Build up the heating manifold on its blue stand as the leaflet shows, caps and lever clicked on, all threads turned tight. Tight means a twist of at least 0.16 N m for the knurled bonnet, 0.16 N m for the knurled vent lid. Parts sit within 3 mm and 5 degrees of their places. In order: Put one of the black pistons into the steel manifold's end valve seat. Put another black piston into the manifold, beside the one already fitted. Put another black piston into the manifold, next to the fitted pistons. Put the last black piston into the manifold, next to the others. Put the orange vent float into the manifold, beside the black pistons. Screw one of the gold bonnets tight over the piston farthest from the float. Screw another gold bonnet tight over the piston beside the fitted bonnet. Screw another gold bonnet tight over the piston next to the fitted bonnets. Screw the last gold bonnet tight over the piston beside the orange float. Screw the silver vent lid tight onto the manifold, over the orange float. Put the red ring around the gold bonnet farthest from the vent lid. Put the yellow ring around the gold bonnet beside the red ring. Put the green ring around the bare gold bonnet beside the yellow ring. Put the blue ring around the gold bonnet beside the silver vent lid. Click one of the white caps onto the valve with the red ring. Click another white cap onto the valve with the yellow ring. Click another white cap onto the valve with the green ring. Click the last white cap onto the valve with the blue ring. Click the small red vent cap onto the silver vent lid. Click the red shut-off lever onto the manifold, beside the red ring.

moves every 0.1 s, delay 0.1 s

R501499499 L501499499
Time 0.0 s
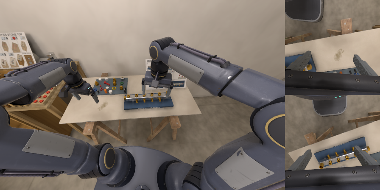C550 R516597332500600500402500521110e559535266 L418617340500600500402500521110e425537265 E511550

E510500
E535499
R500500498 E569498
E599497
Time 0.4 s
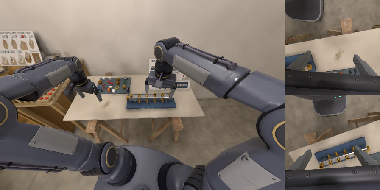C550 R532597328500600500407500536110e563536256 L436618352500600500407500536110e432537277 E520549

E616496
E615496
E594497
E559498
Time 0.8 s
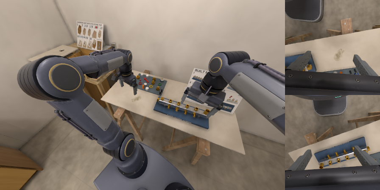C549 R571597302500600500432500574110e567536224 L495618366500600500433500574110e458537301 E547548

hold
hold
hold
hold
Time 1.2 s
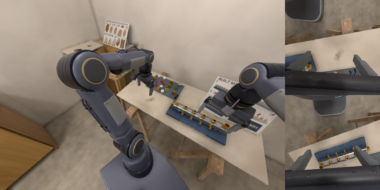C548 R575597298500600500437500578110e566536220 L504618366500600500437500578110e462537303 E550548

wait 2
R500499498
R500494498e500495500 L499494499e500495500
R500487498e500488500 L499487499e500488500
R499484499e500483500 L500483498e500483500
R499487499e500486500 L500486498e500486500
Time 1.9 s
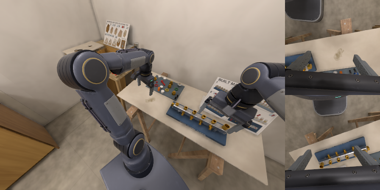C548 R575597297500600500437500578110e566536220 L504618366500600500437500578110e462537303 E550548

R500493499e500493500 Le500493500
hold
hold
hold
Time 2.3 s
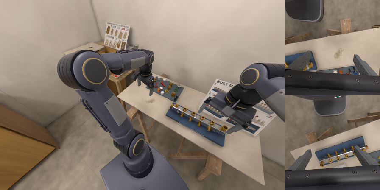C548 R575597298500600500437500578110e566536220 L504618366500600500437500578110e462537303 E550548

hold
B499502497
B498507489
B496514478
B494521465
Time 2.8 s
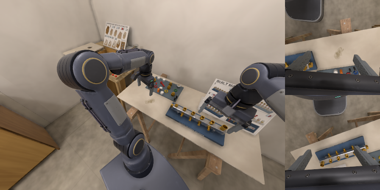C548 R575597298500600500437500578110e566536220 L504618366500600500437500578110e462537304 E550548

B493528454
B491535443
B490540435
B489545428
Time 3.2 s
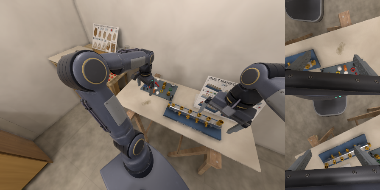C548 R575597298500600500437500578110e564536220 L504618366500600500437500578110e462537306 E550548

B489547424
B489550419
B489550419
B488550420
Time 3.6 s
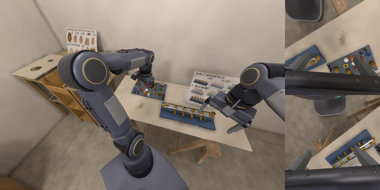C548 R575597298500600500437500578110e564536220 L504618366500600500437500578110e462537307 E550548

B489547424
B489545426
B490539436
B491536441
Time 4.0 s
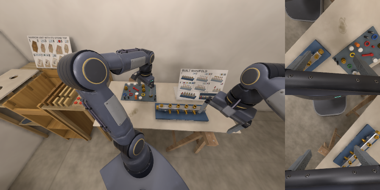C549 R575597298500600500437500578110e564536219 L504618366500600500437500578110e462537305 E550548

B493529453
B494522464
B496515476
L500498498 B498507488
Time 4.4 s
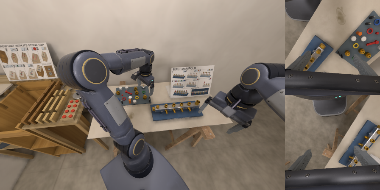C549 R575597297500600500437500578110e566536219 L504618366500600500437500578110e463537304 E550548

hold
hold
hold
hold
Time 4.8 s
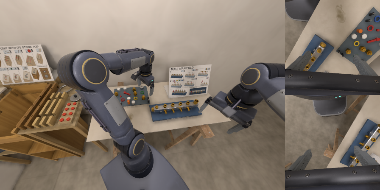C548 R575597298500600500437500578110e566536220 L504618366500600500437500578110e462537303 E550548

R505499491 L493497505500494500500
R512499481 L487495511500488500500
R520499469 L483494516500484500500
R526499461 L481494518500483500500
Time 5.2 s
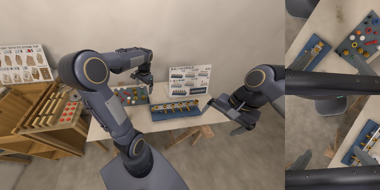C548 R580597291500600500437500578110e567535213 L500616371500600499427500568110e463537304 E550548

R531499455 L480493519500482500500
R531500453 L480493519501481500500
R531499453 L480493520501481500500
R532499452 L479493520500481500500
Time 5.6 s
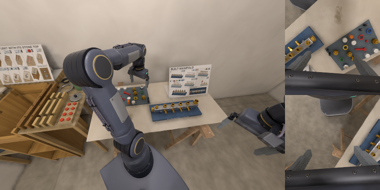C548 R593597272500600500437500578110e568536197 L491614380500600500411501546110e466538308 E550548

R533499453 L479493520500482500500
R533500452 L479494520500482501500
R532499452 L479494519501481501500
R531499453 L480493519501481500500
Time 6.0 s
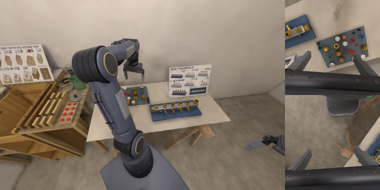C548 R604597254500600500437500578110e565537185 L484612387500600499403500524110e468539313 E550548

R533499452 L479493520501481500500
R532500454 L480494519500482500500
R530500456 L483495517500485500500
R525499462 L487495512500489500500
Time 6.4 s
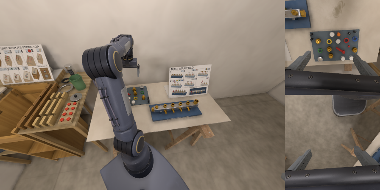C548 R618597235500600500437499578110e562539179 L476609396500600500400500496110e471541320 E550548

R519499471 L493497506500494500500
R513499480
R506500490
L499499499
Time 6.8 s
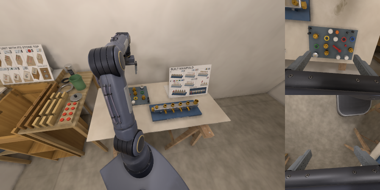C548 R625597224500600500437500578110e561539178 L473608399500600499401500489110e472542321 E550548

hold
hold
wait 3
R499499498 L500499498
hold
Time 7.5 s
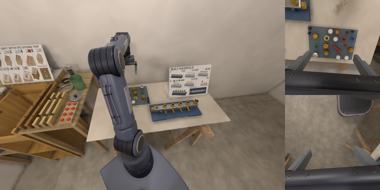C548 R625597224500600500437500578110e561539178 L473608399500600499401500489110e472541321 E550548

hold
hold
L505507498500501500460
L511516498500503500460
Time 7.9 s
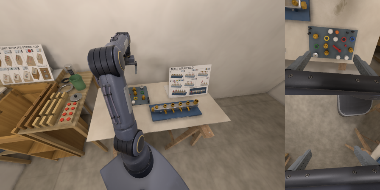C548 R625597223500600500437500578110e561539178 L474609398500600499401500490110e472541321 E550548

L518527497501505500460
L523536496501507500500
L527541496500509500460
L529544496500509500460
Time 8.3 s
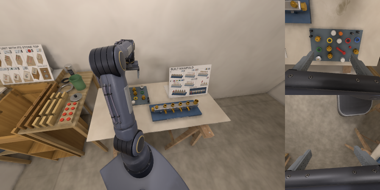C548 R625597223500600500437500578110e561539178 L482621397500600500400500497080e474542323 E550548

L530545496500509500460
L531546495500509500468
L530544495501509500500
L530546495501510499500
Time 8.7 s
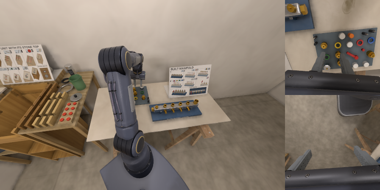C548 R625597223500600500437500578110e561539178 L497643395499600500401500513026e479546330 E550548

L529545496500509499500
L529544496500509500500
L527540496501508500500
L524535495501507500500
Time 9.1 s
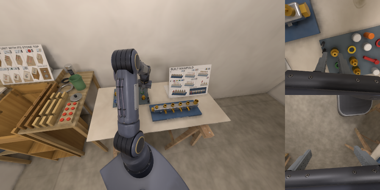C548 R625597223500600500437500578110e561539178 L507660394500600500403500524026e486552339 E550548

L518527496500506499500
L512518498500504499500
L505508500
hold
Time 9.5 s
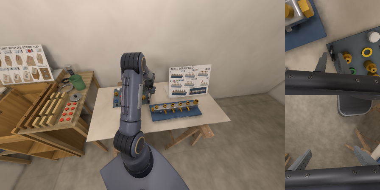C548 R625597223500600500437500578110e561539178 L514671393500600500405500531026e491556343 E550548

hold
hold
hold
L499506500
L499513500
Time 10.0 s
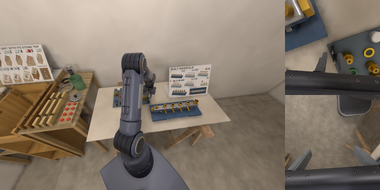C548 R625597223500600500437500578110e561539178 L514672393500600500405500531026e491557344 E550548

L499519500
L500522499
L500518499
L500512499
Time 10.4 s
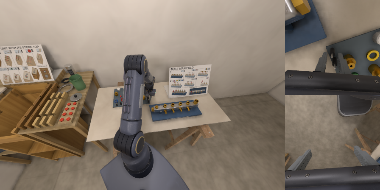C548 R625597223500600500437500578110e561539178 L514680393500600500405500531026e493561348 E550548

L499506499
hold
hold
L500499499500500500473
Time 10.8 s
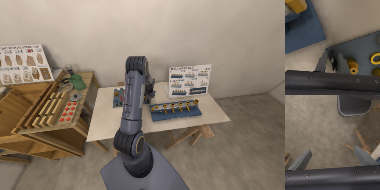C548 R625597223500600500437500578110e561539178 L514682393500600500405500531026e493562349 E550548

hold
hold
hold
hold
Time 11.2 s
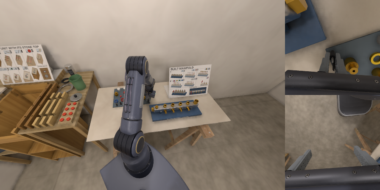C548 R625597223500600500437500578110e561539178 L514682393500600500405500531013e493562349 E550548

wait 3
L499490500
L499480500
L499467499
L501460498
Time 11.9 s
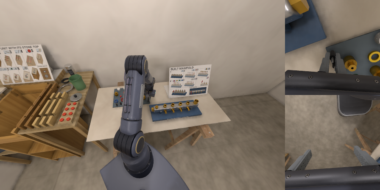C548 R625597223500600500437500578110e561539178 L514677393500600500405500531013e491558345 E550548

L504457496
L508462493
L510474491
L509484491
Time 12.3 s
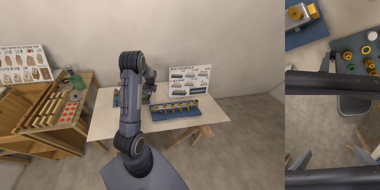C548 R625597223500600500437500578110e561539178 L517659391500600500405500531013e489551337 E550548

L507491492
L507493493
L511491490
L518487484
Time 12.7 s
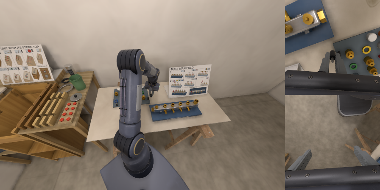C548 R625597223500600500437500578110e561539178 L521656387500600500405500531013e489549335 E550548

L527485477
L534485471
L538489467
L538493467
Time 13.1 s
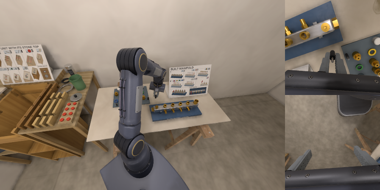C548 R625597223500600500437500578110e561539178 L534650376500600500405500531013e491545329 E550548

L533498471
L528502476
L518505483
L509507491
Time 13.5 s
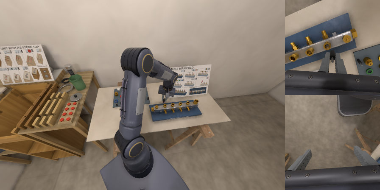C548 R625597223500600500437500578110e561539178 L545651367500600500405500531013e496545328 E550548

L502505497
hold
hold
hold
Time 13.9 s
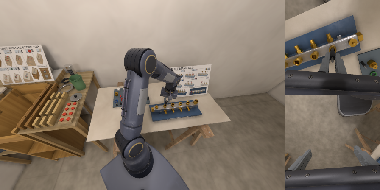C548 R625597223500600500437500578110e561539178 L547652365500600500405500531013e497545328 E550548

hold
hold
L499499500
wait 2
L499506501
L500513501
L500515500
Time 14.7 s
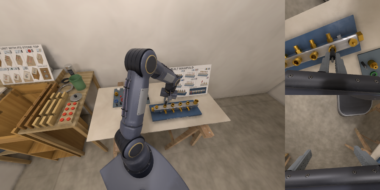C548 R625597223500600500437500578110e561539178 L547656366500600500405500531013e499546329 E550548

L499513500
L499513500
L499513499
hold
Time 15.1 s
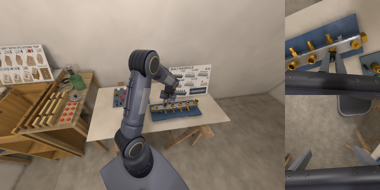C548 R625597223500600500437500578110e561539178 L547662366500600500405500531013e501548331 E550548

L499502500
hold
hold
L499500499500500500511
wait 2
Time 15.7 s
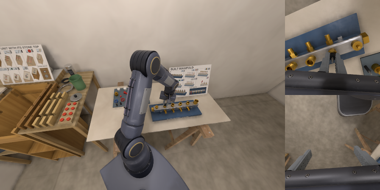C548 R625597223500600500437500578110e561539178 L546662366500600499405500531013e502549332 E550548

L500499500
hold
hold
L499495499
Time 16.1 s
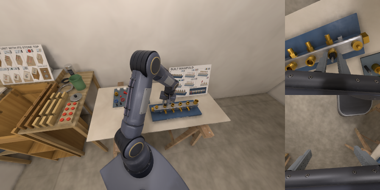C548 R625597223500600500437500578110e561539178 L547662366500600500405500531024e502549332 E550548

L499486499
L497474500
L493465501
L482467503500500500503
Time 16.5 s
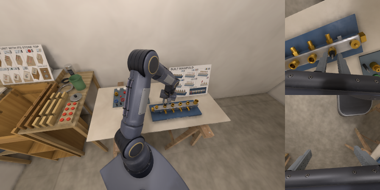C548 R625597223500600500437500578110e561539178 L545652366500600500405500531024e497545328 E550548

L465479507
L451491510
L446498510
L447501510
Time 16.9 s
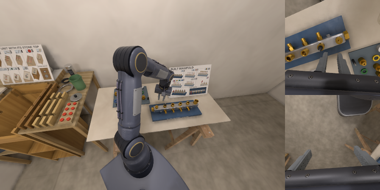C548 R625597223500600500437500578110e561539178 L528647370500600500405501531027e485542324 E550548

L447504510
L449508510
L448511510
L448514510
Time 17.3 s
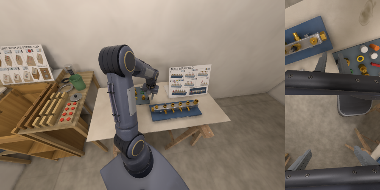C548 R625597223500600500437500578110e561539178 L509649374500600499405501531027e478541322 E550548

L449516510
L450517510
L451517509
L451517509
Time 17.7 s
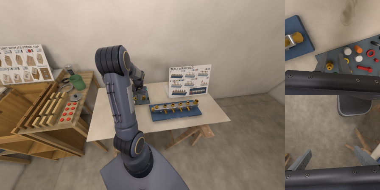C548 R625597223500600500437500578110e561539178 L486657379500600499405501531027e475543326 E550548

L450518510
L450518510
L451517509
L453516508
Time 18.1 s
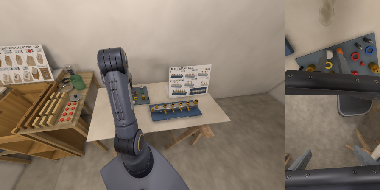C548 R625597223500600500437500578110e561539178 L465665384500600499405501531027e472548333 E550548

L457515508
L467512506
L476508504
L487504502
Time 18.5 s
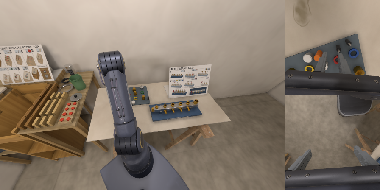C548 R625597223500600500437500578110e561539178 L451671387500600499405501531027e468553338 E550548

L494501501
hold
L500499499
hold
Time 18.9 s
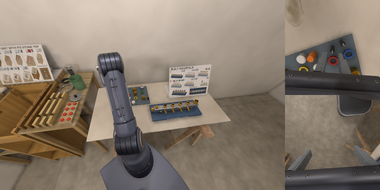C548 R625597223500600500437500578110e561539178 L449671388500600499405500531027e468554339 E550548

hold
hold
L500499499
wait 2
L500506498
L500513498
L500519498
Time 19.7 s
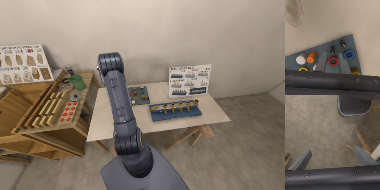C548 R625597223500600500437500578110e561539178 L449674387500600499405500531027e467555341 E550548

L500521500
L500518499
L499512499
L500505499
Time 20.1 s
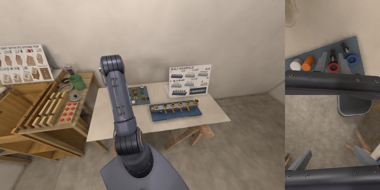C548 R625597223500600500437500578110e561539178 L449681387500600499405500531027e467560345 E550548

hold
hold
L499499499501500500473
hold
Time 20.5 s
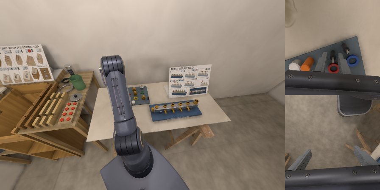C548 R625597223500600500437500578110e561539178 L449682387500600500405500531027e467560345 E550548

L500499499500500500500
hold
hold
hold
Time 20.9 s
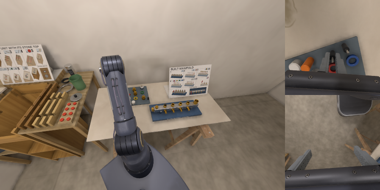C548 R625597223500600500437500578110e561539178 L449682387500600500405500531013e467560345 E550548

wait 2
L500490499
L500479499
L499466499
L502458499
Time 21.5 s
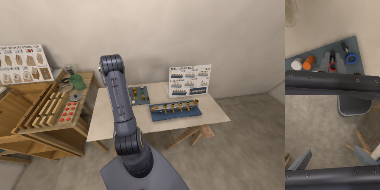C548 R625597223500600500437500578110e561539178 L449676387500600500405500531013e467555340 E550548

L514457497
L528461495
L540472493
L549481492
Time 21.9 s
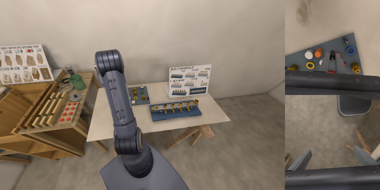C548 R625597223500600500437500578110e561539178 L457660386500600500405500531013e470546329 E550548

L553486491
L553487491
L552487491
L552487491
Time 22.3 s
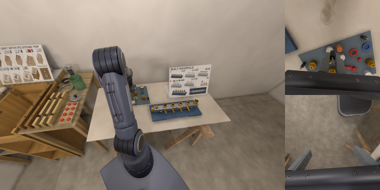C548 R625597223500600500437500578110e561539178 L482653382500600500405500531013e473542324 E550548

L553486490
L552487491
L553487491
L554489491
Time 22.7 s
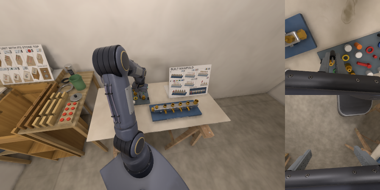C548 R625597223500600500437500578110e561539178 L501648378500600500405500531013e477541322 E550548

L552491491
L553493491
L554496491
L554498491
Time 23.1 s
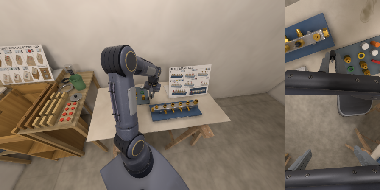C548 R625597223500600500437500578110e561539178 L524645374500600500405500531013e484542325 E550548

L553499491
L554499491e527509511
L553499491
L551501492
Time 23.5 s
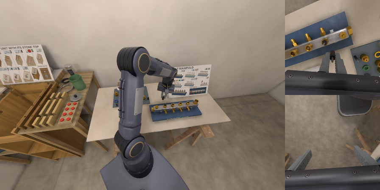C548 R625597223500600500437500578110e561539178 L549645370500600500405500531013e496546329 E550548

L543509492
L531517494
L517520497
L506517499
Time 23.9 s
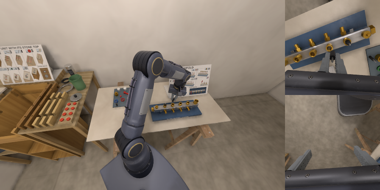C548 R625597223500600500437500578110e561539178 L563651367500600500405500531013e507551332 E550548

L499509500
hold
hold
hold
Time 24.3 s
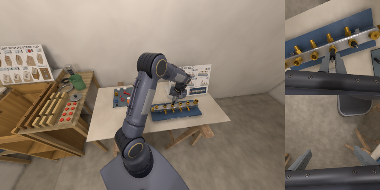C548 R625597223500600500437500578110e561539178 L563653367500600500405500531013e508551332 E550548

hold
hold
hold
L499500500
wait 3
L499505499
L499511500
L499514500
L499513500
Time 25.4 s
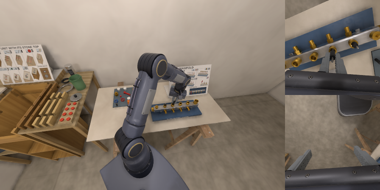C548 R625597223500600500437500578110e561539178 L563657368500600500405500531013e509553333 E550548

L498512499
L498512499
L499507500
hold
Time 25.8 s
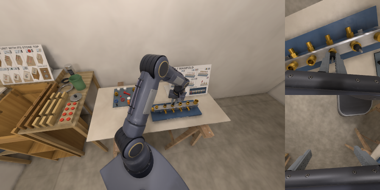C548 R625597223500600500437500578110e561539178 L563662367500600500405500531013e511554335 E550548

hold
L500500500500500500511
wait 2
L499500499
hold
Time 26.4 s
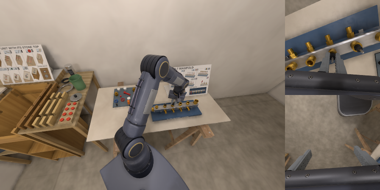C548 R625597223500600500437500578110e561539178 L563662368500600500405500531024e511555335 E550548

hold
L499493500
L499484500
L496472502500503500500
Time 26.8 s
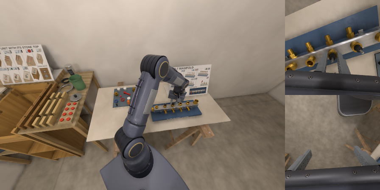C548 R625597223500600500437500578110e561539178 L563659367500600500405500531024e510553334 E550548

L491463506500507500500
L479467514500511500503
L464481523500514500500
L454497530500515500500
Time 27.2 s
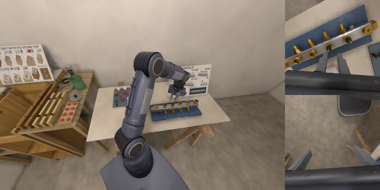C548 R625597223500600500437500578110e561539178 L555647373500600500410500544024e501549333 E550548

L451507532500516500500
L453515530500516500500
L455521529500516500500
L457527528500516500500
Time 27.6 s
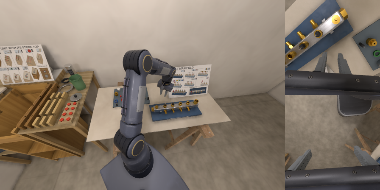C548 R625597223500600500437500578110e561539178 L536653387500600500423501564027e492551338 E550548

L459531527500516500500
L461532525501516500500
L466529522501514500500
L473524518501511500500
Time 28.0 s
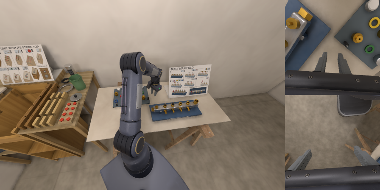C548 R625597223500600500437500578110e561539178 L522664397500600500437501578027e488558346 E550548

L480517513500508500500
L488509507
L495503502
L499500500501500500500
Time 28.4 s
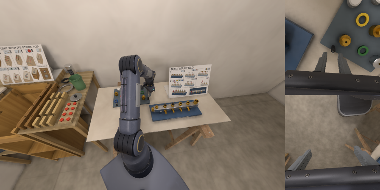C548 R625597223500600500437500578110e561539178 L515671402500600499445501584027e486562349 E550548

hold
hold
L499505499
L500512499
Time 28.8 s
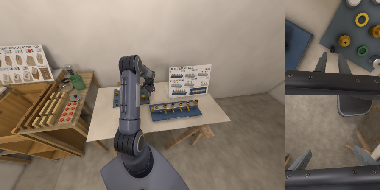C548 R625597223500600500437500578110e561539178 L515672402500600500445500584027e486562349 E550548

L500519499
L499521499
L499517499
L500512499
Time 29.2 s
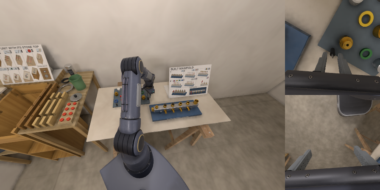C548 R625597223500600500437500578110e561539178 L514679402500600500445500584027e488566352 E550548

L500505499
hold
hold
L500499500500500500473
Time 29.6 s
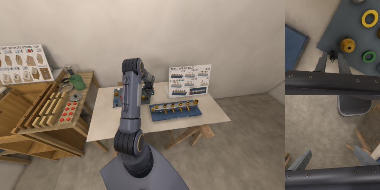C548 R625597223500600500437500578110e561539178 L515682401500600500445500584027e488567353 E550548

hold
hold
hold
hold
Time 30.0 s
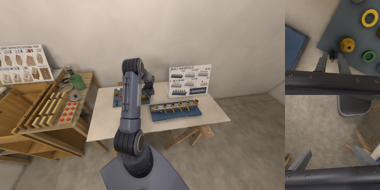C548 R625597223500600500437500578110e561539178 L515682402500600500445500584014e488567353 E550548

hold
hold
hold
L499489499
L500478499
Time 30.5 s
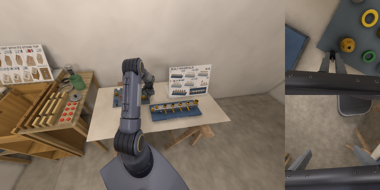C548 R625597223500600500437500578110e561539178 L514679402500600500445500584013e488566352 E550548

L500464499
L502455498
L513454493
L527459486
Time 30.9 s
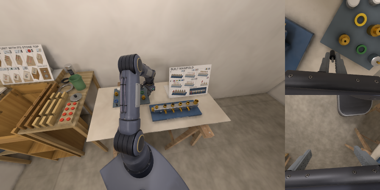C548 R625597223500600500437500578110e561539178 L517664401501600500445500584013e486558346 E550548

L539467481
L544474479
L547478477
L549478476
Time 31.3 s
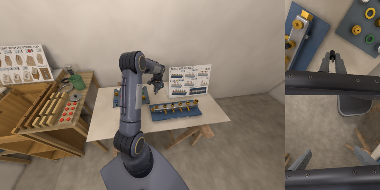C548 R625597223500600500437500578110e561539178 L537651391500600500445500584013e491553340 E550548

L549481476
L550484476
L550489476e522504499
L550494476
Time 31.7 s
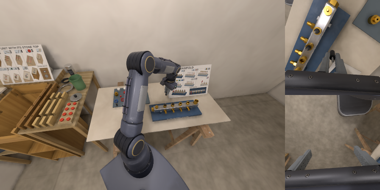C548 R625597223500600500437500578110e561539178 L558645381500600500445500584013e500553338 E550548

L550497476
L549500476
L541508479
L533516483
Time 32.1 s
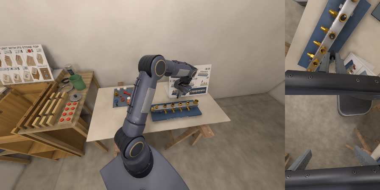C548 R625597223500600500437500578110e561539178 L575646372500600500445500584013e512557337 E550548

L518520491
L505517497
L499510500
hold
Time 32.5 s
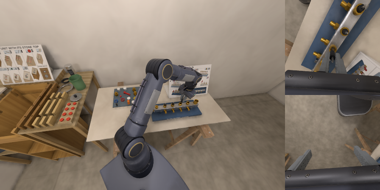C548 R625597223500600500437500578110e561539178 L580653369500600500445500584013e517560338 E550548

hold
hold
L498505500
L498511500
L498514500
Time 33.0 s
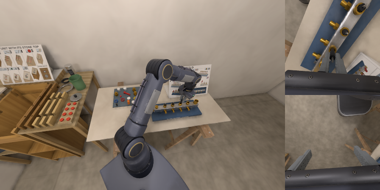C548 R625597223500600500437500578110e561539178 L580655370500600500445500584013e517561338 E550548

L499513500
L499513500
L499512499
L499508499
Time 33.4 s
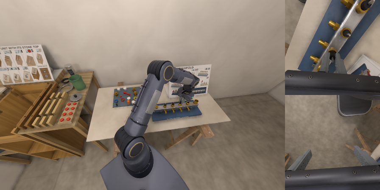C548 R625597223500600500437500578110e561539178 L580661370500600500445500584013e519563339 E550548

hold
hold
L499500500500500500510
hold
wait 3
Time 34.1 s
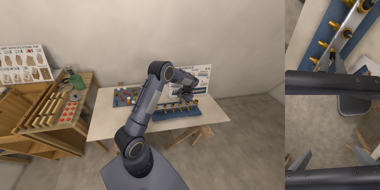C548 R625597223500600500437500578110e561539178 L580662370500600500445500584023e519563340 E550548

hold
L499494500
L499485500
L497473500
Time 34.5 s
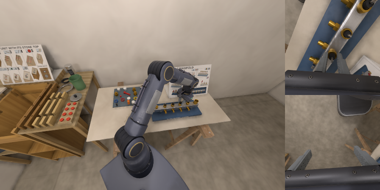C548 R625597223500600500437500578110e561539178 L579661370500600500445500584023e518562339 E550548

L492463500
L478466501500500500504
L460480502
L447493504
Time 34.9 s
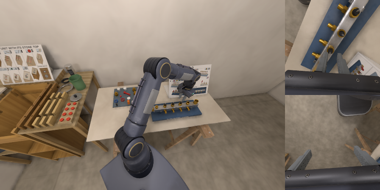C548 R625597223500600500437500578110e560539178 L571647371500600500445500584027e509554336 E550548

L445498505
L443499505
L444500504
L443500504
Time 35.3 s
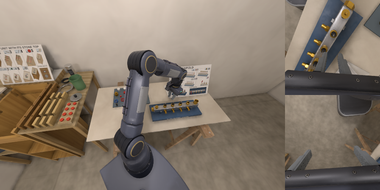C548 R625597223500600500437500578110e561539178 L550647373500600500445500584027e493548333 E550548

L444499504
L445500504
L444501504
L445504504500499500500
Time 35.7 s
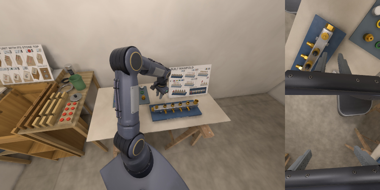C548 R625597223500600500437500578110e561539178 L524647376500600500445500584027e481544328 E550548

L446507504
L446510504
L445513504
L445514503
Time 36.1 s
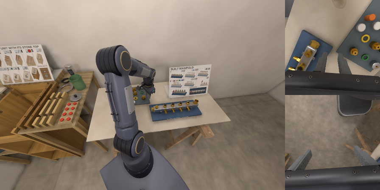C548 R625597223500600500437500578110e561539178 L505651378501600500444501583027e474543324 E550548

L446515503
L448515504
L448516504
L447516504500499501500
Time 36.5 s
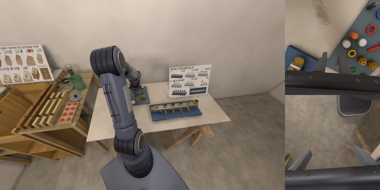C548 R625597223500600500437500578110e561539178 L480658380501600500444501583027e470544326 E550548

L447516503
L446516504
L447516504
L449515503
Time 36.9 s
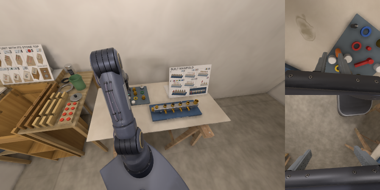C548 R625597223500600500437500578110e561539178 L458665382500600499444501583027e466548331 E550548

L454514503
L463511503
L474507502
L485503500
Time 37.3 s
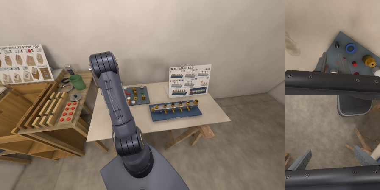C548 R625597223500600500437500578110e561539178 L443670384500600499444501583027e461553336 E550548

L494501499
hold
hold
hold
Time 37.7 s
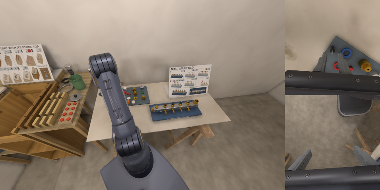C548 R625597223500600500437500578110e561539178 L440671384500600499444500583027e461554336 E550548

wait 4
L500506499
L501513499
L501519499
L500521500
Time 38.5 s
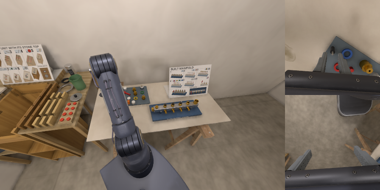C548 R625597223500600500437500578110e561539178 L440675384500600499444500583027e460556339 E550548

L500518499
L500512499
L500505500
R500500499
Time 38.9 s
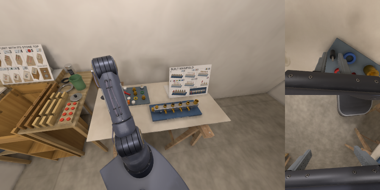C548 R625597223500600500437500578110e561539178 L440682384500600499444500583027e459560342 E550548

hold
L500499499501500500473
hold
hold
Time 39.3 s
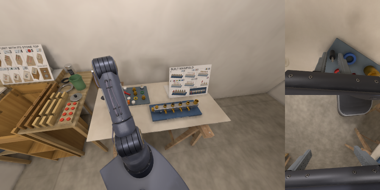C548 R625597224500600500437500578110e561539178 L440682384500600500444500583022e459560342 E550548

hold
hold
hold
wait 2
L500489499
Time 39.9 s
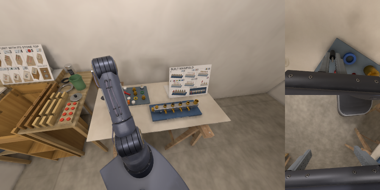C548 R625597224500600500437500578110e561539178 L440682384500600500444500583013e459560342 E550548

L500478499
L501464499
L505458499
L520460498
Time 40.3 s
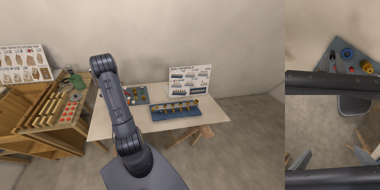C548 R625597224500600500437500578110e561539178 L441669384500600501444499583013e461552335 E550548

L537469496
L549478496499500500500
L552484496
L554486496
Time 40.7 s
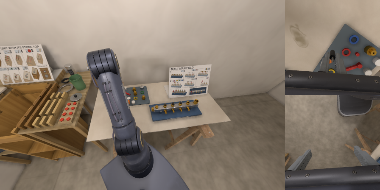C548 R625597224500600500437500578110e561539178 L462658382499600500444500583013e467545327 E550548

L553486496
L554487496
L554487496
L554487497
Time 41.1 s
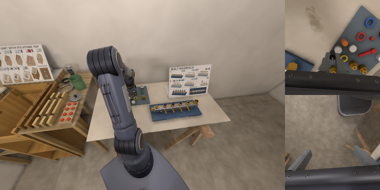C548 R625597224500600500437500578110e561539178 L483653381499600500444500583013e470543323 E550548

L554486497
L553487496
L554487496
L554489496
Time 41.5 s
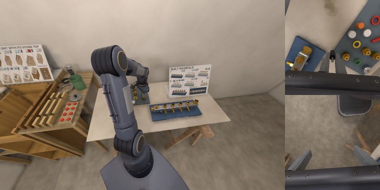C548 R625597224500600500437500578110e561539178 L508647379500600500444500583013e474543324 E550548

L556490496
L554494496
L555496496
L556498496e524510517
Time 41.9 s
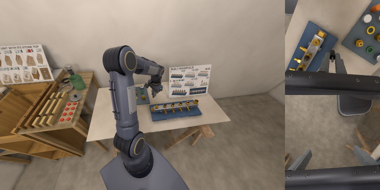C548 R625597224500600500437500578110e561539178 L532645377499600500444500583013e483545329 E550548

L556499496
L554499496
L555499496
L555499496
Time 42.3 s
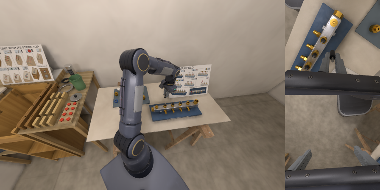C548 R625597223500600500437500578110e561539178 L555645375499600499444500583013e496550335 E550548

L556500496
L556500496
L556499496
L556499496
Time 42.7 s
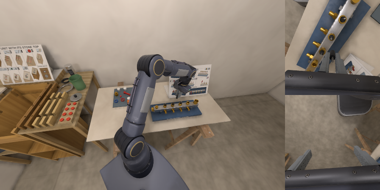C548 R625597223500600500437500578110e561539178 L579645373499600499444500583013e512558338 E550548

L553501497
L544509497
L534517497
L518520499
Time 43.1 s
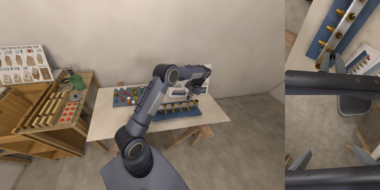C548 R625597223500600500437500578110e560539178 L595649372499600499444500583013e528569338 E550548

L505517500
L499509500
hold
hold
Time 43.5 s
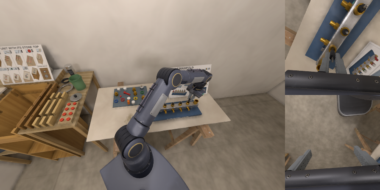C548 R625597223500600500437500578110e560539178 L597653372500600500444500583013e530571339 E550548

hold
hold
hold
L498499500
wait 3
L499505500
L499511499
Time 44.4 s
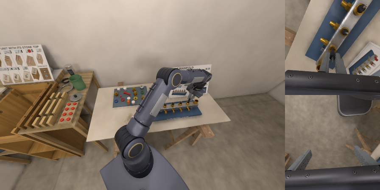C548 R625597223500600500437500578110e561539178 L596654372500600500444500583013e530571339 E550548

L498514499
L499513500
L499513500
L499512500
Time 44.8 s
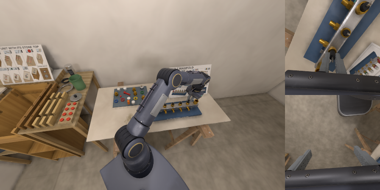C548 R625597223500600500437500578110e561539178 L596659372500600500444500583013e531573340 E550548

L499507500
hold
hold
L499500499500500500511
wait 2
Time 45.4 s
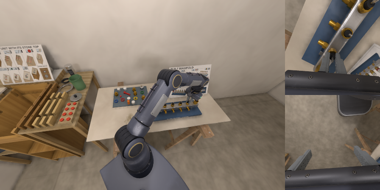C548 R625597223500600500437500578110e561539178 L596662372500600500444500583013e531574340 E550548

hold
L499499500
hold
L499497500
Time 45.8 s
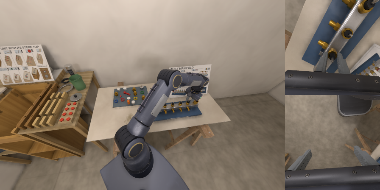C548 R625597223500600500437500578110e561539178 L596662372500600500444500583024e531574340 E550548

L499490500
L498479500
L493467500
L485463501500500500511
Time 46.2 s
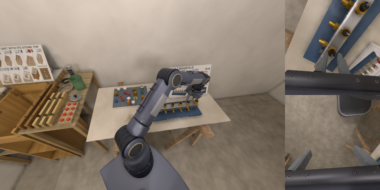C548 R625597223500600500437500578110e560539178 L595654372500600500444500583024e529570339 E550548

L468472503
L452486505
L443497507
L442499507
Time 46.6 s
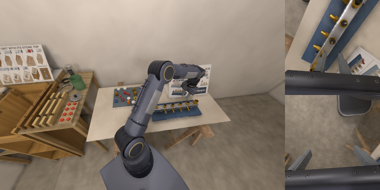C548 R625597223500600500437500578110e561539178 L578647374500600500444500583035e515560339 E550548

L442499507
L442499506
L443500506
L443500506
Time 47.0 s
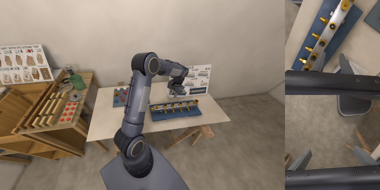C548 R625597223500600500437500578110e561539178 L555647378500600500444500583035e498552337 E550548

L443500506
L443501506
L444504507
L445508506
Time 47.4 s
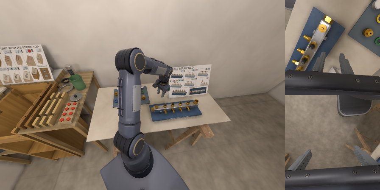C548 R625597223500600500437500578110e561539178 L531648381500600500444500583035e485547333 E550548

L446513506
L446517506
L448519505
L448521505
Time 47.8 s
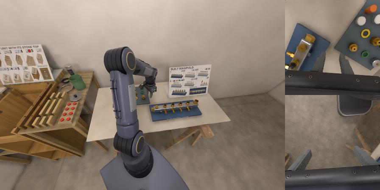C548 R625597223500600500437500578110e561539178 L509655384500600500444500583035e478547332 E550548

L449522506
L448522506
L448522505
L449522505
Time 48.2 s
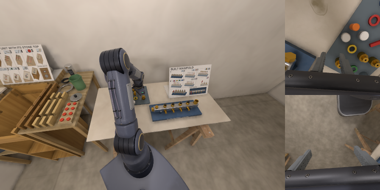C548 R625597224500600500437500578110e561539178 L485666387500600499444500583035e473550335 E550548

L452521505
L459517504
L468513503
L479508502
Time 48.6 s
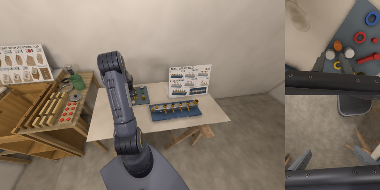C548 R625597224500600500437500578110e561539178 L469673389500600499444500583035e468554339 E550548

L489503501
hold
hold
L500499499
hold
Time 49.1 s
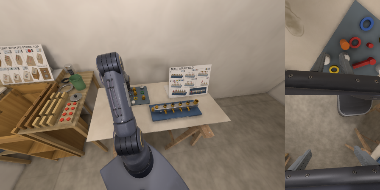C548 R625597224500600500437500578110e561539178 L467673390500600500444500583035e467555340 E550548

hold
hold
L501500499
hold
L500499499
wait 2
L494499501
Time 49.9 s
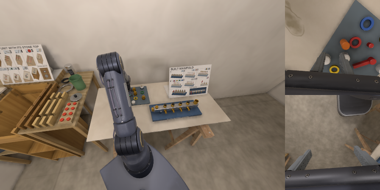C548 R625597224500600500437500578110e561539178 L468673390500600500444500583035e467555340 E550548

L487499503
L481499505
L479499506
L482499505
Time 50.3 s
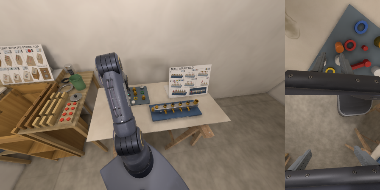C548 R625597224500600500437500578110e561539178 L461673392500600500444500583035e465556340 E550548

L487499503
L493499502
L497499500500499500500
hold
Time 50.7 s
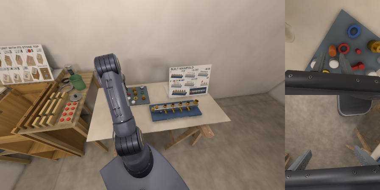C548 R625597224500600500437500578110e561539178 L457673393500600500443500582035e463557341 E550548

hold
L500507499e496504503
L500514498
L500515498
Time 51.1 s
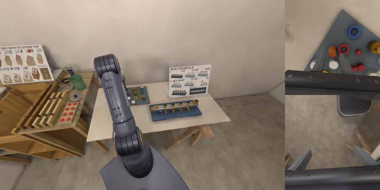C548 R625597224500600500437500578110e561539178 L458677393500600499443500582035e462558342 E550548

L500511499
L500506499
hold
hold
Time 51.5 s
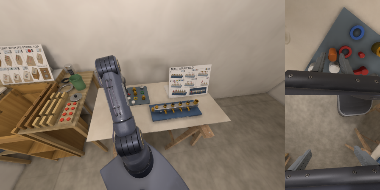C548 R625597224500600500437500578110e561539178 L458680393500600499443500582035e462560344 E550548

L500499499500500500465
hold
hold
hold
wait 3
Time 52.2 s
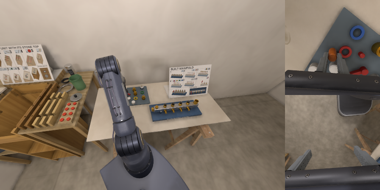C548 R625597224500600500437500578110e561539178 L458680393500600499443500582021e462560344 E550548

hold
L500490500
L500479500
L501465499
L506458498
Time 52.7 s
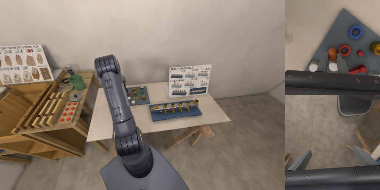C548 R625597223500600500437500578110e561539178 L458672393500600500443500582021e463556340 E550548

L522461497
L538471495
L549480494
L553484493
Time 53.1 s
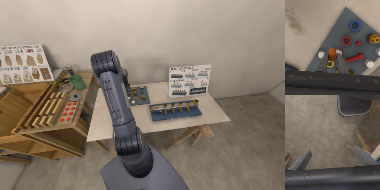C548 R625597224500600500437500578110e561539178 L472659392500600500443500582021e467549332 E550548

L552487493
L553487494
L553487494
L554487494
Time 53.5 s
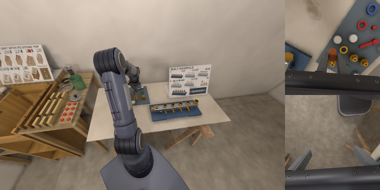C548 R625597224500600500437500578110e561539178 L491654389500600500443500582021e472547331 E550548

L554487493
L553487493
L554486494
L554487494
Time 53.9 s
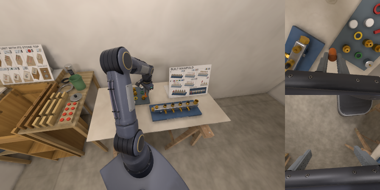C548 R625597224500600500437500578110e561539178 L514649386499600500443500582021e479547332 E550548

L552488493
L553489493
L554491494
L555493494
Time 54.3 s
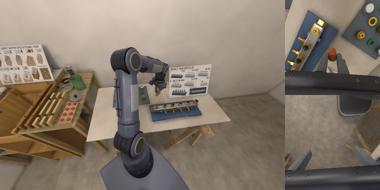C548 R625597223500600500437500578110e561539178 L539644383499600499443500582021e489549336 E550548

L554495493
L554497493
L553499494
L554500494
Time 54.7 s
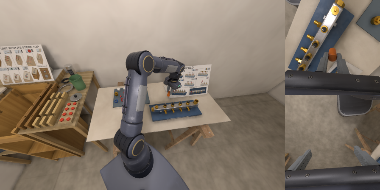C548 R625597223500600500437500578110e561539178 L559642380499600499443500582021e502555339 E550548

L555500493
L555499493
L555499493
L554500494
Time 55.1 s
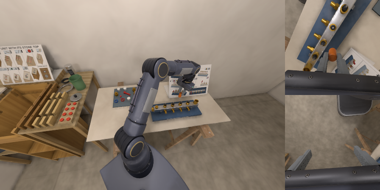C548 R625597223500600500437500578110e561539178 L586642377499600499443500582021e520564340 E550548

L554500494
L553500494
L548504495
L538508496
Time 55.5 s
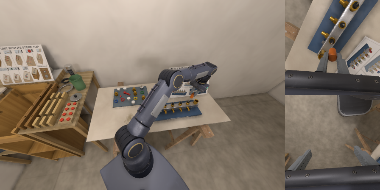C548 R625597223500600500437500578110e560539178 L608643374499600499443500582021e539581337 E550548

L523512498
L510514499
L501509500
L499504500
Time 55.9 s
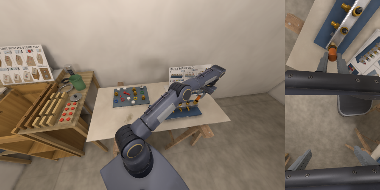C548 R625597223500600500437500578110e560539178 L614648374499600499443500582021e546591335 E550548

hold
hold
hold
hold
L498499499
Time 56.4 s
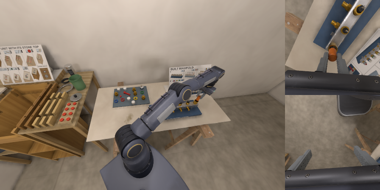C548 R625597223500600500437500578110e560539178 L614649374500600499443500582021e546591335 E550548

L497499499
hold
hold
hold
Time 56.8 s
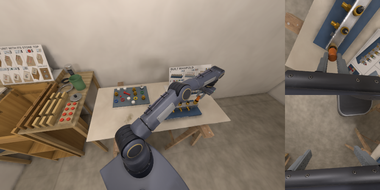C548 R625597223500600500437500578110e560539178 L614649374500600499443500582021e546590335 E550548

L499504500
L499509501
L499512501
L499512500
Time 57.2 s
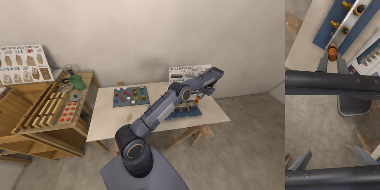C548 R625597223500600500437500578110e560539178 L614653374500600499443500582021e546591335 E550548

L499513499
L499513499
L499513500
L498511500
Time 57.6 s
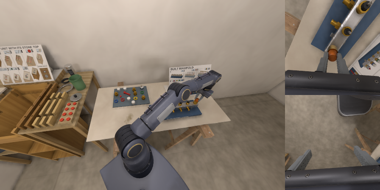C548 R625597223500600500437500578110e560539178 L614658374500600499443500582021e546593336 E550548

L498507500
hold
hold
L499500499500500500511
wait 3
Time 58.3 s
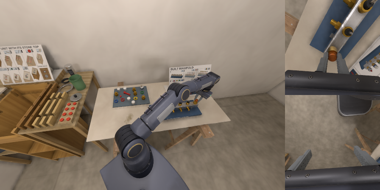C548 R625597223500600500437500578110e560539178 L614660374500600500443500582021e546593336 E550548

hold
hold
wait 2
L499497500
L498489500500499499500
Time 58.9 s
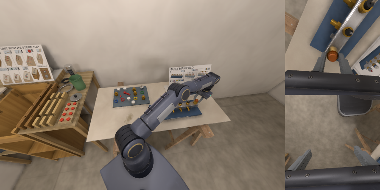C548 R625597223500600500437500578110e560539178 L614660374500600499443500582032e546593336 E550548

L496480501500497499500
L484474505501492500500
L470475509500488500516
L455483514500485500500e461461515
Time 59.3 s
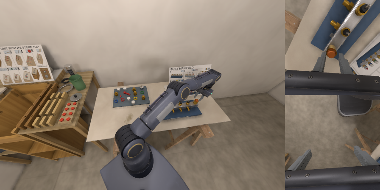C548 R625597223500600500437500578110e560539178 L608651376500600500435500576032e540583338 E550548

L447494516500483500500
L444499517500483500500
L444500517500483500500
L444502518500483500500
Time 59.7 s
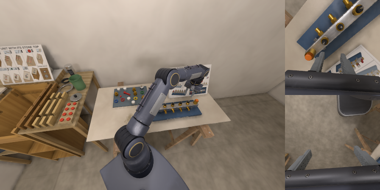C548 R625597223500600500437500578110e561539178 L589649382500600500420500560048e522569343 E550548

L444504517499483500500
L446506516499484500500
L445509517500484501500
L447511516500484501500
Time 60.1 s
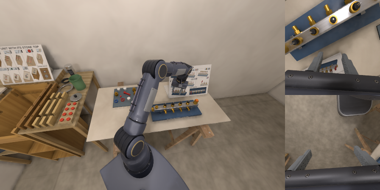C548 R625597223500600500437500578110e561539178 L566652390500600500408500539048e509562344 E550548

L447513516500484500500
L446513517500483500500
L447513516500483500500
L446513517500483500500
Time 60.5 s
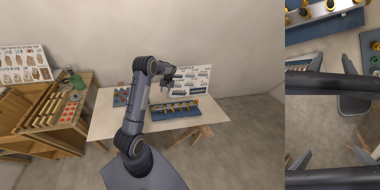C548 R625597223500600500437500578110e561539178 L544657398500600500401500515048e499560346 E550548

L448514516500484500500
L447514516500484500500
L447513516500483500500
L447513516500483500500
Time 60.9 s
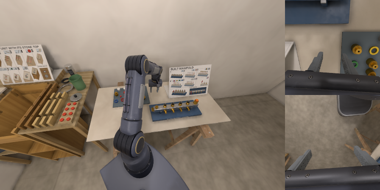C548 R625597223500600500437500578110e561539178 L522664405501600500400500492048e491561348 E550548

L446514517500483501500
L446514517500484501500
L448513516501484500500e480512510
L452512514501485500500
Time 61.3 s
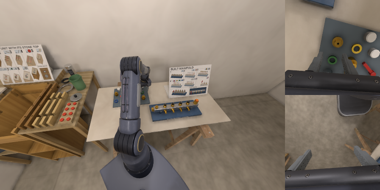C548 R625597223500600500437500578110e561539178 L500670413500600499405500468048e483566352 E550548

L456511513500486500500
L467508510500490500500
L478504506501494500500
L490501502
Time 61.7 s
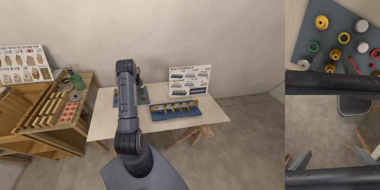C548 R625597223500600500437500578110e561539178 L484674418500600500413500452048e478570355 E550548

L497500500
L500499499500500500500
hold
L500500499
L500506500
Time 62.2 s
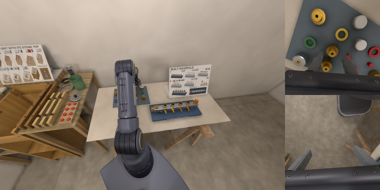C548 R625597223500600500437500578110e561539178 L482674419500600500413500450048e478570355 E550548

L500514500
L500521499
L500523499
L499520499
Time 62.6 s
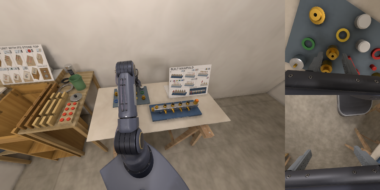C548 R625597223500600500437500578110e561539178 L482683419500600500413500450048e479575358 E550548

L499513499
L500506499
hold
hold
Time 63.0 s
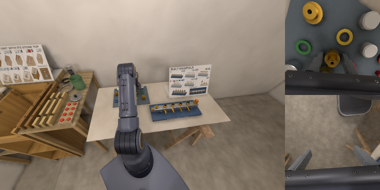C548 R625597223500600500437500578110e561539178 L482686419500600500413500450048e479577359 E550548

L500499499500500500460
L500499499500500500460
L500499499500500500460
hold
L500499499500500500460
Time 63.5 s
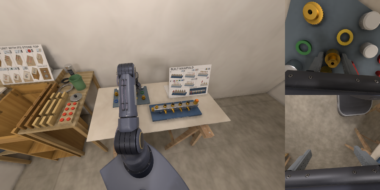C548 R625597223500600500437500578110e561539178 L482686419500600500413500450035e479577359 E550548

L500499499500500500465
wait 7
L501499499
hold
hold
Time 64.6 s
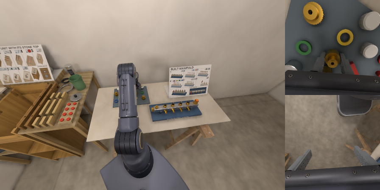C548 R625597223500600500437500578110e561539178 L483686419500600500413500450035e479577359 E550548

hold
L500489499
L500477499
L501463498500497500500
L504456495500492500500
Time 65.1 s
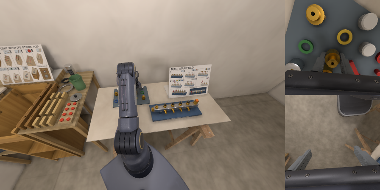C549 R625597223500600500437500578110e561539178 L483678419500600500414500449035e479572356 E550548

L515459487500487500500
L527467478500483500500
L535476471500481500500
L538480469500480500500
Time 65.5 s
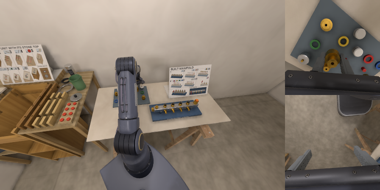C548 R625597223500600500437500578110e561539178 L493665411500600500428500431035e483560347 E550548

L538482469500480500500
L537482469500480500500
L538482469500480500500
L539482468500480500500
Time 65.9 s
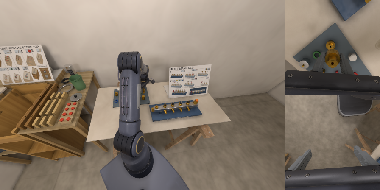C548 R625597223500600500437500578110e561539178 L506658399500600500448500415035e489551338 E550548

L539483468500480500500e507487481
L538484469500480500500e506489483
L539486468499480500500e509490484
L538488468499480499500e512491485
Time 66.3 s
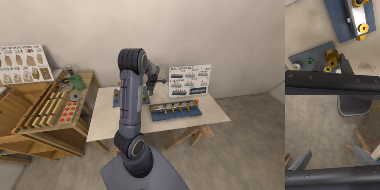C548 R625597223500600500437500578110e561539178 L525651385500600500478500403035e492546330 E550548

L539492467500480499500e514493486
L539495468500481500500e516495487
L536498470500482500500e517498490
L533500473500484500500
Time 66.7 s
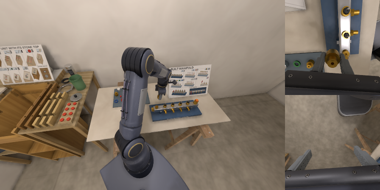C548 R625597223500600500437500578110e561539178 L541649371500600500505500400035e498544325 E550548

L523502481500489500500
L512504490500495500500
L504503495500498499500
hold
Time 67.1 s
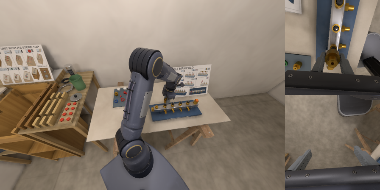C548 R625597223500600500437500578110e561539178 L547651366499600500515500401035e502544323 E550548

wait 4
L499499500
hold
L499499500
L499499500
hold
hold
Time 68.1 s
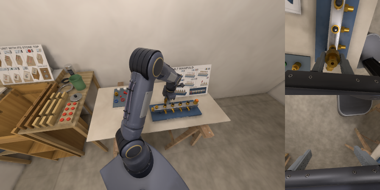C548 R625597223500600500437500578110e561539178 L547651366500600500516500401035e502544323 E550548

L498506499
L498512499
L498516499
L499517500
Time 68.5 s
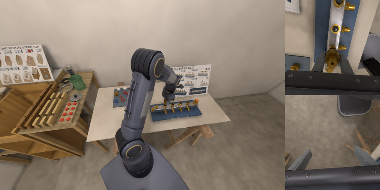C548 R625597223500600500437500578110e561539178 L547656366500600500516500401035e504545324 E550548

L499514500
L499510499
L499508499
L499508499500504500500
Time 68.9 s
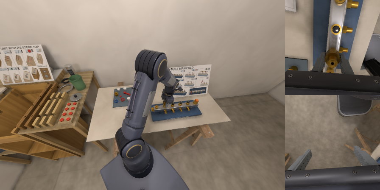C548 R625597223500600500437500578110e561539178 L547661366500600500515500401035e507547326 E550548

L499505499500523500500
L499501500500543500500
L499500500500555500500
L499500500500557500500
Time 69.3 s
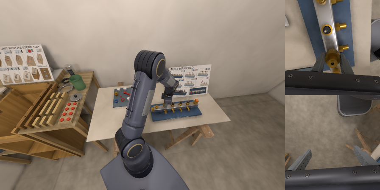C548 R625597223500600500437500578110e561539178 L547662366500600500455500411035e504548330 E550548

L499500500500557500500
L499500500500557500500
L499500500500556500500e487506512
L499500500500557500500
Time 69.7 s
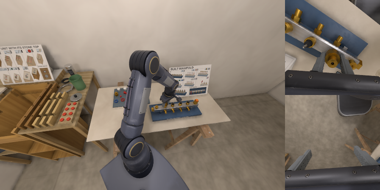C548 R625597223500600500437500578110e561539178 L547662366500600500408500462035e499550334 E550548

L499500500500557500500
L499500500500557500500
L499500500500557500500
L499500500500556500500
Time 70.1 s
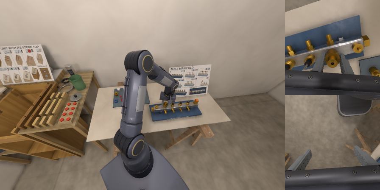C548 R625597223500600500437500578110e561539178 L547662366500600500414500551035e495552337 E550548

L499500500500556500500
L499500500500557500500
L499500500500556500500
L499500500500556500500
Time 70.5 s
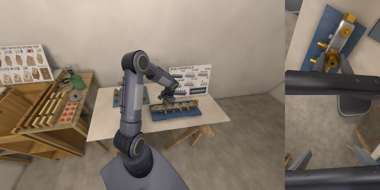C548 R625597223500600500437500578110e561539178 L547662366500600500479500598035e491554341 E550548

L499500500500557500500e490509511
L499500500500556500500
L499500500500556500500
L499500500500556500500
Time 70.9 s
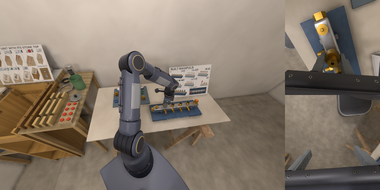C548 R625597223500600500437500578110e561539178 L547663366500600500557500582035e487557345 E550548

L499500500500557500500
L499500500500556500500
L499500500500557500500
L499500500500556500500
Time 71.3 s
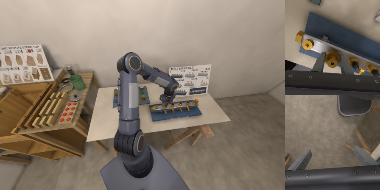C548 R625597223500600500437500578110e561539178 L547663366500600500599500514035e484560348 E550548

L499500500500558500500e491512510
L499500500500553500500
L499500500500534500500
hold
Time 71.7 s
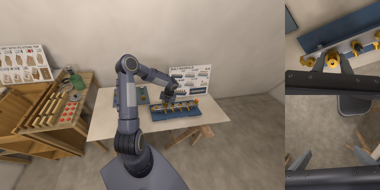C548 R625597223500600500437500578110e561539178 L547663366500600500589500455035e481564351 E550548

L499500500500502500500
hold
L499500500500500500510
L499500500500500500509
L499500500500499500500
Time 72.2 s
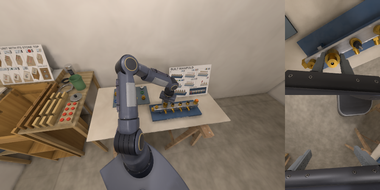C548 R625597224500600500437500578110e561539178 L547663366500600500589500454035e481564351 E550548

hold
L500500499500495500500
L500499499500478500500
L500499499500458500500
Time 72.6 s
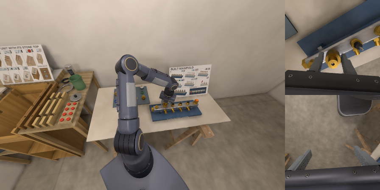C548 R625597223500600500437500578110e561539178 L547663366500600500592500460044e482563350 E550548

L499499499500448500500
L499499499500445500500
L499499499500445500500
L500499499501445500500e507494494
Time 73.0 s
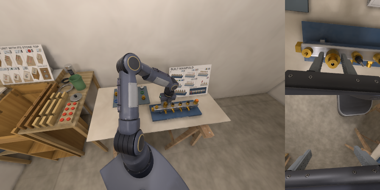C548 R625597223500600500437500578110e561539178 L547663366500600500591500542044e485559347 E550548

L500499499500446500500
L500499500500445500500
L499499500500445500500
L499499499500445500500
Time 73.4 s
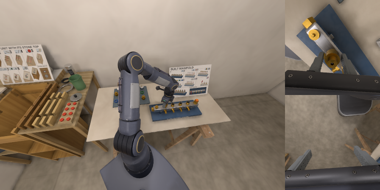C548 R625597223500600500437500578110e561539178 L547663366500600500534500594044e488556344 E550548

L499499499500445500500
L499499499500445500500
L500500499500446500500
L500500500500446500500
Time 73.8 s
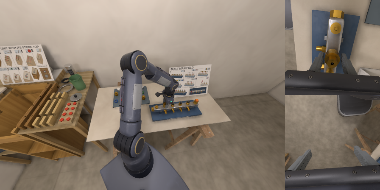C548 R625597223500600500437500578110e561539178 L547663366500600500457500590044e492554340 E550548

L499499500500445500500
L499499500500446500500
L499499499500444500500e508496494
L500499499500445500500
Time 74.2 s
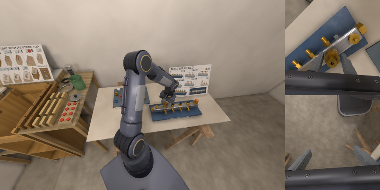C548 R625597223500600500437500578110e561539178 L547663366500600500409500541044e496551337 E550548

L499499499500446500500
L499499500500445500500
L499499500500445500500
L500499500500445500500
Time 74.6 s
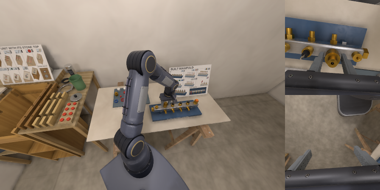C548 R625597223500600500437500578110e561539178 L547663366500600500407500464044e500550334 E550548

L500499499500445500500
L499499499500445500500
L499500499500446500500e510498492
L499500499500449500460
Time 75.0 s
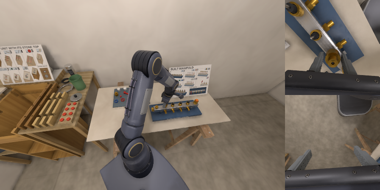C548 R625597223500600500437500578110e561539178 L547662366500600500461500408044e505548330 E550548

L499500500500468500460
L499499500501487500460
hold
L499499499500504500461
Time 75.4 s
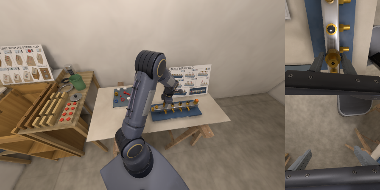C548 R625597223500600500437500578110e561539178 L547662366500600500498500400035e506548328 E550548

L500499500500522500500
L500499500500543500500
L500499500500553500500
L499499500500554500500
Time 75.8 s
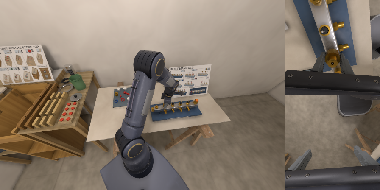C548 R625597223500600500437500578110e561539178 L547663366500600500450500414035e503549330 E550548

L499499500500554500500
L499499500500555500500
L499499500500556500500e487505512
L499499500500554500500
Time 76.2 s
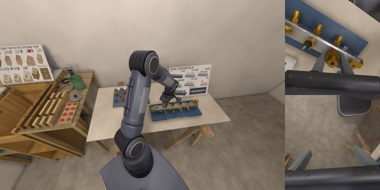C548 R625597223500600500437500578110e561539178 L547663366500600500406500466035e498550335 E550548

L499499500500553500500
L499499500500555500500
L499499500500556500500
L499499500500554500500
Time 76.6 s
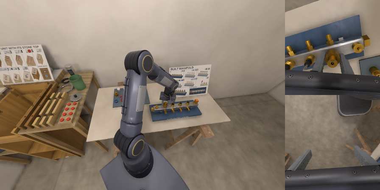C548 R625597223500600500437500578110e561539178 L547663366500600500415500552035e494552338 E550548

L499499500500554500500
L499499500500556500500
L499499500500554500500
L499499500500555500500
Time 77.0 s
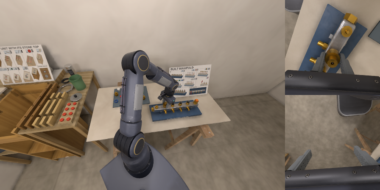C548 R625597223500600500437500578110e561539178 L547663366500600500467500594035e491554341 E550548

L499499500500555500500e490509510
L499499500500555500500
L499499500500555500500
L499499500500554500500
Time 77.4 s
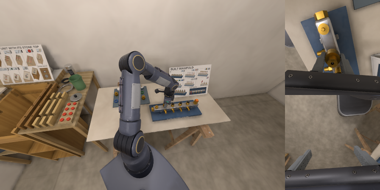C548 R625597223500600500437500578110e561539178 L547663365500600500545500589035e487557345 E550548

L499499500500554500500
L499499500500554500500
L499499500500554500500
L499499500500553500500
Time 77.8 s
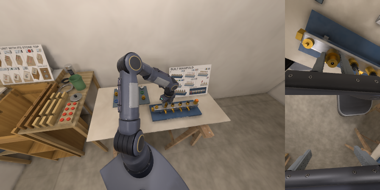C548 R625597223500600500437500578110e561539178 L547663365500600500595500531035e484560348 E550548

L499499500500555500500e491511509
L499499500500552500500
L499499500500532500500
L499499500500512500500
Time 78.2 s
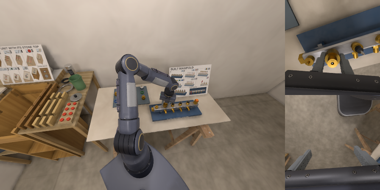C548 R625597223500600500437500578110e561539178 L547663365500600500591500458035e481564351 E550548

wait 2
L499499500500499500510
L499499500500499500509
hold
L499499500500496500500
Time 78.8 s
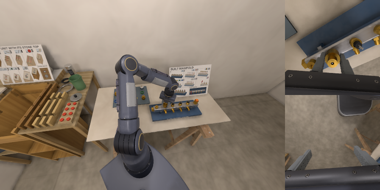C548 R625597223500600500437500578110e561539178 L547663366500600500589500454036e481564351 E550548

L499499500500477500500
L500500499500457500500
L500499499501446500500
L500499499501446500500
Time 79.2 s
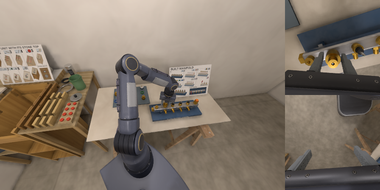C548 R625597223500600500437500578110e561539178 L547663366500600500600500494044e483561349 E550548

L499499499500446500500
L499499499500446500500e506495495
L499500499500445500500
L500500499500446500500
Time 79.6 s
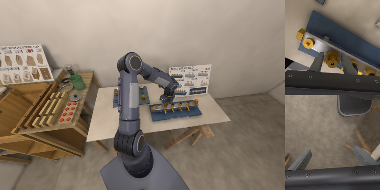C548 R625597223500600500437500578110e561539178 L547663366500600500567500574044e486558346 E550548

L500499500500446500500
L500499500500445500500
L499499499500446500500
L499499499500446500500
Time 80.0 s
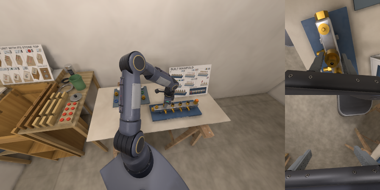C548 R625597223500600500437500578110e561539178 L547663366500600500495500600044e490555342 E550548

L499499499500445500500
L499500499500445500500
L499499499500445500500
L500499500500445500500
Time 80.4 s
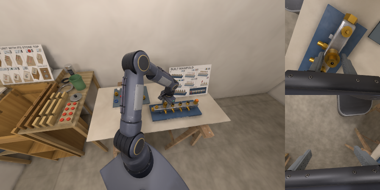C548 R625597223500600500437500578110e561539178 L547663366500600500424500565044e494552339 E550548

L500499500500447500500e507496494
L499500500500446500500
L499499499500446500500
L499499499500446500500
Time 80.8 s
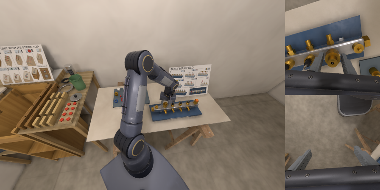C548 R625597223500600500437500578110e561539178 L547663366500600499400500492044e498551336 E550548

L499499499501446500500
L499500499500446500500
L500499500500446500500
L500499500500445500500e510498493
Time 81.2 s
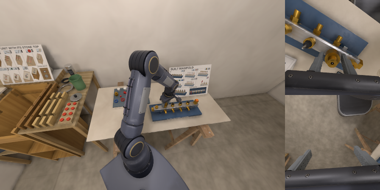C548 R625597223500600500437500578110e561539178 L547663366500600500435500424044e502549332 E550548

L500499499500445500500
L499500499500449500460
L499500500500468500460
L499500500500487500460
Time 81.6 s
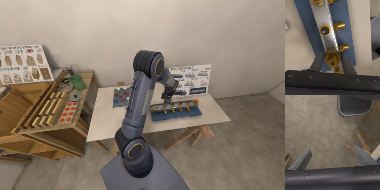C548 R625597223500600500437500578110e561539178 L547663366500600500493500400044e506548329 E550548

L499499500
L500499500501504500464
L500499500501523500500
L500499500500543500500
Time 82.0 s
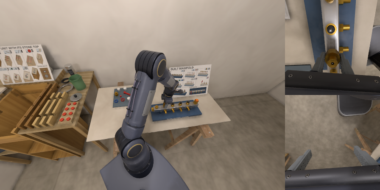C548 R625597223500600500437500578110e561539178 L547663366500600500493500400036e506548329 E550548

L500499500500553500500
L500499500500555499500
L499499500500555499500
L499499500500556500500
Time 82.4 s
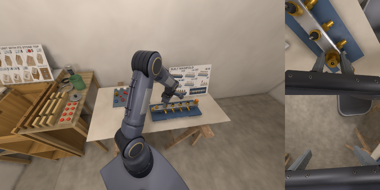C548 R625597223500600500437500578110e561539178 L547663366500600500420500440036e501549333 E550548

L499499500500555500500
L500499500500554499500e487505511
L499499500500554500500
L499499500500555500500
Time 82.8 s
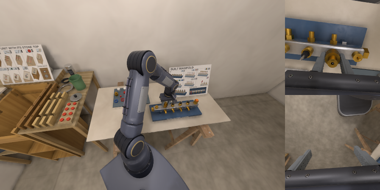C548 R625597223500600500437500578110e561539178 L547663366500600500401500514036e497551337 E550548

L499499500500555500500
L499499500500555500500
L499499500500555500500
L499499500500555500500
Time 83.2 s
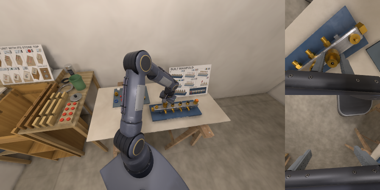C548 R625597223500600500437500578110e561539178 L547663366500600500441500581036e493553340 E550548

L499499500500554500500
L499499500500555500500e489508510
L499499500500555500500
L499499500500555500500
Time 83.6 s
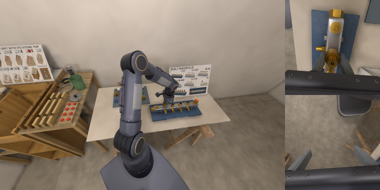C548 R625597223500600500437500578110e561539178 L547663366500600500517500599036e489556344 E550548

L499499500500554500500
L499499500500554500500
L499499500500555500500
L499499500500555500500
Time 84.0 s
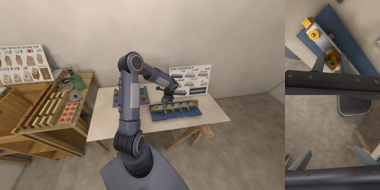C548 R625597223500600500437500578110e561539178 L547663365500600500575500566036e485559347 E550548

L499499500500555500500
L499499500500554500500e491511510
L499499500500554500500
L499499500500550500500
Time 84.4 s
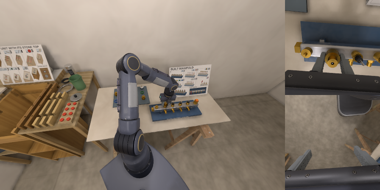C548 R625597223500600500437500578110e561539178 L547663365500600500598500482036e482563350 E550548

L499499501500533500500
hold
hold
hold
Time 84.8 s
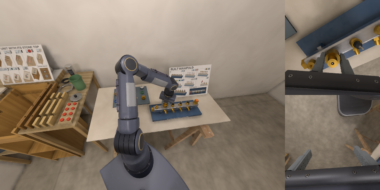C548 R625597223500600500437500578110e561539178 L547663366500600500589500454036e481565351 E550548

L499499500500499500510
L499499500500499500508
hold
L499499500500496500500
L499500499500477500500
L500500499500457500500
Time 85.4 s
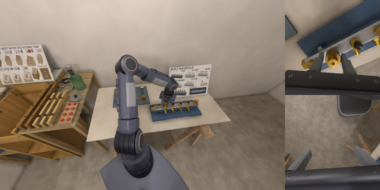C548 R625597223500600500437500578110e561539178 L547663366500600500591500459044e481564351 E550548

L500499499500447500500
L500499499500447500500
L500499499500446500500e508494494
L499499499500445501500
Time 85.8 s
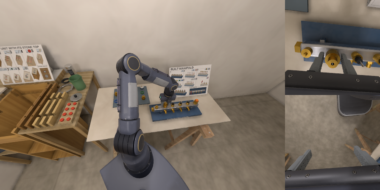C548 R625597223500600500437500578110e561539178 L547663366500600500591500542044e485560347 E550548

L499499500500445500500
L499499500500446500500
L499499499500445500500
L500499499500446500500
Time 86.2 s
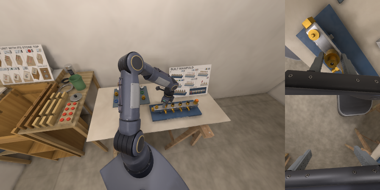C548 R625597223500600500437500578110e561539178 L547663366500600500534500594044e488557344 E550548

L500499499500445500500
L499500500500445500500
L499500500500446500500e507496494
L499499499500445500500
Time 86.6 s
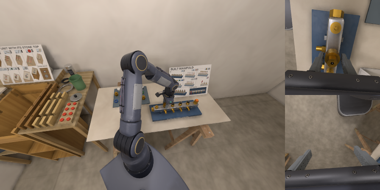C548 R625597223500600500437500578110e561539178 L547663366500600500465500594044e492554341 E550548

L499499499500446500500
L500499499500446500500
L499499499500446500500
L499499500500445500500
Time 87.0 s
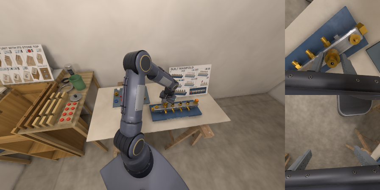C548 R625597223500600500437500578110e561539178 L547663366500600500405500532044e496552337 E550548

L499499500500446500500
L500500500500445500500
L500500499500446500500e509497494
L499499499500446500500
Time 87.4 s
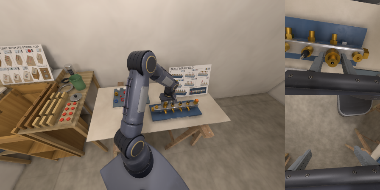C548 R625597223500600500437500578110e561539178 L547663366500600500407500464044e500550334 E550548

L499499499500445500500
L499499499501445500500
L499500500501445500500
L499500500500450500460
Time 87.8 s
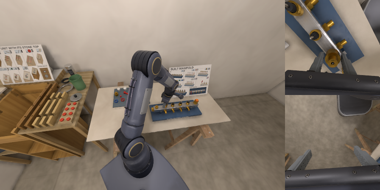C548 R625597223500600500437500578110e561539178 L547663366500600500461500408044e505548330 E550548

L500499500500468500460
L500499499500488500460
L499499499500499500463
L499499500500504499500
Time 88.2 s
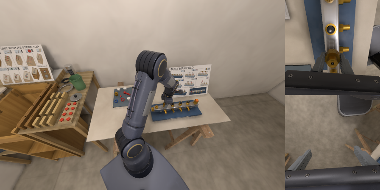C548 R625597223500600500437500578110e561539178 L547663366500600500498500400035e507548328 E550548

L499499500500522499500
L499499500500542500500
L499499500500553500500e487504512
L499499500500554500500
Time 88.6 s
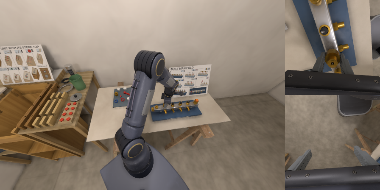C548 R625597223500600500437500578110e561539178 L547663366500600500450500414035e503549331 E550548

L499499500500554500500
L499499500500556500500
L499499500500556500500
L499499500500555500500
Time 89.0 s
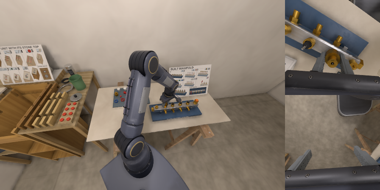C548 R625597223500600500437500578110e561539178 L547663366500600500403500475035e499550335 E550548

L499499500500555500500
L499499500500555500500
L499499500500555500500e488507510
L499499500500554500500
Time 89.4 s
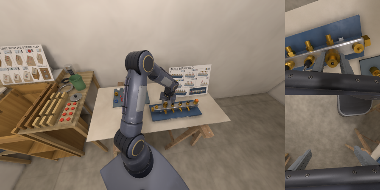C548 R625597223500600500437500578110e561539178 L547663366500600500414500552035e494552339 E550548

L499499500500555500500
L499499500500555500500
L499499500500554500500
L499499500500555500500
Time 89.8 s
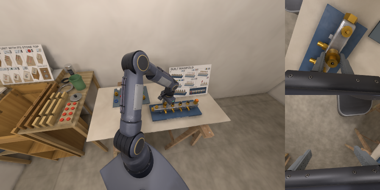C548 R625597223500600500437500578110e561539178 L547663366500600500468500595035e491555342 E550548

L499499500500554500500
L499499500500555500500
L499499500500555500500
L499499500500554500500e490509510
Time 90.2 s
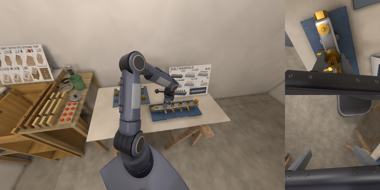C548 R625597223500600500437500578110e561539178 L547663366500600500545500589035e487557345 E550548

L499499500500554500500
L499499500500555500500
L499499500500555500500
L499499500500554500500
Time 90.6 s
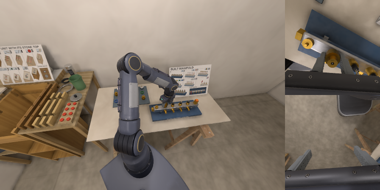C548 R625597223500600500437500578110e561539178 L547663365500600500598500521035e484561349 E550548

L499499500500555500500
L499499500500551500500
L499499500500533500500
hold
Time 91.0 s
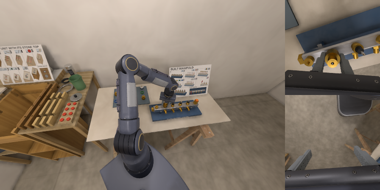C548 R625597223500600500437500578110e561539178 L547663365500600500591500458035e481564351 E550548

L499499500500502500500
hold
hold
L499499500500499500510
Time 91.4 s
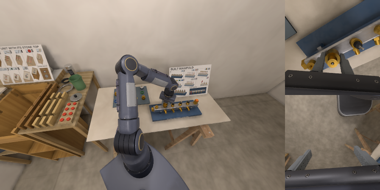C548 R625597223500600500437500578110e561539178 L547663366500600500589500454035e481564351 E550548

L499499500500499500509
hold
L499500500500495500500
L500500499500477500500e503499499
L500499499500458500500
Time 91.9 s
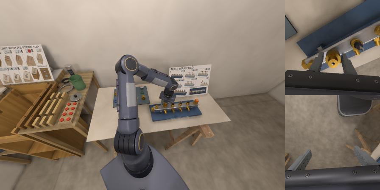C548 R625597223500600500437500578110e561539178 L547664366500600500594500467044e481564351 E550548

L500499499500448500500
L499499499500445500500
L500499499500446500500
L500499499500446500500
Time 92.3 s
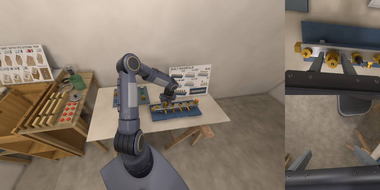C548 R625597223500600500437500578110e561539178 L547663366500600500591500542044e485560348 E550548

L499499499500445500500
L499500499500445500500e507494495
L499500499500446500500
L500499500500445500500
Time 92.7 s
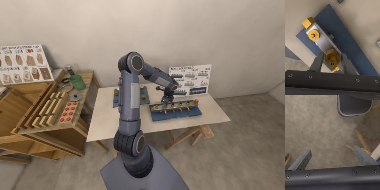C548 R625597223500600500437500578110e561539178 L547664366500600500534500594044e488557345 E550548

L500499499500445500500
L500499499500446500500
L499499499500446500500
L499499500500445500500
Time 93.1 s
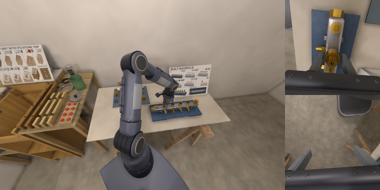C548 R625597223500600500437500578110e561539178 L547664366500600500456500590044e492554341 E550548

L499499500500445500500
L499499499500446500500e507497494
L499499499500446500500
L499500499500446500500
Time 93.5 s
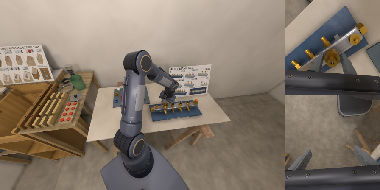C548 R625597223500600500437500578110e561539178 L547663366500600500409500542044e495552338 E550548

L500499500500445500500
L500499500500445500500
L500499500500445500500
L499500499500447500500
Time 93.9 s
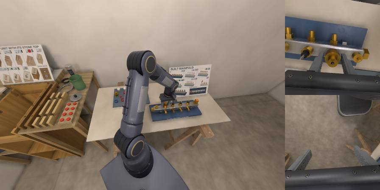C548 R625597223500600500437500578110e561539178 L547663366500600500411500455044e500550334 E550548

L499500499500445500500
L499500499501446500500
L499499499501446500500
L499499499500450500460e509498493
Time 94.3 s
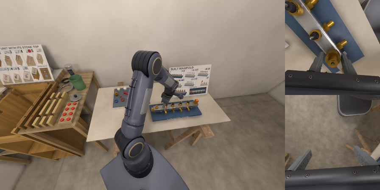C548 R625597223500600500437500578110e561539178 L547663366500600500470500405044e505549330 E550548

L500499500500468500460
L500500500500488500460
L499499500
L499499500500504500500
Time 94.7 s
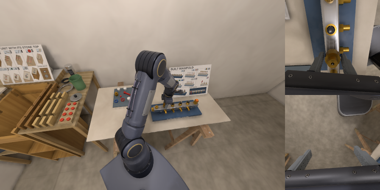C548 R625597223500600500437500578110e561539178 L547664366500600500498500400036e507549329 E550548

L499499500500523500464
L499499500500543499500
L499499500500552499500
L499499500500554500500
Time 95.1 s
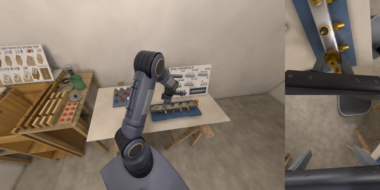C548 R625597223500600500437500578110e561539178 L547664366500600500458500409035e503549331 E550548

L499499500500554500500
L499499500500554500500
L499499500500554500500
L499499500500554500500e487505511
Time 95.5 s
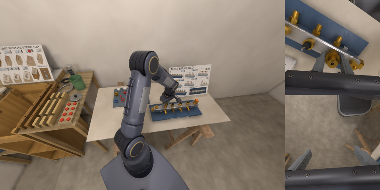C548 R625597223500600500437500578110e561539178 L547664365500600500403500474035e499551335 E550548

L499499500500556500500
L499499500500554500500
L499499500500555500500
L499499500500554500500
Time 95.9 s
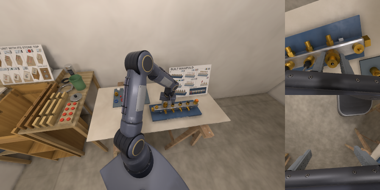C548 R625597223500600500437500578110e561539178 L547664365500600500414500551035e494553339 E550548

L499499500500555500500
L500499500500555500500
L500499500500555500500
L500499500500555500500
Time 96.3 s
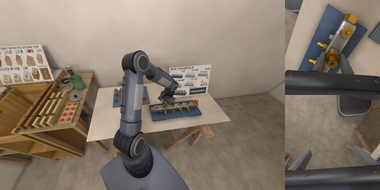C548 R625597223500600500437500578110e561539178 L547664366500600500477500597035e491555342 E550548

L500499500500554500500
L500499500500556500500e489509510
L500499500500555500500
L500499500500554500500
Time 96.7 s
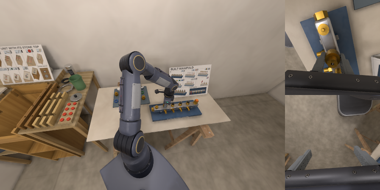C548 R625597223500600500437500578110e561539178 L547664366500600500544500590035e487558346 E550548

L500499500500555500500
L499499500500550500500
L499499500500533500500
hold
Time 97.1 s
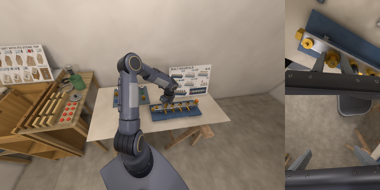C548 R625597223500600500437500578110e561539178 L547664366500600500594500535035e484561348 E550548

hold
L500499499
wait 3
L500499498
hold
hold
L500499498500513500500
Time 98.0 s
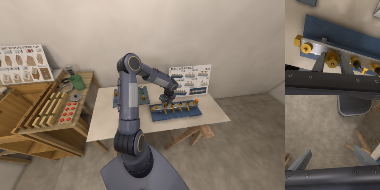C548 R625597223500600500437500578110e561539178 L547664366500600500594500534035e484561348 E550548

L500499498500525500500
L500499499500530500500
L500499499500528501500
L500499499500519500500
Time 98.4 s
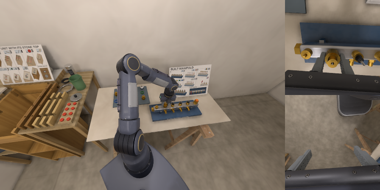C548 R625597223500600500437500578110e561539178 L547664365500600500600500495036e483562349 E550548

hold
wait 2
L500499500500501500510
hold
hold
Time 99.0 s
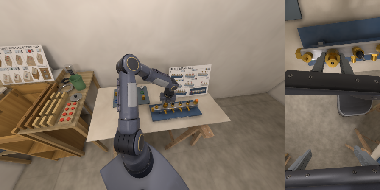C548 R625597223500600500437500578110e561539178 L547664365500600500600500491037e483563350 E550548

hold
hold
hold
L499494499
L499486499
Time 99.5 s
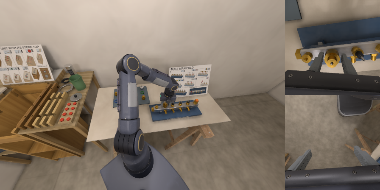C548 R625597223500600500437500578110e561539178 L547662365500600500600500491045e483562350 E550548

L498474500500498500500
L497463501500494500500e489486486
L487463505500490500503e484484483
L472474511500485500500e480484481
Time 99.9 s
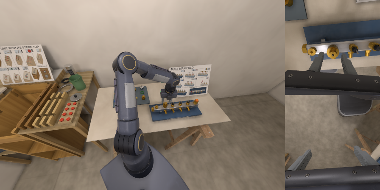C548 R625597223500600500437500578110e561539178 L543649367500600500600500501045e478557344 E550548

L460488516500482500500e478486482
L455496519500481500500
L455500520500482500500
L454502519500482500500
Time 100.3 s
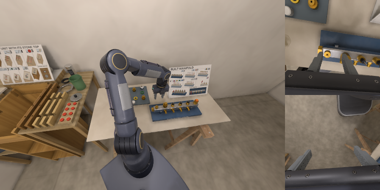C548 R625597223500600500437500578110e561539178 L525647376500600500596500528048e470552337 E550548

L453505519500481500500
L453507519500481500500
L454510520500481500500
L455512519500481501500
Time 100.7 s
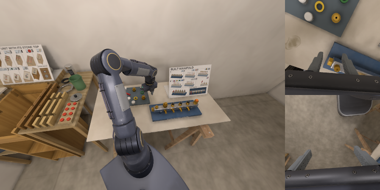C548 R625597224500600500437500578110e561539178 L509650383500600500587500550048e464550333 E550548

L455513519500481501500
L456513519500482500500
L456513519501482500500
L456513518501482500500
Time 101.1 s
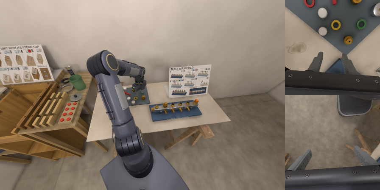C548 R625597224500600500437500578110e561539178 L488657393500600500567500574048e461553335 E550548

L455513518500481500500
L456513519500481500500
L457513518500482501500e487515510
L457513518501482501500
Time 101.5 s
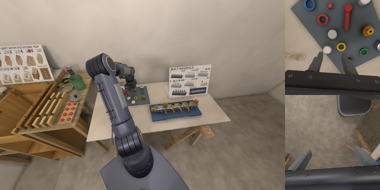C548 R625597223500600500437500578110e561539178 L472662400500600499548501588048e456558339 E550548

L456513518501481500500
L455514519501481500500
L455514519500481500500
L457513518500482500500
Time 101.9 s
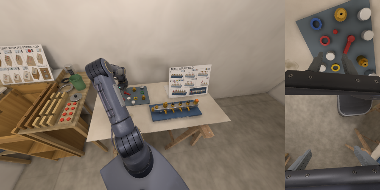C548 R625597223500600500437500578110e561539178 L454668409500600500522500598048e451566344 E550548

L458512517500482500500
L461511516501483501500
L467510514501486501500
L477507510500491500500
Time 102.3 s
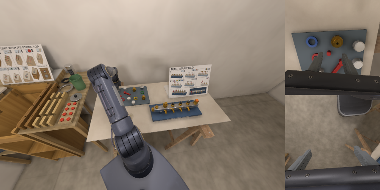C548 R625597223500600500437500578110e561539178 L436674417500600500496500600048e447575349 E550548

L486503505500496500500
L494500501
hold
hold
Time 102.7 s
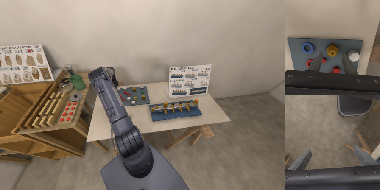C548 R625597223500600500437500578110e561539178 L434674418500600499494501600048e446579350 E550548

L500506499
L500514499
L500521499
L500523499
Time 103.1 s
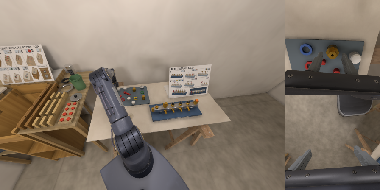C548 R625597223500600500437500578110e561539178 L434680418500600499494501600048e446581351 E550548

L500519499
L500514499
L500506499
hold
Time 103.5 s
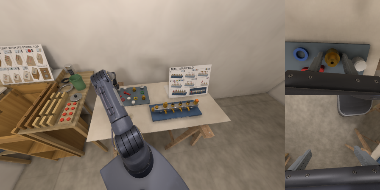C548 R625597223500600500437500578110e561539178 L434687418500600499494501600048e445585353 E550548

hold
L500498499500499500460
L500498499500499500460
L500499499501500500460
L500499499501500500460
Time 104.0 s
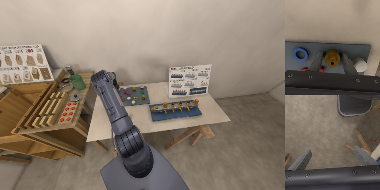C548 R625597223500600500437500578110e561539178 L434686418500600500494500600036e445585353 E550548

L500499499500500500490
L500499499500500500490
L500499499500500500490
hold
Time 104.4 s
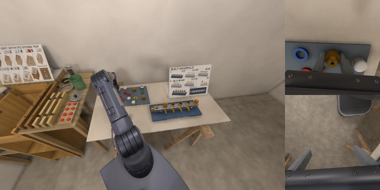C548 R625597223500600500437500578110e561539178 L434686418500600500494500600035e445585353 E550548

hold
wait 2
L500489499
L500478499
L502463499500497500500
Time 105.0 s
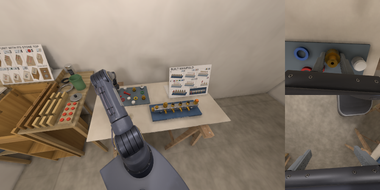C549 R625597223500600500437500578110e561539178 L434683417500600500494500600035e446582352 E550548

L507455497500493500500
L522459491500487500500
L539470485500483500500
L548482481500481500500
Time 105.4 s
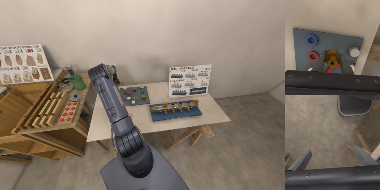C548 R625597223500600500437500578110e561539178 L445666413500600500473500596035e451569347 E550548

L550486481500481500500e518474488
L551487480500481500500
L552487480500480500500
L551488480500480500500
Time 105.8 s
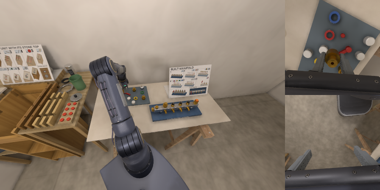C548 R625597224500600500437500578110e561539178 L467662405499600500447499585035e459559342 E550548

L552488480500480499500
L551488480500481499500
L551487480499481499500
L552487480499480500500
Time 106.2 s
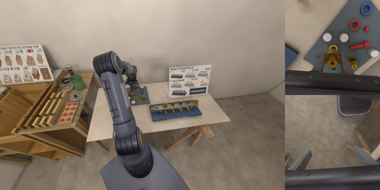C548 R625597224500600500437500578110e561539178 L488657397500600500425500567035e467553337 E550548

L551488480500480500500
L551488480500480500500
L551488480500480499500
L551489480500481499500
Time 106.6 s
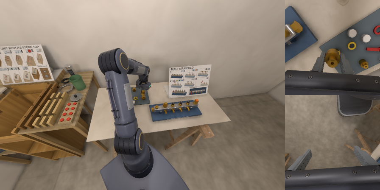C548 R625597224500600500437500578110e561539178 L507653389500600500411500546035e474549335 E550548

L551489480500481500500
L552490480500480500500
L551493481500480500500
L552495481500480499500e521504506
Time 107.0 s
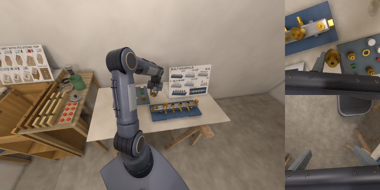C548 R625597223500600500437500578110e561539178 L532649380499600500401499515035e483548334 E550548

L552497480500481499500
L552498480500480499500
L552498480500480500500
L546499482500482500500
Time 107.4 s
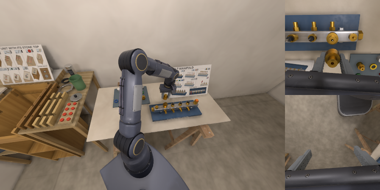C548 R625597223500600500437500578110e561539178 L551649372500600500400500490035e494551336 E550548

L539500484500485499500
L526503489500491499500
L515504494500496500500
L506503498
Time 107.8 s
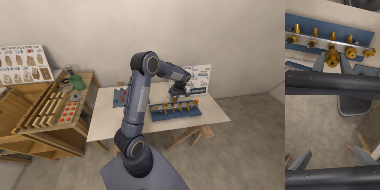C548 R625597223500600500437500578110e561539178 L563651367499600500403499476035e503553337 E550548

hold
L499499500500500499500
hold
hold
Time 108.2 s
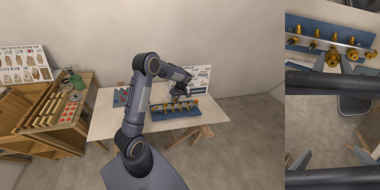C548 R625597223500600500437500578110e561539178 L564651367500600500403500476035e503553337 E550548

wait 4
L498498500
hold
hold
L500499499
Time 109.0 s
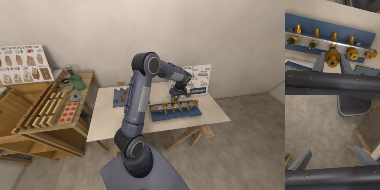C548 R625597223500600500437500578110e561539178 L563651368500600500403500476035e503553337 E550548

L500503499
L499509500
L498515500
L498518500
L499516499
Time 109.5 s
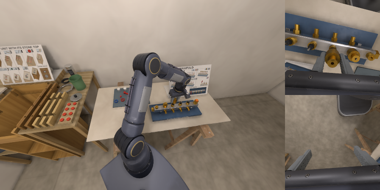C548 R625597223500600500437500578110e561539178 L563656368500600500403500476035e505555338 E550548

L499512499
L499509499
L499508499
L499506500500512500500
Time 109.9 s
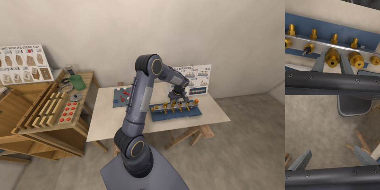C548 R625597223500600500437500578110e561539178 L563662368500600500403500476035e506557340 E550548

L499503500500534500500
L499500499500550500500e491508511
L499500499500555500500
L499500499500556500500
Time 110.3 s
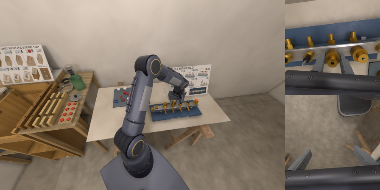C548 R625597223500600500437500578110e561539178 L563662368500600500404500527035e503559343 E550548

L499500499500557500500
L499500500500558500500
L499500500500557500500e491510511
L499500500500557500500
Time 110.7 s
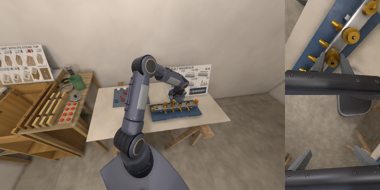C548 R625597223500600500437500578110e561539178 L563662368500600500464500593035e500562347 E550548

L499500500500557500500
L499500500500557500500
L499500500500557500500
L499500500500557500500e491512511
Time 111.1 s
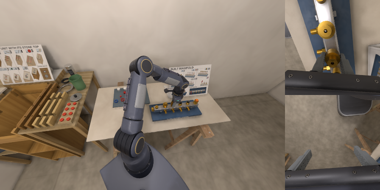C548 R625597223500600500437500578110e561539178 L563662368500600500545500589035e497566351 E550548

L499500500500557500500
L499500500500556500500
L499500500500556500500
L499500500500556500500
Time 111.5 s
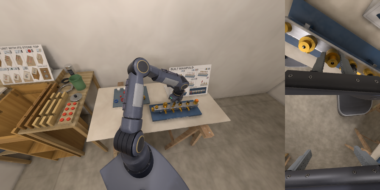C548 R625597223500600500437500578110e561539178 L563662368500600500596500528035e494570355 E550548

L499500500500557500500
L499500500500558500500e493514509
L499500500500558500500
L499500500500545500500
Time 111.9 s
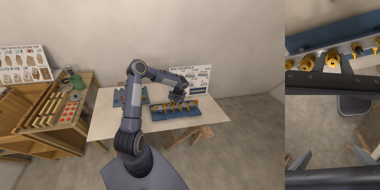C548 R625597223500600500437500578110e561539178 L563662368500600500585500448035e491575358 E550548

L499500500500522500500
hold
hold
L499501500500500500510
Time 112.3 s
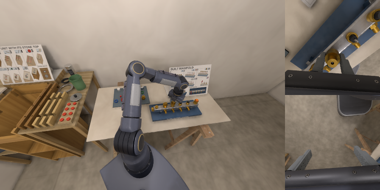C548 R625597223500600500437500578110e561539178 L563662368500600500573500432035e490576359 E550548

L499501500500500500509
hold
L500500499500495500500
L500499499500477500500
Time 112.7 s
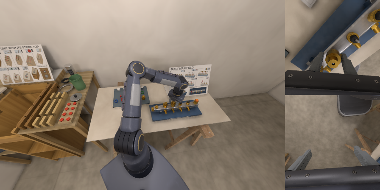C548 R625597223500600500437500578110e561539178 L563663368500600500575500433045e490576358 E550548

L500499499500459500500
L499499499500449500500e505492495
L499498499500446500500
L499499499500446500500
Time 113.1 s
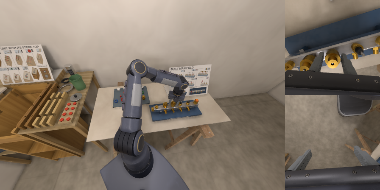C548 R625597223500600500437500578110e561539178 L563663368500600500600500504044e492572356 E550548

L500499500500446500500
L500499500500446500500
L499499499500446500500e506492494
L499499499500447500500
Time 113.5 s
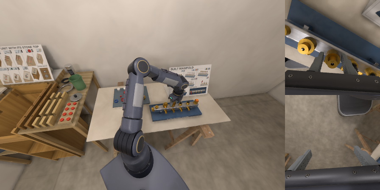C548 R625597223500600500437500578110e561539178 L563663368500600500568500573044e495568353 E550548

L499499500500447500500
L500499500500446500500
L500499499500446500500
L500499499500446500500e507493493
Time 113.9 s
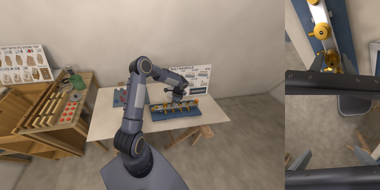C548 R625597223500600500437500578110e561539178 L563663368500600500507500600044e498564349 E550548

L499499499500446500500
L499499500500447500500
L499499499500446500500
L499499499500446500500
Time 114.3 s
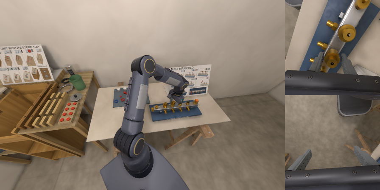C548 R625597223500600500437500578110e561539178 L563663368500600500434500575044e501561346 E550548

L499499499500447500500
L500499500500447500500e508496493
L500499500500446500500
L499499499500446500500
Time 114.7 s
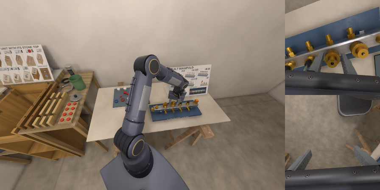C548 R625597223500600500437500578110e561539178 L563663368500600500400500498044e505558342 E550548

L499499499500446500500
L499499499500447500500
L500499500500446500500
L499499500500446500500e509496491
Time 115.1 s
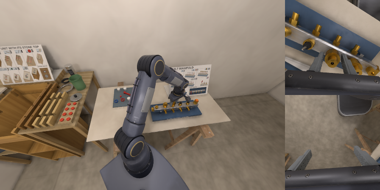C548 R625597223500600500437500578110e561539178 L563662368500600500424500435044e509556337 E550548

L499500500500447500500
L499500499500446500500
L500499499500449500460
L499499499501467500460
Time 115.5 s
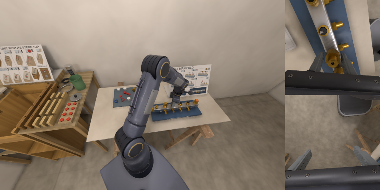C548 R625597223500600500437500578110e561539178 L563662368500600500490500400044e513554333 E550548

L499499500501489500460
L499499500500499500500
L499499500500504500500
L499500499500522500500
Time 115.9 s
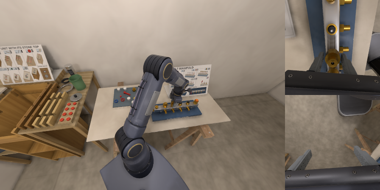C548 R625597223500600500437500578110e561539178 L563662368500600500495500400035e514554332 E550548

L499500500500541500464e490504512
L499500500500551500500
L499500500500555500500
L499500500500555500500
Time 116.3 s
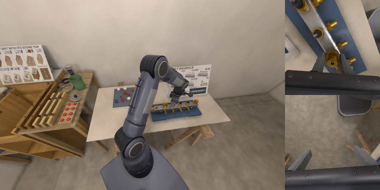C548 R625598223500600500437500578110e561539178 L563663368500600500429500430035e510555337 E550548

L499500500500554500500
L499500500500552500500
L499500500500554500500
L499500500500553500500e490508512
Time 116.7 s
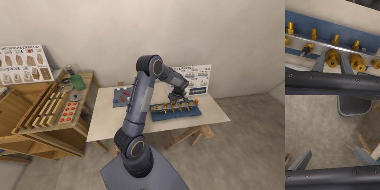C548 R625598223500600500437500578110e561539178 L563663368500600500401500490035e506557341 E550548

L499500500500554500500
L499500500500554500500
L499500500500553500500
L499500500500553500500
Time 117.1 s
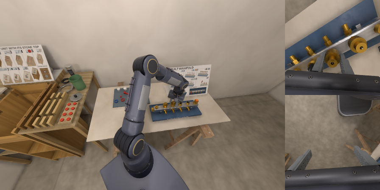C548 R625597223500600500437500578110e561539178 L563663368500600500422500563035e502560345 E550548

L499500500500553500500
L499500500500554500500e491510511
L499500500500554500500
L499500500500554500500
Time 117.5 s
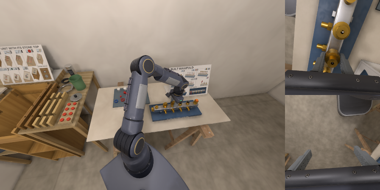C548 R625597223500600500437500578110e561539178 L563663368500600500498500600035e498564349 E550548

L499500500500554500500
L499500500500554500500
L499500500500553500500e493511509
L499500500500554500500
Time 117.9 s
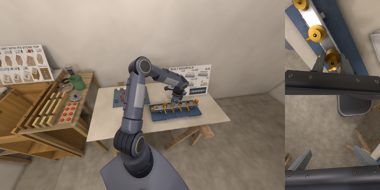C548 R625597223500600500437500578110e561539178 L563663368500600500569500572035e496567352 E550548

L499500500500553500500
L499500500500554500500
L499500500500553500500e493511508
L499500500500555500500
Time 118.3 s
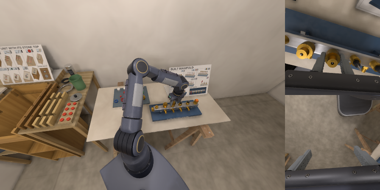C548 R625597223500600500437500578110e561539178 L563663368500600500599500512035e493571356 E550548

L499500500500553500500
L499500500500553500500
L499500500500551500500e494512508
L499500500500531500500
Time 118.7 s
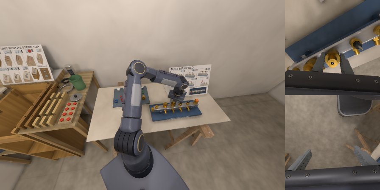C548 R625597223500600500437500578110e561539178 L563663368500600500580500440035e491576359 E550548

L499500500500512500500
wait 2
L499500500500500500510
L499500500500500500509
L499500500500499500500
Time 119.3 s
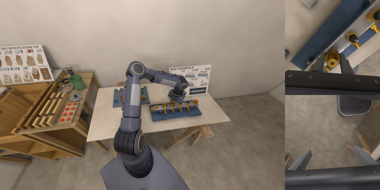C548 R625597223500600500437500578110e561539178 L563663368500600500573500431035e490577359 E550548

L499500500500495500500
L499499499500477500500
L500499499500458500500
L500499499500449500500
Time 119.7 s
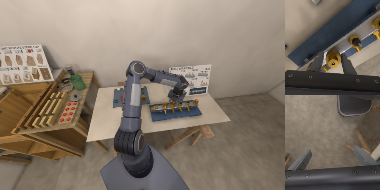C548 R625597223500600500437500578110e561539178 L563663368499600500594501466044e491575358 E550548

L500499499500446500500
L500499499500446499500e505492494
L499499499500446500500
L499499499500446500500
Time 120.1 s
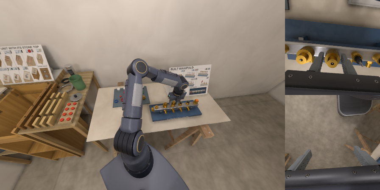C548 R625597223500600500437500578110e561539178 L563663368500600500594500533044e493570355 E550548

L500499499501447500500
L499500499500447500500
L499499500500447500500e506493494
L499499500500446500500
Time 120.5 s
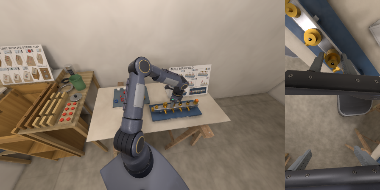C548 R625597223500600500437500578110e561539178 L563663368500600500536500593044e496566351 E550548

L499499500500446500500
L500499499500446500500
L500499499500447500500
L499499499500447500500e507494493
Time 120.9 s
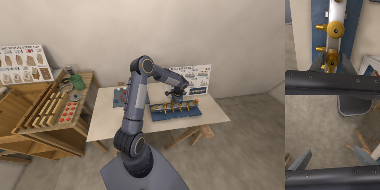C548 R625597223500600500437500578110e561539178 L563663368500600500460500592044e500563348 E550548

L499499500500446500500
L499499500500445500500
L500499500500447500500
L499499499500446500500
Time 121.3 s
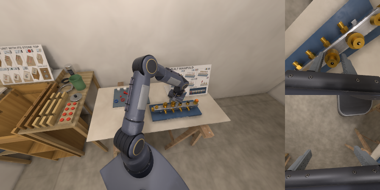C548 R625597223500600500437500578110e561539178 L563663368500600500407500536044e503560344 E550548

L499500499500447500500
L499499499500447500500e508495492
L499499500500446500500
L499499500500446500500
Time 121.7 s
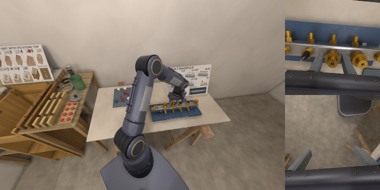C548 R625597223500600500437500578110e561539178 L563663368500600500408500460044e507557340 E550548

L500500500501447500500
L500500499501447500500
L499499499500446500500e509497491
L499499500500446500500
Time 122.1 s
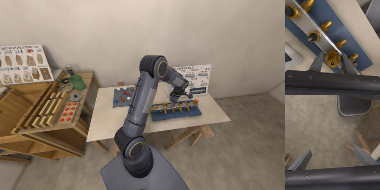C548 R625597223500600500437500578110e561539178 L563663368500600500454500411044e511555336 E550548

L499499500500450500460
L500499499500469500460
L499499499500487500460
L499500500
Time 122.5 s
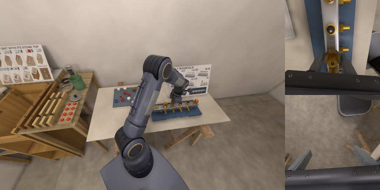C548 R625597223500600500437500578110e561539178 L563663368500600500501500400040e514554333 E550548

L499500500500504499460
L499500500500523499500
L499500500500542500500
L499500500500552500500
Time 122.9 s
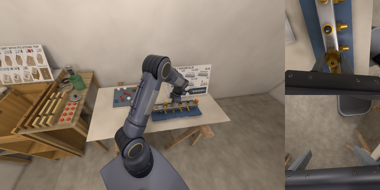C548 R625597223500600500437500578110e561539178 L563663368500600500462500408035e512555334 E550548

L499500500500554500500e488505513
L499500500500554500500
L499500500500554500500
L499500500500553500500
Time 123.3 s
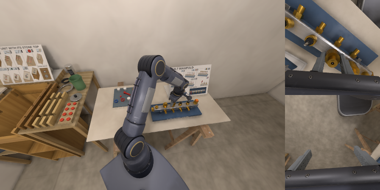C548 R625597223500600500437500578110e561539178 L563663368500600500408500461035e508557339 E550548

L499500499500554500500
L499500499500554500500
L499500499500553500500e489508512
L499500499500553500500
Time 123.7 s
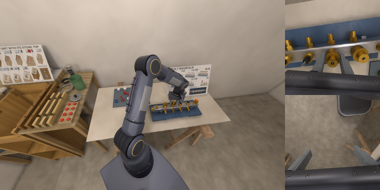C548 R625597223500600500437500578110e561539178 L563663368500600500407500538035e504559343 E550548

L499500499499554500500
L499500499499553500500
L499500500500553500500
L499500500500553500500
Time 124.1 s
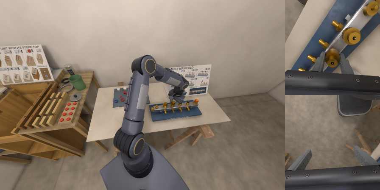C548 R625597223500600500437500578110e561539178 L563663368500600500460500592035e500562347 E550548

L499500500500554500500
L499500500500554500500
L499500500500554500500e491511511
L499500500500554500500
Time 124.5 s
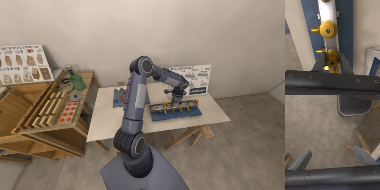C548 R625597223500600500437500578110e561539178 L563663368500600500536500593035e497566351 E550548

L499500500500554500500
L499500500500554500500
L499500500500554500500
L499500500500554500500
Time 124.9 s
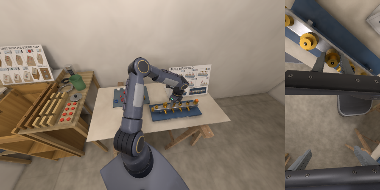C548 R625597223500600500437500578110e561539178 L563663368500600500591500541035e494569354 E550548

L499500500500554500500e493513509
L499500500500554500500
L499500500500553500500
L499500500500553500500
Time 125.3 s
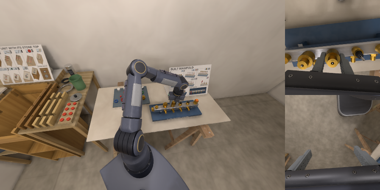C548 R625597223500600500437500578110e561539178 L563663368500600500594500465035e492574357 E550548

L499500500500551500500
L499500500500533500500e497509505
hold
hold
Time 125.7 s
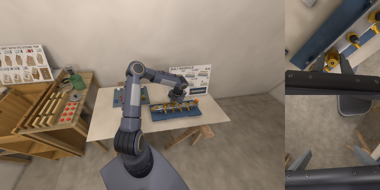C548 R625597223500600500437500578110e561539178 L563663368500600500573500432035e490577359 E550548

hold
L499500500500500500510
L499500500500500500509
hold
L499500500500495500500
L499500500500477500500
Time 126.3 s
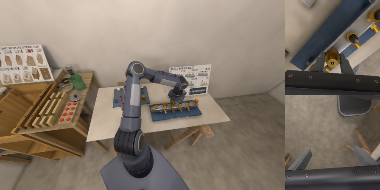C548 R625597223500600500437500578110e561539178 L563663368500600500574500433044e490577359 E550548

L500499499500458500500
L500498499500449500500
L500499499500447500500e506492495
L500499499500446500500
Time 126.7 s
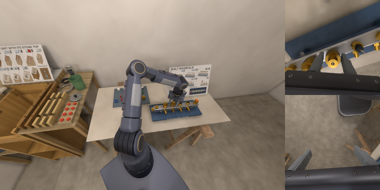C548 R625597223500600500437500578110e561539178 L563663368500600500600500495044e492573357 E550548

L499500499500447500500
L499499499500447500500
L499499500500446500500
L500499500500445500500e507493494
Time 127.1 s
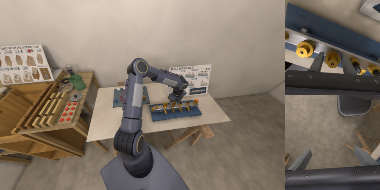C548 R625597223500600500437500578110e561539178 L563663368500600500575500566044e495568353 E550548

L500499499500446500500
L499499499500446500500
L499499499500447500500
L499499500500447500500
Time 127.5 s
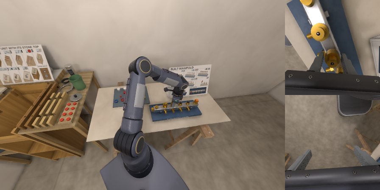C548 R625597223500600500437500578110e561539178 L563663368500600500507500600044e498565350 E550548

L499499500500446500500
L500499499500446500500e507494493
L500499499500447500500
L499499500500446500500
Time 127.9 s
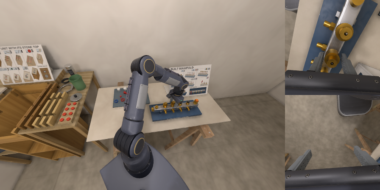C548 R625597223500600500437500578110e561539178 L563663368500600500435500576044e501562346 E550548

L499499500500446500500
L499499499500447500500
L499499499500447500500
L499500500500446500500e508495492
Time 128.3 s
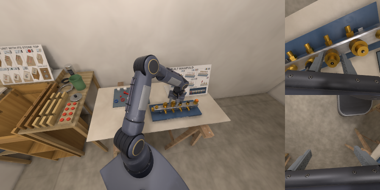C548 R625597223500600500437500578110e561539178 L563663368500600500401500517044e505558342 E550548

L500500500500447500500
L499500500500446500500
L500499499501447500500
L499499499501446500500
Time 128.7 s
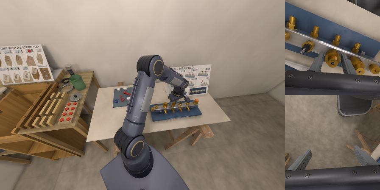C548 R625597223500600500437500578110e561539178 L563663368500600500418500443044e509556338 E550548

L499499499500447500500e508496491
L499499500500446500500
L499499500500450500460
L500499499500469500460
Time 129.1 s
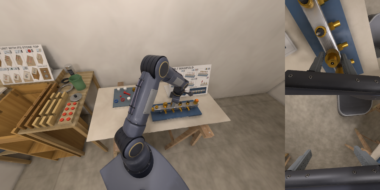C548 R625597223500600500437500578110e561539178 L563663368500600500481500402044e513555334 E550548

L499500499500487500460
L499500500501498500464
L499500500500504500500
L499500500500523500500
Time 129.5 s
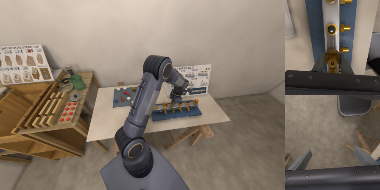C548 R625597223500600500437500578110e561539178 L563663368500600500500500400035e514554333 E550548

L499500500500542500500
L499500500500552499500
L499500500500554499500e487505513
L499500500500554500500
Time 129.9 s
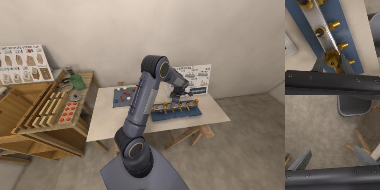C548 R625597223500600500437500578110e561539178 L563663368500600500444500417035e510556337 E550548

L499500500500553500500
L499500500500554500500
L499500500500553500500
L499500500500554500500e489508512
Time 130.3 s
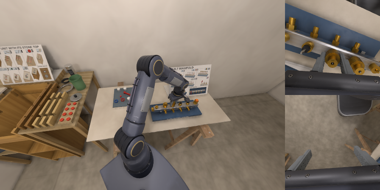C548 R625597223500600500437500578110e561539178 L563663368500600500400500490035e506558341 E550548

L499500500500553500500
L499500500500553500500
L499500500500553500500
L499500500500553500500
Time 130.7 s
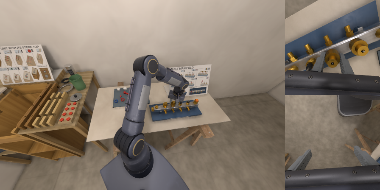C548 R625597223500600500437500578110e561539178 L563663368500600500417500555035e502561346 E550548

L499500500500553500500
L499500500500553500500
L499500500500553500500e491510511
L499500500500554500500
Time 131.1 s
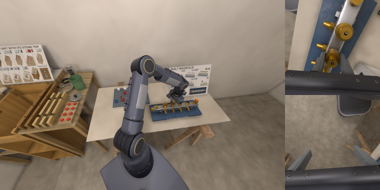C548 R625597223500600500437500578110e561539178 L563663368500600500479500598035e498564349 E550548

L499500500500553500500
L499500500500554500500
L499500500500553500500
L499500500500555500500e493512510
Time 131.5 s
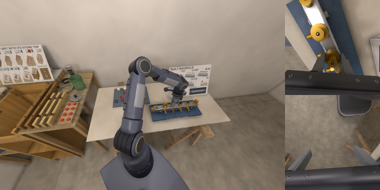C548 R625597223500600500437500578110e561539178 L563663368500600500554500584035e495568353 E550548

L499500500500553500500
L499500500500553500500
L499500500500554500500
L499500500500554500500
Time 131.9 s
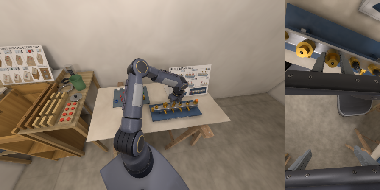C548 R625597223500600500437500578110e561539178 L563664368500600500599500513035e493572356 E550548

L499500500500554500500e495513508
L499500500500553500500
L499500500500550500500
L499500500500532500500
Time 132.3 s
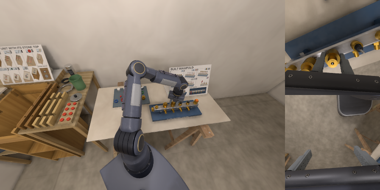C548 R625597223500600500437500578110e561539178 L563663368500600500585500447035e490576359 E550548

hold
L499500500500502500500
hold
L499500500500500500510
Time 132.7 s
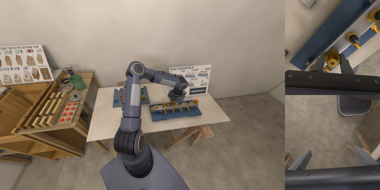C548 R625597223500600500437500578110e561539178 L563663368500600500573500431035e490577359 E550548

L499500500500499500509
hold
hold
L499500500500496500500
L500499499500478500500e502498499
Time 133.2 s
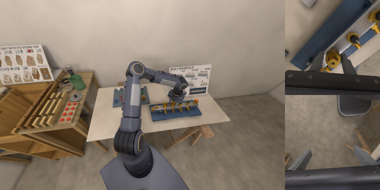C548 R625597223500600500437500578110e561539178 L563664368500600500574500433044e490577359 E550548

L500499499500458500500
L499499499500449500500
L499499499500447500500
L500499499500447500500e506491494
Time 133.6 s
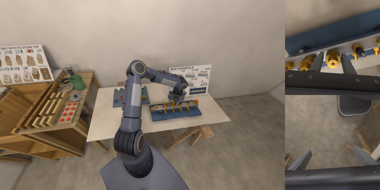C548 R625597223500600500437500578110e561539178 L563664368500600500600500494044e492573357 E550548

L500499499500446500500
L500499499500445500500
L499499499500446500500
L499499499500446500500e507493493
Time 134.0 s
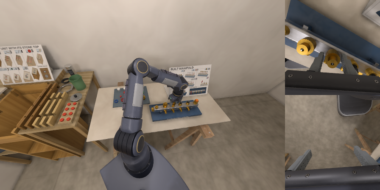C548 R625597223500600500437500578110e561539178 L563664368500600500575500566044e495569354 E550548

L499499499500446500500
L499499500500447500500
L500499499500446500500
L500500499500447500500
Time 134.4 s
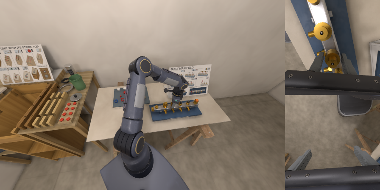C548 R625597223500600500437500578110e561539178 L563663368500600500496500600044e498565350 E550548

L499499500500446500500
L499499500500447500500e506494494
L499499499500447500500
L499500499500447500500
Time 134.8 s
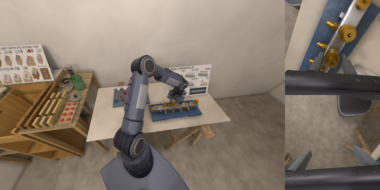C548 R625597223500600500437500578110e561539178 L563664368500600500428500569044e501562347 E550548

L500499499500447500500
L500499500500446500500
L499499500500445500500
L499499500500447499500
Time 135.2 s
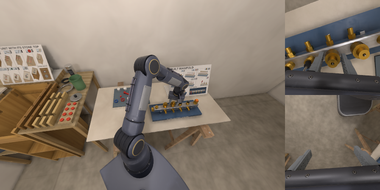C548 R625597223500600500437500578110e561539178 L563664368500600500400500508044e505559342 E550548

L499499499500446500500e507495492
L499499499500446500500
L499500500500447500500
L500499500500446500500
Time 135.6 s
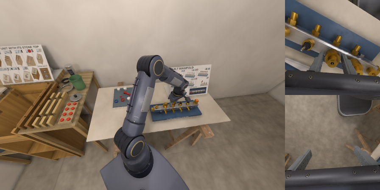C548 R625597223500600500437500578110e561539178 L563663368500600500431500428044e508557338 E550548

L500499499500446500500
L499499499501447500500
L499500499501451500460e509497492
L499500500500469500460
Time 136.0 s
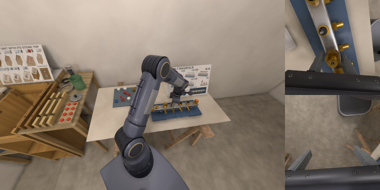C548 R625597223500600500437500578110e561539178 L563664368500600500496500400044e513555334 E550548

L499499500500488500460
L499499500500498500461
L499499500500504500500
L499499500500522500500
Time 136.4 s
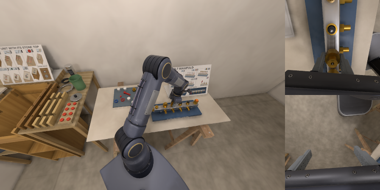C548 R625597223500600500437500578110e561539178 L563664368500600500495500400035e513555334 E550548

L499499500500542500500
L499499500500551500500
L499499500500554500500
L499499500500553500500
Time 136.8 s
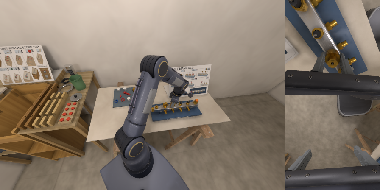C548 R625597223500600500437500578110e561539178 L563664368500600500429500429035e510556337 E550548

L499499499500553500500
L499499499500554500500e488507512
L499499499500554500500
L499499499499554500500
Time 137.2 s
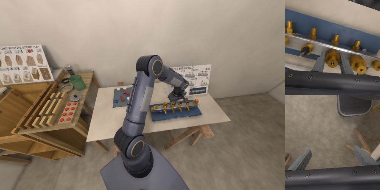C548 R625597223500600500437500578110e561539178 L563664368500600500401500489035e505558342 E550548

L499499499499554500500
L499499499500553500500
L499499499500554500500
L499499499500553500500
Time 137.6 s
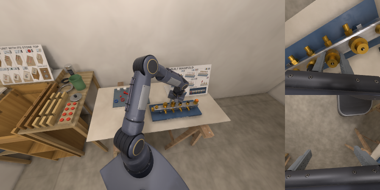C548 R625597223500600500437500578110e561539178 L563664368500600500428500570035e502561345 E550548

L499499499500553500500e491510511
L499499499500553500500
L499499500500554500500
L499499500500553500500
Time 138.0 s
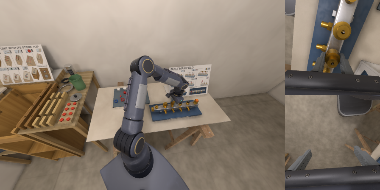C548 R625597223500600500437500578110e561539178 L563664368500600500488500599035e498564349 E550548

L499499500500553500500
L499499500500554500500
L499499500500553500500e492511510
L499499500500553500500
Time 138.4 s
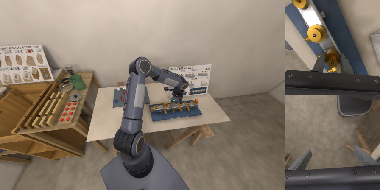C548 R625597223500600500437500578110e561539178 L563664367500600500568500573035e495568353 E550548

L499499500500554500500
L499499500500553500500
L499499500500549500500
L499499500500532500500
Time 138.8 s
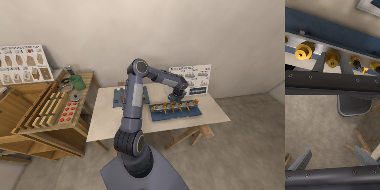C548 R625597223500600500437500578110e561539178 L563664367500600500599500511035e493572356 E550548

L499499500500513500500
hold
hold
L499499500500512500500e498505503
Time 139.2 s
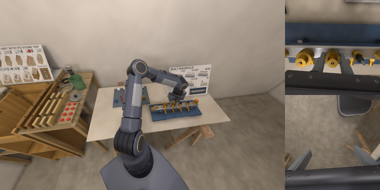C548 R625597223500600500437500578110e561539178 L563664368500600500600500504034e493573356 E550548

L499499500500524500500
L499499500500530500500
L499499499500529501500
L499499499501519500500
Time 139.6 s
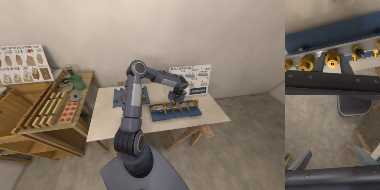C548 R625597223500600500437500578110e561539178 L563664368500600500596500471036e492575358 E550548

hold
L499499499500502500500
hold
L499499499500502500510
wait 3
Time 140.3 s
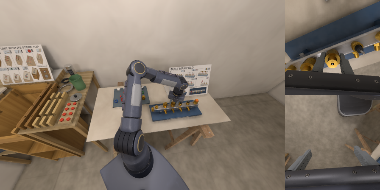C548 R625597223500600500437500578110e561539178 L563664368500600500594500465035e491575358 E550548

hold
hold
L499498499
L499490499
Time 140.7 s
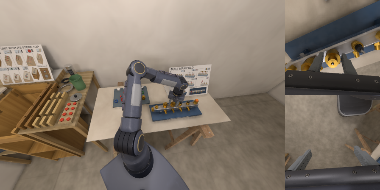C548 R625597223500600500437500578110e561539178 L563664368500600500593500464045e491575358 E550548

L499479500500499500500
L498467501500495500500
L495463503500491500503e492486491
L485469510500486500500
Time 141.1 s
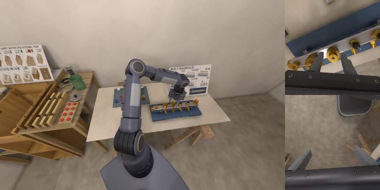C548 R625597223500600500437500578110e561539178 L562652368500600500595500470045e489569355 E550548

L474481518500482500500
L467491523500480500500
L465497525500479500500
L465502525500480500500
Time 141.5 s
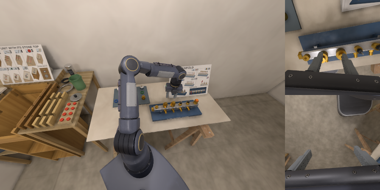C548 R625597223500600500437500578110e561539178 L550647377500600500600500498048e480565351 E550548

L466504525500481500500
L465506525500480500500
L466508524500480500500
L467510523500480500500e486504502
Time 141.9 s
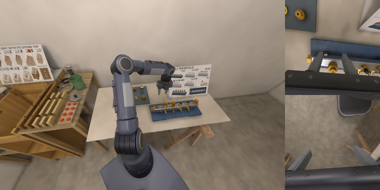C548 R625597223500600500437500578110e561539178 L536650388500600500596500526048e474564350 E550548

L467511523500481500500
L467513523500481500500
L467513523500480501500
L467513524500480501500
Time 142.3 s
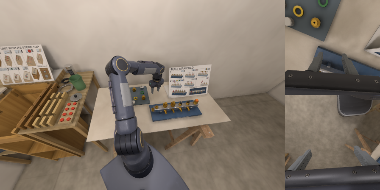C548 R625597223500600500437500578110e561539178 L523655399500600500585500553048e469566351 E550548

L468513523500480500500
L467513523501480500500
L467513523501480500500
L468513523500480500500
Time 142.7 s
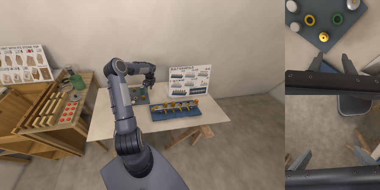C548 R625597223500600500437500578110e561539178 L511660408500600500569500572048e466570353 E550548

L467513524500480500500
L467513524500480500500e492517508
L467512523501480500500e492518508
L468513522501481500500
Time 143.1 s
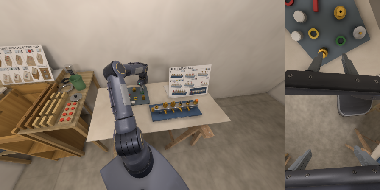C548 R625597223500600500437500578110e561539178 L498666418500600499545501589048e463577356 E550548

L468512523501481500500
L468512523500481500500
L470512521500482500500
L476510517500486501500
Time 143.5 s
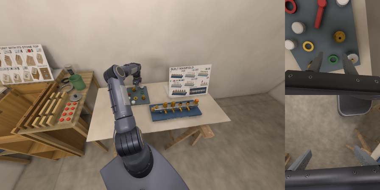C548 R625597223500600500437500578110e561539178 L483672429500600499515501599048e462585360 E550548

L482506512501490501500
L491502506501495500500
hold
hold
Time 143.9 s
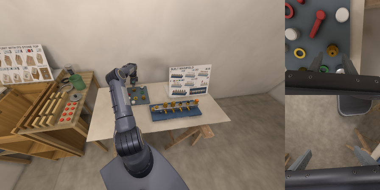C548 R625597223500600500437500578110e561539178 L479674433500600500506500600048e462589361 E550548

hold
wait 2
L501498498
hold
hold
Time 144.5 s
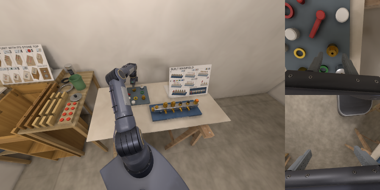C548 R625597223500600500437500578110e561539178 L479674433500600500506500600048e462588361 E550548

hold
L500507499
L500515499
L500522499
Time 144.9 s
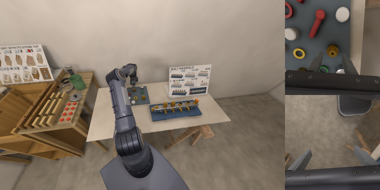C548 R625597223500600500437500578110e561539178 L479678433500600500506500600048e462590362 E550548

L499523499
L499520499
L499513499
L500506499
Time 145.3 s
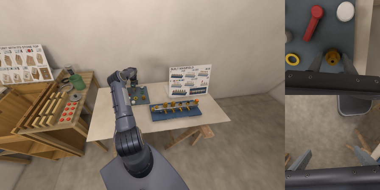C548 R625597223500600500437500578110e561539178 L479686433500600500506500600048e462594363 E550548

hold
hold
L500499499500500500460
L500499499500500500460
L500499499500500500460
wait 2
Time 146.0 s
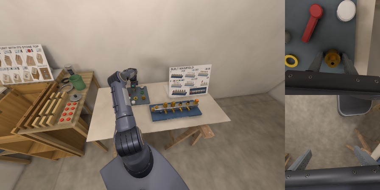C548 R625597223500600500437500578110e561539178 L479686433500600500506500600035e462595364 E550548

L500499499500500500465
hold
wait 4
L500489499
L500479499
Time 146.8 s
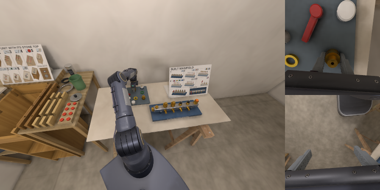C549 R625597223500600500437500578110e561539178 L479685433500600499506501600035e462594363 E550548

L501465499501497500500
L504458496500494500500
L515461490500489500500e502474491
L527471483500484500500
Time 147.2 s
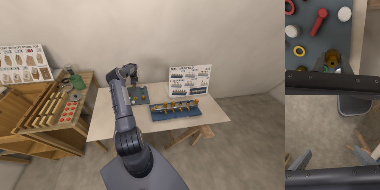C548 R625597223500600500437500578110e561539178 L483670430500600500494500600035e462585360 E550548

L536479477500481500500
L539485475500482500500
L540488475499482500500
L541488475500481500500
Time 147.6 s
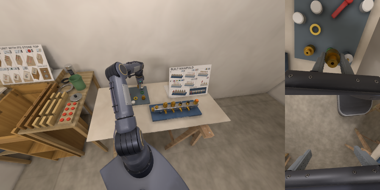C548 R625597223500600500437500578110e561539178 L500664420500600500467500594035e467574356 E550548

L541488474500481500500
L540488475500482500500
L541488475500481499500
L541488475500481499500e515489494
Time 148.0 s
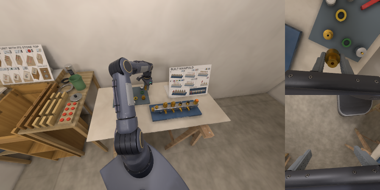C548 R625597223500600500437500578110e561539178 L516660410500600500443500582035e475567352 E550548

L540488475500481500500
L540488475499482500500
L540488475499482500500
L540488475500481500500
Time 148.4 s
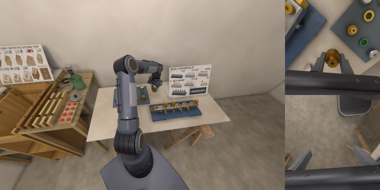C548 R625597223500600500437500578110e561539178 L533655399500600500423500564035e482563350 E550548

L540488474500481500500
L540488474500481499500
L541489475500481499500
L541491475500482500500
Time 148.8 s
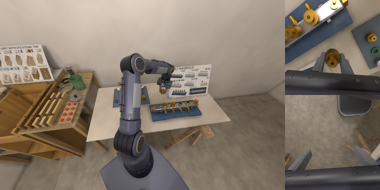C548 R625597223500600500437500578110e561539178 L548651390500600500410500543035e491560347 E550548

L541493475500482500500e524501497
L541495474500481500500e525502497
L540497475500481500500e526503496
L540498475500482499500
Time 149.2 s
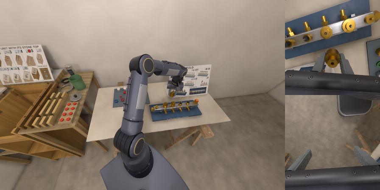C548 R625597223500600500437500578110e561539178 L568650378500600500401500514035e502560345 E550548

L537499477500483499500
L532500480500486500500
L522502486500491500500
L512504491500495500500
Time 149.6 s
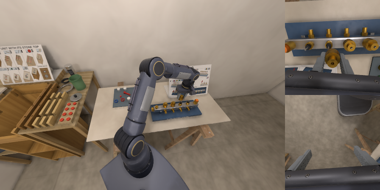C548 R625597223500600500437500578110e561539178 L579650371500600500400500498035e512562343 E550548

L503503497
hold
hold
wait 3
L498499500
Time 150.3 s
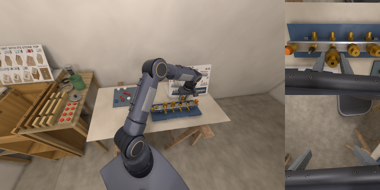C548 R625597223500600500437500578110e561539178 L580651370500600500400500496035e513563343 E550548

hold
hold
hold
L500505500
L500512499
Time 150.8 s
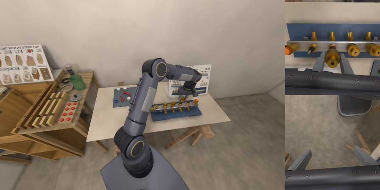C548 R625597223500600500437500578110e561539178 L580652370500600500400500496035e513563343 E550548

L499516499
L499516499
L499514499
L499510499
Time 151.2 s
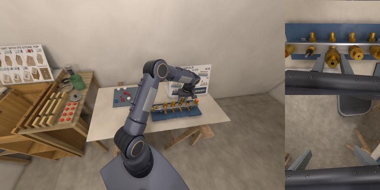C548 R625597223500600500437500578110e561539178 L580659370500600500400500496035e515565344 E550548

L499508500
L499507500500504500500
L499504500500522500500
L499501500500542500500e494508510
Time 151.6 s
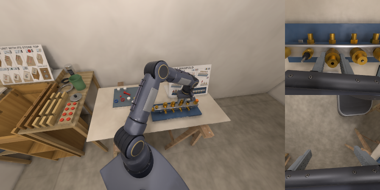C548 R625597223500600500437500578110e561539178 L580663370500600500400500509035e515567345 E550548

L499499500500553500500
L499499500500556500500
L498499500500555500500
L498499500500556500500
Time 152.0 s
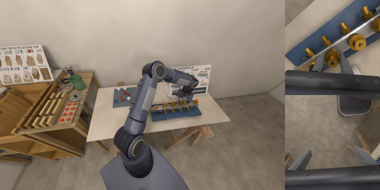C548 R625598223500600500437500578110e561539178 L580663370500600500429500570035e512570349 E550548

L498499500500555500500e492511510
L498499500500556500500
L498499501500556500500
L498499501500555500500
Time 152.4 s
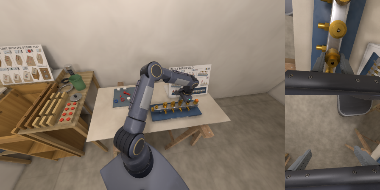C548 R625597223500600500437500578110e560539178 L580663370500600500501500600035e509574353 E550548

L498499501500555500500
L498499501500555500500e494512509
L498499502500555500500
L498499502500555500500
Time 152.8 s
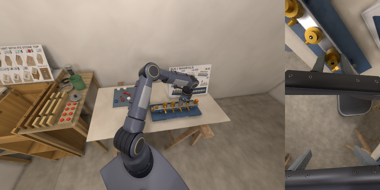C548 R625597223500600500437500578110e561539178 L580663370500600500573500569035e507578356 E550548

L498500502500555500500
L498500502500556500500
L498500502500555500500e496512507
L499500502501555500500
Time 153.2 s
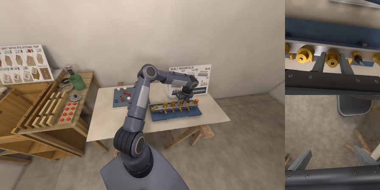C548 R625597223500600500437500578110e561539178 L580663370500600499600500496035e505582359 E550548

L499500502501555500500
L499500502501552500500
L499499502501533500500
L499499502501513500500
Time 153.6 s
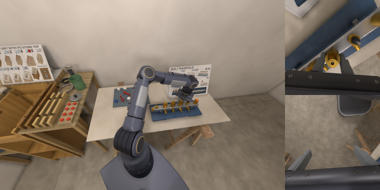C548 R625597223500600500437500578110e561539178 L580663370500600500568500427035e504585360 E550548

hold
hold
L500500502501499500510
L500500502501499500509
hold
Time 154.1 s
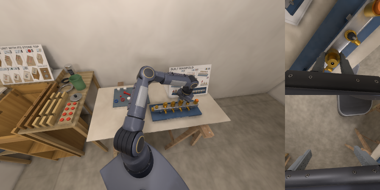C548 R625597223500600500437500578110e561539178 L580663370500600500566500425035e505585360 E550548

L500500502501495500500e499504502
L499500500500477500500
L499499499500458500500
L500498499500448500500
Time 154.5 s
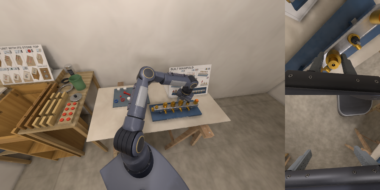C548 R625597223500600500437500578110e561539178 L580663370500600500590500457044e505584360 E550548

L499499499500447500500
L499499499501446500500
L499499499501447500500e504492495
L500499499500445500500
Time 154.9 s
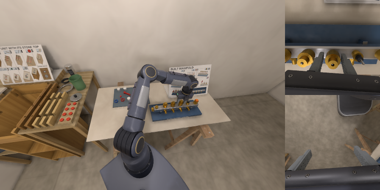C548 R625597223500600500437500578110e561539178 L580663370500600500594500534044e506580357 E550548

L499499500500446500500
L499499500500447500500
L499499499500447500500e504493495
L499499499500446500500
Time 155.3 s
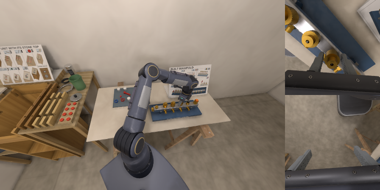C548 R625597223500600500437500578110e561539178 L580663370500600500542500591044e508576355 E550548

L500499500500446500500
L500499500500447500500
L499499499500446500500
L499499499500446500500e505493493
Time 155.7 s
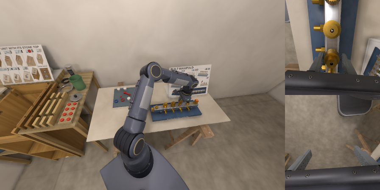C548 R625597223500600500437500578110e561539178 L580663370500600500476500597044e511572351 E550548

L499499499500446500500
L500499500500447500500
L499499500500447500500
L499499499500447500500e506494492
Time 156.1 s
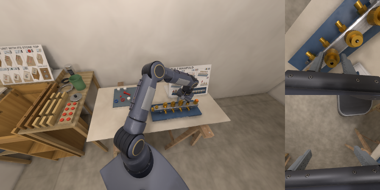C548 R625597223500600500437500578110e561539178 L580663370500600500410500543044e513569348 E550548

L499499499500447500500
L499499500501446500500
L500498500501446500500
L500499499500446500500e507495492
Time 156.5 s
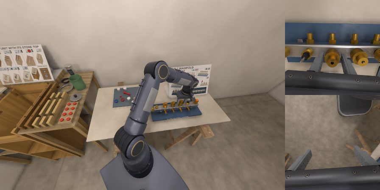C548 R625597223500600500437500578110e561539178 L580663370500600500403500476044e516566344 E550548

L499499500500446500500
L498500500500447500500
L499499499500446500500
L499499499500447500500
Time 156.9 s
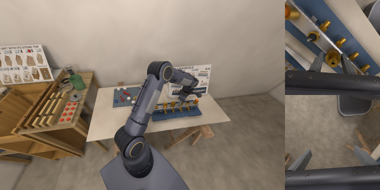C548 R625597223500600500437500578110e561539178 L580663370500600500449500414044e520564340 E550548

L500499500501450500460
L499499500501468500460
L499499500500488500460
hold
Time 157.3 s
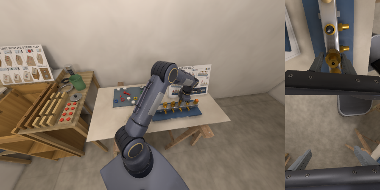C548 R625597223500600500437500578110e561539178 L580662370500600500494500400037e522562336 E550548

L499500501500504499463e497502505
L499500501500523499500e494503508
L499500501500543500500
L499500501501552500500
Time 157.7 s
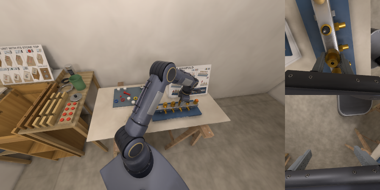C548 R625597223500600500437500578110e561539178 L580663370500600500456500410035e520563339 E550548

L499500501500554500500
L499500501500555500500e490508513
L499500501500555499500
L499500501500554499500
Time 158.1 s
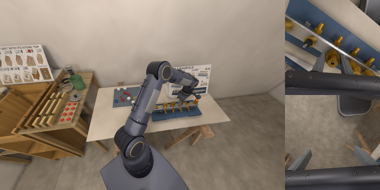C548 R625597223500600500437500578110e561539178 L580663370500600500409500458035e517566343 E550548

L499500500500555500500
L499500500500554500500
L499500500500554499500e491509511
L499500500500555499500
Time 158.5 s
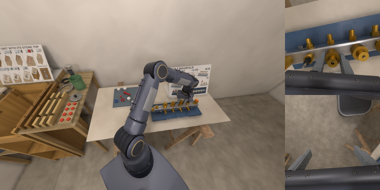C548 R625597223500600500437500578110e561539178 L580662370500600500410500545035e514568347 E550548

L499500500500554500500
L499500501500553500500
L498500501500553500500
L498500501500555500500e492511511
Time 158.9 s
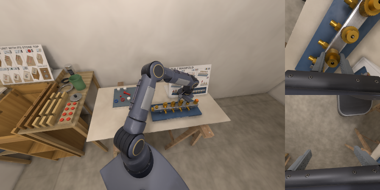C548 R625597223500600500437500578110e561539178 L580663370500600500467500595035e511571351 E550548

L498500501500553500500
L498500501500555500500
L498500501500554500500
L498500501500554500500
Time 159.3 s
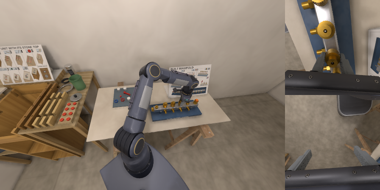C548 R625597223500600500437500578110e561539178 L580663370500600500535500594035e508575354 E550548

L498500501500554500500e495512509
L498500501500554500500
L498500501500554500500
L498500502500554500500
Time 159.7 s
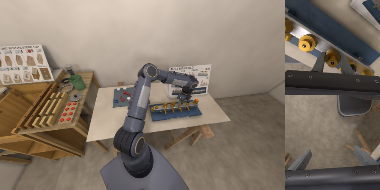C548 R625597223500600500437500578110e561539178 L580663370500600500591500542035e506579357 E550548

L498500502500554500500
L499500502501554500500e497512507
L499500502501555500500
L499500502501555500500
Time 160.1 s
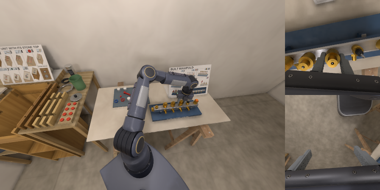C548 R625597223500600500437500578110e561539178 L580663370500600499590500456035e505584360 E550548

L499500502501550500500
L499500502501532500500
hold
hold
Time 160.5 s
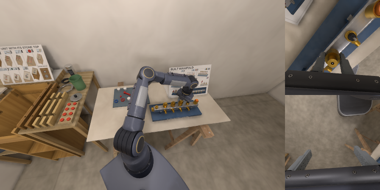C548 R625598223500600500437500578110e561539178 L580663370500600500567500425035e504585361 E550548

hold
L499500502501500500510
L499500502501500500509
hold
L499500500500495500500
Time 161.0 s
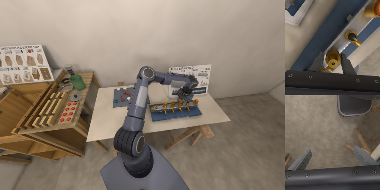C548 R625597223500600500437500578110e561539178 L580663370500600500567500426045e504585360 E550548

L500499498500477500500e501499499
L500499499500458500500
L499499499500448500500
L499499499500447500500
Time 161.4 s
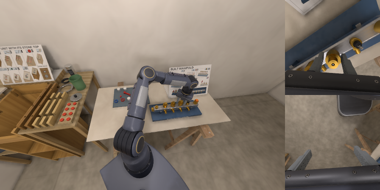C548 R625597223500600500437500578110e561539178 L580663370500600500597500477044e505583359 E550548

L500499499501446500500e504492495
L500499500501446500500
L499499499500446500500
L499499499500447500500
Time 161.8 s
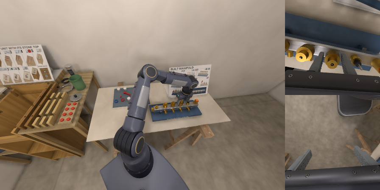C548 R625597223500600500437500578110e561539178 L580663370500600500590500544044e507579357 E550548

L499499499500447500500e504493495
L500499499500446500500
L499499500500446500500
L500499500500445500500
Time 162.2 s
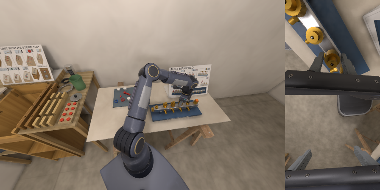C548 R625597223500600500437500578110e561539178 L580663370500600500524500597044e509576354 E550548

L499499500500446500500
L499499499500446500500e505494494
L499499499500447500500
L499499500500447500500
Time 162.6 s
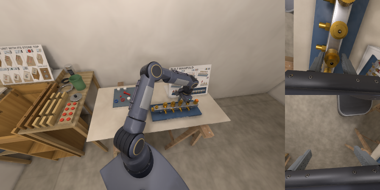C548 R625597223500600500437500578110e561539178 L580663370500600500457500591044e511572351 E550548

L500499500500446500500
L499499499500445500500
L499499499500446500500e506494492
L499499500501446500500
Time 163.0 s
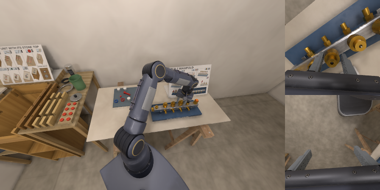C548 R625597223500600500437500578110e561539178 L580663370500600499406500534044e514568347 E550548

L499500500500446500500
L500499499500446500500
L499499500500447500500e507495492
L499499500500447500500
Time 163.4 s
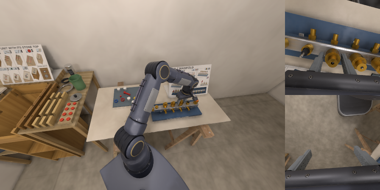C548 R625597223500600500437500578110e561539178 L580663370500600500409500458044e517566343 E550548

L499500500500446500500
L500499499501446500500
L499499499501447500500
L499499499500450500460e507496492
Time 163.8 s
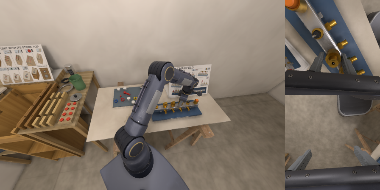C548 R625597223500600500437500578110e561539178 L580663370500600500474500403044e521563338 E550548

L499499500500467500460
L499500500500487500460
hold
L499500500500504500500
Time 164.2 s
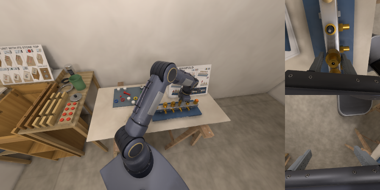C548 R625597223500600500437500578110e561539178 L580663370500600500494500400035e522563337 E550548

L499499501501522500465
L499499501501542499500
L499499501500553499500
L499499501500555500500
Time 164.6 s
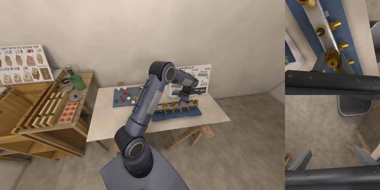C548 R625597223500600500437500578110e561539178 L580663370500600500439500421035e519564340 E550548

L499499501500554500500e491508512
L499499501500554500500
L499499501500554500500
L499499501500555500500
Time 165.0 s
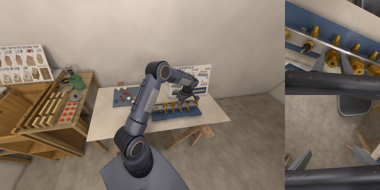C548 R625597223500600500437500578110e561539178 L580663370500600500401500487035e516566344 E550548

L499499501500554500500
L499499501500554500500e491509512
L499499501500555500500
L499499501500555500500
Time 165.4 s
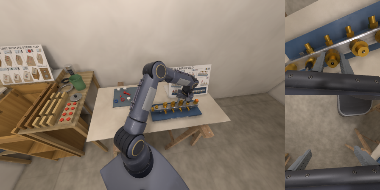C548 R625597223500600500437500578110e561539178 L580663370500600499420500560035e513570349 E550548

L499499501500554499500
L498499501500555499500
L498499501500553499500e492510509
L498499501500553500500
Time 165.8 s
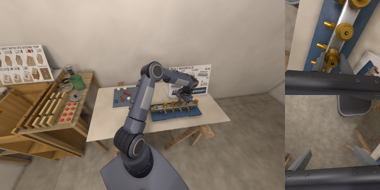C548 R625597223500600500437500578110e561539178 L580663370500600500477500597035e510573352 E550548

L498499501500554500500
L498499501500554500500
L498499501500554500500e494511509
L498499501500553500500
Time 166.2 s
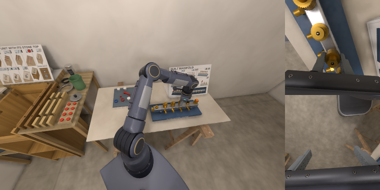C548 R625597223500600500437500578110e561539178 L580663370500600500560500580035e508577355 E550548

L498499501500555500500
L498499501500554500500
L498499501500554500500
L499499501500555500500e496512507
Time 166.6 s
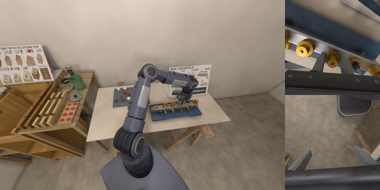C548 R625597223500600500437500578110e561539178 L580663370500600500599500513035e506580358 E550548

L499499502500554500500
L499499502500554500500
L499499502501554500500
L499499502501551500500e496510505
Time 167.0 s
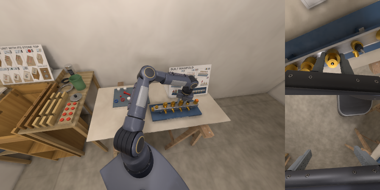C548 R625597223500600500437500578110e561539178 L580663370500600500580500439035e505584360 E550548

L499499502501532500500
L499499501501512500500
hold
hold
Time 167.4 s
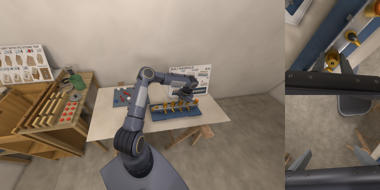C548 R625597223500600500437500578110e561539178 L580663370500600500566500425035e504586361 E550548

L499499501500499500510
L499499501500499500509
hold
L499499501501496499500
L499499501501478499500
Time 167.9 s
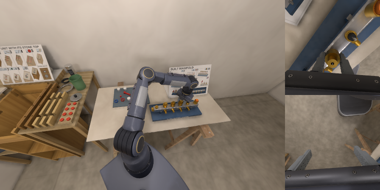C548 R625597223500600500437500578110e561539178 L580663370500600500568500427044e504586361 E550548

L499499499500458500500
L500499499500448500500
L500499499500447500500e504493496
L500499499500446500500
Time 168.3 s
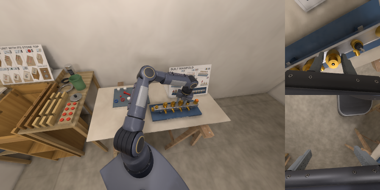C548 R625597223500600500437500578110e561539178 L580663370500600500599500485044e505582359 E550548

L499499500500446500500
L499499500500445500500
L499499499500447500500e504493495
L499499499500447500500
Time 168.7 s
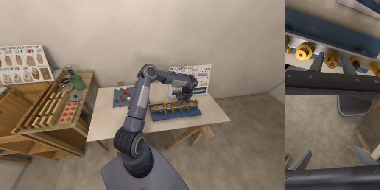C548 R625597223500600500437500578110e561539178 L580663370500600500585500552044e507579357 E550548

L499499499500447500500
L499499500500445500500
L500499500500446500500e506494494
L499499500500447500500
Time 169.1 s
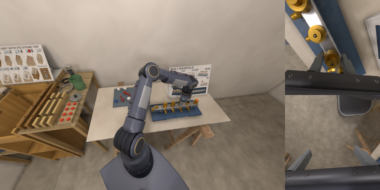C548 R625597223500600500437500578110e561539178 L580663370500600500524500597044e509575354 E550548

L499500499500445500500
L499499499500445500500
L500499499500446500500
L500499500500447500500e506494494
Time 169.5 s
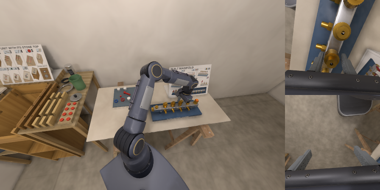C548 R625597223500600500437500578110e561539178 L580663370500600500440500580044e512571350 E550548

L499499500500446500500
L499499500500446500500
L499499499500447500500
L499499499500446500500
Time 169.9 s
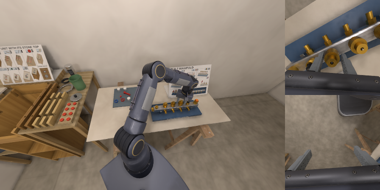C548 R625597223500600500437500578110e561539178 L580663370500600500401500515044e514568346 E550548

L499499499500446500500e506495492
L499499500500446500500
L499500500500447500500
L500499499501446500500
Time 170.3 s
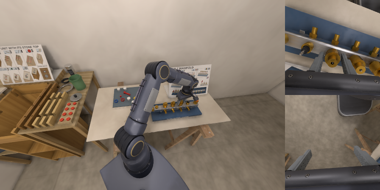C548 R625597223500600500437500578110e561539178 L580663370500600500414500448044e517565342 E550548

L500499499501446500500
L499499500500445500500e508496491
L499500500500450499460
L499500500500469500460
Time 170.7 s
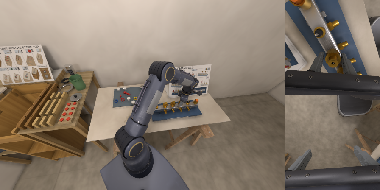C548 R625597223500600500437500578110e561539178 L580663370500600500475500403044e521563338 E550548

L500499499500487500460
L499499499500498500500
L499499500500504500500
L499499501501522500465
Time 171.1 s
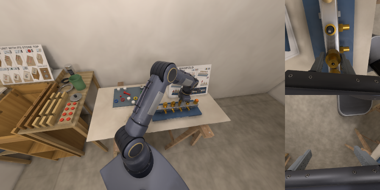C548 R625597223500600500437500578110e561539178 L580663370500600500493500400035e522563338 E550548

L499499501500542500500
L499499501500553500500
L499499501500554499500e489507514
L499499501500554499500
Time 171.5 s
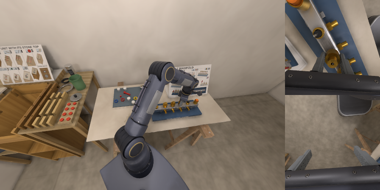C548 R625597223500600500437500578110e561539178 L580663370500600500439500421035e518565341 E550548

L499499501500554500500
L499499501500554500500
L499499501500555500500
L499499501500554500500
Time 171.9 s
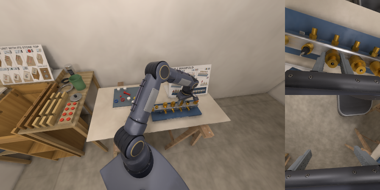C548 R625597223500600500437500578110e561539178 L580663370500600500400500495035e515567346 E550548

L499499501500555500500e491510512
L499499501500555499500
L499499501500554499500
L499499501500555499500
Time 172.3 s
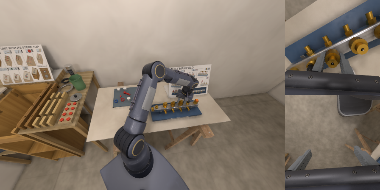C548 R625597223500600500437500578110e561539178 L580663370500600500426500567035e512571350 E550548

L499499501500556499500
L499499501500554499500
L499499501500554500500e493511510
L499499501500554500500
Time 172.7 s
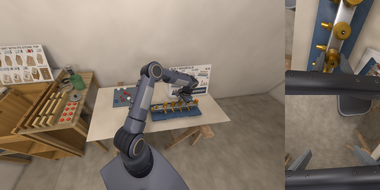C548 R625597223500600500437500578110e561539178 L580664370500600500487500599035e509574353 E550548

L499499501500553500500
L499499501500555500500
L499499501500555500500
L499499501500554500500e494512508
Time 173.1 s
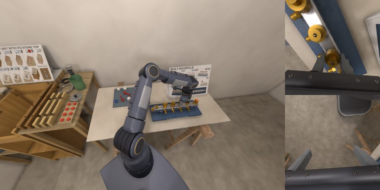C548 R625597223500600500437500578110e561539178 L580664370500600500561500579035e508578356 E550548

L499499501500554500500
L499499501500554500500
L499499501500554500500
L499499501500555500500
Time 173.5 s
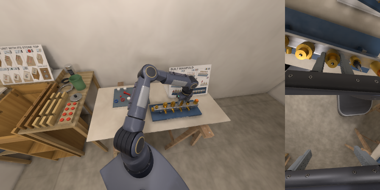C548 R625597223500600500437500578110e561539178 L580664370500600500599500515035e506582359 E550548

L499499501500555500500e496512506
L499499501500555500500
L499499501500550500500
L499499501500533500500
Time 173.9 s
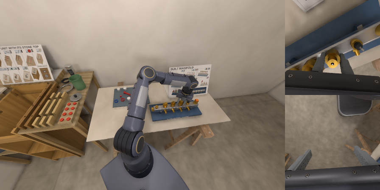C548 R625597223500600500437500578110e561539178 L580663370500600500575500433035e504585361 E550548

hold
L499499501500503500500
hold
hold
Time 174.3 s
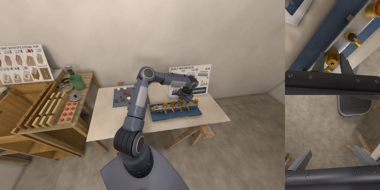C548 R625597223500600500437500578110e561539178 L580663370500600500566500425035e504586361 E550548

L499499501501499499510
L499499501501499499509
hold
L499499501500496500500
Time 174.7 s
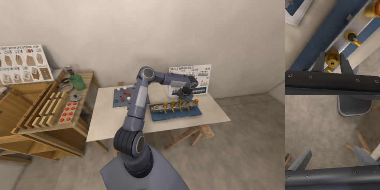C548 R625597223500600500437500578110e561539178 L580663370500600500567500426043e504586361 E550548

L499499500500478500500e501500500
L499499499500458500500
L499500499500449500500
L499499499500446500500
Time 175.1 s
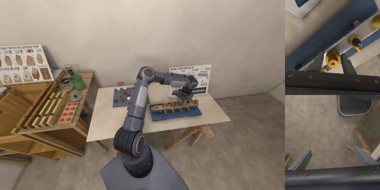C548 R625597223500600500437500578110e561539178 L580664370500600500591500458044e505584360 E550548

L500499499500446500500
L499499499500445500500e504493496
L499499500500446500500
L499499500500447500500
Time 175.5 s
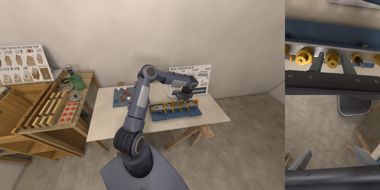C548 R625597223500600500437500578110e561539178 L580664370500600500594500534044e506580358 E550548

L500499500500446500500
L500499499500446500500
L499499499500445500500e505493494
L499499499500445500500
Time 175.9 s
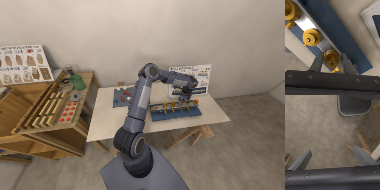C548 R625597223500600500437500578110e561539178 L580664370500600500534500594044e508576355 E550548

L499499500500445500500
L499499500500447500500
L499499499500447500500e505494494
L499499499500446500500
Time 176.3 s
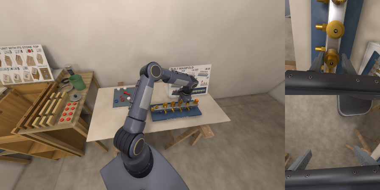C548 R625597223500600500437500578110e561539178 L580664370500600500457500590044e511572352 E550548

L500499500500446500500
L500499500500446500500
L499500499500446500500
L499500499500446500500e506494493
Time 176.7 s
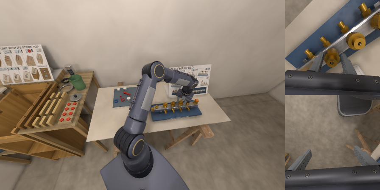C548 R625597223500600500437500578110e561539178 L580664370500600500406500534044e514569348 E550548

L499499499500446500500
L499499500500445500500
L499499500501447500500
L500499500501447500500
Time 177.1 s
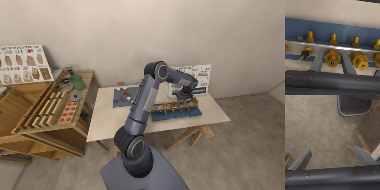C548 R625597223500600500437500578110e561539178 L580664370500600500406500466044e517566344 E550548

L500499499500447500500e507495492
L499499499500446499500
L499499500500446500500
L499499500500451500460
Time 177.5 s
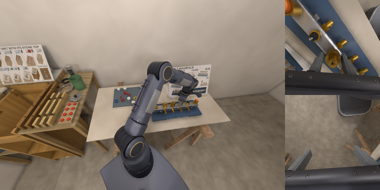C548 R625597223500600500437500578110e561539178 L580664370500600500457500410044e520564340 E550548

L499500499500468500460
L499500499500487500460
hold
L499499500500504500500
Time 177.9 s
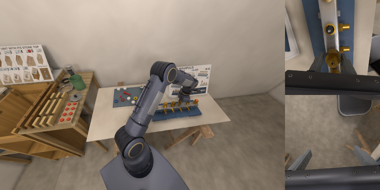C548 R625597223500600500437500578110e561539178 L580664370500600500495500400035e522563338 E550548

L499499501501522500465
L499499501500542499500
L499499501500552499500e489507513
L499499501501554500500
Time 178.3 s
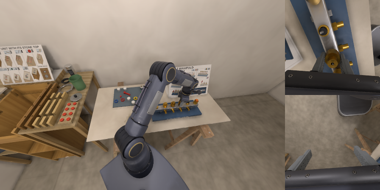C548 R625597223500600500437500578110e561539178 L580664370500600499448500415035e519564341 E550548

L499499501501555500500
L499499501500555500500
L499499501500554499500
L499499501500554499500e490508512
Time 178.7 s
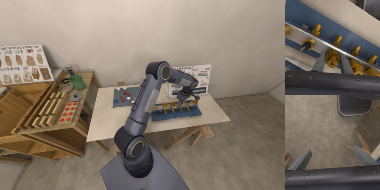C548 R625597223500600500437500578110e561539178 L580664370500600500405500467035e516567345 E550548

L499499501500554500500
L499499501500553500500
L499499501500554499500
L499499501500554499500
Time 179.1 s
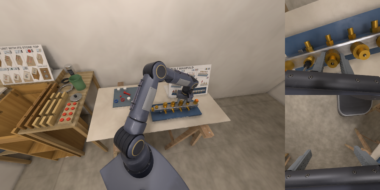C548 R625597223500600500437500578110e561539178 L580664370500600499415500552035e513570349 E550548

L499499501500554499500e492510510
L499499501500554499500
L499499501500554499500
L498499501500553499500
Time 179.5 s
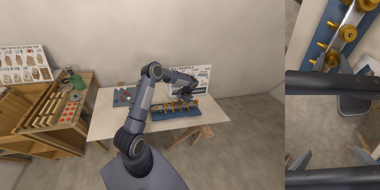C548 R625597223500600500437500578110e561539178 L580664370500600500476500597035e510573352 E550548

L498499501500554499500e493511510
L498499501500554500500
L498499501500554500500
L498499501500554500500
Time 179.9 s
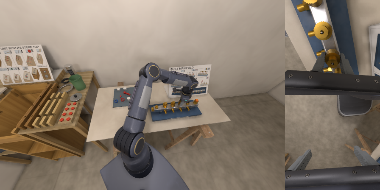C548 R625597223500600500437500578110e561539178 L580664370500600500552500586035e508577356 E550548

L498499501500554500500e495512508
L498499501500554500500
L499499501500553500500
L499499501500550500500
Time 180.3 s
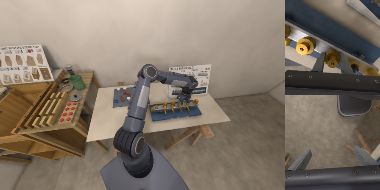C548 R625597223500600500437500578110e561539178 L580664370500600500597500525035e506581358 E550548

L499499501501532500500
L499499500501513500500
hold
hold
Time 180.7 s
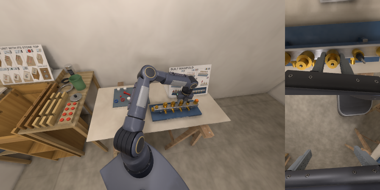C548 R625597223500600500437500578110e561539178 L580664370500600500600500497034e505582359 E550548

L499499500500513500500
L499499500500524500500
L499499500501529500500e497508504
L498499499500529500500
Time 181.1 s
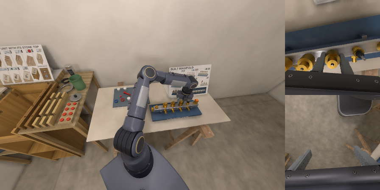C548 R625597223500600500437500578110e561539178 L580664370500600500597500477035e505584360 E550548

L498499499500520500500
hold
hold
L498499499500501500510
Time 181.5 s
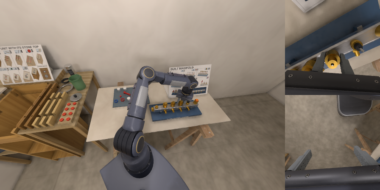C548 R625597223500600500437500578110e560539178 L580664370500600500590500456036e504585360 E550548

hold
hold
hold
L499498499
L500490499
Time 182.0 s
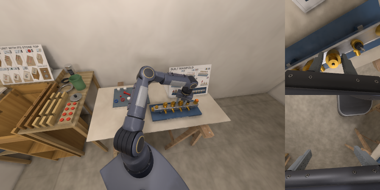C548 R625597223500600500437500578110e561539178 L580664370500600500590500456046e504585360 E550548

L500479500500499500500
L499471500500496500500
L498468500500493500500
L492470502500487500500
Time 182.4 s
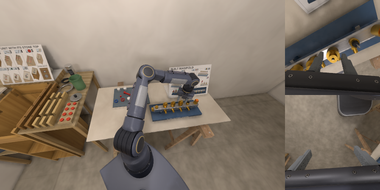C548 R625597223500600500437500578110e561539178 L579653370500600500592500460046e503580358 E550548

L485476505500483500503
L477486509500481500500
L473494511500480500500
L472499512499480500500
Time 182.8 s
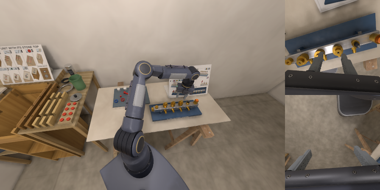C548 R625597223500600500437500578110e561539178 L573647373500600501598500482048e496573356 E550548

L471500512499480500500e479494499
L472499511500481500500e480494499
L471499511500480500500e480493497
L472500511500481500500
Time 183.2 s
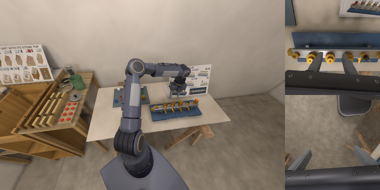C548 R625597223500600500437500578110e561539178 L560647379500600500599500515049e487570355 E550548

L471502511500480501500
L472504511500480501500
L472506511500480500500
L473506511500481500500
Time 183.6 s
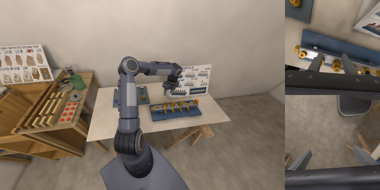C548 R625597223500600500437500578110e561539178 L548649384500600500590500543049e480567353 E550548

L473508511500481500500
L474510511500480500500
L474512510500480500500
L474513510500480500500
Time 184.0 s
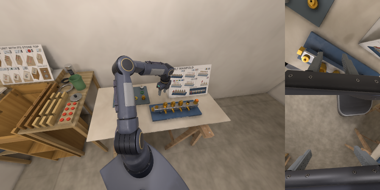C548 R625597223500600500437500578110e561539178 L539652389500600500577500564049e475566352 E550548

L475513510500480500500e489502500
L475513510500481500500e489503501
L475514509500481500500
L475515509501480500500
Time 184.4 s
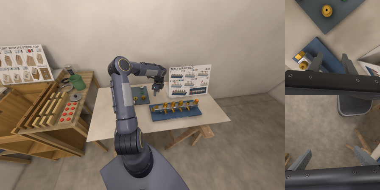C548 R625597223500600500437500578110e561539178 L527659394500600499553500585049e471567352 E550548

L476514509501480500500
L476513510500481500500
L476513510500481500500
L474514510500480500500
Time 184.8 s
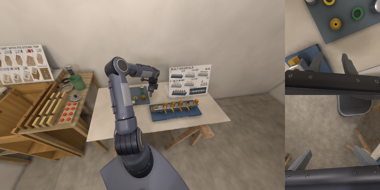C548 R625597223500600500437500578110e561539178 L517665398500600500526500596049e468568352 E550548

L476514510500480500500
L475514510500480500500
L476514509500481500500
L480511507500485500500
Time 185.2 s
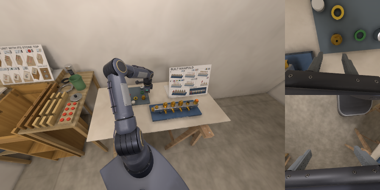C548 R625597223500600500437500578110e561539178 L507672403500600500497501600049e465570353 E550548

L484509506500489500500
L491504503
L496501501
hold
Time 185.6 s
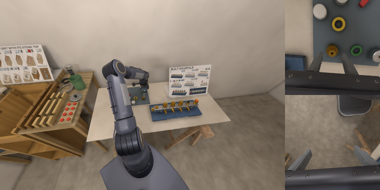C548 R625597223500600500437500578110e561539178 L503674405500600499488501599049e464571353 E550548

hold
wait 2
L500499498
L501499498
hold
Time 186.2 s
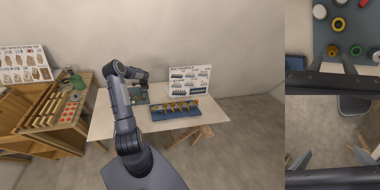C548 R625597223500600500437500578110e561539178 L503674405500600499488501599049e465571353 E550548

hold
hold
L500507499
L500515498e499510506
L500522498e500514508
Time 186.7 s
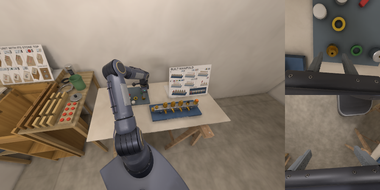C548 R625597223500600500437500578110e561539178 L503676405500600499488501599049e465573355 E550548

L500523499e501514509
L500519500e502511507
L500514499e501508505
L500507499e501505503
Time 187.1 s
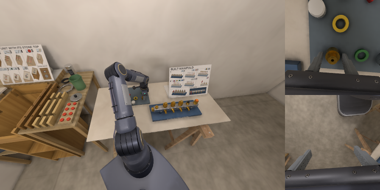C548 R625597223500600500437500578110e561539178 L503686404500600499488501599049e465578357 E550548

Le500502501
hold
L499499499501499500460
L499499499501499500460
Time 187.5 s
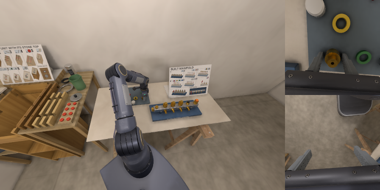C548 R625597223500600500437500578110e561539178 L503686404500600500487500599049e465578358 E550548

L500499499500500500460
L500499499500500500460
L500499499500500500490
L500499499500500500490
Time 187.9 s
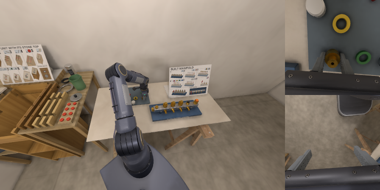C548 R625597223500600500437500578110e561539178 L503686404500600500487500599035e465578357 E550548

L500499499500500500490
hold
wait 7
L500490499
L500479499
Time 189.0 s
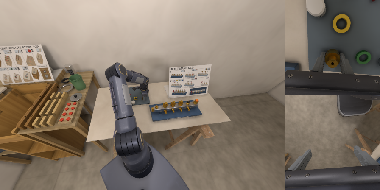C549 R625597223500600500437500578110e561539178 L504685404500600500487500599035e465577357 E550548

L501466499500497500500
L504459498500493500500
L517460494500488500500
L530468489500484500500
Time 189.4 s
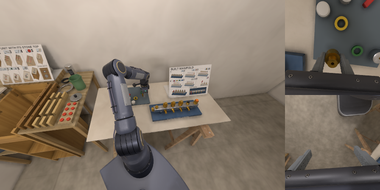C548 R625597223500600500437500578110e561539178 L508669403500600500474500597035e466568352 E550548

L539476486500482500500
L542480486500482500500e519493499
L544482484500481500500
L543483484500481500500
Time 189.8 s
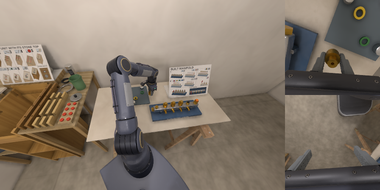C548 R625597223500600500437500578110e561539178 L526661396500600500450500586035e474564350 E550548

L544482484500481500500
L544482485500481500500
L545482485500482500500
L543484485500482499500
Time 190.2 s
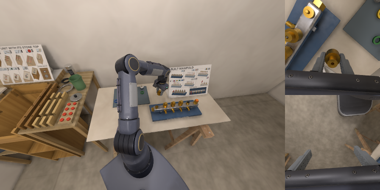C548 R625597223500600500437500578110e561539178 L542655391499600500431500572035e485562349 E550548

L544485484500481499500
L544487484500481500500
L546490484500481500500
L546493485500482500500e531509501
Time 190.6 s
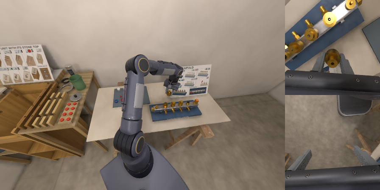C548 R625597223500600500437500578110e561539178 L561650384500600500414500550035e497563348 E550548

L545496484500482500500
L545498484500481499500
L546499484500481499500
L546499484500482499500
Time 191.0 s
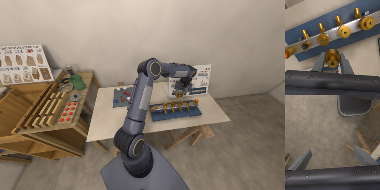C548 R625597223500600500437500578110e561539178 L580650378500600499403500525035e511567347 E550548

L542499485501483500500
L535500487501485500500
L524502491500491500500
L513504495500496499500
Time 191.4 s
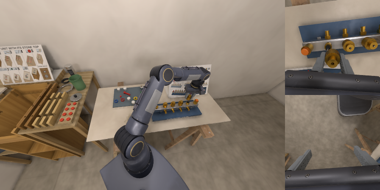C548 R625597223500600500437500578110e560539178 L595650372500600500400500505035e524572344 E550548

L504503499
hold
L499498499500500500500
L499498499
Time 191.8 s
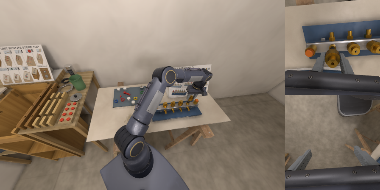C548 R625597223500600500437500578110e560539178 L596651372500600500400500504035e525573344 E550548

L499500500
L499506500
L499512500
L499515500
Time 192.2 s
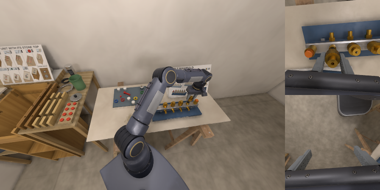C548 R625597223500600500437500578110e561539178 L596654372500600500400500504035e526574344 E550548

L499516500
L499514499
L499511499
L499508500
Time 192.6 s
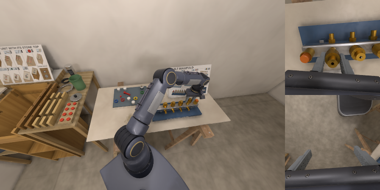C548 R625597223500600500437500578110e560539178 L596660372500600500400500504035e527576345 E550548

L499507500500503500500
L499504500500522500500e499508506
L499501499500542500500e496509508
L499499499500553500500
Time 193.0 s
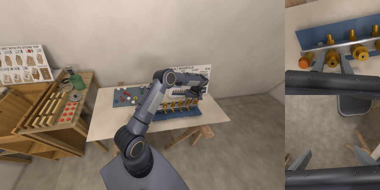C548 R625597223500600500437500578110e560539178 L596662372500600500409500542035e526579347 E550548

L499499499500554500500
L499499499500555500500
L499499500500554500500
L499499500500554500500
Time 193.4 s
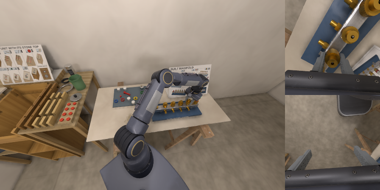C548 R625597223500600500437500578110e560539178 L596662372500600500467500594035e524581349 E550548

L499499500500555500500e496510508
L499499500500555500500
L499499500500555500500
L499499500500555500500
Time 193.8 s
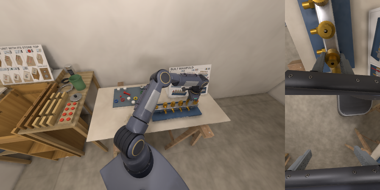C548 R625597223500600500437500578110e561539178 L596663372500600500544500590035e523584352 E550548

L499499500500555500500
L499499500500554500500e498510506
L499499500500554500500
L499499500500554500500
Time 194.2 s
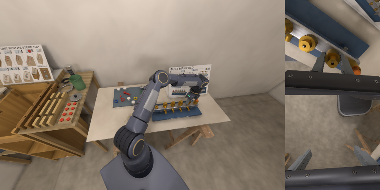C548 R625597223500600500437500578110e561539178 L596663372500600500591500542035e522587354 E550548

L499499500500555500500
L499499500500554500500
L499499500500554500500
L499499500500553500500e499509504
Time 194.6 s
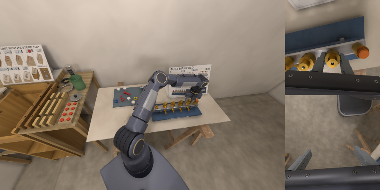C548 R625597223500600500437500578110e561539178 L596663372500600500594500465035e521589355 E550548

L499499500500552500500
L499499500500533500500
L499499500500512500500
L500499500500502500500
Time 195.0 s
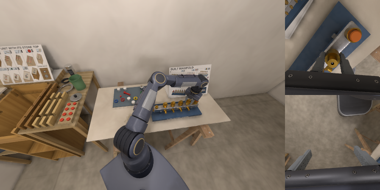C548 R625597223500600500437500578110e561539178 L596663372500600500566500425035e520591357 E550548

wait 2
L499500500500499500510
L499500500500499500509
hold
L500500500500496500500
L500500500500478500500
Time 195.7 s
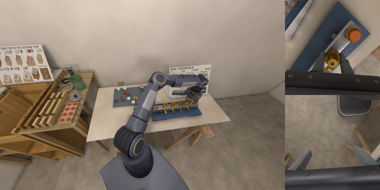C548 R625597223500600500437500578110e561539178 L596663372500600500566500425042e520591357 E550548

L499499499500458500500
L499499499500447500500e501496498
L499499499500445500500
L499499499500447500500
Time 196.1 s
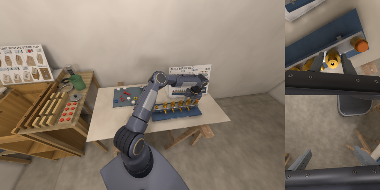C548 R625597223500600500437500578110e561539178 L596663372500600500599500486044e521590355 E550548

L499499500500447500500
L499499499500446500500e503495496
L499499500500445500500
L499499499500446500500
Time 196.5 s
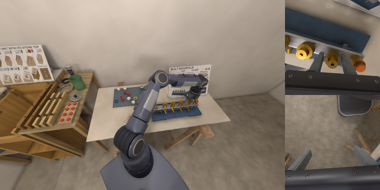C548 R625597223500600500437500578110e561539178 L596663372500600500580500560044e522586354 E550548

L500499499500447500500
L500499499500445500500e504496496
L499499500500446500500
L499499500500446500500
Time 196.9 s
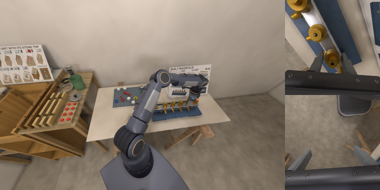C548 R625597223500600500437500578110e561539178 L596663372500600500525500597044e523584352 E550548

L499498500500445500500
L499499500500446500500
L499499499500445500500e504496495
L499499499500447500500
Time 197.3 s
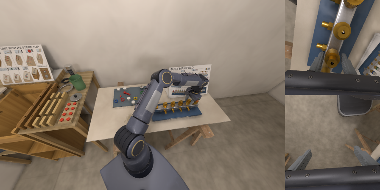C548 R625597223500600500437500578110e561539178 L596663372500600500440500580044e525581349 E550548

L499499500500447500500
L499499500500445500500
L499499500500446500500
L499499499500446500500e505496495
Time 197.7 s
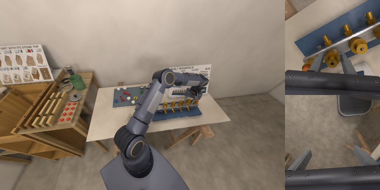C548 R625597223500600500437500578110e561539178 L596662372500600500401500514044e527578346 E550548

L499499500500446500500
L499499500500446500500
L499499500500446500500
L500499499500446500500
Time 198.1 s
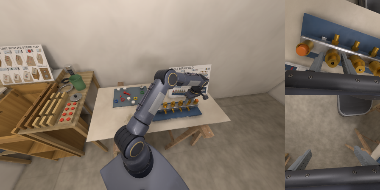C548 R625597223500600500437500578110e561539178 L596663372500600500414500448044e529576343 E550548

L500499499501446500500
L499499499501446500500e505496493
L498499500500450500460
L499499500500468499460
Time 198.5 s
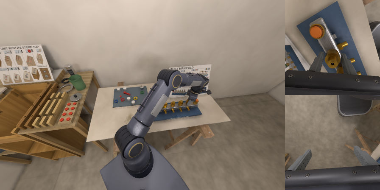C548 R625597223500600500437500578110e561539178 L596663372500600500485500401044e531574340 E550548

L500499500500488499460
L499499500500498500500
L499499500500504500500
L499500500500523500490
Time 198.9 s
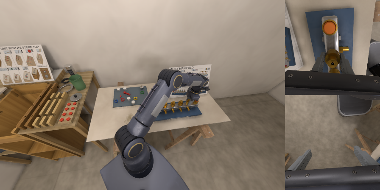C548 R625597223500600500437500578110e561539178 L596662372500600500495500400035e531574339 E550548

L499500500500542500490
L499500500500553500490
L499500500500554500500
L499500500500555500500e493507510
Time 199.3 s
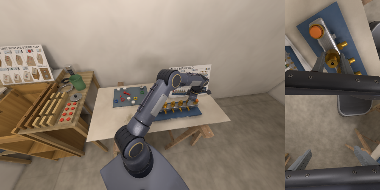C548 R625597223500600500437500578110e561539178 L596663372500600500440500420034e530575342 E550548

L499500500500555500500
L499500500500554500500
L499500500500553500500
L499500500500553500500
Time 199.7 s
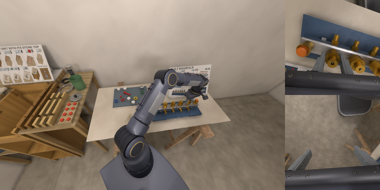C548 R625597223500600500437500578110e561539178 L596663372500600500401500488034e527578346 E550548

L499500500500554500500e494509509
L499500500500555500500
L499500500500555500500
L499500500500555500500
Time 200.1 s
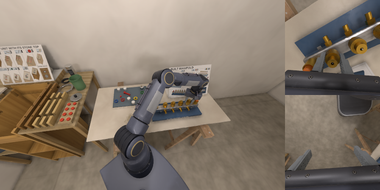C548 R625597223500600500437500578110e561539178 L596663372500600500420500560034e525580349 E550548

L500500500500555500500
L500500500500555500500
L500500500500555500500e496510507
L500500500500554500500
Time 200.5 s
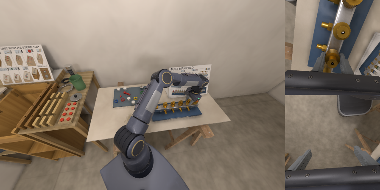C548 R625597223500600500437500578110e561539178 L596663372500600500497500600034e524583351 E550548

L500500500500554500500
L500500500500554500500
L500500500500554500500
L499500500500554500500
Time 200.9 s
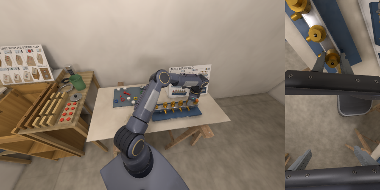C548 R625597223500600500437500578110e561539178 L596663372500600500569500573034e522586353 E550548

L499500500500554500500e498510506
L499500499500555500500
L499500499500555500500
L499500499500554500500
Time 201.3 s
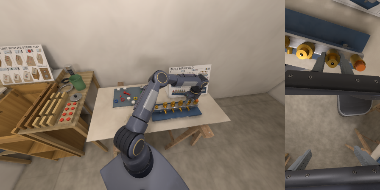C548 R625597223500600500437500578110e561539178 L596663372500600500600500503034e521588355 E550548

L499500499500554500500
L499500499500554500500e500509504
L499500499500550500500
L499500500500532500500
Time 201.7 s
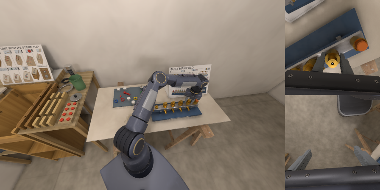C548 R625597223500600500437500578110e561539178 L596663372500600500579500439034e520591356 E550548

L499500500500512500500
hold
hold
L499500500500500500510
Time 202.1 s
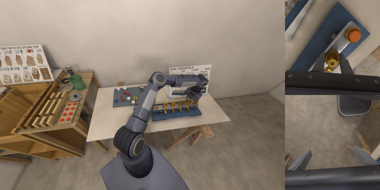C548 R625597223500600500437500578110e561539178 L596663372500600500566500425034e520591357 E550548

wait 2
L499500500500496500500
L499499499500478500500
L499498499500458500500e502497498
L500498499500448500500
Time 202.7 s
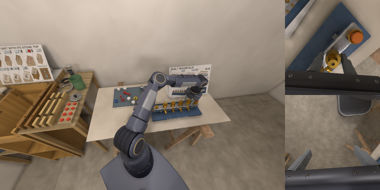C548 R625597223500600500437500578110e561539178 L596663372500600500585500448044e520590356 E550548

L499500500500445500500
L499499500500445500500
L499499499500446500500e503496497
L500499499500447500500
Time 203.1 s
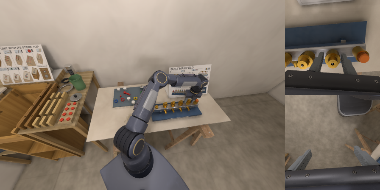C548 R625597223500600500437500578110e561539178 L596663372500600500599500515044e521588354 E550548

L499499500500446500500
L499499500500446500500
L499499499500446500500e504495496
L499499499500447500500
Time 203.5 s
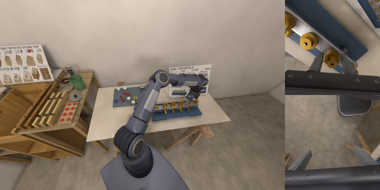C548 R625597223500600500437500578110e561539178 L596663372500600500552500586044e523585353 E550548

L499499500500446500500
L499499499500445500500
L500499499500446500500e504496496
L499499500500447500500
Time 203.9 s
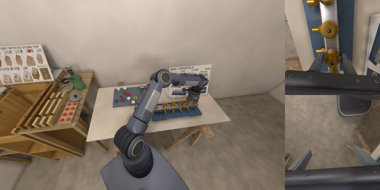C548 R625597223500600500437500578110e561539178 L596663372500600500485500599044e524582350 E550548

L499500500500446500500
L499499500500445500500
L499499499500445500500
L499499499500446500500
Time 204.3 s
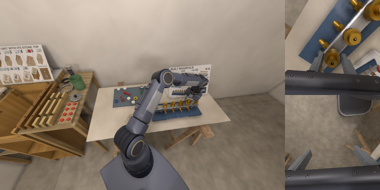C548 R625597223500600500437500578110e561539178 L596663372500600500414500551044e526579348 E550548

L499499500500446500500e504497495
L500499500500446500500
L499499500500445500500
L499499499500446500500
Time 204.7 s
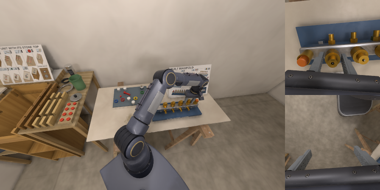C548 R625597223500600500437500578110e561539178 L596663372500600500403500476044e528577345 E550548

L499499499500446500500
L499500499501446500500e505496494
L499499500501446500500
L499499500500446499500
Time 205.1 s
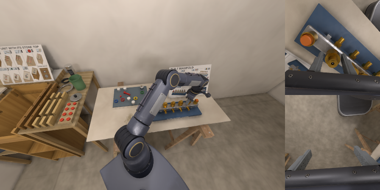C548 R625597223500600500437500578110e561539178 L596663372500600500449500414044e530575342 E550548

L499499500500450499460
L499500500500467500460
L500499499500487500460
hold
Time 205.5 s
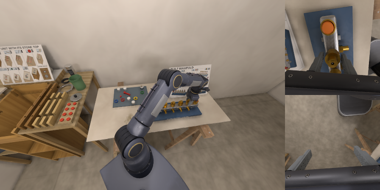C548 R625597223500600500437500578110e561539178 L596663372500600500495500400037e532574339 E550548

L499499500500504500490
L499499500500523500490
L499499500500543500490
L499499500500552500500
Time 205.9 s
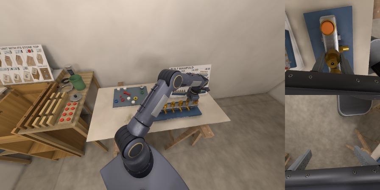C548 R625597223500600500437500578110e561539178 L596663372500600500465500406035e531575341 E550548

L499499500500554500500e493507510
L499499500500554500500
L499499500500555499500
L499499500500554499500
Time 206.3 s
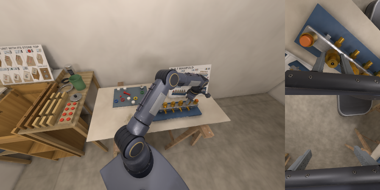C548 R625597223500600500437500578110e560539178 L596663372500600500409500458035e528577344 E550548

L499499500500555500500
L499499500500555500500e495509509
L499499500500554500500
L499499500500553500500
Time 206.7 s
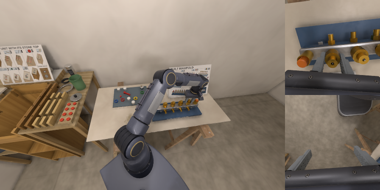C548 R625597223500600500437500578110e560539178 L596663372500600500403500526035e526579347 E550548

L499499500500554500500
L499499500500555500500
L499499500500555500500
L499499500500553500500e496510508
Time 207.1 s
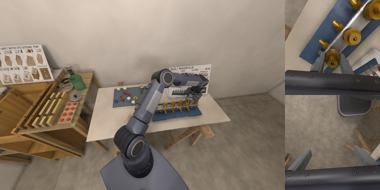C548 R625597223500600500437500578110e561539178 L596663372500600500459500591035e524581350 E550548

L499499500500554500500
L499499500500555500500
L499499500500555500500
L499499500500555500500
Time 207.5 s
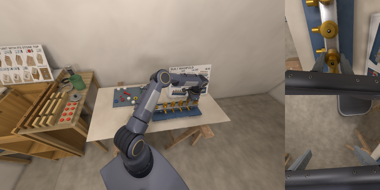C548 R625597223500600500437500578110e561539178 L596663372500600500526500596035e523585352 E550548

L499499500500554500500
L499499500500554500500e498510506
L499499500500554500500
L499499500500553500500
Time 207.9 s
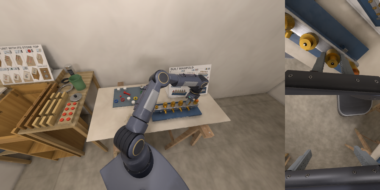C548 R625597223500600500437500578110e561539178 L596663372500600500587500550035e521588355 E550548

L499499500500554500500
L499499500500555500500
L499499500500554500500e499509504
L499499500500554500500
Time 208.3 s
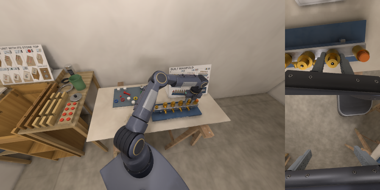C548 R625597223500600500437500578110e561539178 L596663372500600500593500464035e521590356 E550548

L499499500500551500500
L499499500500533500500
hold
L499499500500502500500
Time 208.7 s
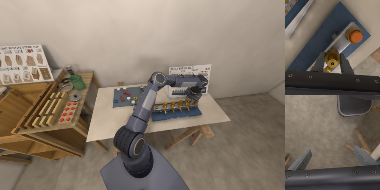C548 R625597223500600500437500578110e561539178 L596663372500600500566500425035e520592357 E550548

hold
hold
L499499500500499500510
L499499500500499500509
hold
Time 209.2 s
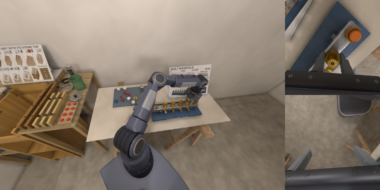C548 R625597223500600500437500578110e561539178 L596663372500600500566500425039e520592357 E550548

L499499499500495500500
L499499499500478500500
L500499499500458500500e503498498
L500499499500448500500
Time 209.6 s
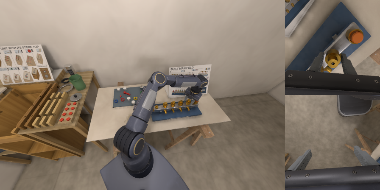C548 R625597223500600500437500578110e561539178 L596663372500600500580500441044e520591356 E550548

L499500499500447500500
L499499500500446500500
L499499499500445500500e503496497
L499499499500445500500
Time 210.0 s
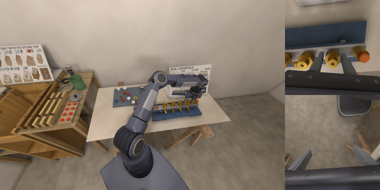C548 R625597223500600500437500578110e561539178 L596663372500600500599500515044e521588355 E550548

L499499500500447500500
L499499500500446500500
L499499500500445500500
L499499499500446500500e504495496
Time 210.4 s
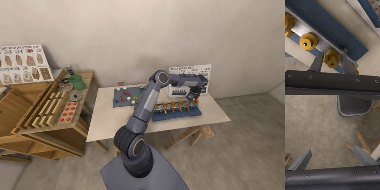C548 R625597223500600500437500578110e561539178 L596663372500600500560500580044e523585353 E550548

L499499499500446500500
L499499499500445500500
L500499500500446500500
L499499500500446500500e504497496
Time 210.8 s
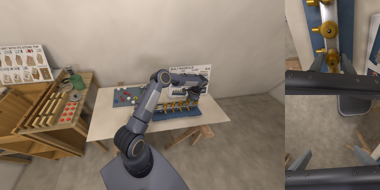C548 R625597223500600500437500578110e561539178 L596663372500600500475500597044e524582350 E550548

L499499499500447500500
L499500499500447500500
L500499500500446500500
L500499500500445500500
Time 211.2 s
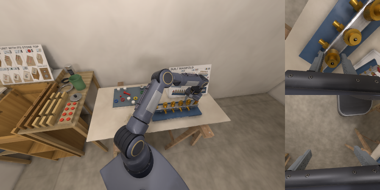C548 R625597223500600500437500578110e561539178 L596663372500600500420500560044e526580348 E550548

L499499500500446500500e503495495
L499499499500447500500
L498499500500446500500
L499499500501445500500
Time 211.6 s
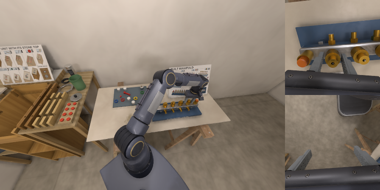C548 R625598223500600500437500578110e561539178 L596664372500600500401499485044e528578345 E550548

L499499499501446500500
L499500499500446499500e504497494
L499499500500447499500
L499499500500446500500
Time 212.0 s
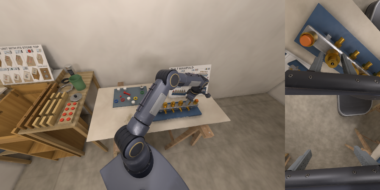C548 R625597223500600500437500578110e561539178 L596663372500600500449500414044e530575342 E550548

L500498499500450500460
L499500499500467500460
L499500500500487500460
hold
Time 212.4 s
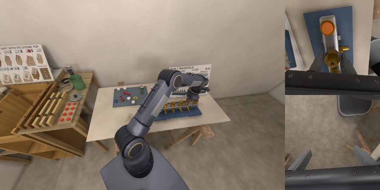C548 R625597223500600500437500578110e560539178 L596663372500600500495500400044e532574339 E550548

L499499500500504500500
L499499500500523500490
L499499500500542500490e494505509
L499499500500552499490
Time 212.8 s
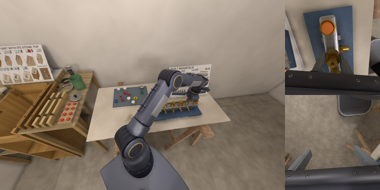C548 R625597223500600500437500578110e560539178 L596663372500600500474500403034e531575341 E550548

L499499500500555499500
L499499500500555500500
L499499500500555500500
L499499500500555500500
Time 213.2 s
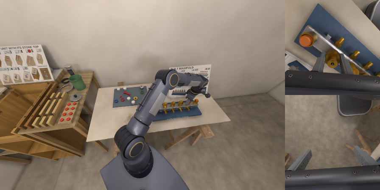C548 R625597223500600500437500578110e561539178 L596663372500600500409500459034e528577344 E550548

L499499500500554500500e494508509
L499499500500554500500
L499499500500554500500
L499499500500554500500
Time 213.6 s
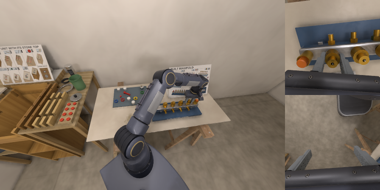C548 R625597223500600500437500578110e561539178 L596663372500600500406500535034e526579347 E550548

L499499500500554500500
L499499500500555500500e495509508
L499499500500554500500
L499499500500555500500
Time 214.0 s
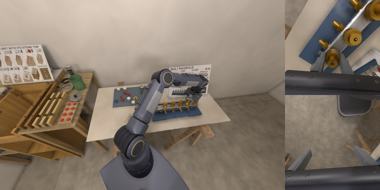C548 R625597223500600500437500578110e560539178 L596663372500600500450500587034e524582350 E550548

L499499500500554500500
L499499500500554500500
L499499500500554500500
L499499500500553500500e497510506
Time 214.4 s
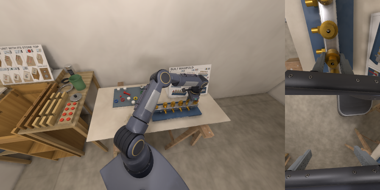C548 R625597223500600500437500578110e561539178 L596664372500600500535500594034e523584352 E550548

L499499500500555500500
L499499500500554500500
L499499500500554500500
L499499500500553500500
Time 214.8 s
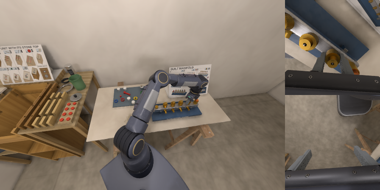C548 R625597223500600500437500578110e561539178 L596663372500600500591500541034e522587354 E550548

L499499500500554500500e499509505
L499499500500555500500
L499499500500554500500
L499499500500555500500
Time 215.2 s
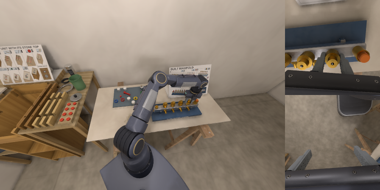C548 R625597223500600500437500578110e561539178 L596664372500600500593500464034e521590356 E550548

L499499500500550500500e499509504
L499499500500531500500
L499499500500512500500
hold
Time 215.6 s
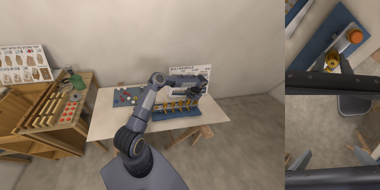C548 R625597223500600500437500578110e561539178 L596664372500600500566500425034e520593357 E550548

hold
L499499500500500500510
hold
L499499500500499500500
L499499500500495500500
L499499500500477500500
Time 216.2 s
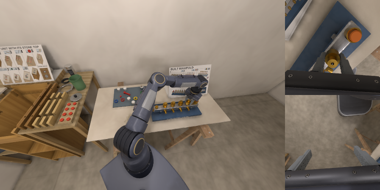C548 R625597223500600500437500578110e561539178 L596664372500600500567500426044e520593357 E550548

L500499499500458500500
L499499498500449500500
L499499499500446500500e503496497
L499499500500446500500
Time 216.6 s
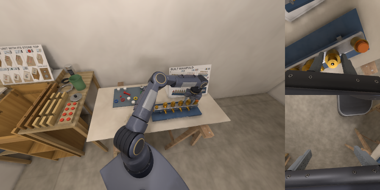C548 R625597223500600500437500578110e561539178 L596664372500600500597500474044e521590356 E550548

L499500500500445500500
L500499499500446500500
L500499498500446500500e504495496
L499499499500446500500
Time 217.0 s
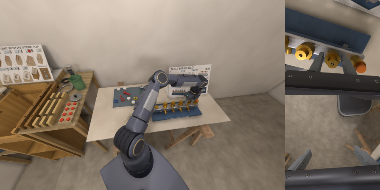C548 R625597223500600500437500578110e561539178 L596664372500600500580500559044e522587354 E550548

L499499500500446500500
L499499500500446500500
L499499500500446500500e503496496
L499499499500446500500
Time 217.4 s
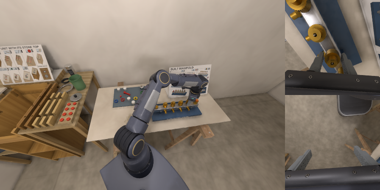C548 R625597223500600500437500578110e561539178 L596664372500600500525500597044e523584352 E550548

L499499499500446500500
L499499499500446500500
L499499500500446500500
L499499500500446500500e504496496
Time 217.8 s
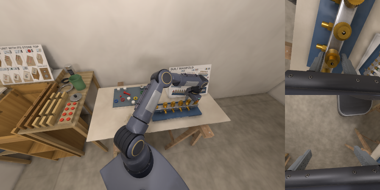C548 R625597223500600500437500578110e561539178 L596663372500600500449500586044e525581349 E550548

L499499500500445500500
L499500499500447500500
L500499499500446500500
L499499500500446500500
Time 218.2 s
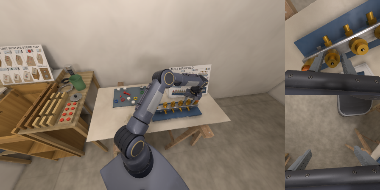C548 R625597223500600500437500578110e561539178 L596664372500600500401500514044e527579347 E550548

L499499500500446499500e504495494
L499499500500446500500
L499499499500446500500
L500499499501447500500e505496494
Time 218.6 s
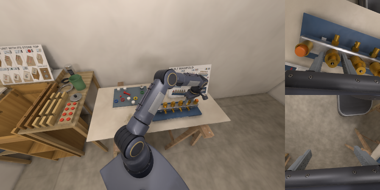C548 R625597223500600500437500578110e561539178 L596663372500600499415500448044e529576343 E550548

L499499499501446500500
L498500500500445500500
L499499500500450500460
L500499500500467500460
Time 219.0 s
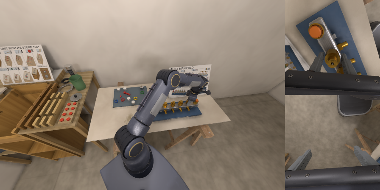C548 R625597223500600500437500578110e561539178 L596664372500600500475500403044e531575340 E550548

L500499499500487500460
hold
L499499500500504499500
L499499500500523499490
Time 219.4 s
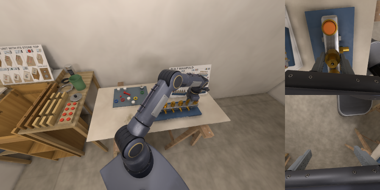C548 R625597223500600500437500578110e560539178 L596664372500600500493500400035e531574340 E550548

L499499500500542500490
L499499500500552500490
L499499500500553500500e493507510
L499499500500554500500
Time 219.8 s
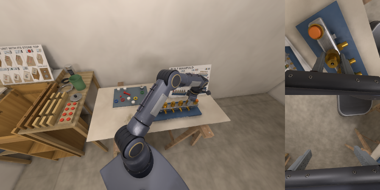C548 R625597223500600500437500578110e560539178 L596664372500600500433500426035e529576343 E550548

L499499500500555500500
L499499500500554500500
L499499500500554500500
L499499500500554500500
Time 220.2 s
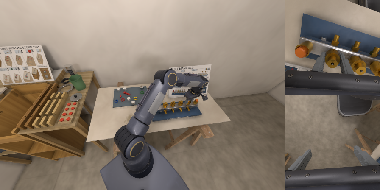C548 R625597223500600500437500578110e561539178 L596664372500600500400500496035e527578346 E550548

L499499500500554500500e494509509
L499499500500553500500
L499499500500553500500
L499499500500555500500
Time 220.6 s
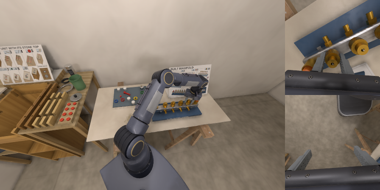C548 R625597223500600500437500578110e561539178 L596664372500600500426500568035e525581349 E550548

L499499500500554500500
L499499500500553500500
L499499500500554500500e497511508
L500499500500555500500
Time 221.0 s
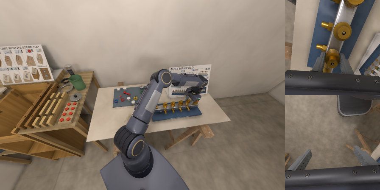C548 R625597223500600500437500578110e561539178 L596664372500600500496500600035e523584352 E550548

L499499500500554500500
L499499500500553500500
L499499500500553500500
L499499500500554500500
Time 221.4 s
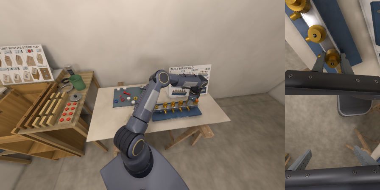C548 R625597223500600500437500578110e561539178 L596664372500600500560500580035e522587354 E550548

L499499500500555500500e499510505
L499499500500554500500
L499499500500550500500
L499499500500532500500
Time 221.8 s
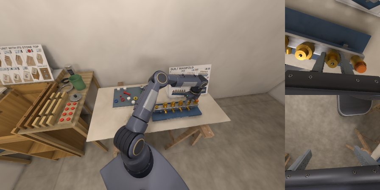C548 R625597223500600500437500578110e560539178 L596664372500600500599500515035e521589355 E550548

L499499500500514500500
hold
hold
hold
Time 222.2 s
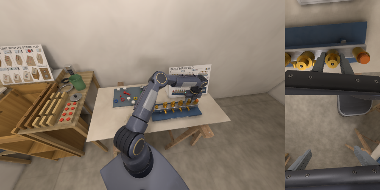C548 R625597223500600500437500578110e560539178 L596664372500600500600500496035e521590355 E550548

hold
hold
L498499498
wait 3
L498499498500513500500
L498499498500524500500
L498499499500530500500
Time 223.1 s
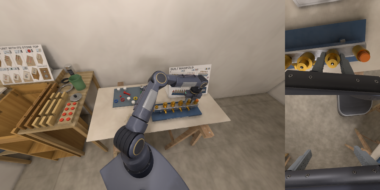C548 R625597223500600500437500578110e560539178 L596664372500600500598500481035e520590356 E550548

L498499500500529500500
L498500500500520500500e500506503
hold
L498500500500503500500
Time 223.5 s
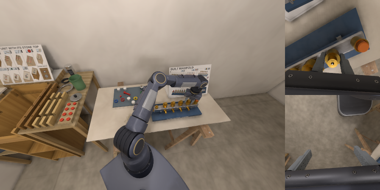C548 R625597223500600500437500578110e560539178 L596664372500600500590500456035e520591356 E550548

hold
hold
L498500500500502500510
hold
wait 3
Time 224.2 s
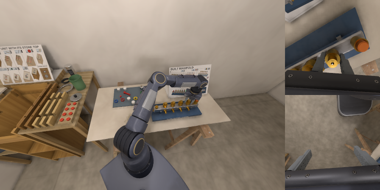C548 R625597223500600500437500578110e561539178 L596664372500600500589500455045e520591357 E550548

hold
L500497499500500500500
L500490499
L499480500500499500500
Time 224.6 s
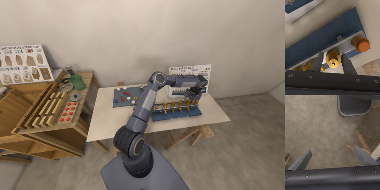C548 R625597223500600500437500578110e561539178 L596663372500600500589500455045e520591356 E550548

L498468501500496500500
L494461502500493500509
L483467510500488500500
L470479519500483500500
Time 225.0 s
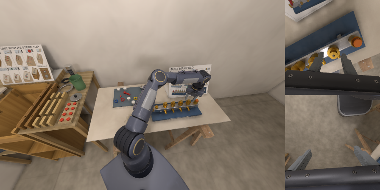C548 R625597223500600500437500578110e560539178 L595650373500600500592500461045e517583355 E550548

L462492526500481500500e470493509
L461498527500481500500
L461503526500482500500
L460504526500482500500
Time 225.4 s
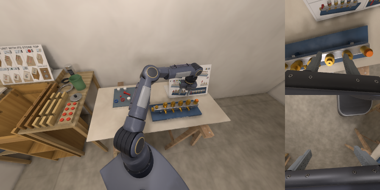C548 R625597223500600500437500578110e561539178 L578648385500600500600500491054e504580358 E550548

L460506526500481500500
L461509526500481500500
L461511526500482500500
L461513526500482500500
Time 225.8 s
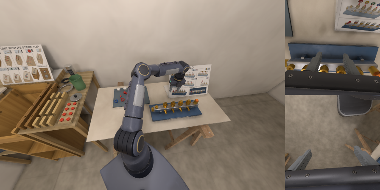C548 R625597223500600500437500578110e561539178 L561651397500600500598500518054e493579360 E550548

L462513525500481500500e480506505
L461513526500481501500e480508505
L462513525500481500500
L462513525500481500500
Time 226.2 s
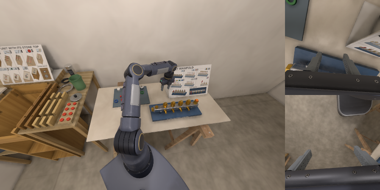C548 R625597223500600500437500578110e561539178 L546657408500600500590500544054e485581361 E550548

L461513526500481500500
L462513525500482500500
L462513525500482500500
L462513525500481500500
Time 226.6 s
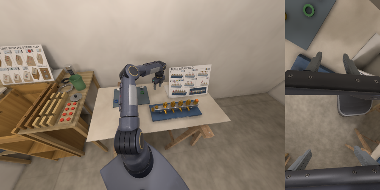C548 R625597223500600500437500578110e561539178 L532663418500600499577500564054e479585363 E550548

L463513525501482500500
L462513525501481500500
L462513525500481501500
L463513525500482500500e495524507
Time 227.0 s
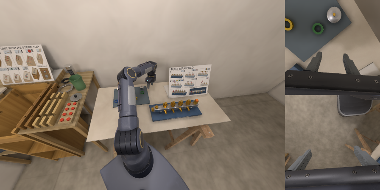C548 R625597223500600500437500578110e561539178 L515669430500600500553500585054e476591365 E550548

L464513523500483500500
L466511521501484500500
L476507516501488500500
L483505511501492501500
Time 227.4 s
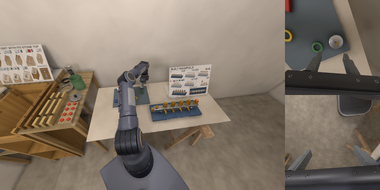C549 R625597223500600500437500578110e561539178 L502673439500600500535500594054e476600367 E550548

L492502505500497501500
hold
hold
hold
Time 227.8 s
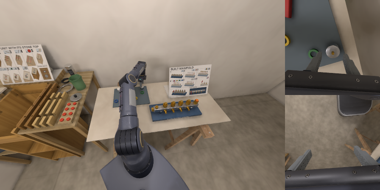C548 R625597223500600500437500578110e561539178 L499675441500600500531501595054e477602368 E550548

hold
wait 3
L501506500
L501513500
L501520499
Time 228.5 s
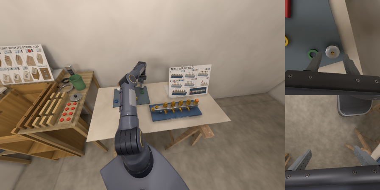C548 R625597223500600500437500578110e561539178 L500679441500600500531500595054e477604368 E550548

L500522499
L499519499
L499513499
L499506499
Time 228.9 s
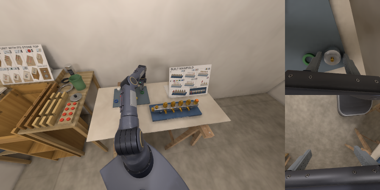C549 R625597223500600500437500578110e561539178 L500686441500600500531501595054e478608369 E550548

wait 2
L500498499500500500460
L500498499500500500460
L500499499500500500460
L500499499
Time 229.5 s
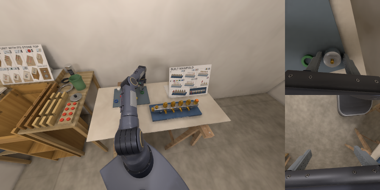C548 R625597223500600500437500578110e561539178 L500686442500600499531501595053e478609369 E550548

hold
L500498499501500500460
hold
hold
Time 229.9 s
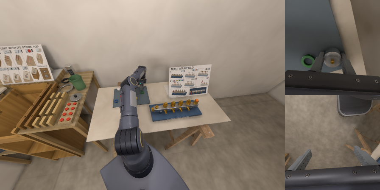C549 R625597223500600500437500578110e561539178 L500686442499600500531500595041e478608369 E550548

L500499499
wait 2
L500489499
L501477498500499499500
L507465495500493499500
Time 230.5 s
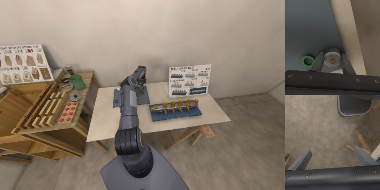C549 R625597223500600500437500578110e561539178 L500682441500600500530500595041e477606368 E550548

L515461490500487500500
L528468483500483500500
L538480477500481500500e505476495
L544485474500481500500
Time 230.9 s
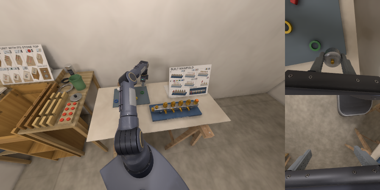C548 R625597223500600500437500578110e561539178 L508671437500600500512500599041e478594366 E550548

L545486473500480500500
L544486474499480500500
L544486474499480500500
L544487474500480500500
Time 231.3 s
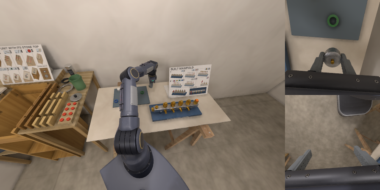C548 R625597223500600500437500578110e561539178 L529665424499600500479500598041e484586363 E550548

L545486473500480499500
L544487474500481500500e520491494
L545486474500480500500
L544487475500480500500
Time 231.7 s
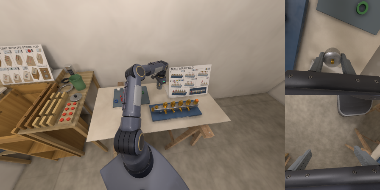C548 R625597223500600500437500578110e561539178 L545661415500600500455500590041e493581361 E550548

L544486474500480499500
L543487474500481500500
L544487473500480500500
L545487474500480500500
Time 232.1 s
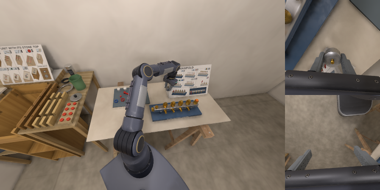C548 R625597223500600500437500578110e561539178 L566655402500600500429500570041e505578357 E550548

L544487474500480499500
L545488474500480499500e532505491
L544489474500480500500
L545492473500480500500
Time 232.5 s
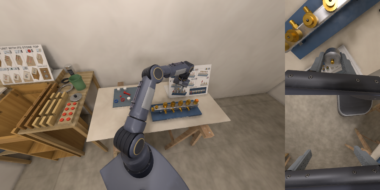C548 R625597223500600500437500578110e561539178 L585650391500600500412500547041e518580352 E550548

L544495474500481500500
L545497474500481500500
L545498474500481500500
L541500476501482499500
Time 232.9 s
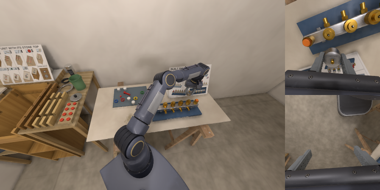C548 R625597223500600500437500578110e560539178 L604649380500600499402500520041e534585344 E550548

L536502479501484499500
L523505486500490500500
L510508493
L502506498
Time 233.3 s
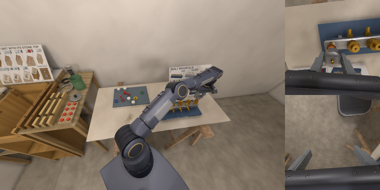C548 R625597223500600500437500578110e560539178 L614651374500600500400500505041e545594337 E550548

hold
hold
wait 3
L498499499
hold
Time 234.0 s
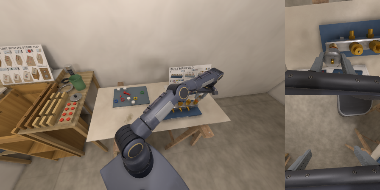C548 R625597223500600500437500578110e560539178 L615652374500600500400500505041e545594337 E550548

L498499500
hold
hold
L497504499
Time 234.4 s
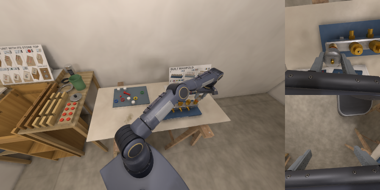C548 R625597223500600500437500578110e560539178 L614652374500600500400500505041e545594338 E550548

L497509499
L497511500
L499511500
L499510500
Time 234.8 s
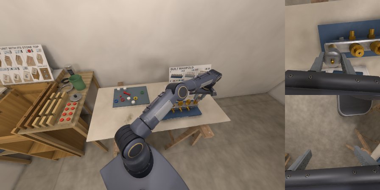C548 R625597223500600500437500578110e560539178 L614656374500600500400500505041e544594339 E550548

L499508499500503500500
L498505499500521499500
L498502500500541499500
L498500500500551500500
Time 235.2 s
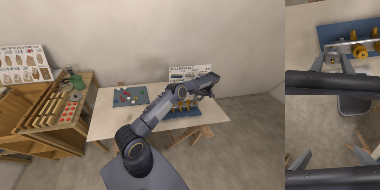C548 R625597223500600500437500578110e560539178 L614659374500600500406500534041e543595340 E550548

L498500500500552500500
L498500500500553500500
L498500500500553500500e498506504
L498500500500553500500
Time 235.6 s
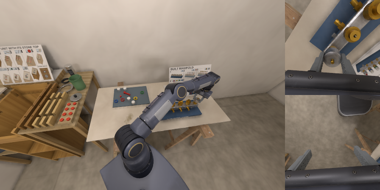C548 R625597223500600500437500578110e560539178 L614659374500600500456500590041e543596341 E550548

L498500500500553500500
L498500500500552500500
L498500500500552500500
L498500500500552500500
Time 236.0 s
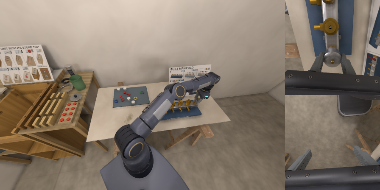C548 R625598223500600500437500578110e560539178 L614660374500600500521500598041e543597341 E550548

L498500500500553500500
L498500501500554500500
L498500501500554500500
L498500501500553500500
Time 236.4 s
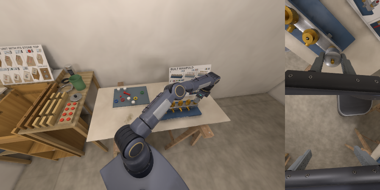C548 R625597223500600500437500578110e560539178 L614660374500600500588500547041e543597342 E550548

L498500501500552500500
L498500501500552500500
L498500501500552500500
L498500501500553500500e500507503
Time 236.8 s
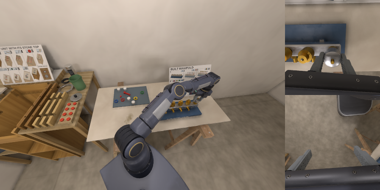C548 R625597223500600500437500578110e560539178 L614660374500600500598500482041e542597342 E550548

L498500501500549500500
L498500501500532500500
hold
L498500501500502500500
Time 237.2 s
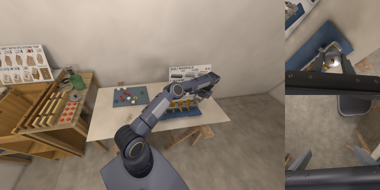C548 R625597223500600500437500578110e560539178 L614660374500600500574500432041e542598343 E550548

hold
hold
L499501501500499500510
L499501501500499500509
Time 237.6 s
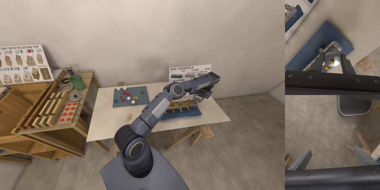C548 R625597223500600500437500578110e561539178 L614660374500600500573500432041e542598343 E550548

hold
L498500501500496500500
L498500501500477500500
L499499499500457500500
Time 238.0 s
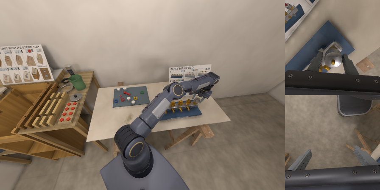C548 R625597223500600500437500578110e560539178 L614660374500600500586500449050e542598343 E550548

L500498499500448500500
L500498499500446500500
L499499499500445500500
L498500499500445500500
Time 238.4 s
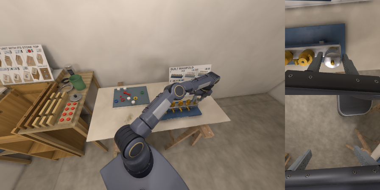C548 R625597223500600500437500578110e560539178 L614660374500600500597500525050e543598342 E550548

L498499499500445500500
L499499500500445500500
L499499499500445500500
L499499500500445500500
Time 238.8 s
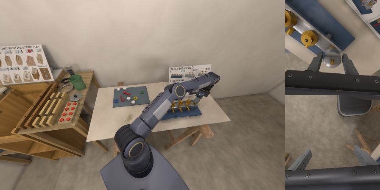C548 R625597223500600500437500578110e560539178 L614660374500600500549501587050e543597341 E550548

L499499499500446500500e500502500
L499499499500447500500
L498500499500446500500
L499499500500445500500
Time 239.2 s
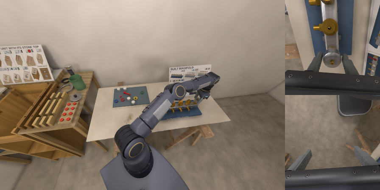C548 R625597223500600500437500578110e560539178 L614660374500600500473500596050e543596341 E550548

L499499500500445500500
L499499499500446500500
L499499499500446500500
L498499499500446500500
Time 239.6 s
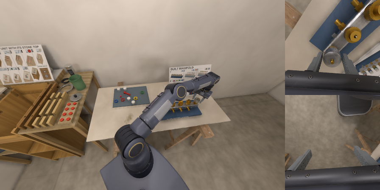C548 R625597223500600500437500578110e560539178 L614660374500600500419500558050e544595340 E550548

L498499500500445500500
L498499500500445500500
L499499500500446500500
L499499500500445500500e500501499
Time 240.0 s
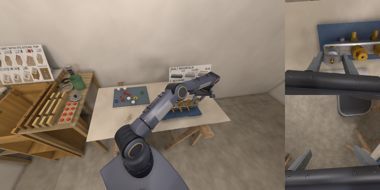C548 R625597223500600500437500578110e560539178 L614660374500600500401500483050e544594339 E550548

L499499499500445500500
L499500499500446500500
L499499499501446500500
L499499500501445500500
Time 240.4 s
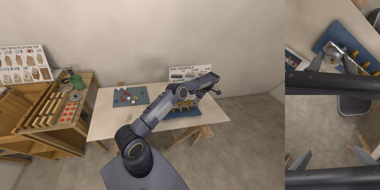C548 R625597223500600500437500578110e560539178 L614660374500600500451500413050e544594338 E550548

L499499500500446499500
L499499500500448499460
L498498500500468500460
L499499499500488500460
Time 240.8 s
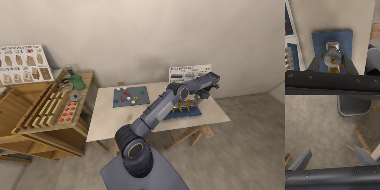C548 R625597223500600500437500578110e560539178 L614659374500600500507500400045e545593337 E550548

L499500499500499500460
L499500501500504500490
L499500500500523500490e498505503
L499500500500542500490
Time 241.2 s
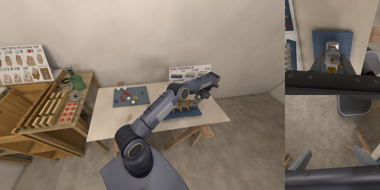C548 R625597223500600500437500578110e561539178 L614659374500600500487500401041e545594338 E550548

L499500500500553500500
L499500500500555500500
L499500500500554500500
L499500500500554500500
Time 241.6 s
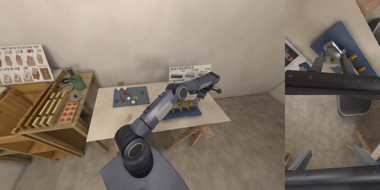C548 R625597223500600500437500578110e561539178 L614660374500600500421500438041e544594339 E550548

L498500500500554500500
L498500500500555500500
L498500500500556500500
L498500500500554500500
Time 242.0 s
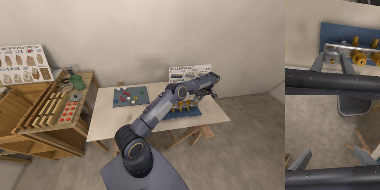C548 R625597223500600500437500578110e560539178 L614660374500600500400500503041e544595339 E550548

L498500500500555500500
L498500500500554500500
L498500500500555500500e499506504
L498500500500554500500
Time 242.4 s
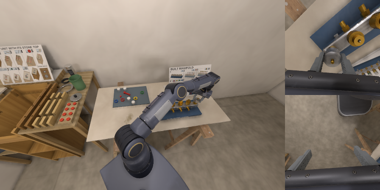C548 R625597223500600500437500578110e560539178 L614660374500600500433500574041e543595340 E550548

L498500500500554500500
L498500500500556500500
L498500500500555500500
L498500500500555500500
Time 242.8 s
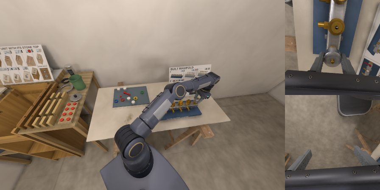C548 R625597223500600500437500578110e560539178 L614660374500600500514500599041e543596341 E550548

L498500500500553500500
L498500500500555500500
L498500501500555500500
L498500501500555500500
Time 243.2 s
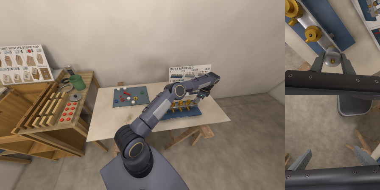C548 R625597223500600500437500578110e560539178 L614660374500600500581500559041e543597342 E550548

L498500501500554500500
L498500501500554500500
L498500501500554500500e500506502
L498500501500554500500
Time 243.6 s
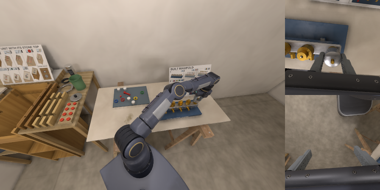C548 R625597223500600500437500578110e560539178 L614660374500600500599500485041e542597342 E550548

L498500501500554500500
L498500501500551500500
L498500501500533500500
L498500501500513500500
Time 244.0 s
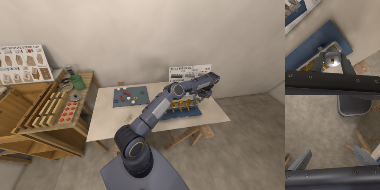C548 R625597223500600500437500578110e561539178 L614660374500600500574500433041e542598343 E550548

hold
hold
L498500501500500500510
L499500501500500500509
hold
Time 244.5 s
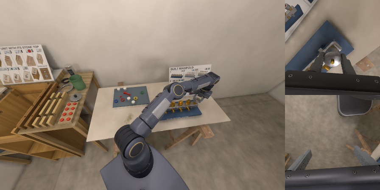C548 R625597223500600500437500578110e560539178 L614660374500600500573500432047e542598343 E550548

L499499500500495500500
L499498498500477500500
L499498498500458500500
L499499499500449500500
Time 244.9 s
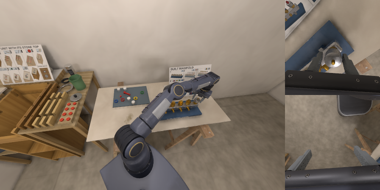C548 R625597223500600500437500578110e560539178 L614660374500600500591500458050e542598342 E550548

L499499500500446500500
L498499500501445500500e501501501
L498499499500445500500
L498500499500445500500
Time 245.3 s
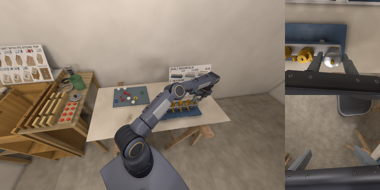C548 R625597223500600500437500578110e560539178 L614660374500600500597500525050e542597342 E550548

L499499500500445500500
L500499499500446500500
L499499500500446500500
L499499500500446500500
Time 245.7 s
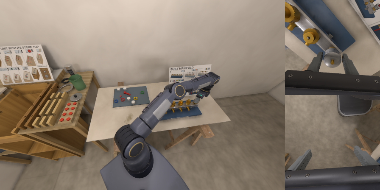C548 R625597223500600500437500578110e560539178 L614660374500600500541500591050e543597341 E550548

L498499500500446500500
L498499499500445500500
L499499499500445500500
L499499499500445500500
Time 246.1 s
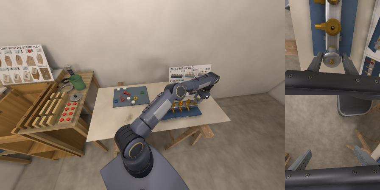C548 R625597223500600500437500578110e560539178 L614660374500600500474500597050e543596340 E550548

L499500499500445500500e500502500
L499500499500446500500
L498500500500446500500
L499499500500445500500
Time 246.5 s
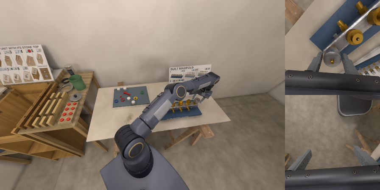C548 R625597223500600500437500578110e560539178 L614660374500600500413500550050e544596340 E550548

L499499499500445500500
L499499499500446500500
L498499500500445500500
L498499500500446499500
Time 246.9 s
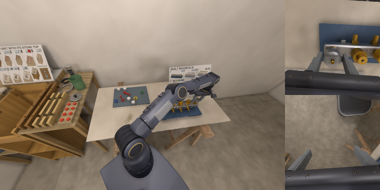C548 R625597223500600500437500578110e560539178 L614660374500600500407500463050e544595339 E550548

L499500499500446500500
L499499500500446500500
L499499499500445500500
L499499500501445500500e500500499
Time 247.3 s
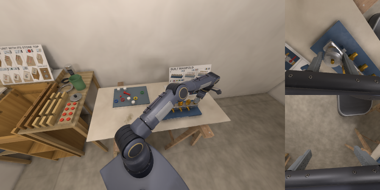C548 R625597223500600500437500578110e560539178 L614660374500600500452500412050e544594338 E550548

L499499500501450500460
L499499500500467500460
L499499499500488500460
hold
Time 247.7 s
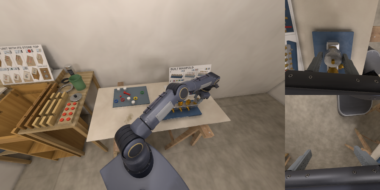C548 R625597223500600500437500578110e560539178 L614660374500600500508500400041e545594338 E550548

L498500501500504500460
L498500500500522500490
L498500500500542500490
L498500500500553500490
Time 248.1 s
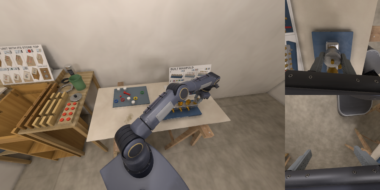C548 R625597223500600500437500578110e560539178 L614660374500600500478500402041e545594338 E550548

L498500500500554500500
L498500500500554500500
L498500500500555500500
L498500500500554500500
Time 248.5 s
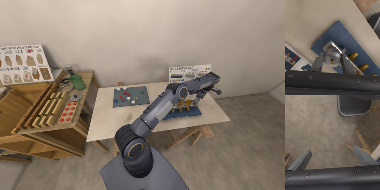C548 R625597223500600500437500578110e560539178 L614660374500600500421500439041e544594339 E550548

L498500500500555500500
L498500500500555500500e499505504
L498500500500554500500
L498500500500555500500
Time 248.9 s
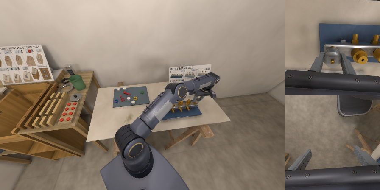C548 R625597223500600500437500578110e560539178 L614660374500600500401500514041e543595340 E550548

L498500500500554500500
L498500500500555500500
L498500500500554500500
L498500500500553500500
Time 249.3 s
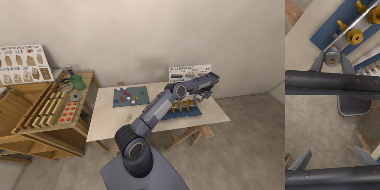C548 R625597223500600500437500578110e560539178 L614660374500600500447500585041e543595341 E550548

L498500500500555500500
L498500500500554500500
L498500500500556500500
L498500500500555500500e501507503
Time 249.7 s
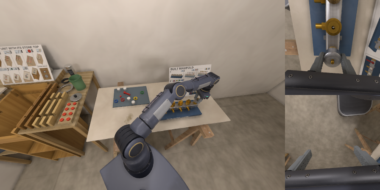C548 R625597223500600500437500578110e560539178 L614660374500600500525500597041e543596341 E550548

L498500500500554500500
L498500500500555500500
L498500500500555500500
L498500500500554500500
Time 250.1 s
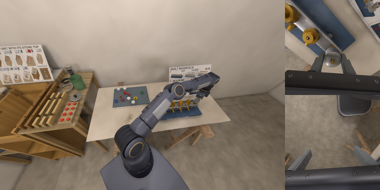C548 R625597223500600500437500578110e560539178 L614660374500600500586500551041e542597342 E550548

L498500500500555500500
L498500500500554500500
L498500500500555500500
L498500500500555500500
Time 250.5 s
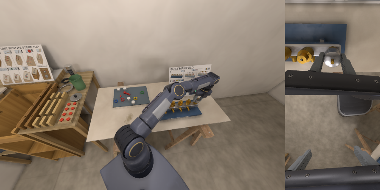C548 R625597223500600500437500578110e560539178 L614660374500600500597500476041e542598342 E550548

L498500500500552500500
L498500500500532500500
hold
hold
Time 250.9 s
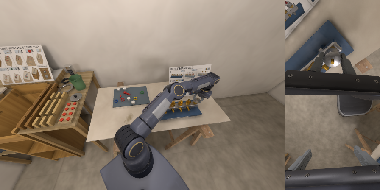C548 R625597223500600500437500578110e560539178 L614660374500600500573500432041e542598342 E550548

hold
L498500500500500500510
L498500500500499500509
hold
L498499500500495500500
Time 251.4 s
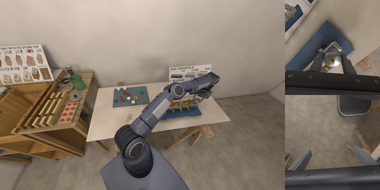C548 R625597223500600500437500578110e560539178 L614660374500600500574500432051e542598342 E550548

L499498499500478500500
L500498499500458500500e501503499
L500499499501447500500
L499500500500445500500
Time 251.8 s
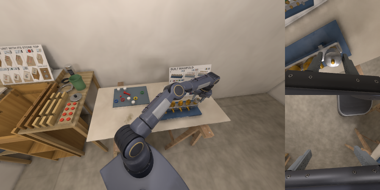C548 R625597223500600500437500578110e560539178 L614660374500600500599500487050e542599342 E550548

L499500499500445500500
L499499499500446500500
L499499499501446500500
L498499500500446500500
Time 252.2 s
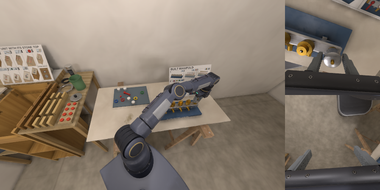C548 R625597223500600500437500578110e560539178 L614660374499600500580500560050e543597342 E550548

L498499500500445500500
L499499500500445500500
L499499499500445500500
L499499499500445500500e500502500
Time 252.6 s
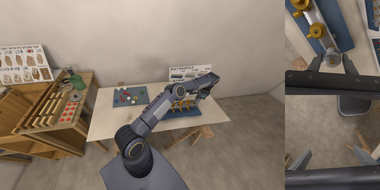C548 R625597223500600500437500578110e560539178 L614660374500600500513500599050e543597341 E550548

L499499499500445500500
L498500500500445500500
L498499500500445500500
L499499499500446500500
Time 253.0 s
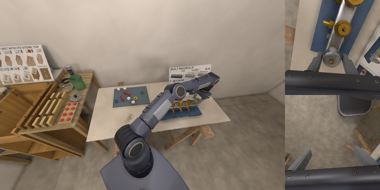C548 R625598223500600500437500578110e560539178 L614660374500600500439500579050e543596341 E550548

L499499499500446500500
L499500499500445500500
L499499500500446500500
L499499500501446500500
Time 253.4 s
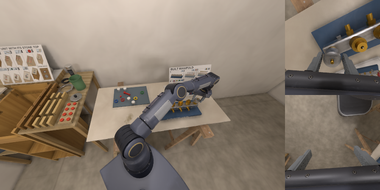C548 R625597223500600500437500578110e560539178 L614660374500600500401500512050e544596340 E550548

L499499499500446500500
L498499499500445499500
L498500500500446500500e499502500
L499499500500446500500
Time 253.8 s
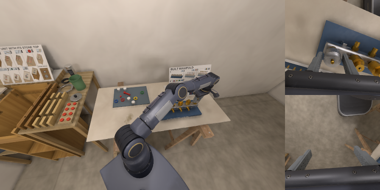C548 R625597223500600500437500578110e560539178 L614660374500600500422500438050e544594339 E550548

L499500500500446500500
L499499500501445500500
L499499499500445500500
L499499499500449500460
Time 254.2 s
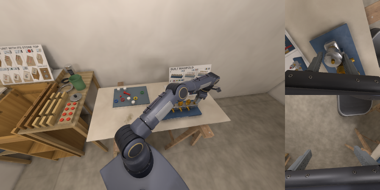C548 R625597223500600500437500578110e560539178 L614660374500600500480500402050e545594338 E550548

L498499500500468500460
L499499500500488500460
hold
L499500499500504500460
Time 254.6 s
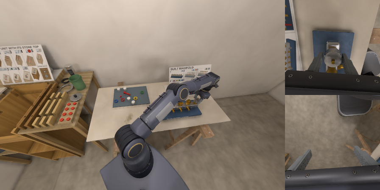C548 R625597223500600500437500578110e560539178 L614660374500600500509500400042e545594338 E550548

L498500500501522499490
L498500500501542499490
L498500500500553500490
L498500500500556500500
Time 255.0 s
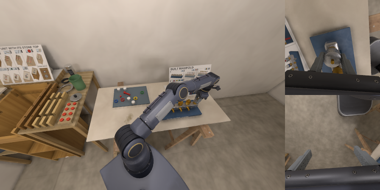C548 R625597223500600500437500578110e560539178 L614660374500600500460500409041e544594338 E550548

L498500500500555500500
L498500500500554500500e499506504
L498500500500554500500
L498500500500555500500
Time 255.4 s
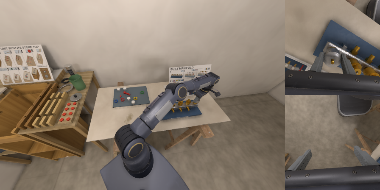C548 R625597223500600500437500578110e560539178 L614660374500600500407500464041e544595340 E550548

L498500500500555500500
L498500500500554500500
L498500500500554500500
L498500500500554500500
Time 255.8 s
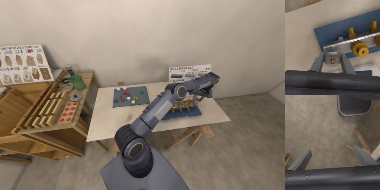C548 R625597223500600500437500578110e560539178 L614660374500600500409500542041e544596340 E550548

L498500500500554500500
L498500500500555500500
L498500500500556500500
L498500500500556500500
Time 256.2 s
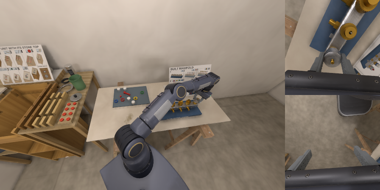C548 R625597223500600500437500578110e560539178 L614660374500600500466500594041e543596340 E550548

L498500500500554500500e498506504
L498500500500553500500
L498500500500555500500
L498500500500555500500
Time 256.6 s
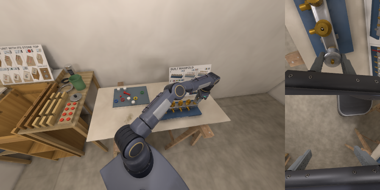C548 R625597223500600500437500578110e560539178 L614660374500600500543500590041e543597342 E550548

L498500500500554500500
L498500500500554500500
L498500500500554500500
L498500500500554500500
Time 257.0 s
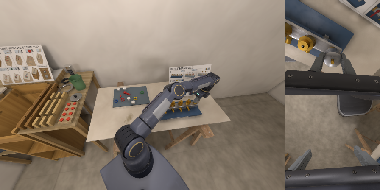C548 R625597223500600500437500578110e560539178 L614660374500600500597500525041e542597342 E550548

L498500500500555500500
L498500500500555500500
L498500500500554500500
L498500500500552500500
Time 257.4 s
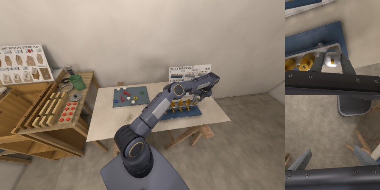C548 R625597223500600500437500578110e560539178 L614660374500600500585500448041e542598343 E550548

L498500500500532500500
L498500500500513500500
hold
hold
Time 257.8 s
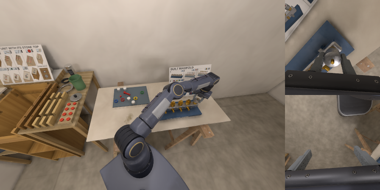C548 R625597223500600500437500578110e560539178 L614660374500600500573500432041e542598343 E550548

L498500500500499501510
L498500500500499501509
L498500500500499500500
L498500500500496500500
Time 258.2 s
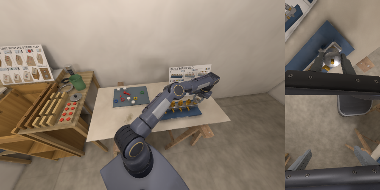C548 R625597223500600500437500578110e560539178 L614661374500600500574500432051e542598343 E550548

L499499500500478500500
L499498499500458500500e503503500
L499498499500447500500
L499499499500444500500
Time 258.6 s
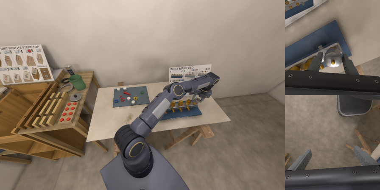C548 R625597223500600500437500578110e560539178 L614661374500600500599500486050e542598343 E550548

L499499499500445500500
L499499499500446500500
L499499500500445500500
L499499500500445500500
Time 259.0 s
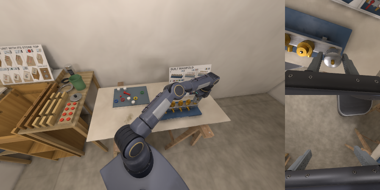C548 R625597223500600500437500578110e560539178 L614660374500600500579500561050e543597342 E550548

L499499500500446500500
L499499499500446500500
L498499499500445500500
L498499499500446500500e501501501
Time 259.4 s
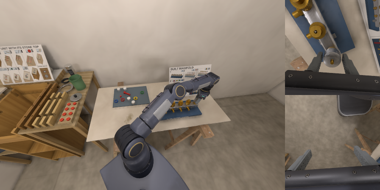C548 R625597223500600500437500578110e560539178 L614660374500600500522500597050e543596341 E550548

L499500499500446500500
L499501500500445500500
L499499500500446500500
L499498499500445500500
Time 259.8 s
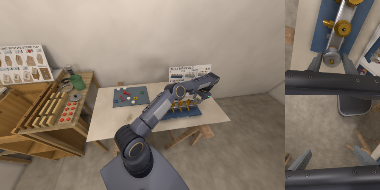C548 R625597223500600500437500578110e560539178 L614661374500600500446500584050e543596341 E550548

L499499499500446500500
L498500500500446500500
L498499500500445500500
L499499500500446500500
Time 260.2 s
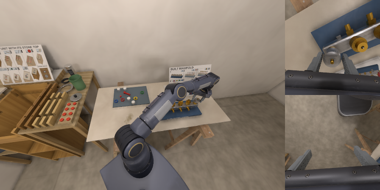C548 R625597223500600500437500578110e560539178 L614660374500600500401500512050e544595340 E550548

L499499499500446499500
L499500499500446499500e499500502
L499499500500446500500
L498500500500445500500
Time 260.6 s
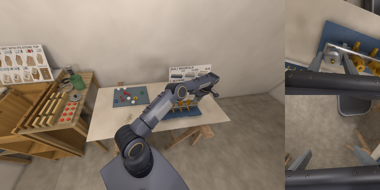C548 R625597223500600500437500578110e560539178 L614661374500600500422500438050e544595339 E550548

L499499499500446500500
L499499499500446500500
L499499499500446500500
L499499500500450500460
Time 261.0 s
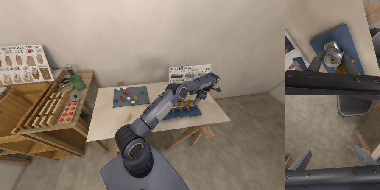C548 R625597223500600500437500578110e560539178 L614661374500600500489500401050e544594338 E550548

L499499500500467500460
L499499500500487500460
L498499500501498500460
L498499500501504500490
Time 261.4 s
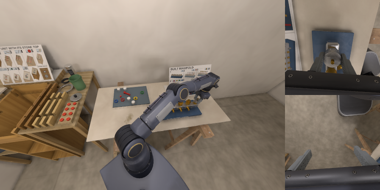C548 R625597223500600500437500578110e560539178 L614661374500600500509500400042e545594338 E550548

L498499500500523500490
L498499500500542500490
L498499500500553500500
L498499500500554500500
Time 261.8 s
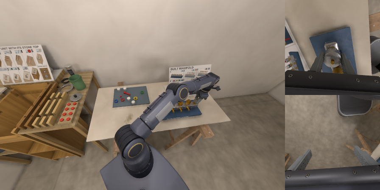C548 R625597223500600500437500578110e560539178 L614661374500600500450500413042e545594338 E550548

L498499500500554500500e497505504
L498499500500554500500
L498499500500555500500
L498499500500555499500
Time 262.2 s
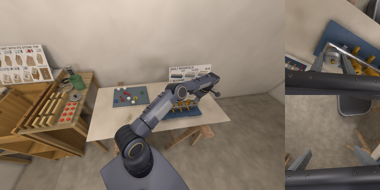C548 R625597223500600500437500578110e560539178 L614661374500600500406500465042e544595340 E550548

L498499500500554500500
L498499500500554500500
L498499500500554500500
L498499500500555500500
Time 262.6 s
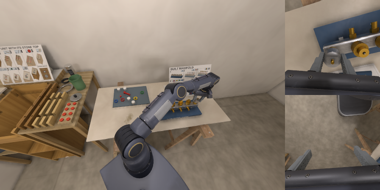C548 R625597223500600500437500578110e560539178 L614661374500600500409500541042e543595340 E550548

L498499500500555500500
L498499500500555500500
L498499500500554500500
L498499500500555500500
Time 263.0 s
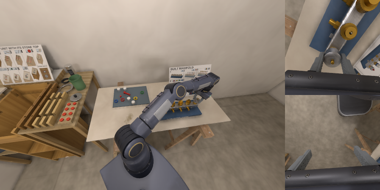C548 R625597223500600500437500578110e560539178 L614661374500600500475500597042e543596341 E550548

L498499500500554500500
L498499500500554500500
L498499500500554500500e501507503
L498499500500555500500
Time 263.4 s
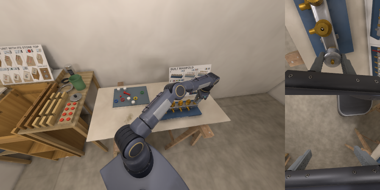C548 R625597223500600500437500578110e560539178 L614660374500600500550500586042e542596342 E550548

L498499500500555500500
L498499500500555500500
L498499500500554500500
L498499500500551500500
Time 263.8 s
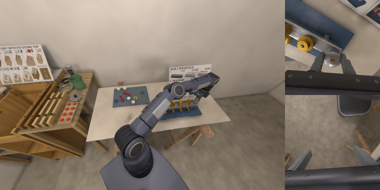C548 R625597223500600500437500578110e560539178 L614661374500600500594500534042e542597342 E550548

L498499500500533500500
hold
hold
hold
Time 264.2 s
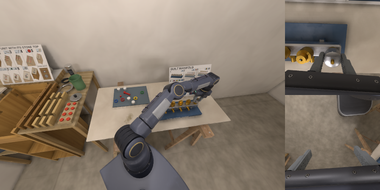C548 R625597223500600500437500578110e560539178 L614661374500600500600500506042e542597342 E550548

L498499500500512500500
L498499500500524500500
L498499499500530500500
L498499499500528500500
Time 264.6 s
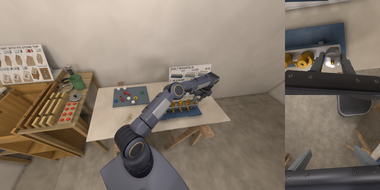C548 R625597223500600500437500578110e560539178 L614661374501600500597499477041e542598342 E550548

L498499499500520501500
hold
hold
hold
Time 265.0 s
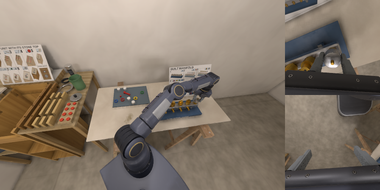C548 R624597223500600500437500578110e560539178 L614661374500600500594500466041e542598342 E550548

L497499498500502500510
hold
hold
hold
L498499499
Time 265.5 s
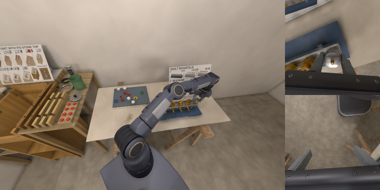C548 R624597223500600500437500578110e560539178 L614661374500600500594500466051e542598343 E550548

hold
L500495499
L499485499
L496472499500499500500
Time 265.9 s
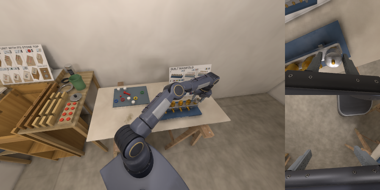C548 R625597223500600500437500578110e560539178 L614659374500600500594500465051e542597342 E550548

L491462500500496500500
L481465503500494500500e480477509
L466478505500493500500e462472521
L455492507500492500500e450471525
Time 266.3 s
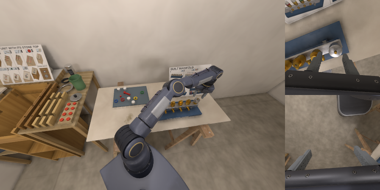C548 R625597223500600500437500578110e560539178 L606646376500600500596500471051e533587346 E550548

L448498507500490500500e446472521
L444499507500490500500
L443499507499490500500
L444499507499490500500
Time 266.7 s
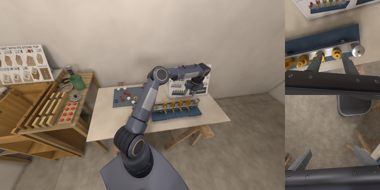C548 R625597223500600500437500578110e561539178 L587645379500600501599500484051e510575353 E550548

L444499507500490500500
L442500508500490501500
L442501508499490501500
L443503507499490500500
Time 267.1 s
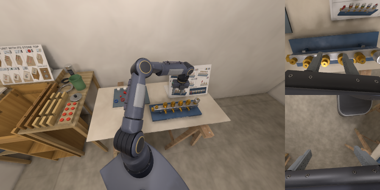C548 R625597223500600500437500578110e561539178 L561646383500600500600500500051e491566352 E550548

L445506507500490500500
L444509507500490500500e464490491
L444513508500490500500
L447515507500490500500
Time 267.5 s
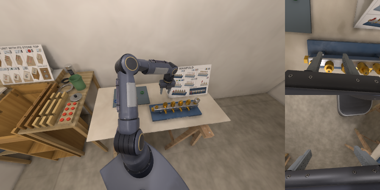C548 R625597223500600500437500578110e561539178 L538650387500600500599499515051e476561348 E550548

L447517507500490501500
L447517507500491501500
L445517507500490500500
L446516507500490500500
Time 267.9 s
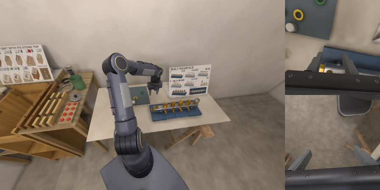C548 R625597223500600500437500578110e561539178 L518656390500600500596500527051e466559344 E550548

L447516507500490500500
L447517507500490500500
L447517507500490500500
L446517507500490500500
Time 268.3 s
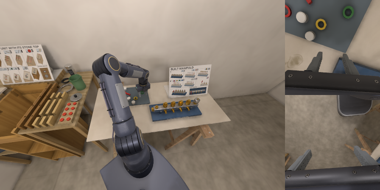C548 R625597224500600500437500578110e561539178 L493665394500600500590500543051e459559341 E550548

L447517507500490500500
L447516507500490500500
L447516507500490500500
L447516507501490501500
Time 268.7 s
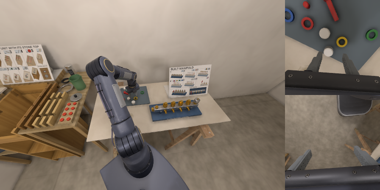C548 R625597224500600500437500578110e561539178 L471672398500600500583500556051e452563341 E550548

L451516506501491501500
L459513505500492500500e482514501
L469509503500495500500
L480506502500497500500
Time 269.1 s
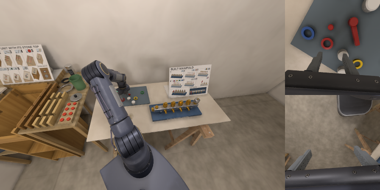C548 R625597224500600500437500578110e561539178 L455677400500600499577500564051e445568342 E550548

L490502501
hold
hold
hold
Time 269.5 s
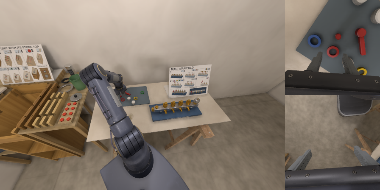C548 R625597224500600500437500578110e561539178 L451679401500600500576500566051e444569342 E550548

hold
L501499500
L502499500
L502499499
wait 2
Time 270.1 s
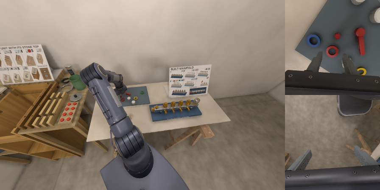C548 R625597224500600500437500578110e561539178 L452679401500600500576500565051e444569342 E550548

L500500499
L500505498
L500511498
L500515498
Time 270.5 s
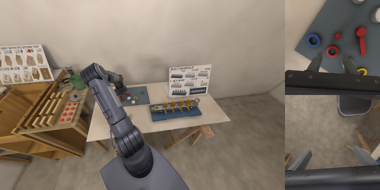C548 R625597224500600500437500578110e561539178 L452682401500600499576500565051e444570343 E550548

L500516499
L500514499
L500510499
L500505499
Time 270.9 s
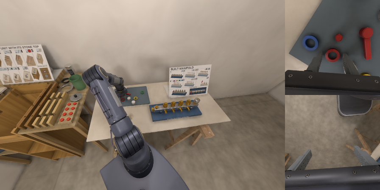C548 R625597223500600500437500578110e561539178 L452687400500600499576500566051e443574345 E550548

hold
hold
L500499499501500500460
L500499499501500500460
L500499499500500500460
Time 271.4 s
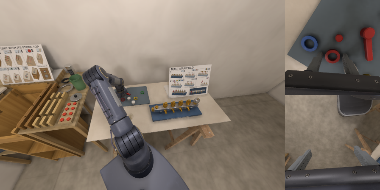C548 R625597224500600500437500578110e561539178 L452688401500600500576500566051e443574345 E550548

hold
L500499499500500500460
L500499499500500500465
hold
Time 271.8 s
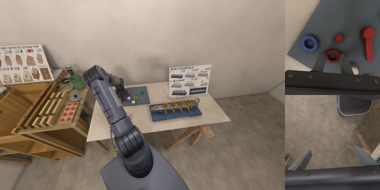C548 R625597224500600500437500578110e561539178 L452688400500600500576500566034e443574345 E550548

hold
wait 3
L500489500
L501479499
L506467497
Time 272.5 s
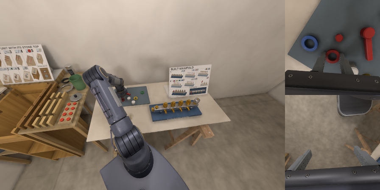C548 R625597223500600500437500578110e561539178 L452685401500600500575500566034e444571344 E550548

L514462493
L528465489
L541473485
L548478483
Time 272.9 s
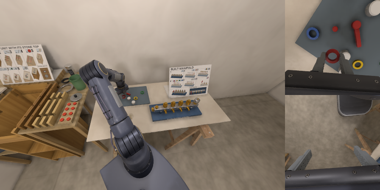C548 R625597224500600500437500578110e561539178 L463670397500600500576500565034e450561338 E550548

L549480482
L548481482
L549480482
L550480482
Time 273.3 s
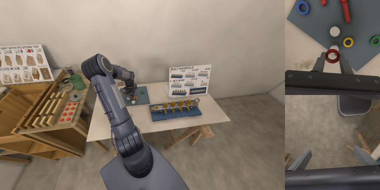C548 R625597224500600500437500578110e561539178 L480663390500600500576500566034e457554334 E550548

L549480482
L549480482
L549480482
L550483482e511498502
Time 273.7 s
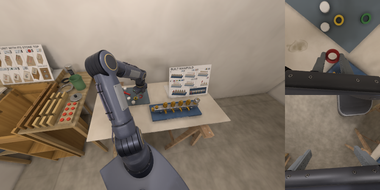C548 R625597224500600500437500578110e561539178 L504654382500600500575500566034e463550332 E550548

L550485482e511502506
L551489482
L551492482
L552496481
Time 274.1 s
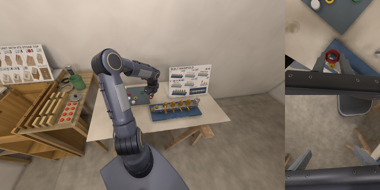C548 R625597224500600500437500578110e561539178 L522649375500600500575500566034e469551336 E550548

L550499481
L545501483
L538502486
L524505491
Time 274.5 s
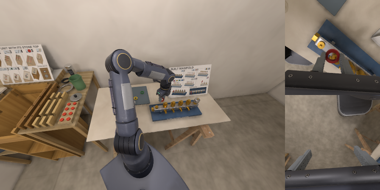C548 R625597223500600500437500578110e561539178 L542649367500600500576500566034e479555342 E550548

L511508495
L503506498
hold
hold
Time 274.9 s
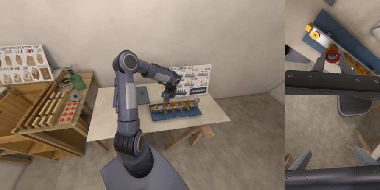C548 R625597223500600500437500578110e561539178 L547652366500600500576500566034e482556344 E550548

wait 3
L498500500
hold
hold
L499499499
hold
L499502499
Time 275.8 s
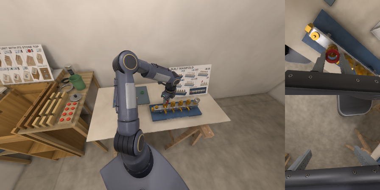C548 R625597223500600500437500578110e561539178 L547652366500600500576500566034e481556343 E550548

L500507498
L500510498
L500510499
L500509499
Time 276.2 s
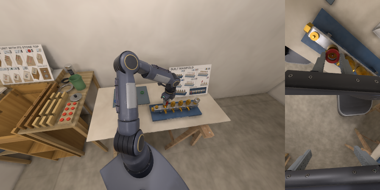C548 R625597223500600500437500578110e561539178 L547656365500600500576500565034e482557345 E550548

L499509499
L499507499
hold
hold
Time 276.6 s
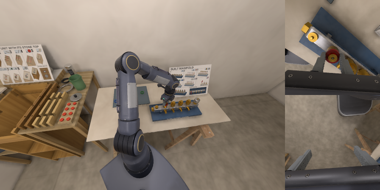C548 R625597223500600500437500578110e561539178 L547659365500600500576500566034e483558346 E550548

hold
L500500500500500500513
hold
hold
L499499499
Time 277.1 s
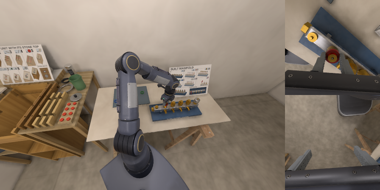C548 R625597223500600500437500578110e561539178 L547659365500600500576500565040e483559346 E550548

hold
hold
L499495500
L499486500
L495477502
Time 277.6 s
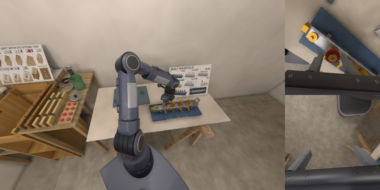C548 R625597223500600500437500578110e561539178 L547656365500600500576500566047e482557345 E550548

L488470506
L477473513500500500503
L464485521e477493489
L456498525e477497493
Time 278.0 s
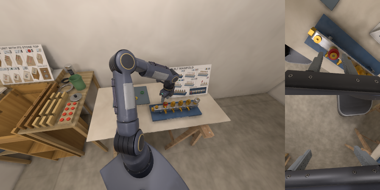C548 R625597223500600500437500578110e561539178 L540647370500600500576500565047e475553340 E550548

L453504527e479498494
L454510526e483501497
L455515526
L458520525
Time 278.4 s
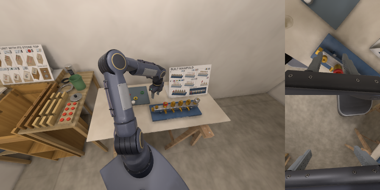C548 R625597223500600500437500578110e561539178 L521650381500600500576500565050e467553338 E550548

L460525523
L460529522
L462528522501499500500
L462529521
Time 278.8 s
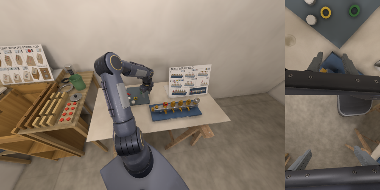C548 R625597224500600500437500578110e561539178 L505661391500600499576500566050e463559343 E550548

L463529521
L464528520
L468524518
L473519514
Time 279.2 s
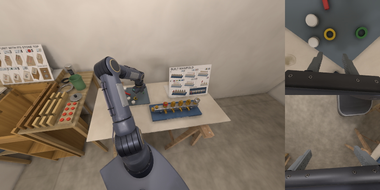C548 R625597223500600500437500578110e561539178 L488674402500600500575500566050e458567348 E550548

L482513510
L490507506
L496503502
hold
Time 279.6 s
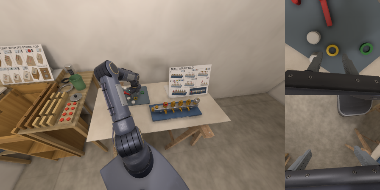C548 R625597223500600500437500578110e561539178 L483679405500600500575500566050e456571350 E550548

hold
hold
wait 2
L500498499
hold
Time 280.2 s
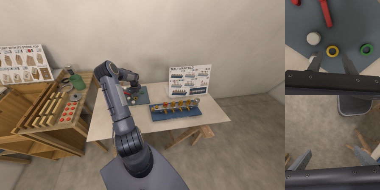C548 R625597223500600500437500578110e561539178 L483678405500600500575500566050e456571350 E550548

hold
hold
L500505498e497505502
L501511498
L500516499
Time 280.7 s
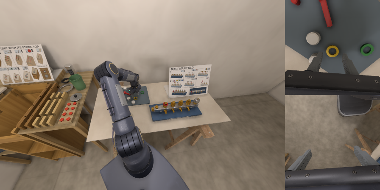C548 R625597223500600500437500578110e561539178 L484682405500600500575500566050e455572351 E550548

L500517499
L500514499
L500509499
L499504499
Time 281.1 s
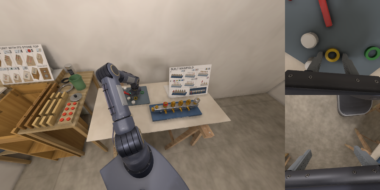C548 R625597223500600500437500578110e561539178 L484687405500600500575500566050e456576353 E550548

hold
hold
L500499499500500500460
L500499499500500500460
L500499499500500500460
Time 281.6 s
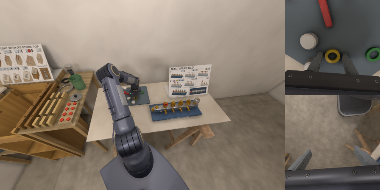C548 R625597223500600500437500578110e561539178 L484687405500600500575500566037e456576354 E550548

L499499499500500500460
L499499499500500500490
L500499499500500500490
L500499499500500500490
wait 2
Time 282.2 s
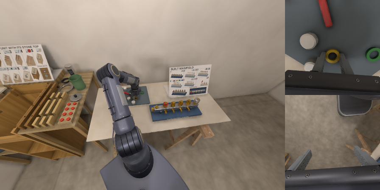C548 R625597223500600500437500578110e561539178 L484687405500600500575500566035e456576354 E550548

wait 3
L500490499
L501479499
L505467497
L512460493
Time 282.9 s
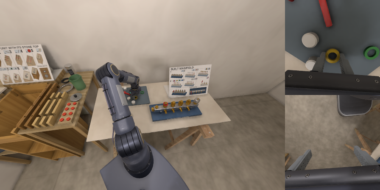C548 R625597223500600500437500578110e561539178 L484682405500600500575500566035e456571351 E550548

L526463487
L538469482
L545474480
L546475479
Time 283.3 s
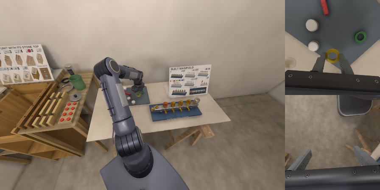C548 R625597224500600500437500578110e561539178 L498666398500600500575500566035e462562346 E550548

L546475478
L546475478
L545476479e513492497
L546477478
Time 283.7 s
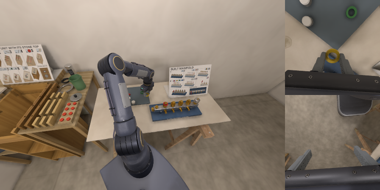C548 R625597224500600500437500578110e561539178 L515658390500600500575500566035e468557343 E550548

L546480478
L548483478
L549488478
L549492477
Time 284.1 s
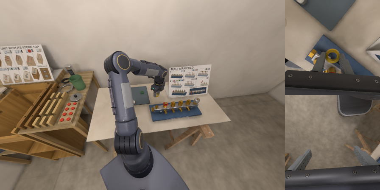C548 R625597223500600500437500578110e561539178 L537650380499600500575501566035e477557344 E550548

L550495477
L549498477
L544501479
L535503483
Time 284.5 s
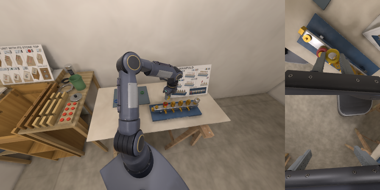C548 R625597223500600500437500578110e561539178 L555649371499600500575501566035e489560347 E550548

L523506489
L511508494e508508506
L503506498
hold
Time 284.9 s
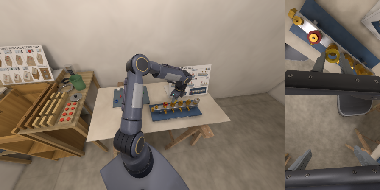C548 R625597223500600500437500578110e561539178 L564652367500600500575501566035e494563349 E550548

hold
hold
L499499500
hold
L498499500
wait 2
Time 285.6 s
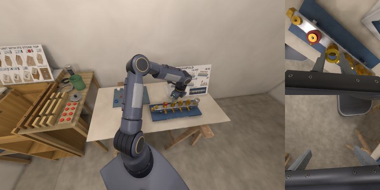C548 R625597223500600500437500578110e561539178 L563652367500600500575500566035e494563349 E550548

hold
L499505500
L499510500
L499512500
L499510500
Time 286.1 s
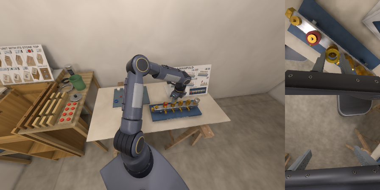C548 R625597223500600500437500578110e561539178 L563655367500600500575501566035e494564350 E550548

L499509500
L499509499
L499506499
hold
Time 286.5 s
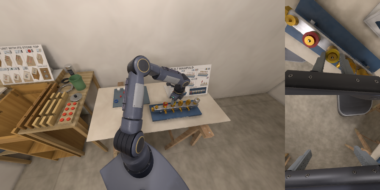C548 R625597223500600500437500578110e561539178 L563659367500600500575501566035e495565351 E550548

hold
hold
hold
L500500499
hold
hold
L500500499500500500512
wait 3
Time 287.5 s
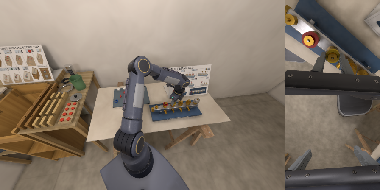C548 R625597223500600500437500578110e561539178 L564659367500600500575500566044e496565351 E550548

hold
hold
L499494500
L499485500
L494475504
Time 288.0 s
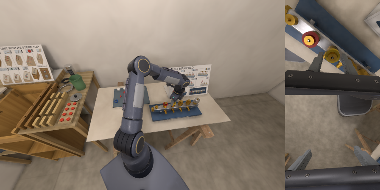C548 R625597223500600500437500578110e561539178 L564656367500600500575500566047e495564350 E550548

L485470511
L473475522
L464490531500499500500
L459502536
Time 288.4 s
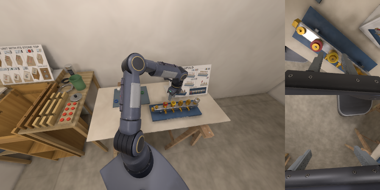C548 R625597223500600500437500578110e561539178 L552648378500600500575500567047e487560348 E550548

L457509537
L458514535e479509507
L459520534
L460524534500499500500
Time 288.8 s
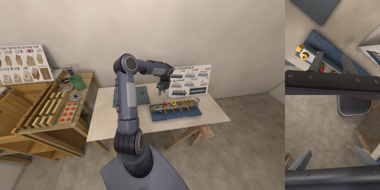C548 R625597223500600500437500578110e561539178 L535655393500600500574501567047e478563350 E550548

L461525533
L461525533
L461526533
L461526533501499500503
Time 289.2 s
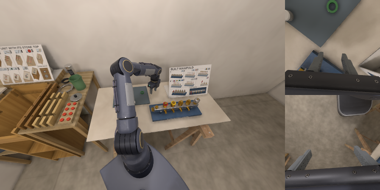C548 R625597223500600500437500578110e561539178 L521665406500600499574501567047e473571355 E550548

L462525532
L463524531
L466522528
L473518523
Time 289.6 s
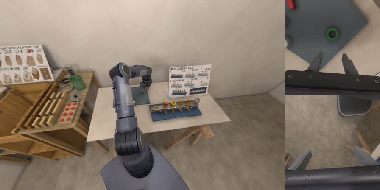C548 R625597223500600500437500578110e561539178 L504676421500600499573501568050e469581360 E550548

L481512516e494519507
L489506509
L495502503
hold
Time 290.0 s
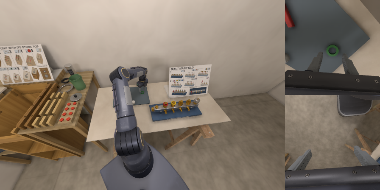C548 R625597223500600500437500578110e561539178 L500679425500600500573500568050e467586362 E550548

hold
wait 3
L501498498
hold
hold
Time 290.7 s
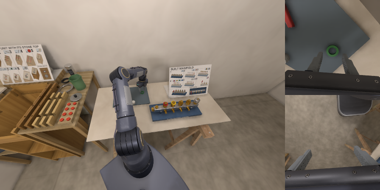C548 R625597223500600500437500578110e561539178 L501679424500600500573500568050e468586362 E550548

hold
L499504500
L499510500
L499516499
L500516499
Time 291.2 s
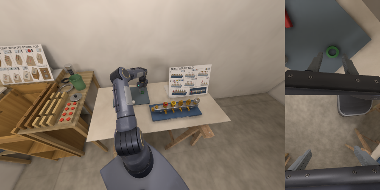C548 R625597223500600500437500578110e561539178 L501684424500600500573500568050e468588363 E550548

L500513499
L500510499
hold
hold
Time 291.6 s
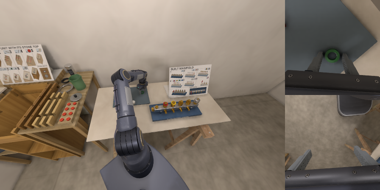C548 R625597223500600500437500578110e561539178 L501687424500600500573500568050e468591364 E550548

hold
L500499499500499500460
L500499499500499500460
L500499499500500500460
hold
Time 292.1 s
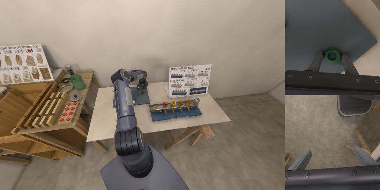C548 R625597223500600500437500578110e561539178 L501687424500600500573500569044e468591364 E550548

L499499499500500500463
hold
hold
L500499499
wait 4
L500490499
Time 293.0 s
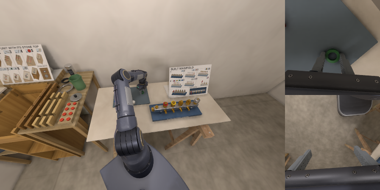C548 R625597223500600500437500578110e561539178 L501687424500600500573501568036e468591364 E550548

L501480499
L504468497
L510462492
L523465484
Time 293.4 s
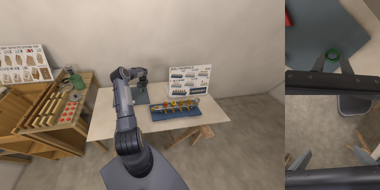C548 R625597223500600500437500578110e561539178 L504674422500600500573500569036e468584361 E550548

L534473476
L540478472
L541480472
L542480471e513485494
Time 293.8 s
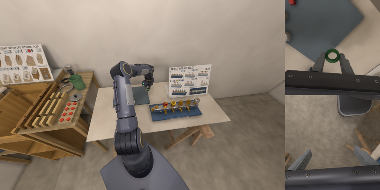C548 R625597223500600500437500578110e561539178 L518666413500600500573500568036e474574357 E550548

L541481471e513487494
L542481471e516488494
L542481471e518490494
L542479471
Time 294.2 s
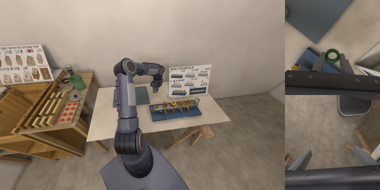C548 R625597223500600500437500578110e561539178 L535658400500600500573500568036e480569354 E550548

L541481471
L542481471
L542484471
L542487471
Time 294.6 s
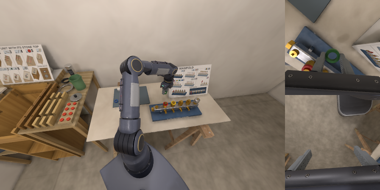C548 R625597223500600500437500578110e561539178 L555650387499600500573501569036e489566352 E550548

L543490470
L543494471
L542498471
L538501474
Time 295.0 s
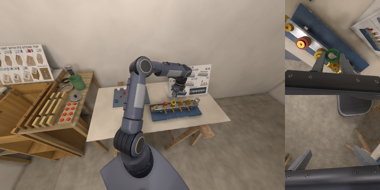C548 R625597223500600500437500578110e561539178 L571648376499600500573501568036e501566350 E550548

L531503479e522509500
L518506487
L509507493
L503505497
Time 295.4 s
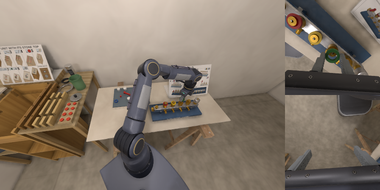C548 R625597223500600500437500578110e561539178 L580651369499600500573501568036e508569350 E550548

hold
hold
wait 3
L498499500
hold
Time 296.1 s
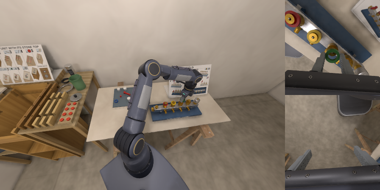C548 R625597223500600500437500578110e561539178 L580651369500600500573500568036e508569351 E550548

hold
hold
L499505499
L499510499
L499512499
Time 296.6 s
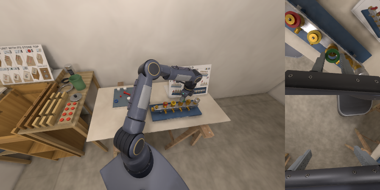C548 R625597223500600500437500578110e561539178 L580653369500600500573500568036e508570351 E550548

L499511500
L499510500
L499510500
hold
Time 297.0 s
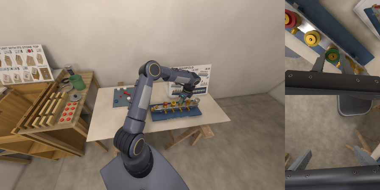C548 R625597223500600500437500578110e561539178 L580658369500600500573500568036e509572352 E550548

L499502499
hold
hold
L499500499500500500511
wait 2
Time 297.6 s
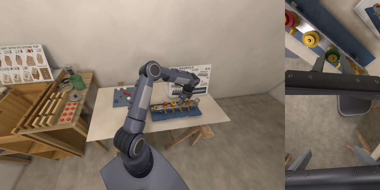C548 R625597223500600500437500578110e561539178 L580659369500600500573500569036e509572352 E550548

hold
hold
hold
L500494500
L500484500
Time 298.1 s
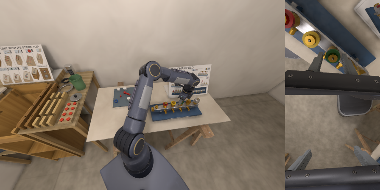C548 R625597223500600500437500578110e561539178 L580658369499600500573501569047e509572352 E550548

L493475501
L480471503
L465476505500500500503
L453487507
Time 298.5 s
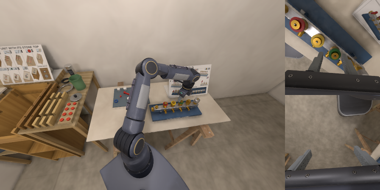C548 R625597223500600500437500578110e561539178 L572648371500600500573500568047e501565349 E550548

L446496509
L444500510
L444500509e460487490
L444499509
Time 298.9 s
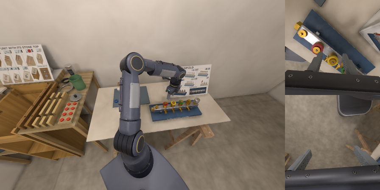C548 R625597223500600500437500578110e561539178 L547647376500600500573500568050e484558346 E550548

L442500509
L443501509
L444503509
L444507509
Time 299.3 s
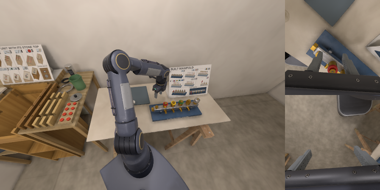C548 R625597223500600500437500578110e561539178 L523648380500600500573500568050e471553338 E550548

L445511509
L446514508
L446517508
L447518508
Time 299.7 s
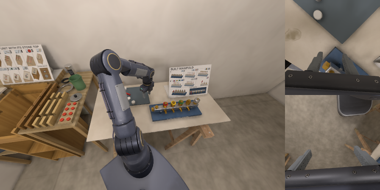C548 R625597224500600500437500578110e561539178 L503654384500600500573500568050e463551334 E550548

L447518508
L447518508
L447518509
L447518509
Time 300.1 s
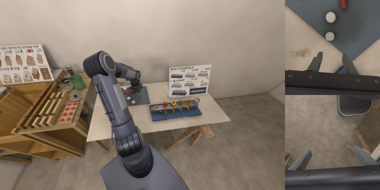C548 R625597224500600500437500578110e561539178 L478663389500600500573500568050e457553334 E550548

L447519508
L448519508e479514504
L447519508
L448518508
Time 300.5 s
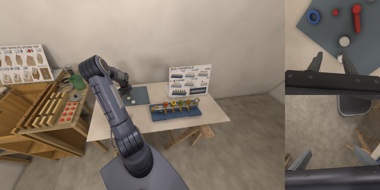C548 R625597224500600500437500578110e561539178 L456671393500600500573500568050e449559336 E550548

L450517508
L454516507
L463513505
L473509504
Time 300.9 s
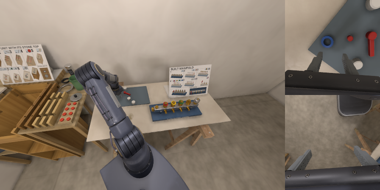C548 R625597224500600500437500578110e561539178 L440677396500600500573500568050e441566338 E550548

L484504502
hold
hold
hold
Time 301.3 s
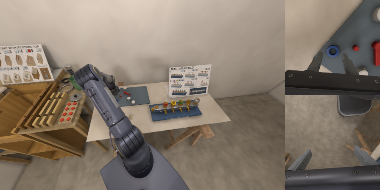C548 R625597224500600500437500578110e561539178 L436679397500600500573500568050e440568338 E550548

hold
hold
L501499499
hold
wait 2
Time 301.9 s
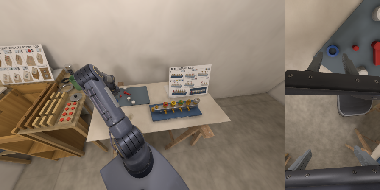C548 R625597224500600500437500578110e561539178 L436679397500600500573500568050e440568338 E550548

L500505500
L500511500
L500515500
L501516499
L501514499
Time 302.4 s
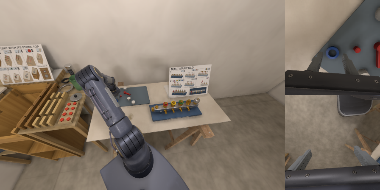C548 R625597224500600500437500578110e561539178 L436684397500600500573500568050e439572341 E550548

L500510499
L499505500
L500501499
hold
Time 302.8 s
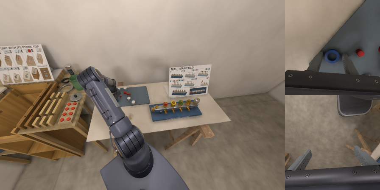C548 R625597224500600500437500578110e561539178 L436688397500600500573500568050e439573342 E550548

L500498499500500500460
L500499499500500500460
L500499499500500500460
L500499499500500500460
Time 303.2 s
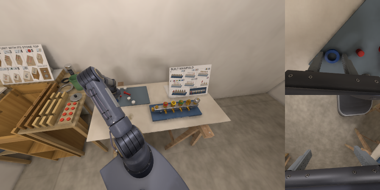C548 R625597224500600500437500578110e561539178 L436687397500600500573500568036e439573342 E550548

L500499499500500500464
hold
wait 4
L500490499
L501479499
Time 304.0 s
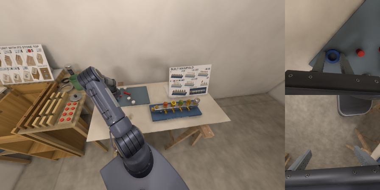C548 R625597223500600500437500578110e561539178 L436685397500600500573500568035e439573341 E550548

L507467498
L516462497
L532468495
L546477493
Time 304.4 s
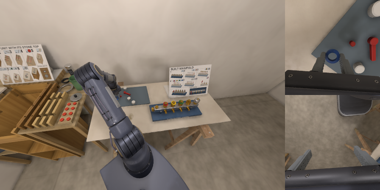C548 R625597224500600500437500578110e561539178 L446672395500600500573500568035e444563337 E550548

L553483492
L554485492
L553486492
L553485492
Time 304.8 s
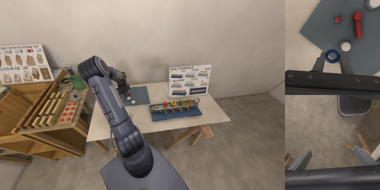C548 R625597224500600500437500578110e561539178 L465667393499600500573501568035e452556335 E550548

L553485492
L553485492e513494500
L554485491
L552485492
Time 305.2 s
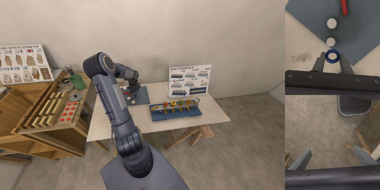C548 R625597224500600500437500578110e561539178 L488660389499600500573501568035e459553335 E550548

L553485492
L553485492
L553485492
L553485491
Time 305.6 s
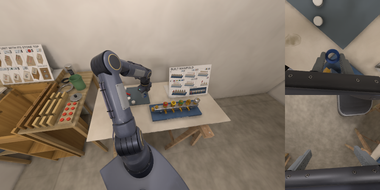C548 R625597224500600500437500578110e561539178 L510654386499600500573501568035e466553337 E550548

L553487491
L553488492
L554491492
L554493492
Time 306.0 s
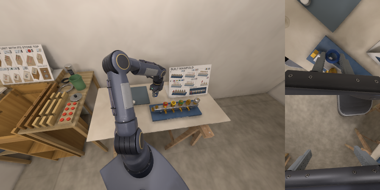C548 R625597223500600500437500578110e561539178 L536649381499600500573501568035e475556343 E550548

L554496492
L554498492e532516516
L555499491e535517515
L554499491e538517512
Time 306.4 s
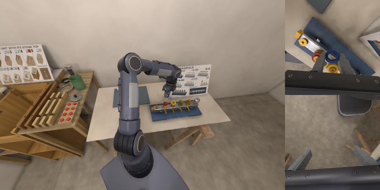C548 R625597223500600500437500578110e561539178 L556649378499600499573501568035e489562349 E550548

L554499492
L555500492
L555500492
L554499491
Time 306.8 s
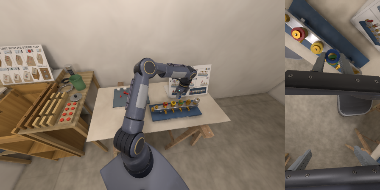C548 R625597223500600500437500578110e561539178 L579649374499600499573501568035e508570351 E550548

L546500493
L539503494
L524506496
L512508497
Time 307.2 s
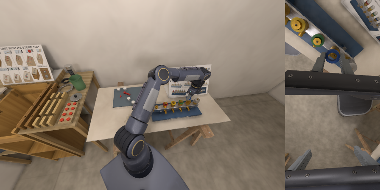C548 R625597223500600500437500578110e560539178 L595650372499600500573501568035e522577349 E550548

L503505500
hold
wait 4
L498499499
hold
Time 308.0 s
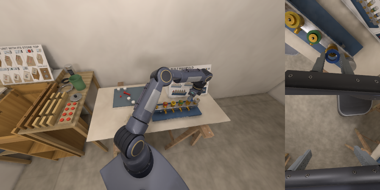C548 R625597223500600500437500578110e561539178 L596652372500600500573501568035e523578349 E550548

hold
hold
L499505500
L499510500
L499512500
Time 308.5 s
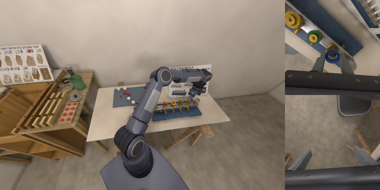C548 R625597223500600500437500578110e561539178 L596653372500600500573501568035e523579349 E550548

L500510499
L499510499
L499510500
L499506500
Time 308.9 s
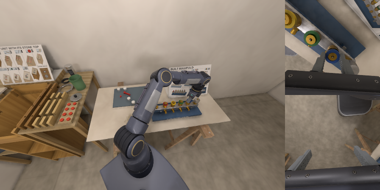C548 R625597223500600500437500578110e561539178 L596659372499600500573501568035e523581350 E550548

hold
hold
L499500499500500500512
hold
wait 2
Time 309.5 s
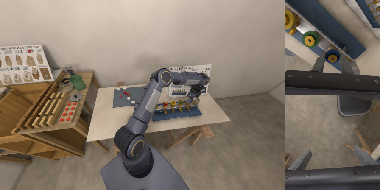C548 R625597223500600500437500578110e561539178 L596659372500600500573500568038e524581350 E550548

hold
L499499500
L499493500
L499484500
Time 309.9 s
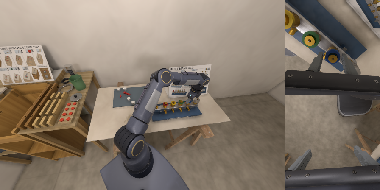C548 R625597223500600500437500578110e561539178 L596658372499600500573501568047e523580350 E550548

L493475500
L481470502e481484501
L466475505
L453486507
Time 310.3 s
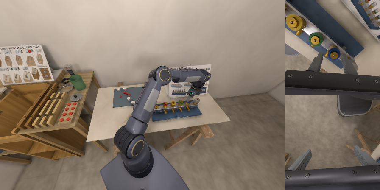C548 R625597223500600500437500578110e560539178 L589648373500600500573500568047e515574350 E550548

L445496507500499500500
L443500508
L442500508
L442499508
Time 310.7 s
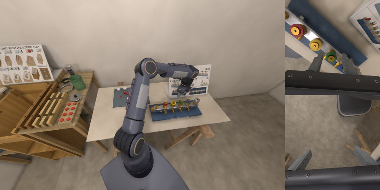C548 R625597223500600500437500578110e561539178 L569647376500600500572500569047e496564350 E550548

L443499507
L444500507
L445502508
L444505508
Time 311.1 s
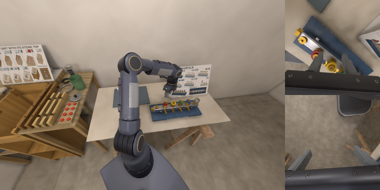C548 R625597223500600500437500578110e561539178 L545648380500600500572500569047e480557345 E550548

L445511507
L447517507e474497492
L447522507
L450525507
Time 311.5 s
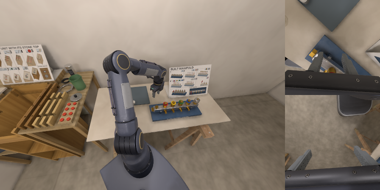C548 R625597223500600500437500578110e561539178 L523653384500600500572500569047e469555341 E550548

L451527507
L450528506
L451527506
L451527506500499500500
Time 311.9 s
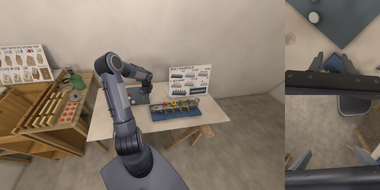C548 R625597224500600500437500578110e561539178 L502665387500600500572500569047e462557341 E550548

L453526506
L456524506
L466519504
L474514503
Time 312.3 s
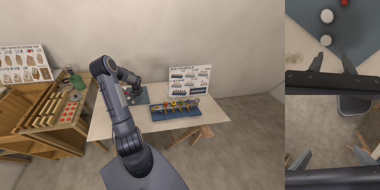C548 R625597224500600500437500578110e561539178 L482677391500600500572500570047e456562343 E550548

L485507501
hold
hold
hold
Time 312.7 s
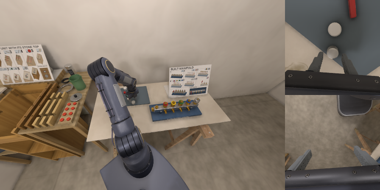C548 R625597224500600500437500578110e561539178 L478679391500600500572500570047e454563343 E550548

hold
hold
L501499499
hold
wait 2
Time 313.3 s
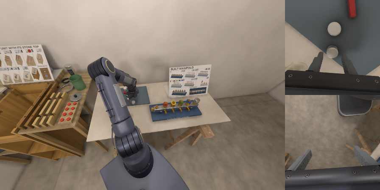C548 R625597224500600500437500578110e561539178 L479679391500600500572500570047e454563343 E550548

L499509499
L499517499
L500519499
L500515500
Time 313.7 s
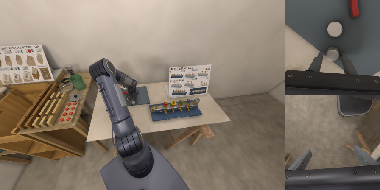C548 R625597223500600500437500578110e561539178 L479685391500600500572500570047e454566346 E550548

L500508499
L500502499
hold
L500499499500500500460
L499499499500500500460
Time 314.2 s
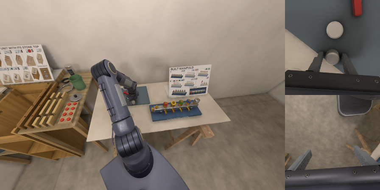C548 R625597224500600500437500578110e561539178 L479687391500600500572500570047e455568347 E550548

L499499499500500500460
hold
L500499499500500500460
L500499499500500500490
L500499500500500500490
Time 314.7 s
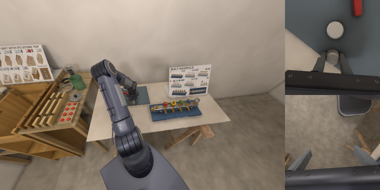C548 R625597224500600500437500578110e561539178 L479687391500600500572500570033e455568347 E550548

L500499500501500500490
hold
L500499499500500500500
hold
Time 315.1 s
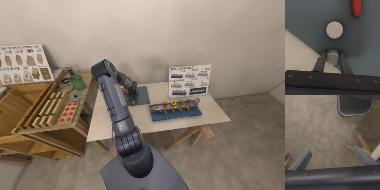C548 R625597224500600500437500578110e561539178 L479687391500600500572500570033e455568347 E550548

hold
hold
L499491499
L500480498
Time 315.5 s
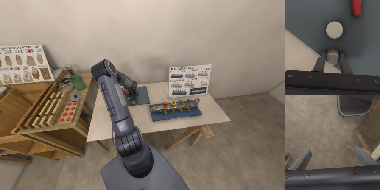C548 R625597223500600500437500578110e561539178 L479686391500600500572500570033e455567347 E550548

L504467497
L511461495
L523460492
L535465487e510482485
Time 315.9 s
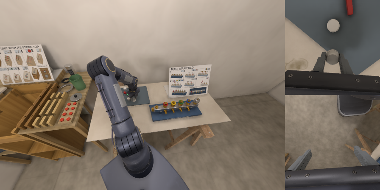C548 R625597224500600500437500578110e561539178 L485669389500600500572500570033e457558340 E550548

L541469485
L543470484
L543471484
L543472483
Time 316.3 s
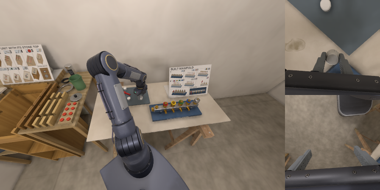C548 R625597224500600500437500578110e561539178 L501658383500600500572500570033e462552334 E550548

L544474483
L546477483
L547484483
L549489482
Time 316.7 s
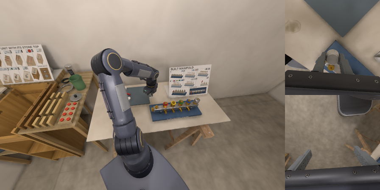C548 R625597224500600500437500578110e561539178 L523649375500600500572500570033e468550334 E550548

L550494481
L550498481
L542501484
L535503487
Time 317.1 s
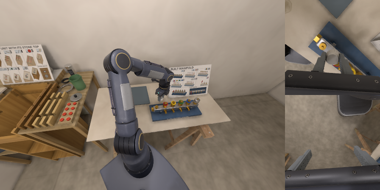C548 R625597224500600500437500578110e561539178 L540648368499600500572501570033e477553340 E550548

L523505491
L511508495
hold
L500502499
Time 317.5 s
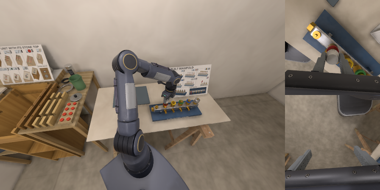C548 R625597223500600500437500578110e561539178 L546651366500600500572500570033e481555343 E550548

hold
hold
L500504500e499504505
L500509500
L499511500
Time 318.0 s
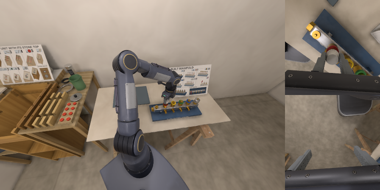C548 R625597223500600500437500578110e561539178 L547653366500600500572500570033e482557344 E550548

L499509499
L499507499
L499508500
L500505500
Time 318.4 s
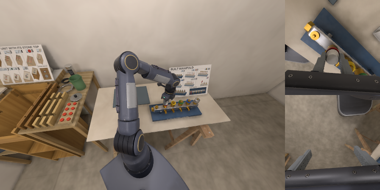C548 R625597223500600500437500578110e561539178 L547656366500600500572500570033e482558345 E550548

hold
hold
L500501500
L500498500
L500497500
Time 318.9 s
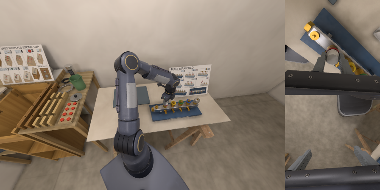C548 R625597224500600500437500578110e561539178 L547656366500600500572500570033e482558345 E550548

hold
hold
L500497500500500500510
hold
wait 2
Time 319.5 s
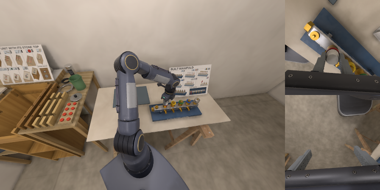C548 R625597223500600500437500578110e561539178 L547656366500600500572500570040e482558345 E550548

hold
hold
L499495499
L499486499
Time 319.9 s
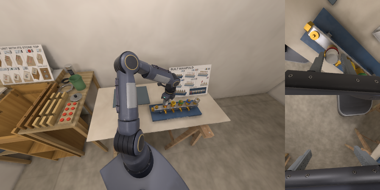C548 R625597223500600500437500578110e561539178 L547654366500600500572500570043e482557345 E550548

L494477501
L485470505
L472475512500500500503
L460487517
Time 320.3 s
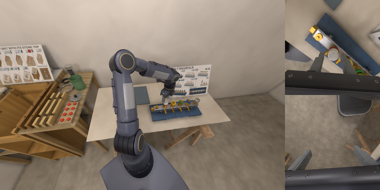C548 R625597223500600500437500578110e561539178 L541644368500600500572500570043e476552339 E550548

L452498521500499500500
L450503521
L450507521
L452512520
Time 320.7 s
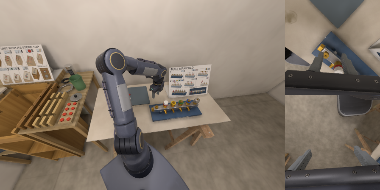C548 R625597223500600500437500578110e561539178 L521645378500600500571500570046e468549334 E550548

L454518520
L456523519500499500500
L457526518e486511508
L456527519e485514510
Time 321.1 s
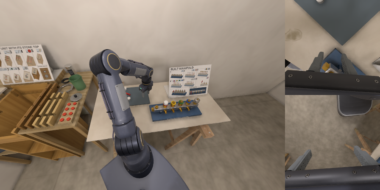C548 R625597224500600500437500578110e561539178 L503654386500600499571500571046e463552335 E550548

L457527518e485515511
L457527518
L458527518501499500500
L458527518
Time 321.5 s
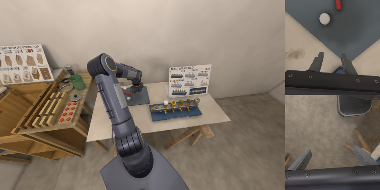C548 R625597224500600500437500578110e561539178 L483668396500600500570500571046e457559340 E550548

L461526516
L464524515
L470518512
L479512509
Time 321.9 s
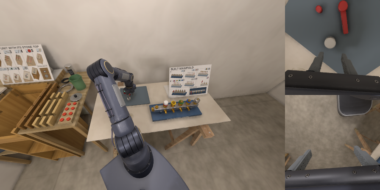C548 R625597223500600500437500578110e561539178 L469677402500600500570500571046e451567345 E550548

L488507504
L495503501
hold
hold
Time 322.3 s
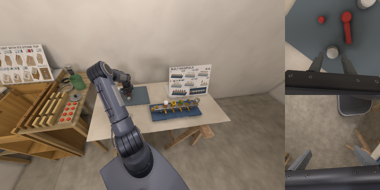C548 R625597224500600500437500578110e561539178 L467679403500600500570500571046e450569346 E550548

hold
L501507499
L501516498
L501519498
L500515499
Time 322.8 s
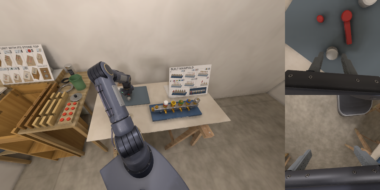C548 R625597223500600500437500578110e561539178 L467684403500600500570500571046e450572348 E550548

L500508499
hold
L500499499
L499499499500499500460
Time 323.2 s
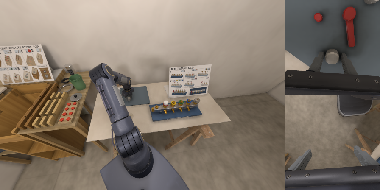C548 R625597224500600500437500578110e561539178 L467686403500600500570500571046e450573349 E550548

L499499499500499500460
L500499499500500500460
hold
L500499500500500500464
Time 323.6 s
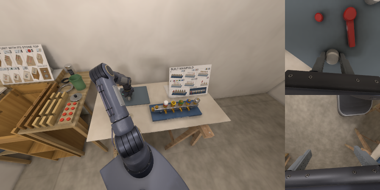C548 R625597224500600500437500578110e561539178 L467686403500600500570500572033e450573349 E550548

hold
L500499499
hold
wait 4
L499489499
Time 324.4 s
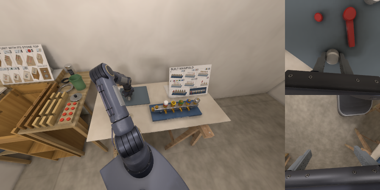C548 R625597223500600500437500578110e561539178 L467686403500600500570500572033e450573349 E550548

L501478499
L506466497
L515460494
L529463489
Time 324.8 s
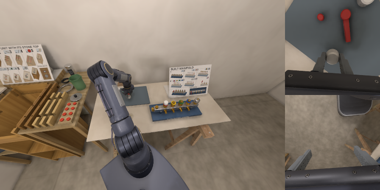C548 R625597223500600500437500578110e561539178 L470674402500600500569500572033e452566344 E550548

L542470484
L548476482
L549477482e514486493
L550477482
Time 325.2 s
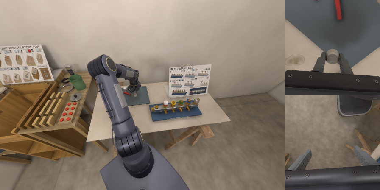C548 R625597224500600500437500578110e561539178 L489663395500600500569500572033e459558340 E550548

L549477482
L549476482
L550476481
L550478482
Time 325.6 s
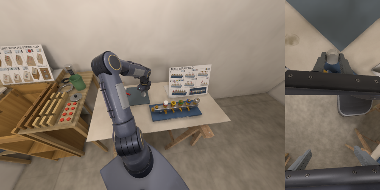C548 R625597224500600500437500578110e561539178 L512653386500600500569500572033e465553338 E550548

L550480482
L552483481
L552487481
L553492481
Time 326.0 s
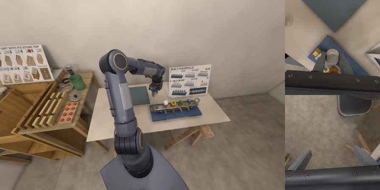C548 R625597224500600500437500578110e561539178 L533646379500600500569500572033e473553340 E550548

L552497481e525511515
L554498480
L551500482
L545503484
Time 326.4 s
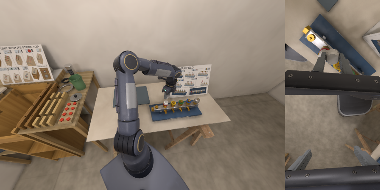C548 R625597223500600500437500578110e561539178 L556646371500600500569500572033e485558345 E550548

L537507486
L522510491
L509510496
L502507498
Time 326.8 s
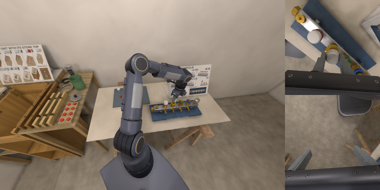C548 R625597223500600500437500578110e561539178 L564650367500600500569500572033e494561348 E550548

hold
hold
L499499500
hold
hold
L499499500
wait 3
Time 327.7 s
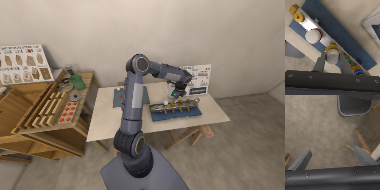C548 R625597223500600500437500578110e561539178 L564650367500600500569500572033e494562348 E550548

L498505500
L497511500
L498512500
L499510499
L499508499
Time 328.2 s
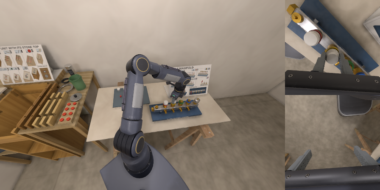C548 R625597223500600500437500578110e561539178 L563654368500600500569500572033e494563349 E550548

L499509499
L499505500
hold
hold
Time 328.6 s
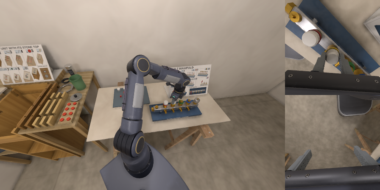C548 R625597224500600500437500578110e561539179 L564656368500600500569500572033e495563350 E550548

L499501500
L498498500
hold
hold
hold
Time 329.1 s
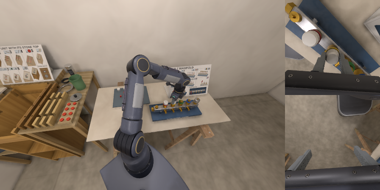C548 R625597223500600500437500578110e561539178 L563655367500600500569500572033e494563349 E550548

hold
L499498500500500501510
hold
hold
hold
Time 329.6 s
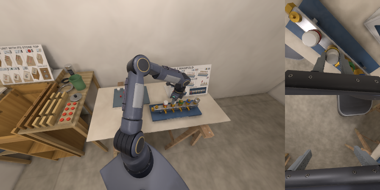C548 R625597223500600500437500578110e561539178 L563655368500600501569500572043e495563349 E550548

hold
hold
L499494499
L499485499
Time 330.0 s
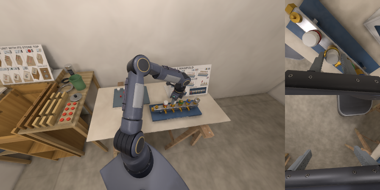C548 R625597223500600500437500578110e561539178 L563654368499600500569500572043e495563349 E550548

L494476503
L484471509
L472475517500500500503
L460487524e471494496
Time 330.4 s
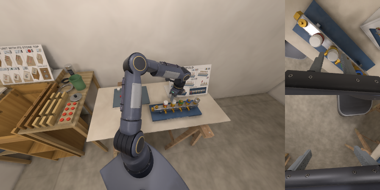C548 R625597223500600500437500578110e561539178 L555644373500600500570500572043e489558346 E550548

L454498527
L452504529
L453507529
L453510529500499500500
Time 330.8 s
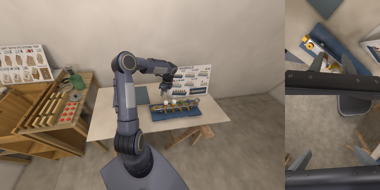C548 R625597223500600500437500578110e561539178 L536646385500600500570500572046e477557345 E550548

L453513528
L454516527
L455517527
L454518527
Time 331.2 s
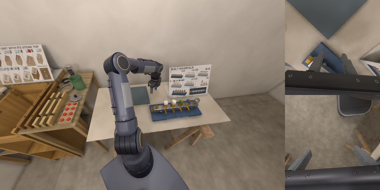C548 R625597223500600500437500578110e561539178 L519652396500600500569501572046e470559346 E550548

L455517527
L456517527
L454517528e483518510
L456517526
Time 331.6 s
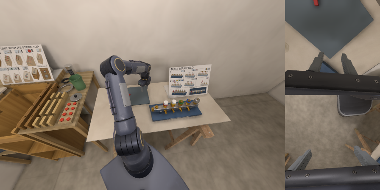C548 R625597223500600500437500578110e561539178 L501659408500600500569501572046e464565349 E550548

L455517527
L455517527501499500500
L455517527
L456517526
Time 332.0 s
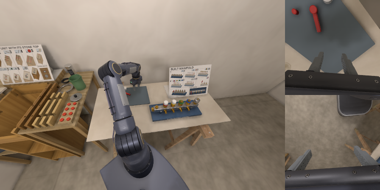C548 R625597223500600500437500578110e561539178 L482667420500600500568500573046e458575354 E550548

L455517527500500500500
L455517527
L457516526
L461515523
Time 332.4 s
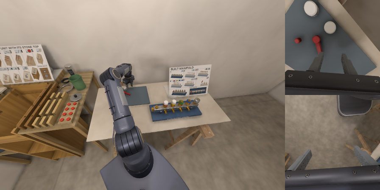C548 R625597223500600500437500578110e561539178 L462675433500600499568500573046e455589359 E550548

L469511518
L478508513
L488503507
hold
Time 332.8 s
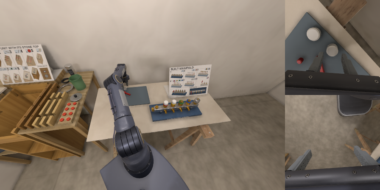C549 R625597223500600500437500578110e561539178 L454679439500600499569500573046e456600363 E550548

hold
hold
hold
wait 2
L501498498
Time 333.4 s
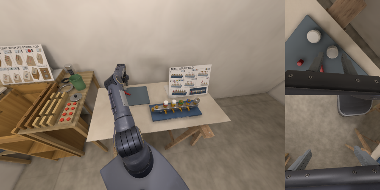C548 R625597223500600500437500578110e561539178 L454679439500600500568500573046e456600363 E550548

hold
hold
hold
L499508499
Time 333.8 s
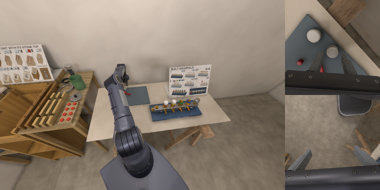C548 R625597223500600500437500578110e561539178 L454679438500600500568500573046e456600363 E550548

L499516499
L499519499
L500515499
L500508499
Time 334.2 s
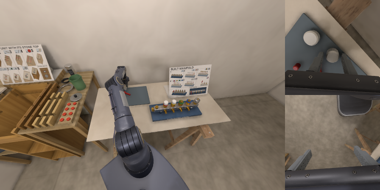C548 R625597223500600500437500578110e561539178 L454686438500600500568500573046e456604364 E550548

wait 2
L500498499500500500460
L500498499500500500460
L500499499500500500460
hold
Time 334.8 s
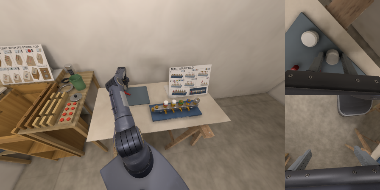C548 R625597223500600500437500578110e561539178 L454687439500600499568501573044e456605364 E550548

hold
L500498499501500500464
hold
hold
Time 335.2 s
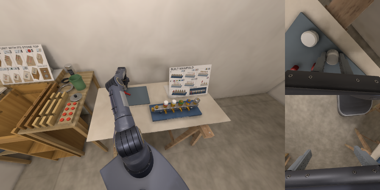C548 R625597223500600500437500578110e561539178 L454686439500600500568500573033e456604364 E550548

hold
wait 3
L500489499
L501478498
L507465495
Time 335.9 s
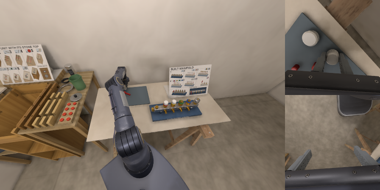C549 R625597223500600500437500578110e561539178 L454681438500600500569500573033e456602363 E550548

L517461490e497468491
L532467482
L542479476
L549484473
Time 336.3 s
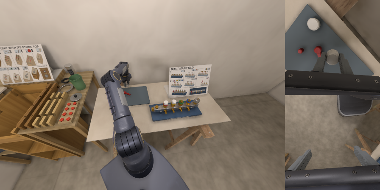C548 R625597223500600500437500578110e561539178 L466670432500600501568500573033e455586358 E550548

L550485472
L549486473
L550485473
L549485473
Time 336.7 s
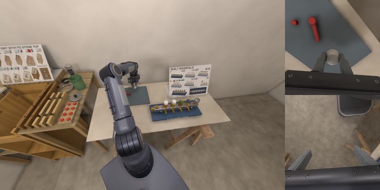C548 R625597223500600500437500578110e561539178 L486664421499600500568500573033e460574354 E550548

L549485473
L549485473
L549485473e515488496
L550485473
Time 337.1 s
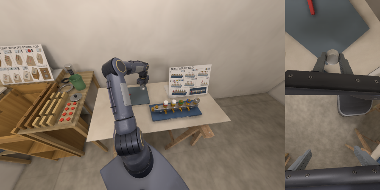C548 R625597223500600500437500578110e561539178 L507658409500600500568500573033e467566351 E550548

L548486474
L550486473
L549486473
L549485474
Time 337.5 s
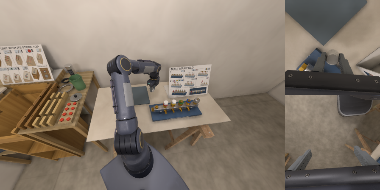C548 R625597223500600500437500578110e561539178 L530652397500600500568500573033e475563349 E550548

L549486473
L549487473
L550489473
L551491473e528506504
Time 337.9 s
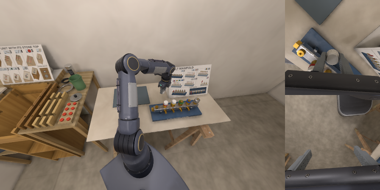C548 R625597223500600500437500578110e561539178 L549648387500600500568500573033e486562349 E550548

L549494474
L550496473
L549498473
L545503475
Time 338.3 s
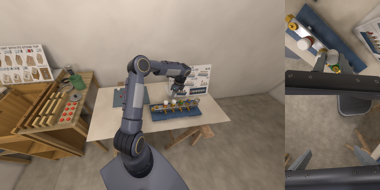C548 R625597223500600500437500578110e561539178 L572646374499600500568500573033e499565350 E550548

L535507480
L521510488
L509510495
L501507499
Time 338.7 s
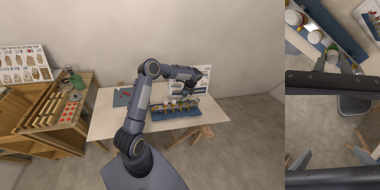C548 R625597223500600500437500578110e561539178 L580650370500600500568500573033e508568350 E550548

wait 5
L499499500
hold
L498499500
hold
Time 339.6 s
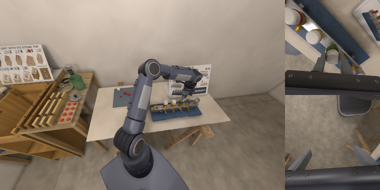C548 R625597223500600500437500578110e561539178 L580651370500600500568500573033e508568350 E550548

L499500500
hold
L500505499
L499510499
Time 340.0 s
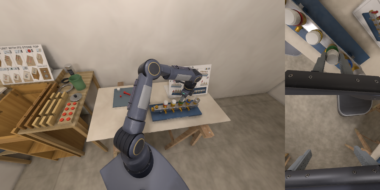C548 R625597223500600500437500578110e561539178 L580651370500600500568500573033e508569350 E550548

L499511499
L499509499
L500508499
L499508500
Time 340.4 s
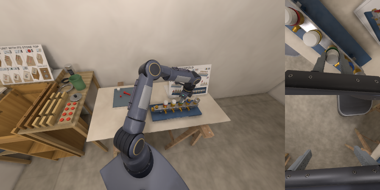C548 R625597223500600500437500578110e561539178 L580656370500600500569500573033e509570351 E550548

L499505500
hold
hold
L499501500
L499498500
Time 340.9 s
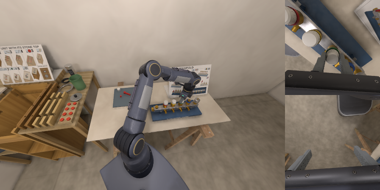C548 R625597224500600500437500578110e561539179 L580656370500600500569500573033e509570351 E550548

hold
hold
L499498500500499500510
hold
L499498500500500500500
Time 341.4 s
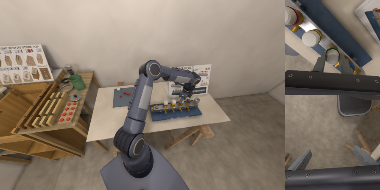C548 R625597223500600500437500578110e561539178 L580656370500600500568500573033e508570351 E550548

hold
hold
L499499499
L499498499
L499490499
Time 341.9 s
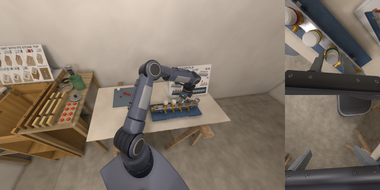C548 R625597223500600500437500578110e561539178 L580655370500600500568500573043e508570351 E550548

L498480500
L488472505
L476471510500500500503
L462481516e468488499
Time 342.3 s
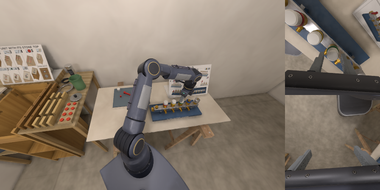C548 R625597223500600500437500578110e561539178 L575645372500600500568500573043e503565349 E550548

L453493520
L448500523
L447502523
L447504522
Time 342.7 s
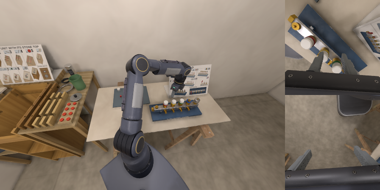C548 R625597223500600500437500578110e561539178 L558644380500600500568500573046e488561348 E550548

L448507522500499500500
L448510522
L450513521
L451514521
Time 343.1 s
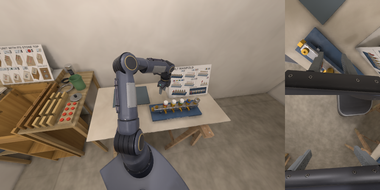C548 R625597223500600500437500578110e561539178 L536647390500600500568500574046e477559346 E550548

L449515522e477505501
L449514522e477506502
L451514521
L450515521
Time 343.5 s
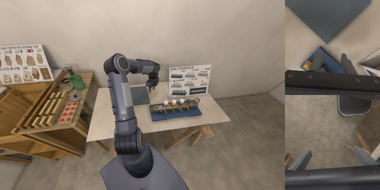C548 R625597223500600500437500578110e561539178 L516654400500600500568500574046e468562347 E550548

L450515521
L450514522
L450514521
L450515521
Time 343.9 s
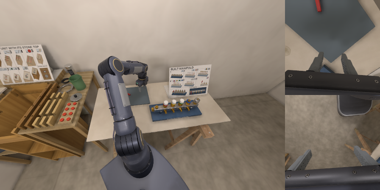C548 R625597223500600500437500578110e561539178 L492661411500600499568500574046e461566349 E550548

L449515521
L451515521
L450515521
L450514521
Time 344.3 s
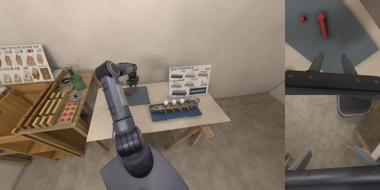C548 R625597223500600500437500578110e561539178 L472668420500600499568500574046e455575352 E550548

L449514521501499500500
L451514521
L452514520
L454513520
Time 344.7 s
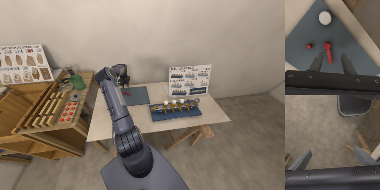C548 R625597223500600500437500578110e561539178 L451675430500600500567500574046e450588357 E550548

L460511517
L470508512
L480505508
L491502504
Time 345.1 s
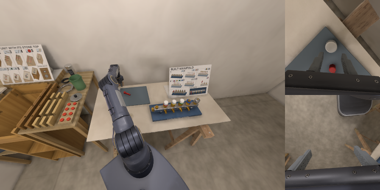C549 R625597223500600500437500578110e561539178 L439678435501600500567500574046e449602360 E550548

hold
hold
hold
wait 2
L500498499
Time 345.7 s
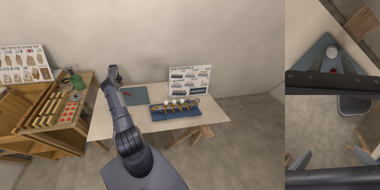C548 R625597223500600500437500578110e561539178 L437679436500600500567500574046e450603361 E550548

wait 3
L500507498
L499516498
L499519498
L499515499
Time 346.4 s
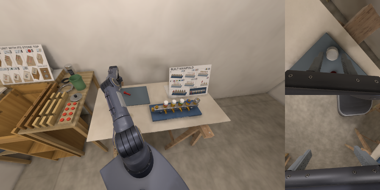C548 R625597223500600500437500578110e561539178 L437685436500600500567500574046e450605361 E550548

L500508499
hold
hold
L500499499500500500460
L500498499500500500460
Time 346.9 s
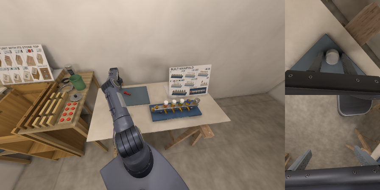C548 R625597223500600500437500578110e561539178 L437687436500600500567500574046e450607362 E550548

L500499499500500500460
hold
L500499498500500500463
hold
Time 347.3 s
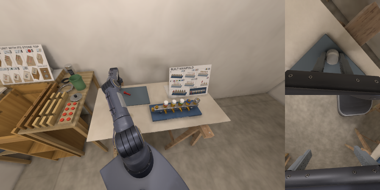C548 R625597223500600500437500578110e561539178 L437687436500600500567500574032e450607362 E550548

hold
hold
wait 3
L500489499
L501479499
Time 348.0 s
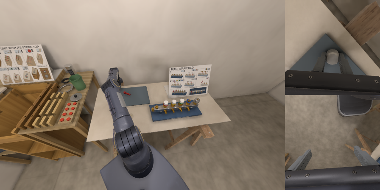C549 R625597223500600500437500578110e561539178 L437686436500600500567500574032e450606361 E550548

L508468496e496476494
L519465492
L533470487
L545481482
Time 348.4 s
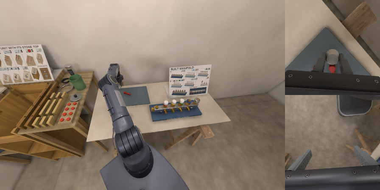C548 R625597223500600500437500578110e561539178 L445673433500600500567500574032e449592358 E550548

L549487479
L550487479
L550487479
L551487480
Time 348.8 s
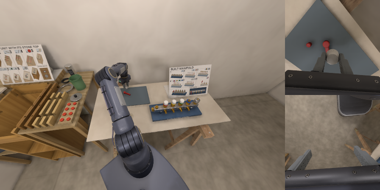C548 R625597224500600500437500578110e561539178 L468667424500600500567500574032e453578354 E550548

L549487480
L551487479
L551487479
L551488480e515488497
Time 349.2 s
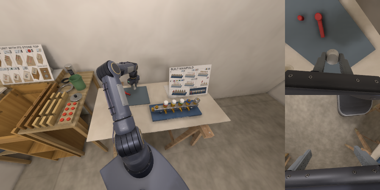C548 R625597224500600500437500578110e561539178 L486663416500600500567500574032e460570351 E550548

L550488480
L549488480
L549487480
L550487480
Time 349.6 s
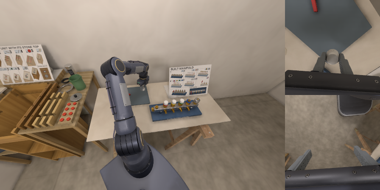C548 R625597223500600500437500578110e561539178 L510658407500600500567500574032e467565350 E550548

L550488480
L549488480
L550488479
L549488480
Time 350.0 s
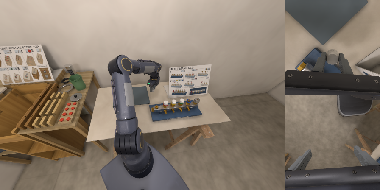C548 R625597223500600500437500578110e561539178 L531653398500600500567500574032e476563350 E550548

L550488480
L549488480e525505505
L551488480
L551489480
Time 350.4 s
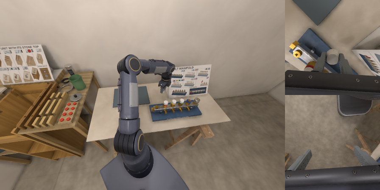C548 R625597223500600500437500578110e561539178 L552648390500600500567500574032e487564351 E550548

L550491480
L550493479
L551496479
L551498480
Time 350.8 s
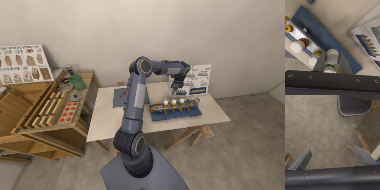C548 R625597223500600500437500578110e561539178 L573646381500600500567500574032e502567351 E550548

L550499480
L550500480
L542503483
L533507487
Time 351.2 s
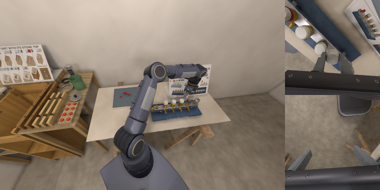C548 R625597223500600500437500578110e560539178 L591646374500600500567501574032e518574349 E550548

L521510491
L508510496
L501506499
hold
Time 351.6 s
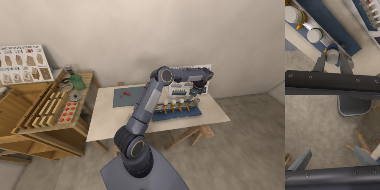C548 R625597223500600500437500578110e561539178 L597650371500600500567500574032e523577348 E550548

hold
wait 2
L498499500
hold
L498500500
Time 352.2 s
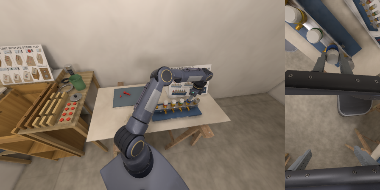C548 R625597223500600500437500578110e561539178 L596650372500600500567500574032e523577348 E550548

hold
hold
hold
L499504499
L499509499
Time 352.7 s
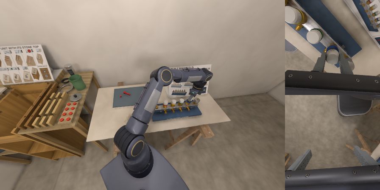C548 R625597223500600500437500578110e561539178 L596651372500600500567500574032e523577348 E550548

L499511500
L499509500e501507504
L499508500
L499506500
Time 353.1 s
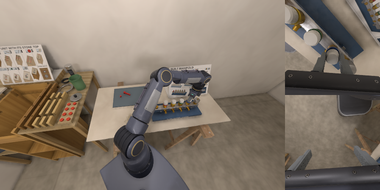C548 R625597223500600500437500578110e561539178 L596655372500600500567500574032e523579349 E550548

L499505500
hold
hold
L499500500
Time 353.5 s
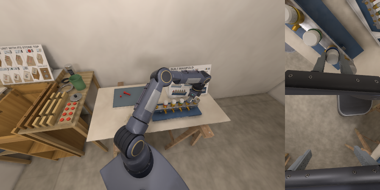C548 R625597223500600500437500578110e561539178 L597655372500600500567500574032e523579349 E550548

L499497500
L499496500
hold
hold
L499496500500500500511
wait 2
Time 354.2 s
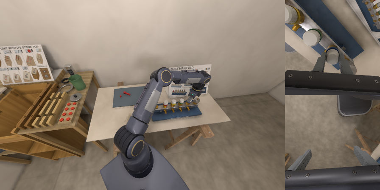C548 R625597223500600500437500578110e560539178 L596655372500600500567500574032e523579349 E550548

hold
hold
hold
L499495499
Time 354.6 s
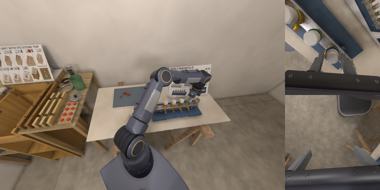C548 R625597223500600500437500578110e561539178 L596654372500600500567500574043e523579349 E550548

L499485499
L492476501
L480471504
L465476508500500500485
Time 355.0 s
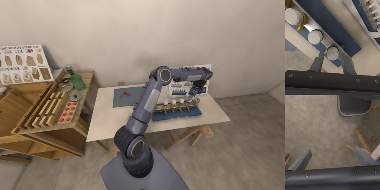C548 R625597223500600500437500578110e560539178 L591645373500600500567500574043e519574348 E550548

L453488511
L447497512
L444500513
L444500513e457485500
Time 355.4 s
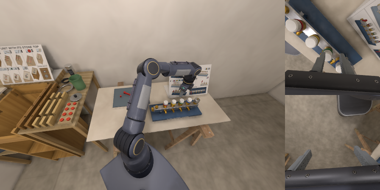C548 R625597223500600500437500578110e561539178 L572643378500600500567500574028e502565349 E550548

L444500513500499500500e458487498
L445501513
L444505512
L445508512
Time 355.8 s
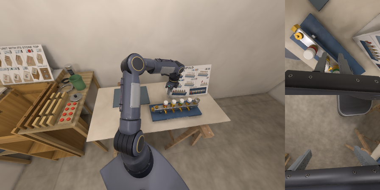C548 R625597223500600500437500578110e561539178 L546645385500600500566500575028e485560347 E550548

L447511512
L448514512
L447517512
L449517512
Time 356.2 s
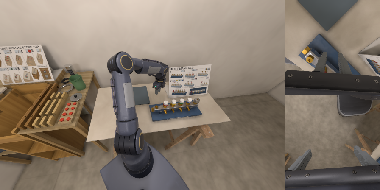C548 R625597223500600500437500578110e561539178 L524652391500600500566500575028e473557344 E550548

L448517512
L448517512
L448517512
L447517512500499501500
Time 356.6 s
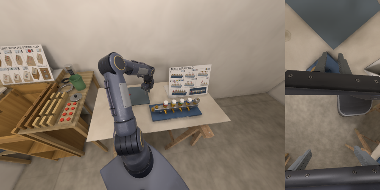C548 R625597223500600500437500578110e561539178 L506658396500600500566500575028e465558343 E550548

L447517512
L449517512e479510501
L448518512
L448517512
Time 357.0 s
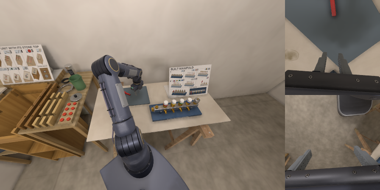C548 R625597224500600500437500578110e561539178 L481667402500600499566501575028e457562344 E550548

L448517511
L447517512
L447518512
L451516511
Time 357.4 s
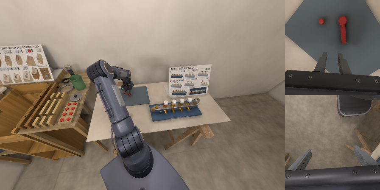C548 R625597224500600500437500578110e561539178 L459675408500600499566501575028e449569345 E550548

L454515510
L464511508501499500500
L475508505
L485504503
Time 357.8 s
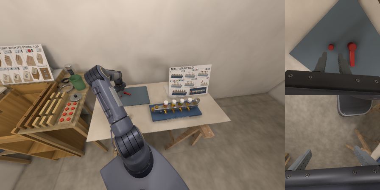C548 R625597223500600500437500578110e561539178 L447679411500600500565500576028e444576347 E550548

hold
hold
hold
hold
hold
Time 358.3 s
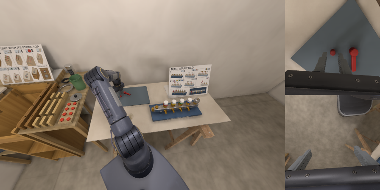C548 R625597223500600500437500578110e561539178 L445680412500600500565500576028e443576347 E550548

L501499499
hold
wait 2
L501507499
L501515499
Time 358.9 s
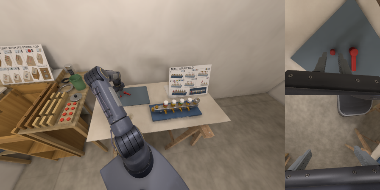C548 R625597224500600500437500578110e561539178 L445681412500600500565500576028e443577348 E550548

L500517499
L500514499
L500507499
L500502499
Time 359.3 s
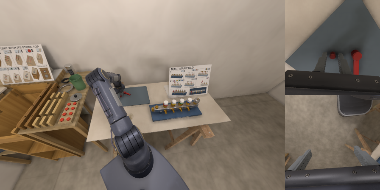C548 R625597223500600500437500578110e561539178 L446687411500600500565500576028e443580349 E550548

L500499499
L500499499500500500472
hold
hold
hold
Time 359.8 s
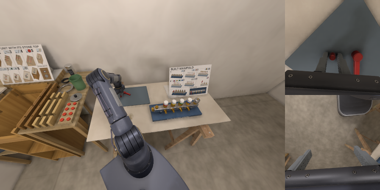C548 R625597223500600500437500578110e561539178 L446687412500600500565500576015e443581349 E550548

hold
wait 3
L500490499
L502479499
L509468498
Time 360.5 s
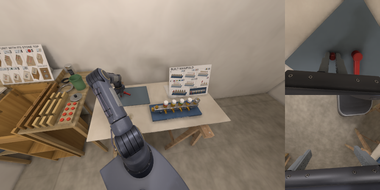C548 R625597223500600500437500578110e561539178 L446683411500600500565500576015e443578348 E550548

L518465495
L533470492
L546480490
L551486489e516485497
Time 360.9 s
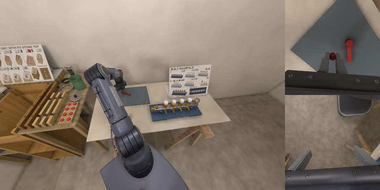C548 R625597224500600500437500578110e561539178 L459671409500600500565500576015e449568345 E550548

L553486488
L552486488
L552486488
L553486489
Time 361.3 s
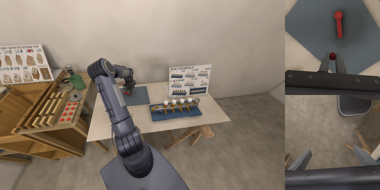C548 R625597224500600500437500578110e561539178 L478667404500600500565500576015e457563344 E550548

L551486489
L553486488
L552487488
L552487488
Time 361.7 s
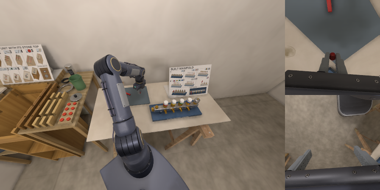C548 R625597224500600500437500578110e561539178 L500661400499600500565500576015e465560345 E550548

L553486488
L552486489
L552486489
L552486489
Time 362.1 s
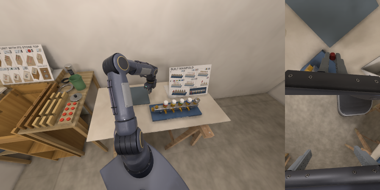C548 R625597223500600500437500578110e561539178 L525655394500600500565500576015e474560347 E550548

L551487488e523507509
L552487488
L552487489
L553488489
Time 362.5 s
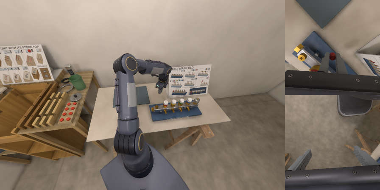C548 R625597223500600500437500578110e561539178 L544650390500600500565500576015e485563350 E550548

L553490488
L552492488
L553494488
L553497489
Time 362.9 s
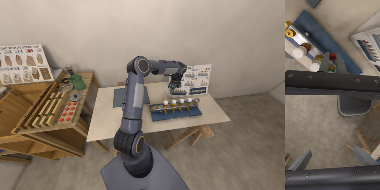C548 R625597223500600500437500578110e561539178 L566646385499600500565501576015e501568351 E550548

L553499489
L554499488
L553499489
L553499489
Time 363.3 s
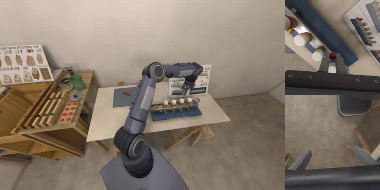C548 R625597223500600500437500578110e561539178 L592646379499600500565501576015e521576349 E550548

L551500489
L546501490
L539503491
L524506495
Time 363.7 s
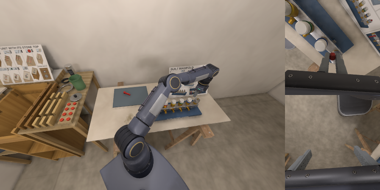C548 R625597223500600500437500578110e560539178 L609647375499600500565501576015e541590340 E550548

L511507497
L502505500
hold
hold
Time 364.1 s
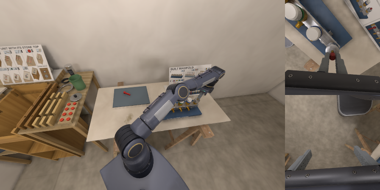C548 R625597223500600500437500578110e560539178 L615649374500600500565500576015e545594338 E550548

hold
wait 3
L497499500
hold
hold
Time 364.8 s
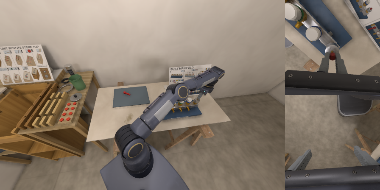C548 R625597223500600500437500578110e560539178 L614649374500600500565500576015e544593338 E550548

hold
L499504499
L499509498
L499511498
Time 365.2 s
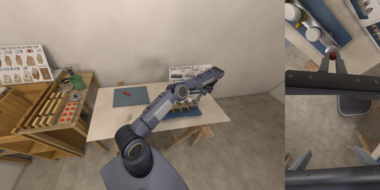C548 R625597223500600500437500578110e560539178 L614652374500600500565500576015e544594339 E550548

L499509499
L499508500
L498507500
L498505499
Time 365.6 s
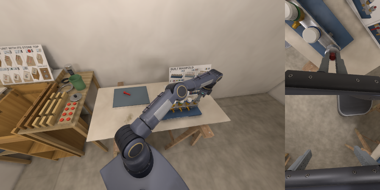C548 R625597223500600500437500578110e561539178 L614654374500600500565500576015e544594340 E550548

hold
hold
hold
L499501499
L499498499
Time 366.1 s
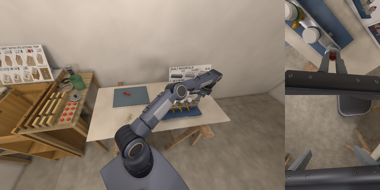C548 R625597223500600500437500578110e561539178 L614654374500600500565500576015e544594340 E550548

L499497499
hold
hold
L499497499500500500510
hold
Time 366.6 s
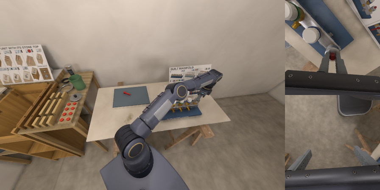C548 R625597223500600500437500578110e560539178 L614654374499600500565500576015e544594339 E550548

hold
hold
hold
hold
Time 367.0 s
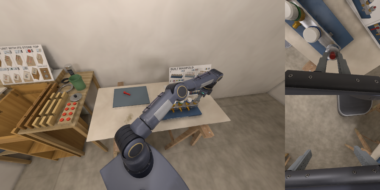C548 R625597223500600500437500578110e560539178 L614654374500600500565500576025e544594339 E550548

L498495500
L498486500
L491478502
L478475505500499500500
L462479511500498499511e459467524
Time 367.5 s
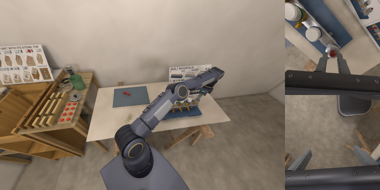C548 R625597223500600500437500578110e560539178 L612648374499600500565500576025e540589341 E550548

L451489514500498499500
L446497515500498500500
L446499515
L446500515499498500500
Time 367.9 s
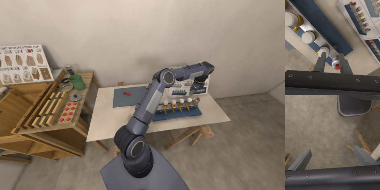C548 R625597223500600500437500578110e561539178 L590644381500600501563500578036e519575350 E550548

L446501515499498500500
L446504515500498500500
L446506515500498500500
L446509515500498500500
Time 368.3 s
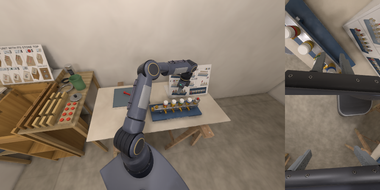C548 R625597223500600500437500578110e561539178 L570645388500600500560499580036e500568352 E550548

L448512515500498500500
L448514515500498501500
L448515515500498501500
L449515514500498500500e470499501
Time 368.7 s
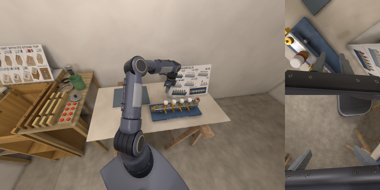C548 R625597223500600500437500578110e561539178 L546651395500600500558500582036e487565352 E550548

L448515514500498500500
L447515515500498500500
L448515515500498500500
L449515514500498500500
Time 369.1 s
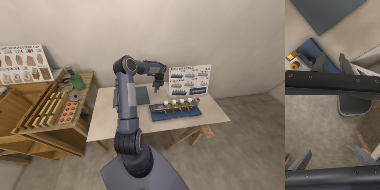C548 R625597223500600500437500578110e561539178 L525658402500600500555500583036e475565351 E550548

L448515514500498500500
L448514514500498500500
L447515515500498500500
L449515514500498500500
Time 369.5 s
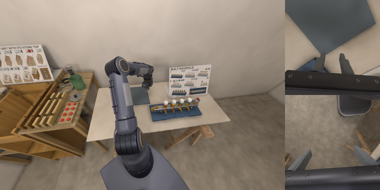C548 R625597223500600500437500578110e561539178 L503665409500600500553500585036e466568351 E550548

L449515515
L448515515500498500500
L448515515500498500500
L449514514501498501500e480518503
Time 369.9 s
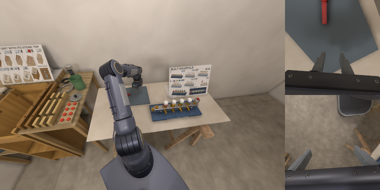C548 R625597223500600500437500578110e561539178 L482672416501600499551500586036e459573353 E550548

L448515514501498501500
L451514513500498500500
L455512512500498500500
L464510510
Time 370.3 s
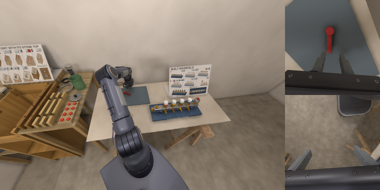C548 R625597223500600500437500578110e561539178 L461678422500600499548501588036e451581354 E550548

L475506507501499500500
L484504503
hold
L499499499
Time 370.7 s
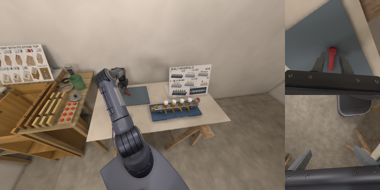C548 R625597223500600500437500578110e561539178 L454680424500600500548500588036e449585355 E550548

hold
hold
hold
L501499499
L502499499
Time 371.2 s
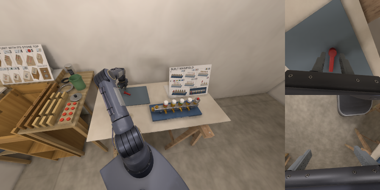C548 R625597223500600500437500578110e561539178 L454680424500600500548500588036e449585355 E550548

hold
hold
hold
L499507499
L499514499500499500500
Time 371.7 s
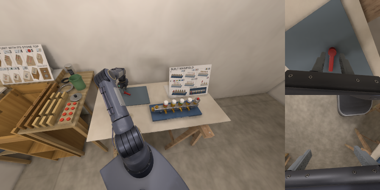C548 R625597224500600500437500578110e561539178 L454682424500600500547500588036e449585355 E550548

L499517499
L500513499
L500507499
L500501499
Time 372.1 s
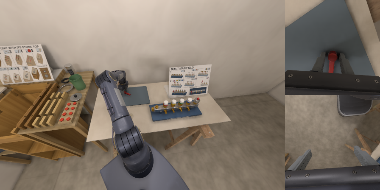C548 R625597223500600500437500578110e561539178 L454687424500600500547500588036e449589357 E550548

hold
L500499499500500500464
hold
hold
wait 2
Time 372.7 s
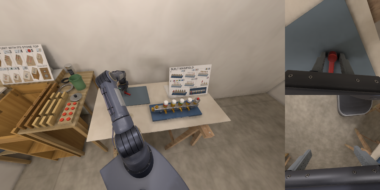C548 R625597223500600500437500578110e561539178 L454687424500600500547500588024e449589357 E550548

hold
hold
hold
L500489499500501500500
L502479498500503500500
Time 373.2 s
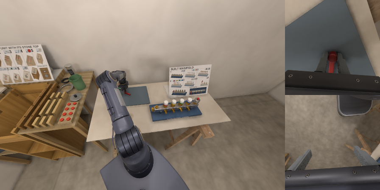C549 R625597223500600500437500578110e561539178 L454684424500600500548500588023e449588356 E550548

L509469492500506500500
L519467484500510500500
L529470476500513500500
L537475470500514500500
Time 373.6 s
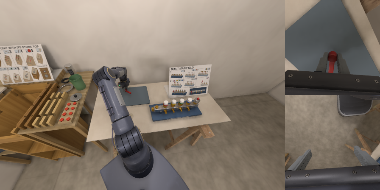C548 R625597223500600500437500578110e561539178 L463672417500600500560500580023e450576351 E550548

L540478467500514500500
L541478466500515500500e507471482
L539480467499514500500
L539480468499514499500
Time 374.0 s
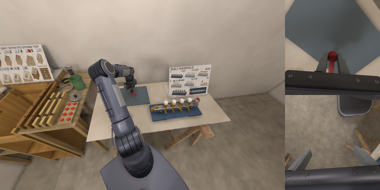C548 R625597224500600500437500578110e561539178 L478665405499600500574500567023e454564344 E550548

L541479468500514499500
L540479468500514500500
L541479467500514500500
L539480468499514500500
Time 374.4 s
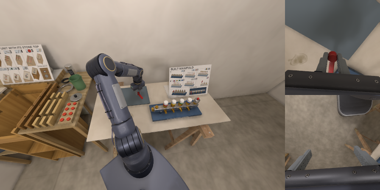C548 R625597224500600500437500578110e561539178 L497656390500600501588500548023e459555337 E550548

L539480468499514500500
L541481468499514499500
L541483467500514499500
L542485467500515500500
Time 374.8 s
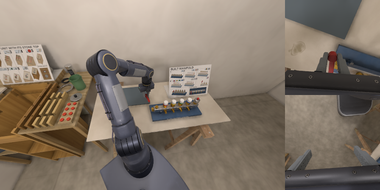C548 R625597224500600500437500578110e561539178 L512649378500600500595500532023e463550332 E550548

L542491466500514500500e508499503
L540498468499513500500
L530512475499509499500
L519523484500505499500
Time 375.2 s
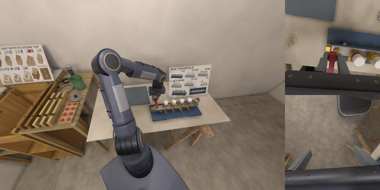C548 R625597224500600500437500578110e561539178 L528649365499600500599501514023e467551335 E550548

L507525493
L502518498500500500500
L499510499
hold
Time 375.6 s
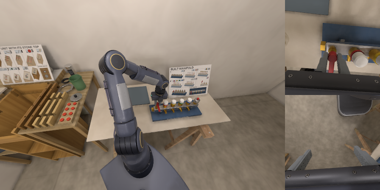C548 R625597223500600500437500578110e561539178 L530657363500600500599500513023e469554340 E550548

hold
L499499500
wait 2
L499500500
L498500500
hold
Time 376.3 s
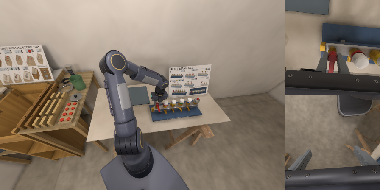C548 R625597223500600500437500578110e561539178 L529657364500600500599500513023e469555340 E550548

hold
hold
L500504498
L500509498
L500511498
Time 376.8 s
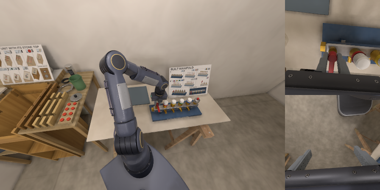C548 R625597224500600500437500578110e561539178 L529659363500600500599501513023e470555341 E550548

L499510499
L499508499
L499507499
L499507499
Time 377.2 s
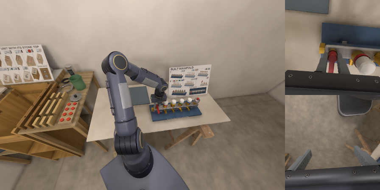C548 R625597224500600500437500578110e561539178 L529663363500600500599500513023e470557343 E550548

L499508499500499500500
hold
L499508499
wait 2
L499503499
L499498499
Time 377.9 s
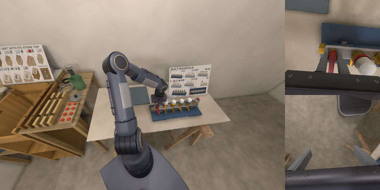C548 R625598224500600500437500578110e561539179 L530663363500600500599500513023e471557344 E550548

L499497499
hold
hold
L499497499500500500510
hold
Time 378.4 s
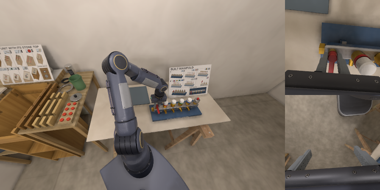C548 R625597223500600500437500578110e561539178 L529663363500600500599500513023e471557343 E550548

hold
hold
L499498499
L500492500
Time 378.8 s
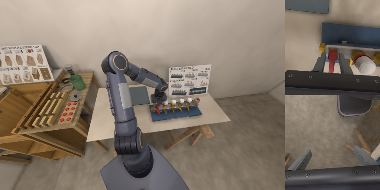C548 R625597223500600500437500578110e561539178 L529663363500600500599500513033e470556343 E550548

L500483500
L500471499
L499461499
L500454498
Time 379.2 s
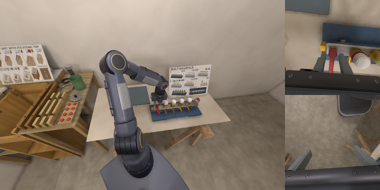C548 R625597223500600500437500578110e561539178 L529654363500600500599500513033e468551336 E550548

L501452497
L503451494
L504452491
L505457489
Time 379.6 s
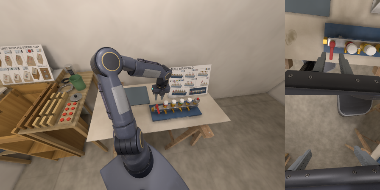C548 R625597224500600500437500578110e561539178 L530634362500600500599500513033e467544325 E550548

L506464489
L505474491
L503483494
L501491496
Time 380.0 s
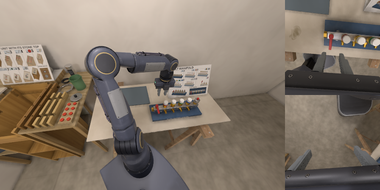C548 R625597224500600500437500578110e561539178 L533620358500600500599500513033e467542320 E550548

hold
hold
hold
hold
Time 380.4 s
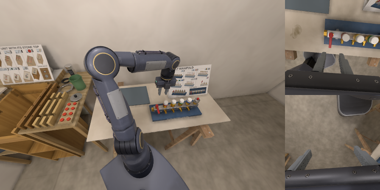C548 R625597224500600500437500578110e561539178 L533619357500600500599500513033e467542320 E550548

hold
hold
hold
hold
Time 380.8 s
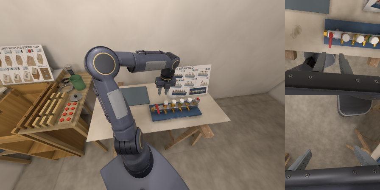C548 R625597224500600500437500578110e561539178 L533619357500600500599500513033e467542320 E550548

hold
hold
hold
hold
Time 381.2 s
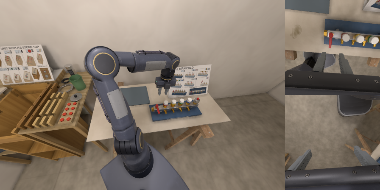C548 R625597224500600500437500578110e561539178 L533619357500600500599500513033e467542320 E550548

done
